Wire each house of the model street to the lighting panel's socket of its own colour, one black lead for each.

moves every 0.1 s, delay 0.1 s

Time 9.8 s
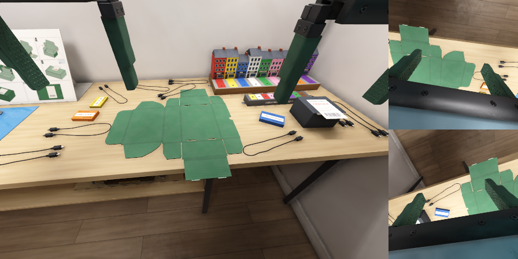C544 R546528290500600500400500501110e613503266 L467525293500600500400500501110e399499270

hold
B503502502
B511507508
B521513516
B531520524
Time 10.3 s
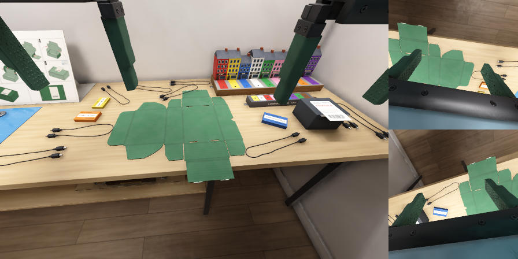C544 R546528290500600500400500501110e613503266 L467525293499600500400499501110e400500270

B540526531
B547530536
B551533539
B553535541
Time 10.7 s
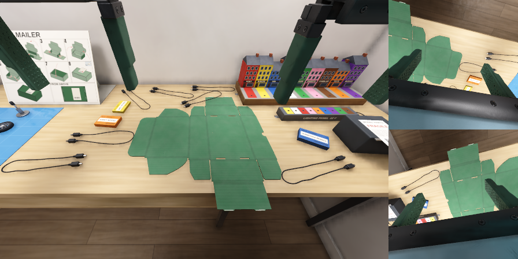C544 R546528290500600500400500501110e615503262 L467525293500600500400500501110e402499268

B554536542
B553535541
B549533538
B542528533
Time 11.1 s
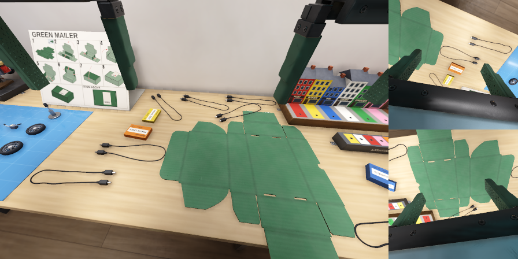C544 R546528289500600500400500501110e615503262 L467525293500600500400500501110e402499268

B535523528
B526517521
B516510513
B507504505
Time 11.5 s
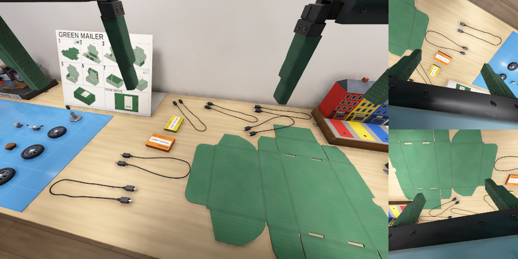C544 R546528289501600500400501501110e614503264 L467526293500600500400500501110e401499269

hold
hold
hold
hold
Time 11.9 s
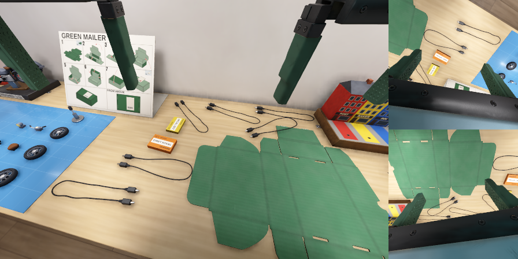C544 R546528290500600500400500501110e612503267 L467525293500600500400500501110e399499270

hold
hold
hold
R499500500
R497501499499499501500
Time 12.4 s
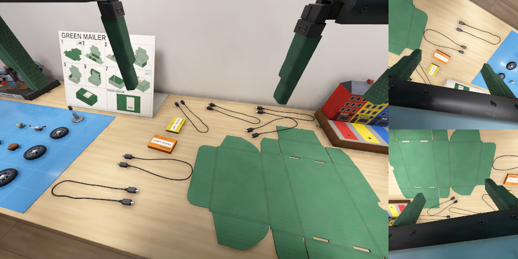C544 R546528290500600500400500501110e613503266 L467525293500600500400500501110e399499270

R493502498497499504500
R489504497495498506500
R484504496493497509500e499503503
R479504494492497511500e499503503
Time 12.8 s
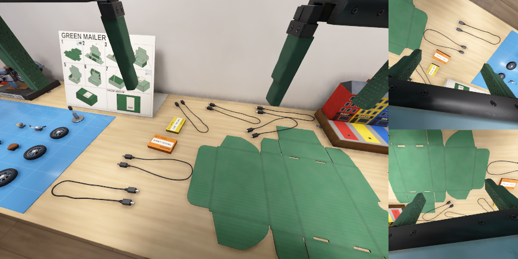C544 R542529289494600495400494499110e612504268 L467525293500600500400500501110e399499270

R474503493490497514500e499506505
R470502492488497516500e498508507
R467500492487498519500e498510508
R464496492485499521500e498512509
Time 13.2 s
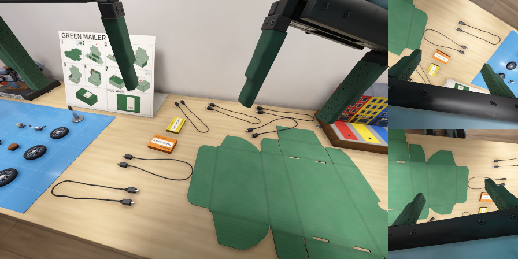C544 R530530285474594479404472497110e611506270 L467525293500600500400500501110e399499270

R462491493484500523500e497512509
R460486496482502525500e497513509
R459481500481505526500e497515510
R460476506480507527500e496517511
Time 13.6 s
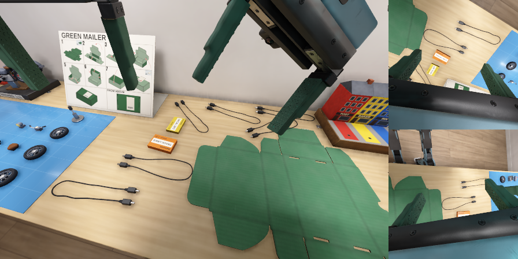C544 R514526283444572459419442509110e610511274 L467525293500600500400500501110e399499270

R462472514479510528500e496519511
R466470524477513527500e497520510
R470470535476516526500e497519509
R474473546475519524500e496520509
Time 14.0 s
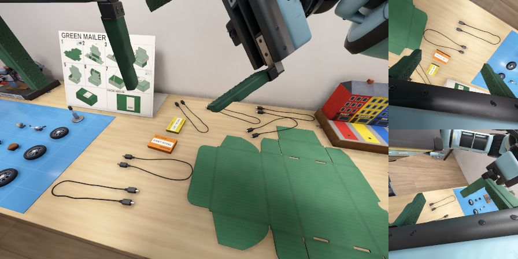C544 R498514291416529454451424542110e608519278 L467525293500600500400500501110e399499270

R480478556474522522500e496523509
R486485566474525520500e496522508
R493491574475527517500e495518507
R499496579477529513500e495513507
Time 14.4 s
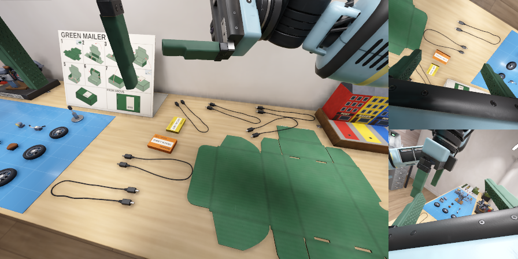C544 R490505316402487483494438578110e606527282 L467525293500600500400500501110e399499270

R505500580480531509500e495507505
R511507579482531505500e494503504
R516516576482530502500e493502504 Le499499499
R520524571481529499500e494501504
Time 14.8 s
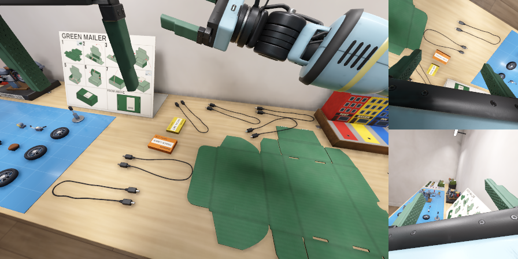C544 R493507350408477531537464585110e603531285 L467526293500600500400500501110e399500270

R524532563480527496500
R526537555480524494500
R526541546480522493500e493500503
R526543536480519492500e493502504
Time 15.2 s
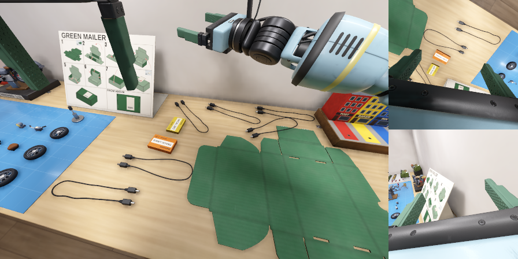C544 R503521375426497567566484573110e600531286 L467525293500600500400500501110e399499270

R525545527480516491500e494502503
R524544520481514491500e494501503
R521541513482512492500e494501503
R519539507482509492500e495500502
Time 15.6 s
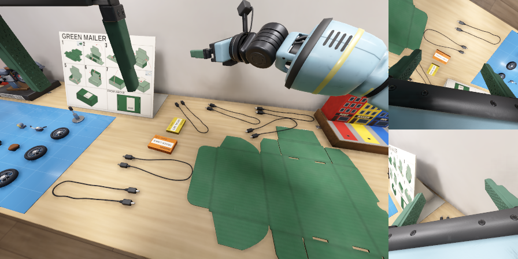C544 R514540386444526579580494559110e597532287 L467526293500600500400500501110e399499270

R517533503484507493500e495498502
R514530499486505493500e496501502
R511527497488504494500
R509521497489503496500
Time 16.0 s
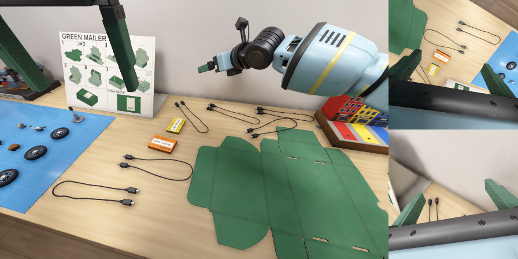C544 R520555387455549575585498552110e596532288 L467526293500600500400500501110e399499270

R507513497492503497500
R505511497494502497500
R502507498
hold
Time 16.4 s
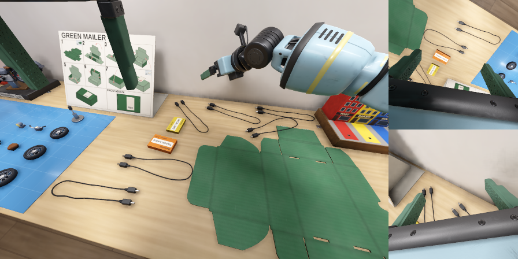C544 R523560386460559570587500549110e595532288 L467525293500600500400500501110e399499270

R500501500499500500500
hold
hold
R501501500501500500460 L502505508503507500460
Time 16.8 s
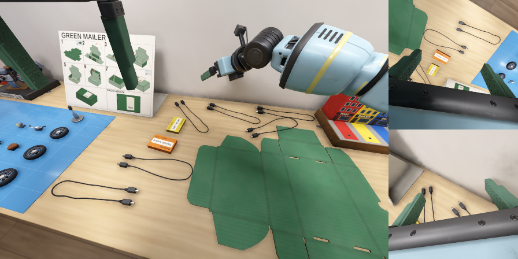C544 R523561386461560570587500549110e594532289 L467525293500600500400500501110e399499270

R502504500501500500460 L505511518506515500460
R504508501501500500460 L510519531509525502460
R504511501501499501460 L513526543513535505460
R505512501501499501460 L515531550515541509460e515517519
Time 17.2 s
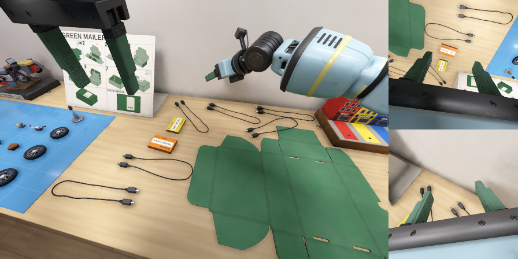C544 R524563386460559571587500549070e595533288 L470531302499599510404496528067e401502273

R505512501501499501460 L515532553516543513460e516515517
R505512501 L515532553515543517473e520514517
R505513501501499500500 L515532554514542521500e521514516
R505512501502499501500 L514531554512541524500e525511515
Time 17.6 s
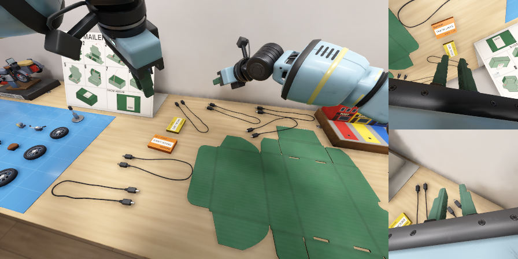C544 R526568386459558571586500551023e597537288 L476545325492594533442469575019e408510281

R506513501 L514531553511539527500e527510514
R505513501501499501500 L514531553509538531500e531509513
R505512501 L514531553507536534500e537510513
R505513501501499500500 L513530553505534537500e541510511
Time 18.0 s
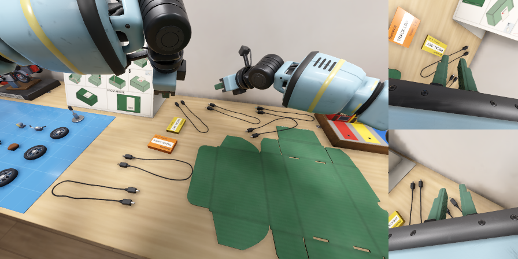C544 R528574387457556571586500552023e600540287 L482559347480582553509448585019e420514287

R505512501 L513531551503532539500e547512510
R505513500501500501500 L512533547500529541500e551516508
R505513500 L510535541498525541500
R505512501 L507536530497519535500
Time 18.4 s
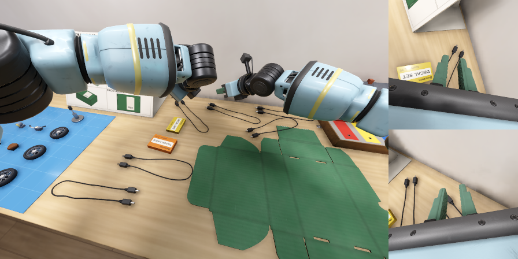C544 R531579387456554572585500552023e601543287 L487572367464566567570471566019e439520291

R504509501 L504535520497514526500
R502506500 L502525512499508515500
R501503500 L501515506500503506500
L500507502500500502500
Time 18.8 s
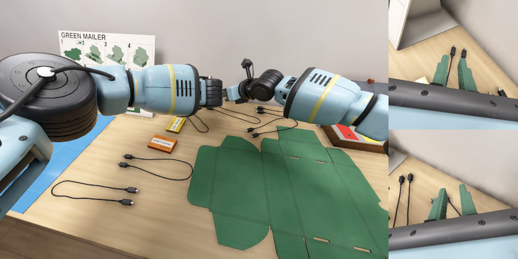C544 R532583387456554572585500552023e602545286 L489585375456555571585499552019e453530293

hold
hold
hold
L497502504
L495505509500501500500
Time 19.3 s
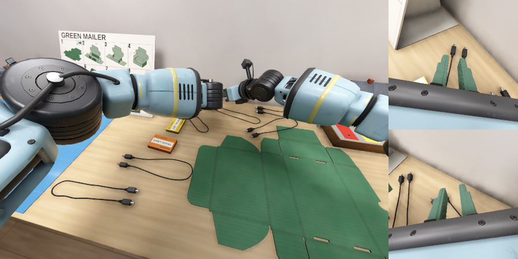C544 R532583387456554572585500552023e602545286 L489586375456554571585500553019e454532293

L491510516
L488513521
L488515521500501499500
L490515519
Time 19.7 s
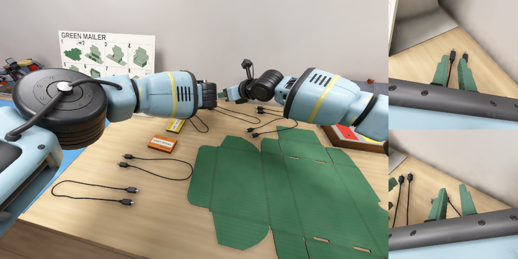C544 R532583387456554572585500552023e602545286 L486590382456554571585500552019e454537293

L492513514
L496511508
L499507504
L500505501
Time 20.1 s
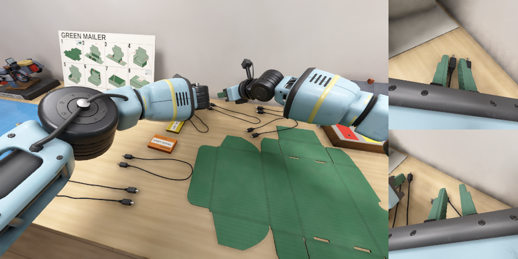C544 R532583387456554572585500552023e602545286 L482596388457555572586500551019e456543293

hold
L500501500
hold
L500501500500500500481
hold
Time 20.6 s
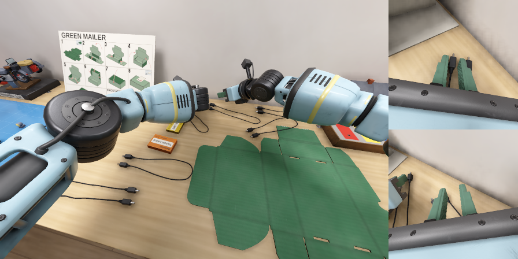C544 R532583387456554572585500552023e602545286 L482597388457555572586500551019e457544293

hold
hold
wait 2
L500496499
R499501500 L499490496e495486501
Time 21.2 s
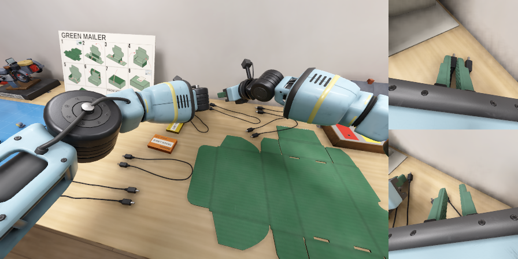C544 R532583387456554572585500552023e602545286 L482597388457555572586500551011e457544293

R496501499 L494484489
R491501498 L488482481
R480502497 L479485472
R470504496 L473490465
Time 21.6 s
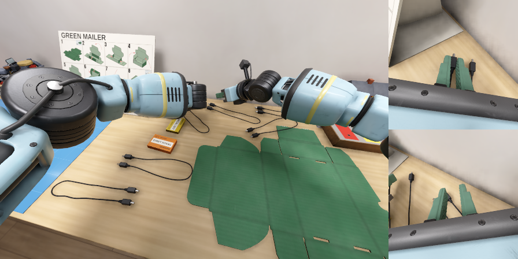C544 R530583387456554572585500552023e601546287 L479591382458554572586499551011e450535294

R462506495 L468493461
R458506494 L466494460
R456506494500501500500e471503509 L466494459e458478489
R456506494 L466494460e461478487
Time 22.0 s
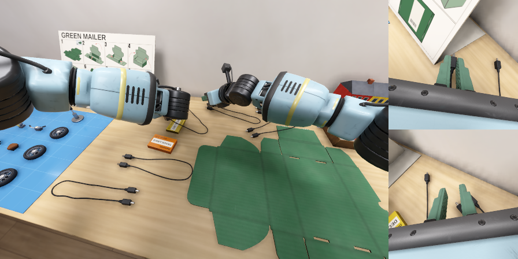C544 R513586384456554572585500552023e592548290 L466587365458554573586499551011e430524292

R460505494 L471494465e464487488
R466506494 L477496472e467501491
R477503497 L486498483e479505495
R487502498 L493500492e491504498
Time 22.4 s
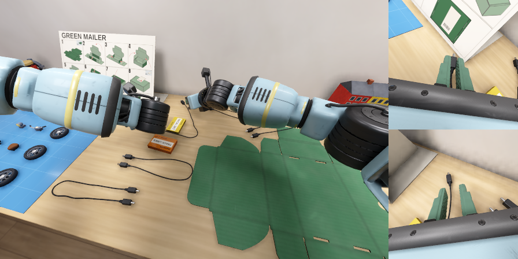C544 R497588382457554572586500552023e580549293 L454585352458555572586499551011e414519287

R495500500 L498499498
hold
R500500500
hold
hold
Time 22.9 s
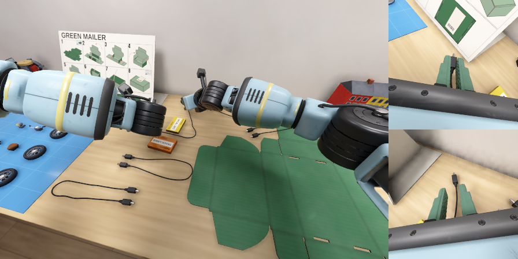C544 R494588382457554572586500552023e577550294 L453585351457555572586499551011e412520287

hold
R498502504
R496504510
R492507516
R489509520
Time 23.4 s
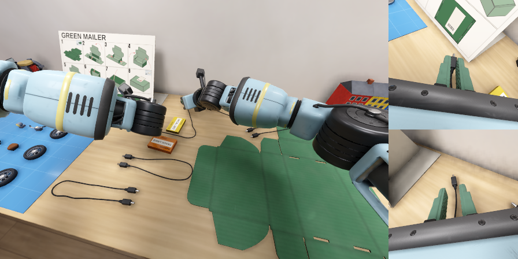C544 R493589385457554572586500552023e575550294 L453585351457555572586499551011e412520287

R490511519500501500500
R493511515
R496510509
R497508505
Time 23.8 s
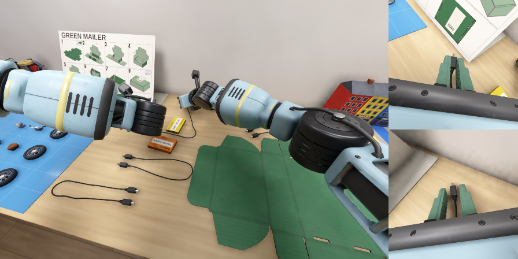C544 R490594392457554572586500551023e563553294 L453585351457555572586499551011e412520287

R498505502
R500502501
R500501500500500500477
hold
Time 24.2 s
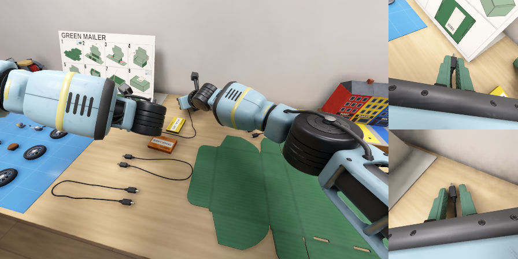C544 R489595393457554572586500551023e561554294 L453585351457555572586499551011e412520287

hold
hold
hold
hold
R499494499498501502500 L500493500501499498500
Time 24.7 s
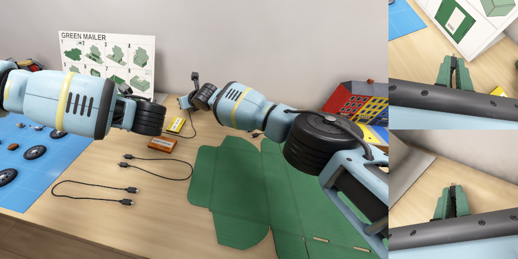C544 R489595393458554573586499551011e561554294 L453585351457555572586499551011e412520287

R500485498496503505500 L501485500502496495500
R502473498491508511500 L501478500505490487500
R503468497486513518500 L501475500509484479500
R503467497480520524500 L501477500512478471500
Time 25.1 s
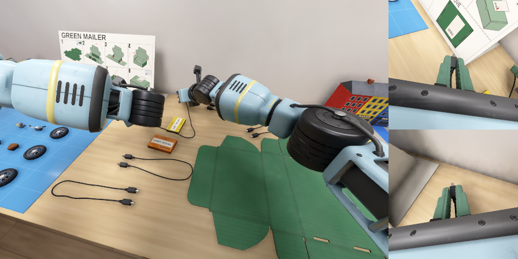C544 R490588392457556571589515543011e562552294 L454578351458556571579485559011e410519286

R502469497476524528500 L502480500515474466500e492504498
R502470497474526529500 L501481500515471464500e493503498
R502470496474527529500 L501480500515470464500
R502470496475528528500 L501481499515469465500
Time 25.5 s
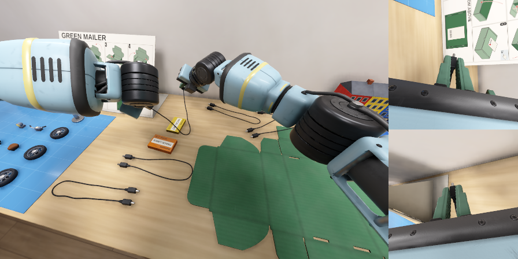C544 R491575391457562565581559498011e563546295 L454569351460563567533441574011e406520284

R503470497475529527500e492481500 L501481499514468466500
R503470497475530526500e490478499 L501481500514468466500
R502470496474530526500 L501481500514467466500
R502470496474531525500 L501481499513466467500
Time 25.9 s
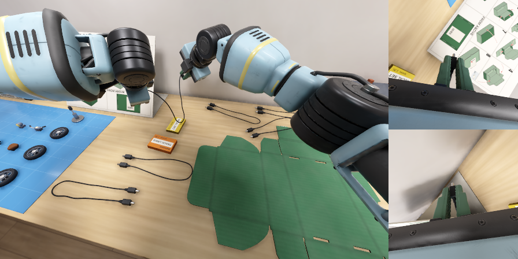C544 R492561389457568560540573445011e559539294 L455561350463569563464427559011e404523284

R502470497475531524500 L501481499512466469500e503502502
R502475497479528520500 L502484500511470474500e503499501
R502480497483524516500 L501486500509474478500
R502481497483523515500 L501487500508476479500
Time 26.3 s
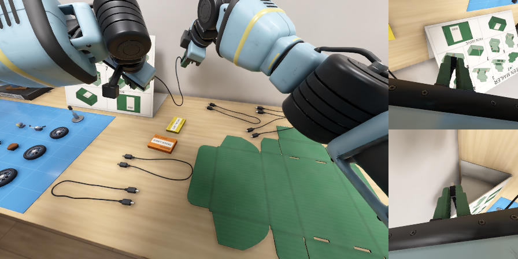C544 R493549388458573554487554417011e551530292 L455553350465574558417447518011e405524285

R505483493481526516500 L501485499509472476500e503491499
R509485488479530518500 L501483499511467474500e504483497
R515490487482527516500 L504483500509471477500e505483497
R516496485486520512500 L507488502506478483500e506490499
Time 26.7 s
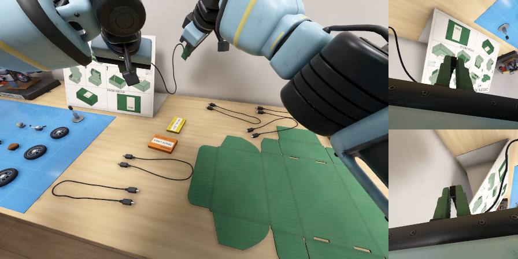C544 R496542384460577549444522420011e547524290 L456547350468578554406479473011e407521285

R515500484488516509500 L506490503505482486500
R513500485491512507500 L507492504504487490500
R511500486495508504500 L508494504502491494500
R507500492497504502500 L506497503501495497500
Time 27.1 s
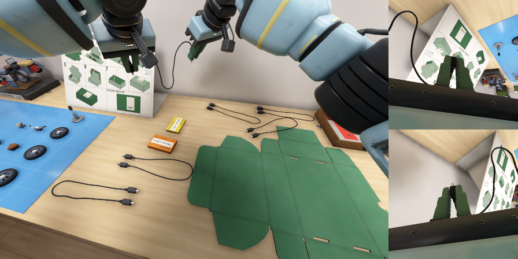C544 R501542378460579546426502433011e563526293 L459543351470580552413499451011e410518285

R503500497
hold
hold
hold
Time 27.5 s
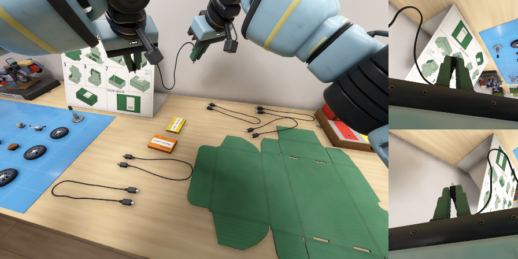C544 R503542376460580545425500434011e567527293 L460542352470580551414501448011e412518286

hold
B500499495
B500498487
B501497477
B501496468
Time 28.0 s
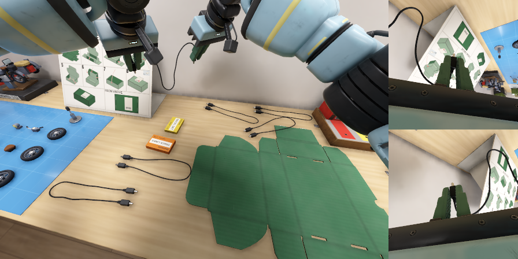C544 R503542376461580546425500434011e567527293 L460542352470580551414501448011e412518286

B502494459
B502493451
B502492444
B502492438
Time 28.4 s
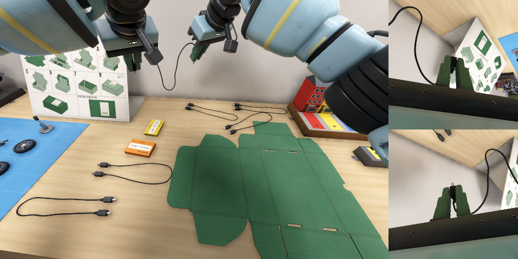C544 R503542376461580546425500434011e567527293 L460542352470580551414500448011e412518286

B502491432
B502490426
B503489423
B503489420
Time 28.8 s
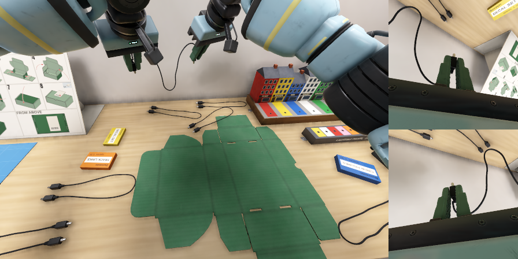C544 R503542376460580546425500434011e567527293 L460542352469580551414500448011e412518286

B503489418
B502489417
B502489418
B503489421
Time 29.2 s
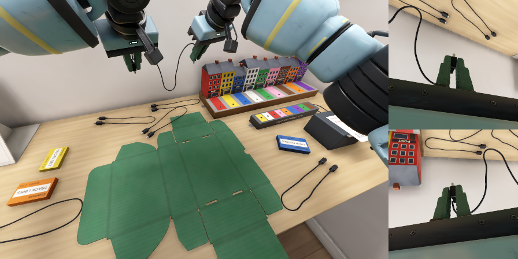C544 R503542376460580545425500434011e567527293 L460542352469580551414500448011e412518286

B503489423
B503490426
B502491431
B502491437
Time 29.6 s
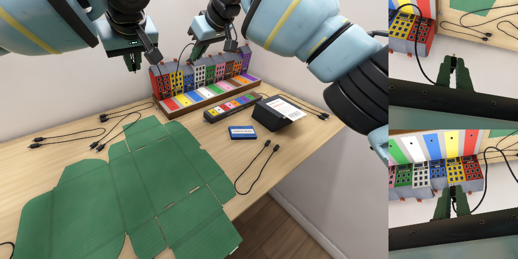C544 R503542376460580545425500434011e567527293 L460542352469580551414500448011e412518286

B502492443
B502493452
B502495460
B501496468
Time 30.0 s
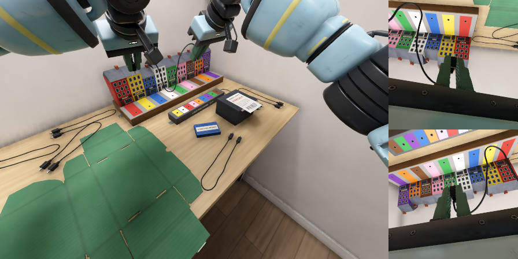C544 R503542376460580545425500434011e566527293 L459542352469580551414500448011e412518286

B501497476
L500500500 B500498486
hold
hold
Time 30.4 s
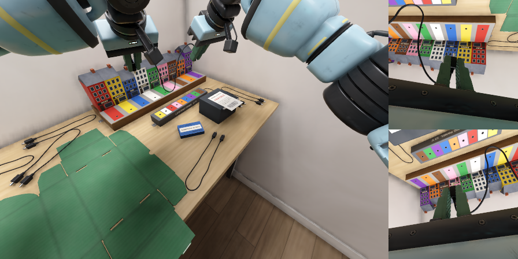C544 R503542376460580545425500434011e566527293 L460542352469580551414500448011e412518286

hold
hold
hold
hold
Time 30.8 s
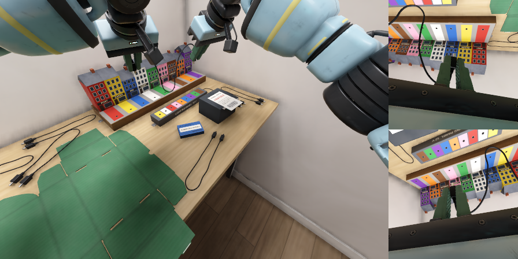C544 R503542376461580545425500434011e567527293 L460542352470580551414500448011e412518286

R498500500500499500500 L499500509500501500500
R496500500499498499500 L499500521499502499500
R494501500498496499500 L499500537498504499500
R492501500498495498500 L499500549498506499500
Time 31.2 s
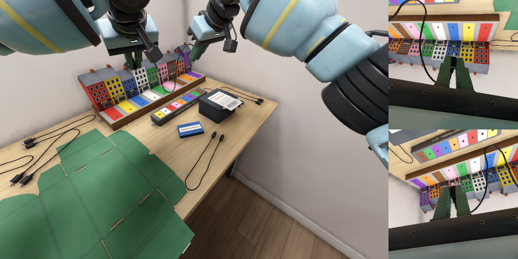C544 R502542376460580544426500433011e565526293 L459542356471581551414500449011e413518287

R492502501499494498500 L498502550499506499500
R492503501499495499500 L498503546499506499500
R493507501499496499500 L497507542500505499500
R492515501499497499500 L496518538500504500500
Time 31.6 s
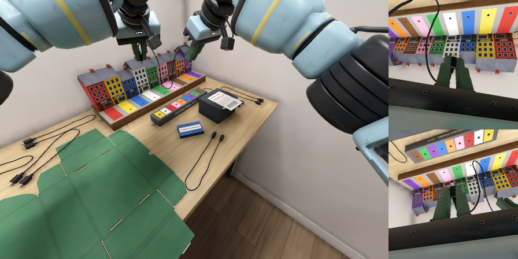C544 R499543376459582539431500428011e558525292 L459543376476583550410500457011e426520290

R492525503499498499500 L496531531
R493535503 L497542521500501500500e512519505
R496540502 L498550512e497522504
R501543500 L500554504
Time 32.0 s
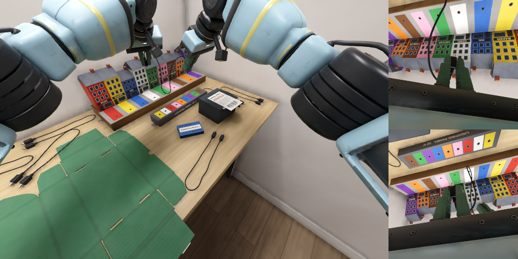C544 R495553377459583537434500425011e555530293 L457556389478584550408500460011e437526293

R502540498 L503552500
R503533497 L503541498
R502524497 L503530497
R502513498 L501517498
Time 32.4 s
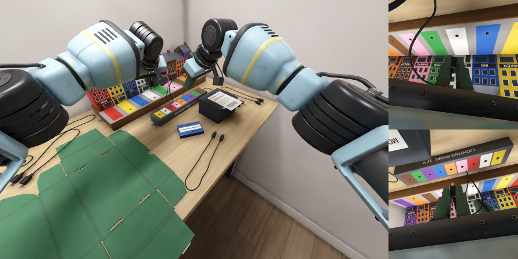C544 R496570377459583537434500425011e562541294 L458577389478584550408500460011e432536294

R501505499 L500507499
L500502500
hold
R500500500
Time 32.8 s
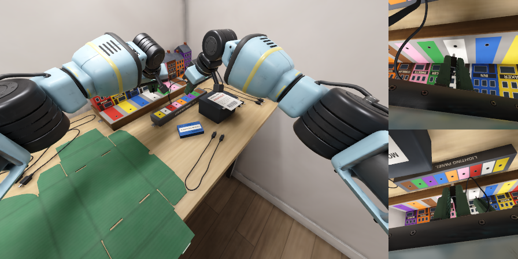C544 R496574376459583537434500425011e563543295 L458581389478584550408500460011e431539294

hold
L500501500
L500503500
L500505500
L499508501
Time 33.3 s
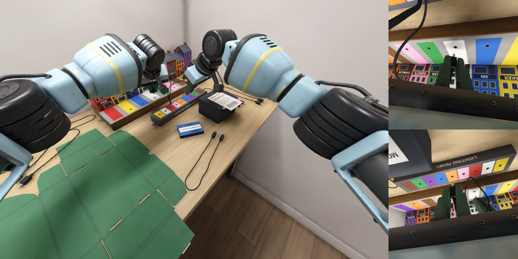C544 R496574376459583537434500425011e563543295 L458582389478584550408500460011e431539294

L499510501
L500510501
L500510500
L500510500
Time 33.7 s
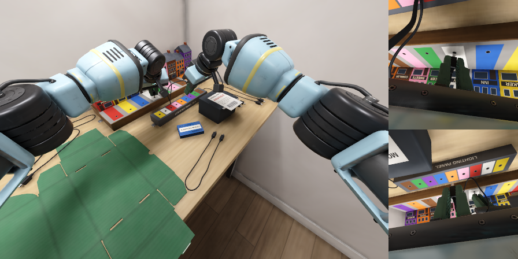C544 R496574376459583537434500425011e563543295 L458586389478584550408500460011e431541295

L500512501
L500515501
L500518501
L499520501
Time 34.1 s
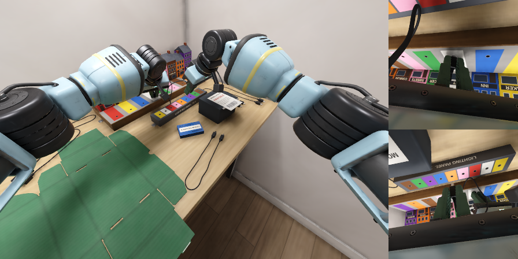C544 R496573376459583537434500425011e563543295 L458588390478583551408500460011e431543295

L499518501
hold
L499515501
L499510501e501499500
Re501497500 L499505501
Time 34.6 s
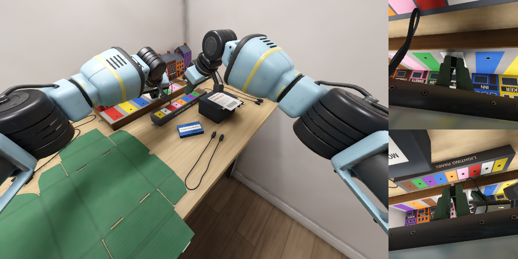C544 R496573376459583537434500425011e563543295 L458589390478582552408500460011e431544295

L500501501
L500498500
L500497500
hold
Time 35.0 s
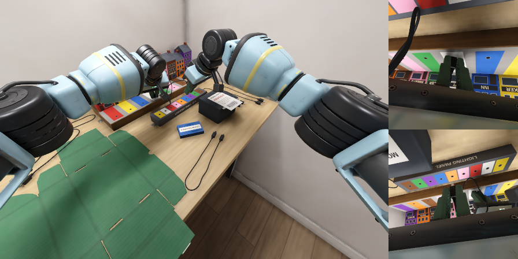C544 R496573376459583537434500425011e564542295 L458588389478584550408500460011e431542294

hold
L500499499
hold
L500499499500500500500
hold
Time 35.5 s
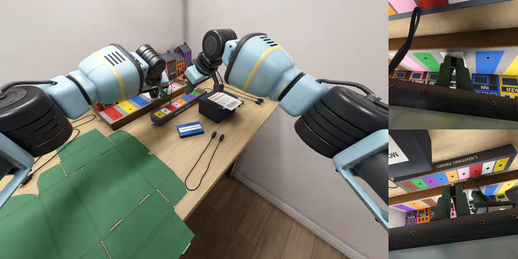C544 R496573376459583537434500425011e564542294 L458588389479584550408500460011e431542294

L500500500500500500500
hold
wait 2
L500500500500500500510
L500500500500500500507
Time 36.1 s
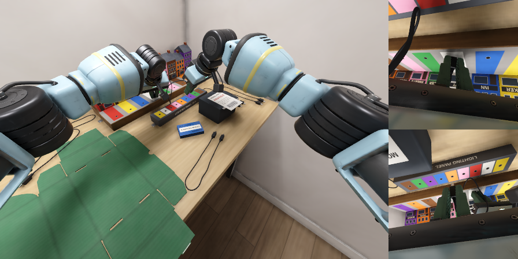C544 R496574376459583537434500425011e564542295 L458588389479584550408500460011e431542294

hold
hold
L500499499
L500495498
L501490497
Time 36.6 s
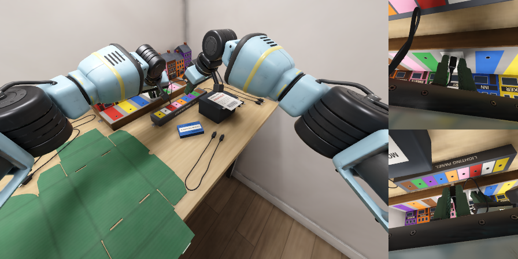C544 R496574376459583537434500425011e563543295 L458588389479584550408500460018e431542294

L502481494
L503473491
L503463488
L502457486
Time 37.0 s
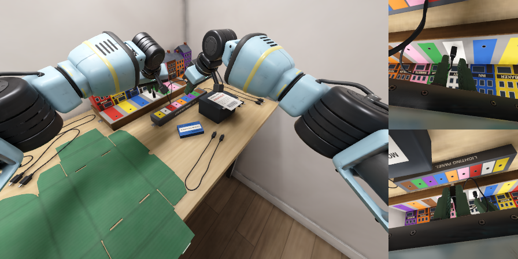C544 R496574376459583537434500425011e564543295 L459579386479584550408500460018e429538294

R498500499 L497451482e486472495
R494500497 L492449479
R484501493 L487447476
R474502488 L485449476
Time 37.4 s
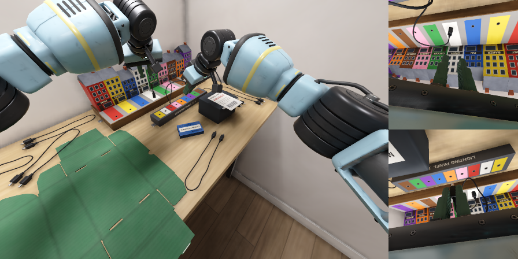C544 R495574375459583537434500425011e563543295 L457557378479584550408501460018e422528292

R464504484 L486456479
R460507482 L489467484
R465512485 L494481491
R474515489 L498492497
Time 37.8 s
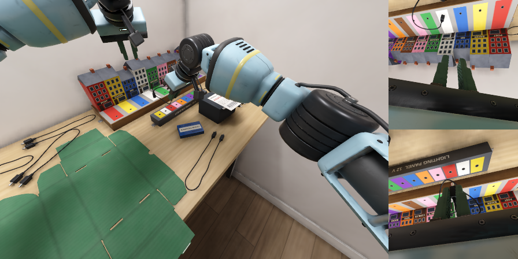C544 R479576369459583537434500425011e556544294 L451540370479584551408501460018e415520288

R486513494 L500499500
R494509497 L500500500
R498504499
hold
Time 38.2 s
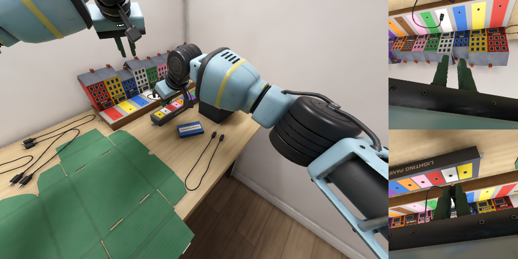C544 R474581366459583537434500425011e552546294 L451539370479584550408500460018e415519287

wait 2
R501501500
R501503501
R501506501
R501508501
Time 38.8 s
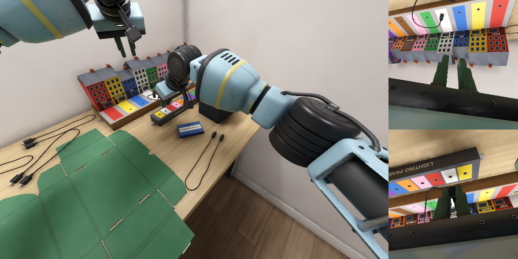C544 R474581366459583537434500425011e552547294 L451539370479584550408500460018e415519287

R501509501
R501509501
R500509501e502502499
R500509500e502502500
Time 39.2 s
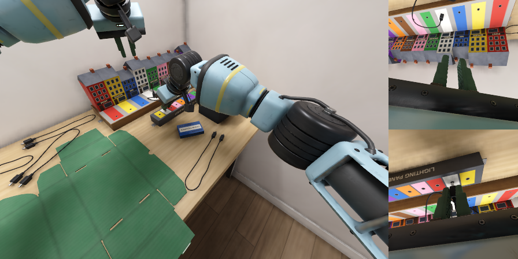C544 R474585367459583537434500425011e552549293 L451539370479584550408500460018e415519287

R500511501500500500500e501504500 Le499496500
R500515501
R500516501
R500516501
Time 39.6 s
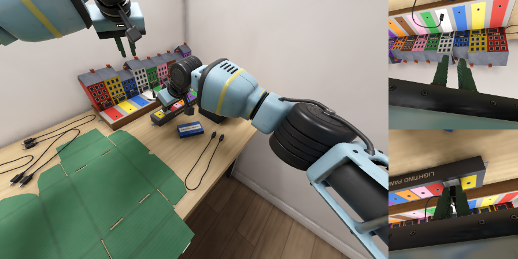C544 R474588367458582537434500425011e553550294 L451539370479584550408500460018e415518287

hold
R501514501
R501510501
R500505501
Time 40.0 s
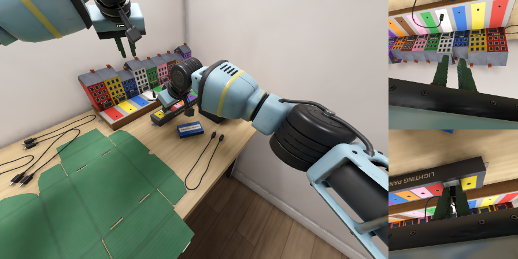C544 R474588367457582538434501425011e553550294 L451539370479584550408500460018e415518288

R500501501
R500498501
R500497500
hold
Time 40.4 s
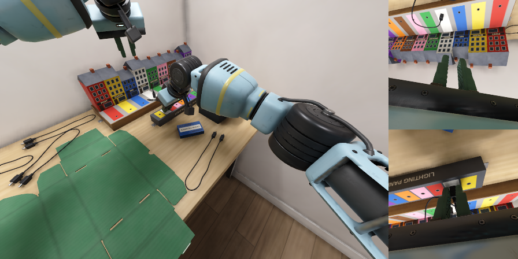C544 R474587367458583537434500425011e553549293 L451539370479584550408500460018e415518287

hold
R500500500500500500500
hold
hold
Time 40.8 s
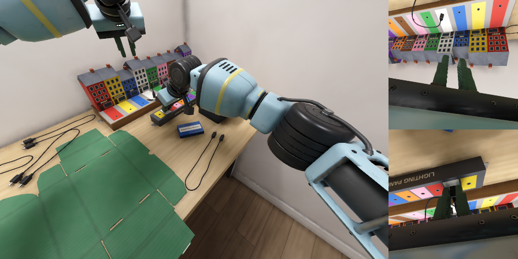C544 R474587367459583536434500425011e552549293 L451539370479584550408500460018e415518287

hold
R500500500500500500510 L500501499500506504500
R501499499500500500507 L501502498499514508500
R502494499 L501503497498525513500
R504489498501500500500 L502503496498535518500
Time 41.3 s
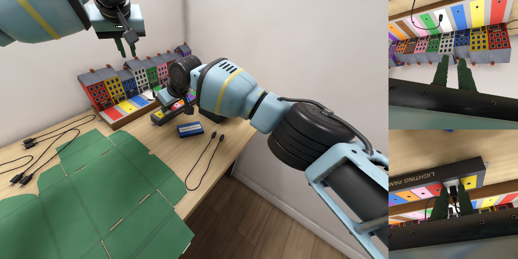C544 R474587367459583536434500425018e552549293 L451540369479583552405495469018e413518287

R506480495 L502504495498540522500e481499492
R508472493 L503504494499541524500
R509462492 L504505493500542525500
R510456491501499500510 L504507491501542525500
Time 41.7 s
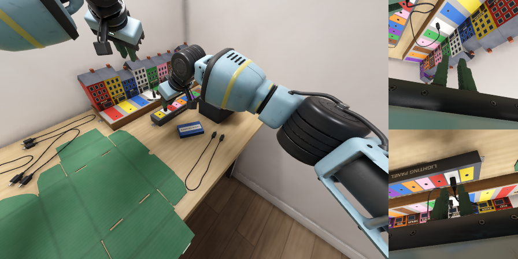C544 R477579365458583537434500425018e557546294 L452541367485579560409465524018e406518284

R512449490503497498500 L503508488501542526500
R515447488506494496500e516470499 L505509486502541527500e478501487
R519450485510490493500e523471497 L508511484504541528500e481500488
R524459482515486490500e531478496 L512512482505540527500e482503489
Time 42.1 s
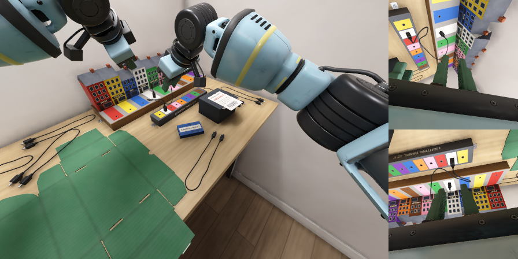C544 R482558360459582539437506422028e563535294 L454544362496574567458438566018e397520279

R531473477520481485500e541484494 L519514480506540528500e487503492
R537486472523478479500 L526515478507539528500e492502495
R540495470525476474500 L534516477508538528500e498501499
R540499470525476470500 L539516476509536527500e505498503
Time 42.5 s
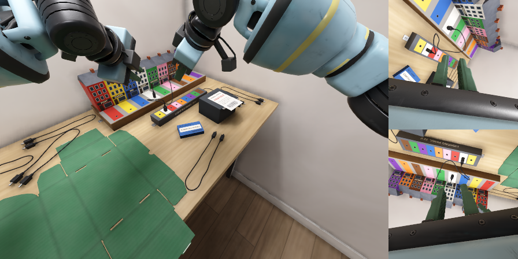C544 R494545351465578552464540416028e580528292 L462550354508568573528429564018e391521276

R538502471524476465500 L545516475510534526500e512495507
R535501474522477462500 L550516475511533525500e519495511
R533501476518479460500 L552518476511531524500e526494514
R532501478515481458500 L552519477512529523500e530494515
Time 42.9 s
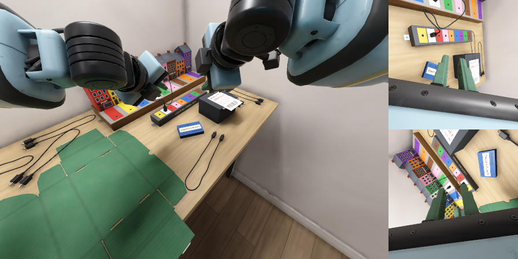C544 R511545338480570569521572434028e596521286 L481557343521563575579444526018e396519279

R530500479511482456500 L549523480513528522500e530498515
R528501480508483455500 L544531483512527521500e530504515
R528500480505485455500 L537538487512525520500e528508514
R527500480502488458500 L531542490512522517500e525512513
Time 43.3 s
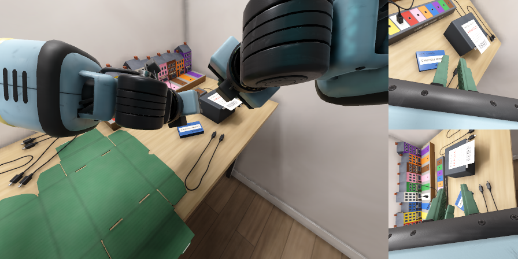C544 R524545329503562579578548460028e599511280 L502567335532558575594473480018e409518285

R523500482499491466500 L525544491510517513500
R517500487498494477500 L519539493507512509500
R509501493499497488500 L512529496504507506500
L506517498502503502500
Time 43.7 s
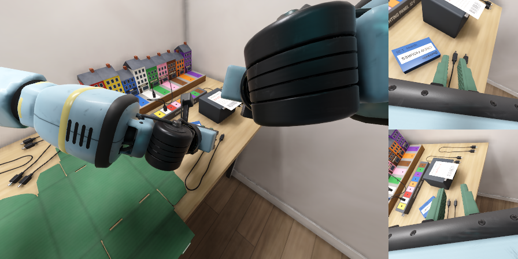C544 R534545321521555581596504473028e599503276 L514584330540555573588497453018e419525290

L502507499
L500502499500500500500
hold
hold
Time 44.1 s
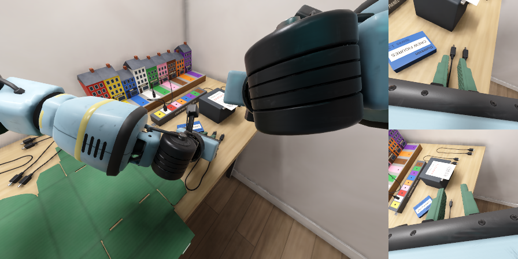C544 R534545321522554581596501474028e599503276 L515589330541554573587500451018e421528291

L502501505500500500503
L505503510500499500500
L509507515
L511509518499499500500
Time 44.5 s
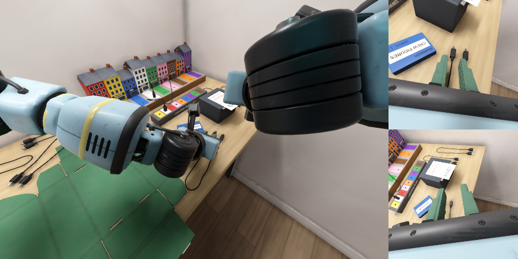C544 R534545321522554581596501473028e599503276 L516590332541554573587500451021e423529292

L509512517
L507512513500499500500
L504510507
L502507503
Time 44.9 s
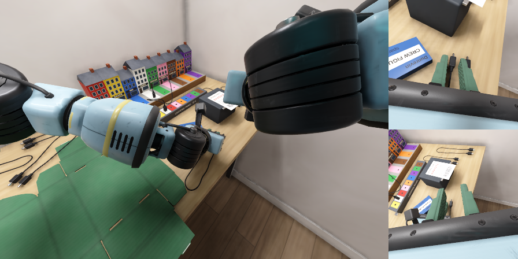C544 R534545321522554581596501473028e598503276 L520594338540555573588500452021e427532293

L501504501
hold
hold
L499500500500500500479
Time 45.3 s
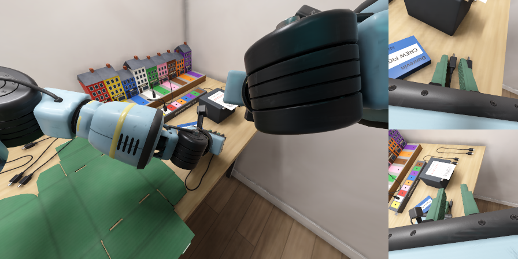C544 R534545321522554581596501473028e598503276 L521596339540555574588500453021e428534294

hold
hold
hold
hold
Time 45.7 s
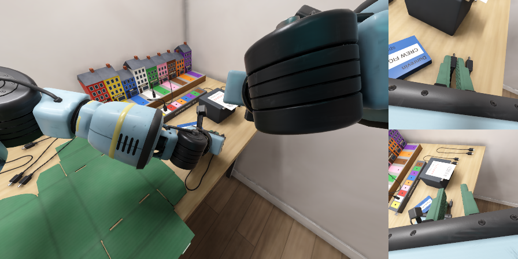C544 R534545321522554581596501473028e598503276 L521596339540555574588500453011e428534294

hold
L499495499
L497489499
R499504500 L489484501
R498511501 L480482505
R494524503500501499500 L467484511
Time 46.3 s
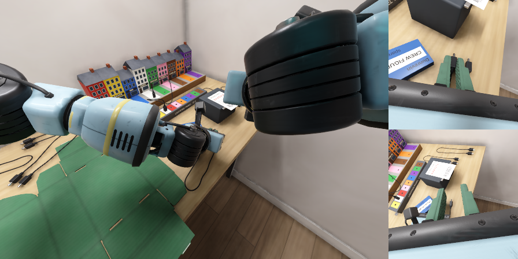C544 R534545321522554581596501473028e598503276 L519592339540555574588500453011e426531293

R490535504 L458487517500500499500e463488488
R488544505500502500500 L453490519
R487549505 L453491519
R487552505499502500500 L459493517
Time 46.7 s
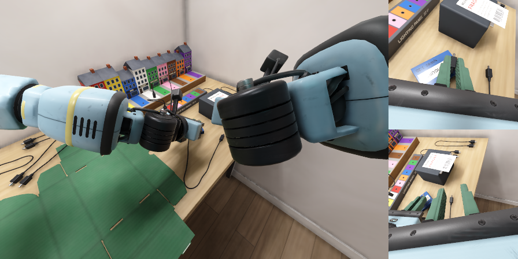C544 R531560322524554581596500472028e592510283 L502587345540554574588500453011e411527288

R487550505e476525516 L468494514
R489544505500501500500 L481496508
R491534503500501501500 L492498504
R494522502 L498499501
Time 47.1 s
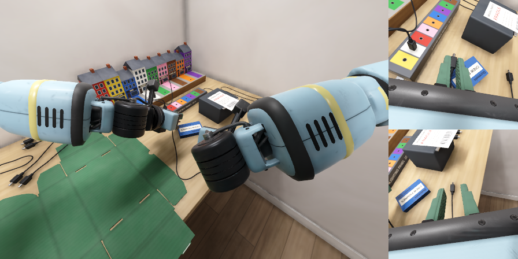C544 R526580325526555580595500470028e582521290 L488584351540555574588500452011e400525283

R497511501
R499504500500500500500 L500500500
hold
hold
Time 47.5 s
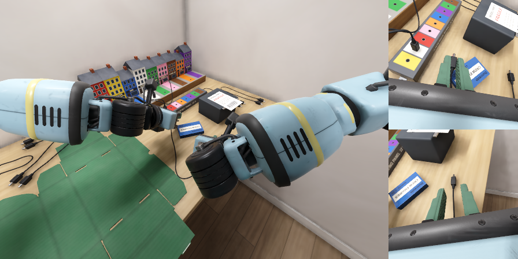C544 R524587325526555580595501469028e579525291 L487584352540555574588500453011e400524282

hold
R502502504
R503504510
R505508517
R507512522500500499500
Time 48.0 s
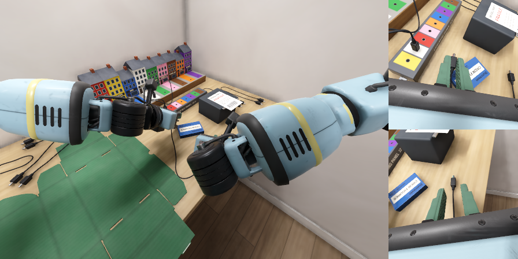C544 R525588327526555580595500469028e580526291 L488584352540555574588500453011e400524282

R507514521
R505514516
R503511510
R502509506
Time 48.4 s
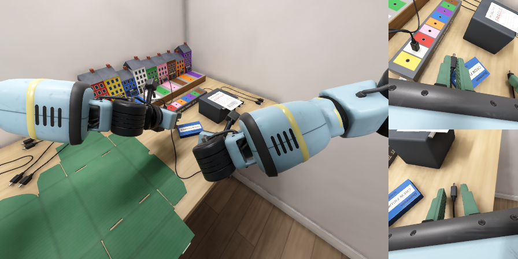C544 R527593336527555579595499469028e581529292 L488584352540555574588500453011e400524282

R501506503
R500503501
hold
hold
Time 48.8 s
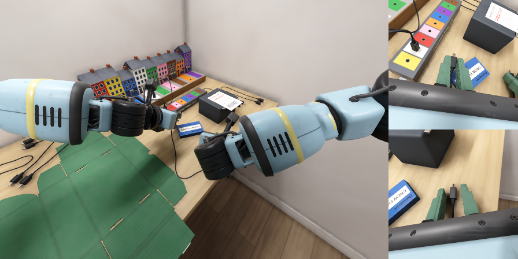C544 R528596337526554580595500469028e582531292 L488584352540555574588500453011e400524282

R500500499500500500472
hold
R500500500
hold
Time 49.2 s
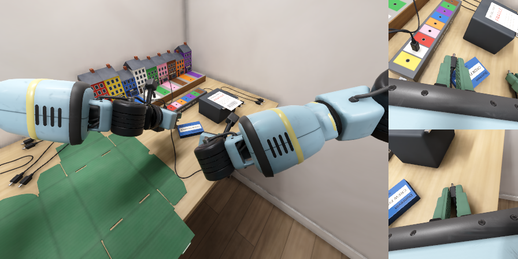C544 R528596337526554580595500469011e582531292 L488584352540555574588500453011e400524282

hold
hold
R498495501500500502500 L497493500499498498500
R495488503501500504500 L495486502497494495500
R490479505502501510500 L491477503492486489500
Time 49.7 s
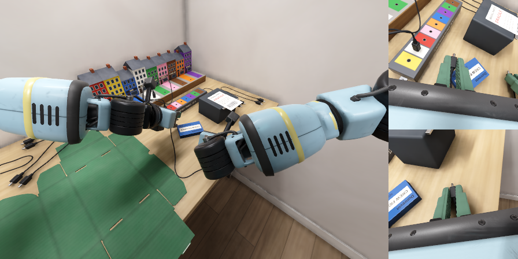C544 R527594338525555580595501469011e582531292 L487582352539555574589497455011e399524282

R486473506502503517500e510490496 L488472504488479483500e498493496
R484468507501504525500 L488469504485472477500e498489495
R483467507500505530500 L488470504484467474500e500491497
R483466507499506532500 L488471504484465472500e502494499
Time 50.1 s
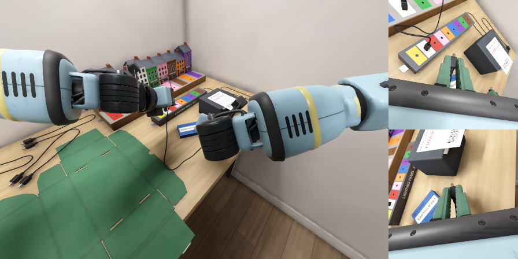C544 R521582340513559580589529465011e586527290 L482570353529559575593466490011e398520280

R483467507497507532500 L488472504485464471500e503495500
R482467507494508531500 L488472504487463471500e505492500
R482466507492508530500 L488471503488462471500
R483466507491508529500 L488471503490461471500
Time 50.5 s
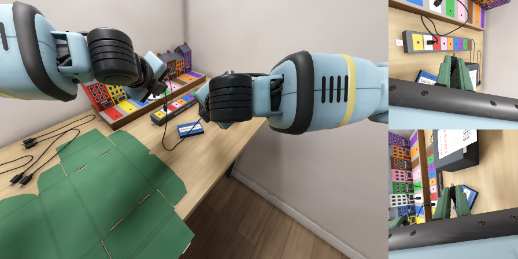C544 R513568343492565576562563453011e593528288 L477558355515565574561435545011e399517279

R483466506489509528500 L487471503491460471500
R483467506487510526500 L487472503492460472500e510490501
R482467505486510525500 L487473504493460472500e511489501
R482467505485511524500 L484478505495460472500e508493501
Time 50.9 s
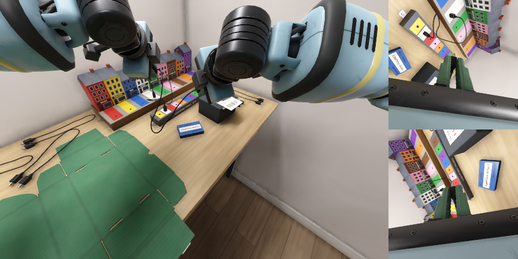C544 R506553346475571566526571434011e593528288 L471546356501571570495430571011e402514280

R482469506483512522500 L481484506496459472500e505497501
R478476508481512520500 L475492508497458473500e502500501
R473483511481513519500 L471497509498458474500e499503501
R468492514480514518500 L470501510500458475500e498505501
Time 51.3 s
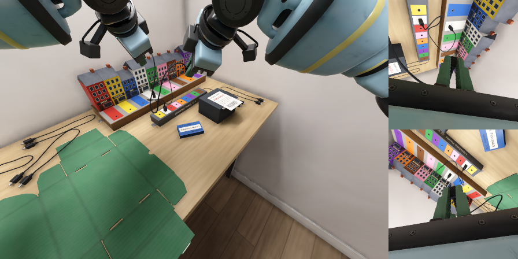C544 R497542349462576553492554416011e586527290 L462540359490577563430450550011e405512281

R464498515479514516500 L470501510501458475500e498505501
R464501515478514514500 L470500510501459476500e499504501
R465502515479514512500 L471501509502460478500e499504501
R468508515482513508500 L473508509502465482500
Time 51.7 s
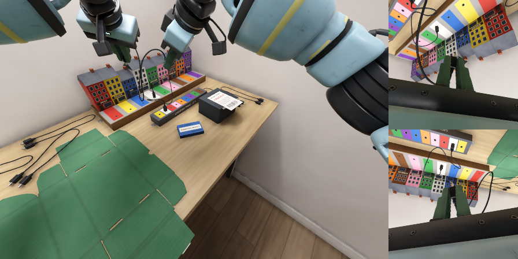C544 R482540355453581536464520409011e568527293 L449540363482582555402481496011e404514281

R471514515486511506500 L475515509502472486500
R477526513491507503500 L478525509502483491500
R483535511496503501500 L483535508501492496500
R489542508 L490543506e489519500
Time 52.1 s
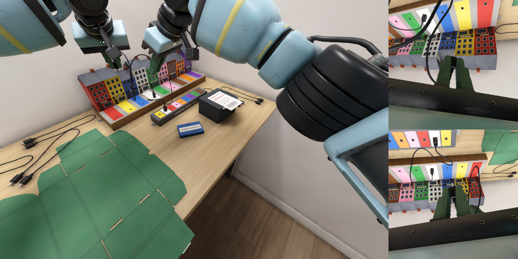C544 R470549360451583527452500413011e547527291 L439549367478584550408499461011e402519282

R495546504 L495547504500499499500e490520500
R500548501 L499548501e492521501
R502548499 L501549498e493521501
R503542497 L502543497e496518501
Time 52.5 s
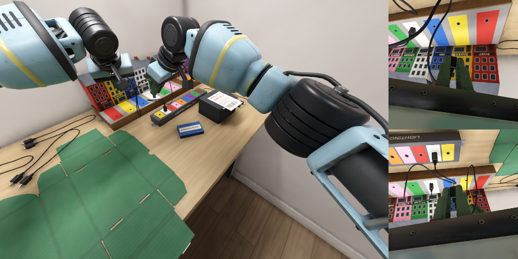C544 R468569362452583528451501413011e547538292 L437569368478584550408500460011e398528282

R503533497 L502534498
R503522498 L502522498
R501512499 L502512499
R501504500500501500500e503499500 L501505499
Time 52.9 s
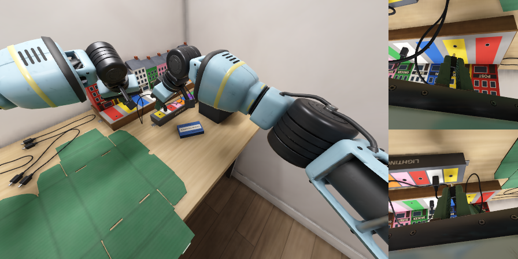C544 R469581361451583528451501413011e552547293 L438582367478584550408500460011e397534283

hold
hold
hold
L500501501
L500502501
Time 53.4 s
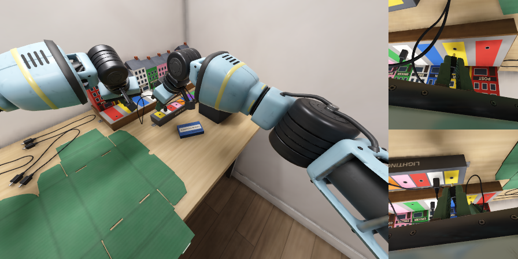C544 R470582361452583528451501413011e552547294 L438583367478584550408500460011e397535283

R500500500 L500504501
L499506500
L499508500
L500508500
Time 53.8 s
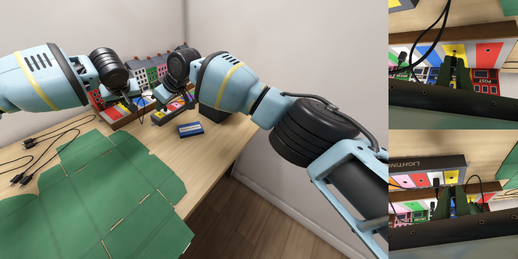C544 R470582361452583528451501413011e552547294 L438585367478584550408500460011e397536283

L500509500
L499511501
L499515501
L499518501
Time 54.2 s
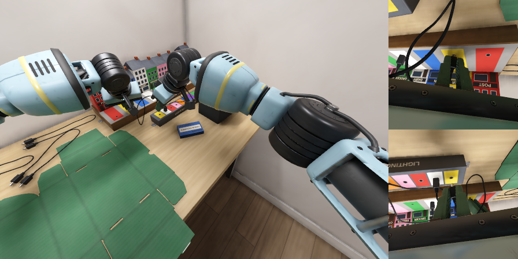C544 R470582361452583528451501413011e552547294 L438587368478583551408501460011e397537283

L499520501
L499518501
hold
L499515501
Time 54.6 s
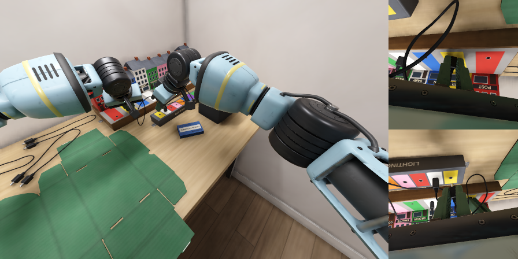C544 R469582361452583528451501413011e552547294 L438588368478582552408501460011e396538284

L499510501
L499505501
L499501501e502495501
L499498501
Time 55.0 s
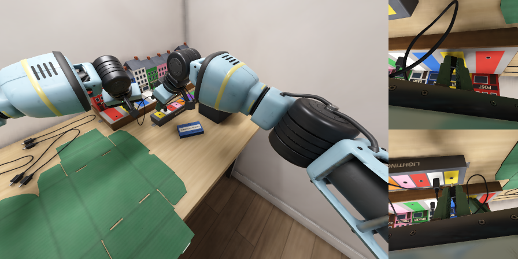C544 R470582361452583528451501413011e552547294 L438588367478583551408500460011e397538283

L499497501
hold
hold
L500500500500500500500
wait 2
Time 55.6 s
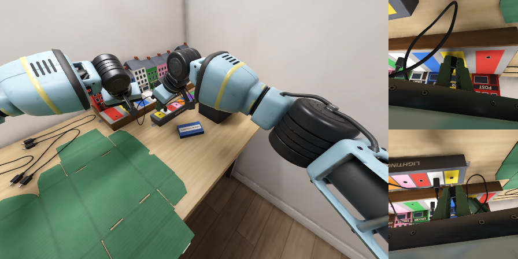C544 R470582361452583528451501413011e552547294 L438588367479584550408500460011e397537283

hold
R499502500 L500500500500500500510
R499504500 L500499500500500500507
R499506500 L500495498
R500507500 L501489497
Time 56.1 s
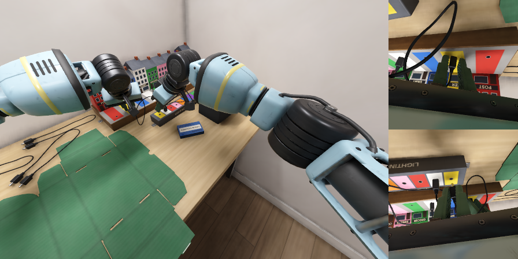C544 R469583361452583528451500413011e552548294 L438588367479584550408500460018e397537283

R500508500 L502480494
R500509501 L504472491
R500510500 L505466489
R500511499e501505500 L505465490500500501500e500481497
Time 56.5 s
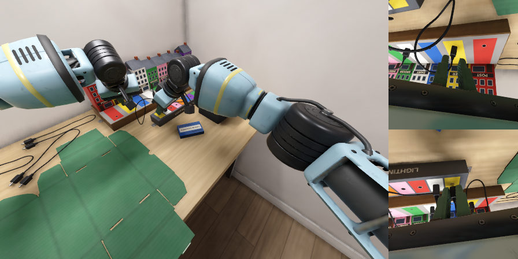C544 R469587361452583528451501413011e552549293 L439578364479584550408500460018e396534282

R500513499 L503473493
R500516499 L502483496500500500500
R500516499 L500493499
R500516499
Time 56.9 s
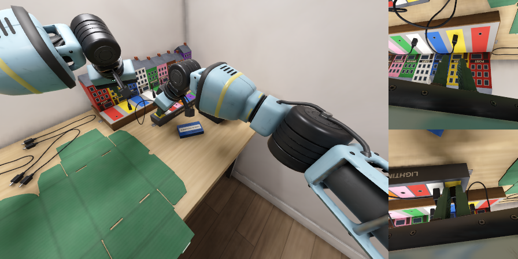C544 R469588362450582529451501413011e553551294 L440568362478584550408500460018e396528281

R500514499
R500511499
R500506499
R500501499
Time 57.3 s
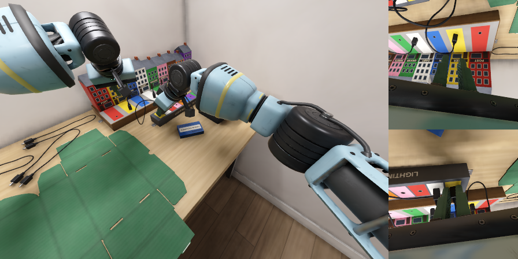C544 R469588361450582529451501413011e553551294 L440568362478584550408500460018e396528281

R500499499
R500497499
hold
hold
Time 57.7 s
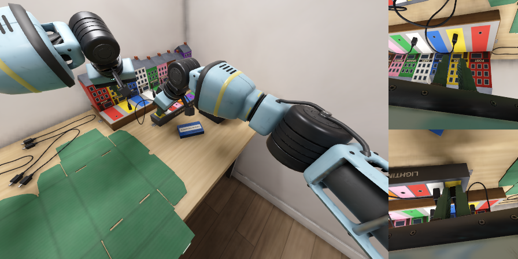C544 R469588361452583528451501413011e552550293 L440568361478584550408500460018e396527281

hold
R500500500
hold
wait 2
R500500499500500500510 L501500500499506504503
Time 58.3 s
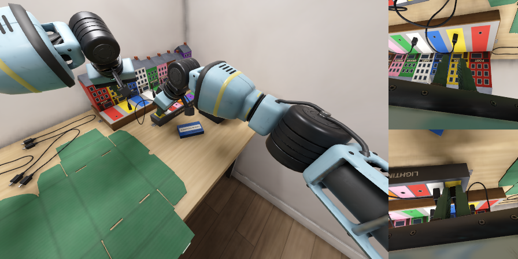C544 R469588361452583528451501413011e552550293 L440568362478584550408500460018e396527281

R501499499500500500507 L501499500497513508500
R502494499 L500499500494524514500
R504488498 L500499500491532519500
R506479496 L500498500490538523500e501491498
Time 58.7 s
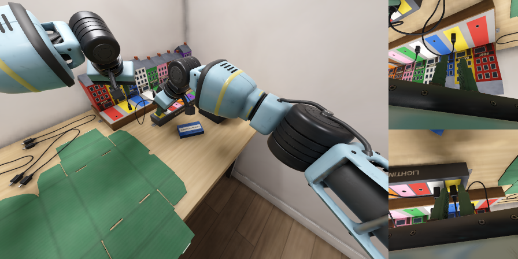C544 R470586361452583528451501413018e552550293 L440567362478584550402483486021e396527281

R509472495 L500498500490540524500
R510466495 L500498500490541525500
R509465495500500500503 L500498500490541525500
R507471496 L500498500490542525500e501491498
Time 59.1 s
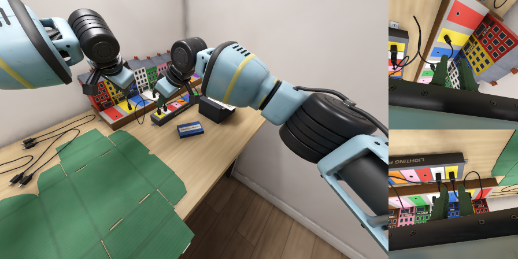C544 R473574359452583528451501413018e557545294 L440566362478584550424453545021e396524280

R505479497 L500498500489542525500
R502489499 L500498500489541525500
R500493500 L500499500489541525500
R499495500 L500499500490541525500e502493499
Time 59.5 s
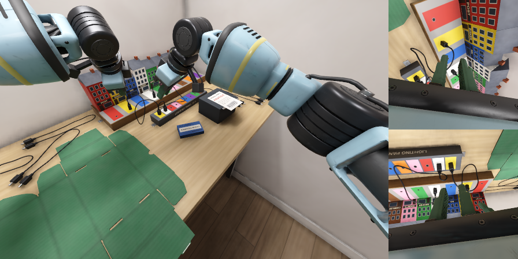C544 R475566358452583528451501413021e559540294 L440565362478584550484447583021e397521280

R500495500 L500498500490541525500
R500495500 L500497500490542525500
R500496500 L500498500489541524500e501493498
R500496500 L499497500489540524500
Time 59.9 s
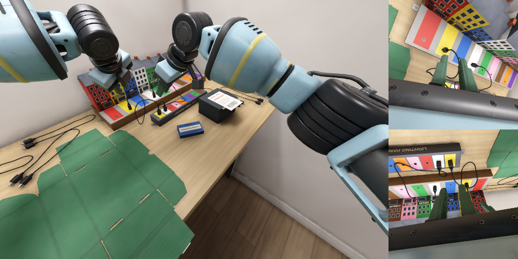C544 R475564358452583528451501413021e558539294 L440565362478584550553467578021e397519279

R500496500 L500495500491537522500
R500497500 L500495500493530518500
R500498500 L500494500495521512500
R500498500 L500496500497511506500
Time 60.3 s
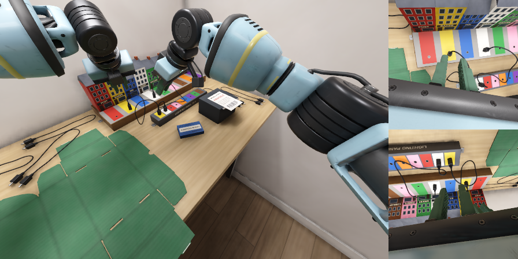C544 R475562358452583528451501413021e558538294 L440563362478584550589496545021e398516279

L501497500499504502500
L500499500
hold
hold
B502499500
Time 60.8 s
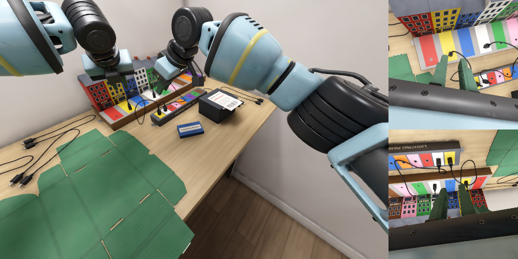C544 R475562358452583528451501413021e558538294 L440562362479584550592500539021e398516278

B506495500
B512489501
B519483501
B526477501
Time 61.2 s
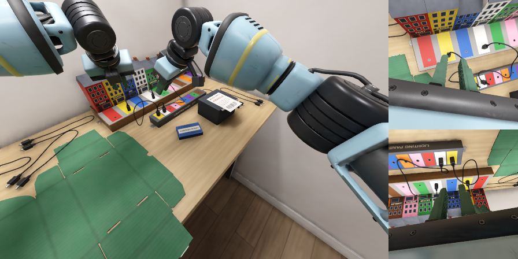C544 R475562358452583528451501413021e558538295 L440562362479584550592500539021e398516279

B531473501
B535470501
B539467501
B541464502
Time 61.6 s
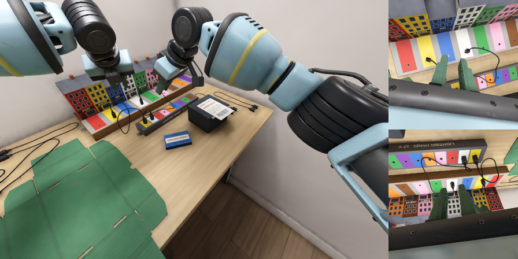C544 R475562358452583528451501413021e558538294 L440562362479584550592500539021e398516278

B541464502
B541464502
B540465501
B537468501
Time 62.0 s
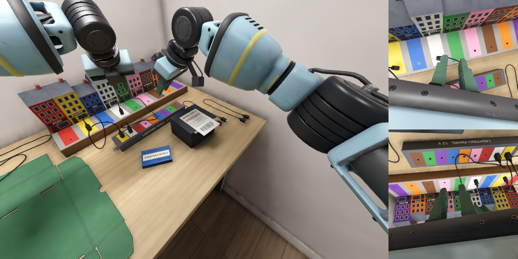C544 R475562358452583528451501413021e558538294 L440562362479584550592500539021e398516278

B534471501
B530475502
B524479501
B518484501
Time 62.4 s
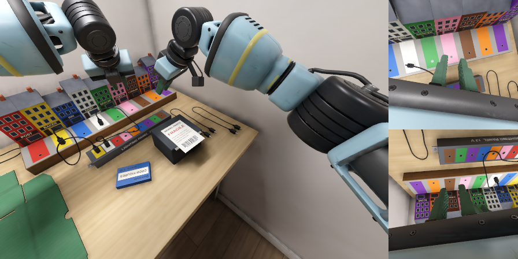C544 R475562358452583528451500413021e558538294 L440562362479584550592500539021e398516278

B512489500
hold
hold
hold
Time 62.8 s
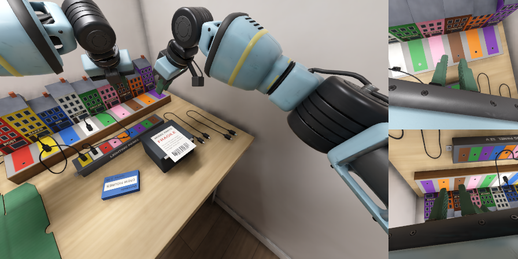C544 R475562358451583528451500413021e557538294 L440562361478584550592500539021e397516278

hold
hold
hold
hold
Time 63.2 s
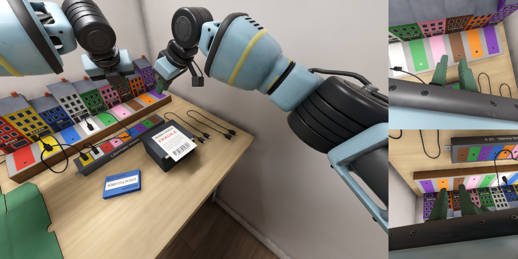C544 R475562358452583528451501413021e558538294 L440562362479584550592500539021e398516278

R500500500
hold
hold
R503491499504496498500
R506480498508491495500
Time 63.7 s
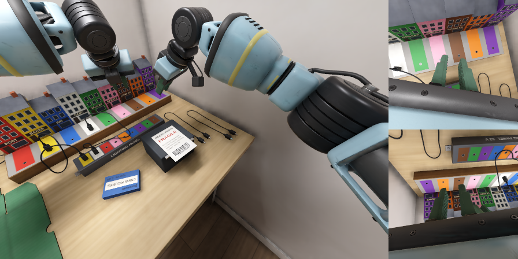C544 R475562358452583528451501413021e558538294 L440562362479584550592500539021e398516278

R511464497514484490500
R516453496518477486500 L501500500500500500505
R519444495520473483500 L506500501500499500500
R519442494520472481500 L513501502500497500500
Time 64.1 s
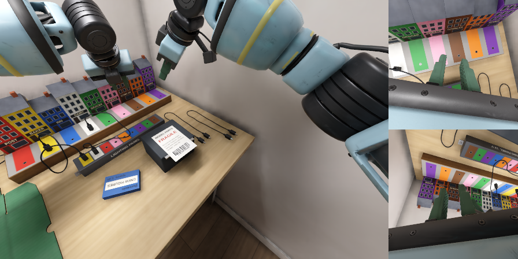C544 R481545356457584534479527406021e560530293 L440562362479584550592500540026e398516278

R519441494520471480500e498459489 L523502504500495500500
R519441494519471479500e495457486 L531502506500493500500
R520442494517471478500 L536502506499493500500
R522444493516471477500 L539503506499492500500
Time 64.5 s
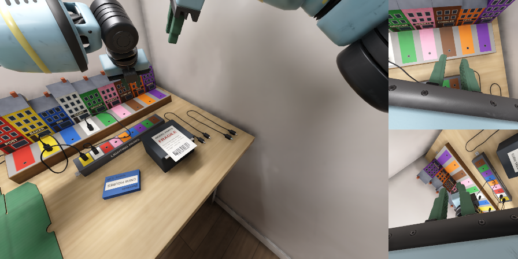C544 R489520354467584542529551419021e560513289 L451563364475584548588500547026e407515283

R527452491514470476500 L539503507500492500500
R535464488513470475500 L540503507500492500500
R546479484512470475500 L538506507500492500500e546504509
R554493481510470475500 L534510506500492500500e544506507
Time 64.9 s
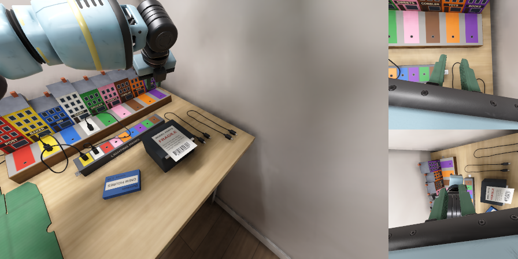C544 R502501349478585547576545453021e559500282 L468564366469585544582500557026e426517289

R559500478508470475500 L527519505500491500500e537512505
R559503477506471475500 L519528503500492500500
R556504478505474478500e551503489 L514534503500493500500
R550504480503479482500 L511536502500493499500
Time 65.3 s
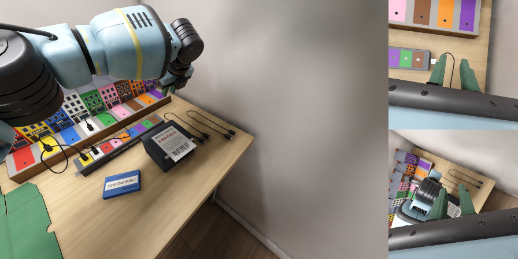C544 R527501340489586550599515496021e582501281 L478574368464585539574500567026e442522292

R537503485501487488500 L509532501500495499500
R523501491500493494500 L506524501500497500500
R510501496 L504516501
L502507501
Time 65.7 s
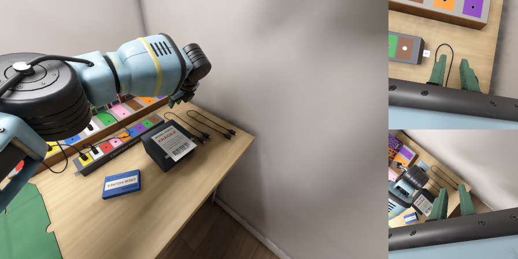C544 R541501334493586550599501514021e596502276 L482586368462585537570500572026e448530293

hold
R499500500500500499500
R500500500
hold
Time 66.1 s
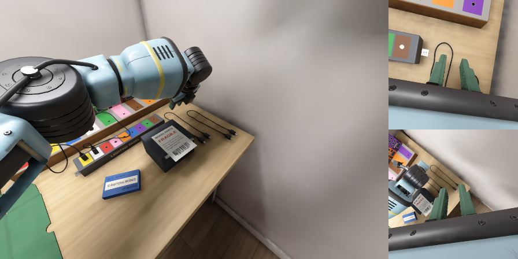C544 R541501334493587550599500514021e597502276 L483587369462585537570500572026e449532293

L499501501
L497504503500498500500
L494507505500495500500
L490513508501493500500
L487518510501492500500
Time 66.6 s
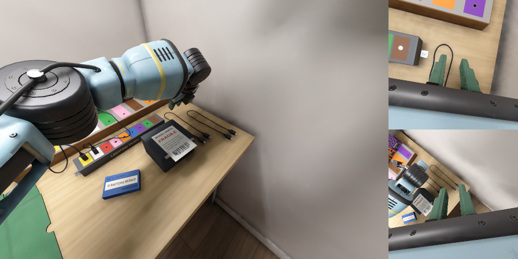C544 R541501334493587550599500514021e597502276 L481588370461585536568500574026e451533293

L490519508500493500500
L494516506500495500500
L497511503
L499507501
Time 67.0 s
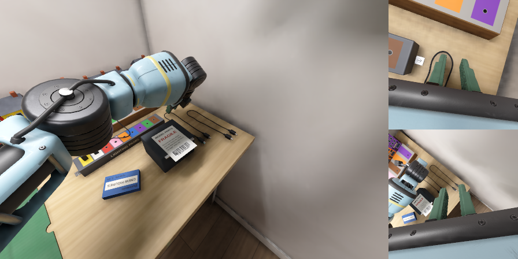C544 R541501334493587550599500514021e597502276 L477596373458585532560500580026e455540293

L500503500
L500502500
hold
L500500500500500500474
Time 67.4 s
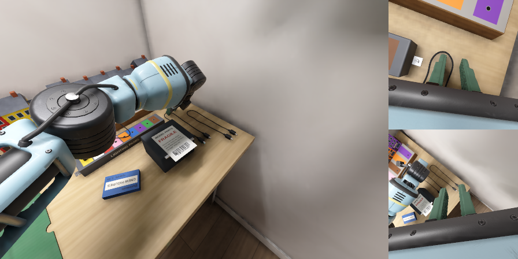C544 R541501334493587550599500514021e597502276 L477598373457585532559500580026e456541293

hold
hold
hold
hold
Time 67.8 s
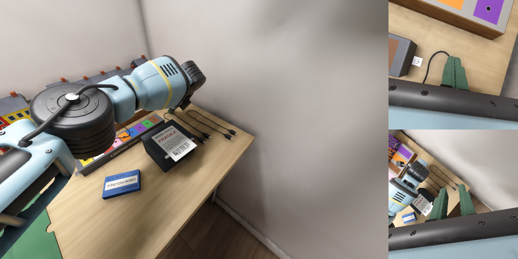C544 R541501334493587550599500514021e597502276 L477598373457585532559500580000e456541293

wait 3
L500496500
L500490500
L502480498501504501500e491481500
L504470495502509502500
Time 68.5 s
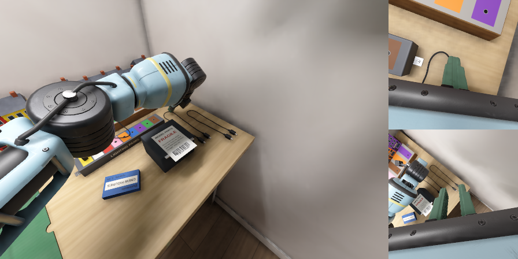C544 R541501334493587550599500514021e597502276 L477595373457585532560500580000e455540293

L507459491503516503500
L511452488504522505500
L514447486506526505500
L516446485507528505500e468460489
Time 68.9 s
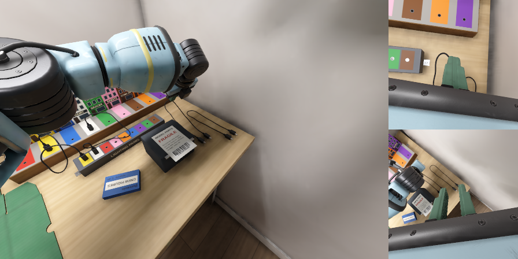C544 R541502334493587550599500514021e597502276 L481577369463580548579500561000e445526293

L519449481508529504500e470463487
L523453477508529504500e473468486
L527458471508529503500e474474486
L530462467508529502500e474485489
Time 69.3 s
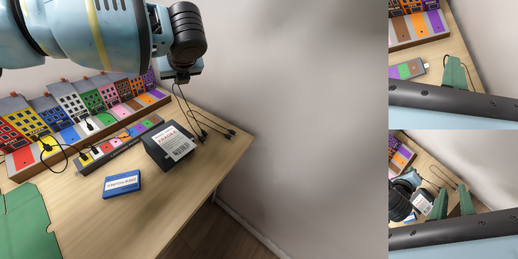C544 R541502334493586550599500514021e597502276 L490555361484571569597500523000e431510288

L532465465508529500500e474494492
L533465464508528499500e477500495
L530465467508526499500e481503497
L525466472507522499500e486501497
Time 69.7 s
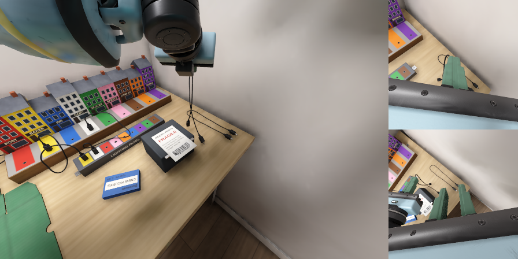C544 R541501334493586550599500514021e597502276 L503539346515562577598500481000e421506284

L517467481504515499500e493498497
L509469490502508499500e498501500
L504474496e502501501
L501481499500501499500e501498499
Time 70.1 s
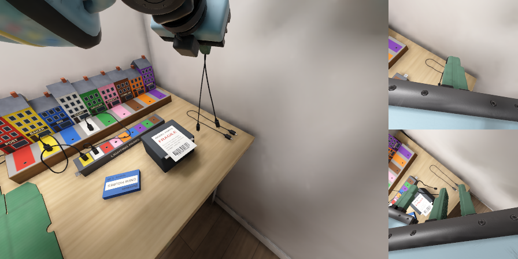C544 R541502334493586550599500514021e597502276 L509526339531557576593500462000e417506283

L500489500
L500495500
hold
hold
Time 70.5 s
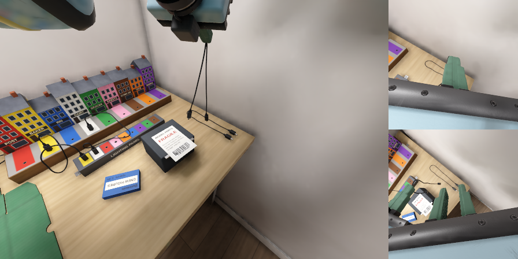C544 R541502334493587550599500514021e597502276 L510521338532557576592500462000e418505282

hold
hold
hold
hold
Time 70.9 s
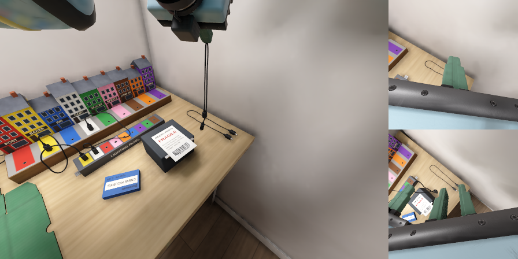C544 R541502334493587550599500514021e597502276 L510521338532557576592500462000e418505282

hold
hold
hold
hold
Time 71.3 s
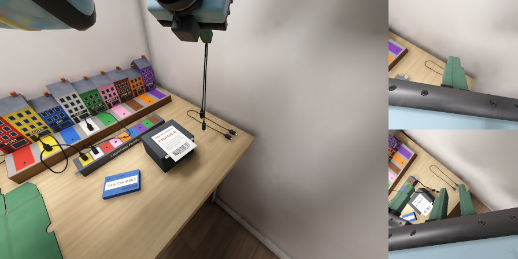C544 R541502334493587550599500514021e597502276 L510521338531557576592500462000e418505282

hold
hold
hold
hold
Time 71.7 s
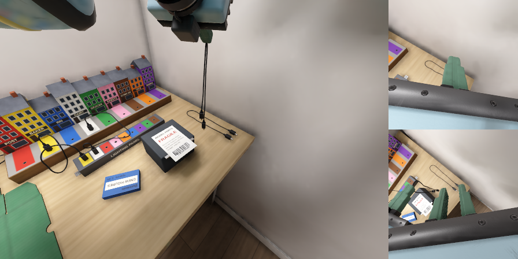C544 R541502334493587550599500514021e597502276 L510521338531557576592500462000e418505282

hold
hold
hold
hold
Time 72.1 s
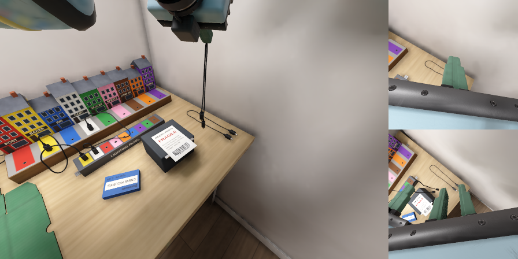C544 R541502334493587550599500514021e597502276 L510521338531557576592500462000e418505282

hold
hold
hold
hold
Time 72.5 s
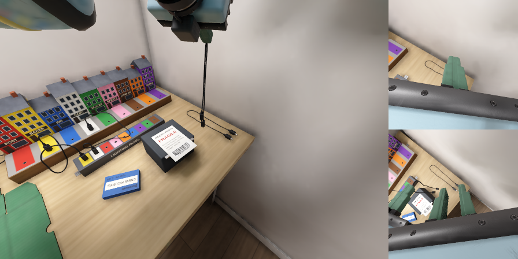C544 R541502334493587550599500514021e597502276 L510521338531557576592500462000e418505282

hold
hold
hold
hold
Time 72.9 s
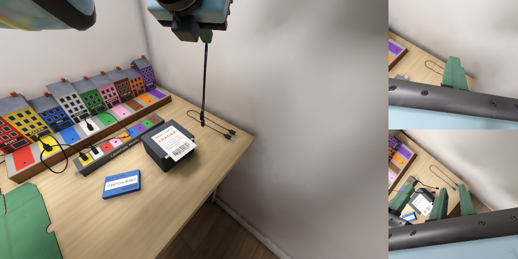C544 R541502334493587550599500514021e597502276 L510521338531557576592500462000e418505282

hold
hold
hold
L500493500
L500484500
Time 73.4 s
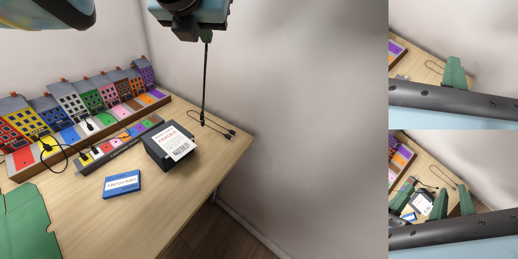C544 R541502334493587550599500514021e597502276 L510521339531557576592500462000e418505282

L500472499e507496500
L500464499e510495500
L500462500e511493499
L500464500e513495500
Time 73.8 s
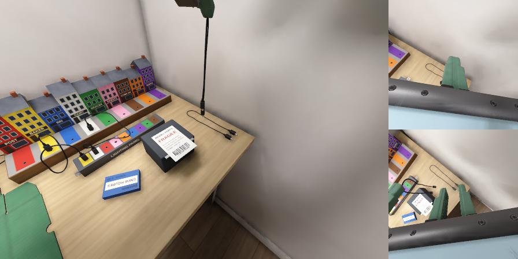C544 R541502334493587550599500514021e597502276 L509509339531557576593500462000e420503282

L500474500e510496500
L500486500e505498500
L500493500
hold
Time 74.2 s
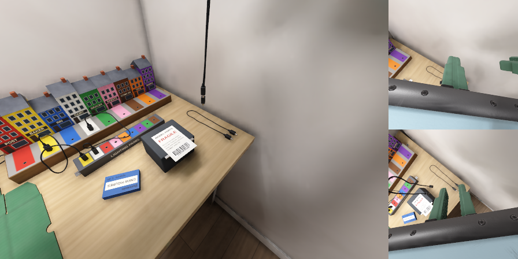C544 R541502334493587550599500514021e597502276 L509499338531557576593499462000e424501282

hold
hold
B499500503
B497498512
B494496525
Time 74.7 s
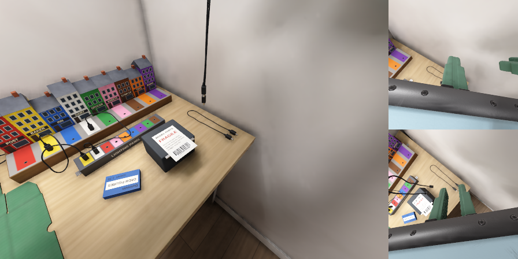C544 R541502334493587550599500514021e597502276 L509499339531557576593500462000e425501282

L500499499 B490494539
B487492550
B485490560
B483489568
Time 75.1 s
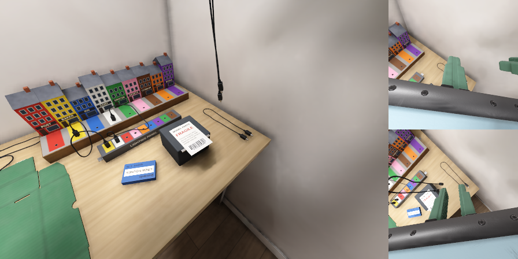C544 R541502334493587550599500514021e598502275 L509499339531557576593499462000e426501284

B482488573
B481487576
B481487577
B482488575
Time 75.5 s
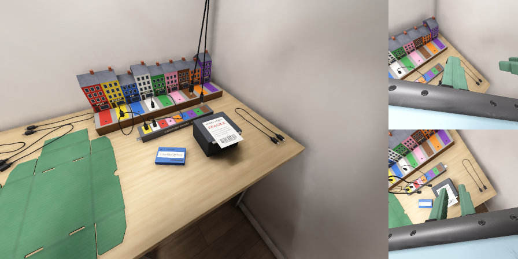C544 R541502334493587550599500514021e599502275 L509499339531557576593499462000e426501285

B483489569
B485490562
B487491554
B490493542
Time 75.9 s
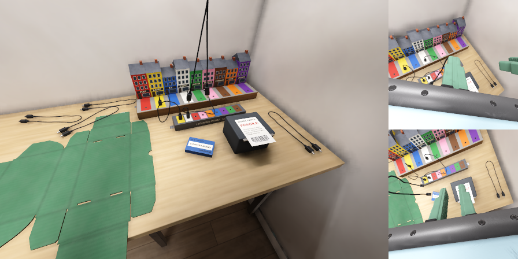C544 R541502334494587550599500514021e598502275 L509499339532557576593499462000e426501284

B492496530
B496498517
hold
hold
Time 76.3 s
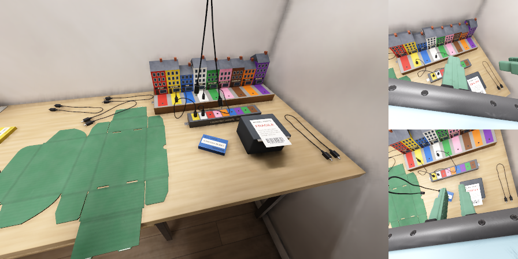C544 R541502334494586550599500514021e597502276 L509499339532557576593499462000e425501282

hold
hold
hold
hold
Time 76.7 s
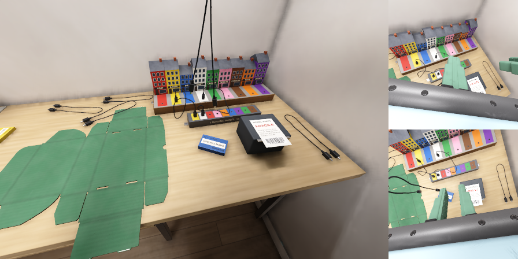C544 R541502334493586550599500514021e597502276 L509499339531557576593500462000e424501282

hold
hold
hold
hold
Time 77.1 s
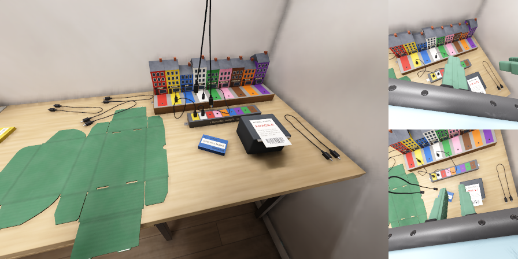C544 R541502334493587550599500514021e597502276 L509499339531557576593500462000e424501282

hold
hold
hold
hold
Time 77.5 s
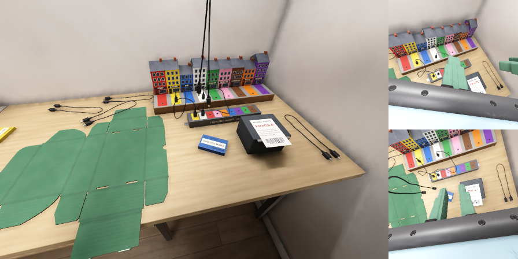C544 R541502334493587550599500514021e597502276 L509499339531557576593500462000e424501282

hold
hold
R499504500501500500500 L495505499500502500500
R498510501502500500500 L489512497499504500500
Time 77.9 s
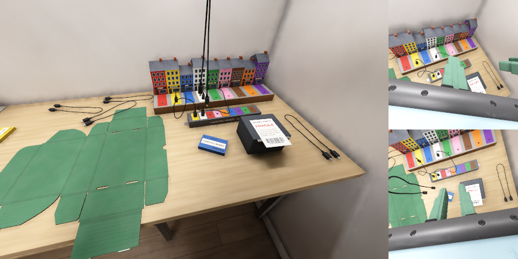C544 R541502334493586550599500514021e597502276 L509499338532557576592500462000e424501282

R496518502504499501500 L480522495499507501500
R495524502505499501500 L473529494499510501500
R494528502505499501500 L469532495498512501500
R493529503506499501500 L468532498498512501500
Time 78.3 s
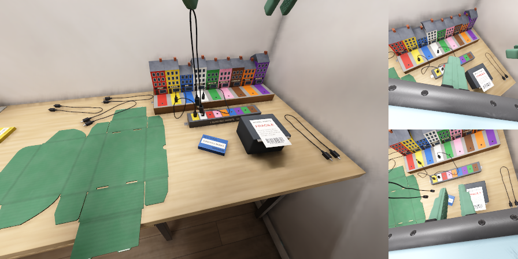C544 R539510334492583555599500515021e601507277 L500509336540558571587500451000e412509282

R493530503506499501500 L471528508498512501500
R494529503506499501500 L476521519498512501500
R494530503506499501500e511516500 L481515526499511501500
R494530503506499501500e510515499 L486512526499508501500e494511501
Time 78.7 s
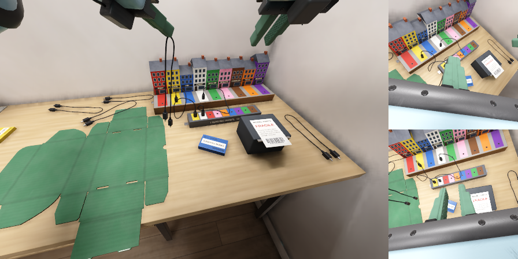C544 R536523336490578562599500516021e606515278 L488520341550561561577500437000e398521281

R494530502506499501500e509515500 L492514517498505502500
R494530502506499502500 L497520507497502503500
R493530502506499502500 L501528497496500504500
R494529503506499501500 L503533488496500504500
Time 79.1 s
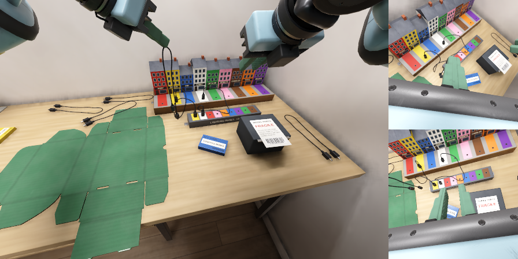C544 R534536337488571569598500518021e610522279 L485528347552565556573500432000e397526281

R493529503506499501500 L504534479496500504500
R493529502506499501500 L506534471495500505500
R494530502506499501500 L507533466495500505500
R494529502506499502500 L508532464495499505500
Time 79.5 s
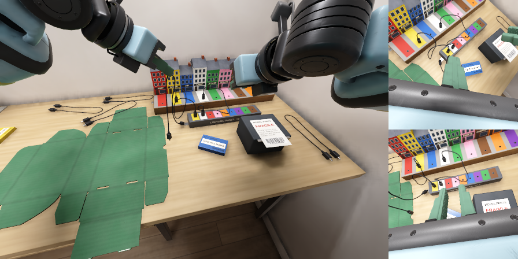C544 R531549338486565575598500519021e611530279 L488542337548571551573500432000e395530281

R494529502506499502500 L508533464494498505500e499501500
R493530502506499501500 L509533462493497505500
R494529502505500501500 L508533461493496506500
R494527502504500501500e498515502 L508534461493496506500
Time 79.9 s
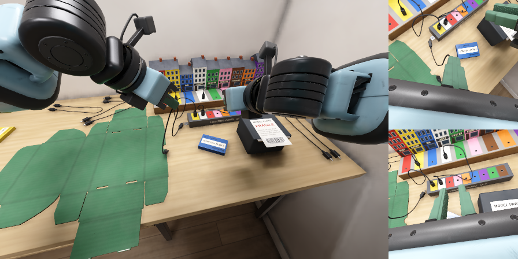C544 R528561339484558580598500520021e612539280 L491555321541579547575500434000e395531281

R495522502503500501500e499511501 L508536462492496506500
R496517501 L508537463492496507500
R498510500 L507537464492496507500
L507538466491496507500
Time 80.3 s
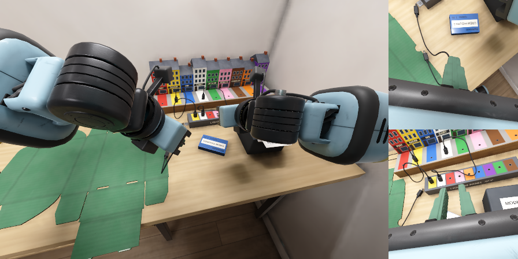C544 R526571340483555582598500520021e611544281 L495571304530587540579500439000e400533284

R500500500 L506536468491496507500
L506535470491497506500
L505532474491497506500
L504529478492498505500
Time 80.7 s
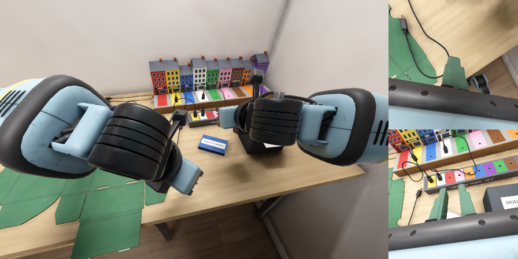C544 R526571340483555582598500520021e611545281 L497587291520593529583500444000e409537289

L504523482494499504500
L503518486495499503500
L502513490496499502500
L502508494e506501501
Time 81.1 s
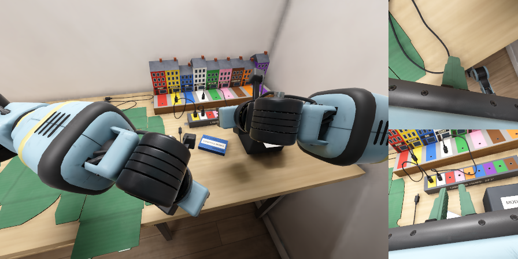C544 R526571340483555582598500520021e611545281 L499596284514597521584500445000e416543292

L501504497
hold
hold
hold
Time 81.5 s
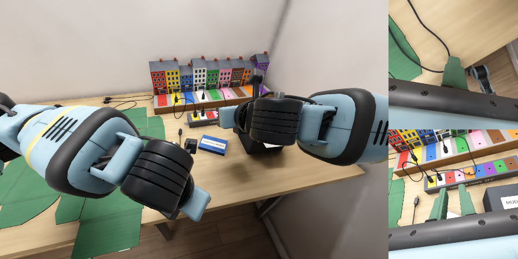C544 R526571340483555582598500520021e611545281 L499598283514597521584500445000e417543292

hold
hold
R498501499 L500500500500500501518
R495502498500501500500 L500499500
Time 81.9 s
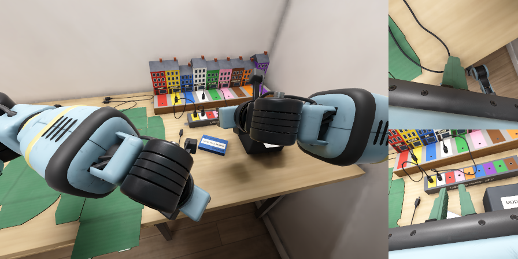C544 R526571340483555582598500520021e611545281 L499598283514597521584500445000e417543292

R490504496500503500500 L500496499500500500500
R487505495500504500500 L499490498
R485506493500504500500 L498480497
R485506493500504500500 L497471497
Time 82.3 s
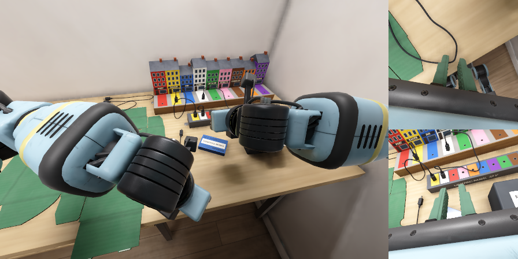C544 R522573338487555583599500516021e607546284 L499595282513597520584500445018e417542292

R484506493500504500500 L495465499
R484507493500505500500 L491463503502498499505
R484506493500505500500 L482469514506496496500
R483506493500505500500 L472478525509493494500
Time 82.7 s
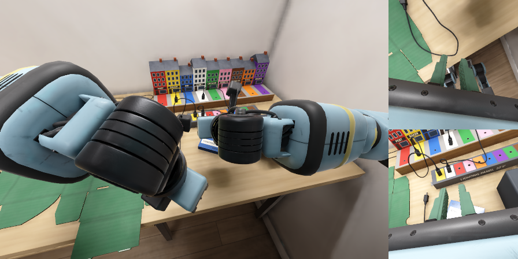C544 R515576335492555583600500509021e598548288 L496580283514596523585500447023e415534291

R483506493500504500500 L463489536512491493500
R484507493500504500500 L458495544514489493500
R485507493500505500500 L456497546515488493500e449511469
R484506493500505500500 L455497547517488493500e454511466
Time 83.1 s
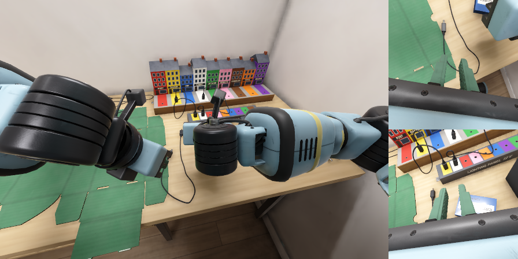C544 R508578332497554584600500503021e588550291 L479575299519589542592500460023e395535282

R484506493500504499500 L453496547517488494500
R484505493500504500500 L454496546517488495500
R484507492500504500500 L454498546517488496500
R484506492500504500500 L456500544517489497500
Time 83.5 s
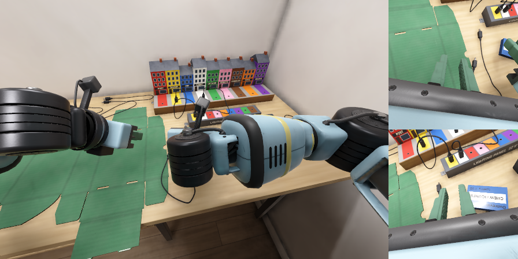C544 R501581329503554584600500496021e577552294 L459574319516573566597500477023e377540267

R484506493 L461509538516490497500
R485506494500502500500 L469518530514491498500
R489504496 L481522519509494499500
R493503497 L490521510505496500500
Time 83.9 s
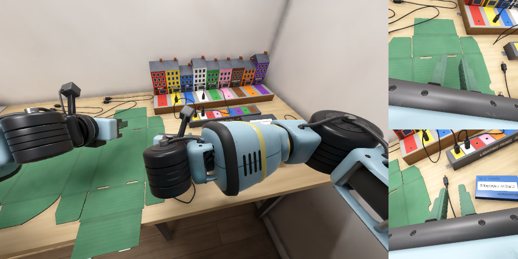C544 R494583326506554584600500492021e568554294 L444579334508557582600500490023e370547257

R497501498 L496512504503498500500
hold
R499500500
hold
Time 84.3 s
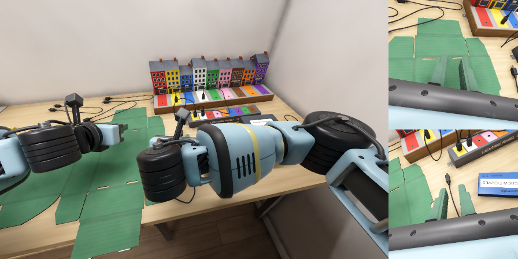C544 R493584325507554584600500492021e565554294 L442583335506554584600500493023e369551256

R500501501500500500504
R500502504
R499505510
R497509518
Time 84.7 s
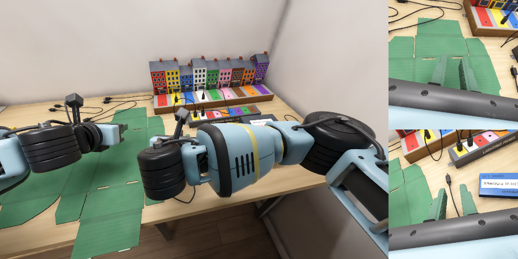C544 R493584326506554584600500492025e565554294 L442583335506554584600500493023e369551256

R495513524499500500500
R495515527
R495516526
R497516522
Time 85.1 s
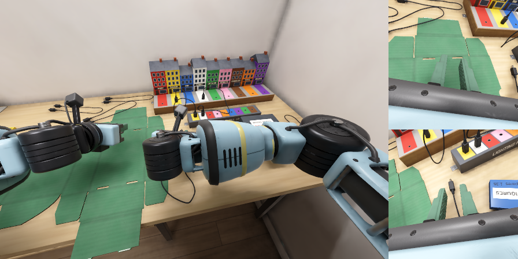C544 R491590337507555583600500492025e564556294 L442583335506554584600500493023e369551256

R498514517
R499512511
R499509506
R500506502
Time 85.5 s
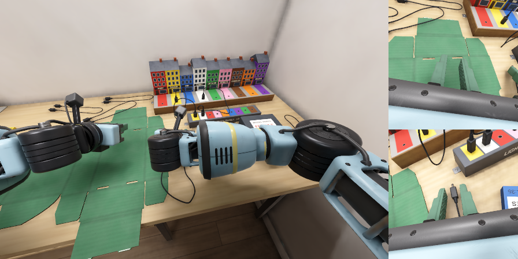C544 R490596343507555583600500492025e563559293 L442583335506554584600500493023e369551256

hold
hold
R500501500500500500475
hold
hold
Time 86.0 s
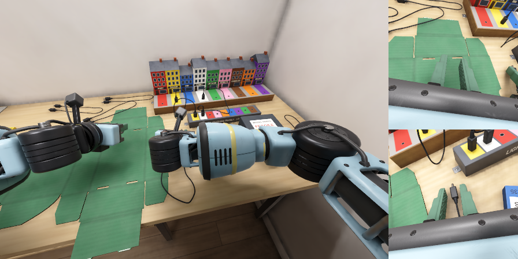C544 R490597344507554584600500492023e563559293 L442583335506554584600500493023e369551256

hold
hold
hold
R500496499
R502490497 L501501500
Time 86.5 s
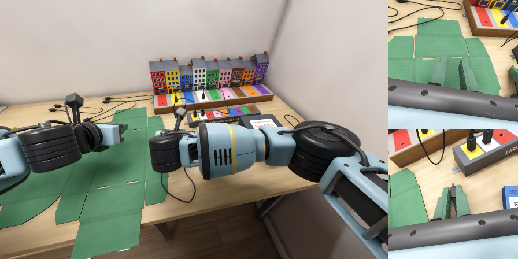C544 R490597344507554584600500492011e563559293 L442583335506554584600500493023e369551256

R510481497 L505500497500499500500
R519476496e520482503 L511500493500498500505
R531474497e532482501 L523501486500495500500e516501523
R541475498 L535502478500492500500
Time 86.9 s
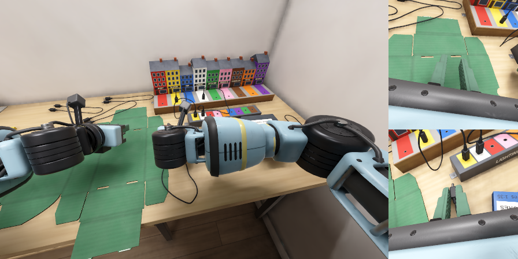C544 R494589342506555584600500492011e568555294 L445583334505554584600500494023e370551258

R547476499 L545501472500491500500
R546477499 L548502469499490500500
R538481499 L541502472500491501500
R529485499 L534502477500492501500
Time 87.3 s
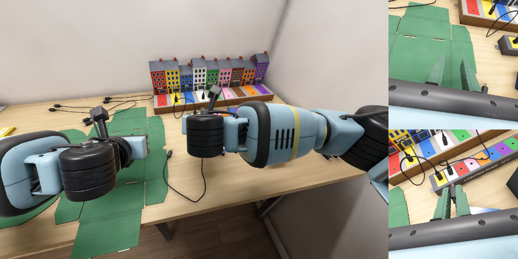C544 R513579341506555583600500492011e586549292 L462583323495554584600499507028e387554276

R524488500 L530502481500493500500e548497527
R521489500 L531503481499493500500e552463528
R518491499 L533506479500493500500e561440526
R514494499 L529508480500493500500e560446517
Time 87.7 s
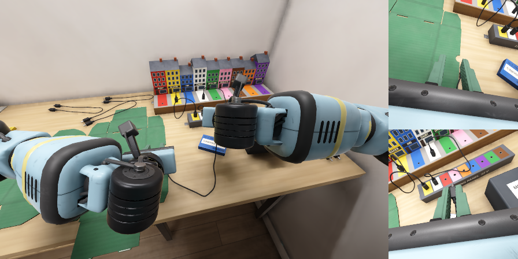C544 R524573341506555583600500492011e598546288 L476584313486555582599500517028e410551289

R507497500 L520509486500495500500e543472508
L511508492e524491503
L504505497e508498501
L501502499
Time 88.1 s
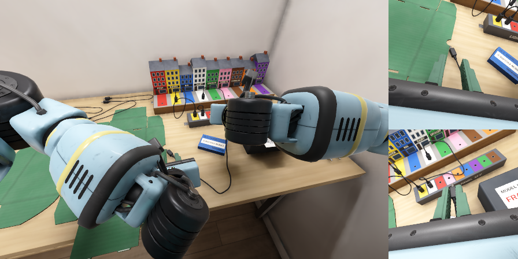C544 R528571341506555583600500492011e601545287 L486588307480554582597500524028e429536294

hold
hold
L499502505499499500504e500497499
L498504511e497491499
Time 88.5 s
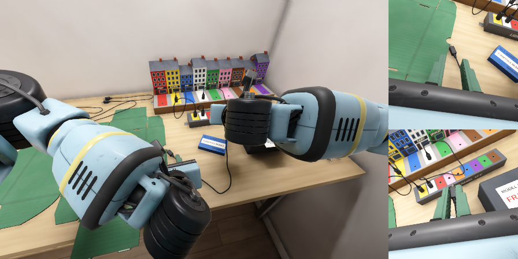C544 R528572341506555583600500492011e601545287 L486588307480554582597500524028e430536294

L496507518500499500500e497483498
L494509523500498500500e500479497
L494510523e498487498
L496512518499499500500
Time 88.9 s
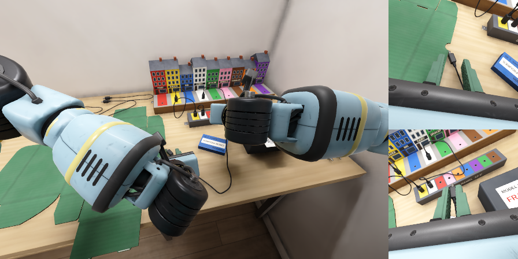C544 R528571341506555583600500492011e601545287 L484591315478554581596500526032e429530293

L497513512499499500500
L498510507
L499506503
L500503501
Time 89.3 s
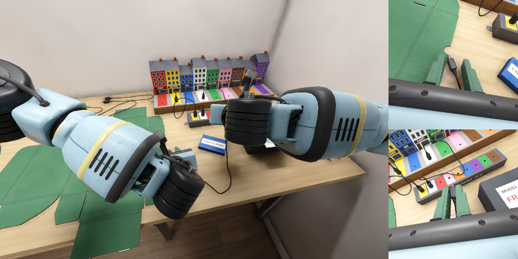C544 R528572341506555583600500492011e601545287 L483596320477555580596500527032e428531293

hold
hold
L500502500499500500468
hold
hold
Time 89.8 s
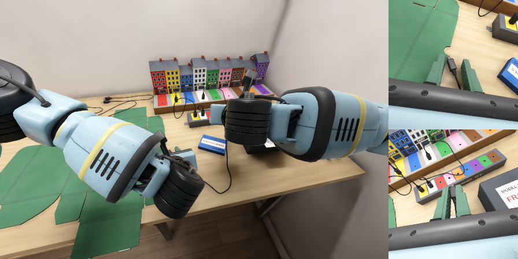C544 R528571341506555583600500492011e601545287 L483596320477555580596501527024e429531293

L500501500500500499500
hold
hold
hold
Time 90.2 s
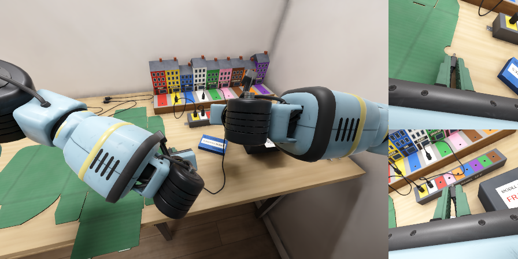C544 R528571341506555583600500492011e601545287 L483596320477555580596500527011e428531293

R501495503499502506500 L502494502500499497500
R501489506499506513500 L506485505501496492500
R502481510497512523500 L510472509502490483500
R503474513496516531500 L513463512503484474500
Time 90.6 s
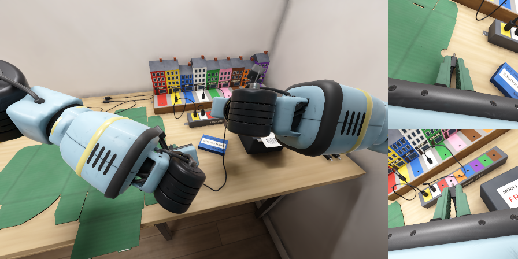C544 R528568342504557582598513486011e601546286 L485592321478556580595492531011e427530293

R504469516494520536500e502501499 L515458514504479466500
R504468517493522538500e498499501 L516458514503476461500
R504467517492524537500e499500501 L515457514503473459500e496501499
R504468517491524536500e490499505 L515457514502472460500e501489499
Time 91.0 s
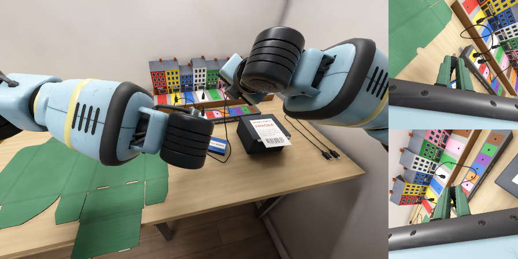C544 R530555349496564576569557456011e602546286 L491575327484563576563448557011e423530292

R504469519490525535500 L516456514501471461500e506484498
R505474521489526534500 L516457514500470461500
R507482526489528533500 L516457515499469462500e513487499
R508491531487529532500 L516459515499468463500e515483498
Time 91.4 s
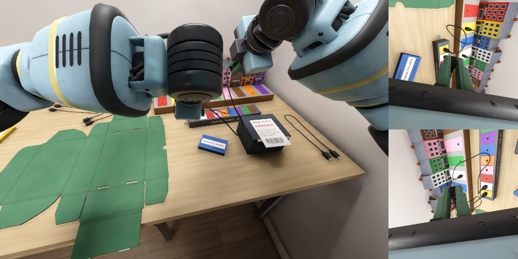C544 R532543358488571569513570430011e596545289 L497556334490571570496429571011e425526292

R510497534487529531500 L520464518498467464500
R510499536486530530500 L524473522497466465500
R511502538485532529500 L528485528496465466500
R510502537486531526500 L530494531497465468500
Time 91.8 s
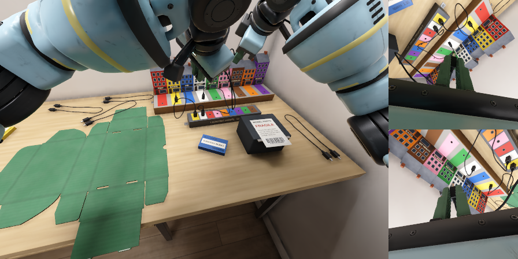C544 R536541373482578559451545425011e587545292 L507542342495578563430452554011e435522292

R508503531488527521500 L528500528497469473500
R507502527490523517500 L524503524497475478500
R507503523491519513500 L520504521498479482500
R505506519494514509500 L515507517499485488500
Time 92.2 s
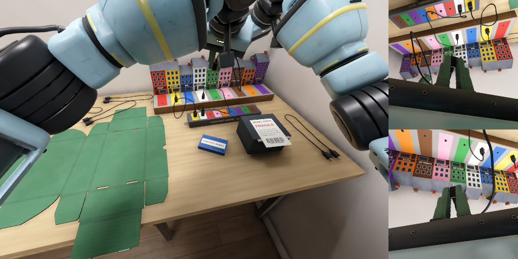C544 R539543385478583552417512446011e575537294 L518542354499582557403486518011e451525292

R503509514497509505500 L511510513499491493500
R502510512498506503500 L509512511500494495500
R502510512498505503500 L507511510500494496500
R502517511498504502500e469474494 L506517509500496497500
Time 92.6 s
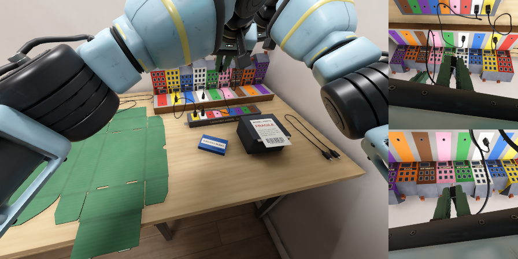C544 R541547391478584550410502457011e567530294 L522547359500583555400498504011e460527291

R503529509e485497499 L506529509e504512501
R502538509 L505540508500500500500
R503540507 L503541505
R501536502 L501539501
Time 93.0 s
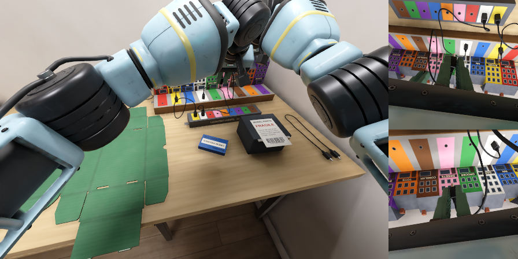C544 R541560395478584549409500459011e560528293 L525560362500583555400499501011e462532291

R501538498 L500539498
R501539497500500501500 L500542497
R501536497 L500538497e494519502
R501527497 L501528497
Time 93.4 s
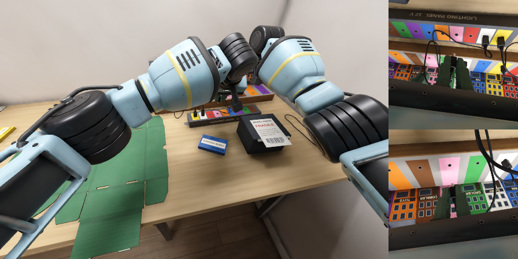C544 R542576395478584549409500459011e569546295 L525577362500583555400499501011e459543292

R501514497 L500516497
R500506498
hold
R500500500
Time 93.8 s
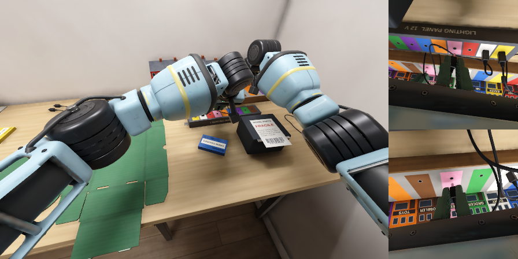C544 R542582394478584549409500459011e572553294 L525584361500583555400500501011e458547293

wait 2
R500501500
R500502500
R500504500
R501505499
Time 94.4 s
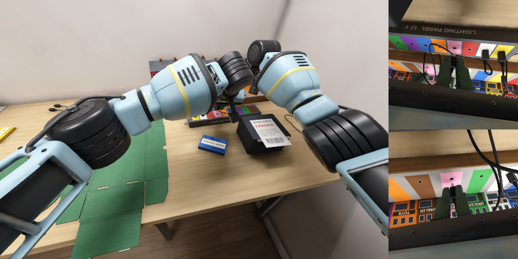C544 R542582394478584549409500459011e572554294 L525583361500583555400499501011e458547293

R501507499
R500508500
R500509500
R500511501
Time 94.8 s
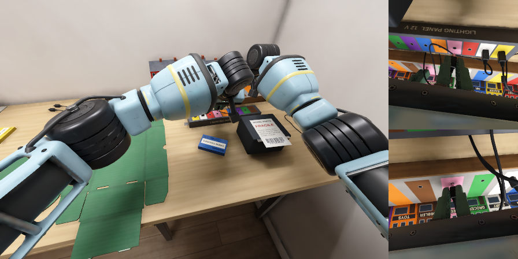C544 R542585394478584549409499459011e572555294 L525583361500583555400499501011e458547293

R500515501
R500518501
R500521501
R500522501
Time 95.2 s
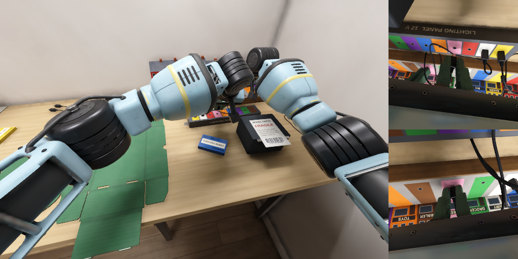C544 R542586394477583551409500459011e573558294 L525583361500583556400499501011e458547293

R500518501
R500515501
R500510501
R500504501
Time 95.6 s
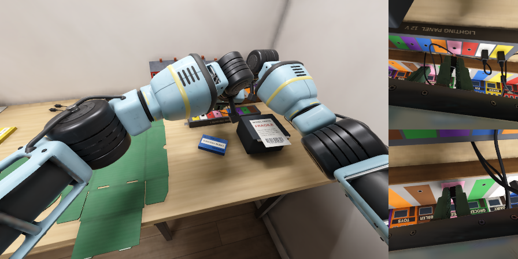C544 R542587394477583551409500459011e573558294 L525583361500583555400499501011e458547293

R500500501
R500497501
hold
hold
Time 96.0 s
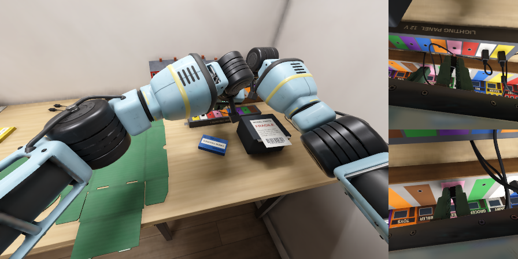C544 R542587394478584549409500459011e572557293 L525583361500583555400499501011e458547293

R500500500
hold
R500500500500500500500
hold
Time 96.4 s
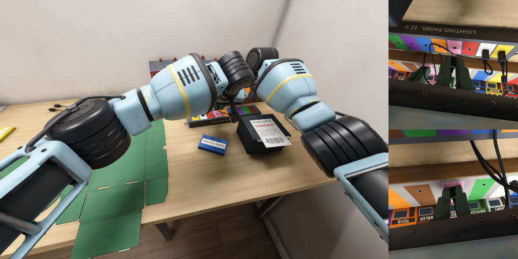C544 R542587394478584549409500459011e572557293 L525583361500583555400499501011e458547293

R500500500500500500510 L500501500
R500500500500500500507 L501502500
R501498499 L501504500
R502493498 L501506501
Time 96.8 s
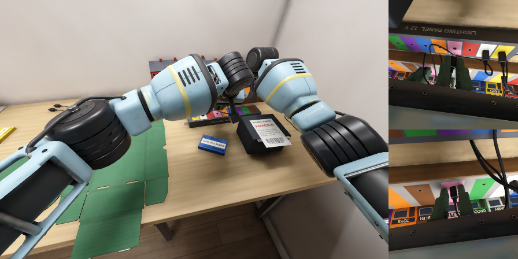C544 R542587394478584549409500459018e572557293 L525584361500583555400500501011e458547293

R503486497 L501507501
R503477494 L501507500
R504470491 L500508500
R504465490 L500509500
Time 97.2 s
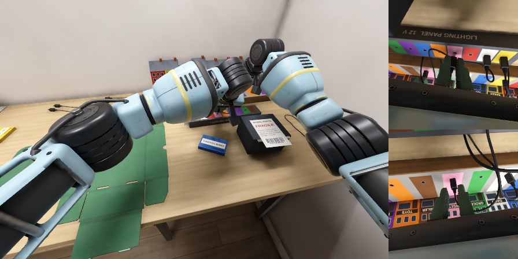C544 R543579392478584549409500459018e574556293 L525587361500583555400499501011e459549293

R504467492 L501512501
R503476494500500500500 L501514501
R502486497 L501516501
R501495500 L501516501
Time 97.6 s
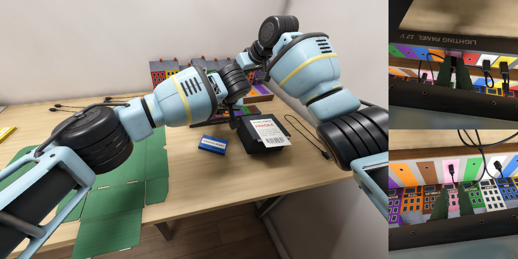C544 R545567388478584549409500459018e578552294 L525589361500583557400499501011e459551293

hold
L501514501497500500500
L501511501
L501506501
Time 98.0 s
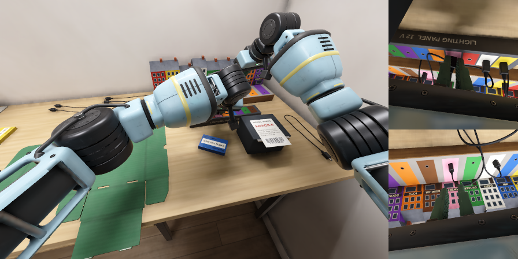C544 R545566388478584549409500459018e578551294 L525589361500582557400500501011e458551293

L501501501
L501499501
L501497500
hold
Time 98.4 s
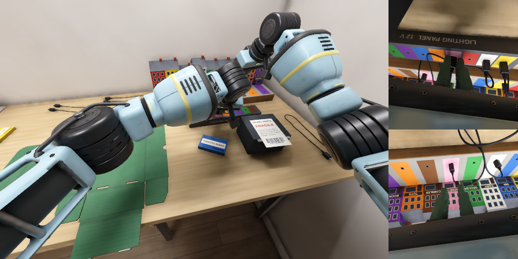C544 R545566388478584549409500459018e578551293 L525589361500584555400499501011e459551292

hold
L500500500500500500500
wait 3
R500499500502496497503 L500500500500500500510
R500497499504491494500 L500499499500500500507
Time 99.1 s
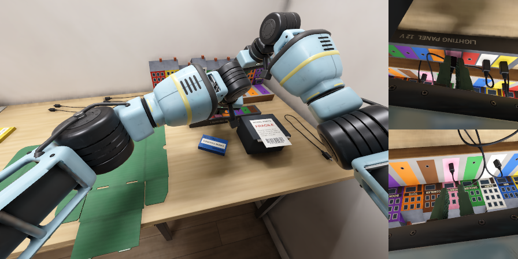C544 R545566388478584549409500459018e578551293 L525589361500584555400499501011e459551292

R501495499506484490500 L500495498
R502493498508477486500 L500489496501500500500
R501491498509474483500 L500480493
R501491498510473482500 L500472490500501500500
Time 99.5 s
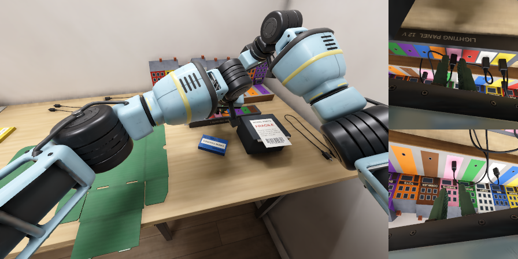C544 R545564388478583551421516440021e580551293 L525586360500583555400499501018e458550292

R502491498510473481500 L498464490500503502500
R502492497510472481500 L494460492500507505508
R502494496510472481500 L482465498499515511500
R503496496510473480500 L468474506499524518500e474478503
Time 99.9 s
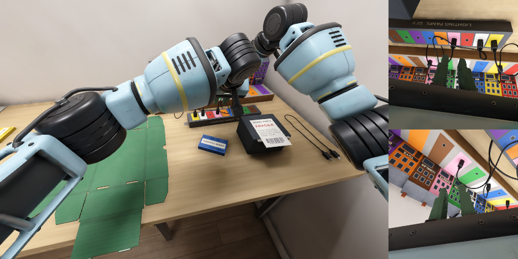C544 R546560387480581555459544420021e583550293 L524572356500583556400496506025e456543293

R504499495510474480500 L454486514499532523500e463483504
R504500493510473479500 L445494519499538527500e455488502
R505501493509474479500 L442500521498540528500
R504499493509474479500 L440499521498540529500
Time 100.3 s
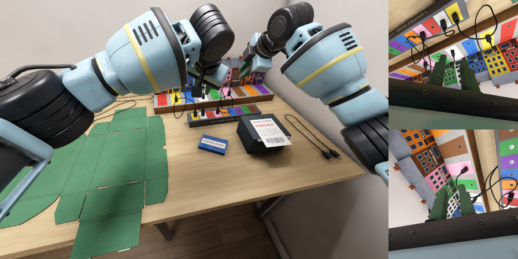C544 R547560384481579559508561421021e589551291 L506565361498584555418467548026e441536295

R504502492509474478500 L440501520498540529500
R505501493509474478500 L441500521498541528500
R505501493508475478500 L441500521497540528500
R504501493508476478500 L443500520497538527500e471491492
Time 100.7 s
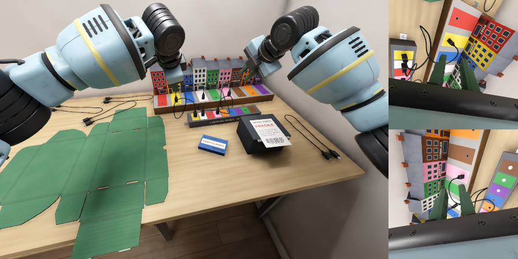C544 R549560381483576563555560442021e596552288 L481565370495584554478446581026e424534293

R504500493508477479500 L445500519497538526500e474488492
R505500493507477479500e514495494 L445499519497538526500e478492492
R505500494507477478500 L448505518496538526500e482498494
R505499494508477477500 L452511517496538526500
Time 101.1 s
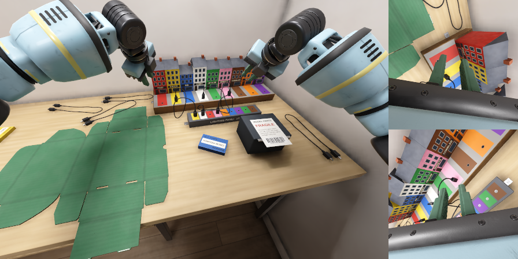C544 R551560378485574565587542473021e602551286 L457564378493585553544455578026e413530289

R504502492507478478500 L460525514496538526500
R506500490506480479500 L470538511496537525500
R508502487505484483500 L478544508496531521500
R507502487503489489500 L487539505498522515500
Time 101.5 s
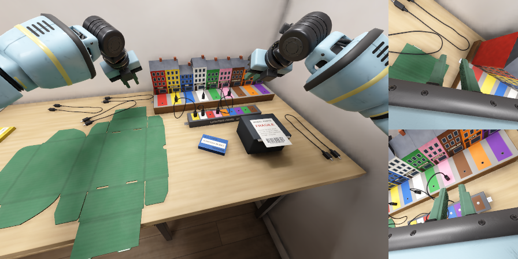C544 R553560375487572569599511506021e607549283 L439574384490585552590485541026e408534288

R506501489501494494500 L492526503499512509500
R503501494 L496514501
R501501497 L499504501
L500502500
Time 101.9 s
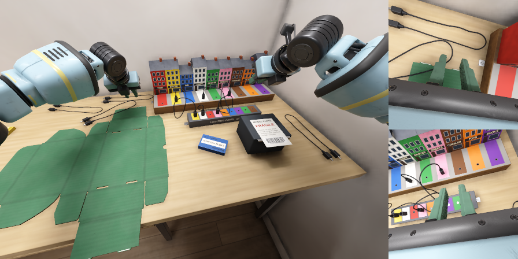C544 R556560370488571569598500518021e612549280 L435586386489585552598500521026e407539288

hold
hold
hold
L500504503
L499508507
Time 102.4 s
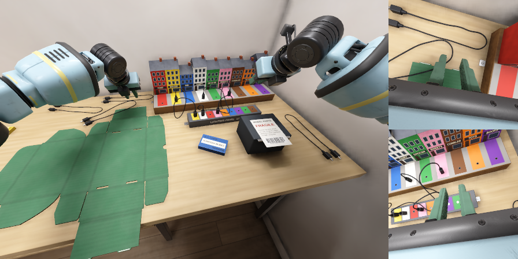C544 R556560370488571569599500517021e612549280 L435587386489585552598500521026e407540288

L498514511500501500500
L497518512
L498519509e511507504
L499515506
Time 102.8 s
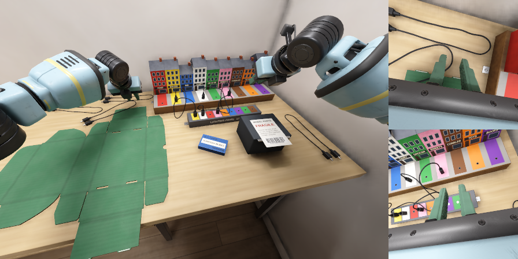C544 R556560370488571569599500517021e612549280 L434594390489585551598500520026e411543290

L500509503501500500500
L499507501
L500503500
hold
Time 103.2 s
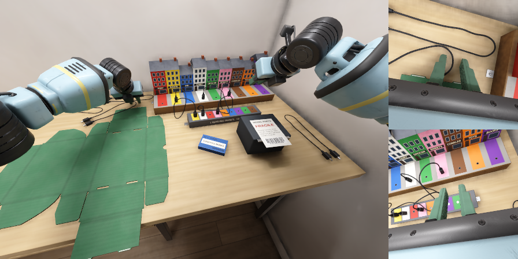C544 R556561370488571569599500517021e612550280 L433598392489585552598500520026e413545291

hold
hold
L500500500500500500474
hold
hold
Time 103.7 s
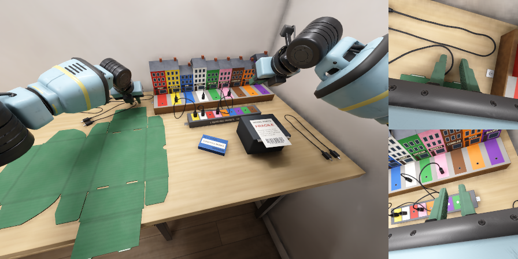C544 R556561370488571569599500517021e612550280 L434598391489585552598500520018e412545291

hold
hold
hold
L500495500
L499490500
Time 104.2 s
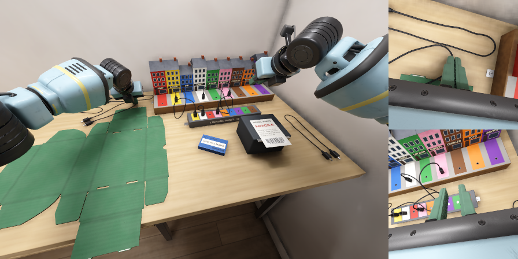C544 R556561370488571569599500517021e612550280 L434598391489585552598500520001e412545291

L497480498501500500500
L494471495502500500500
L492471494503500500500
L496484497
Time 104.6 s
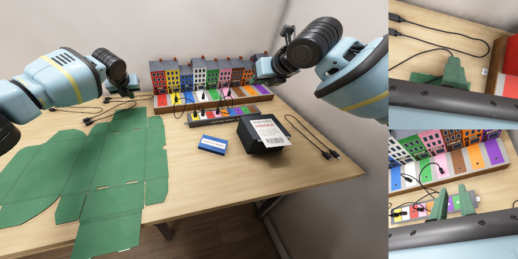C544 R556561370488571569599500517021e612550280 L432588390489584554598500520000e409542289

hold
hold
hold
L501503501500500500526
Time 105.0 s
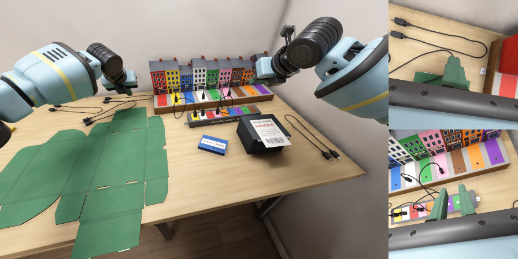C544 R556561370488571569599500517021e612550280 L431586390489583555598499520000e407540288

L502506502499500500500
L504511504
L505515505498500500500
L504518504
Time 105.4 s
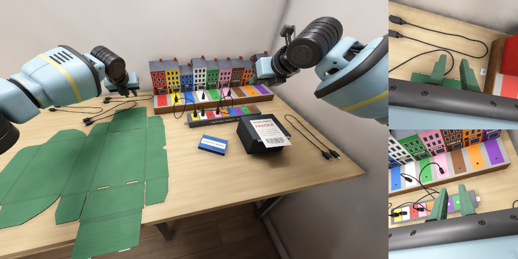C544 R556561370488571569599500517021e612550280 L433589391489584554598500520026e409541289

L504517503499499500500
L502515502
L501514501
L500510500
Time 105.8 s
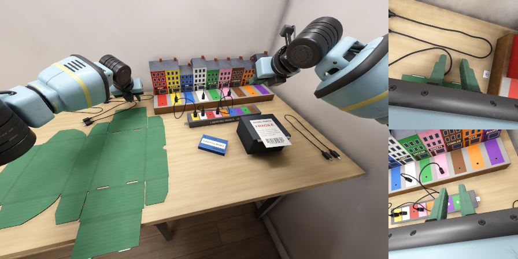C544 R556561370488571569599500517021e612550280 L434596392489585552598500521026e413545291

L500505500
L500502500
hold
L499501500499500500474
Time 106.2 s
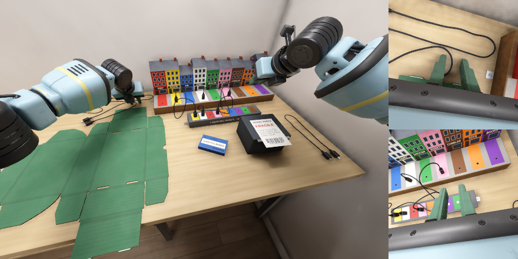C544 R556561370488571569599500517021e612550280 L434599392489585552598500521026e413546291

hold
hold
hold
hold
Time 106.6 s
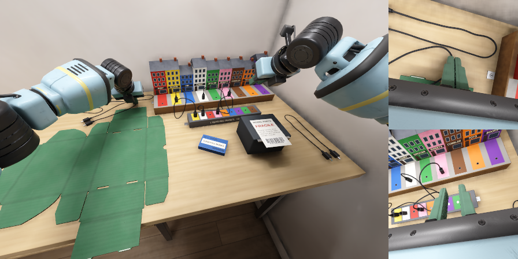C544 R556561370488571569599500517021e612550280 L434599392489585552598500521000e414546291

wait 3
L501497500
L500491500
L497479498502500500500
L494469495503500500500
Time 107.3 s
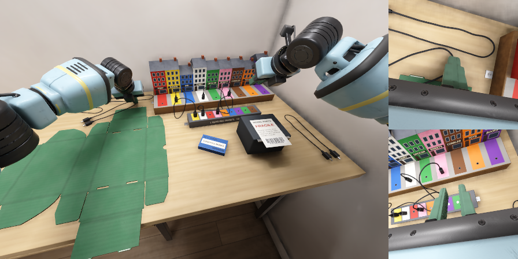C544 R556561370488571569599500517021e612550280 L434597392489585552598500521000e414546291

L489459491505500501500e475479490
L485453488506500502500e470475485
L482450485507500502500
L481448484508500501500
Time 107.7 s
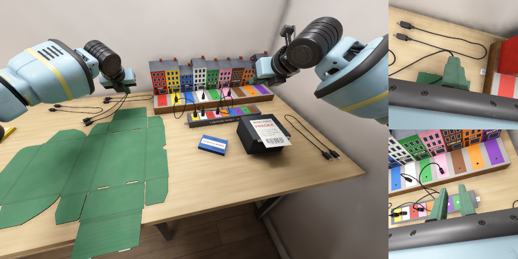C544 R556561370488571569599500517021e612550280 L429581389488581557598500521000e404538287

L477451481509500501500
L474456478509500502500
L469462474508500502500
L466465471508500502500
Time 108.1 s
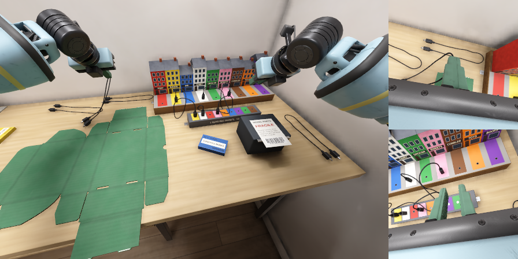C544 R556561370488571569599500517021e612550280 L420560381486572568598500521000e389531277

L464467468508500502500
L464468469508500502500e468495462
L469468473507500501500
L474468478506500501500
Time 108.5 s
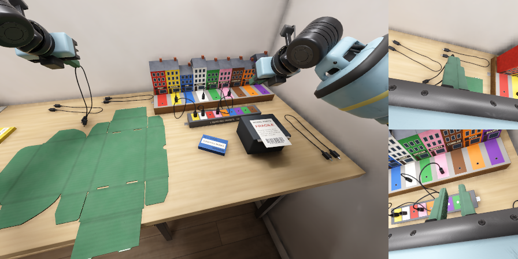C544 R556561370488571569599500517021e612550280 L405545368484563576598500521000e374529262

L483469485504500501500
L491470492
L498475498501500500500
L500481500
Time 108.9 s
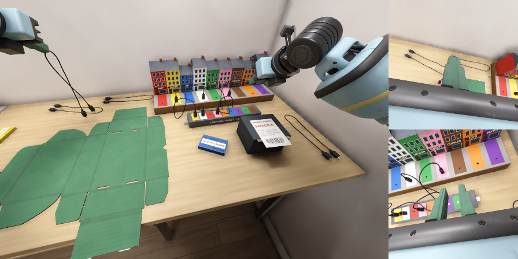C544 R556561370488571569599500517021e612550280 L397531361483558580598500521000e370527254

L500490500
L500496500
hold
hold
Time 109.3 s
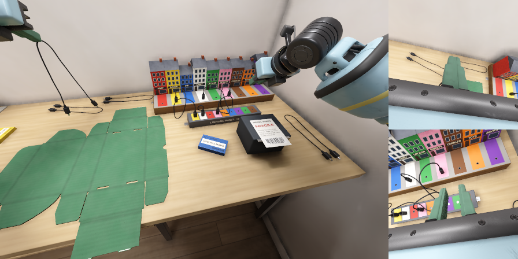C544 R556561370488571569599500517021e612550280 L397526361483557580598500521000e370525255

hold
hold
hold
hold
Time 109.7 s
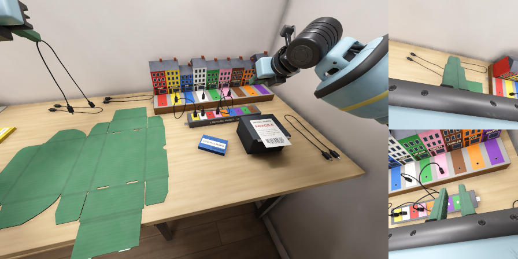C544 R556561370488571569599500517021e612550280 L397526361483557580598500521000e370525255

hold
hold
L500499500
hold
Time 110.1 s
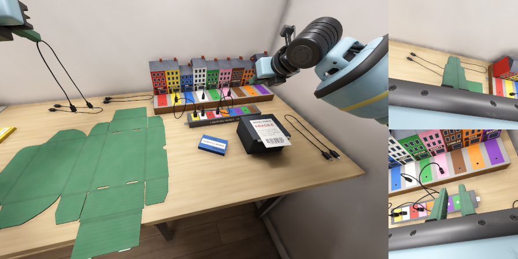C544 R556561370488571569599500517021e612550280 L397526361483557580598500521000e370525255

hold
hold
hold
hold
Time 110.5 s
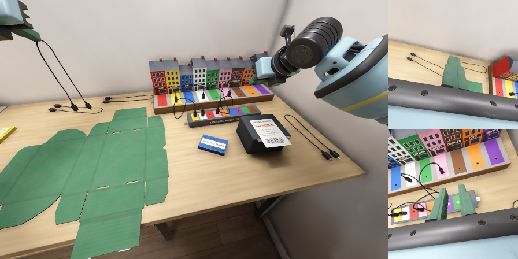C544 R556561370488571569599500517021e612550280 L397526361483557580598500521000e370525255

hold
hold
hold
hold
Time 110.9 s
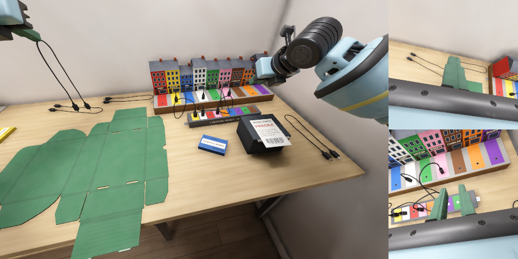C544 R556561370488571569599500517021e612550280 L397526361483557580598500521000e370525255

hold
hold
hold
hold
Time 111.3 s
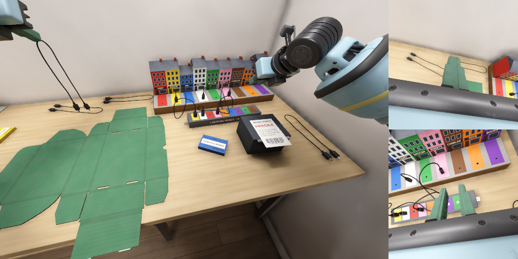C544 R556561370488571569599500517021e612550280 L397526361483557580598500521000e370525255

hold
R498500498 L507500499500503500500
R496500495501500500500 L517500497500506500500
R494501491502500500500 L532500494499509500500
R492501488 L544500492499513500500e504495504
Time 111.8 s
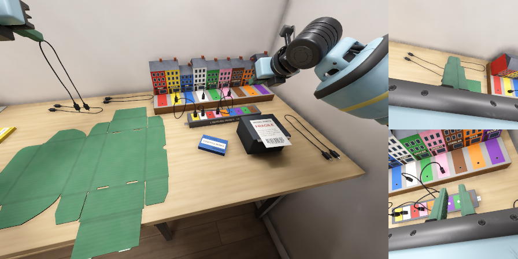C544 R555561369488571570599500517021e612550280 L400526360486557581599500517000e370525255

R490500486502499501500 L550500492499515500500e505494505
R489500485503499501500 L552500491499516500500e506496507
R489500485 L554501490499516500500e508497510
R489501486502500500500 L554501490499516500500e509497511
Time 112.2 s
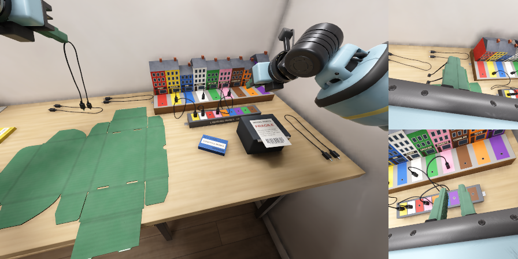C544 R551561364487568572598500518021e614551278 L420526357503559581600500496000e373523257

R489501486503500500500 L553500490499516500500e511494512
R489502485502500501500 L552500490499516500500
R489500485502499501500 L553500489500516500500
R488500485502499500500 L554501489499516500500
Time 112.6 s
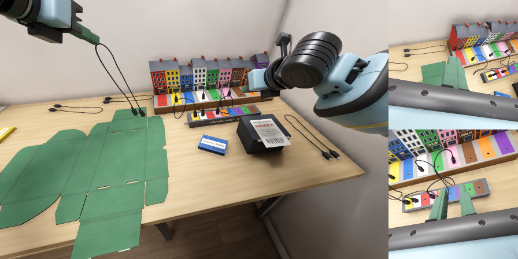C544 R546562357487566574598500518021e615552278 L443526352522560577596500473000e377521262

R489500486502500500500 L553500490499516500500
R488501485502500501500 L553500489499516501500e519493516
R489501485503499501500 L553500489500516501500
R489500485 L551499489500516500500
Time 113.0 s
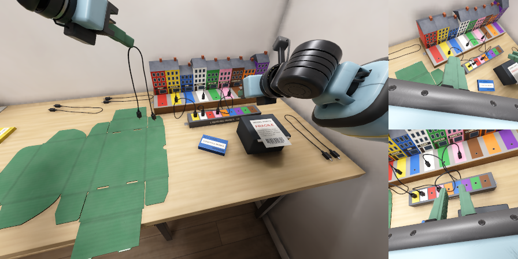C544 R541562351486563576598500518021e615553278 L467526348539561569587500451000e385520270

R489500486502500500500 L545501490499514500500
R488501486503500500500 L535503492499511500500
R489501485503500501500 L522509495499507501500
R489501485502500501500 L511517497498504502500e506500504
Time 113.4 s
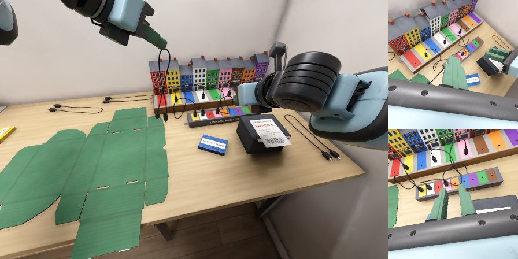C544 R536562344485560579598500519021e614555278 L486527343552562559575500434000e393519277

R489501486502499500500 L505526494496501503500e502502502
R490504487502499500500 L503531489495500504500
R492507490502500501500 L504534480494500505500
R494511492502500501500 L506533472494500506500
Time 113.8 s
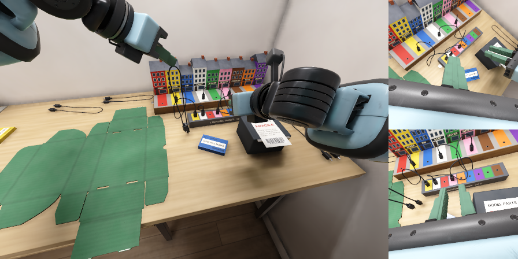C544 R532563338484557581598500520021e613556279 L489537340551567554573500432000e394521278

R496514494 L507534466494499506500
R498515496 L508533463494498506500e503497501
R498512497 L508533461493497506500
R499508498 L508532461493496506500
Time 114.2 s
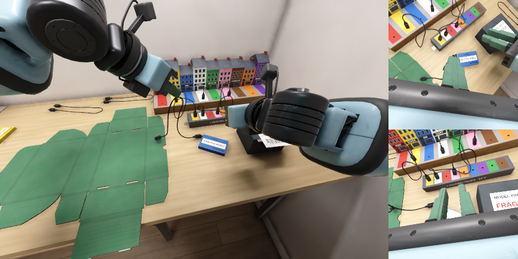C544 R530568336483555582598500520021e612560278 L492551327544575549574500433000e395522279

R499504499 L508535462493495506500
L508536462492496507500
L507536463491496507500
L507537464491496507500e522503512
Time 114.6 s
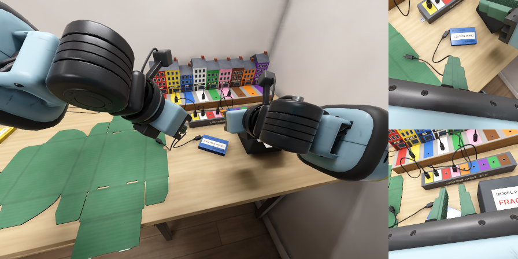C544 R530570335483555582598500520021e612561278 L496566310534584543578500437000e400522282

L507537466491496507500e524503512
L507537468491496506500e526507512
L506535471491497506500e524508511
L505532474491497506500e524509510
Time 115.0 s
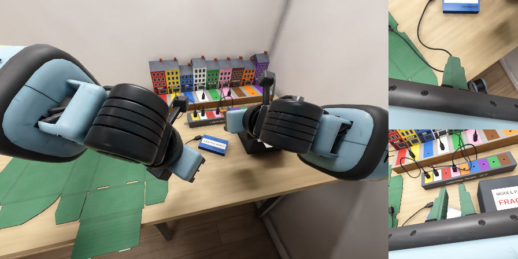C544 R530570335483555582598500520021e612561278 L499581295523591533582500442000e410524287

R500500500 L504528478492498505500e519513509
L504524481494499504500e517511507
L503517486496499503500e513508506
L502512490497500502500
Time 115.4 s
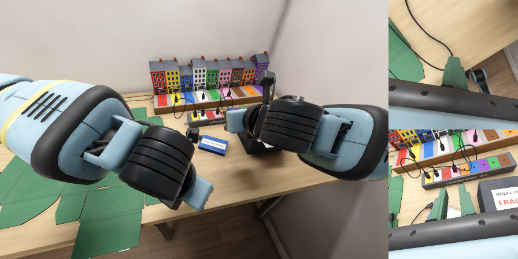C544 R530570335483555582598500520021e612561278 L501594285515596523583500445000e418528291

L501507495498500501500
L500505497
hold
hold
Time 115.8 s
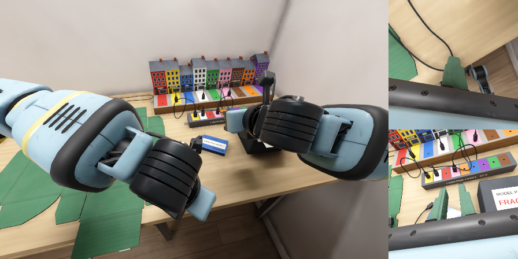C544 R530570335483555582598500520021e612561278 L502598282513597520584500445000e421530292

hold
hold
L495500499498499501500
L489500497495498503500
L480500494491497506500
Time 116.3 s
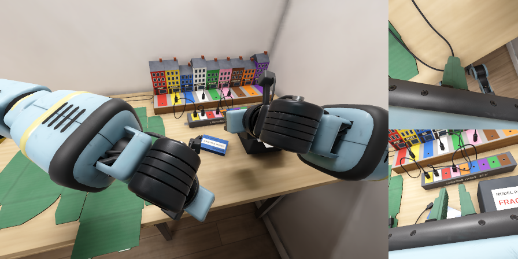C544 R530570335483555582598500520021e612561278 L500598282512598518584500446000e420531292

L473499492487496508500
L469499490485496509500
L467499490484496509500
Re500501500 L467499490484496508500e480501493
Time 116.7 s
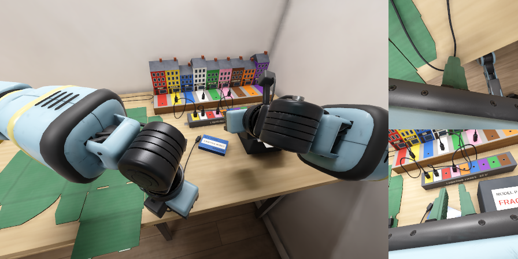C544 R530570335483555582598500520021e612561278 L488597278500600500587500451000e414531290

L470498491485496508500
L477498493489497506500
L485499495492498504500
L492500498
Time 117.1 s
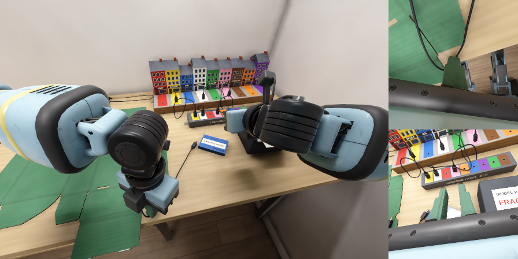C544 R530570335483555582598500520021e612561278 L477597275491598481589499455000e406532287

hold
L500500500500500501500
hold
hold
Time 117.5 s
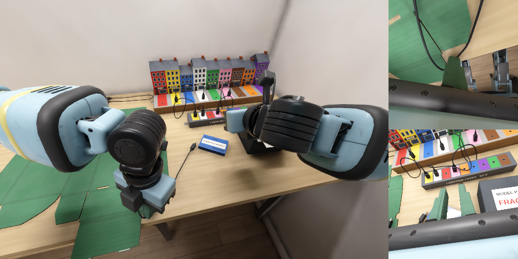C544 R530570335483555582598500520021e612561278 L476597274489597478590500456000e405533287

hold
L495500500499499500500
L489500501498498501500
L481499502496497502500
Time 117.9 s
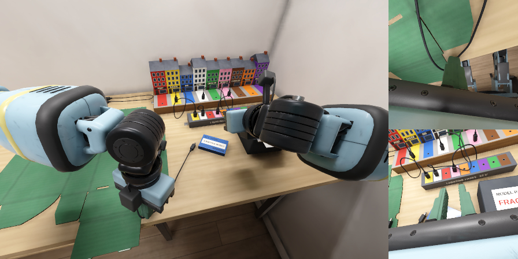C544 R529570335483555582598500520021e612561278 L474597275489597477590500456000e404533286

L475498502495496502500
L475499502495496502500e478500488
L479499501496497502500
L487499501
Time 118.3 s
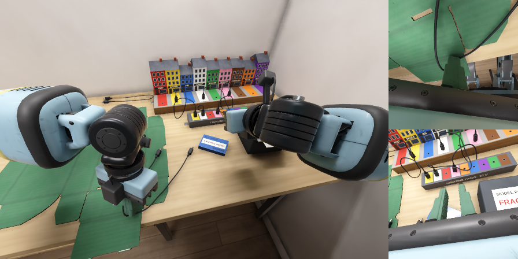C544 R530570335483555582598500520021e612561278 L465596275488595470592500461000e396533282

L494499501499499501500
hold
hold
hold
R497502498500499500511 L500500500500500500518
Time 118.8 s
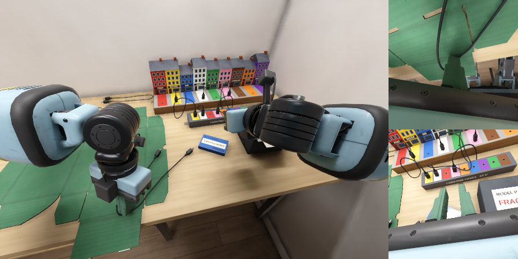C544 R530570335483555582598500520021e612561278 L462596276487594468593500463000e393533280

R492503495 L500499501
R486505491500499500500 L500496501
R482507489500498500500 L501490502
R479509487500497500500 L502481504
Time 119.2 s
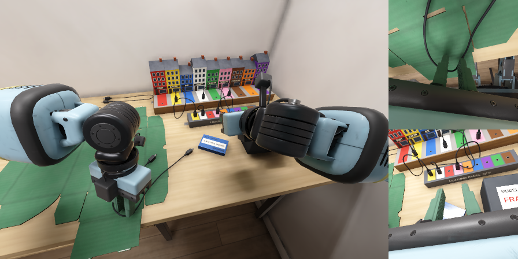C544 R526571333482555581598500521032e610562279 L462595276487594468593500462018e393533280

R478509486500497500500 L503472506
R477509485500498500500 L502466508502501499500e502481497
R477509485500498500500 L502466511507503497514e499479494
R477509485500497500500 L502477519516506493500e489484489
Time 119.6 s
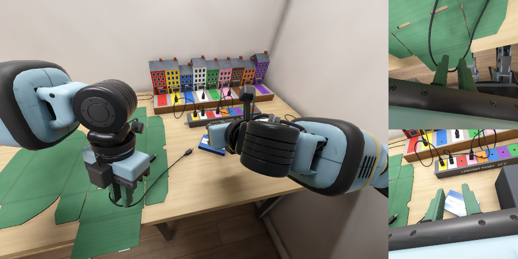C544 R517575327479555581597500525032e603565283 L463584278487594470593500462018e394528280

R477509485500497500500 L502492526525508488500e480495484
R477508486500497500500 L502503534533511482500e468508477
R477509485500497500500 L502509537538513478500e459521469
R478509486500498500500 L504510537538513475500e455531462
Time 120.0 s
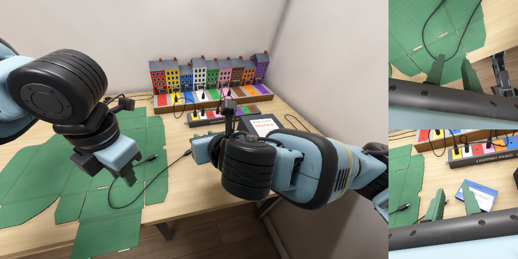C544 R507579321476555580596500529032e595568286 L464579289503600504587500451032e386525273

R478509486500498500500 L505510536537513473500
R478508487500498500500 L504510534534513473500
R479508487 L503511528529511475500
R483507489500499500500 L502514520521508482500
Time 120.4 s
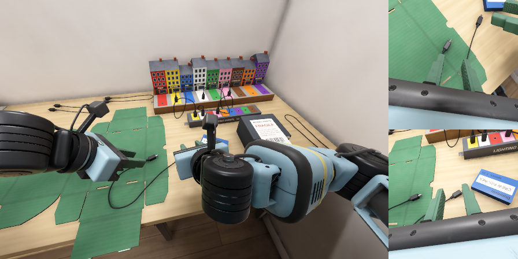C544 R498583315473555579595500532032e586571288 L466583305543576549576499435032e368540255

R488505493 L500515513513505489500
R494503496 L500511507506503494500
hold
hold
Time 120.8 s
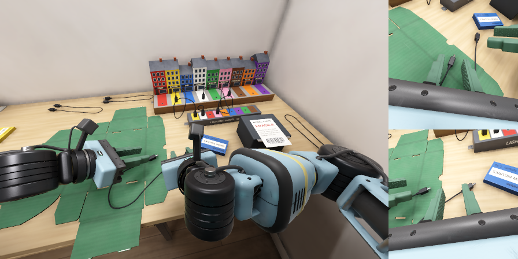C544 R492585311473555579594500533032e579572288 L466588311560555559570500428032e364549246

hold
L502504502500500500496
L505509504
L507513506
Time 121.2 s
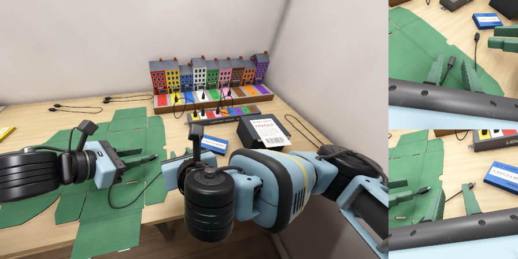C544 R492585311473555579594500533032e579572288 L466589311560554559570500428032e364550246

L508515507
L507514506
L504512504
L502507502
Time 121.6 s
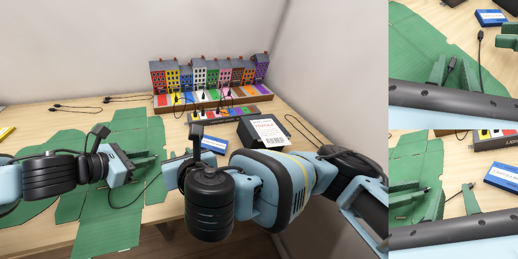C544 R492585311473555579594500533032e579572288 L470595314560554558570500428028e366553251

L501504501
hold
hold
L499503500499500501472
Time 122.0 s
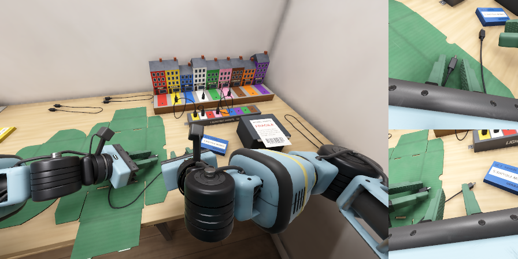C544 R492585311473555579594500533032e579572288 L470596314561554559570500428028e367554252

hold
hold
hold
hold
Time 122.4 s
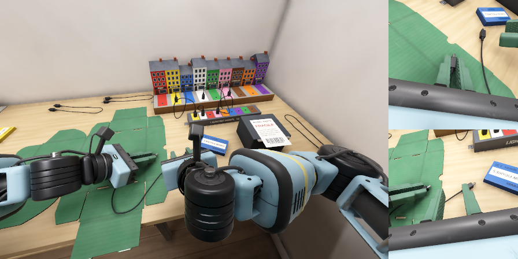C544 R492585311473555579594500533032e579572288 L470596315560554559570501428011e367554252

hold
L499497499
L497492499
R500500500500504500500 L491483505
R501500500500509500500 L486479512
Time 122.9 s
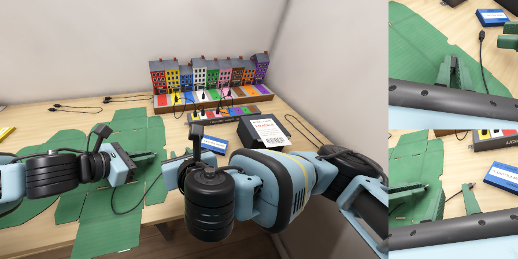C544 R492585311473555579595500532032e579572288 L469594314560555558569500428011e366553251

R501501500500513500500 L485483515500500499500
R502501500500516500500 L486489515e497487495
R501501499499516500500e474491505 L487493515
R500501499499516500500e476457514 L488493515
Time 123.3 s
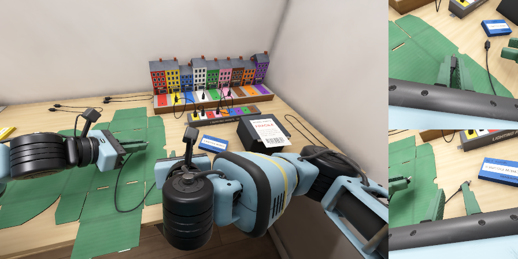C544 R493586311489555583599500513032e571574289 L463588321560554558569500428011e364547249

R500502499500518499500e472425518 L488493515
R501502498500523499500e460416510 L488493514
R502503497499527500500e454430499 L489495512
R501502497500524500500e459454493 L492496509
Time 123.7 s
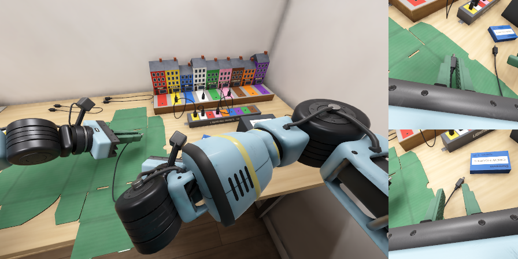C544 R493586311515555582598499483032e558548294 L458585327560555558569500428011e364544248

R499502496499516500500e472476493 L496499505
R499502497499509500500e486489496
hold
hold
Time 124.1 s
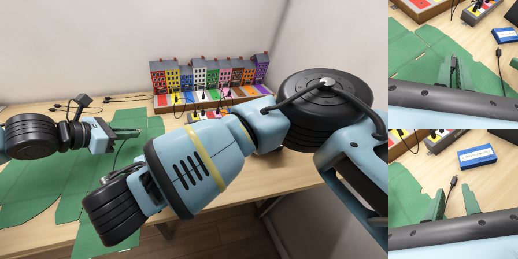C544 R493587310532554577592499462032e545535292 L456585329560555558569500428011e364544248

hold
hold
R501502504e501497500
R503505509e503493500
R507509516500501500500e503487499
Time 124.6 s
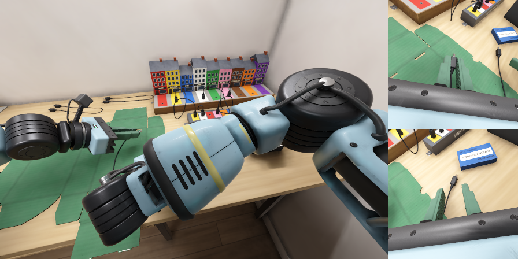C544 R493587310532555577592499462032e545534292 L456585329560555558569500428011e364544248

R508512521e503485499
R508513521500501501500e504491500
R507513517
R505512511
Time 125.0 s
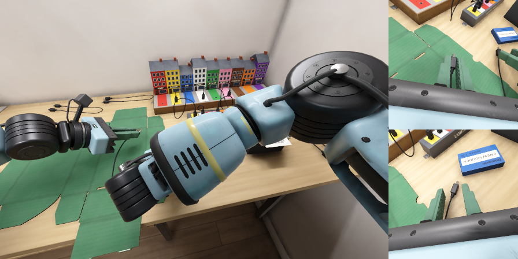C544 R496592318533555577592500461032e546529291 L456585329560555558569500428011e364544248

R503510505500500500500
R501506502
R500503501
hold
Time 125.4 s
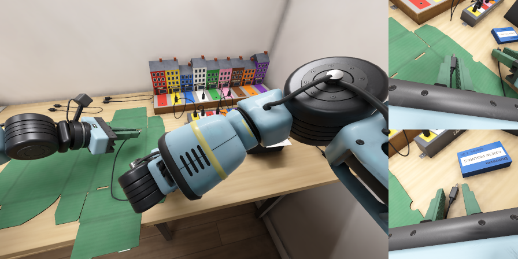C544 R498596321533555577592500460032e547531292 L456584329560555558569500428011e364543248

hold
R500500500500500500468
hold
hold
hold
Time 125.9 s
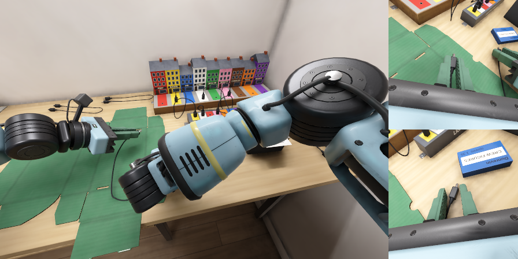C544 R498596321533555577592500460018e547531292 L456584329560555558569500428011e364544248

hold
hold
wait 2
R502495502500501501500 L501492502498498499500
R504488505501502504500 L503484505496495497500
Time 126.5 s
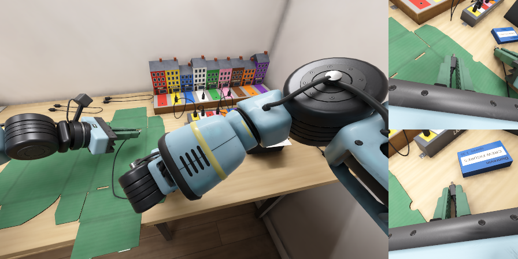C544 R498596321533555577592500460011e547531292 L456584329560555558569500428011e364544248

R508479508503504511500 L506473508489487492500
R510472511504506519500 L508466510483479487500
R512468513505510526500 L508462511478472483500
R512467514505513530500e539490500 L508463511476468480500
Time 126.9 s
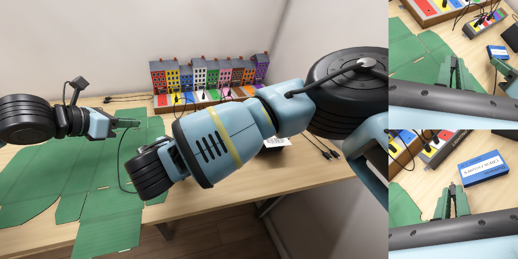C544 R501588325528557577588516456011e556528293 L458574332556557560580481444011e366540252

R511466514504514532500 L507462512475465477500
R511466514503514532500 L507462512476463476500e517479521
R512468513501515531500 L507463512477463476500e521477522
R512467513500516531500 L508464513479462476500e523477522
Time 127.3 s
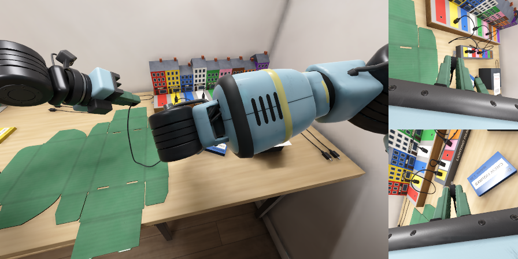C544 R506574330516563576561554442011e573526292 L461558337543563564582443500011e373534261

R512467513499516531500 L511471515480462476500e526482524
R511465514498517530500 L515478520481461475500e530482525
R511467513496517529500 L519489525483461475500
R512469513495518528500 L521496529484461476500
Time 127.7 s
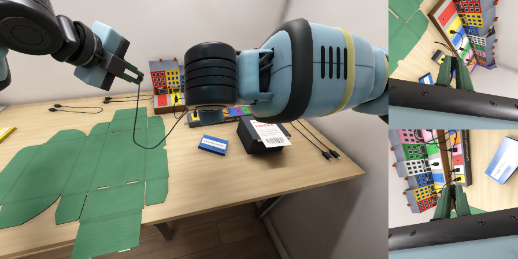C544 R511559336503569573515572432011e585526290 L466545344530570565541429557011e384525271

R514471515494518528500 L523500531485460475500
R516475517493519528500 L523501531487459475500
R520484520492520527500e516506496 L523500531488459476500e545494521
R523492523491521526500 L524500531489459476500
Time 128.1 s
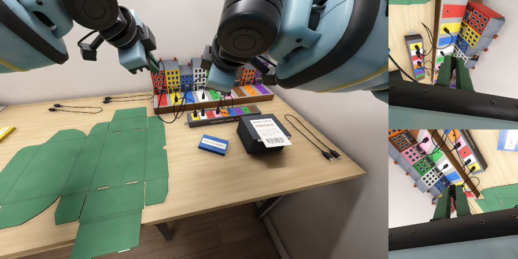C544 R516546342492574567467561428011e593528289 L476544357518575563475441577011e402522283

R526498526489521525500 L524500531490458476500
R527502527489521524500 L524502530492458477500
R525502525489520521500 L522501528493462479500
R523502522490518518500 L519501525495465481500
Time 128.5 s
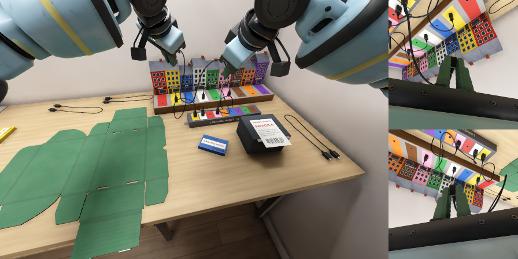C544 R527545353483579559427530438011e598533287 L486545370507581559418471549011e424521290

R520506521491516514500 L517505524496470484500
R518513520493513511500 L516513524497476487500
R515522519495509508500 L513522522499482491500
R511532516497505504500e504515499 L509533518500490495500
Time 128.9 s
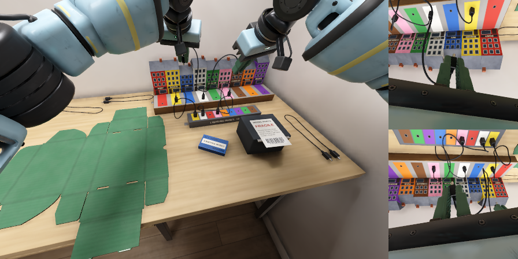C544 R536548362478582552410504456011e599537287 L494548380501584554400496509011e447522292

R506540510499502501500e507518497 L505541512
R503545504 L502548507
R502547500 L501549502e487522506
R501545497 L501546498
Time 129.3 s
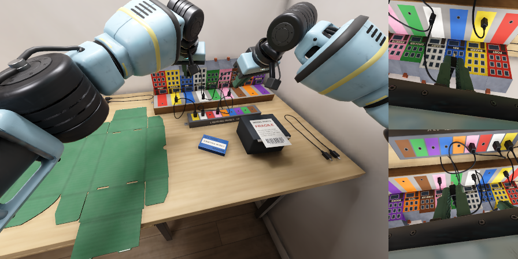C544 R540564367477583551408500460011e602545286 L497565385500584554400500500011e454531293

R501538496 L500539496
R501526497 L500528497
R500515498 L500516498
L500507499
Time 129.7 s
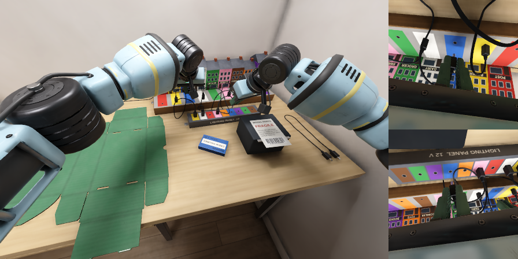C544 R540580366477583551408500460011e605554284 L497582384500584555400500500011e448539294

hold
hold
R500500500
L500500499
L500501499
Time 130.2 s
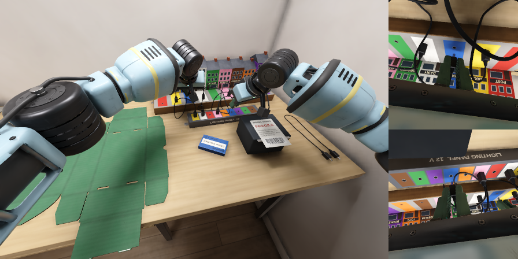C544 R540582366477583551408500460011e605555284 L497583384500584554400500500011e448540294

L500503500
L501506500
L501508499
L501508499
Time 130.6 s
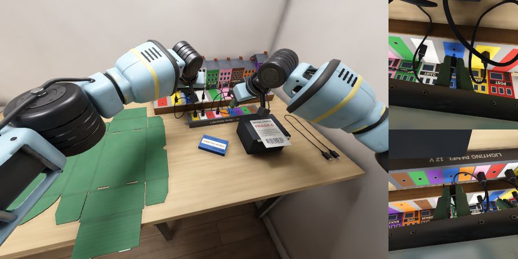C544 R540582366477583551408500460011e605555284 L497585384500584554400500500011e448541294

L500508500
L500509500
L500511501
L500515501
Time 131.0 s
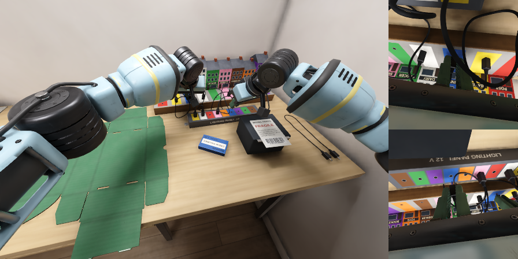C544 R540582366477583551408500460011e605555284 L497588384500584555400500500011e448543295

L500517501
L500518501
L500518501
hold
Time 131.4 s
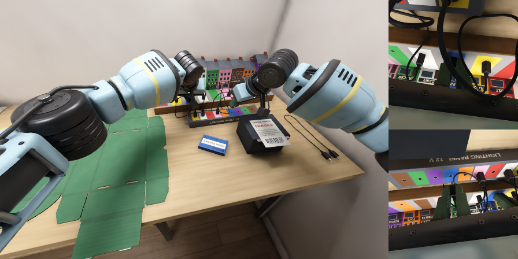C544 R540582366477583551408500460011e605555285 L498589384500583556400500500011e447544295

L500515501
L500510501
L500505501
L500501501
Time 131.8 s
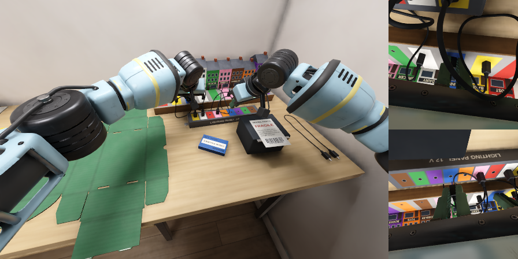C544 R540582366477583551408500460011e605555284 L498589384500583556400500500011e447544295

L500498500
hold
L500497500
hold
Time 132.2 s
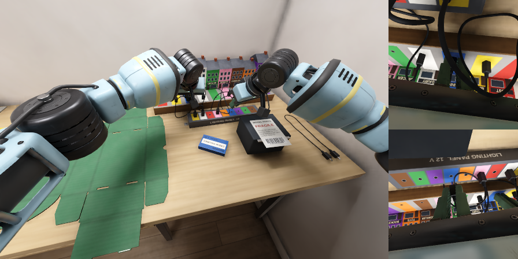C544 R540582365477583551408500460011e605555284 L497589384500584554400500500011e448543294

hold
L500500500500500500500
hold
hold
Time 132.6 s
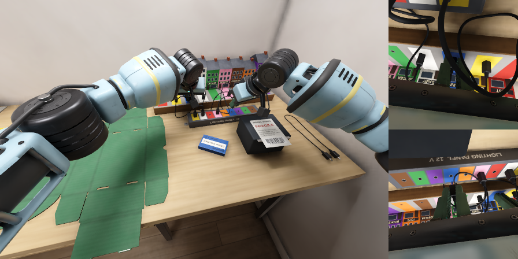C544 R540582366477583551408500460011e605555284 L498589384500584554400500500011e448543294

hold
R500502500 L500500500500500500510
R500503499 L500499499500500500507
R500505499 L500495498
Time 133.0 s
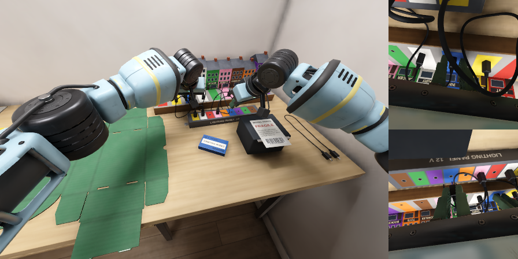C544 R540582366477583551408500460011e605555284 L497589384500584554400500500021e448544294

R501507500 L500489496
R501508500 L500480493
R500508500 L500473490
R500509499 L500466489
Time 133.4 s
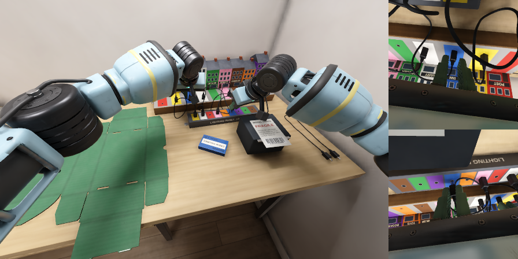C544 R540585365477583551408500460011e605557283 L498582381500584554400500500018e446541295

R500511500 L500466489
R500515500 L500473492
R500518500 L500483496
R500520500 L500493500500500500500
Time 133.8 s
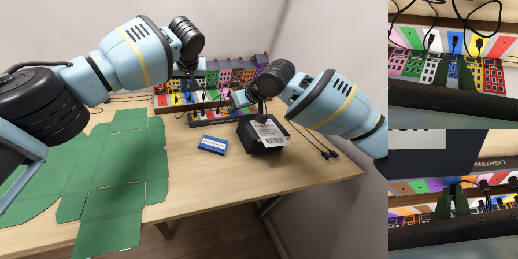C544 R540587366477582553408500460011e606558283 L497570378500584554400500500018e443535295

R500520500
R500515500
R500512500
R500507500
R500502500
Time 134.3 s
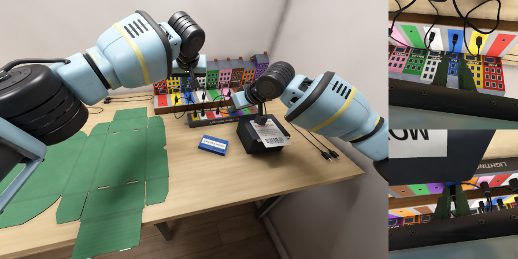C544 R540588366477581553408500460011e606559283 L497568378500584554400500500018e443534295

R500499500
R500498500
R500497500
hold
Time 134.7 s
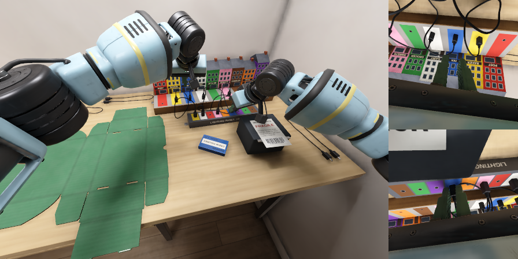C544 R540588365477583551408500460011e605558283 L497568377500584554400500500018e443534294

hold
R500500500
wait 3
R500500500500500500510 L494494499499503505503
R500499499500500500507 L487488497498506511500
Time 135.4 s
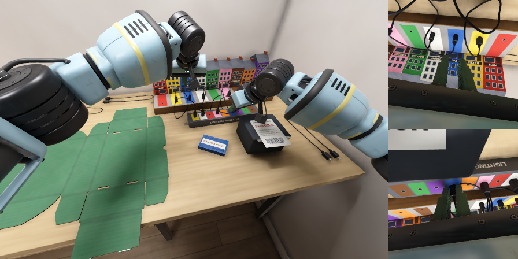C544 R540588365477583551408500460011e605558283 L497568377500584554400500500018e443534294

R501495498 L472485495495512518500
R502489496 L458488492492516523500
R503480493 L445492490488519525500
R504473490 L438498488485521525500e472489497
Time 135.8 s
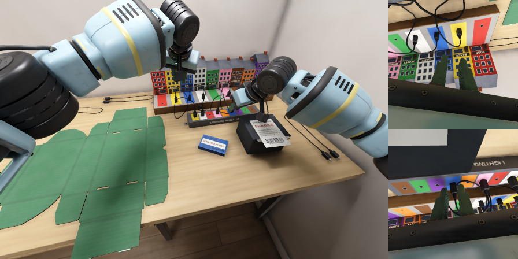C544 R541585364477583551408500460018e606557283 L486563375488586549404477517021e439529294

R505467490 L435500488483522522500e468491496
R504464490500500500503 L434501487481523520500e469493496
R503470493 L436501487479524517500
R502480496 L437502487478524514500
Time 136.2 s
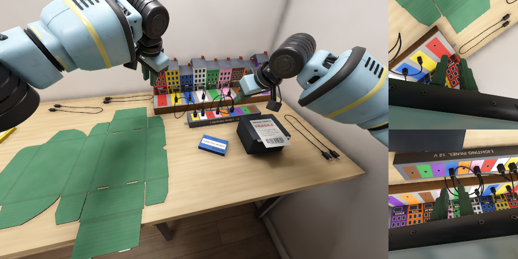C544 R542571360477583551408500460018e608551282 L459562370472590534428457554021e426525292

R501487499 L438500487478524511500
R500493499 L438500487478524508500
R500494500 L439500488478525505500e477497491
R500494500 L439501488479525502500e479498493
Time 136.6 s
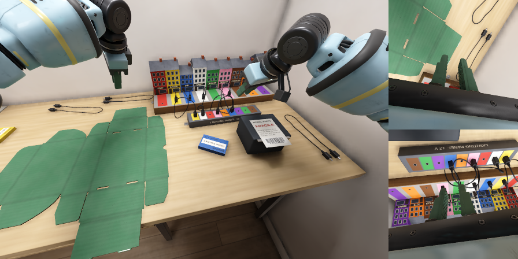C544 R543565359477583551408500460021e608549283 L432562364466593516460471587021e414525289

R500495500 L443500488482523500500e480499493
R500496500 L449501490486519499500e483501494
R500496501 L462500493491512499500e488499494
L476500496496506499500
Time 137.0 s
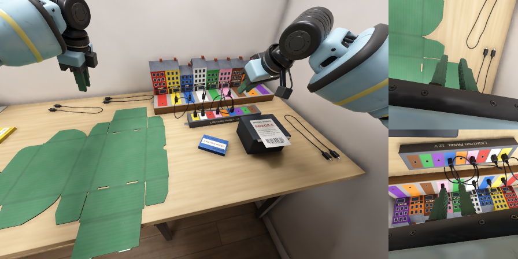C544 R543563359477583551408500460021e608547283 L407563360468595501491496600021e406525285

L489499498
hold
R500500500 L500500500
hold
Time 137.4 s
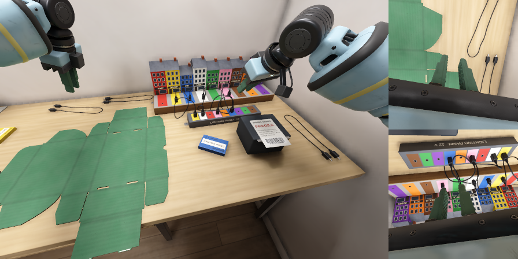C544 R543562359477583551408500460021e608547283 L401563358469595499496500600021e403525284

hold
B500504498
B501511494
B502519489
R498500500 B502525485
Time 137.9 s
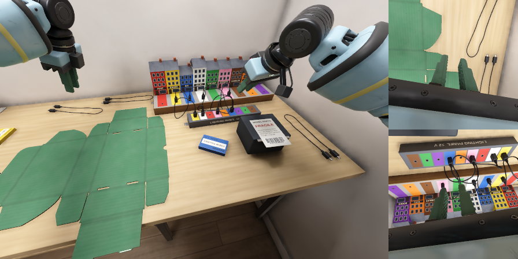C544 R543562359477583551408499460021e607547283 L401563358469595499496500600021e402525284

B502530483
L500500500 B502532482
B502533481
B502531482
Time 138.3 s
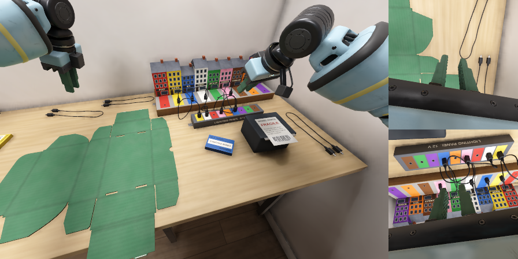C544 R543562359477583551408500460021e608547283 L401563358469595499496500600021e403525284

B502526485
B502520488
B502514492
hold
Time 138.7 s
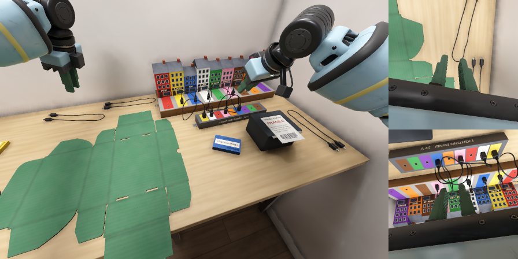C544 R543562359477583551408500460021e608547283 L401563358469595499496500600021e403525284

hold
hold
hold
hold
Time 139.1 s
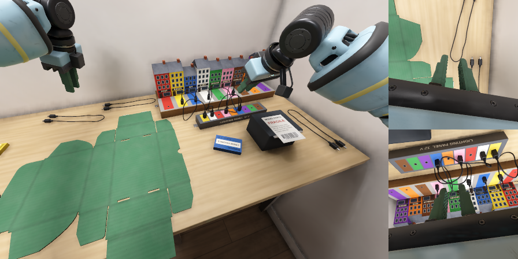C544 R543562359477583551408500460021e607547283 L401563358469595499496500600021e403525284

hold
hold
hold
R503500499502494496500 L500502500500500500505
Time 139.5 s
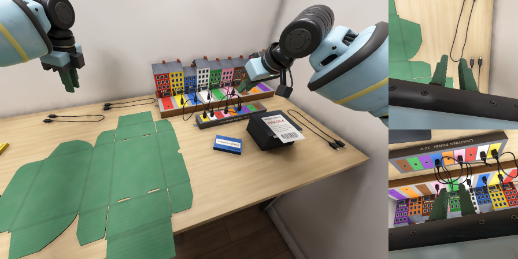C544 R543562359477583551408500460021e608547283 L401563358469595499496500600021e403525284

R506500498505487491500 L500505500
R511500497509478485500 L501508500
R514499496511470480500 L502510500
R517499496513465475500 L502512500
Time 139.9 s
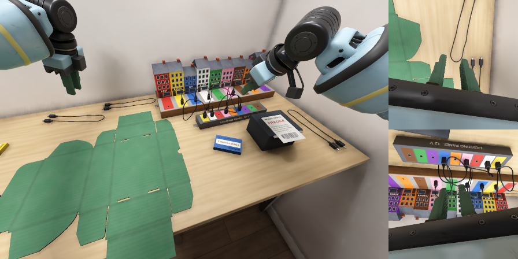C544 R546562358478582553422519440021e610547281 L401565358469595499496500600026e403526284

R518499495514462473500 L502514500
R518500495514462471500e517493487 L502514501
R518499495514462471500e516492487 L502513501
R518499495513463470500e515494487 L502513500
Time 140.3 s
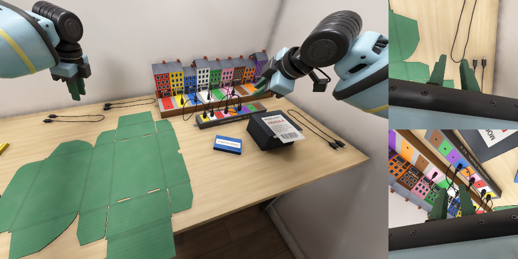C544 R554562356480579558478554419021e618545276 L402571359469595499496500600026e401528284

R519500495513463470500e515496486 L501514500
R518500495512464469500e516496485 L502513500
R518499495512464468500e515495485 L502514500
R518500495512465468500 L502514500
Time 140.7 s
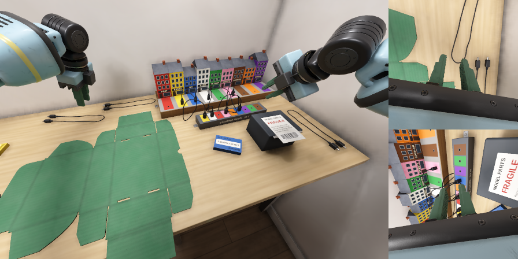C544 R562562354483576562547562437021e624543270 L403577359469595499496500600026e401531284

R519498495512465467500 L502512501
R519500494511465466500 L502514500
R518499495510466466500 L502514500
R520500495509471470500 L501512500
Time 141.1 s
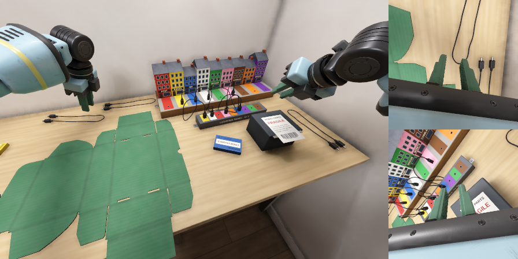C544 R570562352486573567593533483021e630542263 L404583359469595499496500600026e400534285

R522499494507475475500 L501511501
R520500494504484483500 L501509500
R515500495502492491500 L501506500
R508500497501496496500
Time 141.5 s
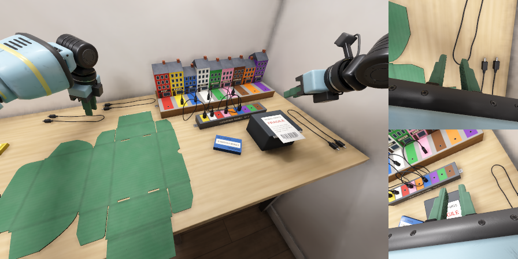C544 R578561349488571569599502515021e635541257 L404587359469595499496500600026e400536285

R503500499
hold
hold
L498504500
L496510501
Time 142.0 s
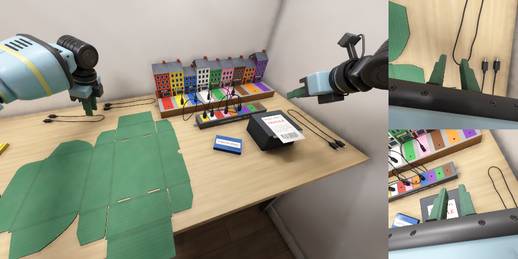C544 R580561349488571569599500517021e636541255 L404587359469595499496500600026e400537285

L493518501
L491522501499501500500
L493521501
L496517501
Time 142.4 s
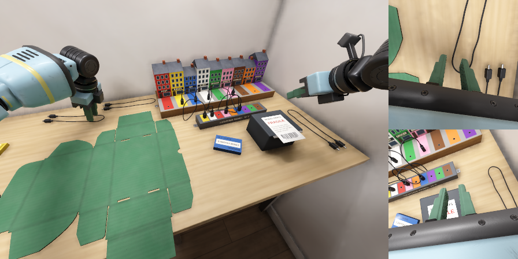C544 R580561349488571569599500517021e636541255 L401595359469595498497501600026e399540285

L499511501
L499507500
hold
L500502500
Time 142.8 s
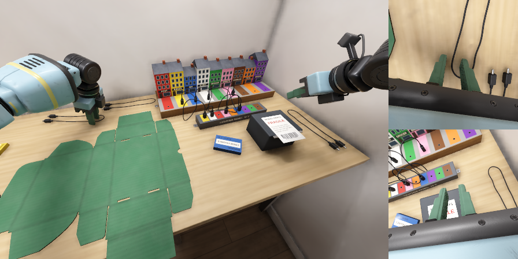C544 R580561349488571569599500517021e636541255 L400599359469595499497501600026e399543285

L500502500500500500474
hold
hold
hold
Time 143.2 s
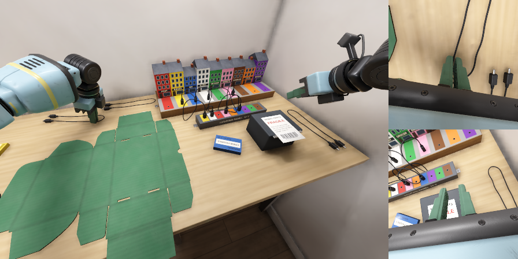C544 R580561349488571569599500517021e636541255 L400599359469595498497501600001e399543285

hold
hold
L500498501e500495500
L499492501
L497480501501504502500
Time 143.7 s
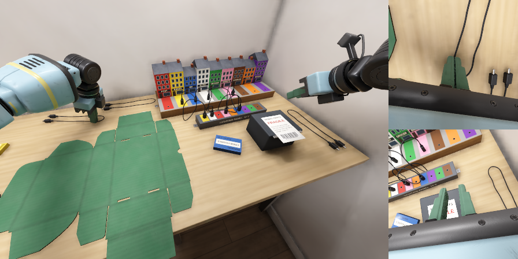C544 R580561349488571569599500517021e636541255 L400599359469595498497501600000e399542285

L494469501501510505500
L489457501501518509500
L484450502502524512500
L481445503503528514500e480473482
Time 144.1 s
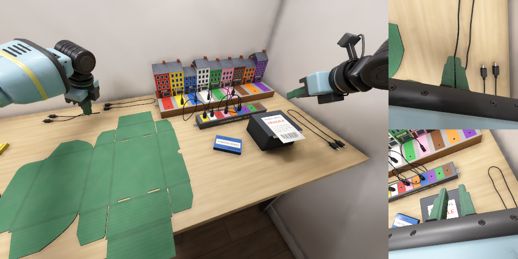C544 R580561349488571569599500517021e636541255 L398587360463593505512500599000e397536283

Re500497499 L480444504505530515500e477474478
L478446505507531514500e472478472
L473448506509531513500
L468452506511531512500
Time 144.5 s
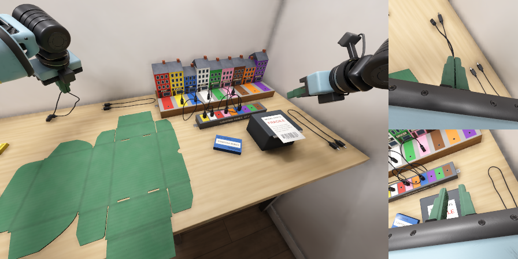C544 R580561349488571569599500517021e636540255 L389563362452582530553500585000e387525274

L465455506512531511500
L464455505512531510500
L468456504512528508500
L476459503510521505500
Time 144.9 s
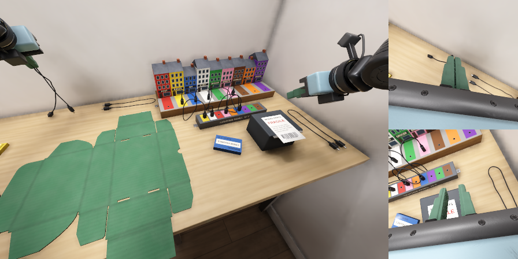C544 R580561349488571569599500517021e636540255 L375543364461567563585500552000e373524258

L484463503508515503500e493496487
L492468502
L498475500
L501483500500501500500
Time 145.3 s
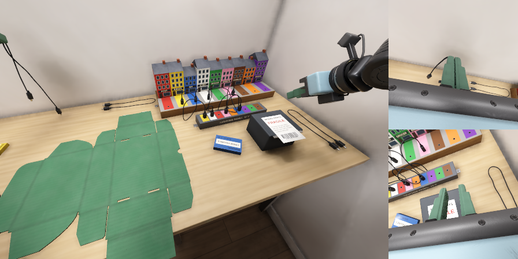C544 R580561349488571569599500517021e636540255 L367527365475558578595500531000e369523252

L500490500
hold
hold
hold
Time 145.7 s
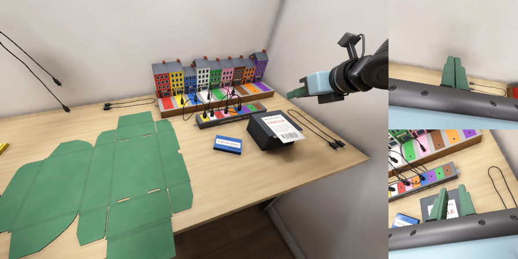C544 R580561349488571569599500517021e636540255 L367522365475558578595500530000e370522253

hold
hold
hold
hold
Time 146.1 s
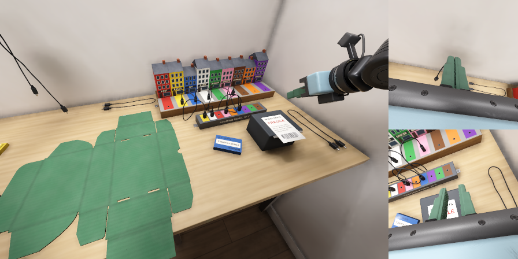C544 R580561349488571569599500517021e636540255 L367522365475558578595500530000e370522253

hold
hold
hold
hold
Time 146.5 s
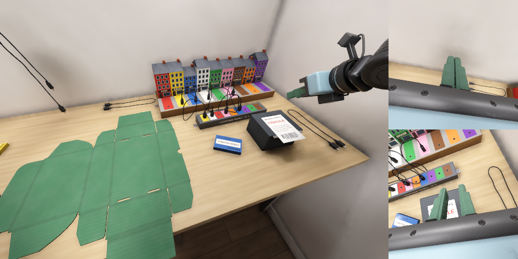C544 R580561349488571569599500517021e636540255 L367522365475558578595500530000e370522253

hold
hold
hold
hold
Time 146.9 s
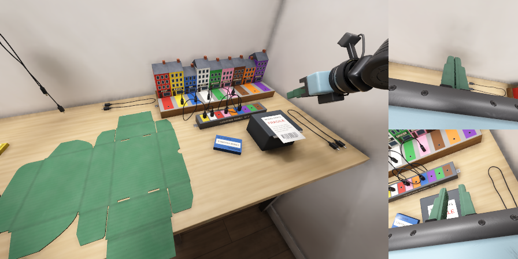C544 R580561349488571569599500517021e636540255 L367522365475558578595500530000e370522253

hold
hold
hold
hold
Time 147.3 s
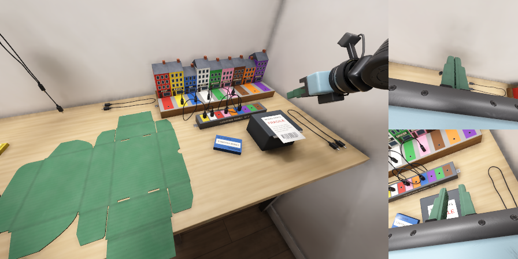C544 R580561349488571569599500517021e636540255 L367522365475558578595500530000e370522253

hold
hold
hold
hold
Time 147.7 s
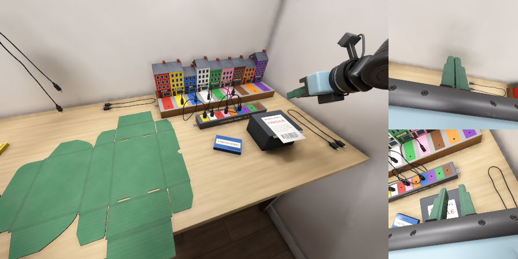C544 R580561349488571569599500517021e636540255 L367522365475558578595500530000e370522253

hold
hold
hold
hold
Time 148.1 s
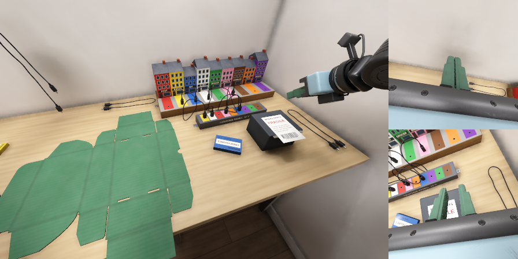C544 R580561349488571569599500517021e636540255 L367522365475558578595500530000e370522253

hold
hold
hold
hold
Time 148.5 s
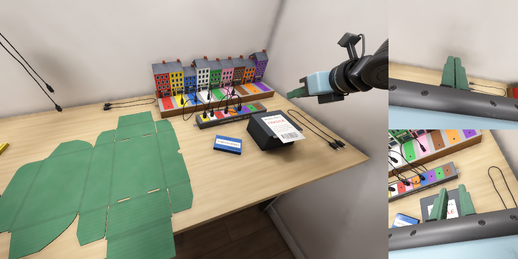C544 R580561349488571569599500517021e636540255 L367522365475558578595500530000e370522253

hold
hold
hold
hold
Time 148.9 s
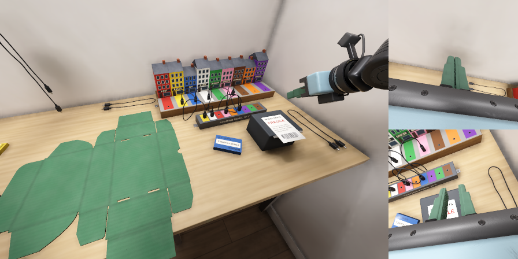C544 R580561349488571569599500517021e636540255 L367522365475558578595500530000e370522253

hold
hold
hold
hold
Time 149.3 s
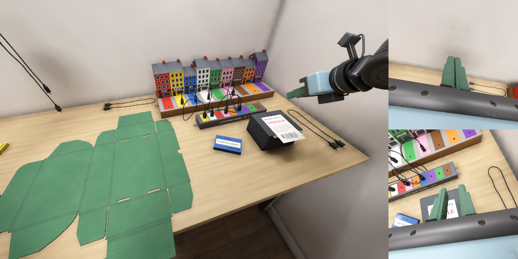C544 R580561349488571569599500517021e636540255 L367522365475558578595500530000e370522253

hold
hold
hold
hold
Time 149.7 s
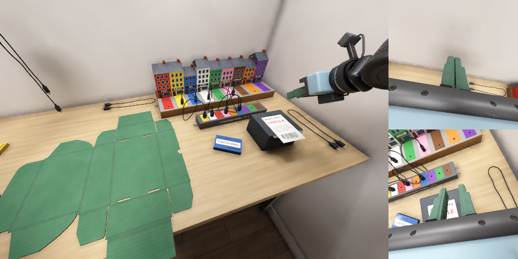C544 R580561349488571569599500517021e636540255 L367522365475558578595500530000e370522253

hold
hold
R498501499501500500500 L505500500500501500500
R495501497 L510500499500502500500
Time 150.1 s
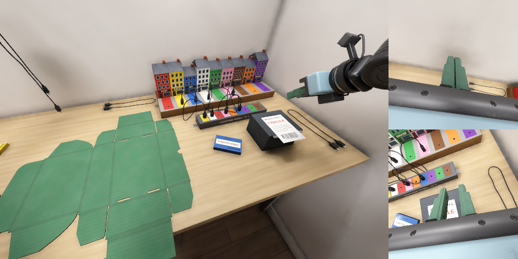C544 R580561349488571570599500517021e636540255 L367522365475558578595500530000e370522253

R492502495501499500500 L518500497500503500500e499504501
R489502494502498500500 L524500496500505500500
R487503493503498501500 L529500496500507500500
R486504492 L534500495499508500500
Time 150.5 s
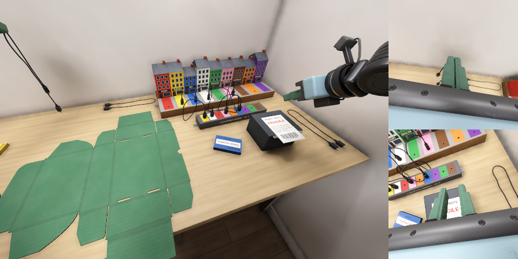C544 R576562347486569571598500519021e637541254 L376522364480558579597500524000e370523253

R487504491502499501500 L542500494499509500500
R486504492503498500500 L550500493499510500500
R486503492503498500500 L555500492499512500500
R486503492502498501500 L559500491499513500500e505495505
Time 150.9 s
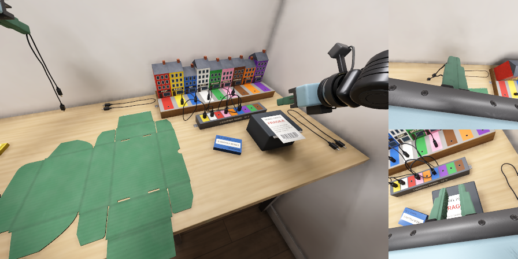C544 R570564343484566574598500521021e637542254 L395522361491559581599500510000e370523253

R486504492502498501500 L559500490499513500500e506494506
R486504492502498501500 L560500490499513500500e509493510
R486503492503498501500 L561501491499513499500e510493511
R486503492 L561501491499513499500
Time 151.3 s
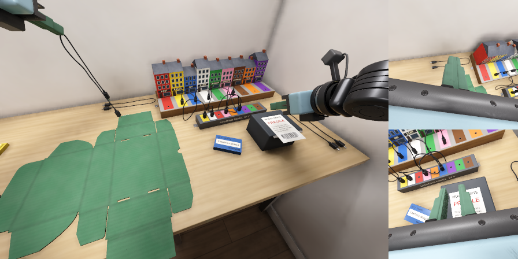C544 R564565340481563575597500524021e636543255 L420522357507560580600500491000e373521257

R486503491502499500500 L559500490500513500500
R485504492503498500500 L560500490500513500500
R486504492503498501500 L560500490499513500500e518491516
R486503492502498501500 L560500490499513500500e521489517
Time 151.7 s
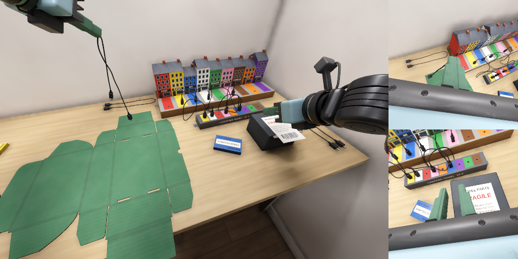C544 R558567336479560577597500526021e636544256 L447522353522560577596500472000e379518263

R486503492502498501500 L559500489499513501500
R486503492503498501500 L558500490499513500500
R487504492 L554500491500512500500
R486504491502498501500 L549500491500511500500e523494515
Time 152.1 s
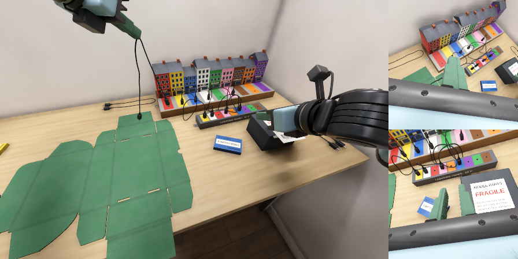C544 R552568333476557579596500529021e635546258 L472522349536561570589500455000e388514271

R486503492502498501500 L542500492500509500500e521494512
R486503492502499500500 L535500494500508500500e518496510
R486504492 L529503495499507500500e516498509
R487504492 L524507496499505501500
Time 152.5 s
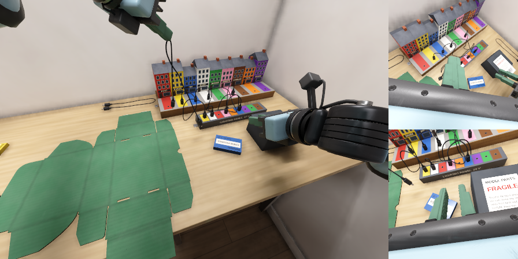C544 R545570329475555580595500530021e633548260 L489522346545562565582500443000e398512277

R491503494 L517517496497504502500
R494501496 L511525495496502503500
L507531489495501503500
R499500500 L507534482495500503500
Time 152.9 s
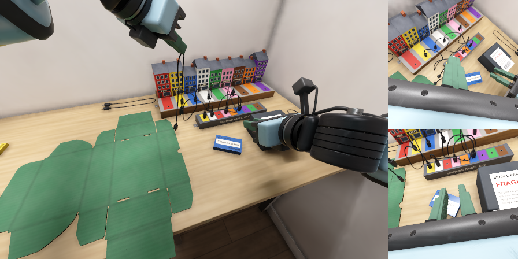C544 R542571327475555580595500530021e630548263 L496530343545566560580500440000e402513280

L508534475495500504500e500502501
L510533469495500504500
L511532465495499504500
L511532464494498505500
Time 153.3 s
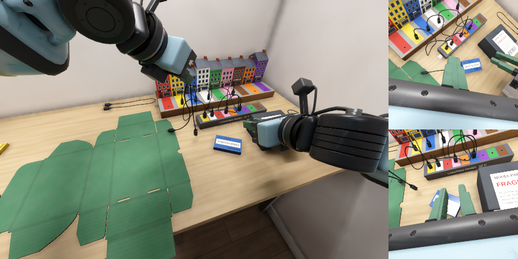C544 R542571327475555580595500530021e630548264 L500545332542572555580500440000e403515281

L511533463493498505500
L512534462493497505500
L512534463493496505500e521496507
L512535463492495506500e524496508
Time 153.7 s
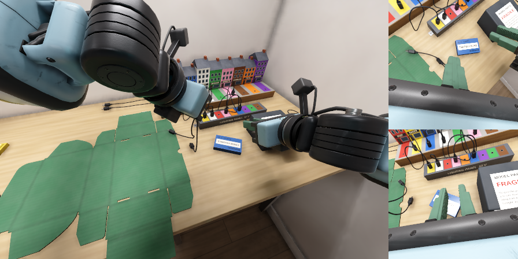C544 R542571327475555580595500530021e630549264 L505559316534580549582500443000e407516283

L511535463491496506500
L511537464490496506500
L510537466490496506500
L510537468491496506500
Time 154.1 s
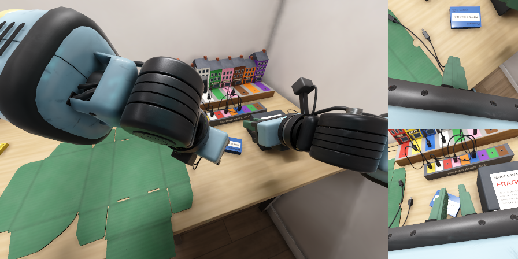C544 R542571327475555580595500530021e630548264 L510574300524588540586500448000e418516287

L509536470491496505500
L509533473491497505500
L507530477491498505500
L506526481492498504500e520511504
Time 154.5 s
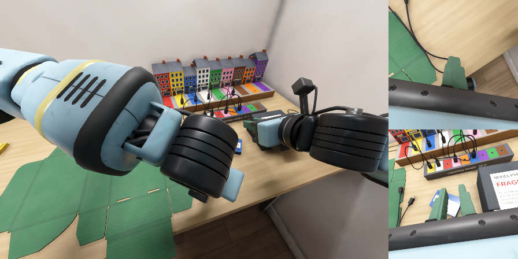C544 R542571327475555580595500530021e630548264 L514589288515594529588500453000e430522291

L505520485494499502500
L504514489496500501500
L502509493498500501500
L501505496
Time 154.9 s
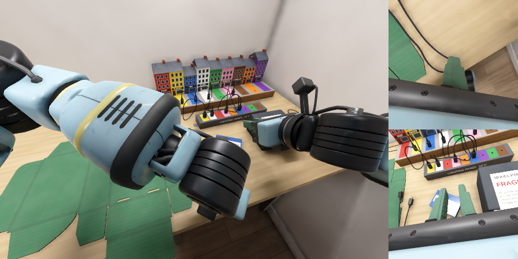C544 R542570327475555580595500530021e630548264 L516596282512597522589500454000e437526293

hold
L500501499
hold
L500500500
hold
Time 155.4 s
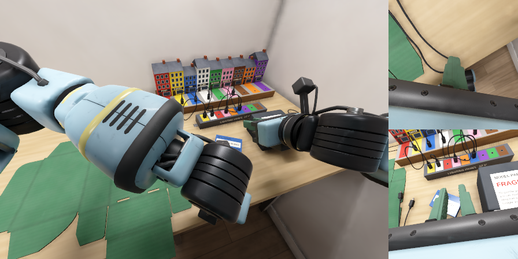C544 R542570327475555580595500530021e630548264 L516597281511597521589500454000e438527293

R500500500500500501503 L500500501500500500518
hold
L500500500
hold
L500499500
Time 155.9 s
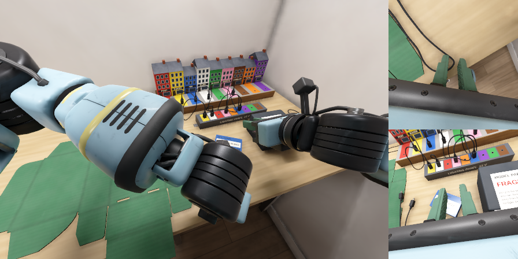C544 R542570327474555580595501530024e630548263 L516597281511597521589500454018e438527293

L500495499
L499489498
R499500499 L498479497
R497501499 L497470497
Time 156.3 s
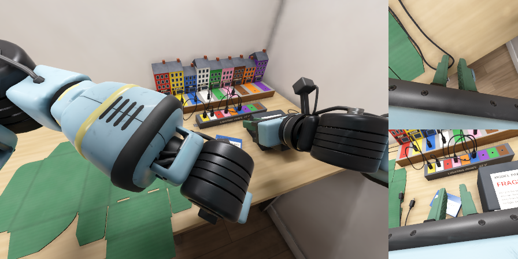C544 R542570327474555580595501530024e630548263 L516595281511597521589500454018e437525293

R493503498500502500500e491499509 L496463498
R489504497500504500500e488500514 L491460502500500500509
R484505495501505500500 L482466512500499500500
R481507494500505500500 L472477523501498500500
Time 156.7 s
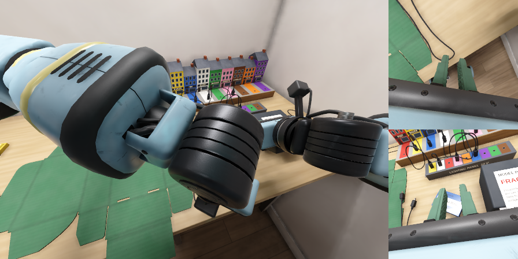C544 R539572326477555580596501528024e627549267 L513580281511597522589500454018e433518291

R479507494500504500500 L464492533502498499500
R479507494500504500500 L459504539503497498500e451510491
R479507494500503500500 L457511543503496498500e452514489
R480507494500503500500 L457511544505495498500e456515487
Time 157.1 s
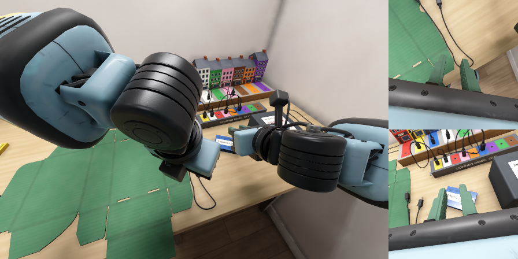C544 R531575323482554582598501521024e617552276 L499576294512596525590500457027e415519287

R480508493 L457508546507493497500e457514484
R479507494500502500500 L457502546509491497500
R480506494500502500500 L459495546512489497500
R480506493500502500500 L461489546515486496500
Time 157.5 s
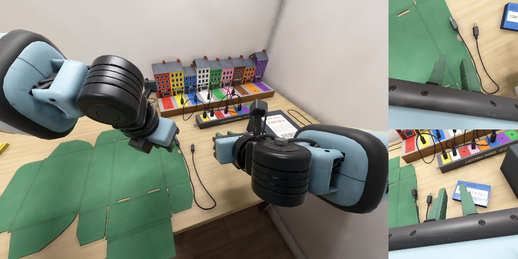C544 R522578321485554583598500518024e607554283 L480579313513593535594500466027e397524281

R480507493500502500500 L465484543518483496500
R479508494500502500500 L469486538520481497500
R480507494500502500500 L476499531522480499500
R481508494 L482514523523479500500e507511508
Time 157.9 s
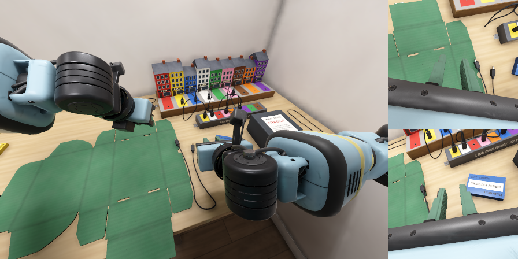C544 R513580318487554583599500515024e595557288 L465574331506581559599500489027e388527275

R482510495499501500500 L489526515521481501500
R485512495 L494530508517484502500
R489513496 L497525504512489502500
R493511498 L499513502507495501500
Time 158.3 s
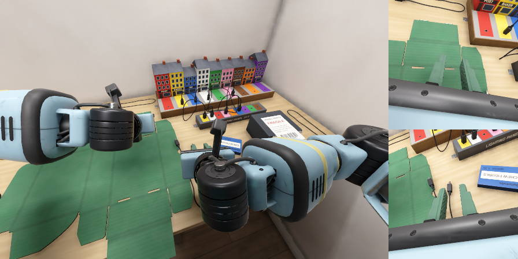C544 R505585316489555583599500513024e586560291 L459583339486560579598500517027e392534280

R497507499 L499505501
R498504499
hold
hold
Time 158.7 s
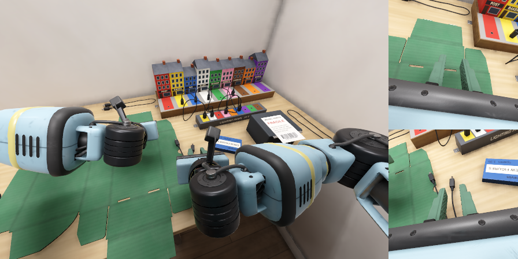C544 R503589315489555583599500513024e584562291 L458587339482555582598500522027e394537282

R500500501 L500500500500499500500
R499502505
R498504510501500500500
R497508516
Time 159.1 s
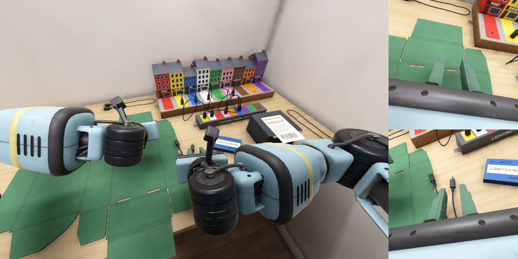C544 R503589316489555583599500513024e584562291 L458587339481555582597500523027e395537282

R496511519
R496513518
R497512514
R498510508
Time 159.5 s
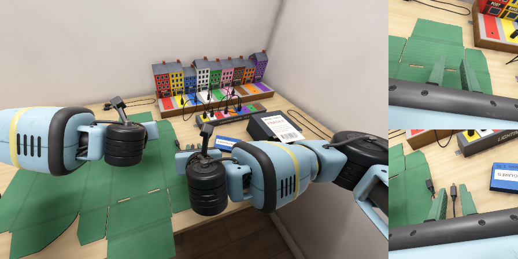C544 R501594324489554583599500513024e584564290 L458587339481555582597500523027e395537282

R499507503
R500504501
hold
R500501500
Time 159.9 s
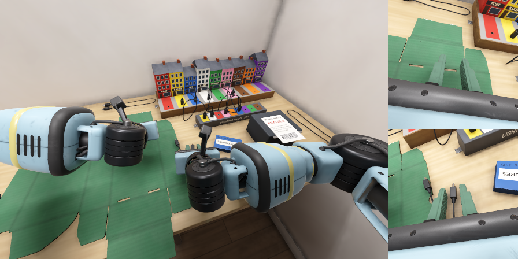C544 R501597325489554583599500513024e584565290 L458587339481555582597500522027e395537282

R500501500500500500476
R500500500
hold
hold
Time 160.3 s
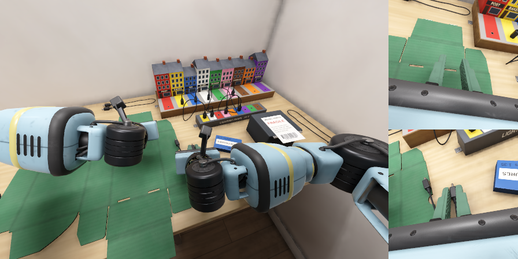C544 R501597325489554583599500513011e584565290 L458587339481555582597500522027e395537282

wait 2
R501495499
R503489498 L501500499
R511484499 L505500497
R521483500 L511500493
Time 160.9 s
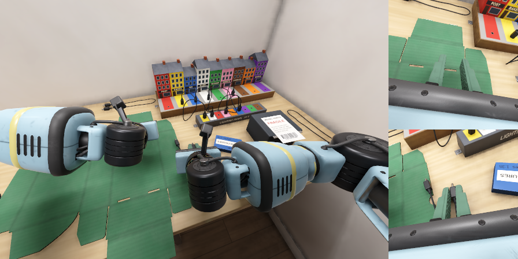C544 R502595325489554583599500513011e584564290 L458587339481555582597500523027e395537282

R534485504 L523499485
R545487507 L535497477
R551490508e552486480 L544497471500499501500e545499520
R551491508e551486475 L548498469e553498520
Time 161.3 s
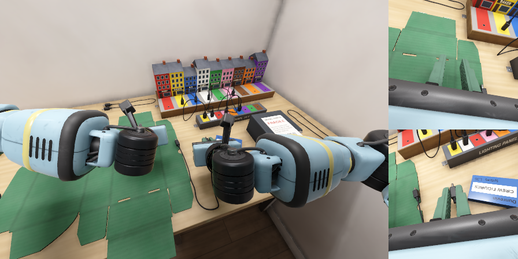C544 R515588326489554583599500513011e598560286 L468586333482555582597500522027e403538286

R546493508500500499500e544489474 L545502471e555489516
R538493507e536491475 L537505475e552481510
R526496505e523494482 L524508483e538484505
R514498503 L513508491e521493502
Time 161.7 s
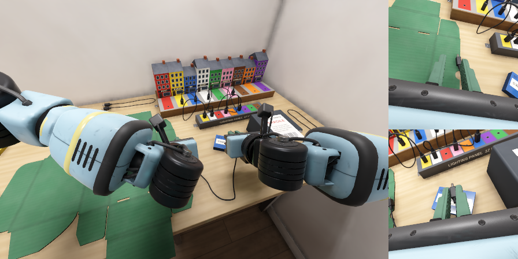C544 R535584330489554583599500513011e617554276 L486586321480554582597500523027e425533293

R505500501 L504507497e508499501
Le502500500
L500500500
hold
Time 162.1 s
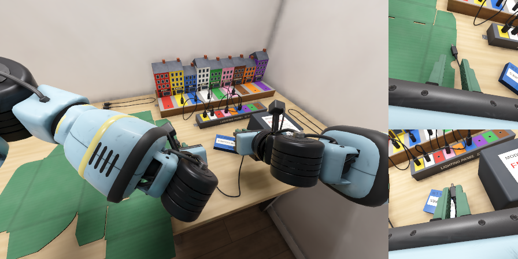C544 R539583330489554583599500513011e621553273 L490588318480555581597500523027e431531293

hold
hold
L499502505500496500500e506499500
L498504510500492500500e511495500
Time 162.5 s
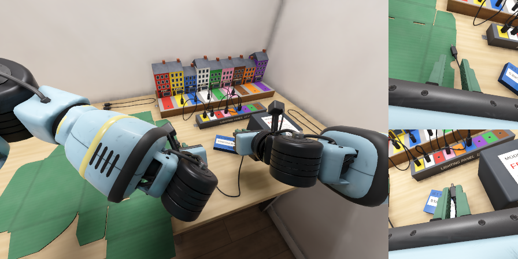C544 R539584330489554583599500513011e621553273 L490589318481555581597500523027e431531294

L498506517500489500500e515494500
L497509522500486500500e518495500
L496511522500487500500e518497501
L496511517500491500500e511500500
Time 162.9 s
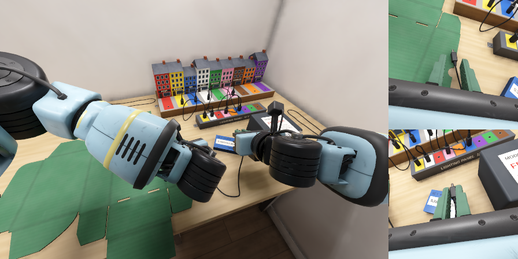C544 R539584330489554583599500513011e621554273 L489592325468555577592500538027e437530294

L497511510
L498509506
L499506502500500500500
hold
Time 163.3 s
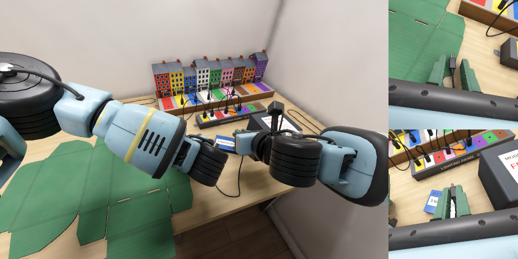C544 R538584330489554583599500513011e621553273 L488596330462555574589501546027e440531294

L500502500
L500502500500500500473
hold
hold
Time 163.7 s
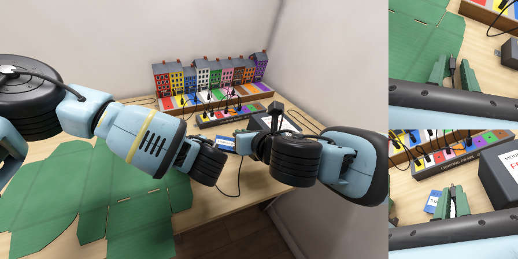C544 R538584330489554583599500513011e621553273 L487597330461554575589500546023e440531294

hold
hold
hold
R499494503499502503500 L500494502500499496500
R498487505498504507500 L499486505502496492500
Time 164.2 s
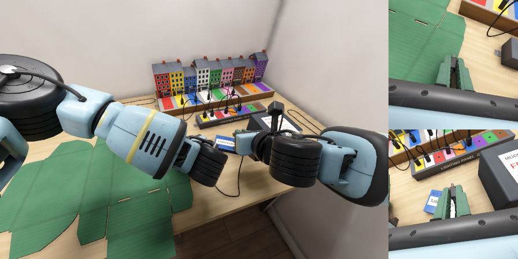C544 R539584330489554583599500513011e621553273 L487597330461554575589501546011e440531294

R497479507496510516500 L497474509505490484500
R496474509493516525500 L497467511508484476500
R496472510489522533500 L497462513510478468500
R497474509488525536500 L497464513511474463500
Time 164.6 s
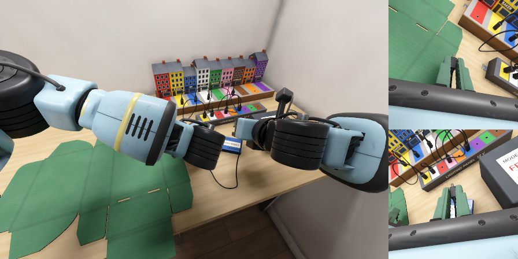C544 R537576333488557581597523498011e619552274 L487587334464558573579477557011e433529293

R497474509487528538500e488499509 L497463513512471461500e482496498
R497475509487529537500 L496463512511471463500e486486495
R496473509487530536500 L497462512510470463500e491488496
R496474509486531535500 L498463512509469463500e491494497
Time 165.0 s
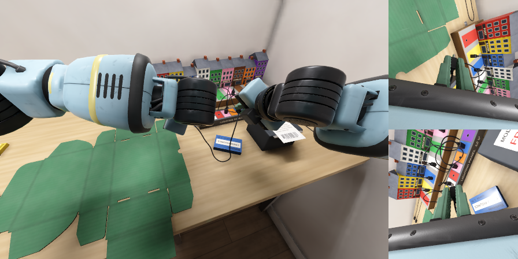C544 R536564337486565575563564456011e615552278 L485571339468565569526436572011e426526292

R497474509486532534500 L497463513509468464500e496487496
R497475509486533533500 L496464513508467465500e498486496
R496476510486533532500 L497466514507466466500e500493498
R495479512486534531500 L495472518506466466500e502501501
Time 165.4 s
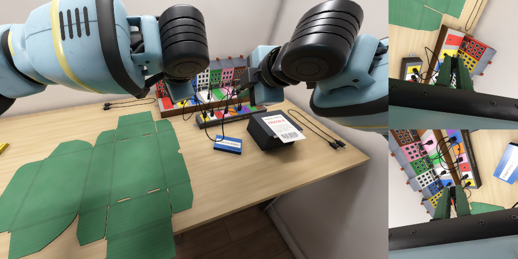C544 R534553341484572567498568427011e607551283 L484555345474572564456432559011e423521290

R495485516486536530500 L493481525506465467500e503505502
R493491520486537529500 L491490532506463468500e506508503
R491497523486537528500e477494510 L490498536505463469500e509510504
R491502525487535526500e480491508 L489502536504465471500e511510504
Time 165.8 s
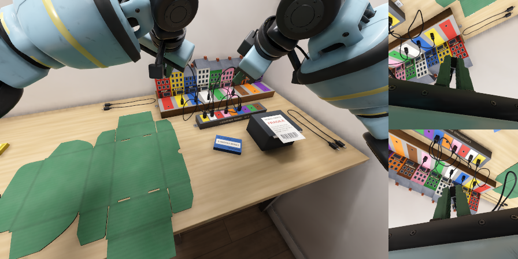C544 R532546347484579560435537434011e596551289 L481546355479579557408464516011e425523291

R492509525489529520500e482498506 L490510534503471478500e511511504
R492519524492522514500 L491519531502478484500
R493531520496512508500 L494531524502488491500
R495539515499504503500 L495539517
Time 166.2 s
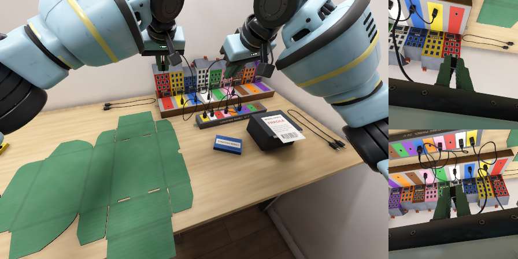C544 R528550358484583553406504466011e587550292 L476551369482584552404497473011e430528293

R498544509500501501500 L497546508
R500547503 L499549502500500500500
R501546498 L500547499
R501540497 L501541497
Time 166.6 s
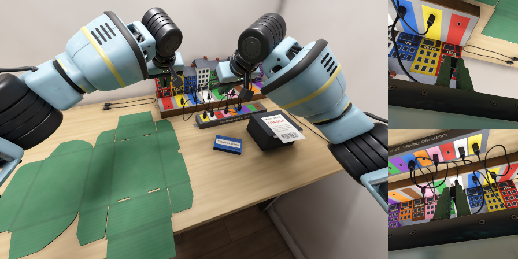C544 R527568362483583552405500470011e588560290 L475569374483584552405500469011e428539294

R500529497 L502529497
R501518497 L501518498
R501508498e504502498 L500508498
L500503499
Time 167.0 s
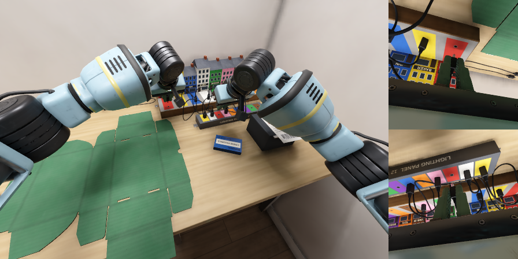C544 R527582361483583553405500469011e590569287 L475583373483584552405500469011e427547294

hold
hold
L500501500
L500502500
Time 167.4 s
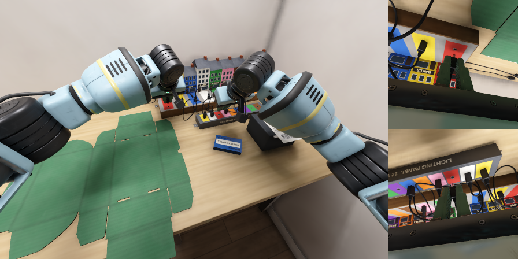C544 R527582361483583553405500469011e591568287 L475584373483584552405500469011e427547294

L500505501
L500507501
L500508501
L500508500
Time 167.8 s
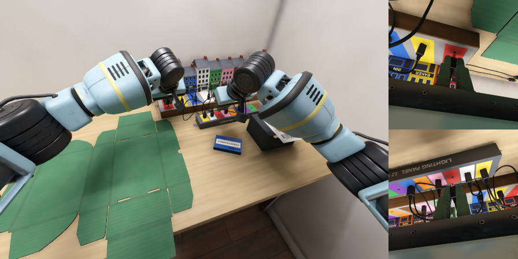C544 R527582361483583553405500469011e591568287 L475586373483584552405500469011e427548294

L500509500
L500512501
L500515501
L500518501
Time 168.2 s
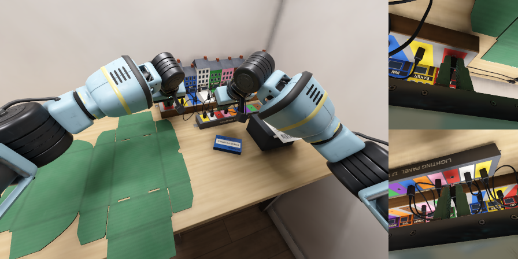C544 R527582361483583553405500469011e591568287 L475588373483583553405500469011e427550294

L500521501
L500520501
L500517501
L500515501
L500510501
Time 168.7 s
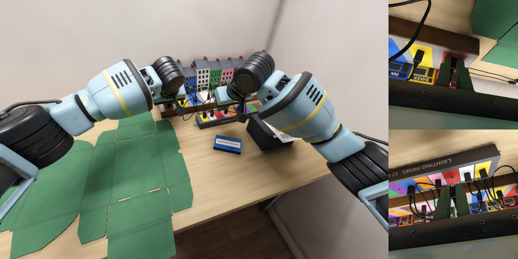C544 R527582361483583553405500469011e591569288 L475589373482582554405500469011e426551294

L500505501
L500501501
L500498501
L500497501
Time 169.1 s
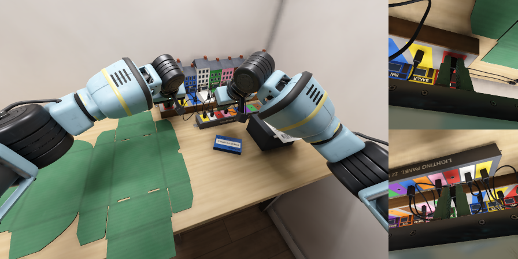C544 R527582361483583553405500469011e591568287 L475589373483583552405500469011e427551294

Le499495500
hold
hold
L500500500500500500500
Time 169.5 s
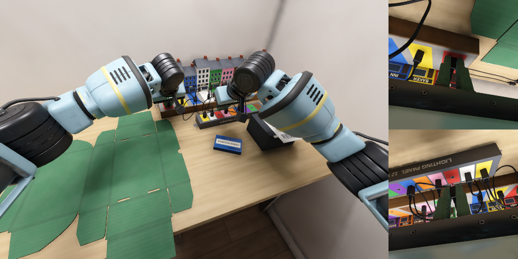C544 R527582361483583553405500469011e591568287 L475589373483584551405500469011e427549294

hold
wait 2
R499502500 L500500500500500500510
R499504500 L500499500500500500507
R499506500 L501495498
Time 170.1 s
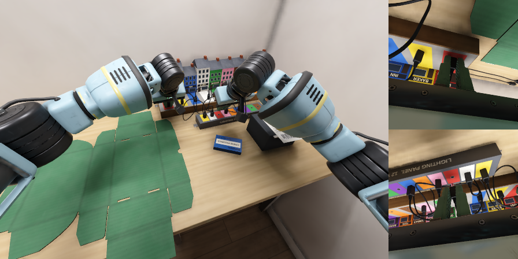C544 R527582361483583553405500469011e591568287 L475589373483584551405500469018e427550294

R499507500 L501488496501500500500
R499508500 L502479493
R499508500 L503472491
R499509500 L504467490
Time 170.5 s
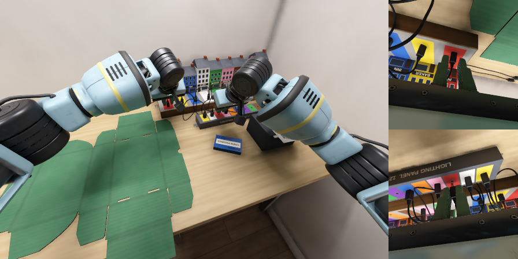C544 R527585361483583553405500469011e590570286 L476584371483584552405500469018e426548294

R500510501 L504466490
R500513501 L503473492
R500516501 L501483496
R500517501 L500493499
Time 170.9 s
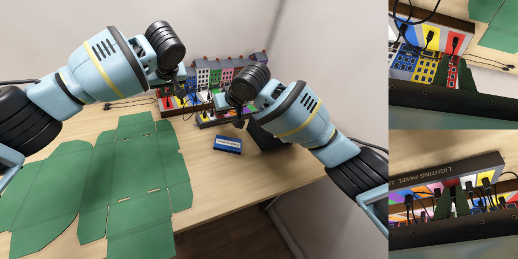C544 R527588361483583553405500469011e591572286 L477570367483583552405500469018e426542294

R500516501
hold
R500514501
R499509501
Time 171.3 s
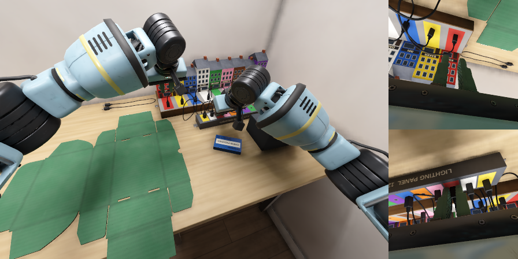C544 R527589361483582555405500470011e591573286 L477568367483584552405500469018e426541294

R499504501
R499501501
R499498501
hold
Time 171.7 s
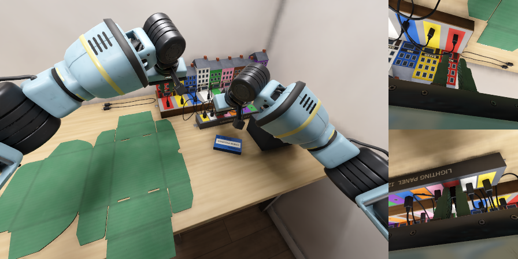C544 R527588361483583553405500469011e591572286 L477568367483584552405500469018e426541294

hold
R500500500
hold
hold
hold
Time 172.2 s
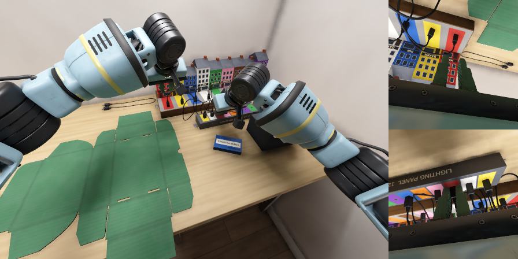C544 R527588361483583553405500469011e591572286 L477568367483584552405500469018e426540294

R500499500500500500510 L500500500499504503503
R500497500500500500507 L500500500499509506500
R500494499 L500499500499515511500
R501490496 L500498501498521515500
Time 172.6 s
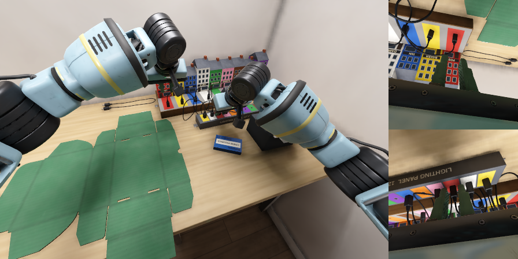C544 R527587361483583553405500469018e590571286 L477568367483583553403494478021e426540294

R502481493 L500498501498524518500
R503472491 L499498500498525520500
R503466490501497498500 L499498500497525520500
R503464491502493496503 L499498500497525520500e498488499
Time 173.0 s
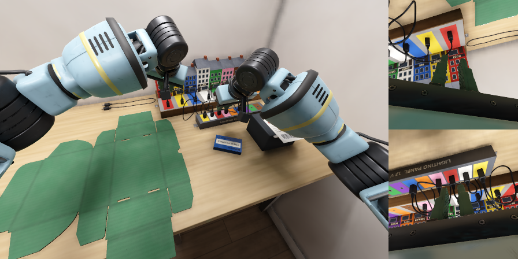C544 R527578357483583553405501469018e591568287 L477567367480580557407467513021e425538293

R502467495505484491500 L499498501496525521500
R500474498508474486500 L499497501496525521500
R498483502511466481500 L500498500496524521500
R497487505513462478500 L500498500496524522500
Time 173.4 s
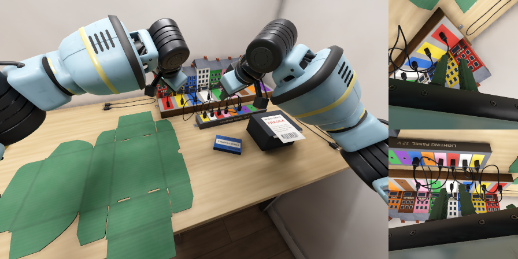C544 R528566356481581555419519444021e593561288 L477566367478577560432444547021e424533293

R495491508514460476500 L500498500496524523500
R494494510515459475500 L500497501496524522500
R494497511516460475500 L499497501495523522500
R494498512517461475500 L499498500495522523500e500487497
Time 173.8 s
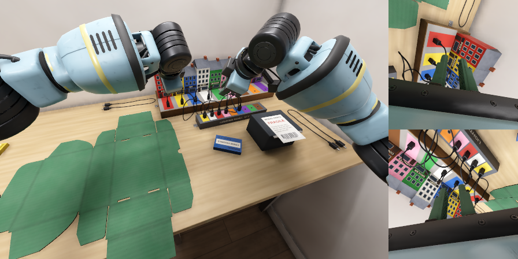C544 R526562359475577559475554419021e596555288 L477565367475573564474431568021e424530293

R493499512518461474500 L500497500495522523500
R492499512518462474500 L500497500495522524500
R492499512519462474500e503490500 L499498500494522524500
R493499512520463474500 L499498501494522524500
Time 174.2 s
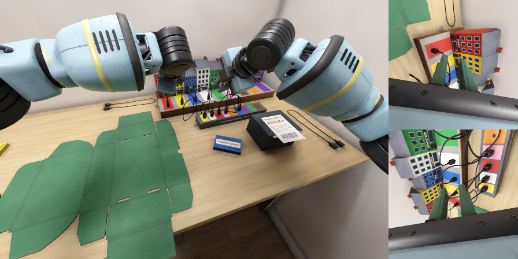C544 R523562365469572562542569441021e597552288 L477564367472568567522436574021e425526292

R493499512520464473500 L500498500494521524500
R493499512521464473500 L500497500494521525500
R492499512522464473500 L500497500493521525500
R493499513522466473500 L499498500493520525500e504488497
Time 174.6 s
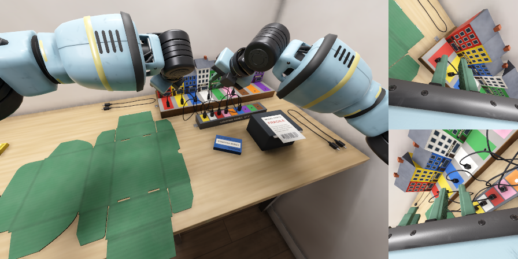C544 R520561370462566565585553496021e598548288 L476563368470564570564459565021e426522291

R492499514523468473500 L500497500493519525500
R491499515522470475500 L500496499493517523500
R491499515517477481500 L500495497495513518500
R491499515512484487500 L500496495497509512500
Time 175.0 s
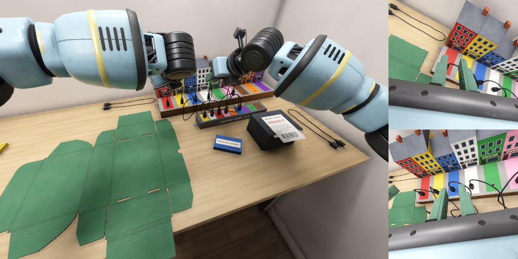C544 R516560376456561566587512547021e596546289 L476561367467561572588492547021e427517290

R494500511506492493500 L500497496498505506500
R496500507 L500498498
hold
L501500499
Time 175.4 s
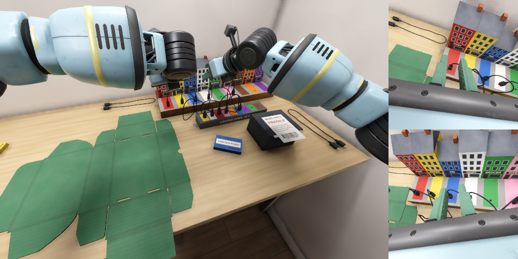C544 R514560380455560566583500556021e592545290 L476560366467560573591500541021e427515289

hold
hold
hold
B500500505
B500499513
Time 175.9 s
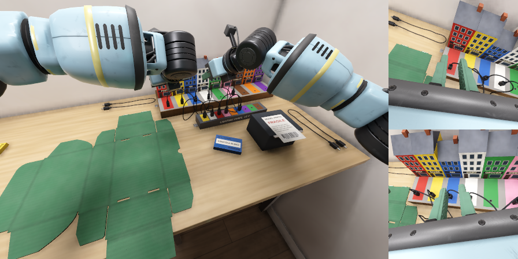C544 R514560380455560566583500556021e592545290 L477560366467560573591500542021e427515289

B501497522
B502496531
B502496539
B502495548
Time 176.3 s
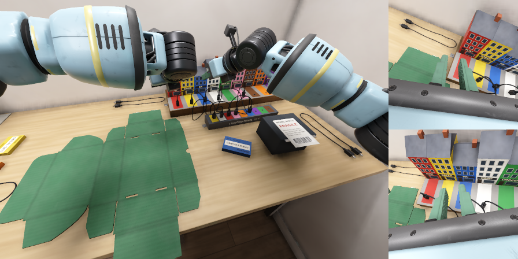C544 R514560380455560566583500556021e593545289 L477560366467560573591500542021e428515290

L499500500 B502494555
B502494562
B503493567
B503492572
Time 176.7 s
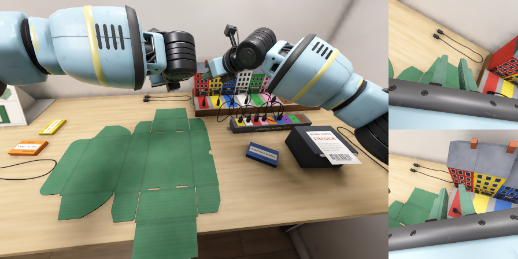C544 R514560380455560566583500556021e594545288 L477560366467560573591500542021e429515291

B503492576
B503492579
B504492582
B504491582
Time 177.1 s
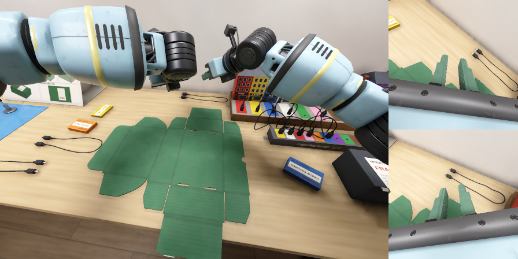C544 R514560380455560566583500556021e594545288 L477560366467560573591500541021e430515291

B504491583
B503492582
B503492579
B503492576
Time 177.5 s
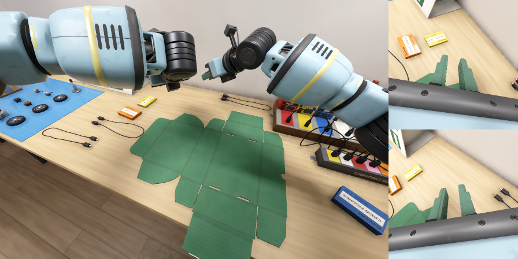C544 R514560380455560566583500556021e594545288 L477560366467560573591500541021e430515291

B503492572
B503493567
B503494561
B503494555
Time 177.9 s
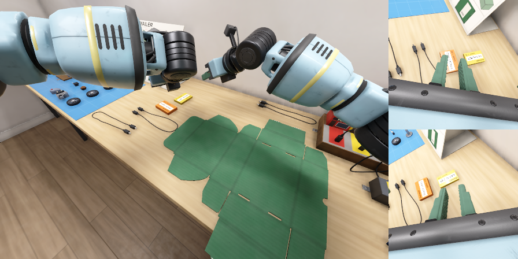C544 R514560380455560566583500556021e594545288 L477560366467560573591500541021e429515291

B502495548
B501496539
B501497531
B501498522
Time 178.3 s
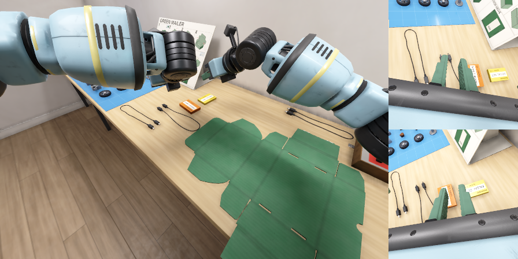C544 R514560380455560566583500556021e593545289 L477560366467560573591500541021e428515290

B501498513
hold
hold
hold
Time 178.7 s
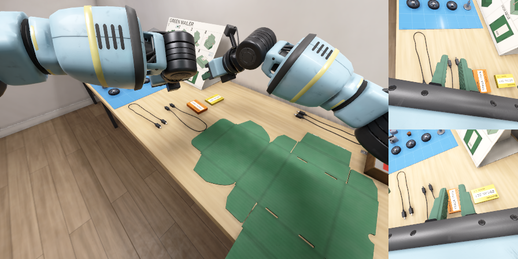C544 R514560380455560566583500556021e592545290 L477560366467560573591500541021e427515289

hold
hold
L500500500
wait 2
R503507505501501500507 L501508503501496500500
R506515510501501501500 L502519506501491501500
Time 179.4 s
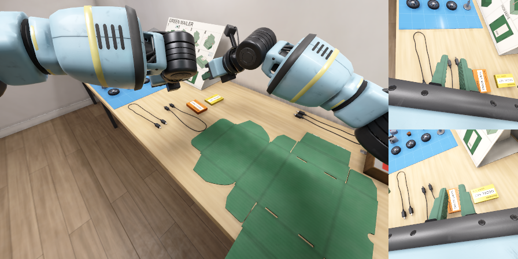C544 R514560380455560566583500556021e592545290 L477560366467560573591500542021e427515289

R512527518502502502500 L505535511502485502500
R516534524503503502500 L506545514503481502500
R517539526503503502500 L507549514503481502500
R515535524 L506545512503484502500
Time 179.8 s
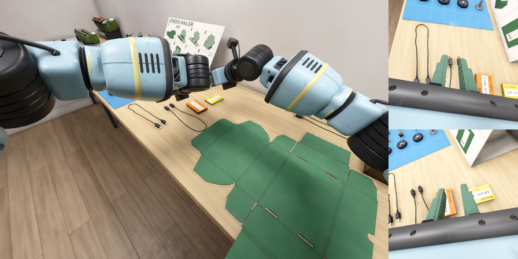C544 R518570387456557569584500554028e591551290 L478573370452557566581500559021e440525293

R511525516502501501500 L504532508502490501500
R506514509 L503519505
R502505503 L501507502500499500500
R500501501
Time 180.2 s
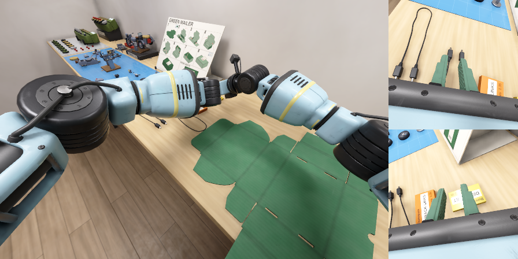C544 R523581394456554571585500552028e589557290 L480588373440554559570500571021e454538293

hold
hold
L496503503
L491506506500499500500
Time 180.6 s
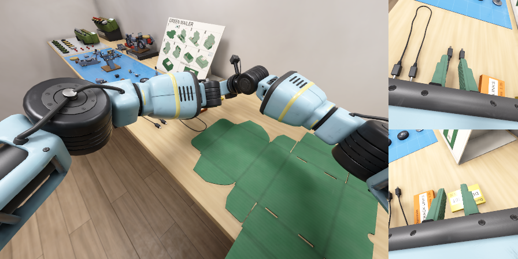C544 R523582395456554572585500552028e589557290 L480588374440555559570500571021e455539293

L486510510
L484512512500498500500
L485513511e501508500
L489513509
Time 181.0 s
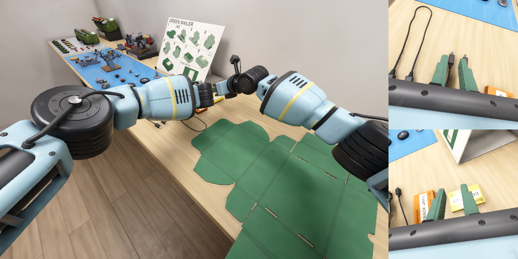C544 R523582395456554572585500552028e589557290 L474593378439555557568500573021e454542294

L494510506
L497508503
L499505501
hold
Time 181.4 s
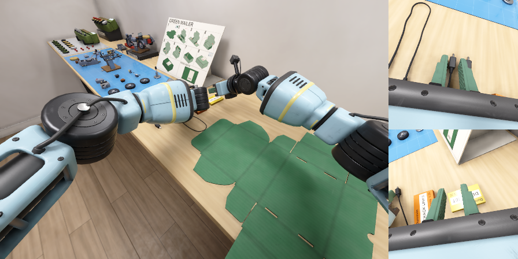C544 R523582395456554572585500552028e589557290 L472597380439555557569500573021e455545293

hold
L500500500501500500479
hold
hold
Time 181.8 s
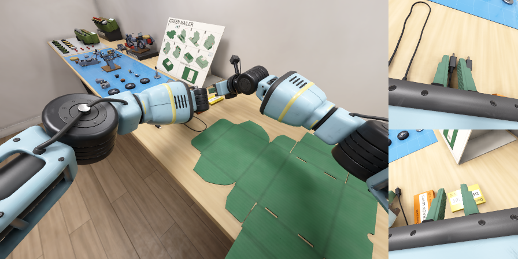C544 R523582395456554572585500552028e588557290 L472597380439554558569500573012e455546293

hold
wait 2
L500495499
L500489496
R496501498 L496484489
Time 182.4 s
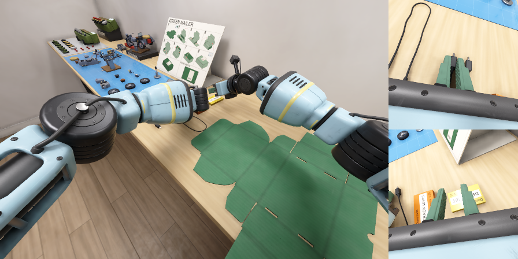C544 R523582395456554572585500552028e588557290 L472596380439554558569499573011e455545293

R490501495 L490483481499500500500
R478503490500498500500 L480485472
R467504486500497500500 L473490465e455475500
R458506481500497500500 L468493461e452476496
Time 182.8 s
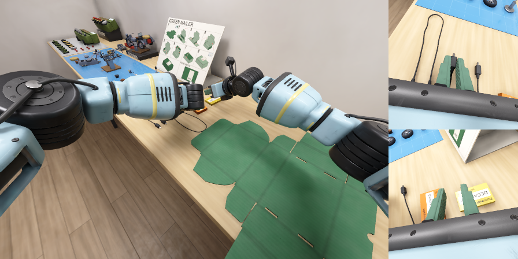C544 R517583392455554571584500554028e587558290 L466589370439554558569500572011e443537295

R453506479500497500500 L466494459
R451505478500497500500 L467493459
R452508478500496500500 L468495460
R458506481500497500500 L474495467
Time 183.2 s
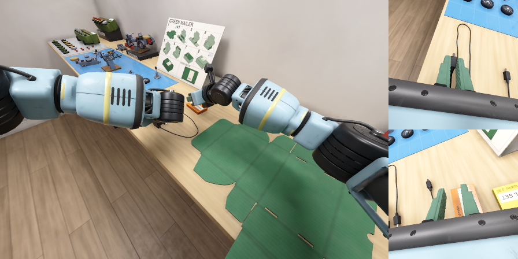C544 R497586383452554569582500558028e580560292 L453587354440554558569499572011e423528292

R466505485500498500500 L481497476
R478502490500498500500 L489498487
R490501496 L495499495
R497500499
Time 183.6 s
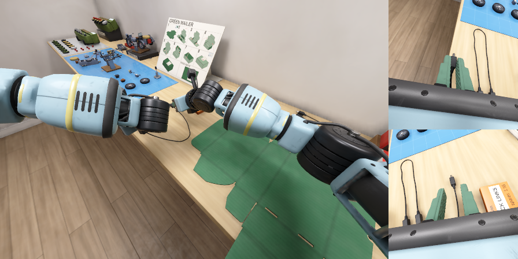C544 R484587377449554567580500560028e573562292 L445585345439554558569500573011e412525288

hold
hold
R498503504
R494506508
R489509513 L500501500
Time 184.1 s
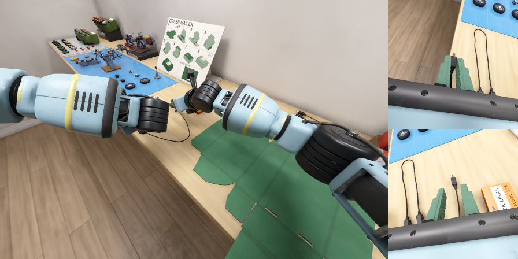C544 R484588378449554567580500560028e571562293 L445585345439554558569500573011e411525288

R486512517
R487514517
R490514513
R494512508
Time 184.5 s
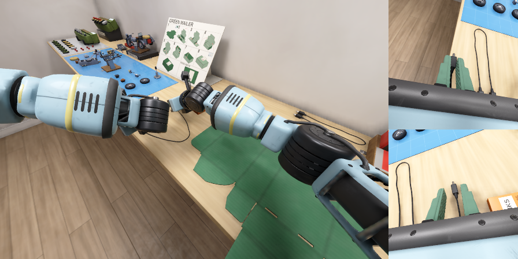C544 R478593384449554567580500561028e561562293 L445585345439554558569500573011e412525288

R497509505
R499506503
R499503501
R499503500499500500472
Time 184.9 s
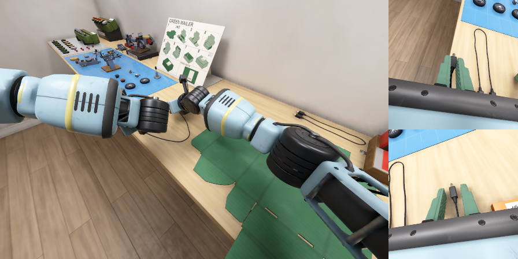C544 R477596387449554567580500560028e555563292 L445585345439554558569500573011e411525288

hold
hold
hold
hold
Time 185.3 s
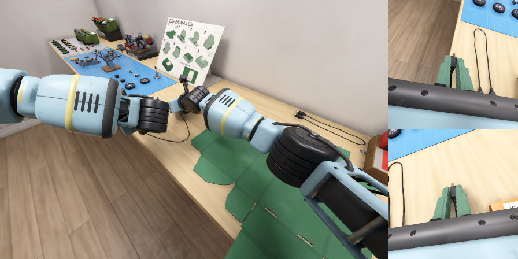C544 R477596387450554567580500560011e555563292 L445585345439554558569500573011e411525288

hold
hold
hold
R499495499498501502500 L500493500501498498500e500492498
R500486498496503504500 L500485501503496496500e499490497
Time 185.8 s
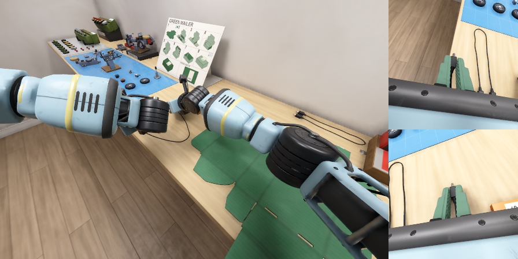C544 R477596387449554567580500560011e555563292 L445585345439555558568500573011e411525288

R503474498490509510500 L500478501509491489500
R504467498484515516500 L500475501514484482500
R505466498478522522500 L501475501519477475500
R505467498474526526500e499484502 L501479501523473471500e492500496
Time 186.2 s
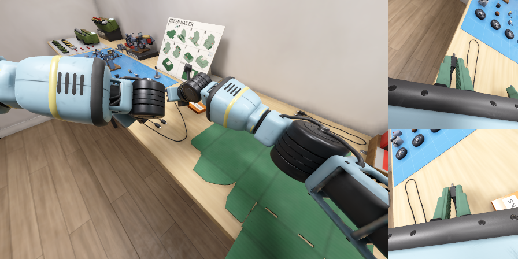C544 R478585386450557565586525544011e557559293 L445575345440558555552475582011e409522286

R504469498472528528500e497483502 L500481500524471470500e494493495
R504468498472529528500 L501480500523469470500e495494496
R504469497473530527500 L502479500522468470500e497492496
R503468498474531526500 L501480501522468470500e496490495
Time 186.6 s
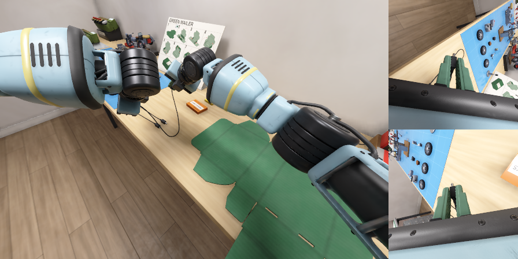C544 R480571385452563561574567489011e556552294 L446566345444565551494436576011e407521285

R504469498473532526500 L501480501522467471500e497492496
R504468498473532526500 L501480501522465471500e498497498
R504469497474532525500 L501480500521464472500e500492497
R504469498475533524500 L501480500519464473500e500492497
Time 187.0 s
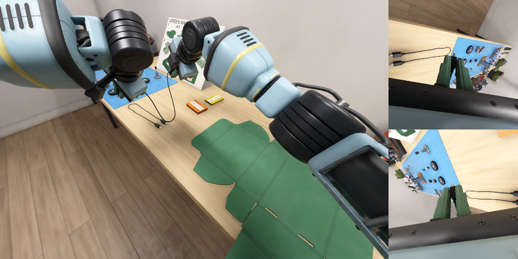C544 R481557384455568557527572436011e551544294 L446558346449572547435432535011e406518283

R505469497475534524500 L501480500519464474500e500495498
R506472496475535523500 L501481500519463474500e501498500
R512479494475535523500 L501480501518461475500e503490497
R518485491476535522500 L501481502517461475500e504488497
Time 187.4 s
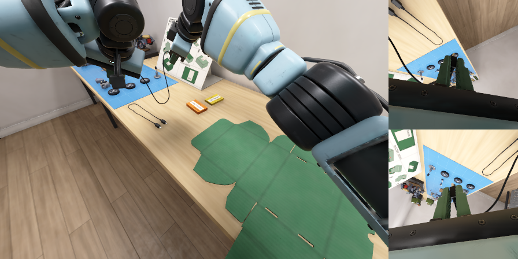C544 R484545382458573554467543416011e545533292 L447549346455579542411462475011e406516282

R526494488479532520500 L502484507515465478500e506493500
R528498486483527516500 L502488512512471483500
R526501488488518511500 L502494515508480489500
R519500491493510506500 L502497514505489494500
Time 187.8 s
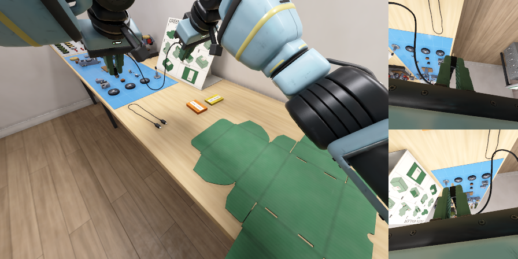C544 R494542377460577550426506433011e555535294 L447543349459583537428495431011e408512282

R509501495 L500499509
R502501499499501500500
L500501500500500500500
L500500500
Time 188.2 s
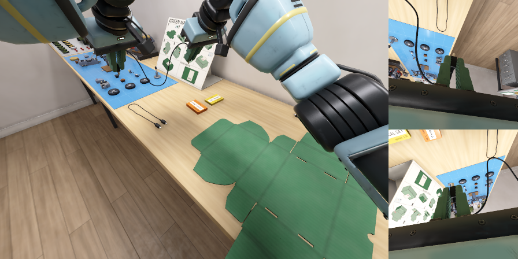C544 R498543376461578549422500437011e560538294 L447543352460584537432500426011e411513284

L500500500
R500500500500500501500
B500500499
B500500496
B500500490
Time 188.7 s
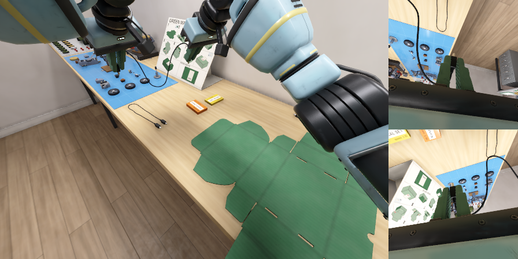C544 R498543376460577549422500437011e560538294 L447543352460584537433500426011e411513284

B501500483
B501500476
B501500469
B501500463
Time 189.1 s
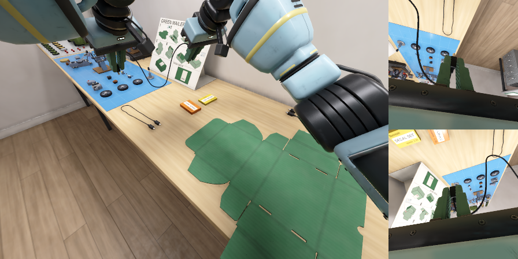C544 R498543376460577549422500437011e560538294 L447543352460584537432500426011e411513284

B502500457
B502499452
R500500500 B502499447
B502500441
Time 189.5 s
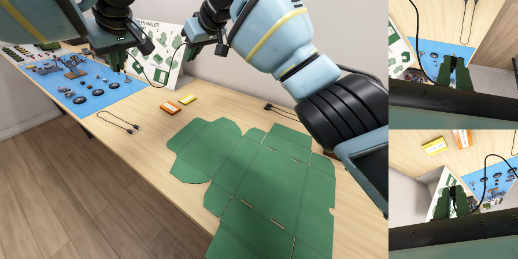C544 R498543376460577549422500437011e560538294 L447543352460584537432500426011e411513284

B503500436
B503499433
B503499428
B502499425
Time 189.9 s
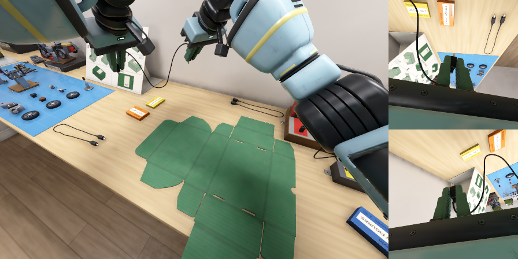C544 R498542375460577549422500437011e561538294 L447543352460584537433500426011e411513284

B503500421
B503500419
B503500417
B503499416
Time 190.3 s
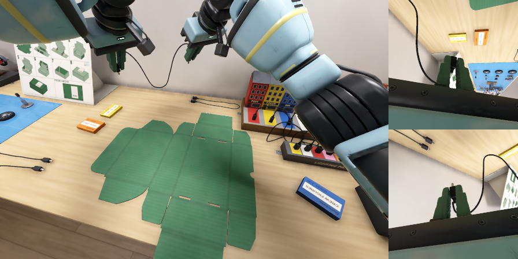C544 R498542376460577549422500437011e560538294 L447543352460584537433500426011e411513284

B503499414
B503499413
B503499414
B504499415
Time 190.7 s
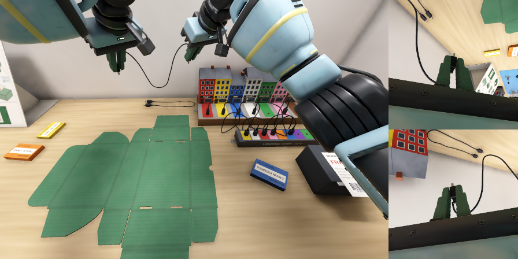C544 R498542376460577549422500437011e560538294 L447543352460584537433500426011e411513284

B504500417
B503500418
B503499420
B503499422
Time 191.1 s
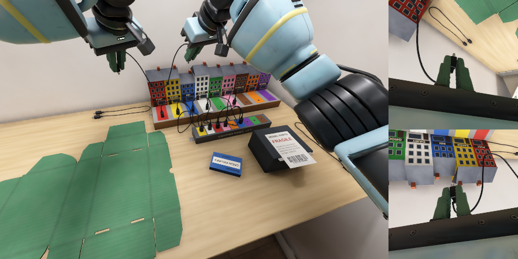C544 R498543375460577549422500437011e560538294 L447543352460584537433500426011e411513284

B503499426
B502500430
B502500433
B502500438
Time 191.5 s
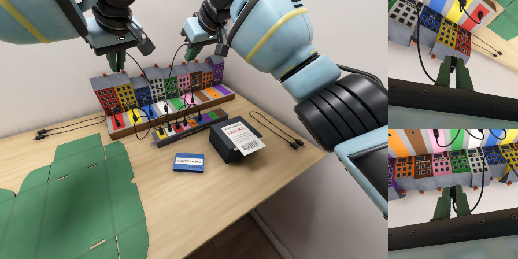C544 R498543375460577549422500437011e560538294 L447543352460584537433500426011e411513284

B502499443
B502499447
B502500453
B502500460
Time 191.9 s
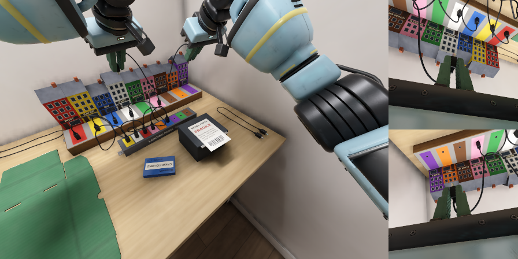C544 R498542375460577549422500437011e560538294 L447543352460584537433500426011e411513284

B502500466
B501500471
B501500477
B500500484
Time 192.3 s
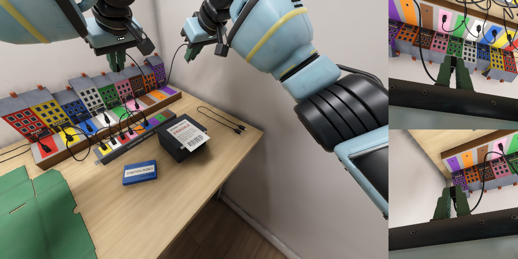C544 R498542375460577549422500437011e560538294 L447543352460584537433500426011e411513284

B500500491
hold
hold
R491500496499496499500 L495500501
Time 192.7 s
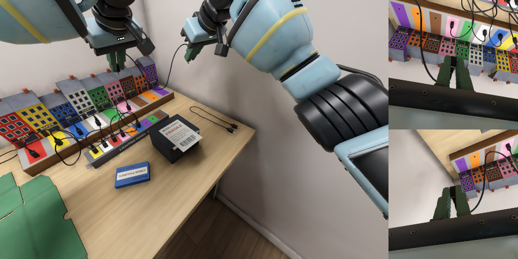C544 R498542376460577549422500437011e560538294 L447543352460584537433500426011e411513284

R480500490498492499500 L488500501
R465500481498485497500 L478500502500499500500
R454503476497481496500 L471500504
R450510475497480496500 L468502505500499500500
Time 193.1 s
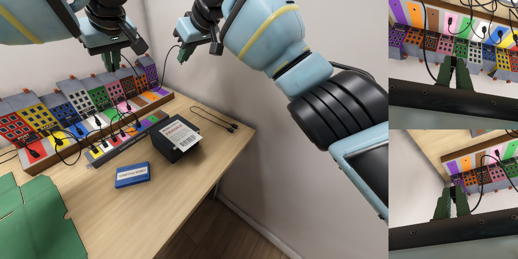C544 R490542371456579543430500428011e555536294 L442543353459584537433500426011e408514283

R452520478497483497500 L467505505500498500500
R463539485498489498500 L473510505e485505494
R476556491499494499500 L481514505e488505495
R490566496 L492516502
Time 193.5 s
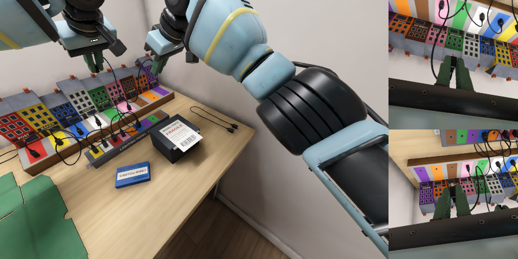C544 R470552362452583528449500414011e541536291 L429545355459584536434500424011e401516280

R498567497 L498516499
R502553496 L502513498
R503536497e512524499 L502509498
R501517499 L501504498
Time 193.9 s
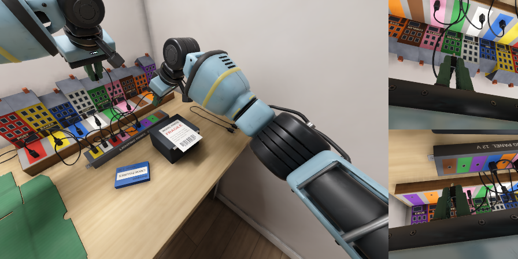C544 R468578360451583527451500413011e545555291 L427552355459584536434500425011e398519279

R501506500
hold
hold
hold
hold
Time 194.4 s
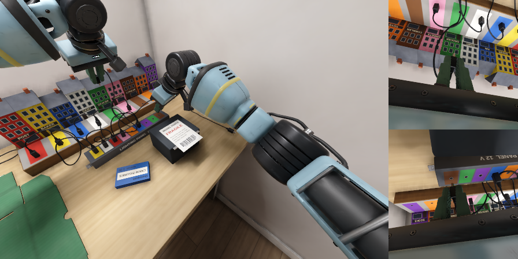C544 R468583360451583527451500413011e546558291 L428553355459584536434500425011e397519280

hold
R500499500
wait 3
R500501500
R500503500
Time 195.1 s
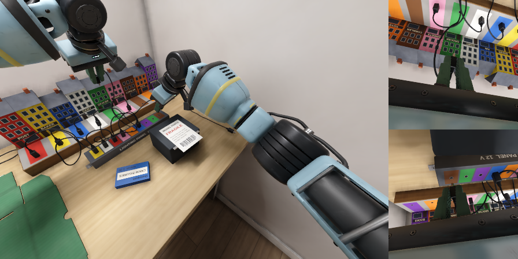C544 R468583360451583527451500413011e546558291 L428553355459584536434500425011e397519280

R500506500
R500507501
R500508501
R500508500
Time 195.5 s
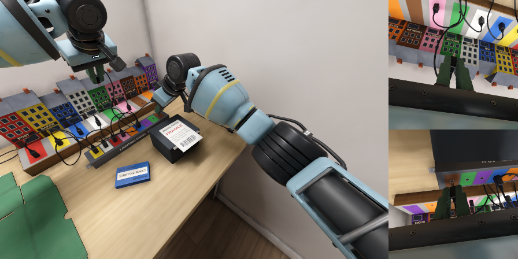C544 R468585360451583527451500413011e546559291 L428553355459584536434500425011e397519280

R500509500
R500512501
R500515501 L500501501
R500518501
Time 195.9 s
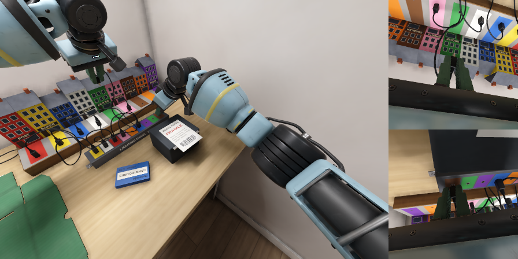C544 R468587361451582527451500413011e546561291 L428553355459584536434500425011e397519280

R499520501
R499519501
R500515501
R500513501
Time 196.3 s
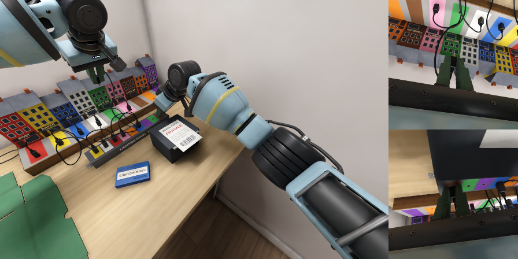C544 R468588361450582528452501413011e547562291 L428553355459584536434500425011e397520280

R500508501
R499503501
R499500501
R499498501
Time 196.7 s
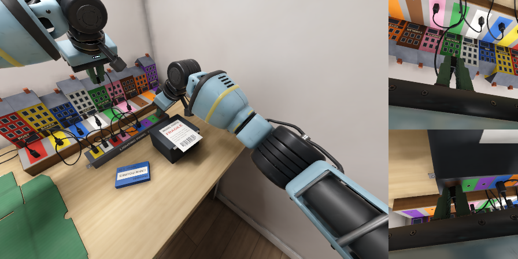C544 R468588360451583527451500413011e546561291 L428553355459584536434500425011e398519280

hold
hold
R500498501501500500510
R500498501501500500507
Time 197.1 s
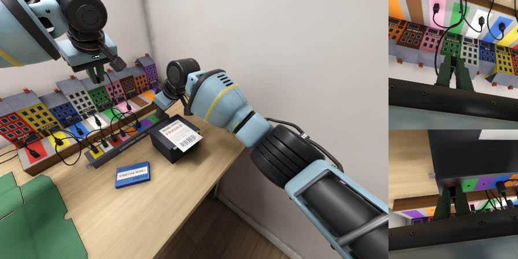C544 R468588360452584526451499413011e546561291 L428553355459584536434500425011e398519280

L500500500
R500500500
R501498499
R502494498
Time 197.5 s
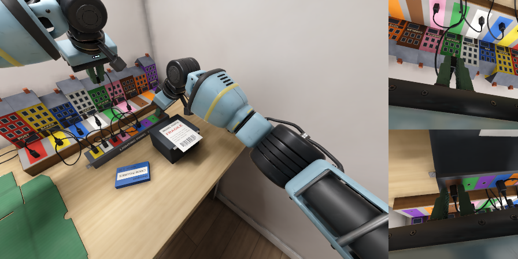C544 R468588360452583527451500413018e546560291 L428553355459584536434500425011e398519280

R505486497 L501500501
R508477496 L502500503
R512469494 L508502509
R516464492 L516504518
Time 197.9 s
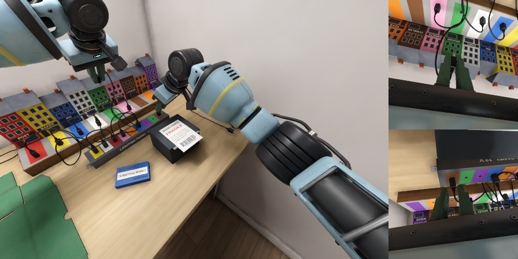C544 R471580359452583527451500413018e548559292 L428553356459584536434500425011e398519280

R523465488 L524506527
R532472483e535499504 L530508534
R535481481 L530512535
R531489483 L526519530
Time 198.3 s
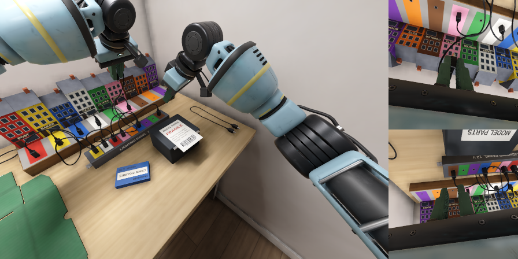C544 R482566353452583527451500413018e559556293 L439556368459584535434499424011e412521287

R520495489 L518527522
R509499495 L510536514e516515507
R502500498500500500500 L505540508
L504540505
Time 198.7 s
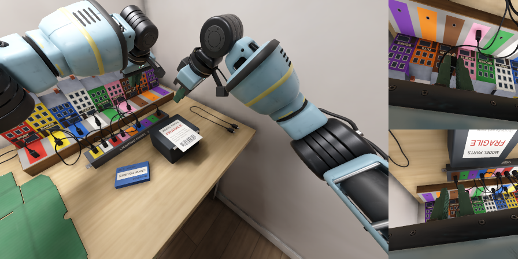C544 R489564349452583527451500413018e568559293 L446569376458584535434499424011e425527292

L504535503
L503524503
L501514502
hold
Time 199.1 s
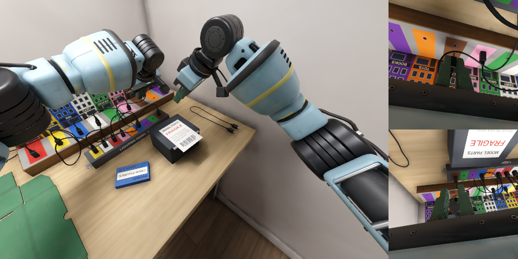C544 R489565349452583527451500413018e568559293 L447582377459584536434500425011e427534293

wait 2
L500500500
hold
L500501500
L500502500
L500504500
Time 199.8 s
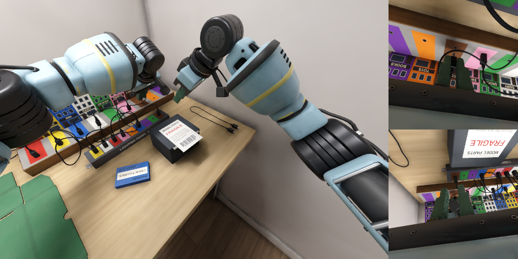C544 R489564349452583527451500413018e568559293 L447583378459584536434500425011e427535294

L500505500
L500506500
L500505500
L499504499
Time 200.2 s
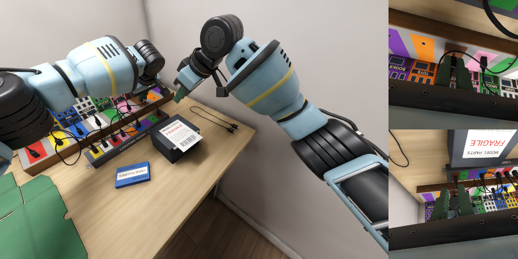C544 R489564349452583527451500413018e568559293 L447585378459584536434500425011e427536294

L497502499
L495501498
L494500498
L494500498
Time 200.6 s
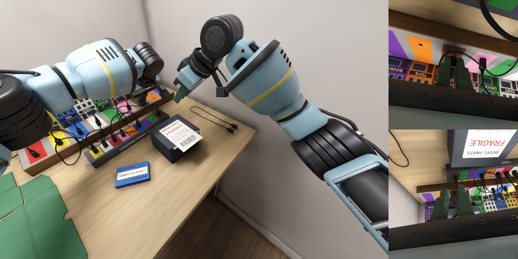C544 R489564349451583527451500413018e568559293 L446586377459584536434500425011e425537293

L495500498
L500498500
L505497502
L508495502
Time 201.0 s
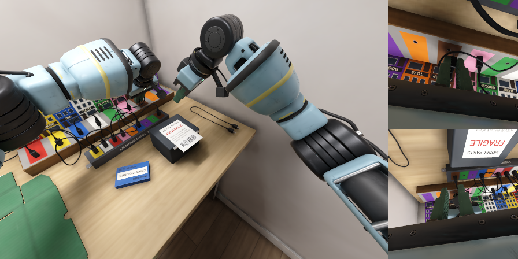C544 R489564349452583527451500413018e568559293 L444586377459584536434500425011e423537293

L507495502
L504495502
L502497501
hold
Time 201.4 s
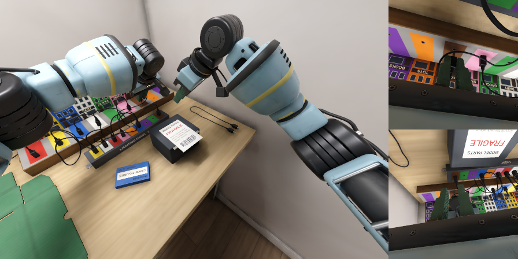C544 R489564349452583527451500413018e568559293 L447584377459584536434500425011e426536294

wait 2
L500501500
L500502501
L501503501
L501504501
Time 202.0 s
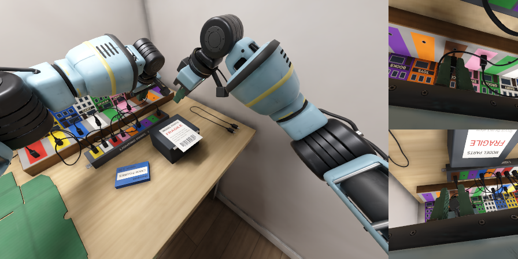C544 R489564349452583527451500413018e568559293 L447584378459584536434500425011e427536294

L501505500
L499504499
L498503498
L496501496e492497498
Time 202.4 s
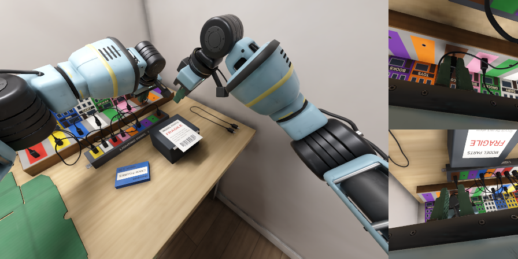C544 R489564349452583527451500413018e568559293 L448585378459584536434500425011e427537294

L495501494e490495498
L494500493
L494499493
L496499495
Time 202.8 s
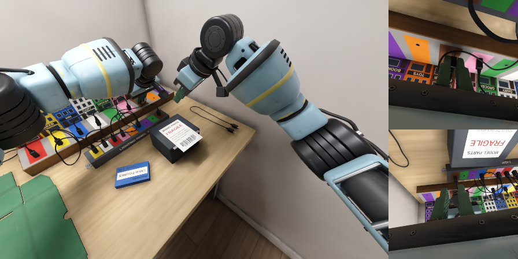C544 R489564349451583527451500413018e568559293 L445586375459584536434500425011e423535293

L499499499
L503498503
L506497506
L507496507
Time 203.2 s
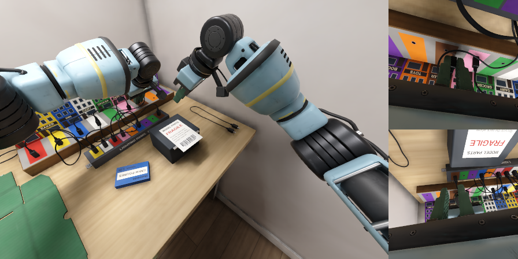C544 R489564349452583527451500413018e568559293 L445585375459584536434500425011e422535293

L506495506
L503496504
L501497502
hold
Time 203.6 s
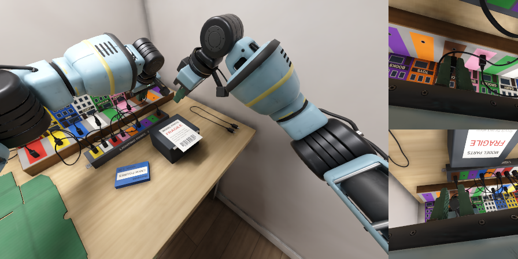C544 R489564349452583527451500413018e568559293 L447583377459584536434500425011e426535293

hold
hold
L500501500
L500503500
L500505500
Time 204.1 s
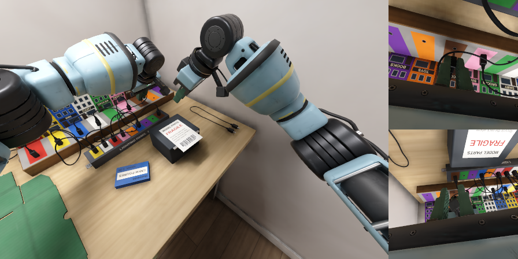C544 R489564349452583527451500413018e568559293 L447583377459584536434500425011e427535293

L500507500
L500508500
L500508501
L499509501
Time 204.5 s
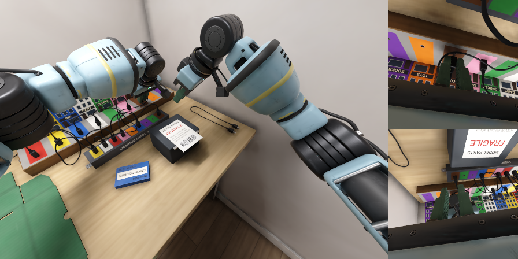C544 R489564349452583527451500413018e568559293 L447586377459584536434500425011e426536294

L499513501
L499516501
L499519501499500499500
L499521501
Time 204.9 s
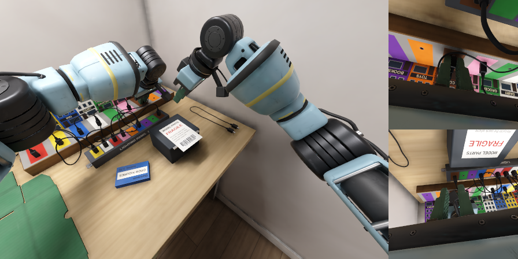C544 R489564349451583527451500413018e568559294 L447588378458583537434500425011e426538294

L499519501
L499517501
L499514501
L499509501
L499504501
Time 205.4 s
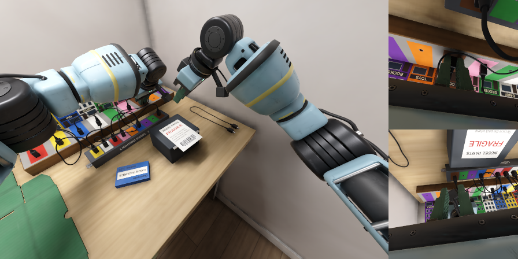C544 R489564349451583527451500413018e568559294 L447588378458583537434500424011e426538294

L499500501
L499498501
L499497501
hold
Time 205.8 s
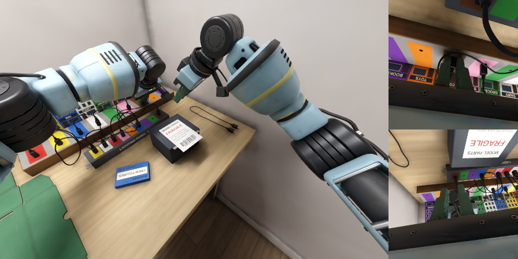C544 R489564349452583527451500413018e568559293 L447588377459584535434500425011e427538294

hold
L500500500500500500500
hold
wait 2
R500498500502496499503 L500500500500500500510
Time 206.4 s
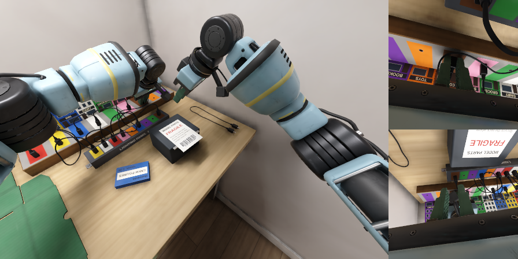C544 R489564349452583527451500413018e568559293 L447588377459584535434500425011e427538294

R501496499505492498500 L500499500500500500507
R502492497510486496500 L501494499
R503490495514481494500 L503488498
R504491493516478493500 L506480495
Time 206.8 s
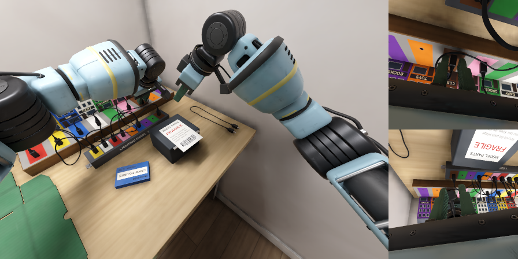C544 R490562348451582528465512407021e569558293 L448586377459584535434500425018e427538294

R504494490517477492500 L509473493
R506497489517477492500 L511466493499503501500
R507499487517477492500 L513465493498508503508
R507501487517477491500 L516471495494517507500
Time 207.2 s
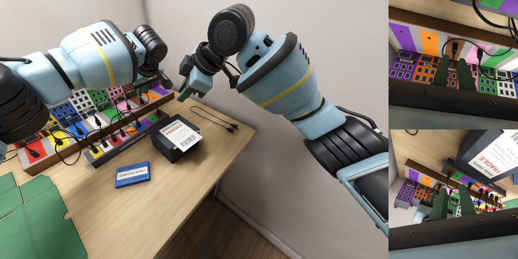C544 R492559344450581532501537407021e574557293 L452574375460584536432498427018e427532293

R506501486517477491500 L521481497489527510500e513486499
R506501487517477491500 L525490499486535513500e515488499
R507501487517478490500 L526495500485541515500
R507501486518478490500 L528498500484544517500
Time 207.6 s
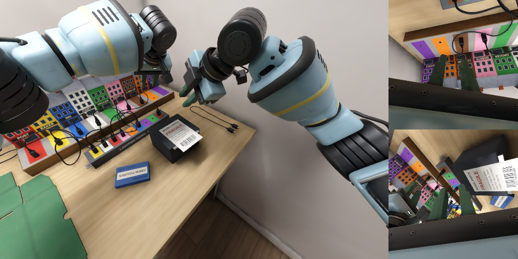C544 R495560338450579535536557426021e581558292 L461567373462584539410476464026e431526293

R507500486518478490500 L527498501485544518500
R507501487517478489500 L528498501486543518500
R507501487517478489500 L528498501486543518500e518494498
R506500487517478489500 L528498500486544519500
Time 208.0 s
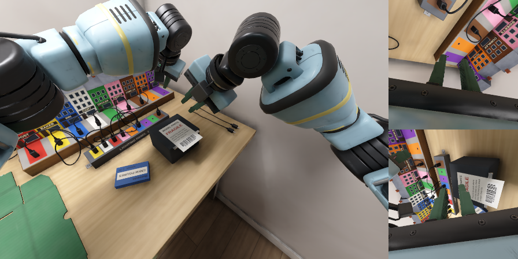C544 R498560332450577539566564459021e588558290 L473566374467584543418452531026e438525293

R507500487517478488500 L527497500487543519500
R506500486518478488500 L527498500487543519500
R507501486518478488500 L527499501488544520500
R507501487517479488500 L525502500489544520500
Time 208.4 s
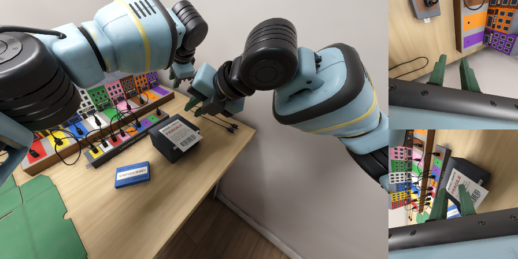C544 R501560326449575543583556500021e594556289 L485565374472585545469447579026e447524292

R507500487517479487500 L522507500489544520500e512501499
R506500487518480487500 L517514501489544520500e507504500
R506501487518480487500 L512520501490544521500e500507501
R507501487517479486500 L510524500491544521500e497509503
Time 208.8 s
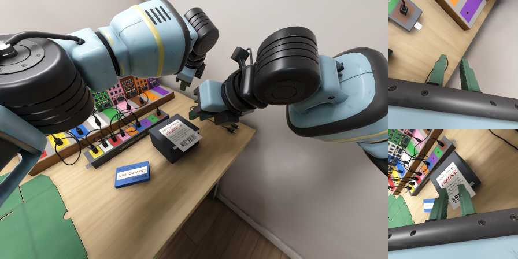C544 R503561320450573547586534539021e600554287 L493569374478585548539463584026e452525292

R507500486517480486500 L509526500492543521500e497509503
R507500484515483488500 L509527501493539519500
R509501483512486490500 L509528500494534517500
R508501485507491494500 L508524500496524511500
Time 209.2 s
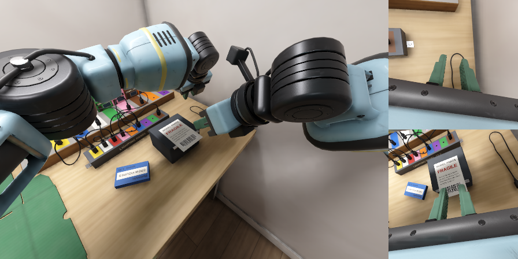C544 R507560314450571550575506566021e605551284 L497580374482585550588490547026e451529293

R506501487503496497500 L506519500498514506500
R503501492 L503511500499506503500
hold
hold
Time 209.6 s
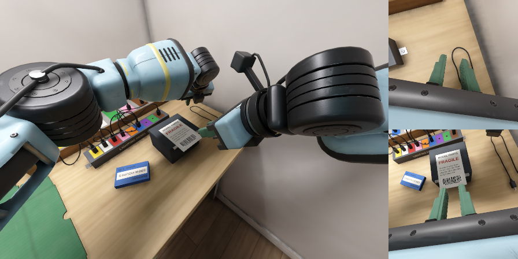C544 R509561309450570551571499571021e608550283 L499587374484585550595500530026e452533293

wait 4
R499500500
hold
hold
hold
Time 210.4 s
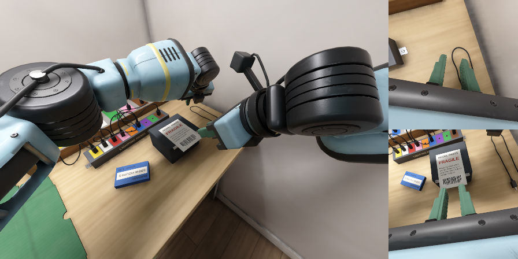C544 R509561309450571550571500570021e608550283 L499587374484585550595500530026e452533293

L499504504
L497509507
L496515510
L495518513
L496519510
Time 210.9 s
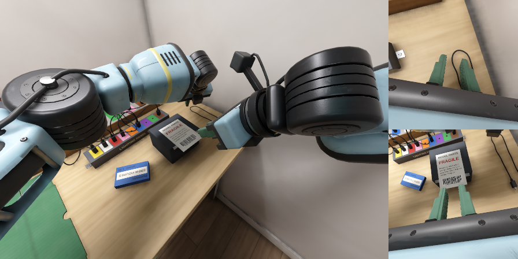C544 R509561309450571550571500570021e608550283 L498590376484585550595500530026e453536293

L498516506
L499512503501499500500
L499508501
L500504500
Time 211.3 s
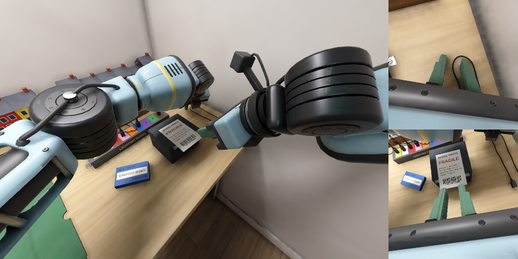C544 R509561309450571550571500570021e608550283 L497597379484585550595500531026e456541293

L500501500
L500501500500500500474
hold
hold
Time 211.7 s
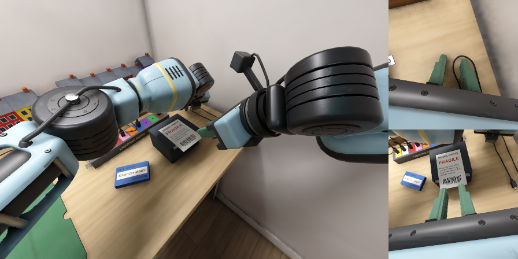C544 R509561309450571550571500570021e608550283 L497598379484585551595500531025e456542293

hold
hold
hold
L501497500
L501491500500501500500
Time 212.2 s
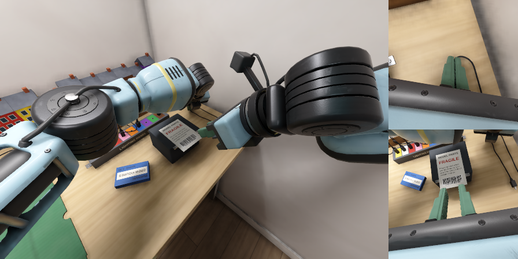C544 R509561309450571550571500570021e608550283 L497598379484585551595500531000e456542293

L502479499501503501500e496485500
R500500500 L504469497503505501500e491477501
L509458495505509501500
L513451493507513501500
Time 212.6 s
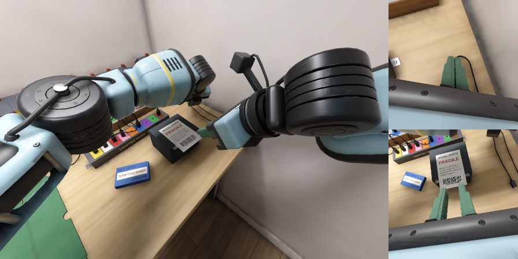C544 R509561310450571550571500570021e608550283 L498590379485583553596500527000e454536293

L515445491509515501500
L517444489510516501500
L522448487510517501500e485469493
L527451484510517500500
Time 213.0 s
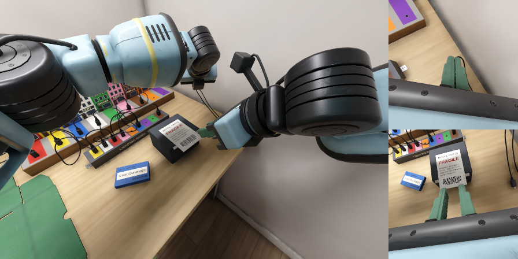C544 R509561310450571550571500570021e608550283 L504568375496576565600500506000e445523292

L531455479509517500500
L526468482507513499500
L513485491
L503498499
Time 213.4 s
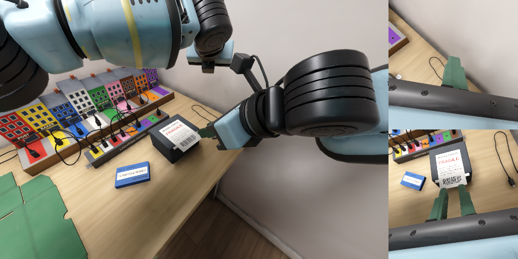C544 R509561310450571550571500570021e608551283 L516549368513566574599500483000e442514289

L500500501500500500500
L498503501499500500526
L492509504497500500500
L484518510495500501500
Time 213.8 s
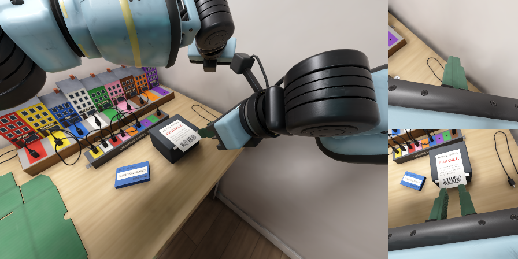C544 R509561310450571550571500570021e608551283 L517549368514566574598500482000e441514289

L476530516491500502500
L471541519488500502500
L472549517487500502500
L476553514488500503500e501526506
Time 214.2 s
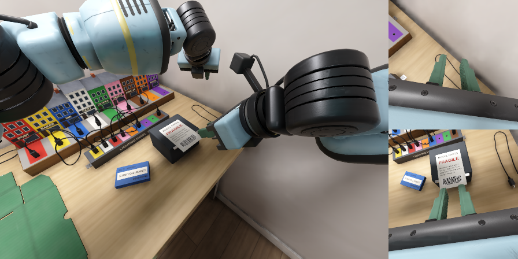C544 R509561310450571550571500570021e608551283 L508561373512575565598500482026e438521292

L481553511489500503500e505524504
L488545507492500501500e505524504
L493532504496499501500e504519503
L495517503e501509501
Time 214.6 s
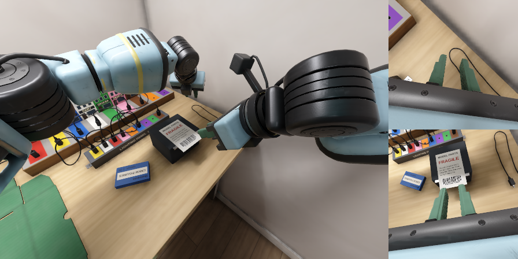C544 R509561310450571550571500570021e608551283 L499583378510585552598500482026e440532294

L498506501500500500500
hold
hold
L500500500
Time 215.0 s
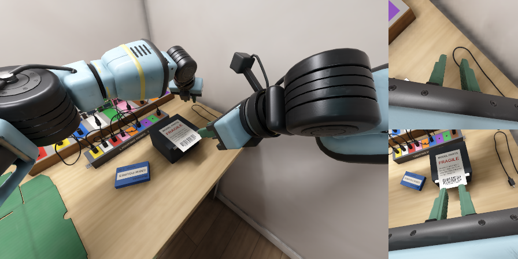C544 R509561310450571550571500570021e608551283 L498587379509586551598500482026e440534294

L500501501500501500500
L501505505500503500500
L502510509500505500500
L503516512499508500500
L504518513500508500500
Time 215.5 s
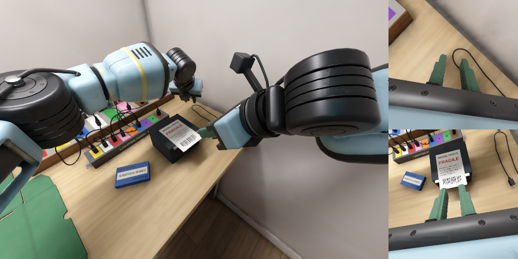C544 R509561310450571550571500570021e608551283 L498589381511586550598500478026e441537295

L503518510500506500500
L502516506500504500500
L500511503
L500507500
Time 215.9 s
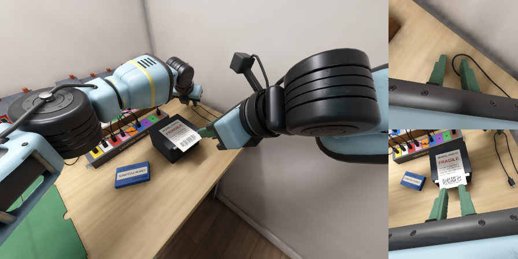C544 R509561310450571550571500570021e608551283 L499597385516586548595500469026e447543295

L500503500
hold
hold
L500502500500500500474
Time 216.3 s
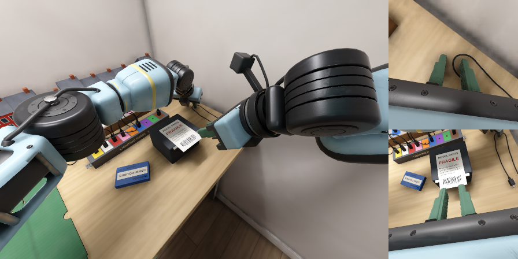C544 R509561310450571550571500570021e608551283 L500598385516586548595500469026e447544295

hold
hold
hold
hold
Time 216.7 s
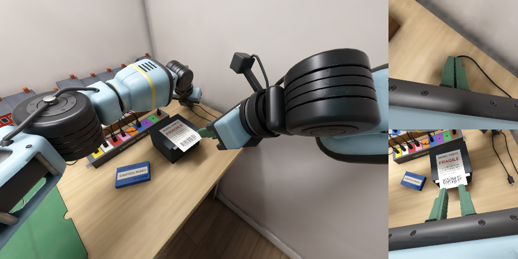C544 R509561310450571550571500570021e608551283 L499598385516586549595500469001e447544295

hold
hold
L503497500
L503492499
L503480498501500500500
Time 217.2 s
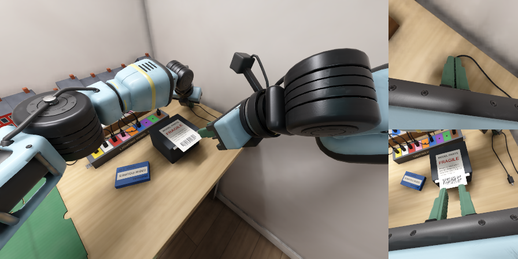C544 R509561310450571550571500570021e608551283 L500598385516586548595500469001e447544295

L504469496503500499500
L508458493505501498500e485474499
L511451491507501497500e485469499
L515446489509501497500
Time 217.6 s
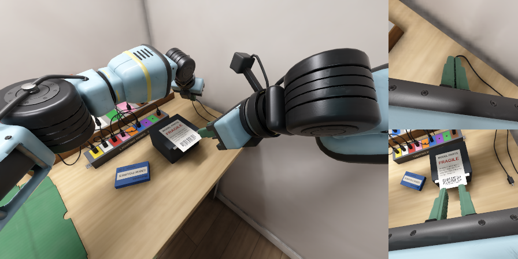C544 R509561310450571550571500570021e608551283 L502586383517584552595500468001e443537295

L517447487509501497500
L520448484509502497500
L524452480509502496500
L528457476509501496500e500474493
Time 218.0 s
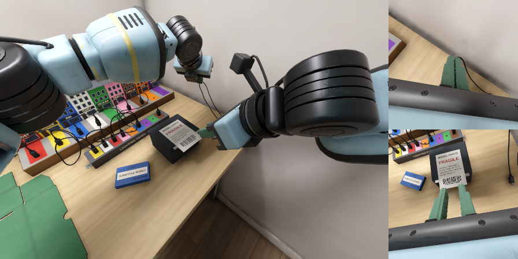C544 R509561310450571550571500570021e608551283 L509563378522575562594500466001e438525293

L531460474509501497500e506473492
L532461473509501497500
L530462474509501497500
L523464480507501497500
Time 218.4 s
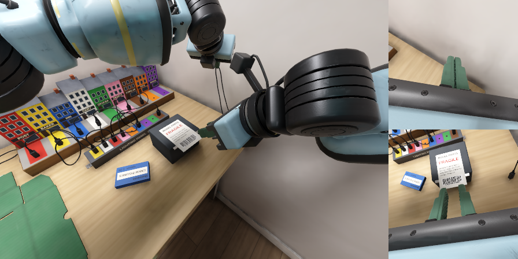C544 R509561310450571550571500570021e608551283 L522545367527564572594500465001e440514290

L516465487504501498500
L509469493502501499500
L503475497
L500483500
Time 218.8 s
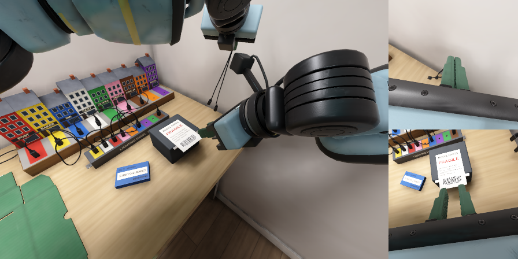C544 R509561310450571550571500570021e608551283 L529530361530558576593500464001e443508287

L500489500
L500495500e501495497
hold
hold
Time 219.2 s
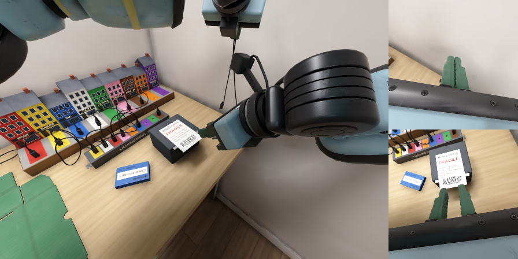C544 R509561310450571550571500570021e608551283 L529525361530558576593500464001e444505285

hold
hold
hold
hold
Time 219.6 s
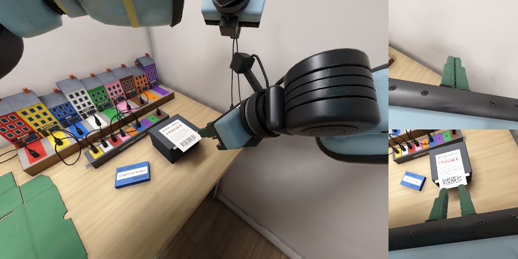C544 R509561310450571550571500570021e608551283 L529525361530558576593500464001e444505285

hold
hold
hold
hold
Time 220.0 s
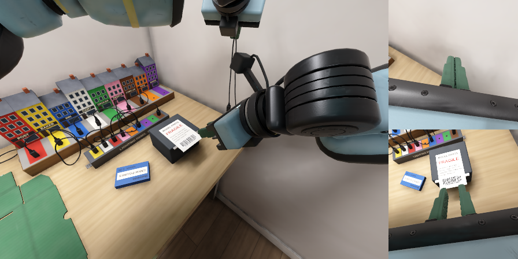C544 R509561310450571550571500570021e608551283 L529525361530558576593500464001e444505285

hold
hold
hold
hold
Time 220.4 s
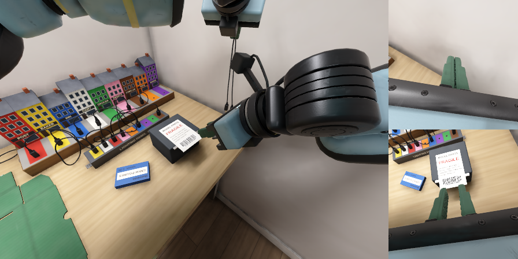C544 R509561310450571550571500570021e608551283 L529525361530558576593500464001e444505285

hold
hold
hold
hold
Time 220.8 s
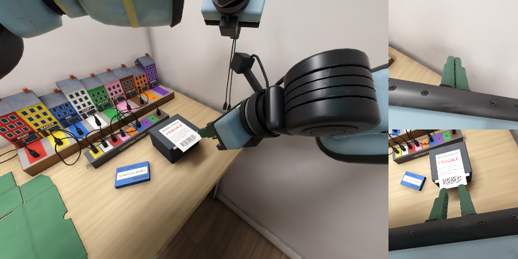C544 R509561310450571550571500570021e608551283 L529525361530558576593500464001e444505285

hold
hold
hold
hold
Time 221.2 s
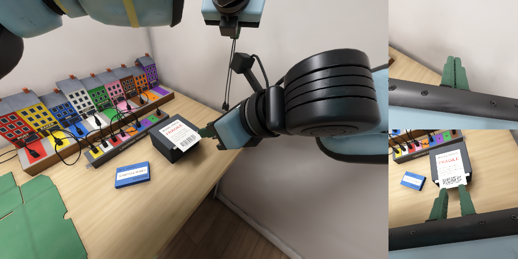C544 R509561310450571550571500570021e608551283 L529525361530558576593500464001e444505285

hold
hold
hold
hold
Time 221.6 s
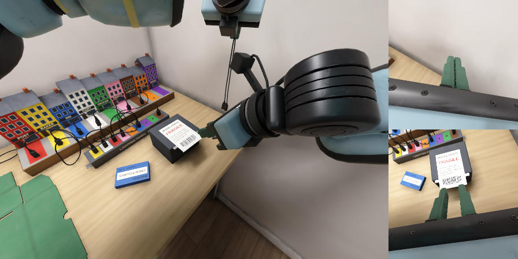C544 R509561310450571550571500570021e608551283 L529525361530558576593500464001e444505285

hold
hold
hold
hold
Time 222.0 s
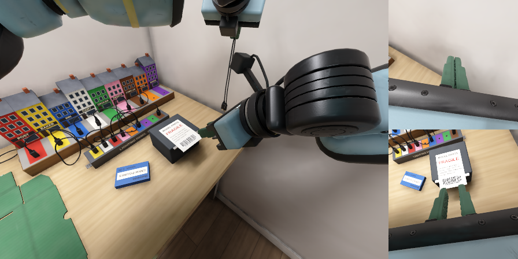C544 R509561310450571550571500570021e608551283 L529525361530558576593500464001e444505285

hold
hold
hold
hold
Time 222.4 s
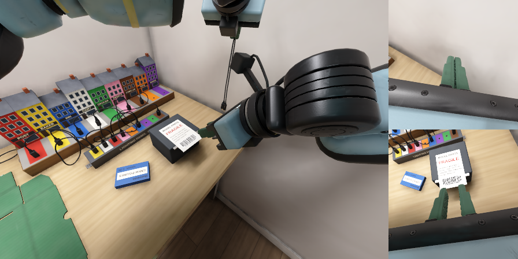C544 R509561310450571550571500570021e608551283 L529525361530558576593500464001e444505285

hold
hold
L500493500
L500485500
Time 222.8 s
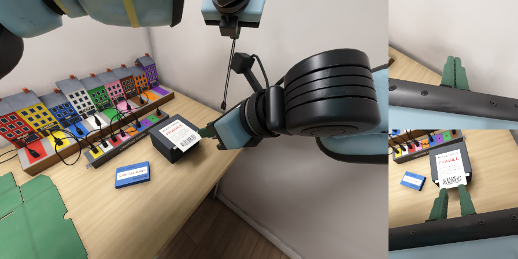C544 R509561310450571550571500570021e608551283 L529525361530558576593500464001e444505285

L500473499
L500463499
L500460500
L501464500
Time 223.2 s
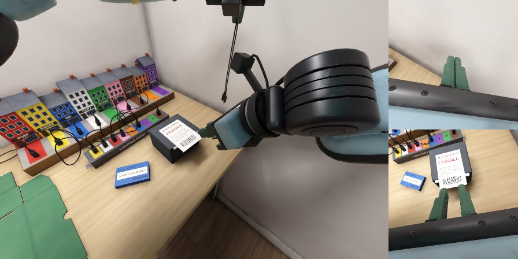C544 R509561310450571550571500570021e608551283 L529514361530558576593500464001e447502283

L500475500
L500485500
hold
L500498500
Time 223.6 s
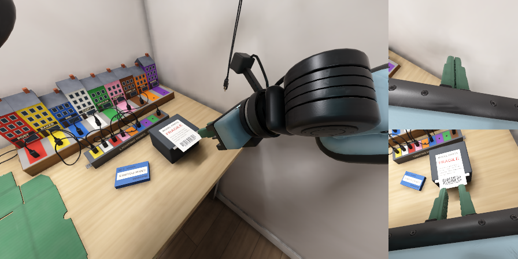C544 R509561310450571550571500570021e608551283 L529503361530558576593500464001e452499281

hold
hold
hold
B498499505
B494497518
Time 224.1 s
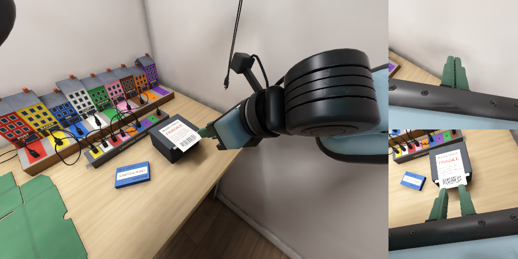C544 R509561310450571550571500570021e608551283 L529502361530558576593500464001e452498280

B488495535
B482493550
B478491560
B476489566
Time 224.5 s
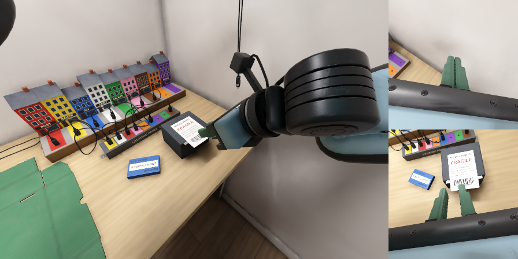C544 R509561310450571550571500570021e608550282 L529502361530558576593500464001e452498280

B476489568
B478490563
B481492554
B486494540
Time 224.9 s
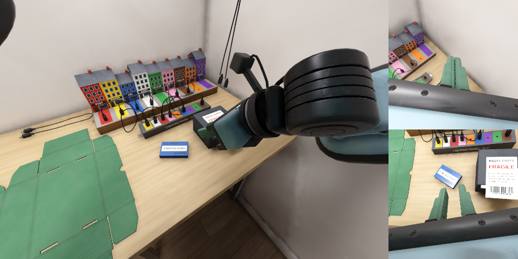C544 R509561310450571550571500570021e608551283 L529502361530558576593500464001e452498281

B492497524
hold
hold
hold
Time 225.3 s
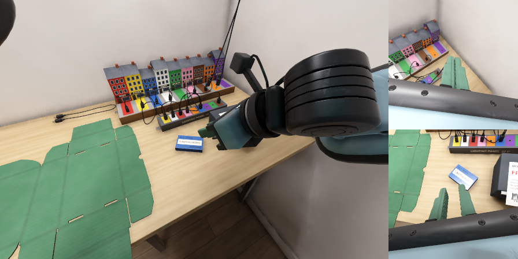C544 R509561310450571550571500570021e608551283 L529502361530558576593500464001e452498281

hold
hold
hold
hold
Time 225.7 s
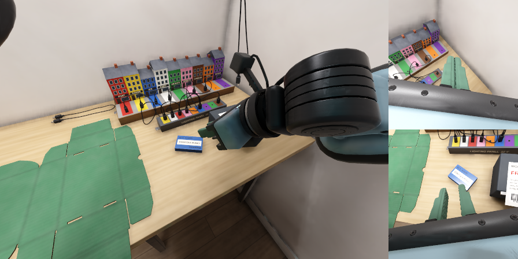C544 R509561310450571550571500570021e608551283 L529502361530558576593500464001e452498280

hold
hold
hold
hold
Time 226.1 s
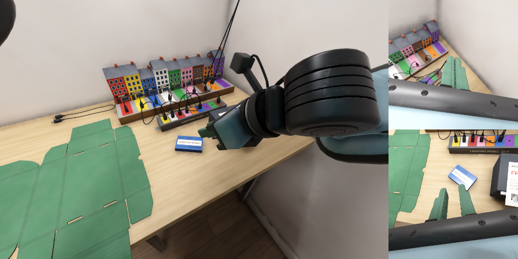C544 R509561310450571550571500570021e608551283 L529502361530558576593500464001e452498280

hold
hold
hold
hold
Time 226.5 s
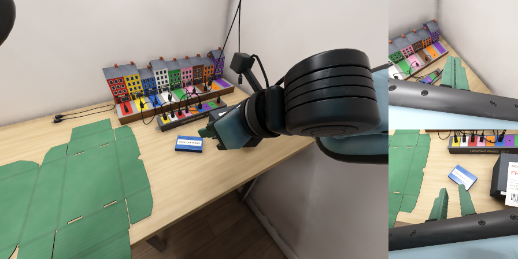C544 R509561310450571550571500570021e608551283 L529502361530558576593500464001e452498280

hold
hold
hold
hold
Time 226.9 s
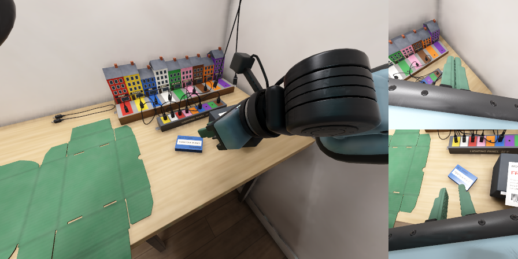C544 R509561310450571550571500570021e608551283 L529502361530558576593500464001e452498280

hold
Le501504503
Le501510506
Le502513508
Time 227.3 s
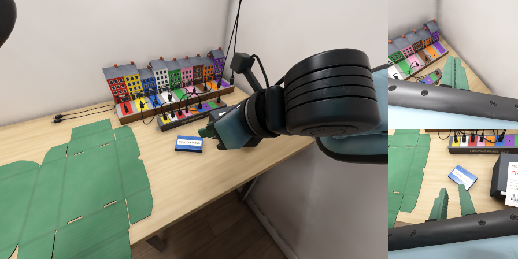C544 R509561310450571550571500570021e608551283 L529502361530558576593500464001e452499281

Le503514507
Le504514507
Le505515507
L500498500e505512505
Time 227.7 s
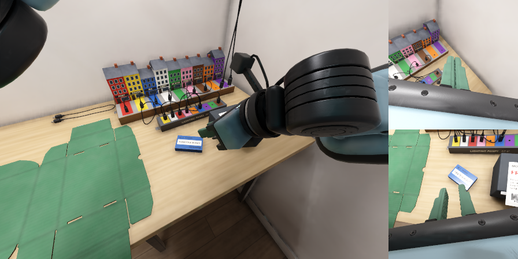C544 R509561310450571550571500570021e608551283 L529502361530558576593500464001e453505284

R499501502 L499496500e504505502
R499501505501501501500 L498490499
R498502508501503501500 L496483498
R497503511501503501500 L494477497500501500500
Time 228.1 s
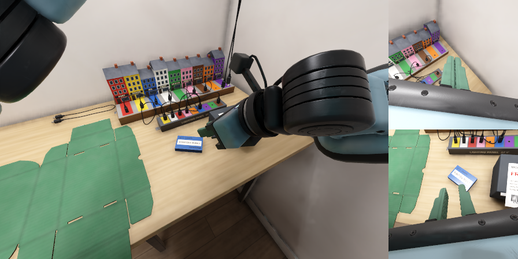C544 R508562311450570551571500570021e608551283 L529500361530558576593500464001e455507285

R496503513502503502500 L492471497
R496503513502504502500 L490467497500501500500
R497503512502504502500 L487464496
R497503513502504502500 L480464494500501500500
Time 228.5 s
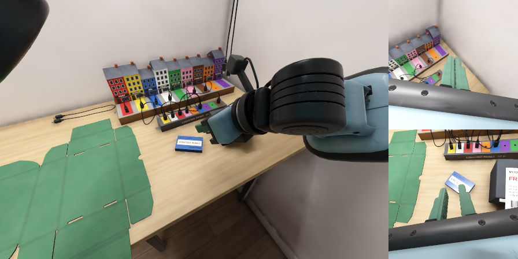C544 R507563316451568555575500566021e606553283 L525489360531558575593500463001e458501281

R496504514502504502500 L470472491
R496503514502504501500 L459481489500501500500
R496503513502504501500 L449492488499501501500
R496503513502503502500 L445498486499502501500e442507508
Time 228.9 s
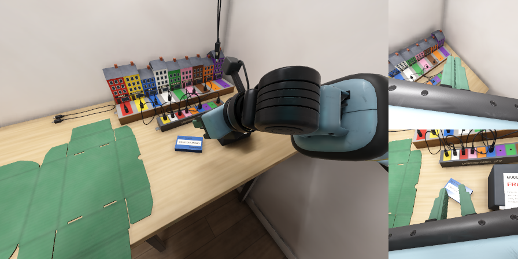C544 R505564322453565560579500562021e604555285 L513476356532559575592500461001e451495279

R497504513502503502500 L445501485e442509505
R497504514502504501500 L443501485499501500500e445511501
R496503513503504501500 L444501485499501500500e451511498
R497503513503504502500 L445503485499502500500e454512496
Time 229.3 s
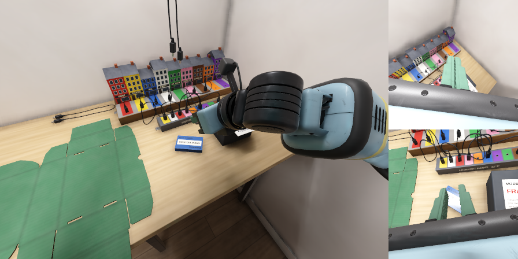C544 R504566327455562564582500558021e602556285 L489475350533559574591500460001e427499281

R497503513502504502500 L451508486499502501500e458515495
R497503514502504501500 L458517489e460519495
R497504514502504501500 L469531493499501500500e462524496
R497504513502504502500 L480543495499501500500e463530495
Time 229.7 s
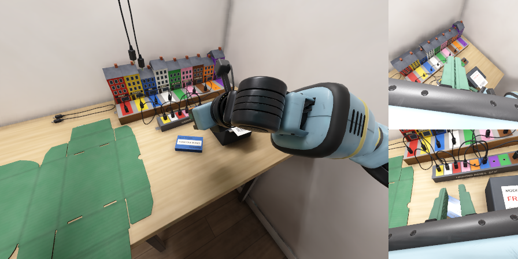C544 R503567333458559569585500553021e599558286 L468479344534560573591500458001e408506279

R497503513502503502500 L488553497499502500500e467534496
R497502513502503501500 L492555498499502501500
R496503513502503501500 L493552498
R496504513 L493547498499501500500
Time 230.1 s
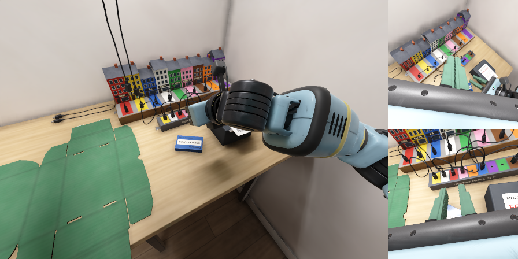C544 R501568339460556572588500548021e596560287 L461500342535560572590500456000e393520277

R497504513501501500500 L494540499499501500500
R497503511501501500500 L496534499499501500500
R498502508 L497531499
R499501505 L497530499498501501500
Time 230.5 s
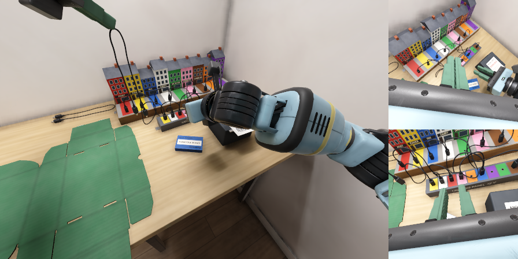C544 R500570344461555574589500546021e594561288 L459518341536561571589500455000e385531274

L498532498496501502500
L500535496495500503500
R500500500 L505535490494500503500e496508497
L510535483493500503500
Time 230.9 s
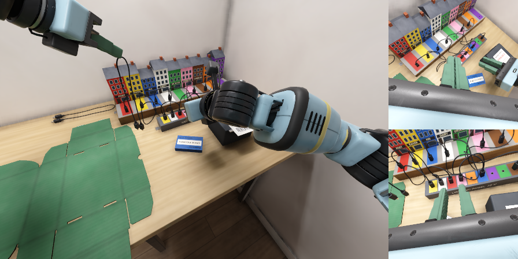C544 R499570345461554574589500546021e593561288 L458532340535565567589500454000e382538272

L513533475493500504500
L516533469493499504500
L518532466493498504500
L518533466492497504500
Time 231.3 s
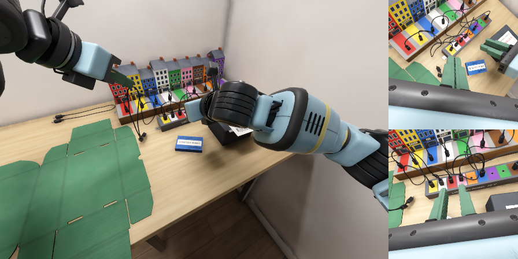C544 R499570345461554574589500546021e593561288 L463546330531573561589500454000e382541272

L518533465492497504500
L519534464491496504500
L518535465491496504500
L518536467490496504500
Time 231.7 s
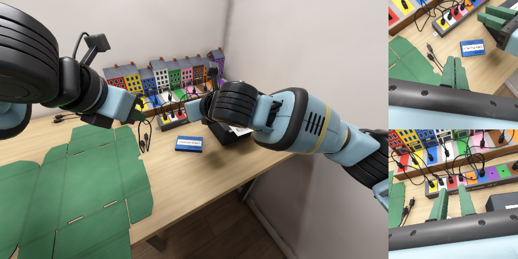C544 R499570345461554574589500546021e593561288 L471560315524581553591500459001e387543276

L517537468490496504500e520507514
L516537468490496504500
L515536470489496504500
L515535472489496504500
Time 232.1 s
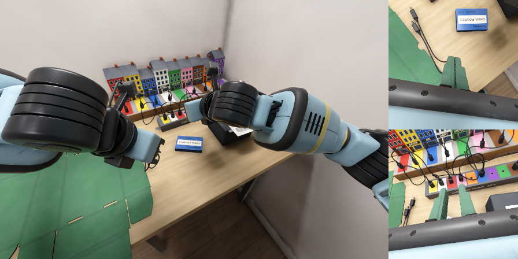C544 R499570346461554574589500546021e593561288 L479576301516589543594500465001e395547283

L513533476490497503500
L511530478491498503500e516508507
L509525482492498502500e512499506
L507519487494499502500e510500505
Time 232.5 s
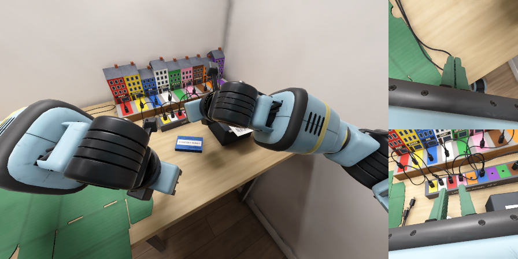C544 R499571345461554574589500546021e593561288 L485591290510595529595500469001e404553287

L505514490496500501500
L503509494498500501500
L501505496
L501501499499500500500
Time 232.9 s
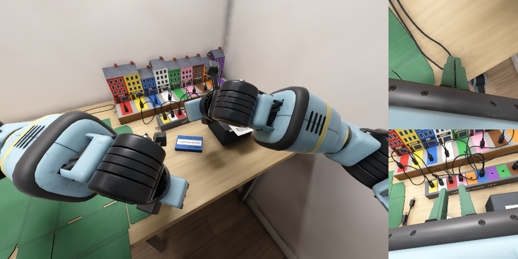C544 R499570345461554574589500546021e593561288 L487596285507597524595500470000e408553288

hold
L500500500
hold
hold
R498501499500500500503 L500500500500500500518
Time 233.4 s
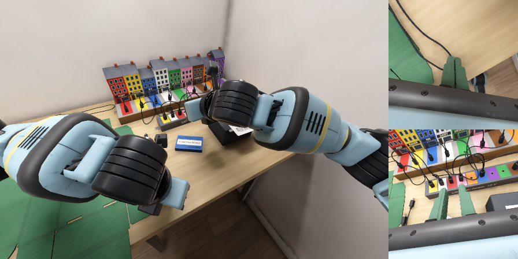C544 R499570345461554574589500546021e593561288 L487597285507597523595500470000e408554288

R495502498 L500499500
R491504495500501500500 L500496499
R488505494 L500490498
R485505492500502500500 L499480497
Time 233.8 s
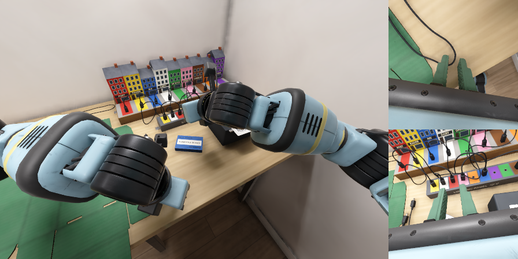C544 R497571344462554575589500546024e591561288 L487596285507597523595500470019e408553288

R485505492 L498471496e500474502
R484506492500501500500 L498462496501499500500e499460501
R485506492500502500500 L496455498502498499505e497461498
R485506492 L490453504504496499500e489460493
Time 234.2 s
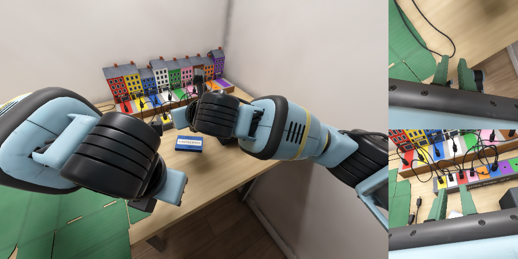C544 R491573341463554575590500544024e585563290 L486584283507597524596500471019e408543289

R484506492500501500500 L482457512507493498500e479459485
R485505492500501500500 L470468522510491497500e466474478
R484504492500502500500 L460480530512489497500
R484507492 L452492536513488498500
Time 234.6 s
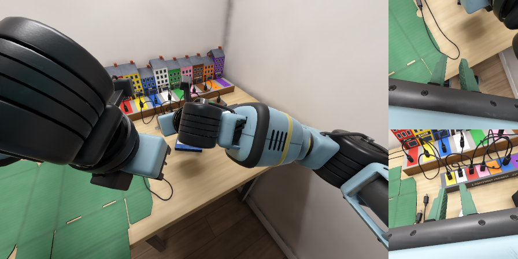C544 R484575338465554576591500542024e578564291 L479566288508594534598500479024e399528283

R484507493500501500500 L449497538513488499500
R486506493500502500500 L448499538513489500500
R485505492 L447498539513488500500
R484505492500501500500 L447498539513488500500e468512465
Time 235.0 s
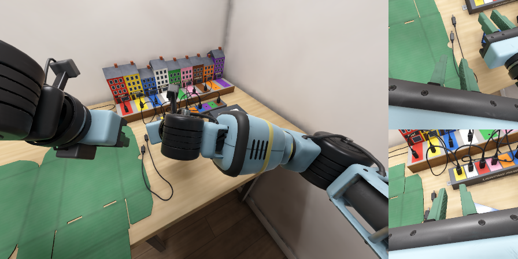C544 R478578334467554577592500540024e571566291 L457564304502585552600500497024e381533270

R485506492499502500500 L447498539514488501500e473510467
R485506492 L447500538514488502500e478514471
R485506492500501500500 L450503536513489502500
R486507493 L456514531513489503500
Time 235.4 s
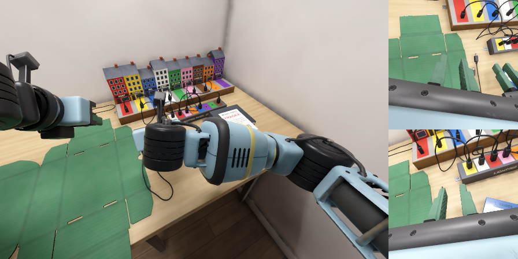C544 R471581331468555577593500538024e564567291 L434564321490574567599500514024e369538256

R487508493500501500500 L464527525513488503500
R490511494500501500500 L475540518512489503500
R493512496 L482546513510491503500
R496510498 L489539508506494502500
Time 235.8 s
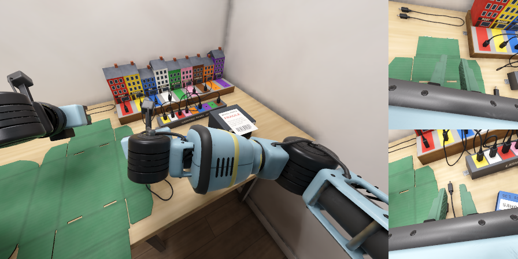C544 R466584328470555578593500536024e558569291 L418574332476560576595500531024e365546250

R497507499 L494526505503497501500
R499504499 L498514502
hold
hold
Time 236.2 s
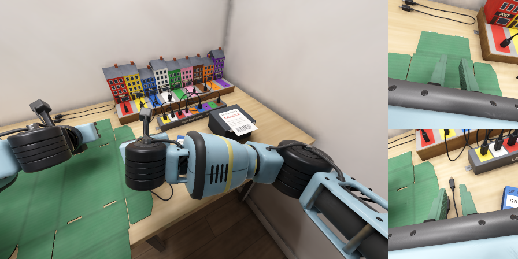C544 R464588327470555578593500536024e557570290 L415586334470555578593500536024e366551250

hold
hold
R498502505
R495505509
R492509514
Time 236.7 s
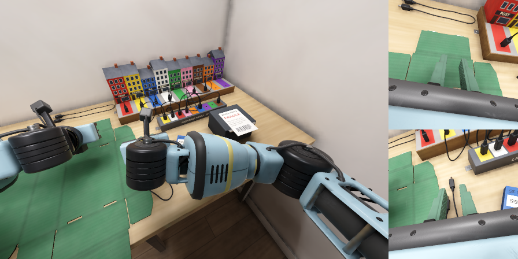C544 R464588328470555578593500536024e557570290 L415586334470555578593500536024e366551250

R490511517
R491513516
R494513512500500501500
R497511507
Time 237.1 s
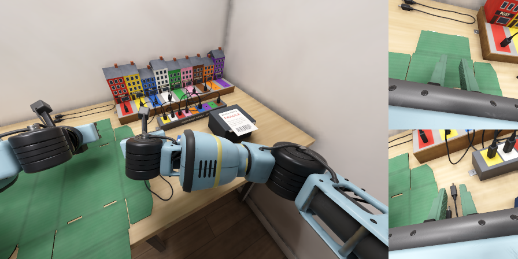C544 R460592335470555578593500536024e554571289 L415586334470555578593500536024e366551250

R498507503
R499504501
hold
hold
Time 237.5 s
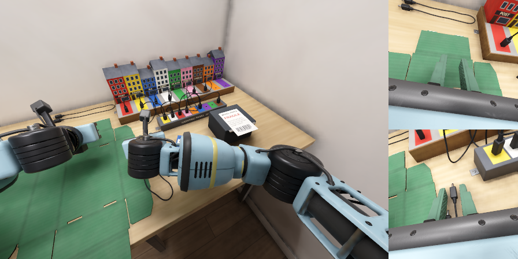C544 R459596337469554578593500536024e553573289 L415586334470555578593500536024e366551250

R500500500500500500476
hold
hold
hold
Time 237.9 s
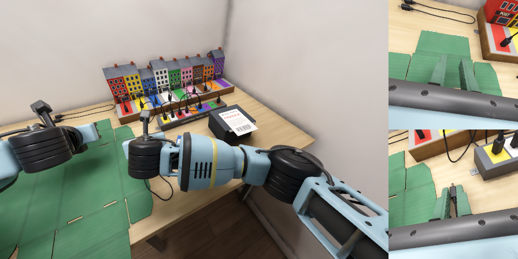C544 R459596337469554578593500536011e553573288 L415586334470555578593500536024e366551250

hold
hold
R501494499
R504489499
R512484502 L505500498
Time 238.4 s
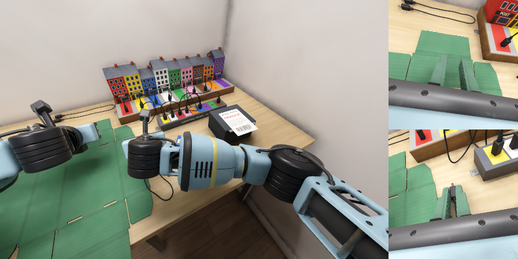C544 R460594336469554578593501536011e553572289 L415586334470555578593500536024e366551250

R521483505 L512500495
R533485512 L526499488
R542488517 L539498482e518502528
R547490520 L550497477
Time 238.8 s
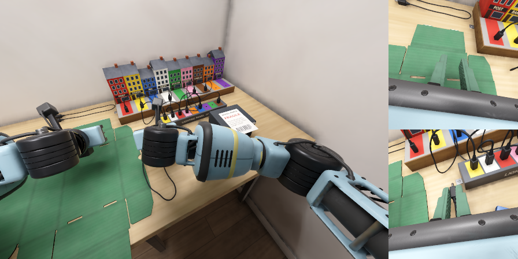C544 R471588340469554578593500536011e561570291 L423586330470555578593500536024e368552254

R546492520 L554497476500500501500
R540494518 L552498476
R533494514 L548499478e543505540
R524495510 L545500479e546477540
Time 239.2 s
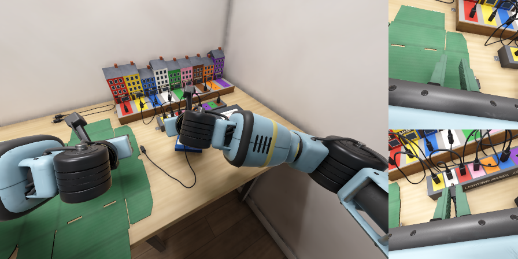C544 R489585347469555578593501536011e579567290 L445585320470555578593500536024e381555271

R514497507 L542502480e551452538
R508499504 L537503483e553448531
L527507487e542467520
R501500500 L517509491e528485511
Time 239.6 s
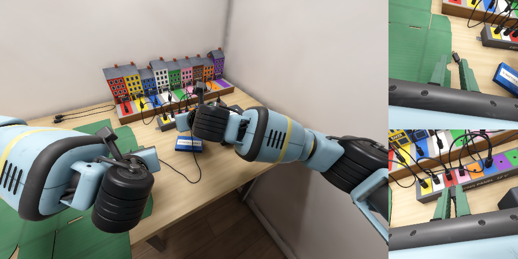C544 R494584350469555578593501536011e585566289 L462586312470554579594500535024e403541287

L508507495e514495505
hold
hold
hold
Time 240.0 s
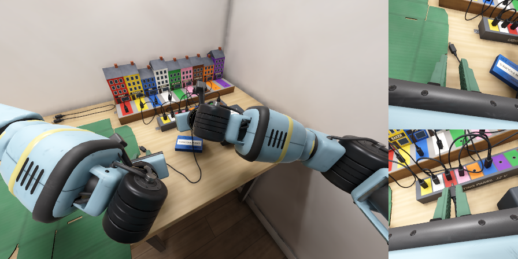C544 R495584350469555578593501536011e585566289 L465588310470555578593500536024e410536290

hold
L500500501500499500509
L499501505e500495500
L497503510500498500500e500492499
L493506517500496500500e502487498
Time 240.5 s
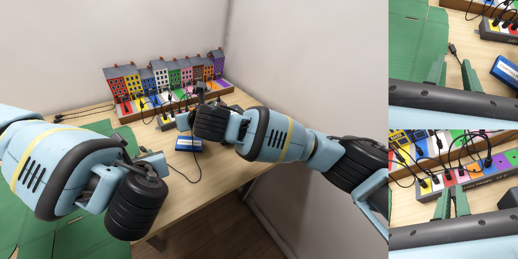C544 R495583350469555578593501536011e585566289 L465588311470555578593500536033e410536289

L491508523500495500500e503481499
L491510523500495500500e500489498
L491511520500496500500e497501499
R500497501501500500500 L493510514
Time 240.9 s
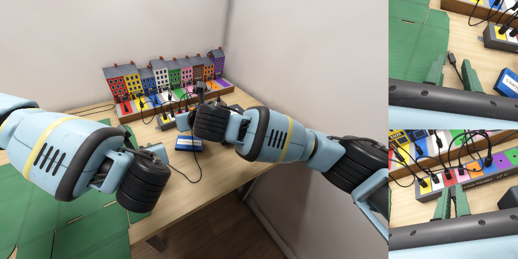C544 R495584350469555578593501536011e585566289 L462591320464554576591500542033e411530289

L496511508
L499508503
R500500500 L500504502
L500502500
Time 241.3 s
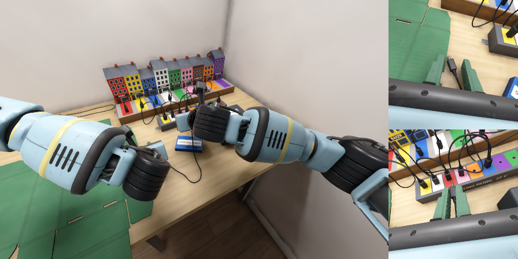C544 R495584350469554578593500536011e585566289 L460596324463554575590500544033e410533289

hold
L500502499500500500468
hold
hold
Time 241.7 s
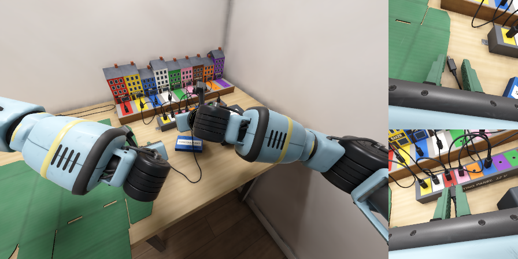C544 R495584350469554578593500536011e585566289 L460596324463554576590500544024e410533289

hold
L500501500
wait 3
R501493502499502502500 L501493503500499497500
R503485503496505506500 L503483506501497493500
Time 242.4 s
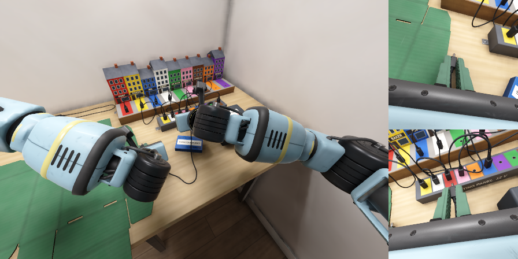C544 R495584350469554578593500536011e585566289 L460596324463554576590500544011e410533289

R506475505491510514500 L505469511504493485500
R507470506487516522500 L508459514507489476500
R507468507483522529500e496500501 L509451517508485468500e482489490
R507469506480526532500e486501503 L509450517508482463500e483491490
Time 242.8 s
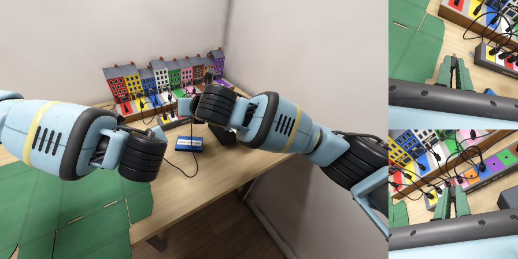C544 R497574352470557576595523521011e584565290 L462584328468557575583479552011e405530287

R507468507479529533500 L509448518507480461500e487494492
R507469506479530532500 L509449518505479462500e493495495
R507468507480531532500 L510448518504478462500e498493497
R507469507479532531500 L510450518502477463500e503494500
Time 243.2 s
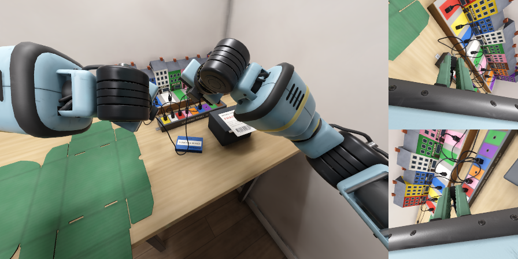C544 R500561355470565570571564471011e578565291 L466563336480565573540437567011e400527283

R507467507480533530500 L511455522501477464500e508495503
R508468507480534529500 L513464528499476464500e515498507
R511476509480534528500 L517479537497474465500e522503511
R514481513480535528500 L520489545496473466500
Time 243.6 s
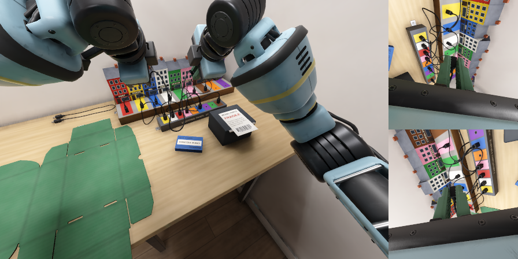C544 R503547358471572563514568428011e567559293 L470544346492572569477432569011e404524285

R518489519480537527500 L521496550495472467500
R521497522481537525500 L521500551495472468500
R520500521483533521500 L519501546495474473500
R518501518486529518500 L517501540494478478500
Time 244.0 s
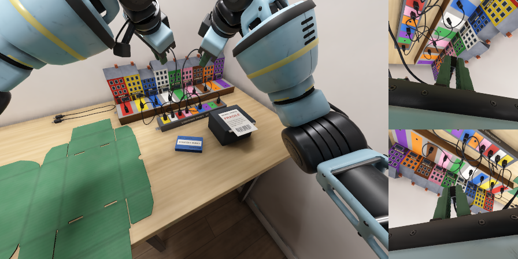C544 R510542365473579555450538422011e561554294 L479541366503579561424462552011e419528291

R516502516488526516500 L515502536495480481500
R514507515491521512500 L512506531496484485500
R511511514493515508500 L509509526497488490500
R510515514494512507500 L507513524498490492500
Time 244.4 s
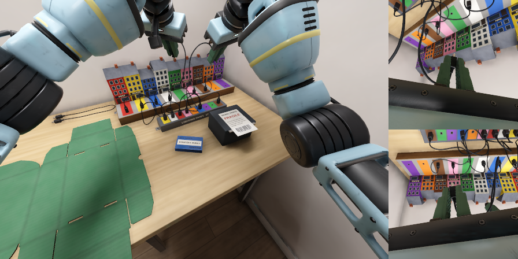C544 R517543372474582551418509443011e558550294 L485543382509583556404491528011e438527293

R509524513496508505500 L506524521499493495500
R507536512499504502500 L503536517
R505546509500502500500 L501545512
R502548504 L501548506500500500500
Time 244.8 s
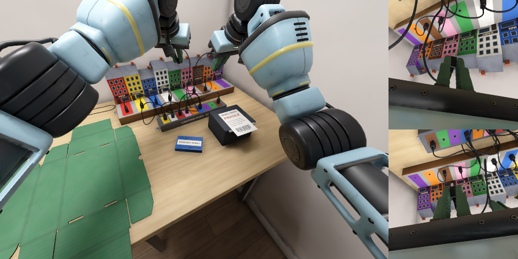C544 R521553378474583549411500454011e559554294 L487553390510583554402500518011e451528293

R501548499 L501549501e483529506
R501546497 L502547498
R502539497 L502539497
R502527497 L502528497
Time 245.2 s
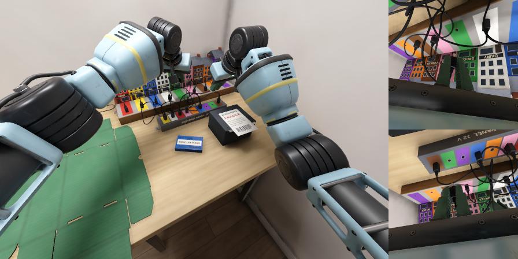C544 R522574378475584549411500454011e562569291 L488574391510583554402500518011e446540295

R501516498 L500516498
R500508499 L500507499
hold
L500501500
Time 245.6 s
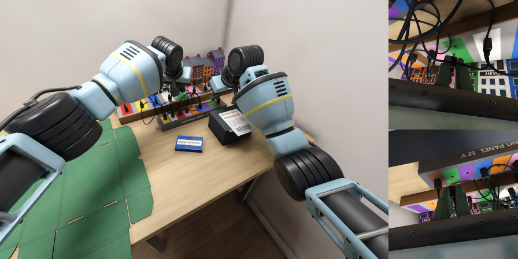C544 R522582378475583549411500454011e563574289 L489582390510583554402500518011e443545295

hold
hold
L500501500
L500503500
L500506499
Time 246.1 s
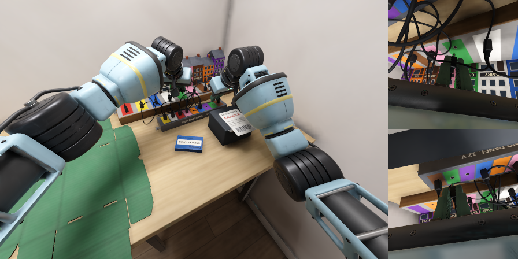C544 R522582377475583549411500454011e563575289 L489582390510583554402500518011e443546295

L500509499
L500510500
L500509500
L500509500
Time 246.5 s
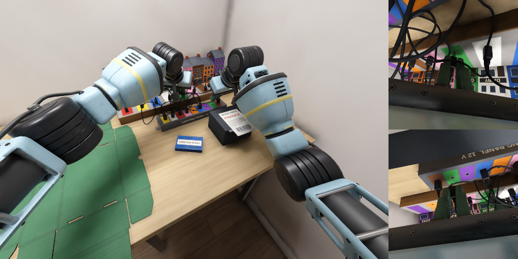C544 R522582377475583549411500454011e563574289 L489586390510583554402500518011e443548295

L500511500
L500514500
L500517500
L500517500
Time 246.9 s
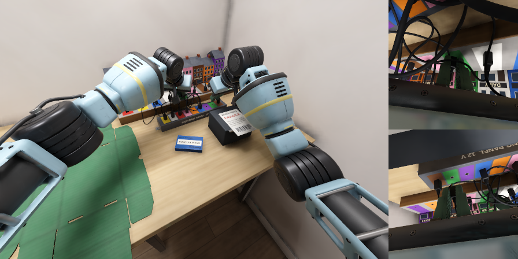C544 R522582378475583549411500454011e563575289 L489588390510583556402500518011e442550295

L500518500
L500517500
L500514500
L500509500
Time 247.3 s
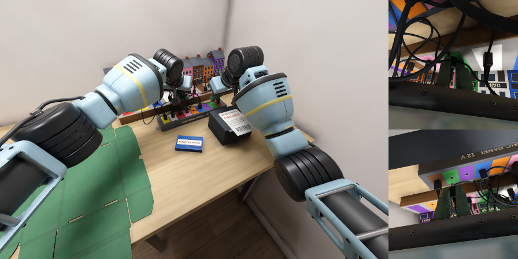C544 R522582378475583549411500454011e563575289 L489588391510582557402500518011e441551295

L500504500
L500500500
L500497500
hold
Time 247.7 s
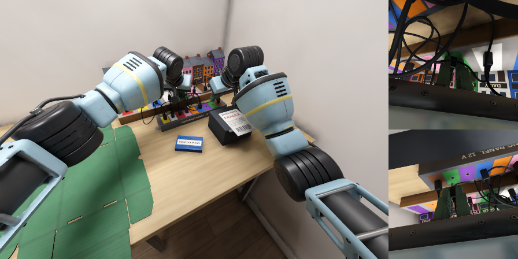C544 R522582377475584549411500454011e563574289 L489588390510583554402500518011e442550295

hold
L500500500
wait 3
R500502500 L500500500500500500510
R500503500 L500499499500500500507
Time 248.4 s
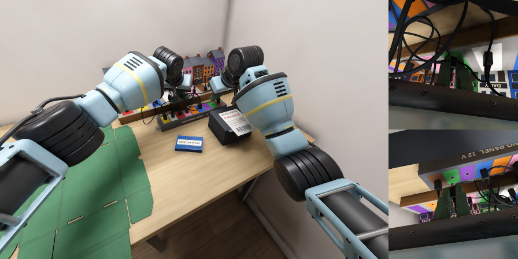C544 R522582377475583549411500454011e563574289 L489588390510583554402500518011e443549295

R499505500 L500494498
R499506500 L499488496
R499507500 L499480493
R499508500 L498473490
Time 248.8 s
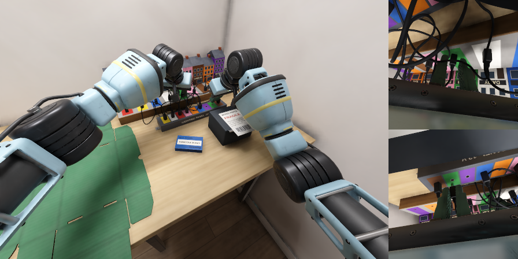C544 R522584377475584549411500454011e563575288 L489586389510583554402500518021e441549295

R500509500 L498466489
R500510500 L498465489
R500513501 L499474492
R500516501 L499484496
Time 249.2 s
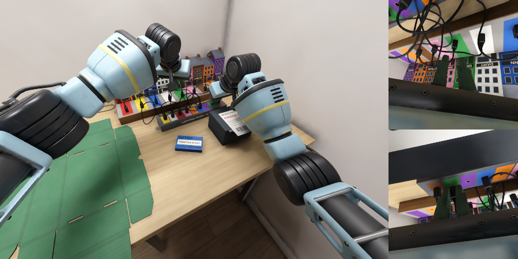C544 R521587378475583549411500454011e563577288 L488572385510583555402500518018e437544295

R500516501 L500493499
R500516501
R500515501
R500513501 L500502502
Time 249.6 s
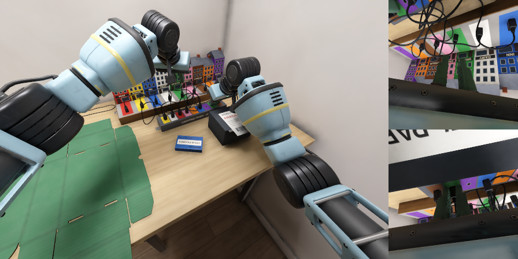C544 R521588378474582551411501454011e563579288 L487567384510583555402500518018e436542295

R500508501
R500503501
R500500501
R500497501
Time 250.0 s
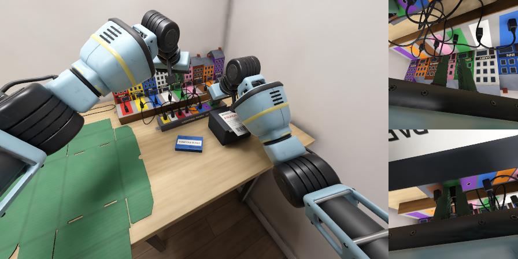C544 R521588377475583550411500454011e563578287 L487568384510583554402500518018e436542295

hold
hold
R500500500
hold
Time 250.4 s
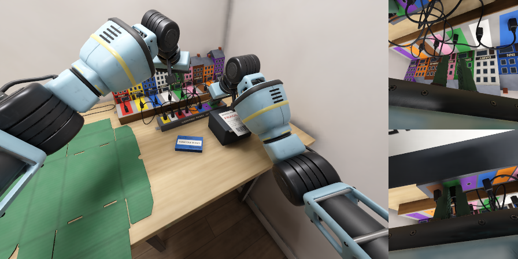C544 R521588377475584548411500454011e562577288 L487568383510583554402500518018e436541295

R500500500500500500500
hold
R500500500500500500510 L500499500500502501503
R500500500500500500507 L499497500501506504500
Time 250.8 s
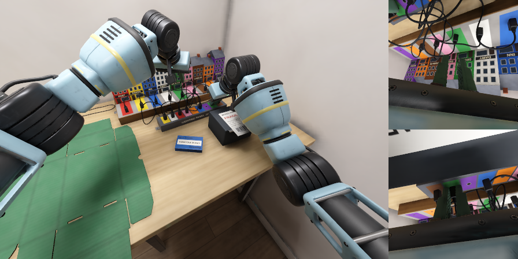C544 R521588377475584548411500454011e563577288 L487568383510583554402500518018e436541295

R501498499 L498493499501511508500
R501493498 L495489499502518513500
R503486496 L492487498503524517500
R504477493 L488490497504527519500
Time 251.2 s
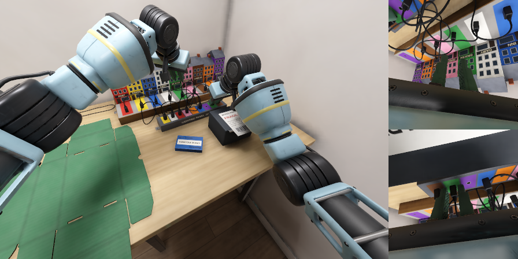C544 R522586377475584548411500454018e563577288 L487565383510584554407489534021e436539295

R505470491501499500500 L486494495503528520500
R505466490501497498500 L483497495503528520500
R505467491503491495503 L482499495503528520500
R503474494506481489500 L481501494503529520500e478496497
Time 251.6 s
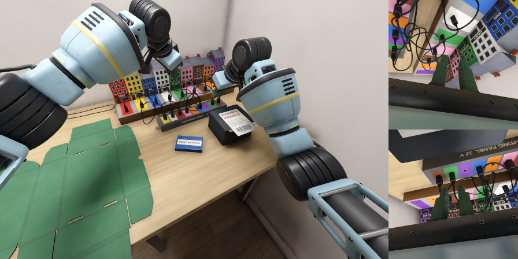C544 R524574373475583549412501452018e564573289 L481561382508583555435463566021e429537294

R501484497508471483500 L481500494503529520500
R500493499510464479500 L481500495502529520500
R500497500512460477500 L481501495502529520500
R500499500513459477500 L481500494502529520500
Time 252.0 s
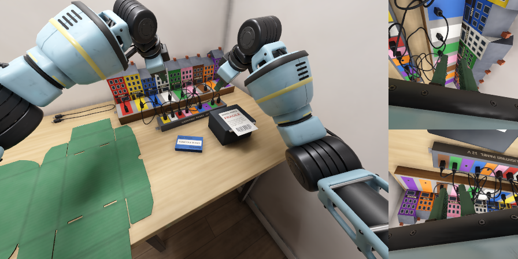C544 R524566372475584549440526424021e569567291 L473561379507583555481447583021e421536292

R500498500513458476500 L481500494502529520500
R500498500513459476500 L481500494502528520500
R500498500513459476500 L481500495502528520500e481494492
R500499500513459476500 L481500495502529520500
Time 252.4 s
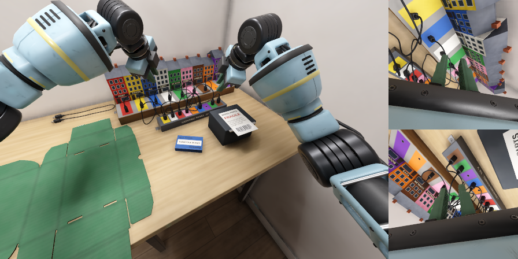C544 R525566372475583549505552415021e574563292 L464562377506584554532447578021e413536290

R500498500512459476500 L482500494502529520500
R499497500512459476500 L482500494502529520500
R500498500513458476500 L481500494501529520500
R500499500513458476500 L481500495501529520500
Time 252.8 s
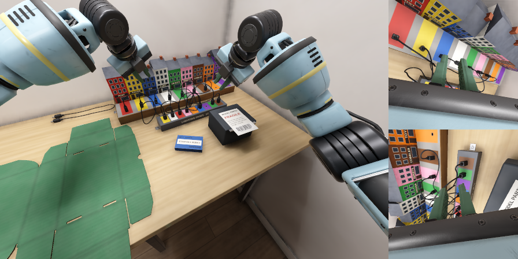C544 R524564372475584549569551448021e578559292 L456561374504583555576461553021e405533287

R500498500512459476500 L481500495501528520500
R500498500512459477500 L480501494501528519500e484496491
R500497500512461478500 L479500494501525517500e483494489
R500496500510468481500 L479500494501518513500e484498490
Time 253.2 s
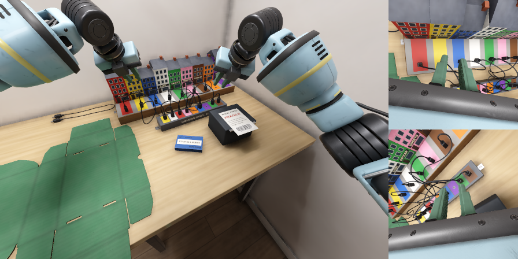C544 R524564372475584549597524508021e582554292 L448561372503584554598487515021e399532283

R500493500508476486500 L482500495501511508500
R500496500504486492500 L488502496500505504500
R500496500501494497500 L494499498500502501500
hold
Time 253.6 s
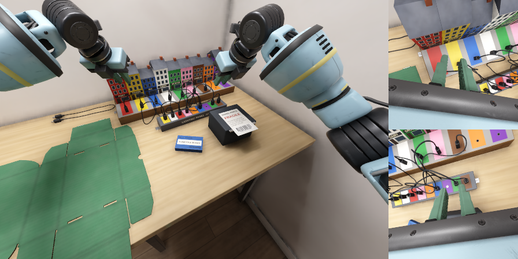C544 R525562372475583549590501544021e583551292 L441562370502584555600500496021e393532280

L499500500
hold
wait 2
B499503498
B497507496
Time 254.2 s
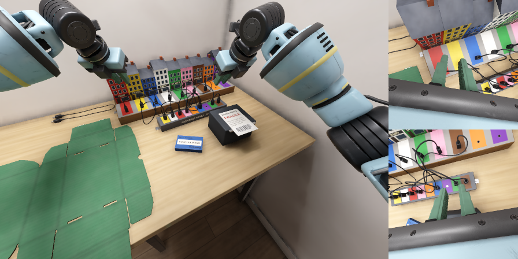C544 R525562372475584548589501546021e583551292 L440561369502584555600500495021e392532280

B495511494
B493515492
B492519490
B491522488
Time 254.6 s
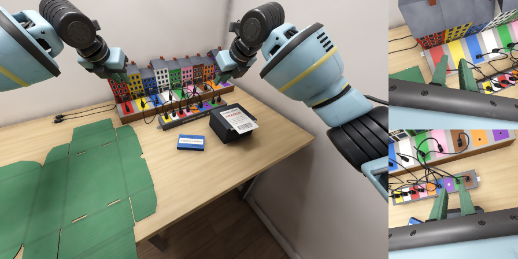C544 R525562372475584548589501546021e583551292 L440561369502584555600500495021e392532280

B489525486
B488528484
B487531482
B486533481
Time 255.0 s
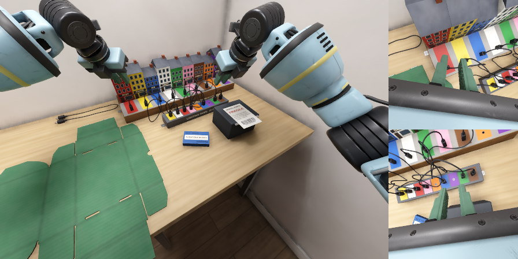C544 R525562372475584548589501546021e583551292 L440561369502584555600500495021e392532280

B485536480
B484537480
B484538479
B484539478
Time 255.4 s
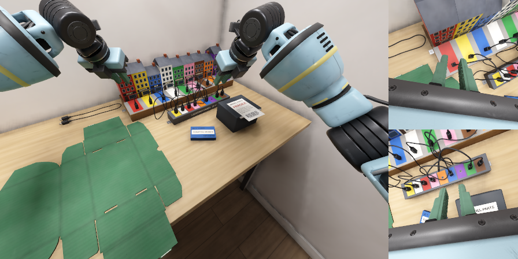C544 R525562372475584548589501546021e583551292 L440561369502584555600500495021e392532280

B484539478
B483539478
B483539478
B484538479
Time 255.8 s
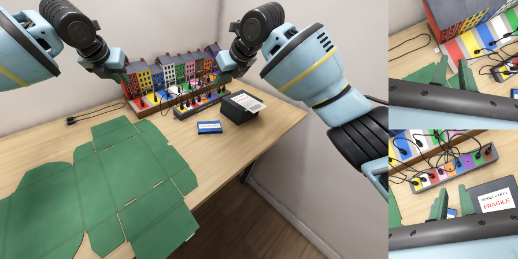C544 R525562372475584548589501546021e583551292 L440561369502584555600500495021e392532280

B485536480
B486535480
B487533481
B487530483
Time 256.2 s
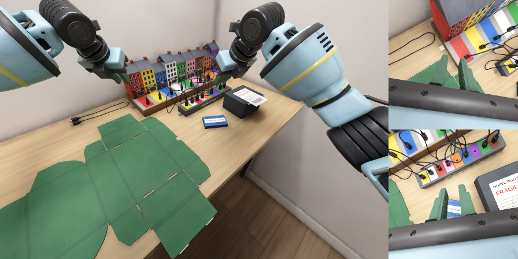C544 R525562372475584548589501545021e583551292 L440561369502584555600500495021e392532280

B488527485
B490523487
B491521489
B492517491
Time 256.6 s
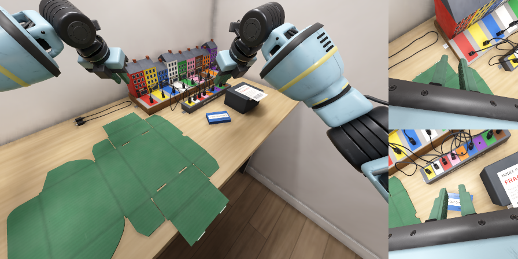C544 R525562372475584548589501545021e583551293 L440561369502584555600500495021e393532280

B494513492
B496509494
B498505497
hold
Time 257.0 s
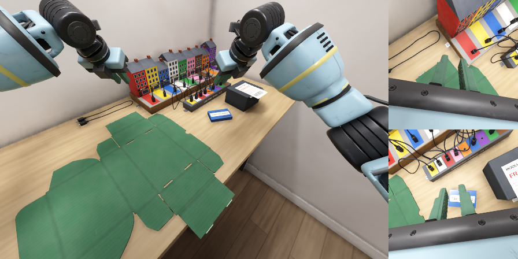C544 R525562372475584548589500545021e583551293 L440561369502584555600500495021e393532280

hold
hold
R502500500502503501500 L493502506499500500511
R504499500504507502500 L486506513498499500500
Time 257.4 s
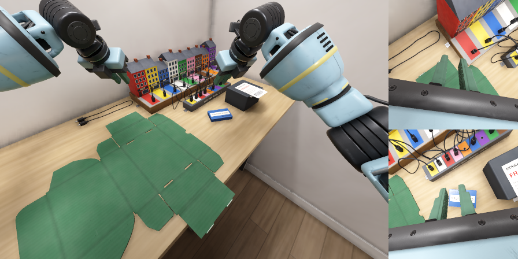C544 R525562372475584548589501545021e583551292 L440561369502584555600500495021e392532280

R509499500507512503500 L479516520497498500500
R513499500510515503500 L476526522496498500500
R516499500510515503500 L478539520496498500500
R517498499509513502500 L484546515497498500500
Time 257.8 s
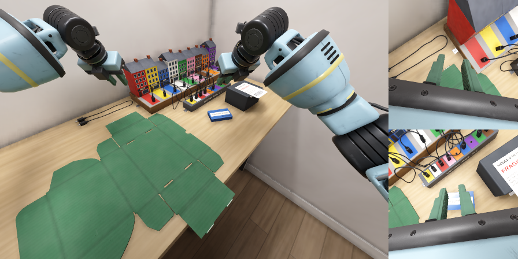C544 R528561372480577560595500531021e588555291 L432568377501586551600500497032e395535282

R516498498506509501500 L489543509
R512499497503505501500 L494530505499499500500
R507500498 L496516503
hold
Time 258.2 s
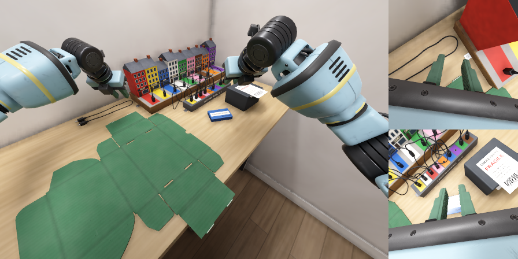C544 R535561371488571570598500517021e594558288 L427585381500588547600500500032e397543284

L500500500
hold
L500500500
L500504503
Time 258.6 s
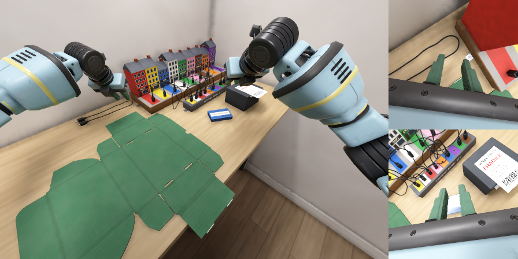C544 R535561371488571570599500517021e594558288 L427586381500588547600500500032e398544284

L500509506
L501516509e510504506
L501519511500500501500e513505507
L501519509e512507507
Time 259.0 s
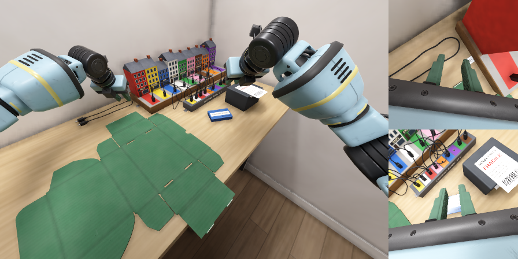C544 R535561371488571570599500517021e594558288 L427590384500588547600500500032e400545285

L501517506e508507504
L500512502500500500500
L500507501
L500504500
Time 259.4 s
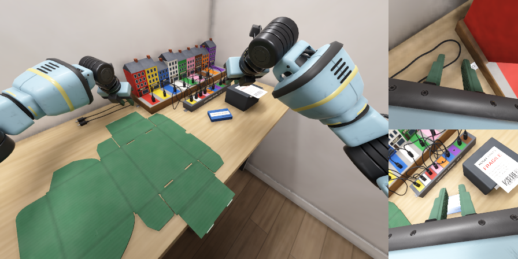C544 R535561371488571570599500517021e594558288 L427597386500588547600501500032e404548287

L500502500
hold
L500500500500500500468
hold
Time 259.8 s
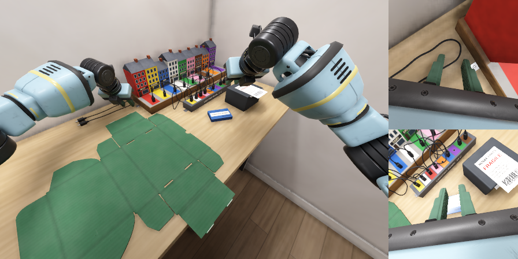C544 R535561371488571570599500517021e594558288 L427599386500588547600501499032e404548287

hold
hold
hold
hold
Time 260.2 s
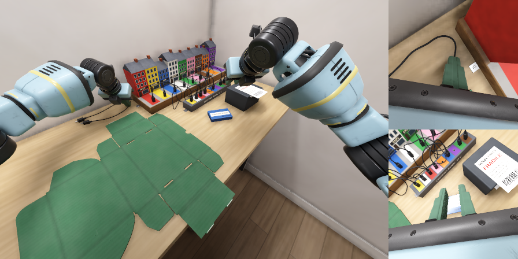C544 R535561371488571570599500517021e594558288 L427598387500588547600501500000e404548287

hold
hold
L500501500500500500524
hold
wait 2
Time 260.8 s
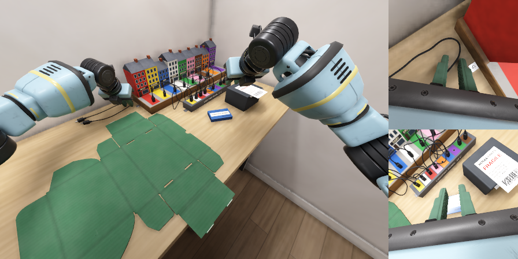C544 R535561371488571570599500517021e594558288 L427599386500588547600500499024e404548287

hold
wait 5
L500500500500501500495
L500499501500502500500
L502498502501503500500
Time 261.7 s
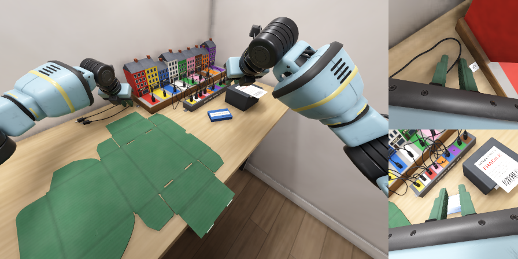C544 R535561371488571570599500517021e594558288 L427599386500588547600501499019e404548287

L504498503501505500500
L504500503501506500500
L503502503501504500500
L502503501
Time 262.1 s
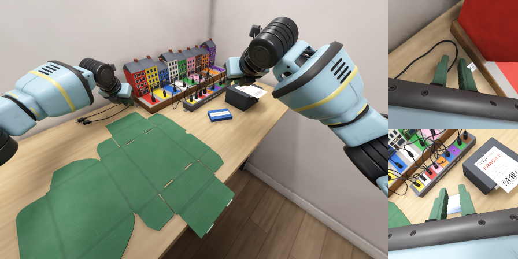C544 R535561371488571570599500517021e594558288 L428598388503588548600501492019e404548287

L501501500500501500500
hold
hold
L500502500
hold
L500503500
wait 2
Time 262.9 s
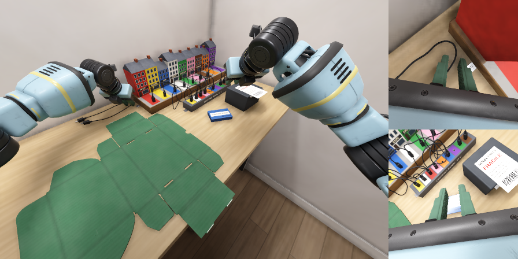C544 R535561371488571570599500517021e594558288 L429599388504587548600501490019e404549287

L500503500500500499481
hold
hold
L505503500499500500500
hold
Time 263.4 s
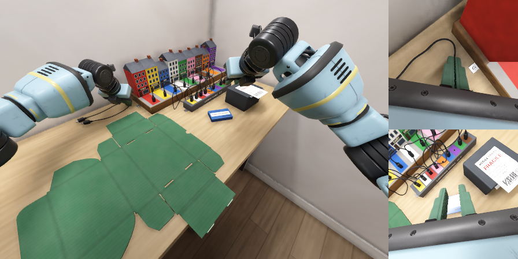C544 R535561371488571570599500517021e594558288 L428599388504587549600501491001e404549287

hold
hold
hold
hold
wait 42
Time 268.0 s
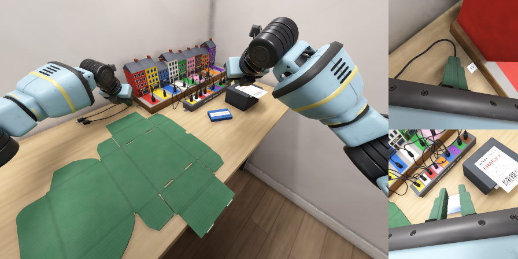C544 R535561371488571570599500517021e594558288 L428599388504587548600501491000e404549287

hold
L502500500
L502497500
L501492501
L500488501
L500489500
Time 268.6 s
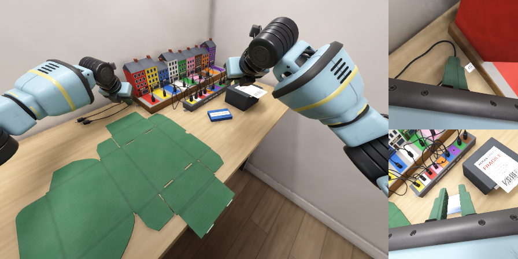C544 R535561371488571570599500517021e594558288 L429596388504588548600501491000e404548287

L500493500
hold
L500499500
hold
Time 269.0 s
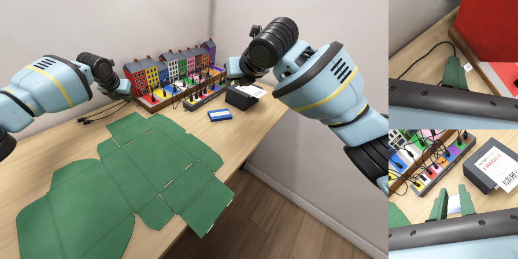C544 R535561371488571570599500517021e594558288 L429594388504588548600500491000e404547287

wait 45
L500499500
L500495500
L499490500
L497480498502500500500
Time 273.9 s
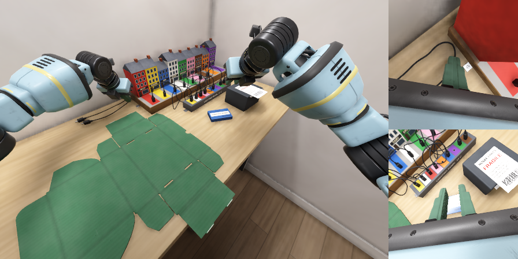C544 R535561371488571570599500517021e594558288 L429593388504588548600501491000e404546287

L494470496503498500500
L490460492505496499500
L486452490508495499500e474480485
L483448487509495500500e472479481
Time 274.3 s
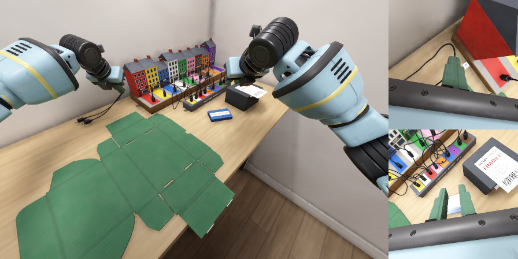C544 R535561371488571570599500517021e594558288 L425578386502584554600500495000e399542285

L481447486510494500500e474481481
L477450484510494500500e474485479
L473454480510494500500e472489477
L469460476510494500500e470490471
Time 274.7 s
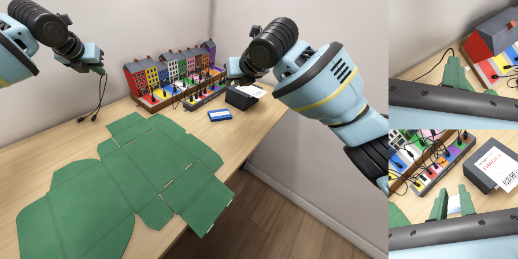C544 R535561371488571570599500517021e594558288 L416556379497575566600501504000e387534276

L465463474510494500500e470494469
L462463472510494501500
L464465472509494501500
L469466476508494501500
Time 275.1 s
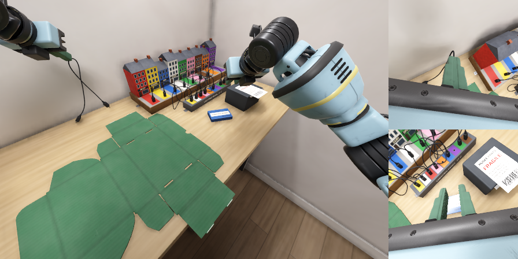C544 R535561371488571570599500517021e594558288 L401540368490564576599500513000e375531263

L476467482507496501500
L486469489504498501500
L493471495
L498477499
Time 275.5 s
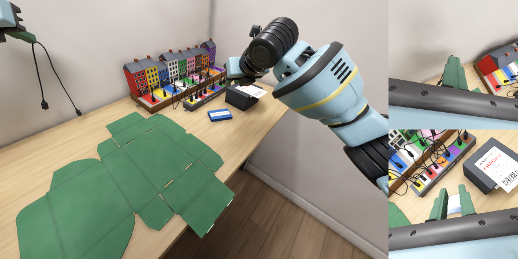C544 R535561371488571570599500517021e594558288 L392526361485558580598500518000e369530255

L500483500
L500491500
L500497500501499500500
hold
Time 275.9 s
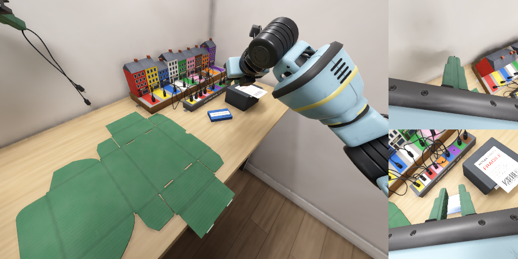C544 R535561371488571570599500517021e594558288 L392520361485558580598500518000e371527257

L500501500500500500500
hold
hold
hold
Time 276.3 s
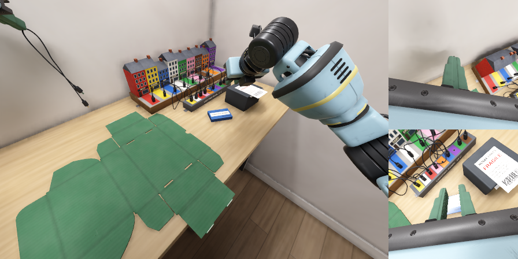C544 R535561371488571570599500517021e594558288 L392520361485557580598500518000e371527256

hold
hold
hold
hold
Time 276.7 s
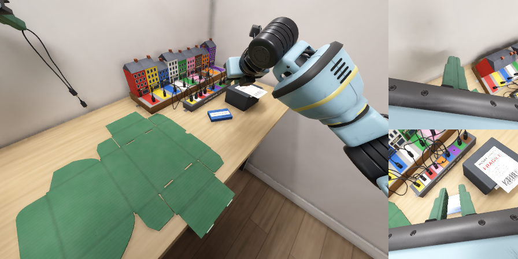C544 R535561371488571570599500517021e594558288 L392520361485557580598500518000e371527256

hold
hold
hold
hold
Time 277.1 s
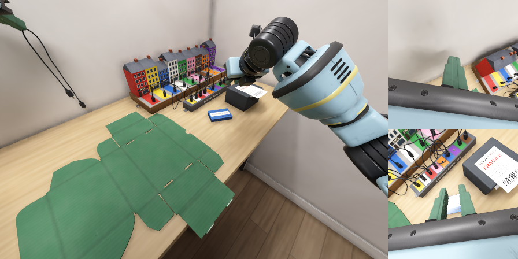C544 R535561371488571570599500517021e594558288 L392520361485557580598500518000e371527256

hold
hold
hold
hold
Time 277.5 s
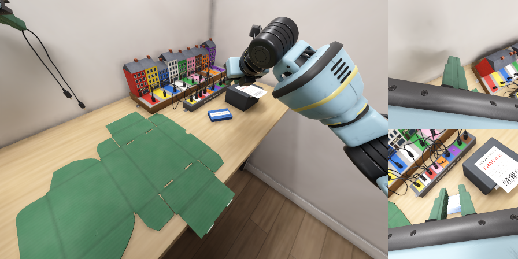C544 R535561371488571570599500517021e594558288 L392520361485557580598500518000e371527256

hold
hold
hold
hold
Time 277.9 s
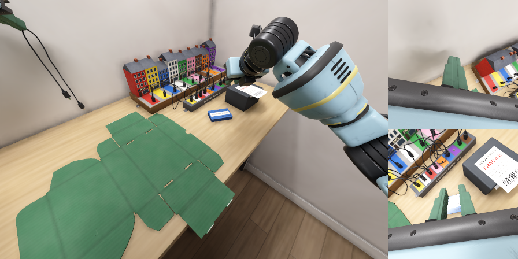C544 R535561371488571570599500517021e594558288 L392520361485557580598500518000e371527256

hold
hold
hold
hold
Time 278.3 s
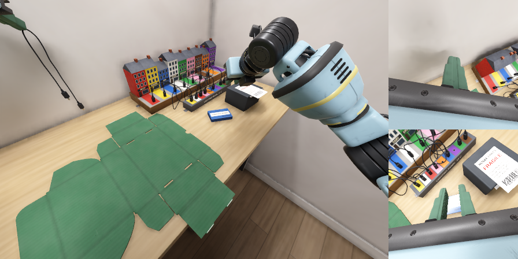C544 R535561371488571570599500517021e594558288 L392520361485557580598500518000e371527256

R499500500 L505500500500501500500
R497501500501499500500 L510500501500502500500
R494502500502497500500 L518500501500504500500e503495503
R493503500503496500500 L525500501499506500500
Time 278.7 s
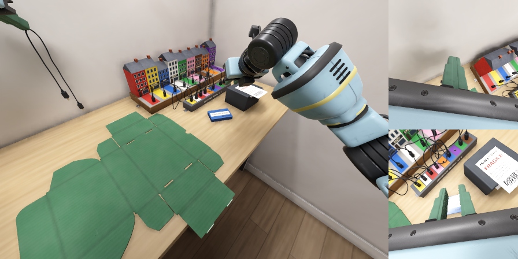C544 R534561371487570570598500518021e594558288 L395520361486557581599500516000e371527257

R492503500503495500500 L531499501499507500500
R491504500502495501500 L536500502499508500500
R490503500502495501500 L543500502499510500500
R490503499503495501500 L549499502499512500500
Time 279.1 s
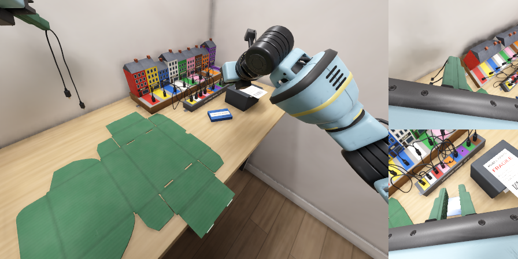C544 R530563371482567572597500525021e594560288 L409520362496559581600500505000e374525260

R490503499503495501500 L556499502499513500500e515493515
R491503500503495501500 L560499502499514500500
R491503500503495501500 L560499501499514500500
R491503500503495501500 L559500502499513500500
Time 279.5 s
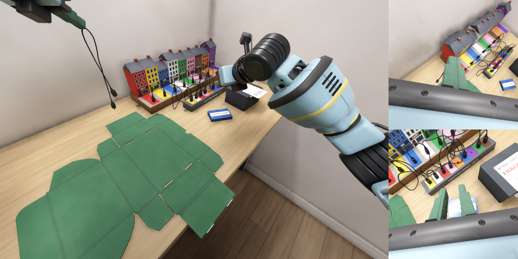C544 R526564370475564573595500532021e594562287 L433519363511560579599500486000e380523267

R490503500502495501500 L555500502499512500500
R490503499502495501500 L548499501499511500500e521494515
R490504499503495501500 L540499500500510500500e518494512
R491504499503495501500 L534500500500509500500e515497510
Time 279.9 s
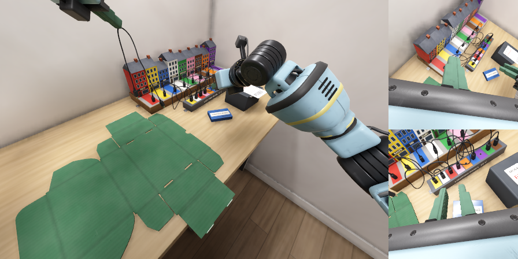C544 R522565370469561573592500539021e594564287 L456519363525561575595500469000e390521275

R491503500503495501500 L528504501499507500500
R490503500502495501500 L523509501498505501500
R490504499502495502500 L517518499497503502500
R490503499503495502500 L511527496495502502500
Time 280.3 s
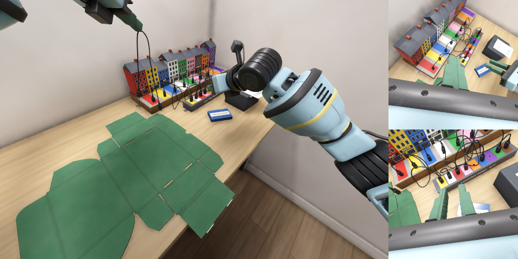C544 R518567370463558573589500546021e594567286 L467522363531563571592500460000e396520279

R491503500502496501500 L509533490494501502500
R490503500502497501500 L511535483494500502500
R491503499 L514534476495500503500
R492503499500499500500 L517532472495500503500e498505500
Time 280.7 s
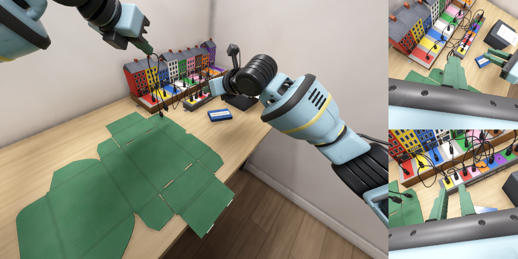C544 R514568370458554572586500551021e593568286 L472536358529570566591500459000e397524280

R492503499 L518532468494500503500e501502501
R492504500 L518532468494499503500e502503502
R494503500 L520532467493497503500
R496502500 L520533466492496503500
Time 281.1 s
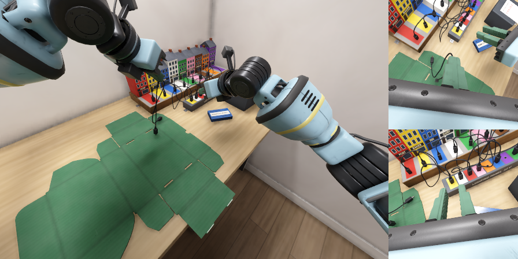C544 R510569370457555572586500551021e591569287 L480549344526576560592501460000e396526281

L520534466491496503500
L520535466491496503500
L520536467490496504500
L519537468490496504500
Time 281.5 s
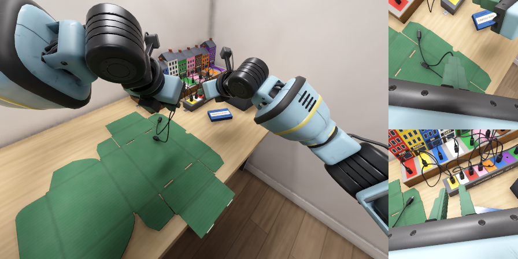C544 R510570370457555572586500551021e590569287 L489564330519584551594500466000e402528285

L518537470490496503500e521507510
L517537471489496503500
L515535473489496503500
L514534475489497503500
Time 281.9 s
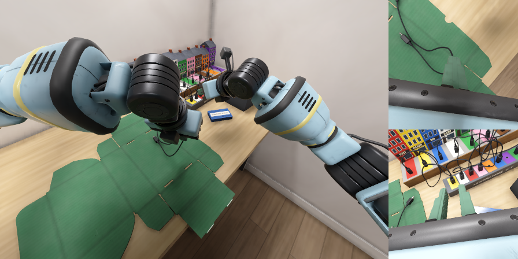C544 R510570370457555572586500551021e590569287 L496580317511591539596500472000e412532289

L513530479491498503500
L511527482492498503500
L508521486494499502500
L506515490495499501500
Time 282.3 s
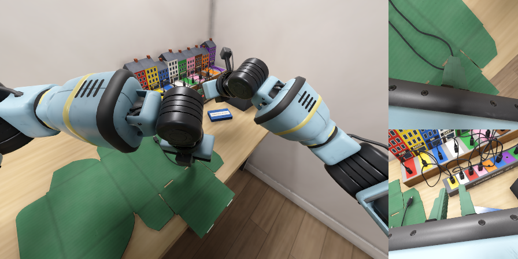C544 R510570370457555572586500551021e590569287 L501592308506596527597501475000e420538292

L504510493
L502506496499500500500
L501503498
hold
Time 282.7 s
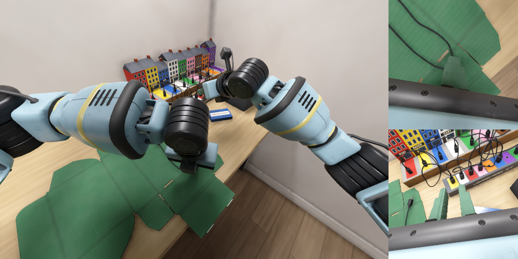C544 R510570370457555572586500551021e590569287 L503596305506597524597501475000e422541293

hold
hold
L500500500500500500518
hold
hold
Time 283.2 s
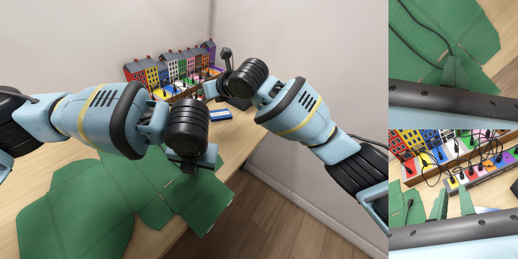C544 R510570370457555572586500551021e590569287 L503596305506597524597500475006e422541293

hold
L500497500
L500493499
R500499500 L499485497
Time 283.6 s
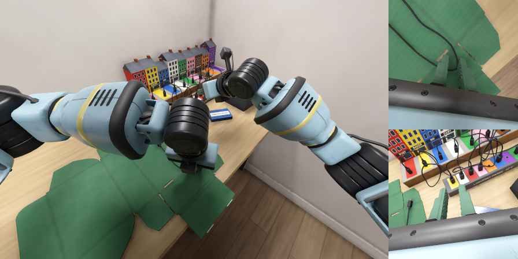C544 R510570370457555572586500551021e590569287 L503596305506597524597500475018e422541293

R499497499 L499476496
R497493497500501500500 L497467497e498480498
R494487495500502500500 L494463497e494475496
R489484491500503500500 L485466502501499500505e485479494
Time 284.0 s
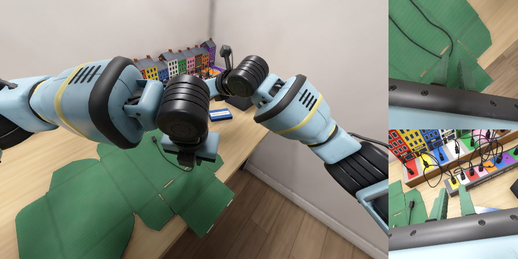C544 R509568369458555572587500550021e589569287 L502584304506597524597500475018e422536293

R482483486501503500500 L473474510502498499500
R476492481500503500500 L459485519504496499500
R472493479500504500500 L449492526508494498500
R470499477500504500500 L444497529512491498500
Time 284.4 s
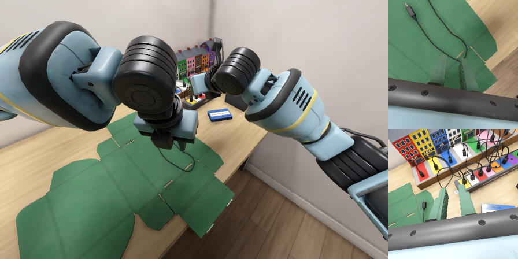C544 R501562362461554574589500546021e585567289 L488575309506596529598500480023e411530289

R469500476500504500500 L442498530516487498500
R471502477500504500500 L442498531520484499500
R473504478500504500500 L441497531524482500500e461506472
R477512481500504500500 L441496531526480502500e468505474
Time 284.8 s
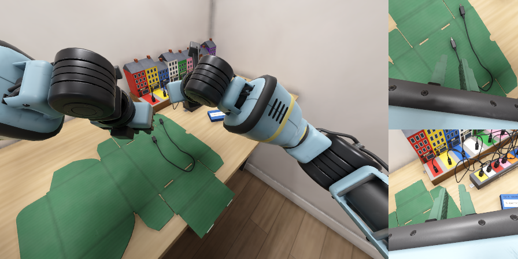C544 R488563352466554577591500541021e575567291 L463574323500585553600501500023e390533278

R482521485499504500500 L442494530527479504500
R487529490499504500500 L448495526524481504500
R490534493500503500500 L460496519518486504500
R492533494500502500500 L476498512511491503500
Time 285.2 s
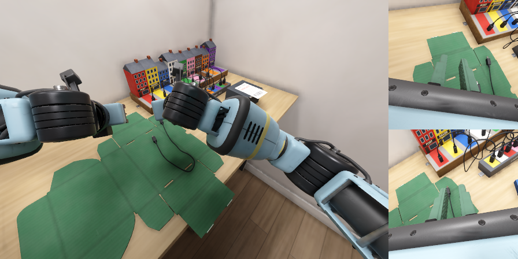C544 R481573347470555578594500535021e568571290 L440572334478560577596500528023e379537269

R494528495500502500500 L489499506505496502500
R496519496e496514495
R498510498 L500500500
R499504499
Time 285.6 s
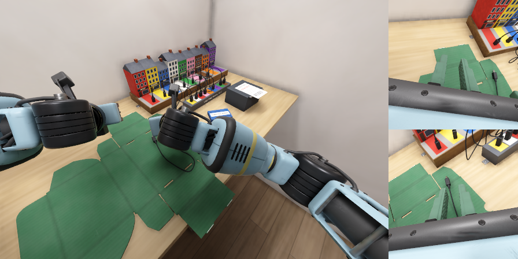C544 R478583344472554579594500533021e566577288 L435571336472554579594500533023e377539267

hold
R500501500
hold
R500500500
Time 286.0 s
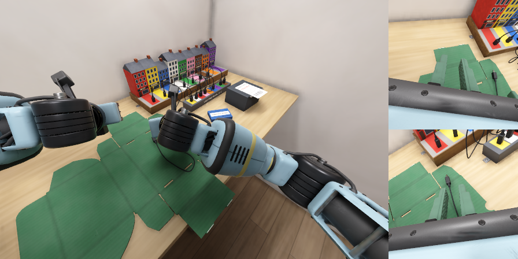C544 R478583344472554579594500533021e566578287 L436571336472554579594500533023e378539268

R499501502500500500505
R496503505
R492507511
R487512518
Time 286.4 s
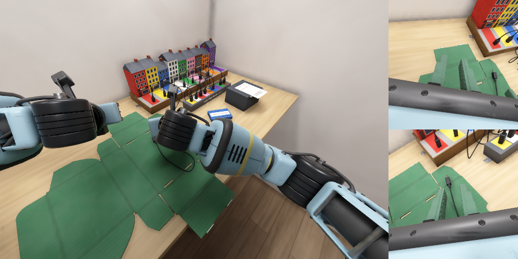C544 R477584346472554579594500533026e565578287 L436571336472555579594500533023e378539268

R485515521
R485516521
R487515518
R491515514
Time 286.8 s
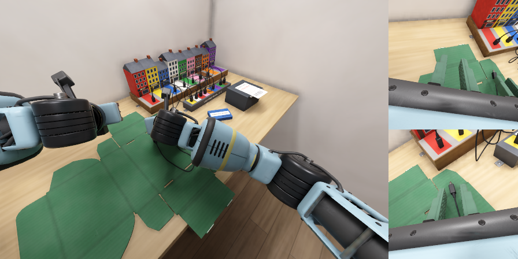C544 R471591355472554579594500533026e559578287 L436571336472555579594500533023e378539268

R495512508
R498509504
R499505502
R500503501
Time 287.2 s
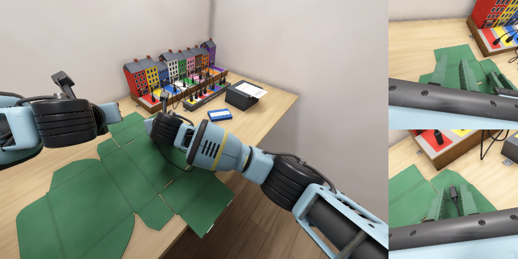C544 R469595358472554579594500533026e555579286 L436571336472555579594500533023e378539268

hold
hold
R500501500499500500474
hold
hold
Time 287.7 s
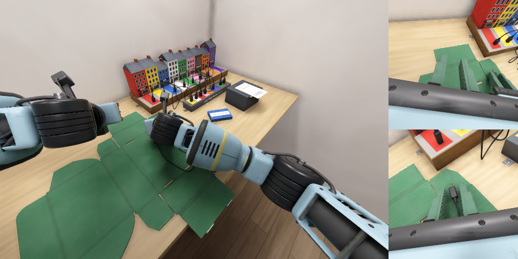C544 R469595358472554579594500533018e555579286 L436571336472555579594500533023e378539268

hold
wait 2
R501496499
R503490499
R510482502 L505502498
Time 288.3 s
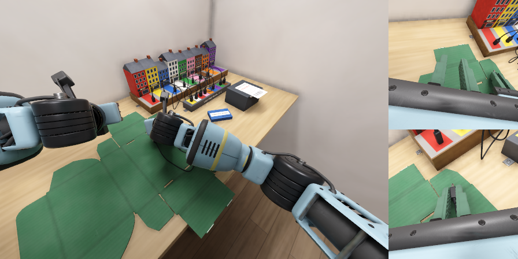C544 R469595358472555579594500533011e555579286 L436571336472555579594500533023e378539268

R520479505 L512505495500500500504
R531480511 L525512490
R537483515 L537518486e527505526
R533488514 L546522482e538507532
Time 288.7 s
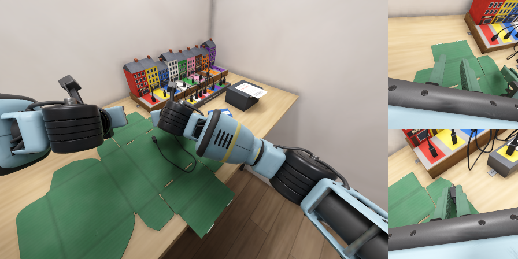C544 R477587360472555579594500533011e562575288 L441574334473555579594500533027e381540271

R524492510 L550523480500500501500
R513496506 L548523480
L542519483e545504524
L529513488e534492516
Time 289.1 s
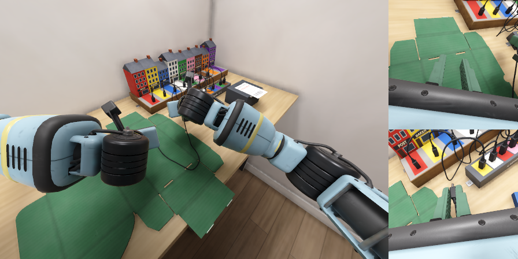C544 R488583365472555579594500533011e570574289 L461583326472554579595501533027e399544285

R500500500 L517507493e521491509
R500500500 L506504497e508498503
L502501500e501499501
hold
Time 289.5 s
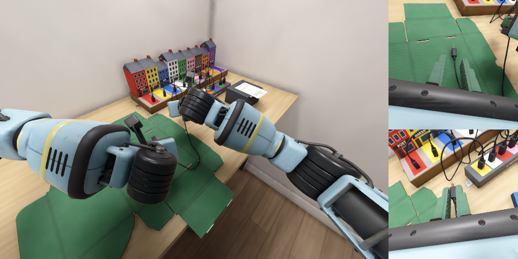C544 R488583365472555579594500533011e570574289 L470587322472554579595501533027e410542290

hold
R500499500501500500500
hold
hold
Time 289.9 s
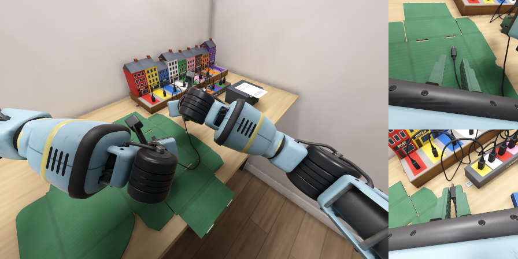C544 R488583365472554579594500533011e570574289 L470587322473554579595501532027e410542290

L499502504
L497504509
L495508515
L494511520
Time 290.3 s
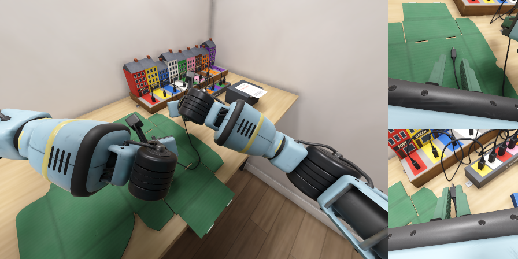C544 R488583365472554579594500533011e570574289 L470588324472554579595501533027e409542289

L495513520500500499500
L496513516
L497512510
L498509506
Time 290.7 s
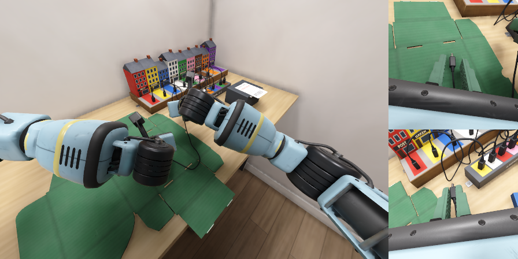C544 R488583365472554579594500533011e570574289 L468593332473555579595500533027e407545289

L499506503
hold
hold
L500500499500500500473
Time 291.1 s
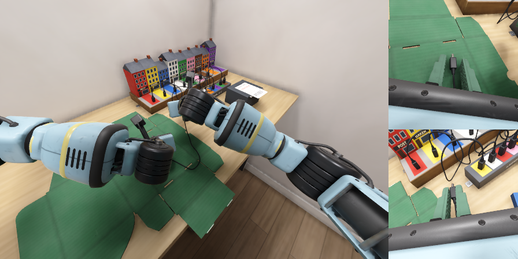C544 R488583365472554579594500533011e570574289 L467596334473555579595500533027e407546288

hold
L500500500
hold
hold
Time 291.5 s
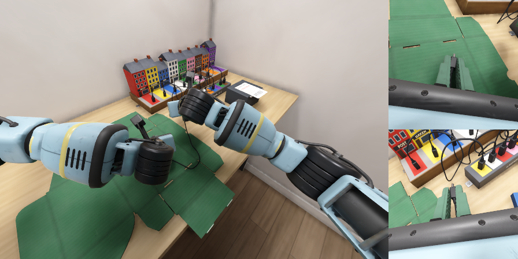C544 R488583365472554579594500533011e570574289 L467596333473555579595500533011e407546288

hold
R501496500497503505500 L501492500501499498500
R502490501494508512500 L503483500502497494500
R503483501490514521500 L504474500503492485500
R503477502487520529500 L504468501504486476500e496495498
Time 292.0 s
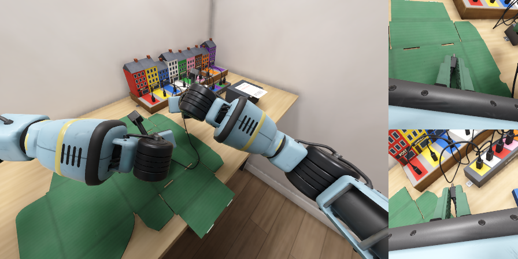C544 R489580365472556578596514525011e570574289 L468591333474555579593493536011e407545288

R504473502484523533500 L505466501506480467500
R505471502483525535500 L506465500507476461500
R505470502483527535500 L505466500507474459500
R504471502482527535500 L504467500507473460500e501494500
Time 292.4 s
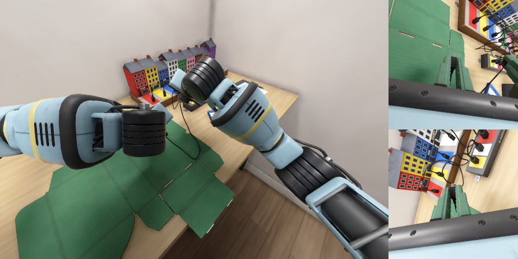C544 R490568366469559575579560485011e564575289 L470576334479560577563448558011e404545287

R505471502482527534500 L504468500505472460500e499476499
R505471502482528534500 L506466500504471460500e501468499
R505471502482528533500 L506466500503471461500e500470498
R505472502481528533500 L505468500503470461500e500472497
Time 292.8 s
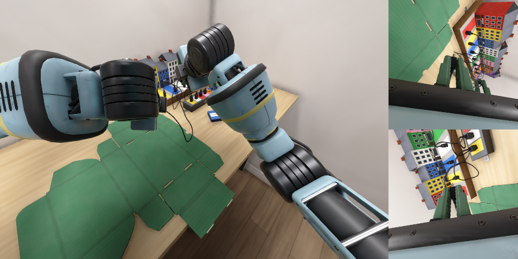C544 R492556367468563571526578443011e554573289 L472562334484566574496425566011e404538287

R505471502481529532500e487490499 L505467501503469462500e500473496
R506474502481530531500e487478504 L505467500502469462500e502475496
R511479505480530530500e497477505 L508470500501468462500e505480498
R516484508481530530500e501482504 L512474501500468463500e509480499
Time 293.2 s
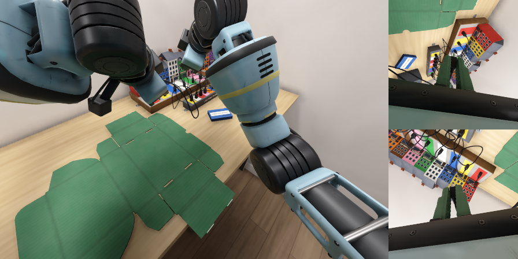C544 R495544368467567567464556426011e547566290 L474548334490570570431444546011e405527286

R524494511481530530500e504491503 L520484503499468465500e517488504
R526497513482528528500e508492503 L527490505499469468500e525497509
R527500513486523521500e510494503 L530497506499475475500e528503510
R524501511490516514500 L527500505499483483500
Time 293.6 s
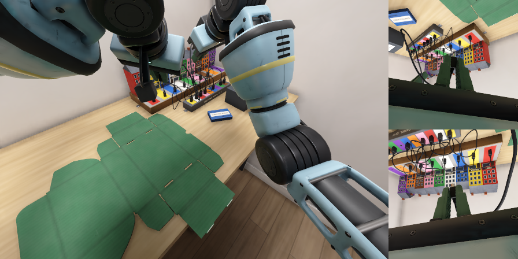C544 R505541372465570562420512441011e548560291 L483542335494575566401488506011e412522287

R516500508495509507500 L519500503500491490500
R508500504 L510499502
L503500501500499499500
R501500500500500500500
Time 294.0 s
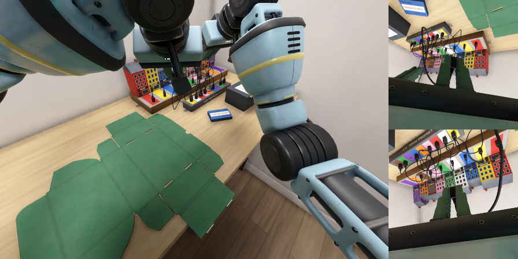C544 R511542375466571562413501451011e551559292 L490542337496576565400500494011e420523290

hold
hold
hold
hold
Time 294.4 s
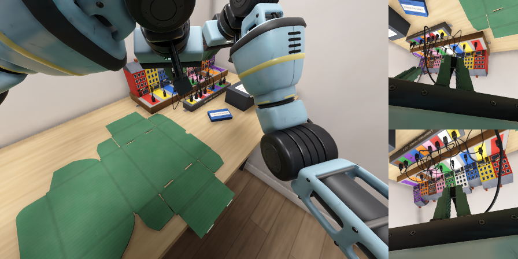C544 R511542375465571562413500451011e551559292 L490542337496576565400500493011e420523290

B502498501
B504494504
B506490506
B509487508
B511484510
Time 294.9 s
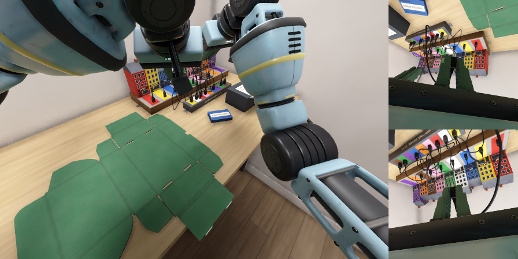C544 R511542375466571562413501451011e551559292 L490542337496576565400500493011e420523290

B513480512
B515477513
B518475515
B520473517
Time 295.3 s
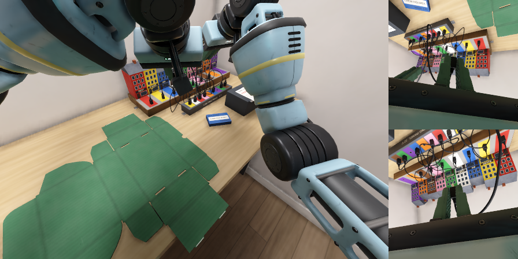C544 R511542375466571562413501451011e551559292 L490542337496576565400500493011e420523290

B521470518
B522468519
B523466521
B524464522
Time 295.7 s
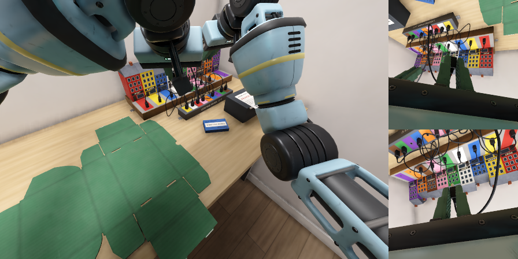C544 R511542375466571562413501451011e551559292 L490542337496576565400500493011e420523290

B526463523
B527462523
R500500501 B527461523
B527461524
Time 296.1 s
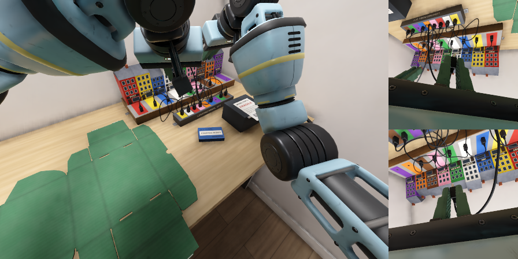C544 R511542375465571562413500451011e551559292 L490542337496576565400500493011e420523290

B527461524
B527461524
B527462523
B526463522
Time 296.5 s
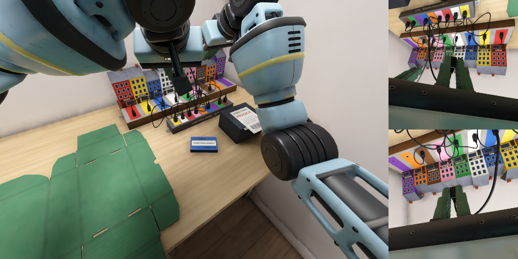C544 R511541375465571562413500451011e551558292 L490542337496576565400500493011e420523290

B525465522
B524466521
B522467520
B521469518
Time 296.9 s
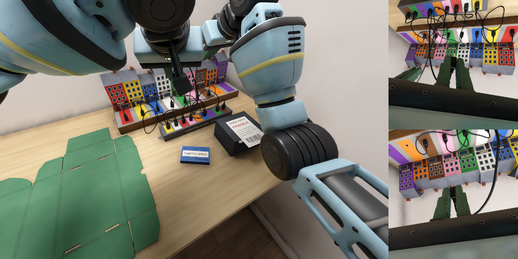C544 R511541375465571562413500451011e551558292 L490542337496576565400500493011e420523290

B520472517
B518474516
B515477514
B513480512
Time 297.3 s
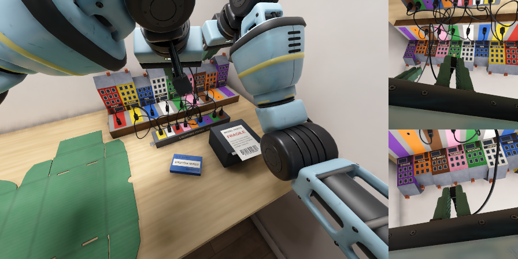C544 R511542375465571561413500451011e551558292 L490542337496576564400500493011e420523290

L500499499 B511483510
B510487509
B507490506
B505493504
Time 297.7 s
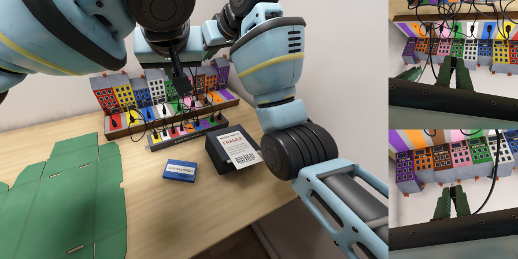C544 R511541375465571562413500451011e551558292 L490542337496576565400500493011e420523290

hold
hold
hold
hold
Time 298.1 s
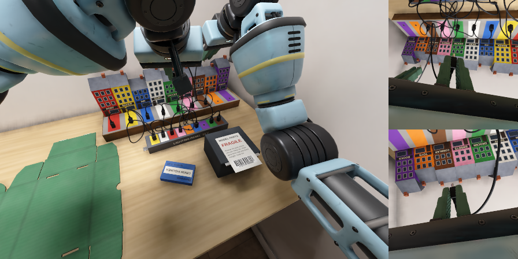C544 R511542375465571561413500451011e551558292 L490542337496576564400500493011e420523290

hold
hold
R509500504498501499500 L505500502499497500500e508493500
R519501508496502498500 L512500505498493500500e519486500
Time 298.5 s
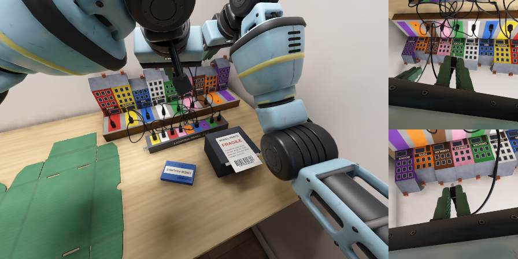C544 R511541375465571562413500451011e551558292 L490542337496576565400500493011e420523290

R535502514494504497500 L523501508496488499500e534481500
R547504520491506496500 L530502511494484499500e547480499
R550506522491506496500 L532505513494483499500e553488499
R546510520492505496500 L530511513495485498500e549498499
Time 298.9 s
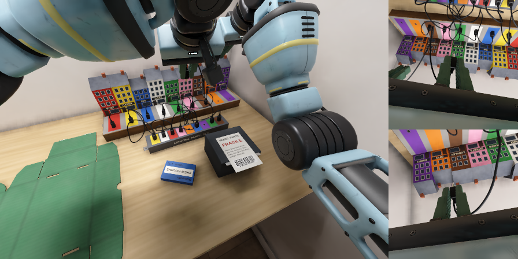C544 R524542381472578556410500456011e556550294 L499542340486580558403500477011e434516290

R534521517494503497500 L523522512497490498500e535509501
R522529514497502498500 L516531511499494499500
R512539510 L510540509
R507544506 L506546505
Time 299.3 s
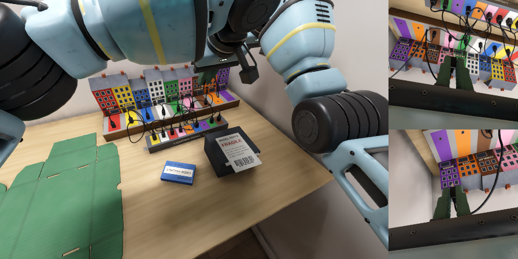C544 R540551389478584550408500460011e562543295 L509551345478583551408500461011e450519290

R504547501 L503550501
R502547498 L502551498
R501542497 L501545497e497521504
R501535496 L501537497e500516503
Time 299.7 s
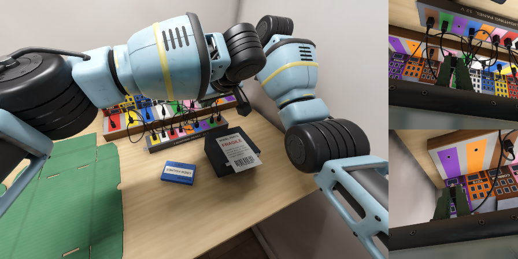C544 R542570390479584550408500461011e564558293 L511572346478583551408500461011e450530293

R501523497 L501525498e499510501
R501514498 L501515498e500509501
R500503500 L500504499e499502500
L500503499499500500500
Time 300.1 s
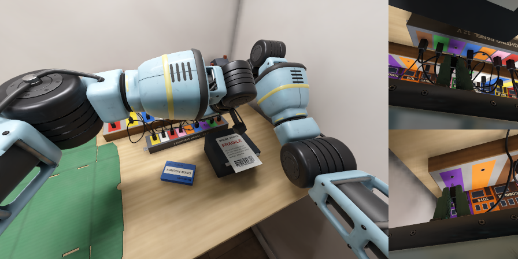C544 R542581389478583551408500460011e565567291 L512584345478583551408500461011e450536294

hold
hold
hold
R500501500
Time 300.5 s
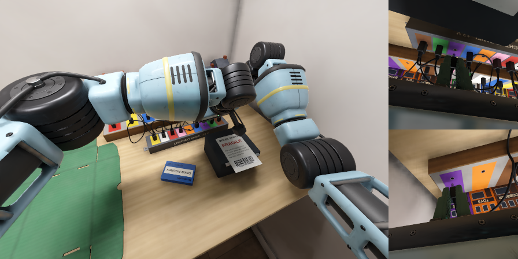C544 R542582389478584550408500460011e565568291 L512585345478584551408500461011e450536294

R500503500
R500505500
R499507500
R499508499
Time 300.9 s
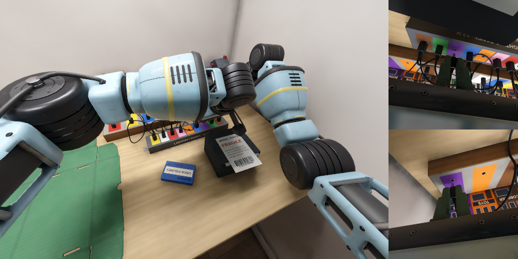C544 R542583389478584550408500460011e565568291 L512585345478584551408500461011e450536294

R500508499
R500508500
R500512500
R500515500
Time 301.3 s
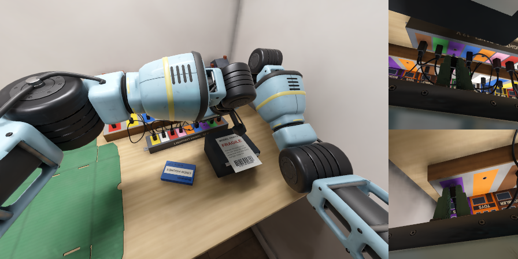C544 R542586389478583551408500460011e565570291 L512584345478583551408500461011e450536294

R500519500
R500521501
R500519501
R500517500
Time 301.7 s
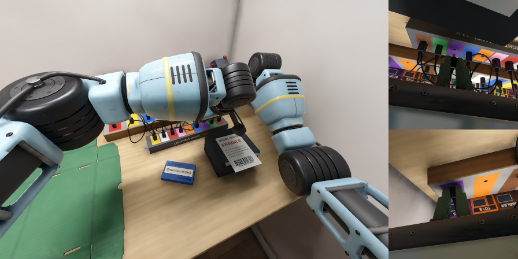C544 R542588389478582552408501460011e565573290 L512584345478583551408500461011e450536295

R500515500 L500501502
R500510500
R500505500
R500501501
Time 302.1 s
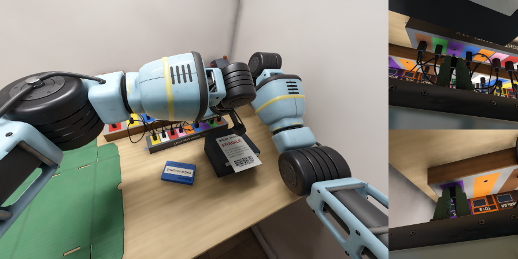C544 R542587389478583552408501460011e565572290 L512584345478583551408500461011e450536294

R500498500
R500497500
hold
hold
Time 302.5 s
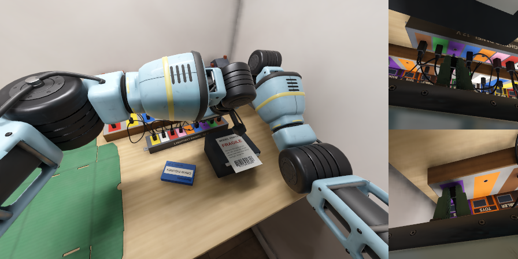C544 R542587388478584550408500460011e565571290 L512584345478584551408500461011e450536294

R500500500
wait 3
R500500500500500500510 L500501500
R500499499500500500507 L500503500
R501494498 L499505500
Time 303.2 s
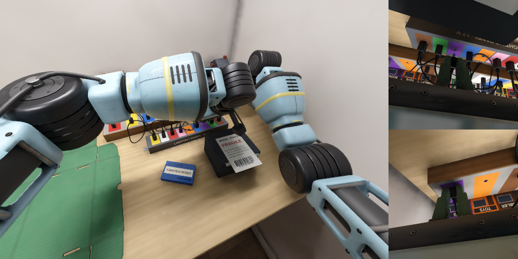C544 R542587389478584550408500460020e565571290 L512585345478584551408500461011e450536294

R502489496 L499506500
R503480494 L500507500
R504473491 L500508500
R505467490 L500509500
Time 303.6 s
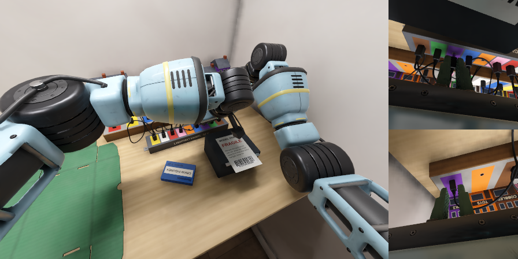C544 R543581386478584550408500460018e565570290 L512587345478584551408500461011e450538294

R504466491 L500511501
R503472494 L500514501
R502483497 L499517501
R501493499 L499516501
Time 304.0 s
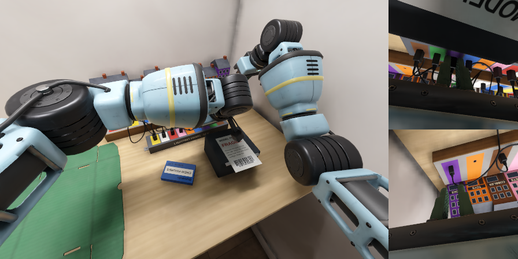C544 R544568383478584550408500460018e567566292 L512590345478583552408500461011e450539295

hold
L499514501
L499511501
L499506501
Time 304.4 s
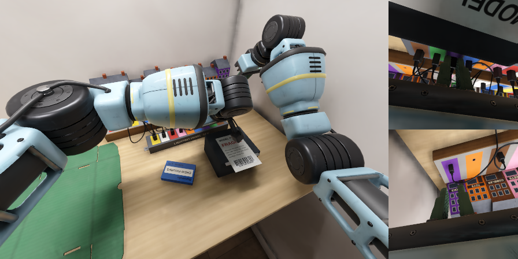C544 R545567383478584550408500460018e567565293 L512590345478582552408500461011e450540295

L500501501
L500499501
L500497500
hold
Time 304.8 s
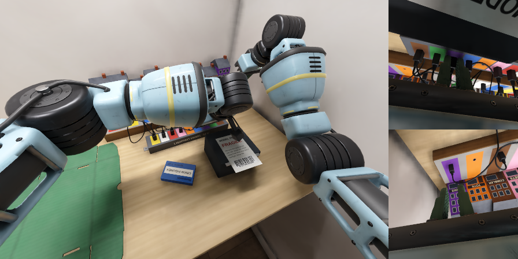C544 R545567383478584550408500460018e567565292 L512589345478584550408500461011e450539294

hold
L500500500
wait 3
R499498500501497498503 L500500500500500500510
R498495500503492495500 L500499500500500500507
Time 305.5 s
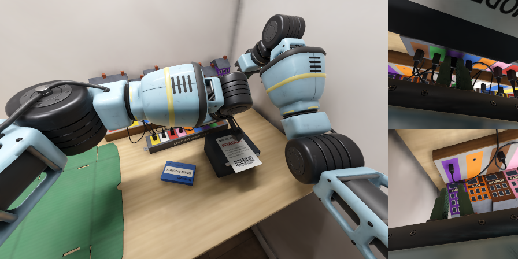C544 R544567383478584550408500460018e567565292 L512589345478584550408500461011e450540294

R497492500506485492500 L500495498
R496489500508479489500 L501489496
R496487500509476487500 L503480493
R496486499509475486500 L504472491
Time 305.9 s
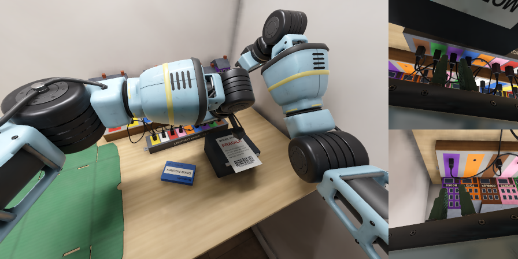C544 R543563383477582552422517440021e568564292 L512586344479584550408500461021e449538294

R495487499509475485500 L505465490500503502500
R495486499510475485500 L504463490500508504500e501476497
R495486499510475485500 L501467493499517509500
R495487499510475485500 L499473496498527514500
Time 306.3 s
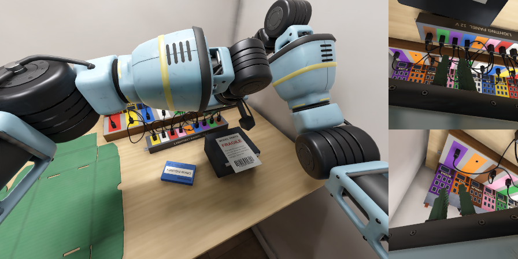C544 R541557382475580555455541420021e571561293 L514571340479583552405496469018e450531293

R495487500510475485500 L498481499498536518500
R495486500511475485500 L496485500498541522503e483482497
R495486500511476484500 L493490500499543524500e479484497
R495487499511476484500 L492492500500543525500e477487497
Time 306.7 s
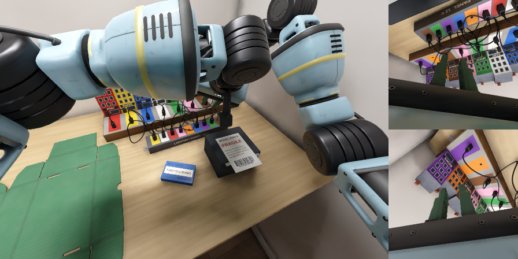C544 R539551382472577557497559419021e573557293 L512563339487579559408468522021e445523292

R493488499511476484500 L490496500501542525500e475490497
R491492499511476484500 L488498500502543526500e472490496
R489495498512476484500 L487499500503543526500e470491495
R487497497512476484500 L487500499505542526500e470492494
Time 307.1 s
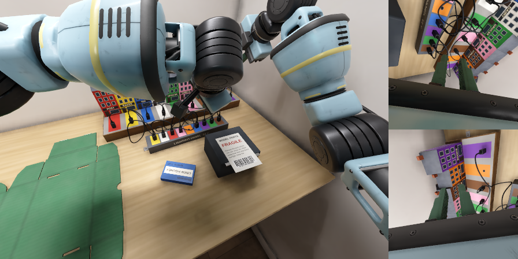C544 R536547382470575559539566436021e575554293 L508561339498575566456440567021e434518291

R487500497512477483500 L488500499506542526500e471493493
R487499498512477483500 L488499499507541527500e471491491
R486500497512478483500 L488499499509540527500e473491490
R485499497513478483500 L488499498510540527500
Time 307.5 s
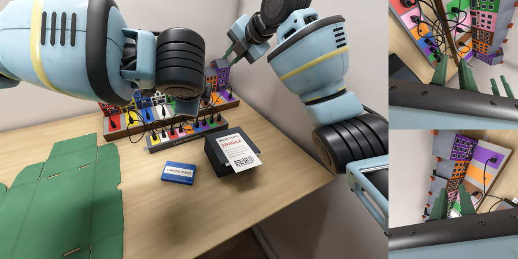C544 R530546380468572562572561467021e577555293 L503561339512570570525430566021e422514287

R486500497513477482500 L487499498512540527500
R486499497513478482500 L487499498513539526500
R486499497513479483500 L488499498515539526500e473493485
R486499497513478483500 L488499498516539526500e474492484
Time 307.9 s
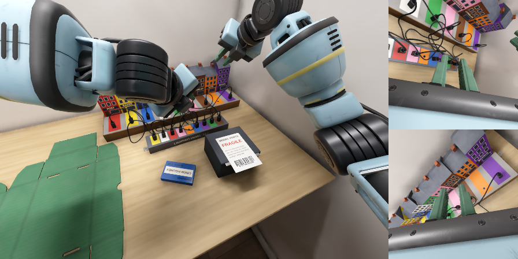C544 R524546379466568564591541504021e578555293 L497561338527565571579443522021e409512283

R486499497513478482500 L488498498517538526500e475494484
R485499497513479482500 L487499498519536525500e475497484
R483500496511482484500 L485500497519533522500e472508486
R482500496509486488500 L483499497517529519500e469519488
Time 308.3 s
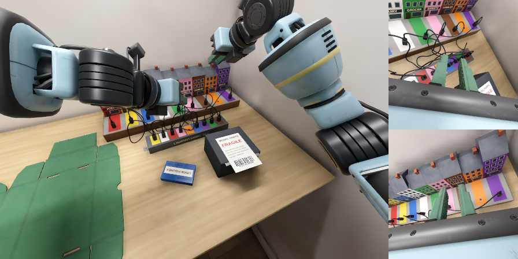C544 R518546378463566566591513539021e579554293 L492560337542560568590478463021e398509276

R482500496506491492500 L483500497512520513500e473522490
R486501497503495496500 L484500498507511507500e480517491
R493499498 L491499499503505503500e488509494
R498499499
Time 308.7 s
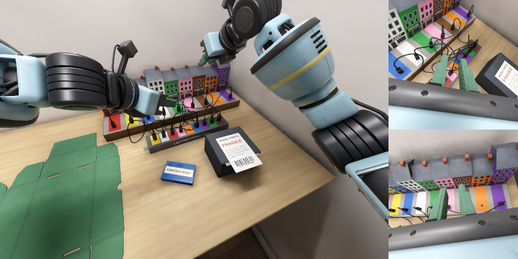C544 R511546376462564566587500550021e577554293 L485560336550557565580500439021e387517271

hold
hold
hold
B499501500
B498502499
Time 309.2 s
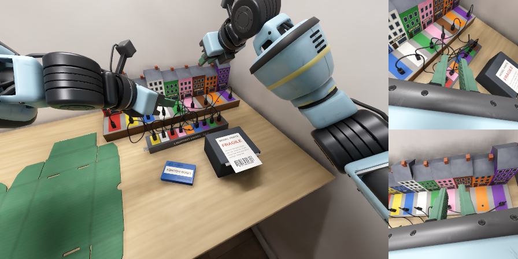C544 R511546376462564566587500550021e576553293 L485560336550557565579500439021e386518271

B497504499
B495506498
B493508498
B492510497
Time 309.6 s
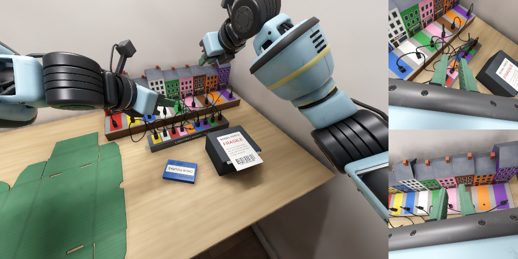C544 R511546376462565566587501550021e576553294 L485560336550557565579500439021e387518271

B491511497
B490513496
B488515496
B486516496
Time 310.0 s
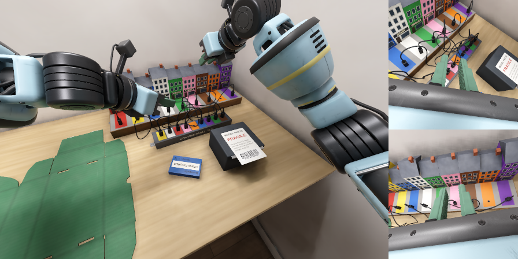C544 R511546376461564566587501550021e577553294 L485560336550557565579500439021e387518271

L499500499 B485518495
B484520494
B483521494
B482522494
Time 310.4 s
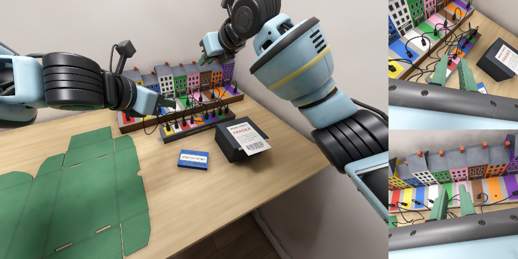C544 R511546376462564566587501550021e577553294 L485560336550557565579500439021e387518271

L500500500 B480524493
B479526493
B478527493
B477528492
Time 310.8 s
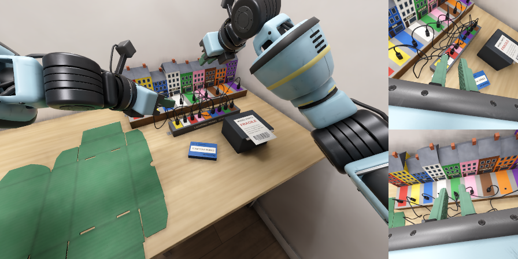C544 R511546376461564566587501550021e577553295 L485560336550557565579500439021e387518271

B476529492
B475531491
B474532491
B473533491
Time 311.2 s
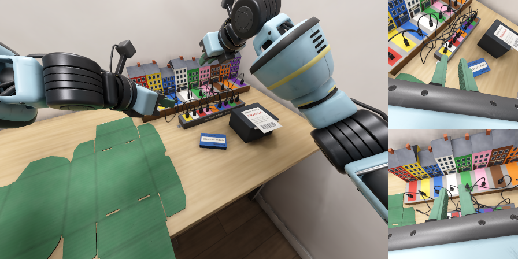C544 R511546376461564566587501550021e577553295 L485560336550557565579500439021e387518271

B472534491
B471535490
B470536490
B470537490
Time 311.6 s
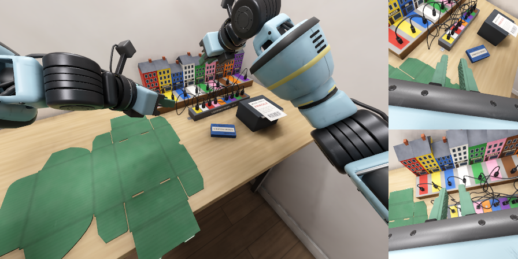C544 R511546376462564566587500550021e578554295 L485560336550557565579500439021e388518272

B469538489
B469538489
B469539489
B468540489
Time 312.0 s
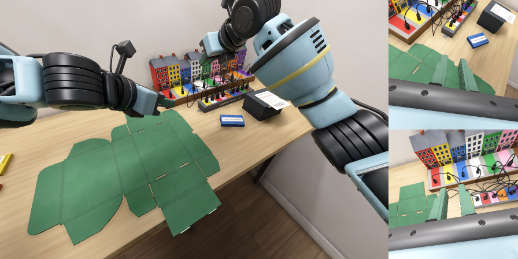C544 R511546376462564566587500550021e578554295 L485560336550557565579500439021e388518272

B467540489
B466541489
B467541488
B467541488
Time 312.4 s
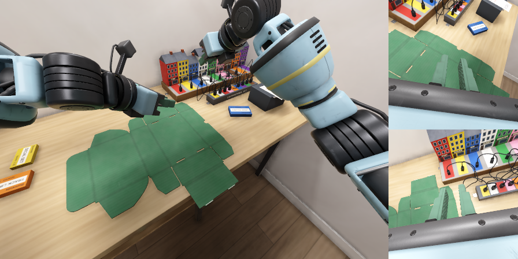C544 R511546376462564566587500550021e578554296 L485560336550557565579500439021e388518272

B466542488
B465542489
B466542489
B466542488
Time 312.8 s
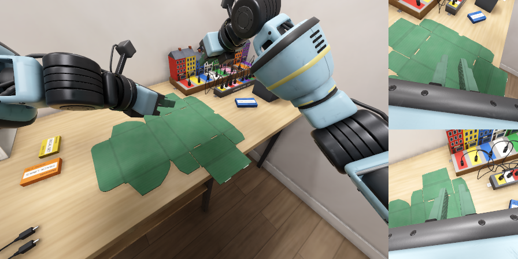C544 R511546376462564566587500550021e578554296 L485560336550557565579500439021e388518272

B466542488
B466542488
B466542488
B466542488
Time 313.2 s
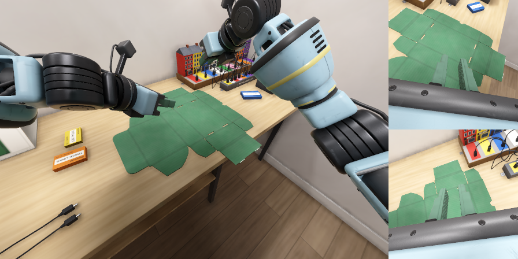C544 R511546376462564566587500550021e578554296 L485560336550557565579500439021e388518272

B467541489
B467540489
B467540489
B468539489
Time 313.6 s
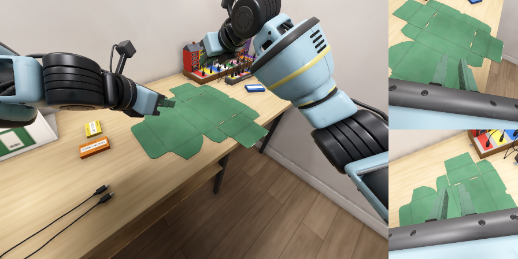C544 R511546376462564566587501550021e578553295 L485560336550557565579500439021e388518272

B469538489
B469538489
B470537490
B470536490
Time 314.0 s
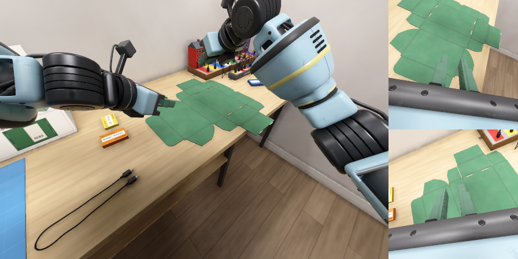C544 R511546376461564566587501550021e578553295 L485560336550557565579500439021e388518272

B471535490
B472535490
B473533491
B474532491
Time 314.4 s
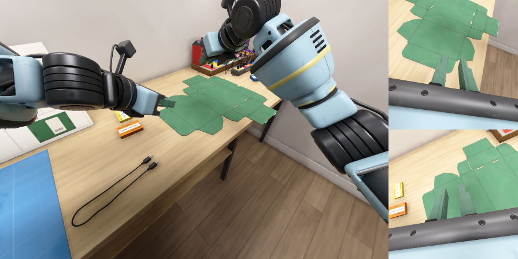C544 R511546376462564566587500550021e578554295 L485560336550557565579500439021e388518272

B475531492
B476530492
B477528492
B478527492
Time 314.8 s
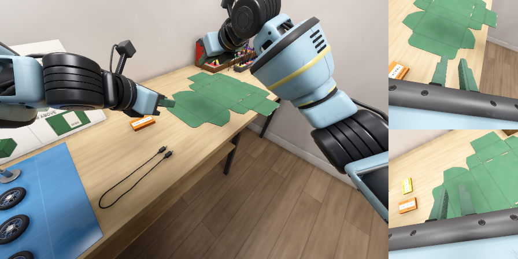C544 R511546376462564566587500550021e578554295 L485560336550557565579500439021e388518271

B479526493
B480524493
B481522494
B483521494
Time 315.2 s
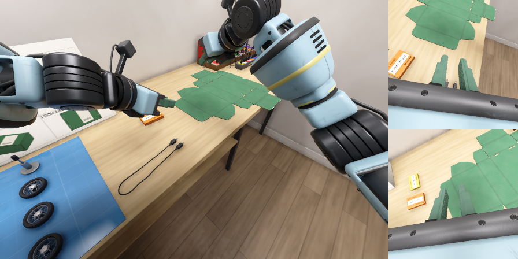C544 R511546376462564566587500550021e577553295 L485560336550557565579500439021e387518271

B484520495
B485518495
B486516495
B488514496
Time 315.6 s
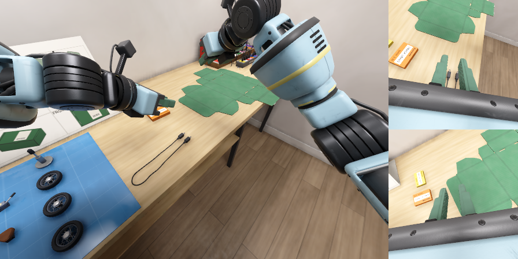C544 R511546376462564566587500550021e577553294 L485560336550557565579500439021e387518271

B489513496
B491512497
B492510497
B494508498
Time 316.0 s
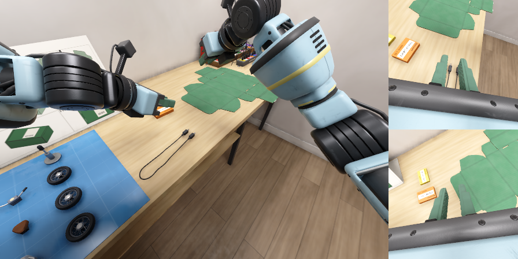C544 R511546376462564566587500550021e577554294 L485560336550557565579500439021e387518271

B495506498
B496504499
B497503499
hold
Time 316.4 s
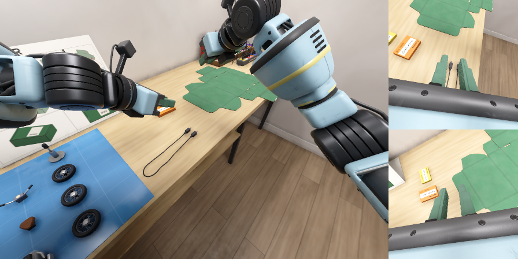C544 R511546376462564566587500550021e576553294 L485560336550557565579500439021e386518271

hold
hold
hold
hold
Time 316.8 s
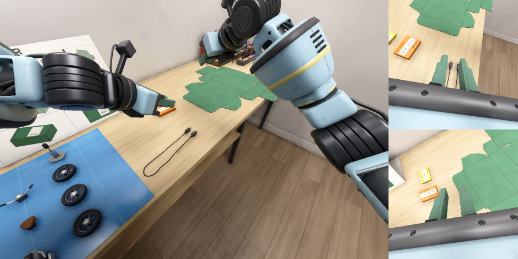C544 R511546376462564566587500550021e576553293 L485560336550557565579500439021e386518270

R501504492500504500507 L500504500500500500497
R503508482501508500500 L501508501
R505515469502514501500 L503514501
R506520457502520501500 L503519501501501499500
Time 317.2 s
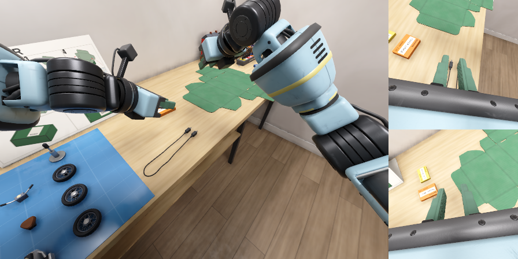C544 R512548371467564570590500543028e578556293 L485562336550557565579500439018e386519271

R507525449502523501500 L503523501
R507525446503524500500 L503524501
R509526445503525500500e493523495 L504524502501501500500
R508525446503524500500e487519496 L503523502
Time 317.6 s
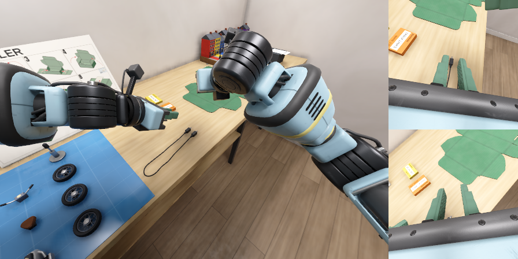C544 R515558349491560580599500511028e582566290 L487572336551556565578500438018e387525274

R504520456502519500500e495497502 L502518501
R502513467501514500500e509458510 L502513500
R503512474500512499500e513434512 L502511501500500499500
R505512476500511499500e505431508 L502510501
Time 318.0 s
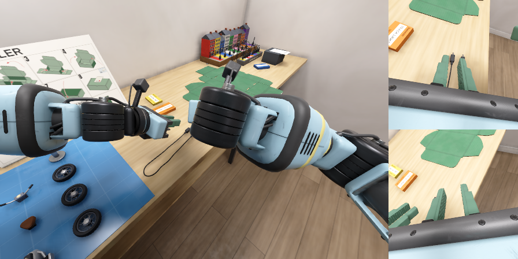C544 R516566332512557582599501485028e582564291 L488579337552555565578500437018e388531276

R504517473500513500500e492435505 L502512501501501500500
R505527468500516500500e478441503 L503517501
R506532469501516499500e468453501 L503519502
R505529478501511499500e474479501 L503515502
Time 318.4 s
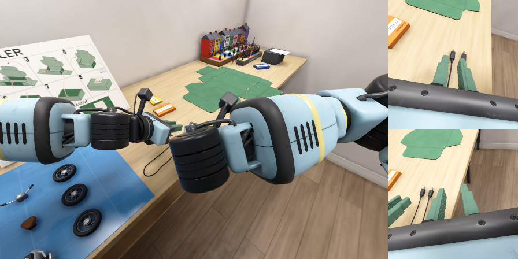C544 R519575320529555578594500465028e579536293 L489586337553555565577500437018e388535277

R502521489500506500500e485496501 L502509501
R501510496e495502501 L501504500
Re498499499
hold
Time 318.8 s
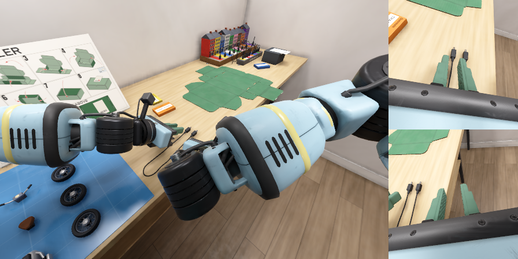C544 R520581315535554576591500458028e571530293 L489588338553555565578500437018e389538278

L501499500500500499500
hold
hold
hold
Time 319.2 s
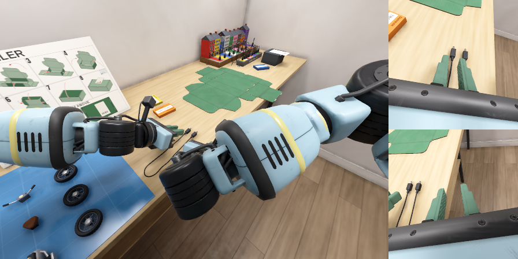C544 R520584315535554576591500458028e571532294 L490590338553554565578500437018e389540278

R500500500 L503502504
L506505508500499500500
L510509512
L513512515500498501500
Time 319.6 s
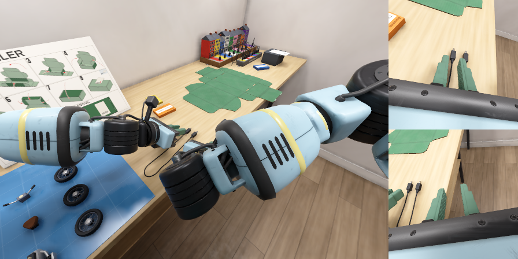C544 R520583315535554576591500458028e571532294 L491592340553554565578500437018e391540280

L512513514
L509513511
L505510507
L502507503
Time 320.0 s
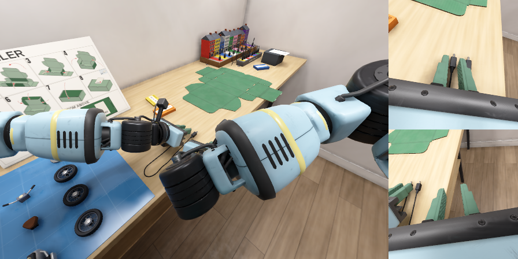C544 R520583315535554576591500458028e571532294 L496597346551555566579500439018e397544284

L501504501
hold
hold
L500500500500500500482
hold
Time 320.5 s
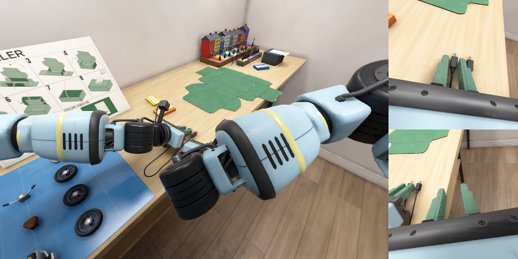C544 R520583315535554576591500458028e571532294 L496599346551555566579500439018e398545284

hold
hold
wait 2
L499495499
L497489499
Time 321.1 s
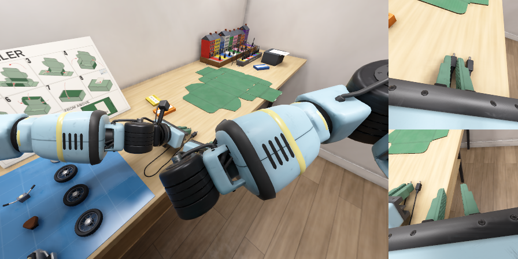C544 R520583315535554576591500458028e571532294 L496599346551555566579500439011e398545284

R497501502e495495500 L489484503
R492502505e490491499 L480482508e492493495
R483504511e480486498 L469484516e482485488
R475505518e472481496 L461485523e482478485
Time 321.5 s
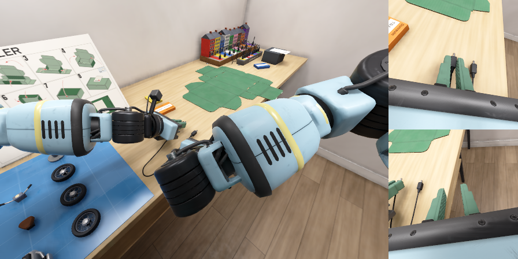C544 R517582316535554576591500458028e569528293 L490590348551555566579500439011e395539282

R469507522500499500500e465480494 L457488527e485478485
R467509524e467492496 L457492526e489480487
R469508523e473504498 L463492523e493481491
R473507520500499500500 L471493519501499500500e497481493
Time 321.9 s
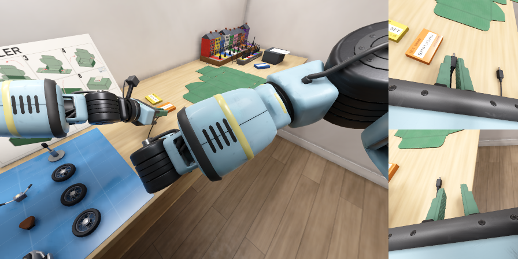C544 R504585326535554577591500459028e556522291 L472585359551555566579500438011e388531276

R481505513 L483496511e500488497
R490503506 L492498505
R496501503500499501500
hold
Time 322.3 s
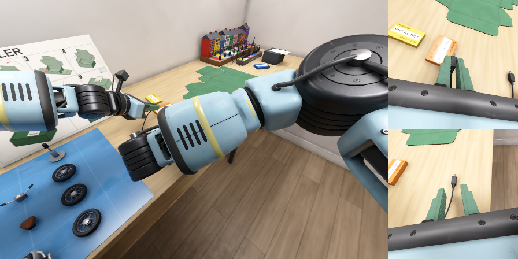C544 R497587331534554577591500459028e548525291 L466584363551555567579501439011e387526274

hold
hold
R502501504
R505504509
R509508516
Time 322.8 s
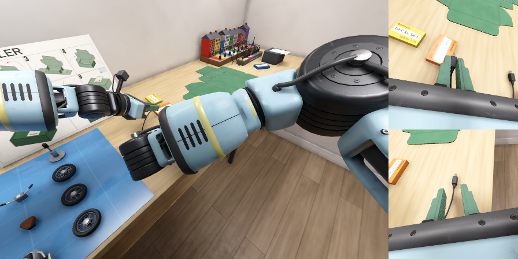C544 R498588332533554577592500460028e549526291 L466584363551555567579501439011e388526274

R511511520
R510512520499500499500
R507513516
R505511510500500500500
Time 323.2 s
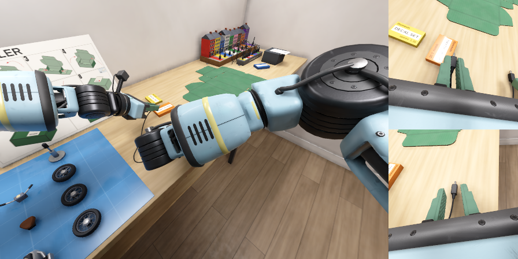C544 R502592340534554577592500460028e552528292 L466584363551555567579501439011e387526274

R503509505
R501506502
hold
hold
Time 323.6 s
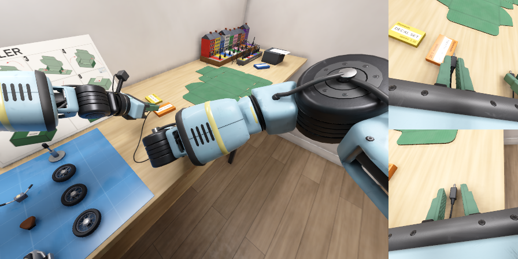C544 R503596343534554577592500460028e552531293 L466584363551555567579501439011e387526274

R500500500500500500472
hold
hold
hold
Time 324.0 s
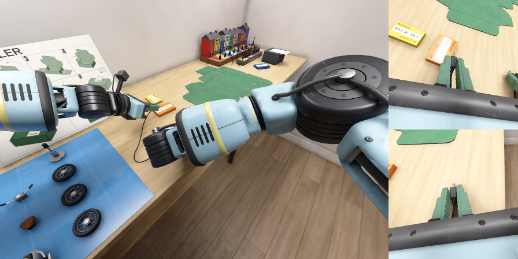C544 R503596343534554577591500460012e552531293 L466584363551555567579501439011e387526274

hold
hold
R501494501500500501500 L501493499498499498500
R502486502501501503500 L502485497496496496500
R503476504503504510500 L504476495492489491500
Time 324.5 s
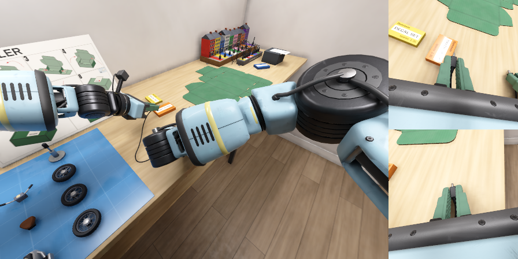C544 R503595343534555577592500460011e553531293 L466584363551555566580499440011e388525274

R504469505505506518500e521484499 L505471495486481485500
R505466507506510525500 L505470495482474479500
R504465507506512531500 L505472495480469475500
R504465507505514533500 L503474496479466473500
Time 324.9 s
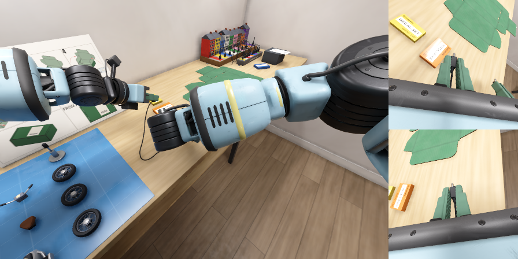C544 R505583345527557578584525452011e561525292 L468572361545557569589472465011e387522273

R504465507504514534500 L503473495480465472500
R504466506503515534500e527498497 L504473495481465471500e507492503
R504466506502516533500e523498497 L504473495482464471500e509489503
R503465506500516533500e520500497 L503473495483464471500e512487504
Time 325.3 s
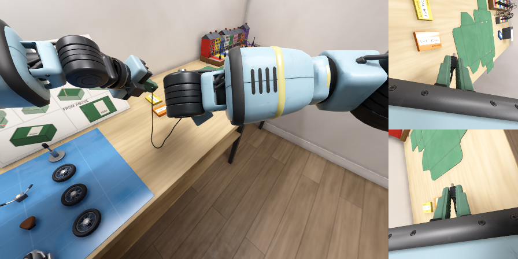C544 R506568348513562577550563440011e574524292 L469560359533562571573435522011e389520274

R504466506499516532500e518501497 L503474495485464471500
R504466506497517532500 L503473495486462470500
R504466506496517532500 L505475494487462470500
R506469509494518531500 L507478492488462470500e514487504
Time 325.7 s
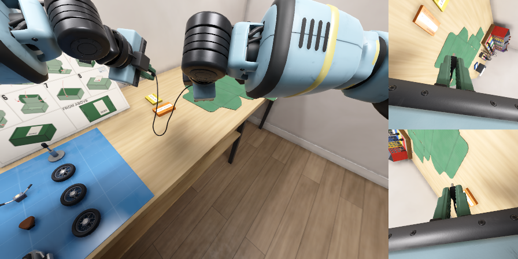C544 R508553350500567574500574433011e582523290 L470548357522566572516425564011e393515275

R510476512493519530500 L510484489489462471500e518487506
R515484516492520530500 L513491486490461471500e518489506
R520493521490520529500 L516498483491461471500
R523498525489520529500 L518500481493460471500
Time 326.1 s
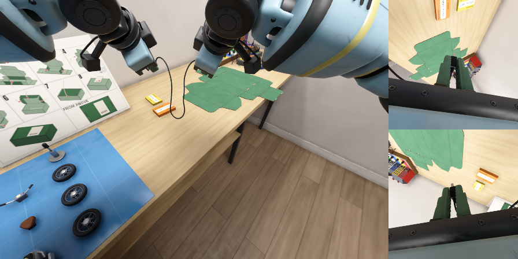C544 R512542355488571569450556434011e587526290 L474542352511571570448444565011e400511277

R524500525489520527500 L519501480494460472500
R525500526489520524500 L520501479495462473500e522494507
R524500525489518521500 L520501479496466476500e523493506
R521501522492513515500 L518501480497474482500e518494504
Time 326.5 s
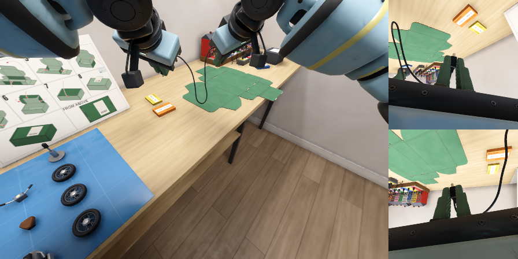C544 R522542365478576562416518448011e590532290 L482542344501574567405480524011e409508281

R516500517495507508500 L516501484498483488500
R510500510498503503500 L510500490499491494500
R504500504 L504500496500497498500
L501500499
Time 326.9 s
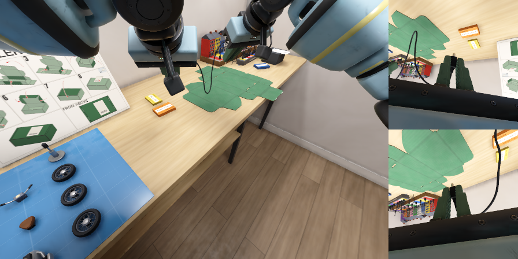C544 R529542373474577558409500459011e590533290 L489542337497576564400499496011e416506282

R500500500500500500500
L500500500
hold
hold
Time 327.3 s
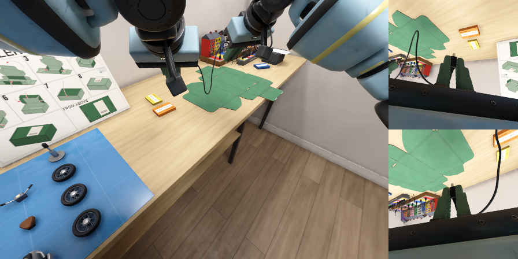C544 R530542373474577558409500459011e591533290 L489542336497576565400500496011e416506282

hold
B501499500
B502497501
B503496502
B504494502
B505492502
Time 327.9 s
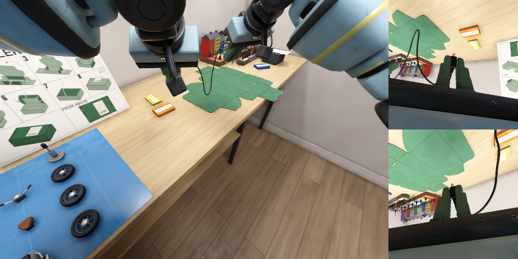C544 R530542373474577558409500459011e591533290 L489542336497576565400500496011e416506282

B507491503
B508489504
B509488504
B510486504
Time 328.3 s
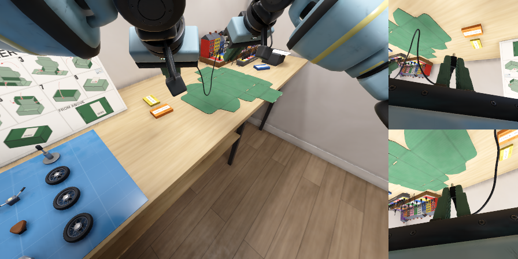C544 R530542373474577558409500459011e591533290 L489542336497576565400500496011e416506282

B511485505
B512483506
B513481506
B514480506
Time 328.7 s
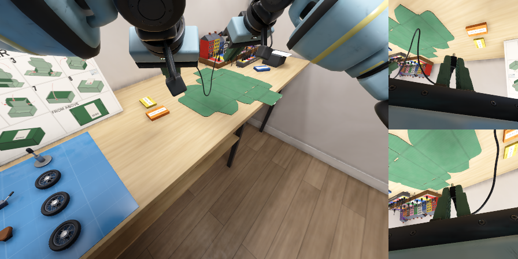C544 R530542373474577558409500459011e591533290 L489542336497576565400500496011e416506282

B515479507
B516478508
B517476508
B519474509
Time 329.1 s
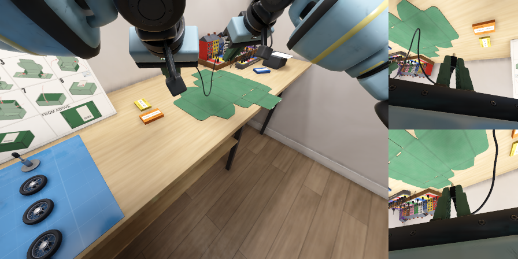C544 R530542373474577558409500459011e591533290 L489542336497576565400500496011e416506282

B520473509
B520472509
B521471509
B522470510
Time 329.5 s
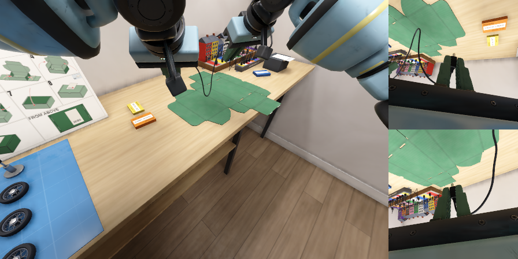C544 R530542373474577558409500459011e591533290 L489542336497576565400500496011e416506282

B523469511
B523468511
B524467511
B524466511
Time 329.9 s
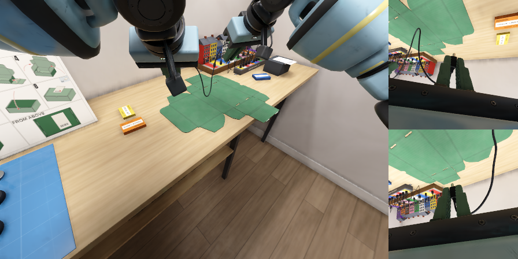C544 R530542373474577558409500459011e591533290 L489542336497576565400500496011e416506282

B525465512
B526464512
B527463512
B527462512
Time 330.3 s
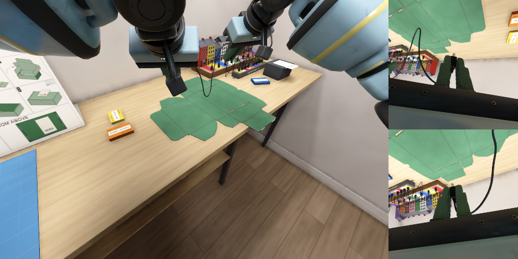C544 R530542373474577558409500459011e591533290 L489542336497576565400500496011e416506283

B528462513
B528461513
B528461513
B529460513
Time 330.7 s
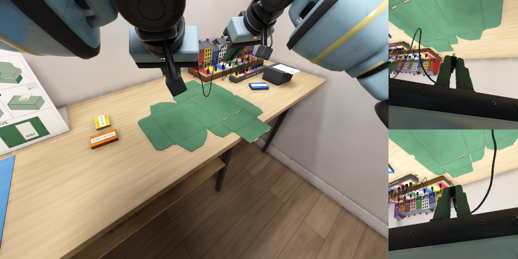C544 R529542373474577558409500459011e591533290 L489542336497576565400500496011e416506282

B529460513
B530459514
B530459514
B530459514
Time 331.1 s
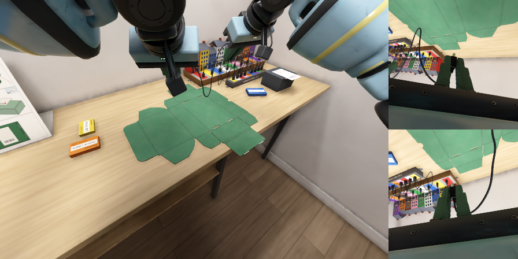C544 R530542373474577558409500459011e591533290 L489542336497576565400500496011e416506282

B530460513
B530459514
B530459514
B530459514
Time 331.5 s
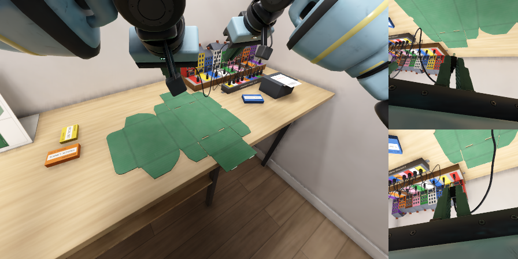C544 R530542373474577558409500459011e591533290 L489542336497576565400500496011e416506282

B530459513
B529459513
B529459514
B529459514
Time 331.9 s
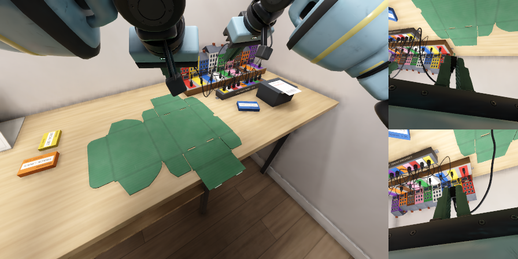C544 R530542373474577558409500459011e591533290 L489542336497576565400500496011e416506282

B529460513
B529461513
B529461513
B529461513
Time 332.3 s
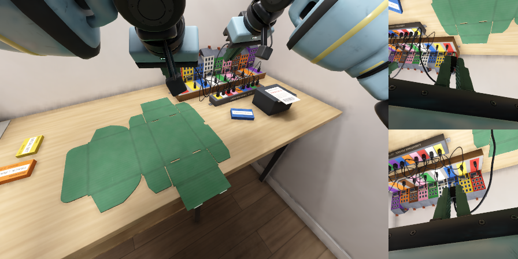C544 R529542373474577558409500459011e590533290 L489542336497576565400500496011e416506282

B528462513
B527462513
B526463512
B526464512
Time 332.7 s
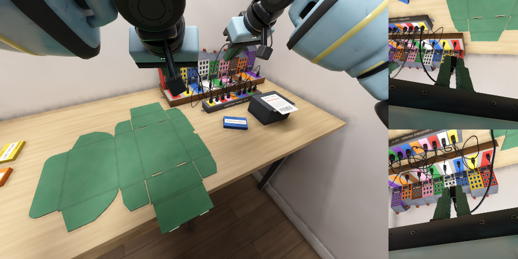C544 R529542373474577558409500459011e591533290 L489542336497576565400500496011e416506282

B526465512
B525465512
B524466511
B524467510
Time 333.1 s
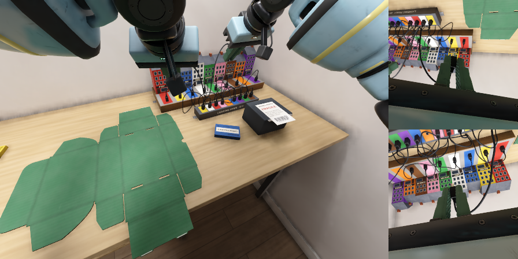C544 R529542373474577558409500459011e591533290 L489542336497576565400500496011e416506282

B523469510
B522470510
B521471510
B520472509
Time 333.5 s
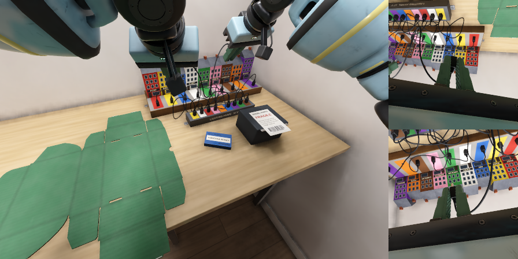C544 R529542373474577558409500459011e591533290 L489542336497576565400500496011e416506282

R500500500 B519473509
B518475509
B517476508
B516477507
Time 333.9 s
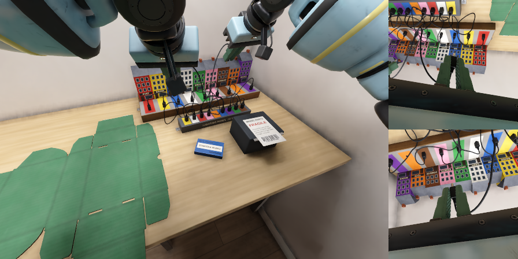C544 R529542373474577558409500459011e590533290 L489542336497576565400500496011e416506282

B516478507
B515480507
B513482506
B512483506
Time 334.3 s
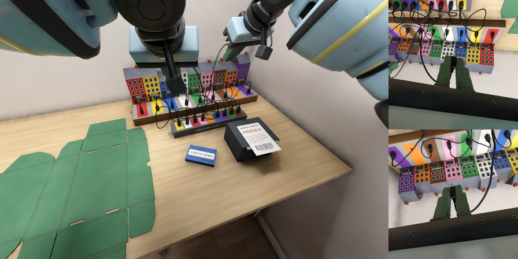C544 R529542373474577558409500459011e590533290 L489542336497576565400499496011e416506282

B511484505
B510486505
B509488504
B508489504
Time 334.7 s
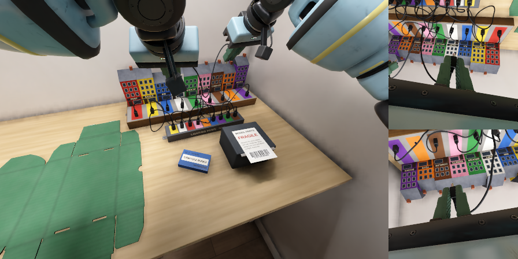C544 R529542373474577558409500459011e590533290 L489542336497576565400499496011e416506282

B507490503
B506492503
B504494502
B503496501
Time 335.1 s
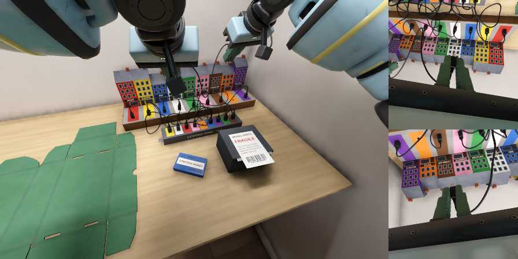C544 R529542373474577558409500459011e590533290 L489542336497576565400499496011e416506282

B502497501
hold
hold
hold
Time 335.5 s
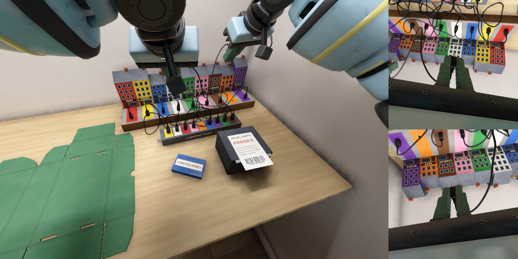C544 R529542373474577558409500459011e590533290 L489542336497576565400500496011e416506282

R506500504499505499500 L508500502498496500500
R513501510497511499500 L518501506496492499500
R522504516495517499500 L530505511494487499500
R526508520495520499500 L536509515493484499500
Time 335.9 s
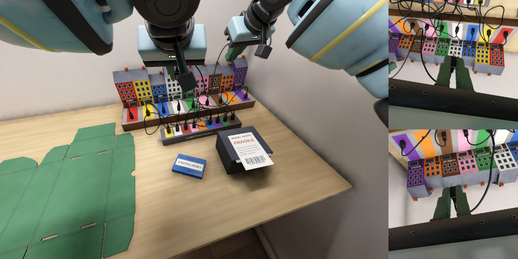C544 R532542375479579558406500466011e589532290 L493542338494578562400500490011e422506284

R524518519495517499500 L533518515494486499500
R517527516497512499500 L525528513496491499500e536513506
R509536512 L515538510499496499500e518518507
R504543507 L509545506500499499500e507521508
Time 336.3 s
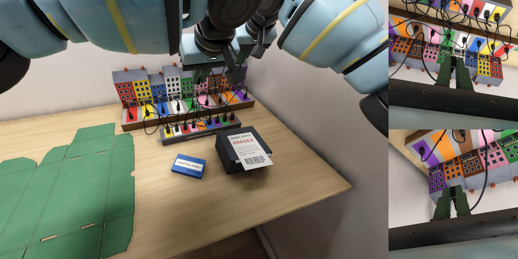C544 R542549383494583556401500490011e584532292 L506549343483584552404499471011e442510288

R503547502500500500500 L504549502e500524509
R502546499 L502550499e499523508
R501543497 L501547497e499522507
R500537496 L501539497e501517505
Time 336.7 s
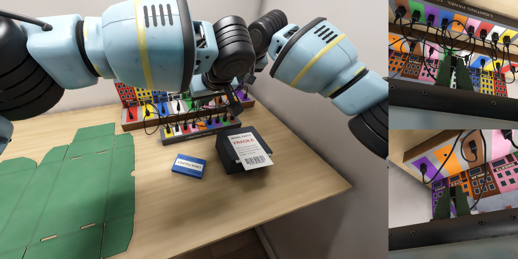C544 R543568384495583556400500491011e587543292 L509570345484584552405500470011e444519291

R501525497 L500526497
R501515498 L501516498
R500506499 L500507499
R500502499
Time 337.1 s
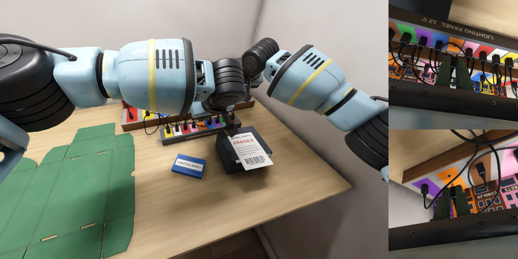C544 R544580383495583556400500491011e590549291 L509582343484584553404500470011e444525293

hold
hold
R501501500
R501503501
R501505501
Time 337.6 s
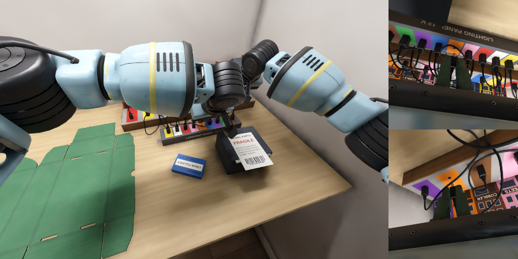C544 R544581383495583556400500491011e591550291 L509583343484584552404500470011e444525293

R502506501
R502507500
R502507500
R501508500
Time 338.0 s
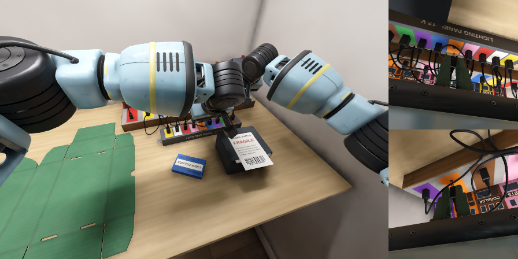C544 R544583383495583556400500491011e591551290 L509583343484584552404500470011e444525293

R500509500
R500512500
R500515500
R500518500
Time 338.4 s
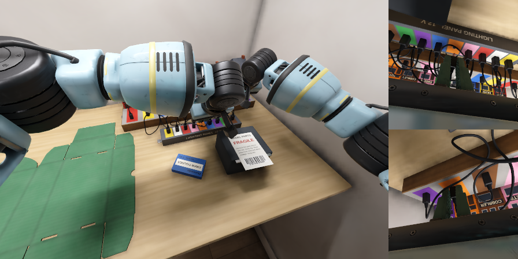C544 R544586384495582557400500491011e591553290 L509583343484584552404500470011e444525293

R500520500e499505500
R500519500e499503500
R500517500
R500514500
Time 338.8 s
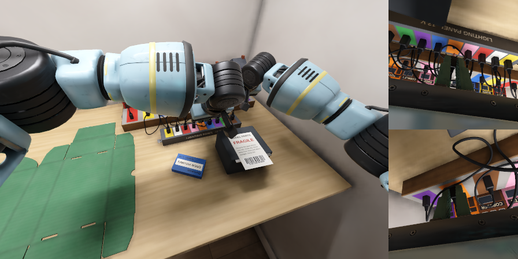C544 R545587384495581558400500491011e592553290 L509583343484584553404500470011e444526293

R500510500
R500505500
R500500500
R500498500
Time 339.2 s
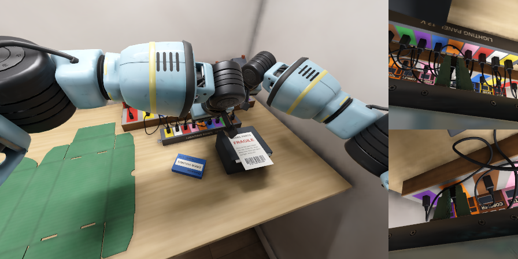C544 R545587384495582557400500491011e592552290 L509583343484584552404500470011e444525293

R500497500
R500496500
hold
hold
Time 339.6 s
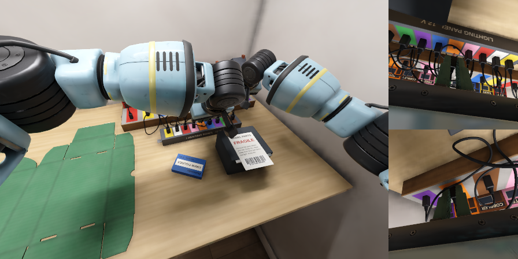C544 R545587383495583555400500491011e591552290 L509583343484584552404500470011e444525293

R500500500500500500500
hold
hold
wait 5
R500500500500500500510 L500501501
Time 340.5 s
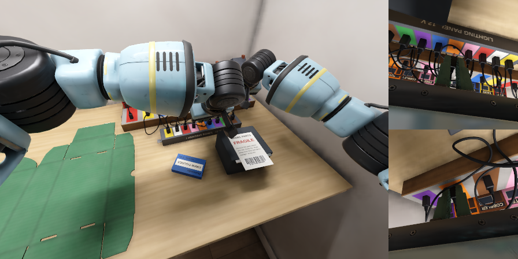C544 R545587383495583555400500491011e591552290 L509583343484584552404500470011e444525293

R500499500500500500507 L501502501
R500494498 L501504502
R500488495501500500500 L501505502
R501479492 L500505502
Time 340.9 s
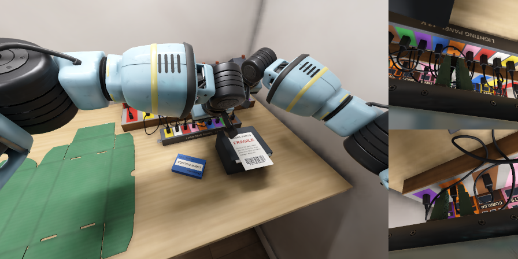C544 R544585383495583555400500491018e591552290 L509584344484584552404500470011e445526293

R501472490 L500505501
R501466489 L500504499
R501467489 L500502497
R501473492 L499501495
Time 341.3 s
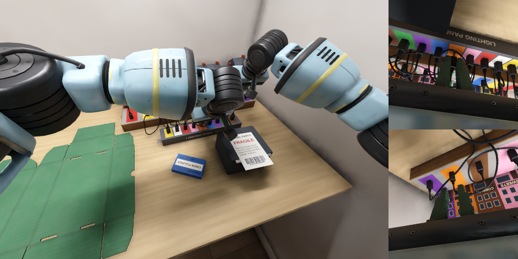C544 R545573379495583556400500491018e594547289 L509586344484584552404500470011e445527293

R501483495 L498500493
R500492498 L498500493
L498500494
L500499498
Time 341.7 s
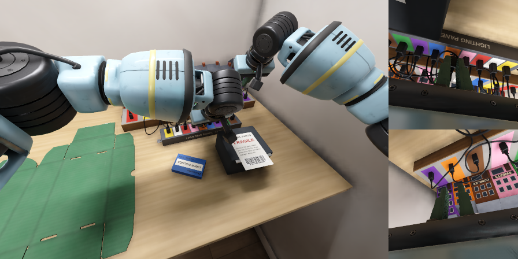C544 R545566377495583556400500491018e595544289 L509586341484584553404500470011e444527293

L501498503
L501496506
L502495507
L502494505
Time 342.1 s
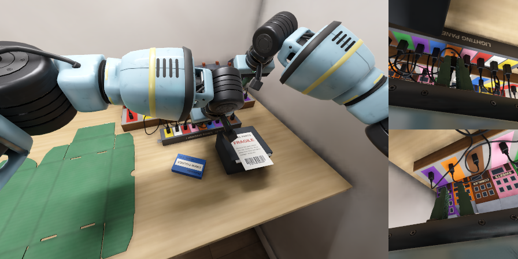C544 R545566377495583556400500491018e595544289 L509585342484584552404500470011e444527293

L501496503
L500498501
hold
hold
L500501500
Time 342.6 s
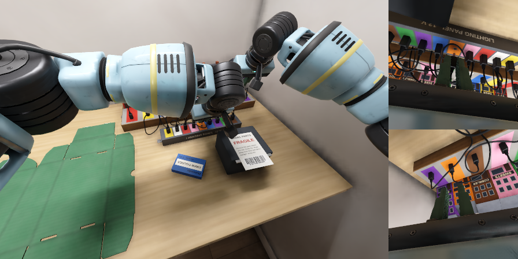C544 R545566377495583556400500491018e595544289 L509583344484584552404500470011e444526293

L500503500
L500505500
L500506500
L500507500
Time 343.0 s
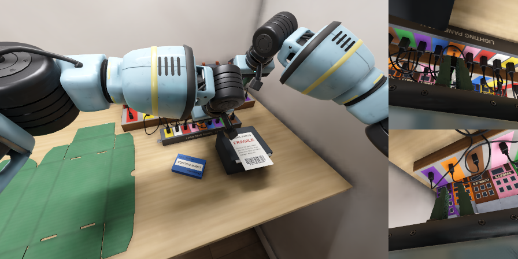C544 R545566377495583556400500491018e595544289 L509585344484584552404500470011e444527293

L500509500
L500510500e501502500
L500513501
L500515501
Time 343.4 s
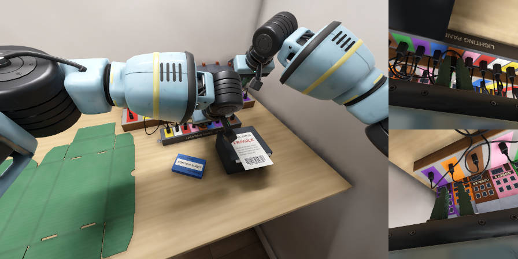C544 R545566377495583556400500491018e595544290 L509587344484583553404500470011e445528294

L500518501
L500519501
L500516501
L500514501
L500510501
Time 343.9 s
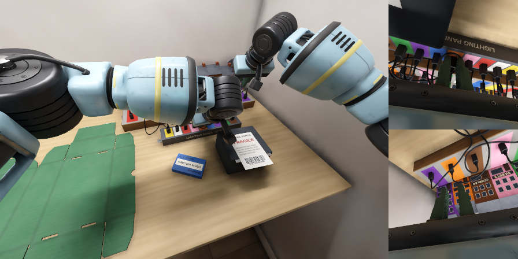C544 R545566377495583556400500491018e595544290 L509589344484582554405501470011e445529294

L500505501
L500500501
L500498501
L500497501
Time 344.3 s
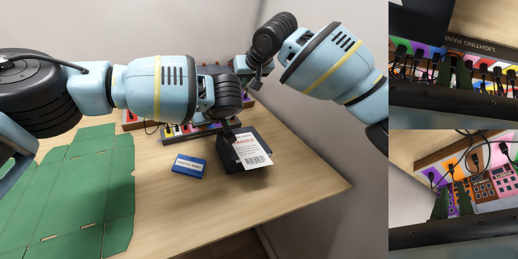C544 R545566377495583556400500491018e595544289 L509588343484583553404500470011e445529293

hold
hold
L500500500500500500500
R500500500
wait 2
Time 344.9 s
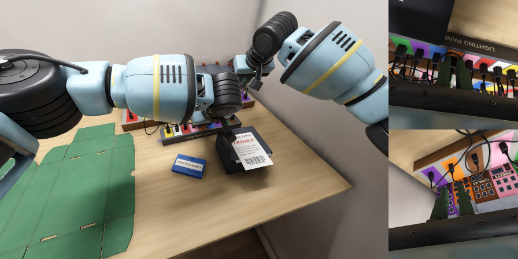C544 R545566377495583556400500491018e595544289 L509589343484584552404500470011e445529293

R500498500 L500500500500500500510
R500495500 L500499500500500500507
R500491500 L500494498
R500488500 L501488496501500500500
R500485500 L502480493
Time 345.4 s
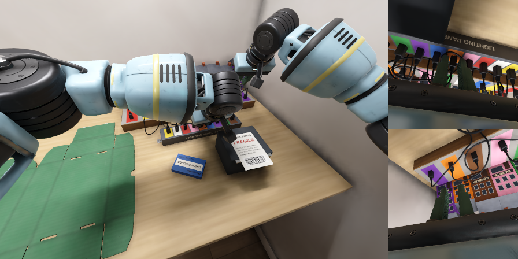C544 R545564377495583556400500491018e595543289 L509588343484584552404500470018e444528293

R500485500 L503472490
R500485500 L503463490e502479495
R500485500 L504455490e502475493
R500485500 L503449492e503474492
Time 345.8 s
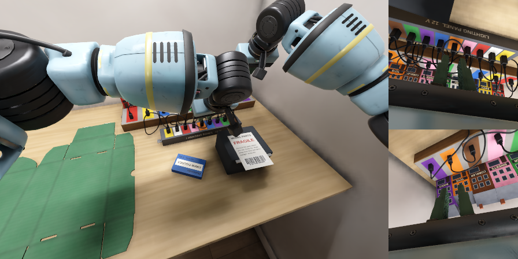C544 R545558377495583556400500491018e593539290 L510576340484584553404500470018e444522292

R500486500 L502448495e504474491
R500489500 L500458498
R500493500 L500469499
R500497500 L500484500
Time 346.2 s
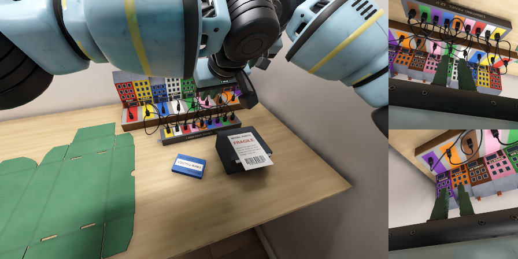C544 R545552377495583556400500491018e592536290 L511555337484584553404500470018e445512288

hold
hold
hold
hold
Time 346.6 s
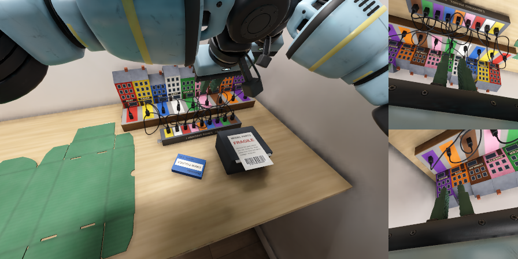C544 R545551377495583556400500491018e592536290 L511551337484584552404500470018e445510288

hold
hold
hold
hold
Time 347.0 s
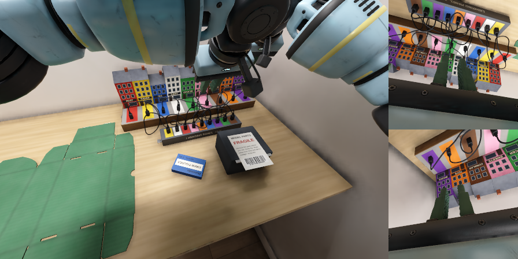C544 R545551377495583556400500491018e592536290 L511551337484584552404500470018e445510288

hold
hold
hold
hold
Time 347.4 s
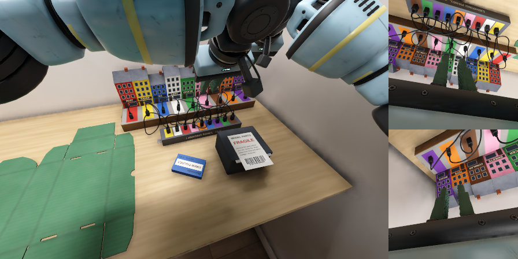C544 R545551377495583556400500491018e592536290 L511551337484584552404500470018e445510288

done
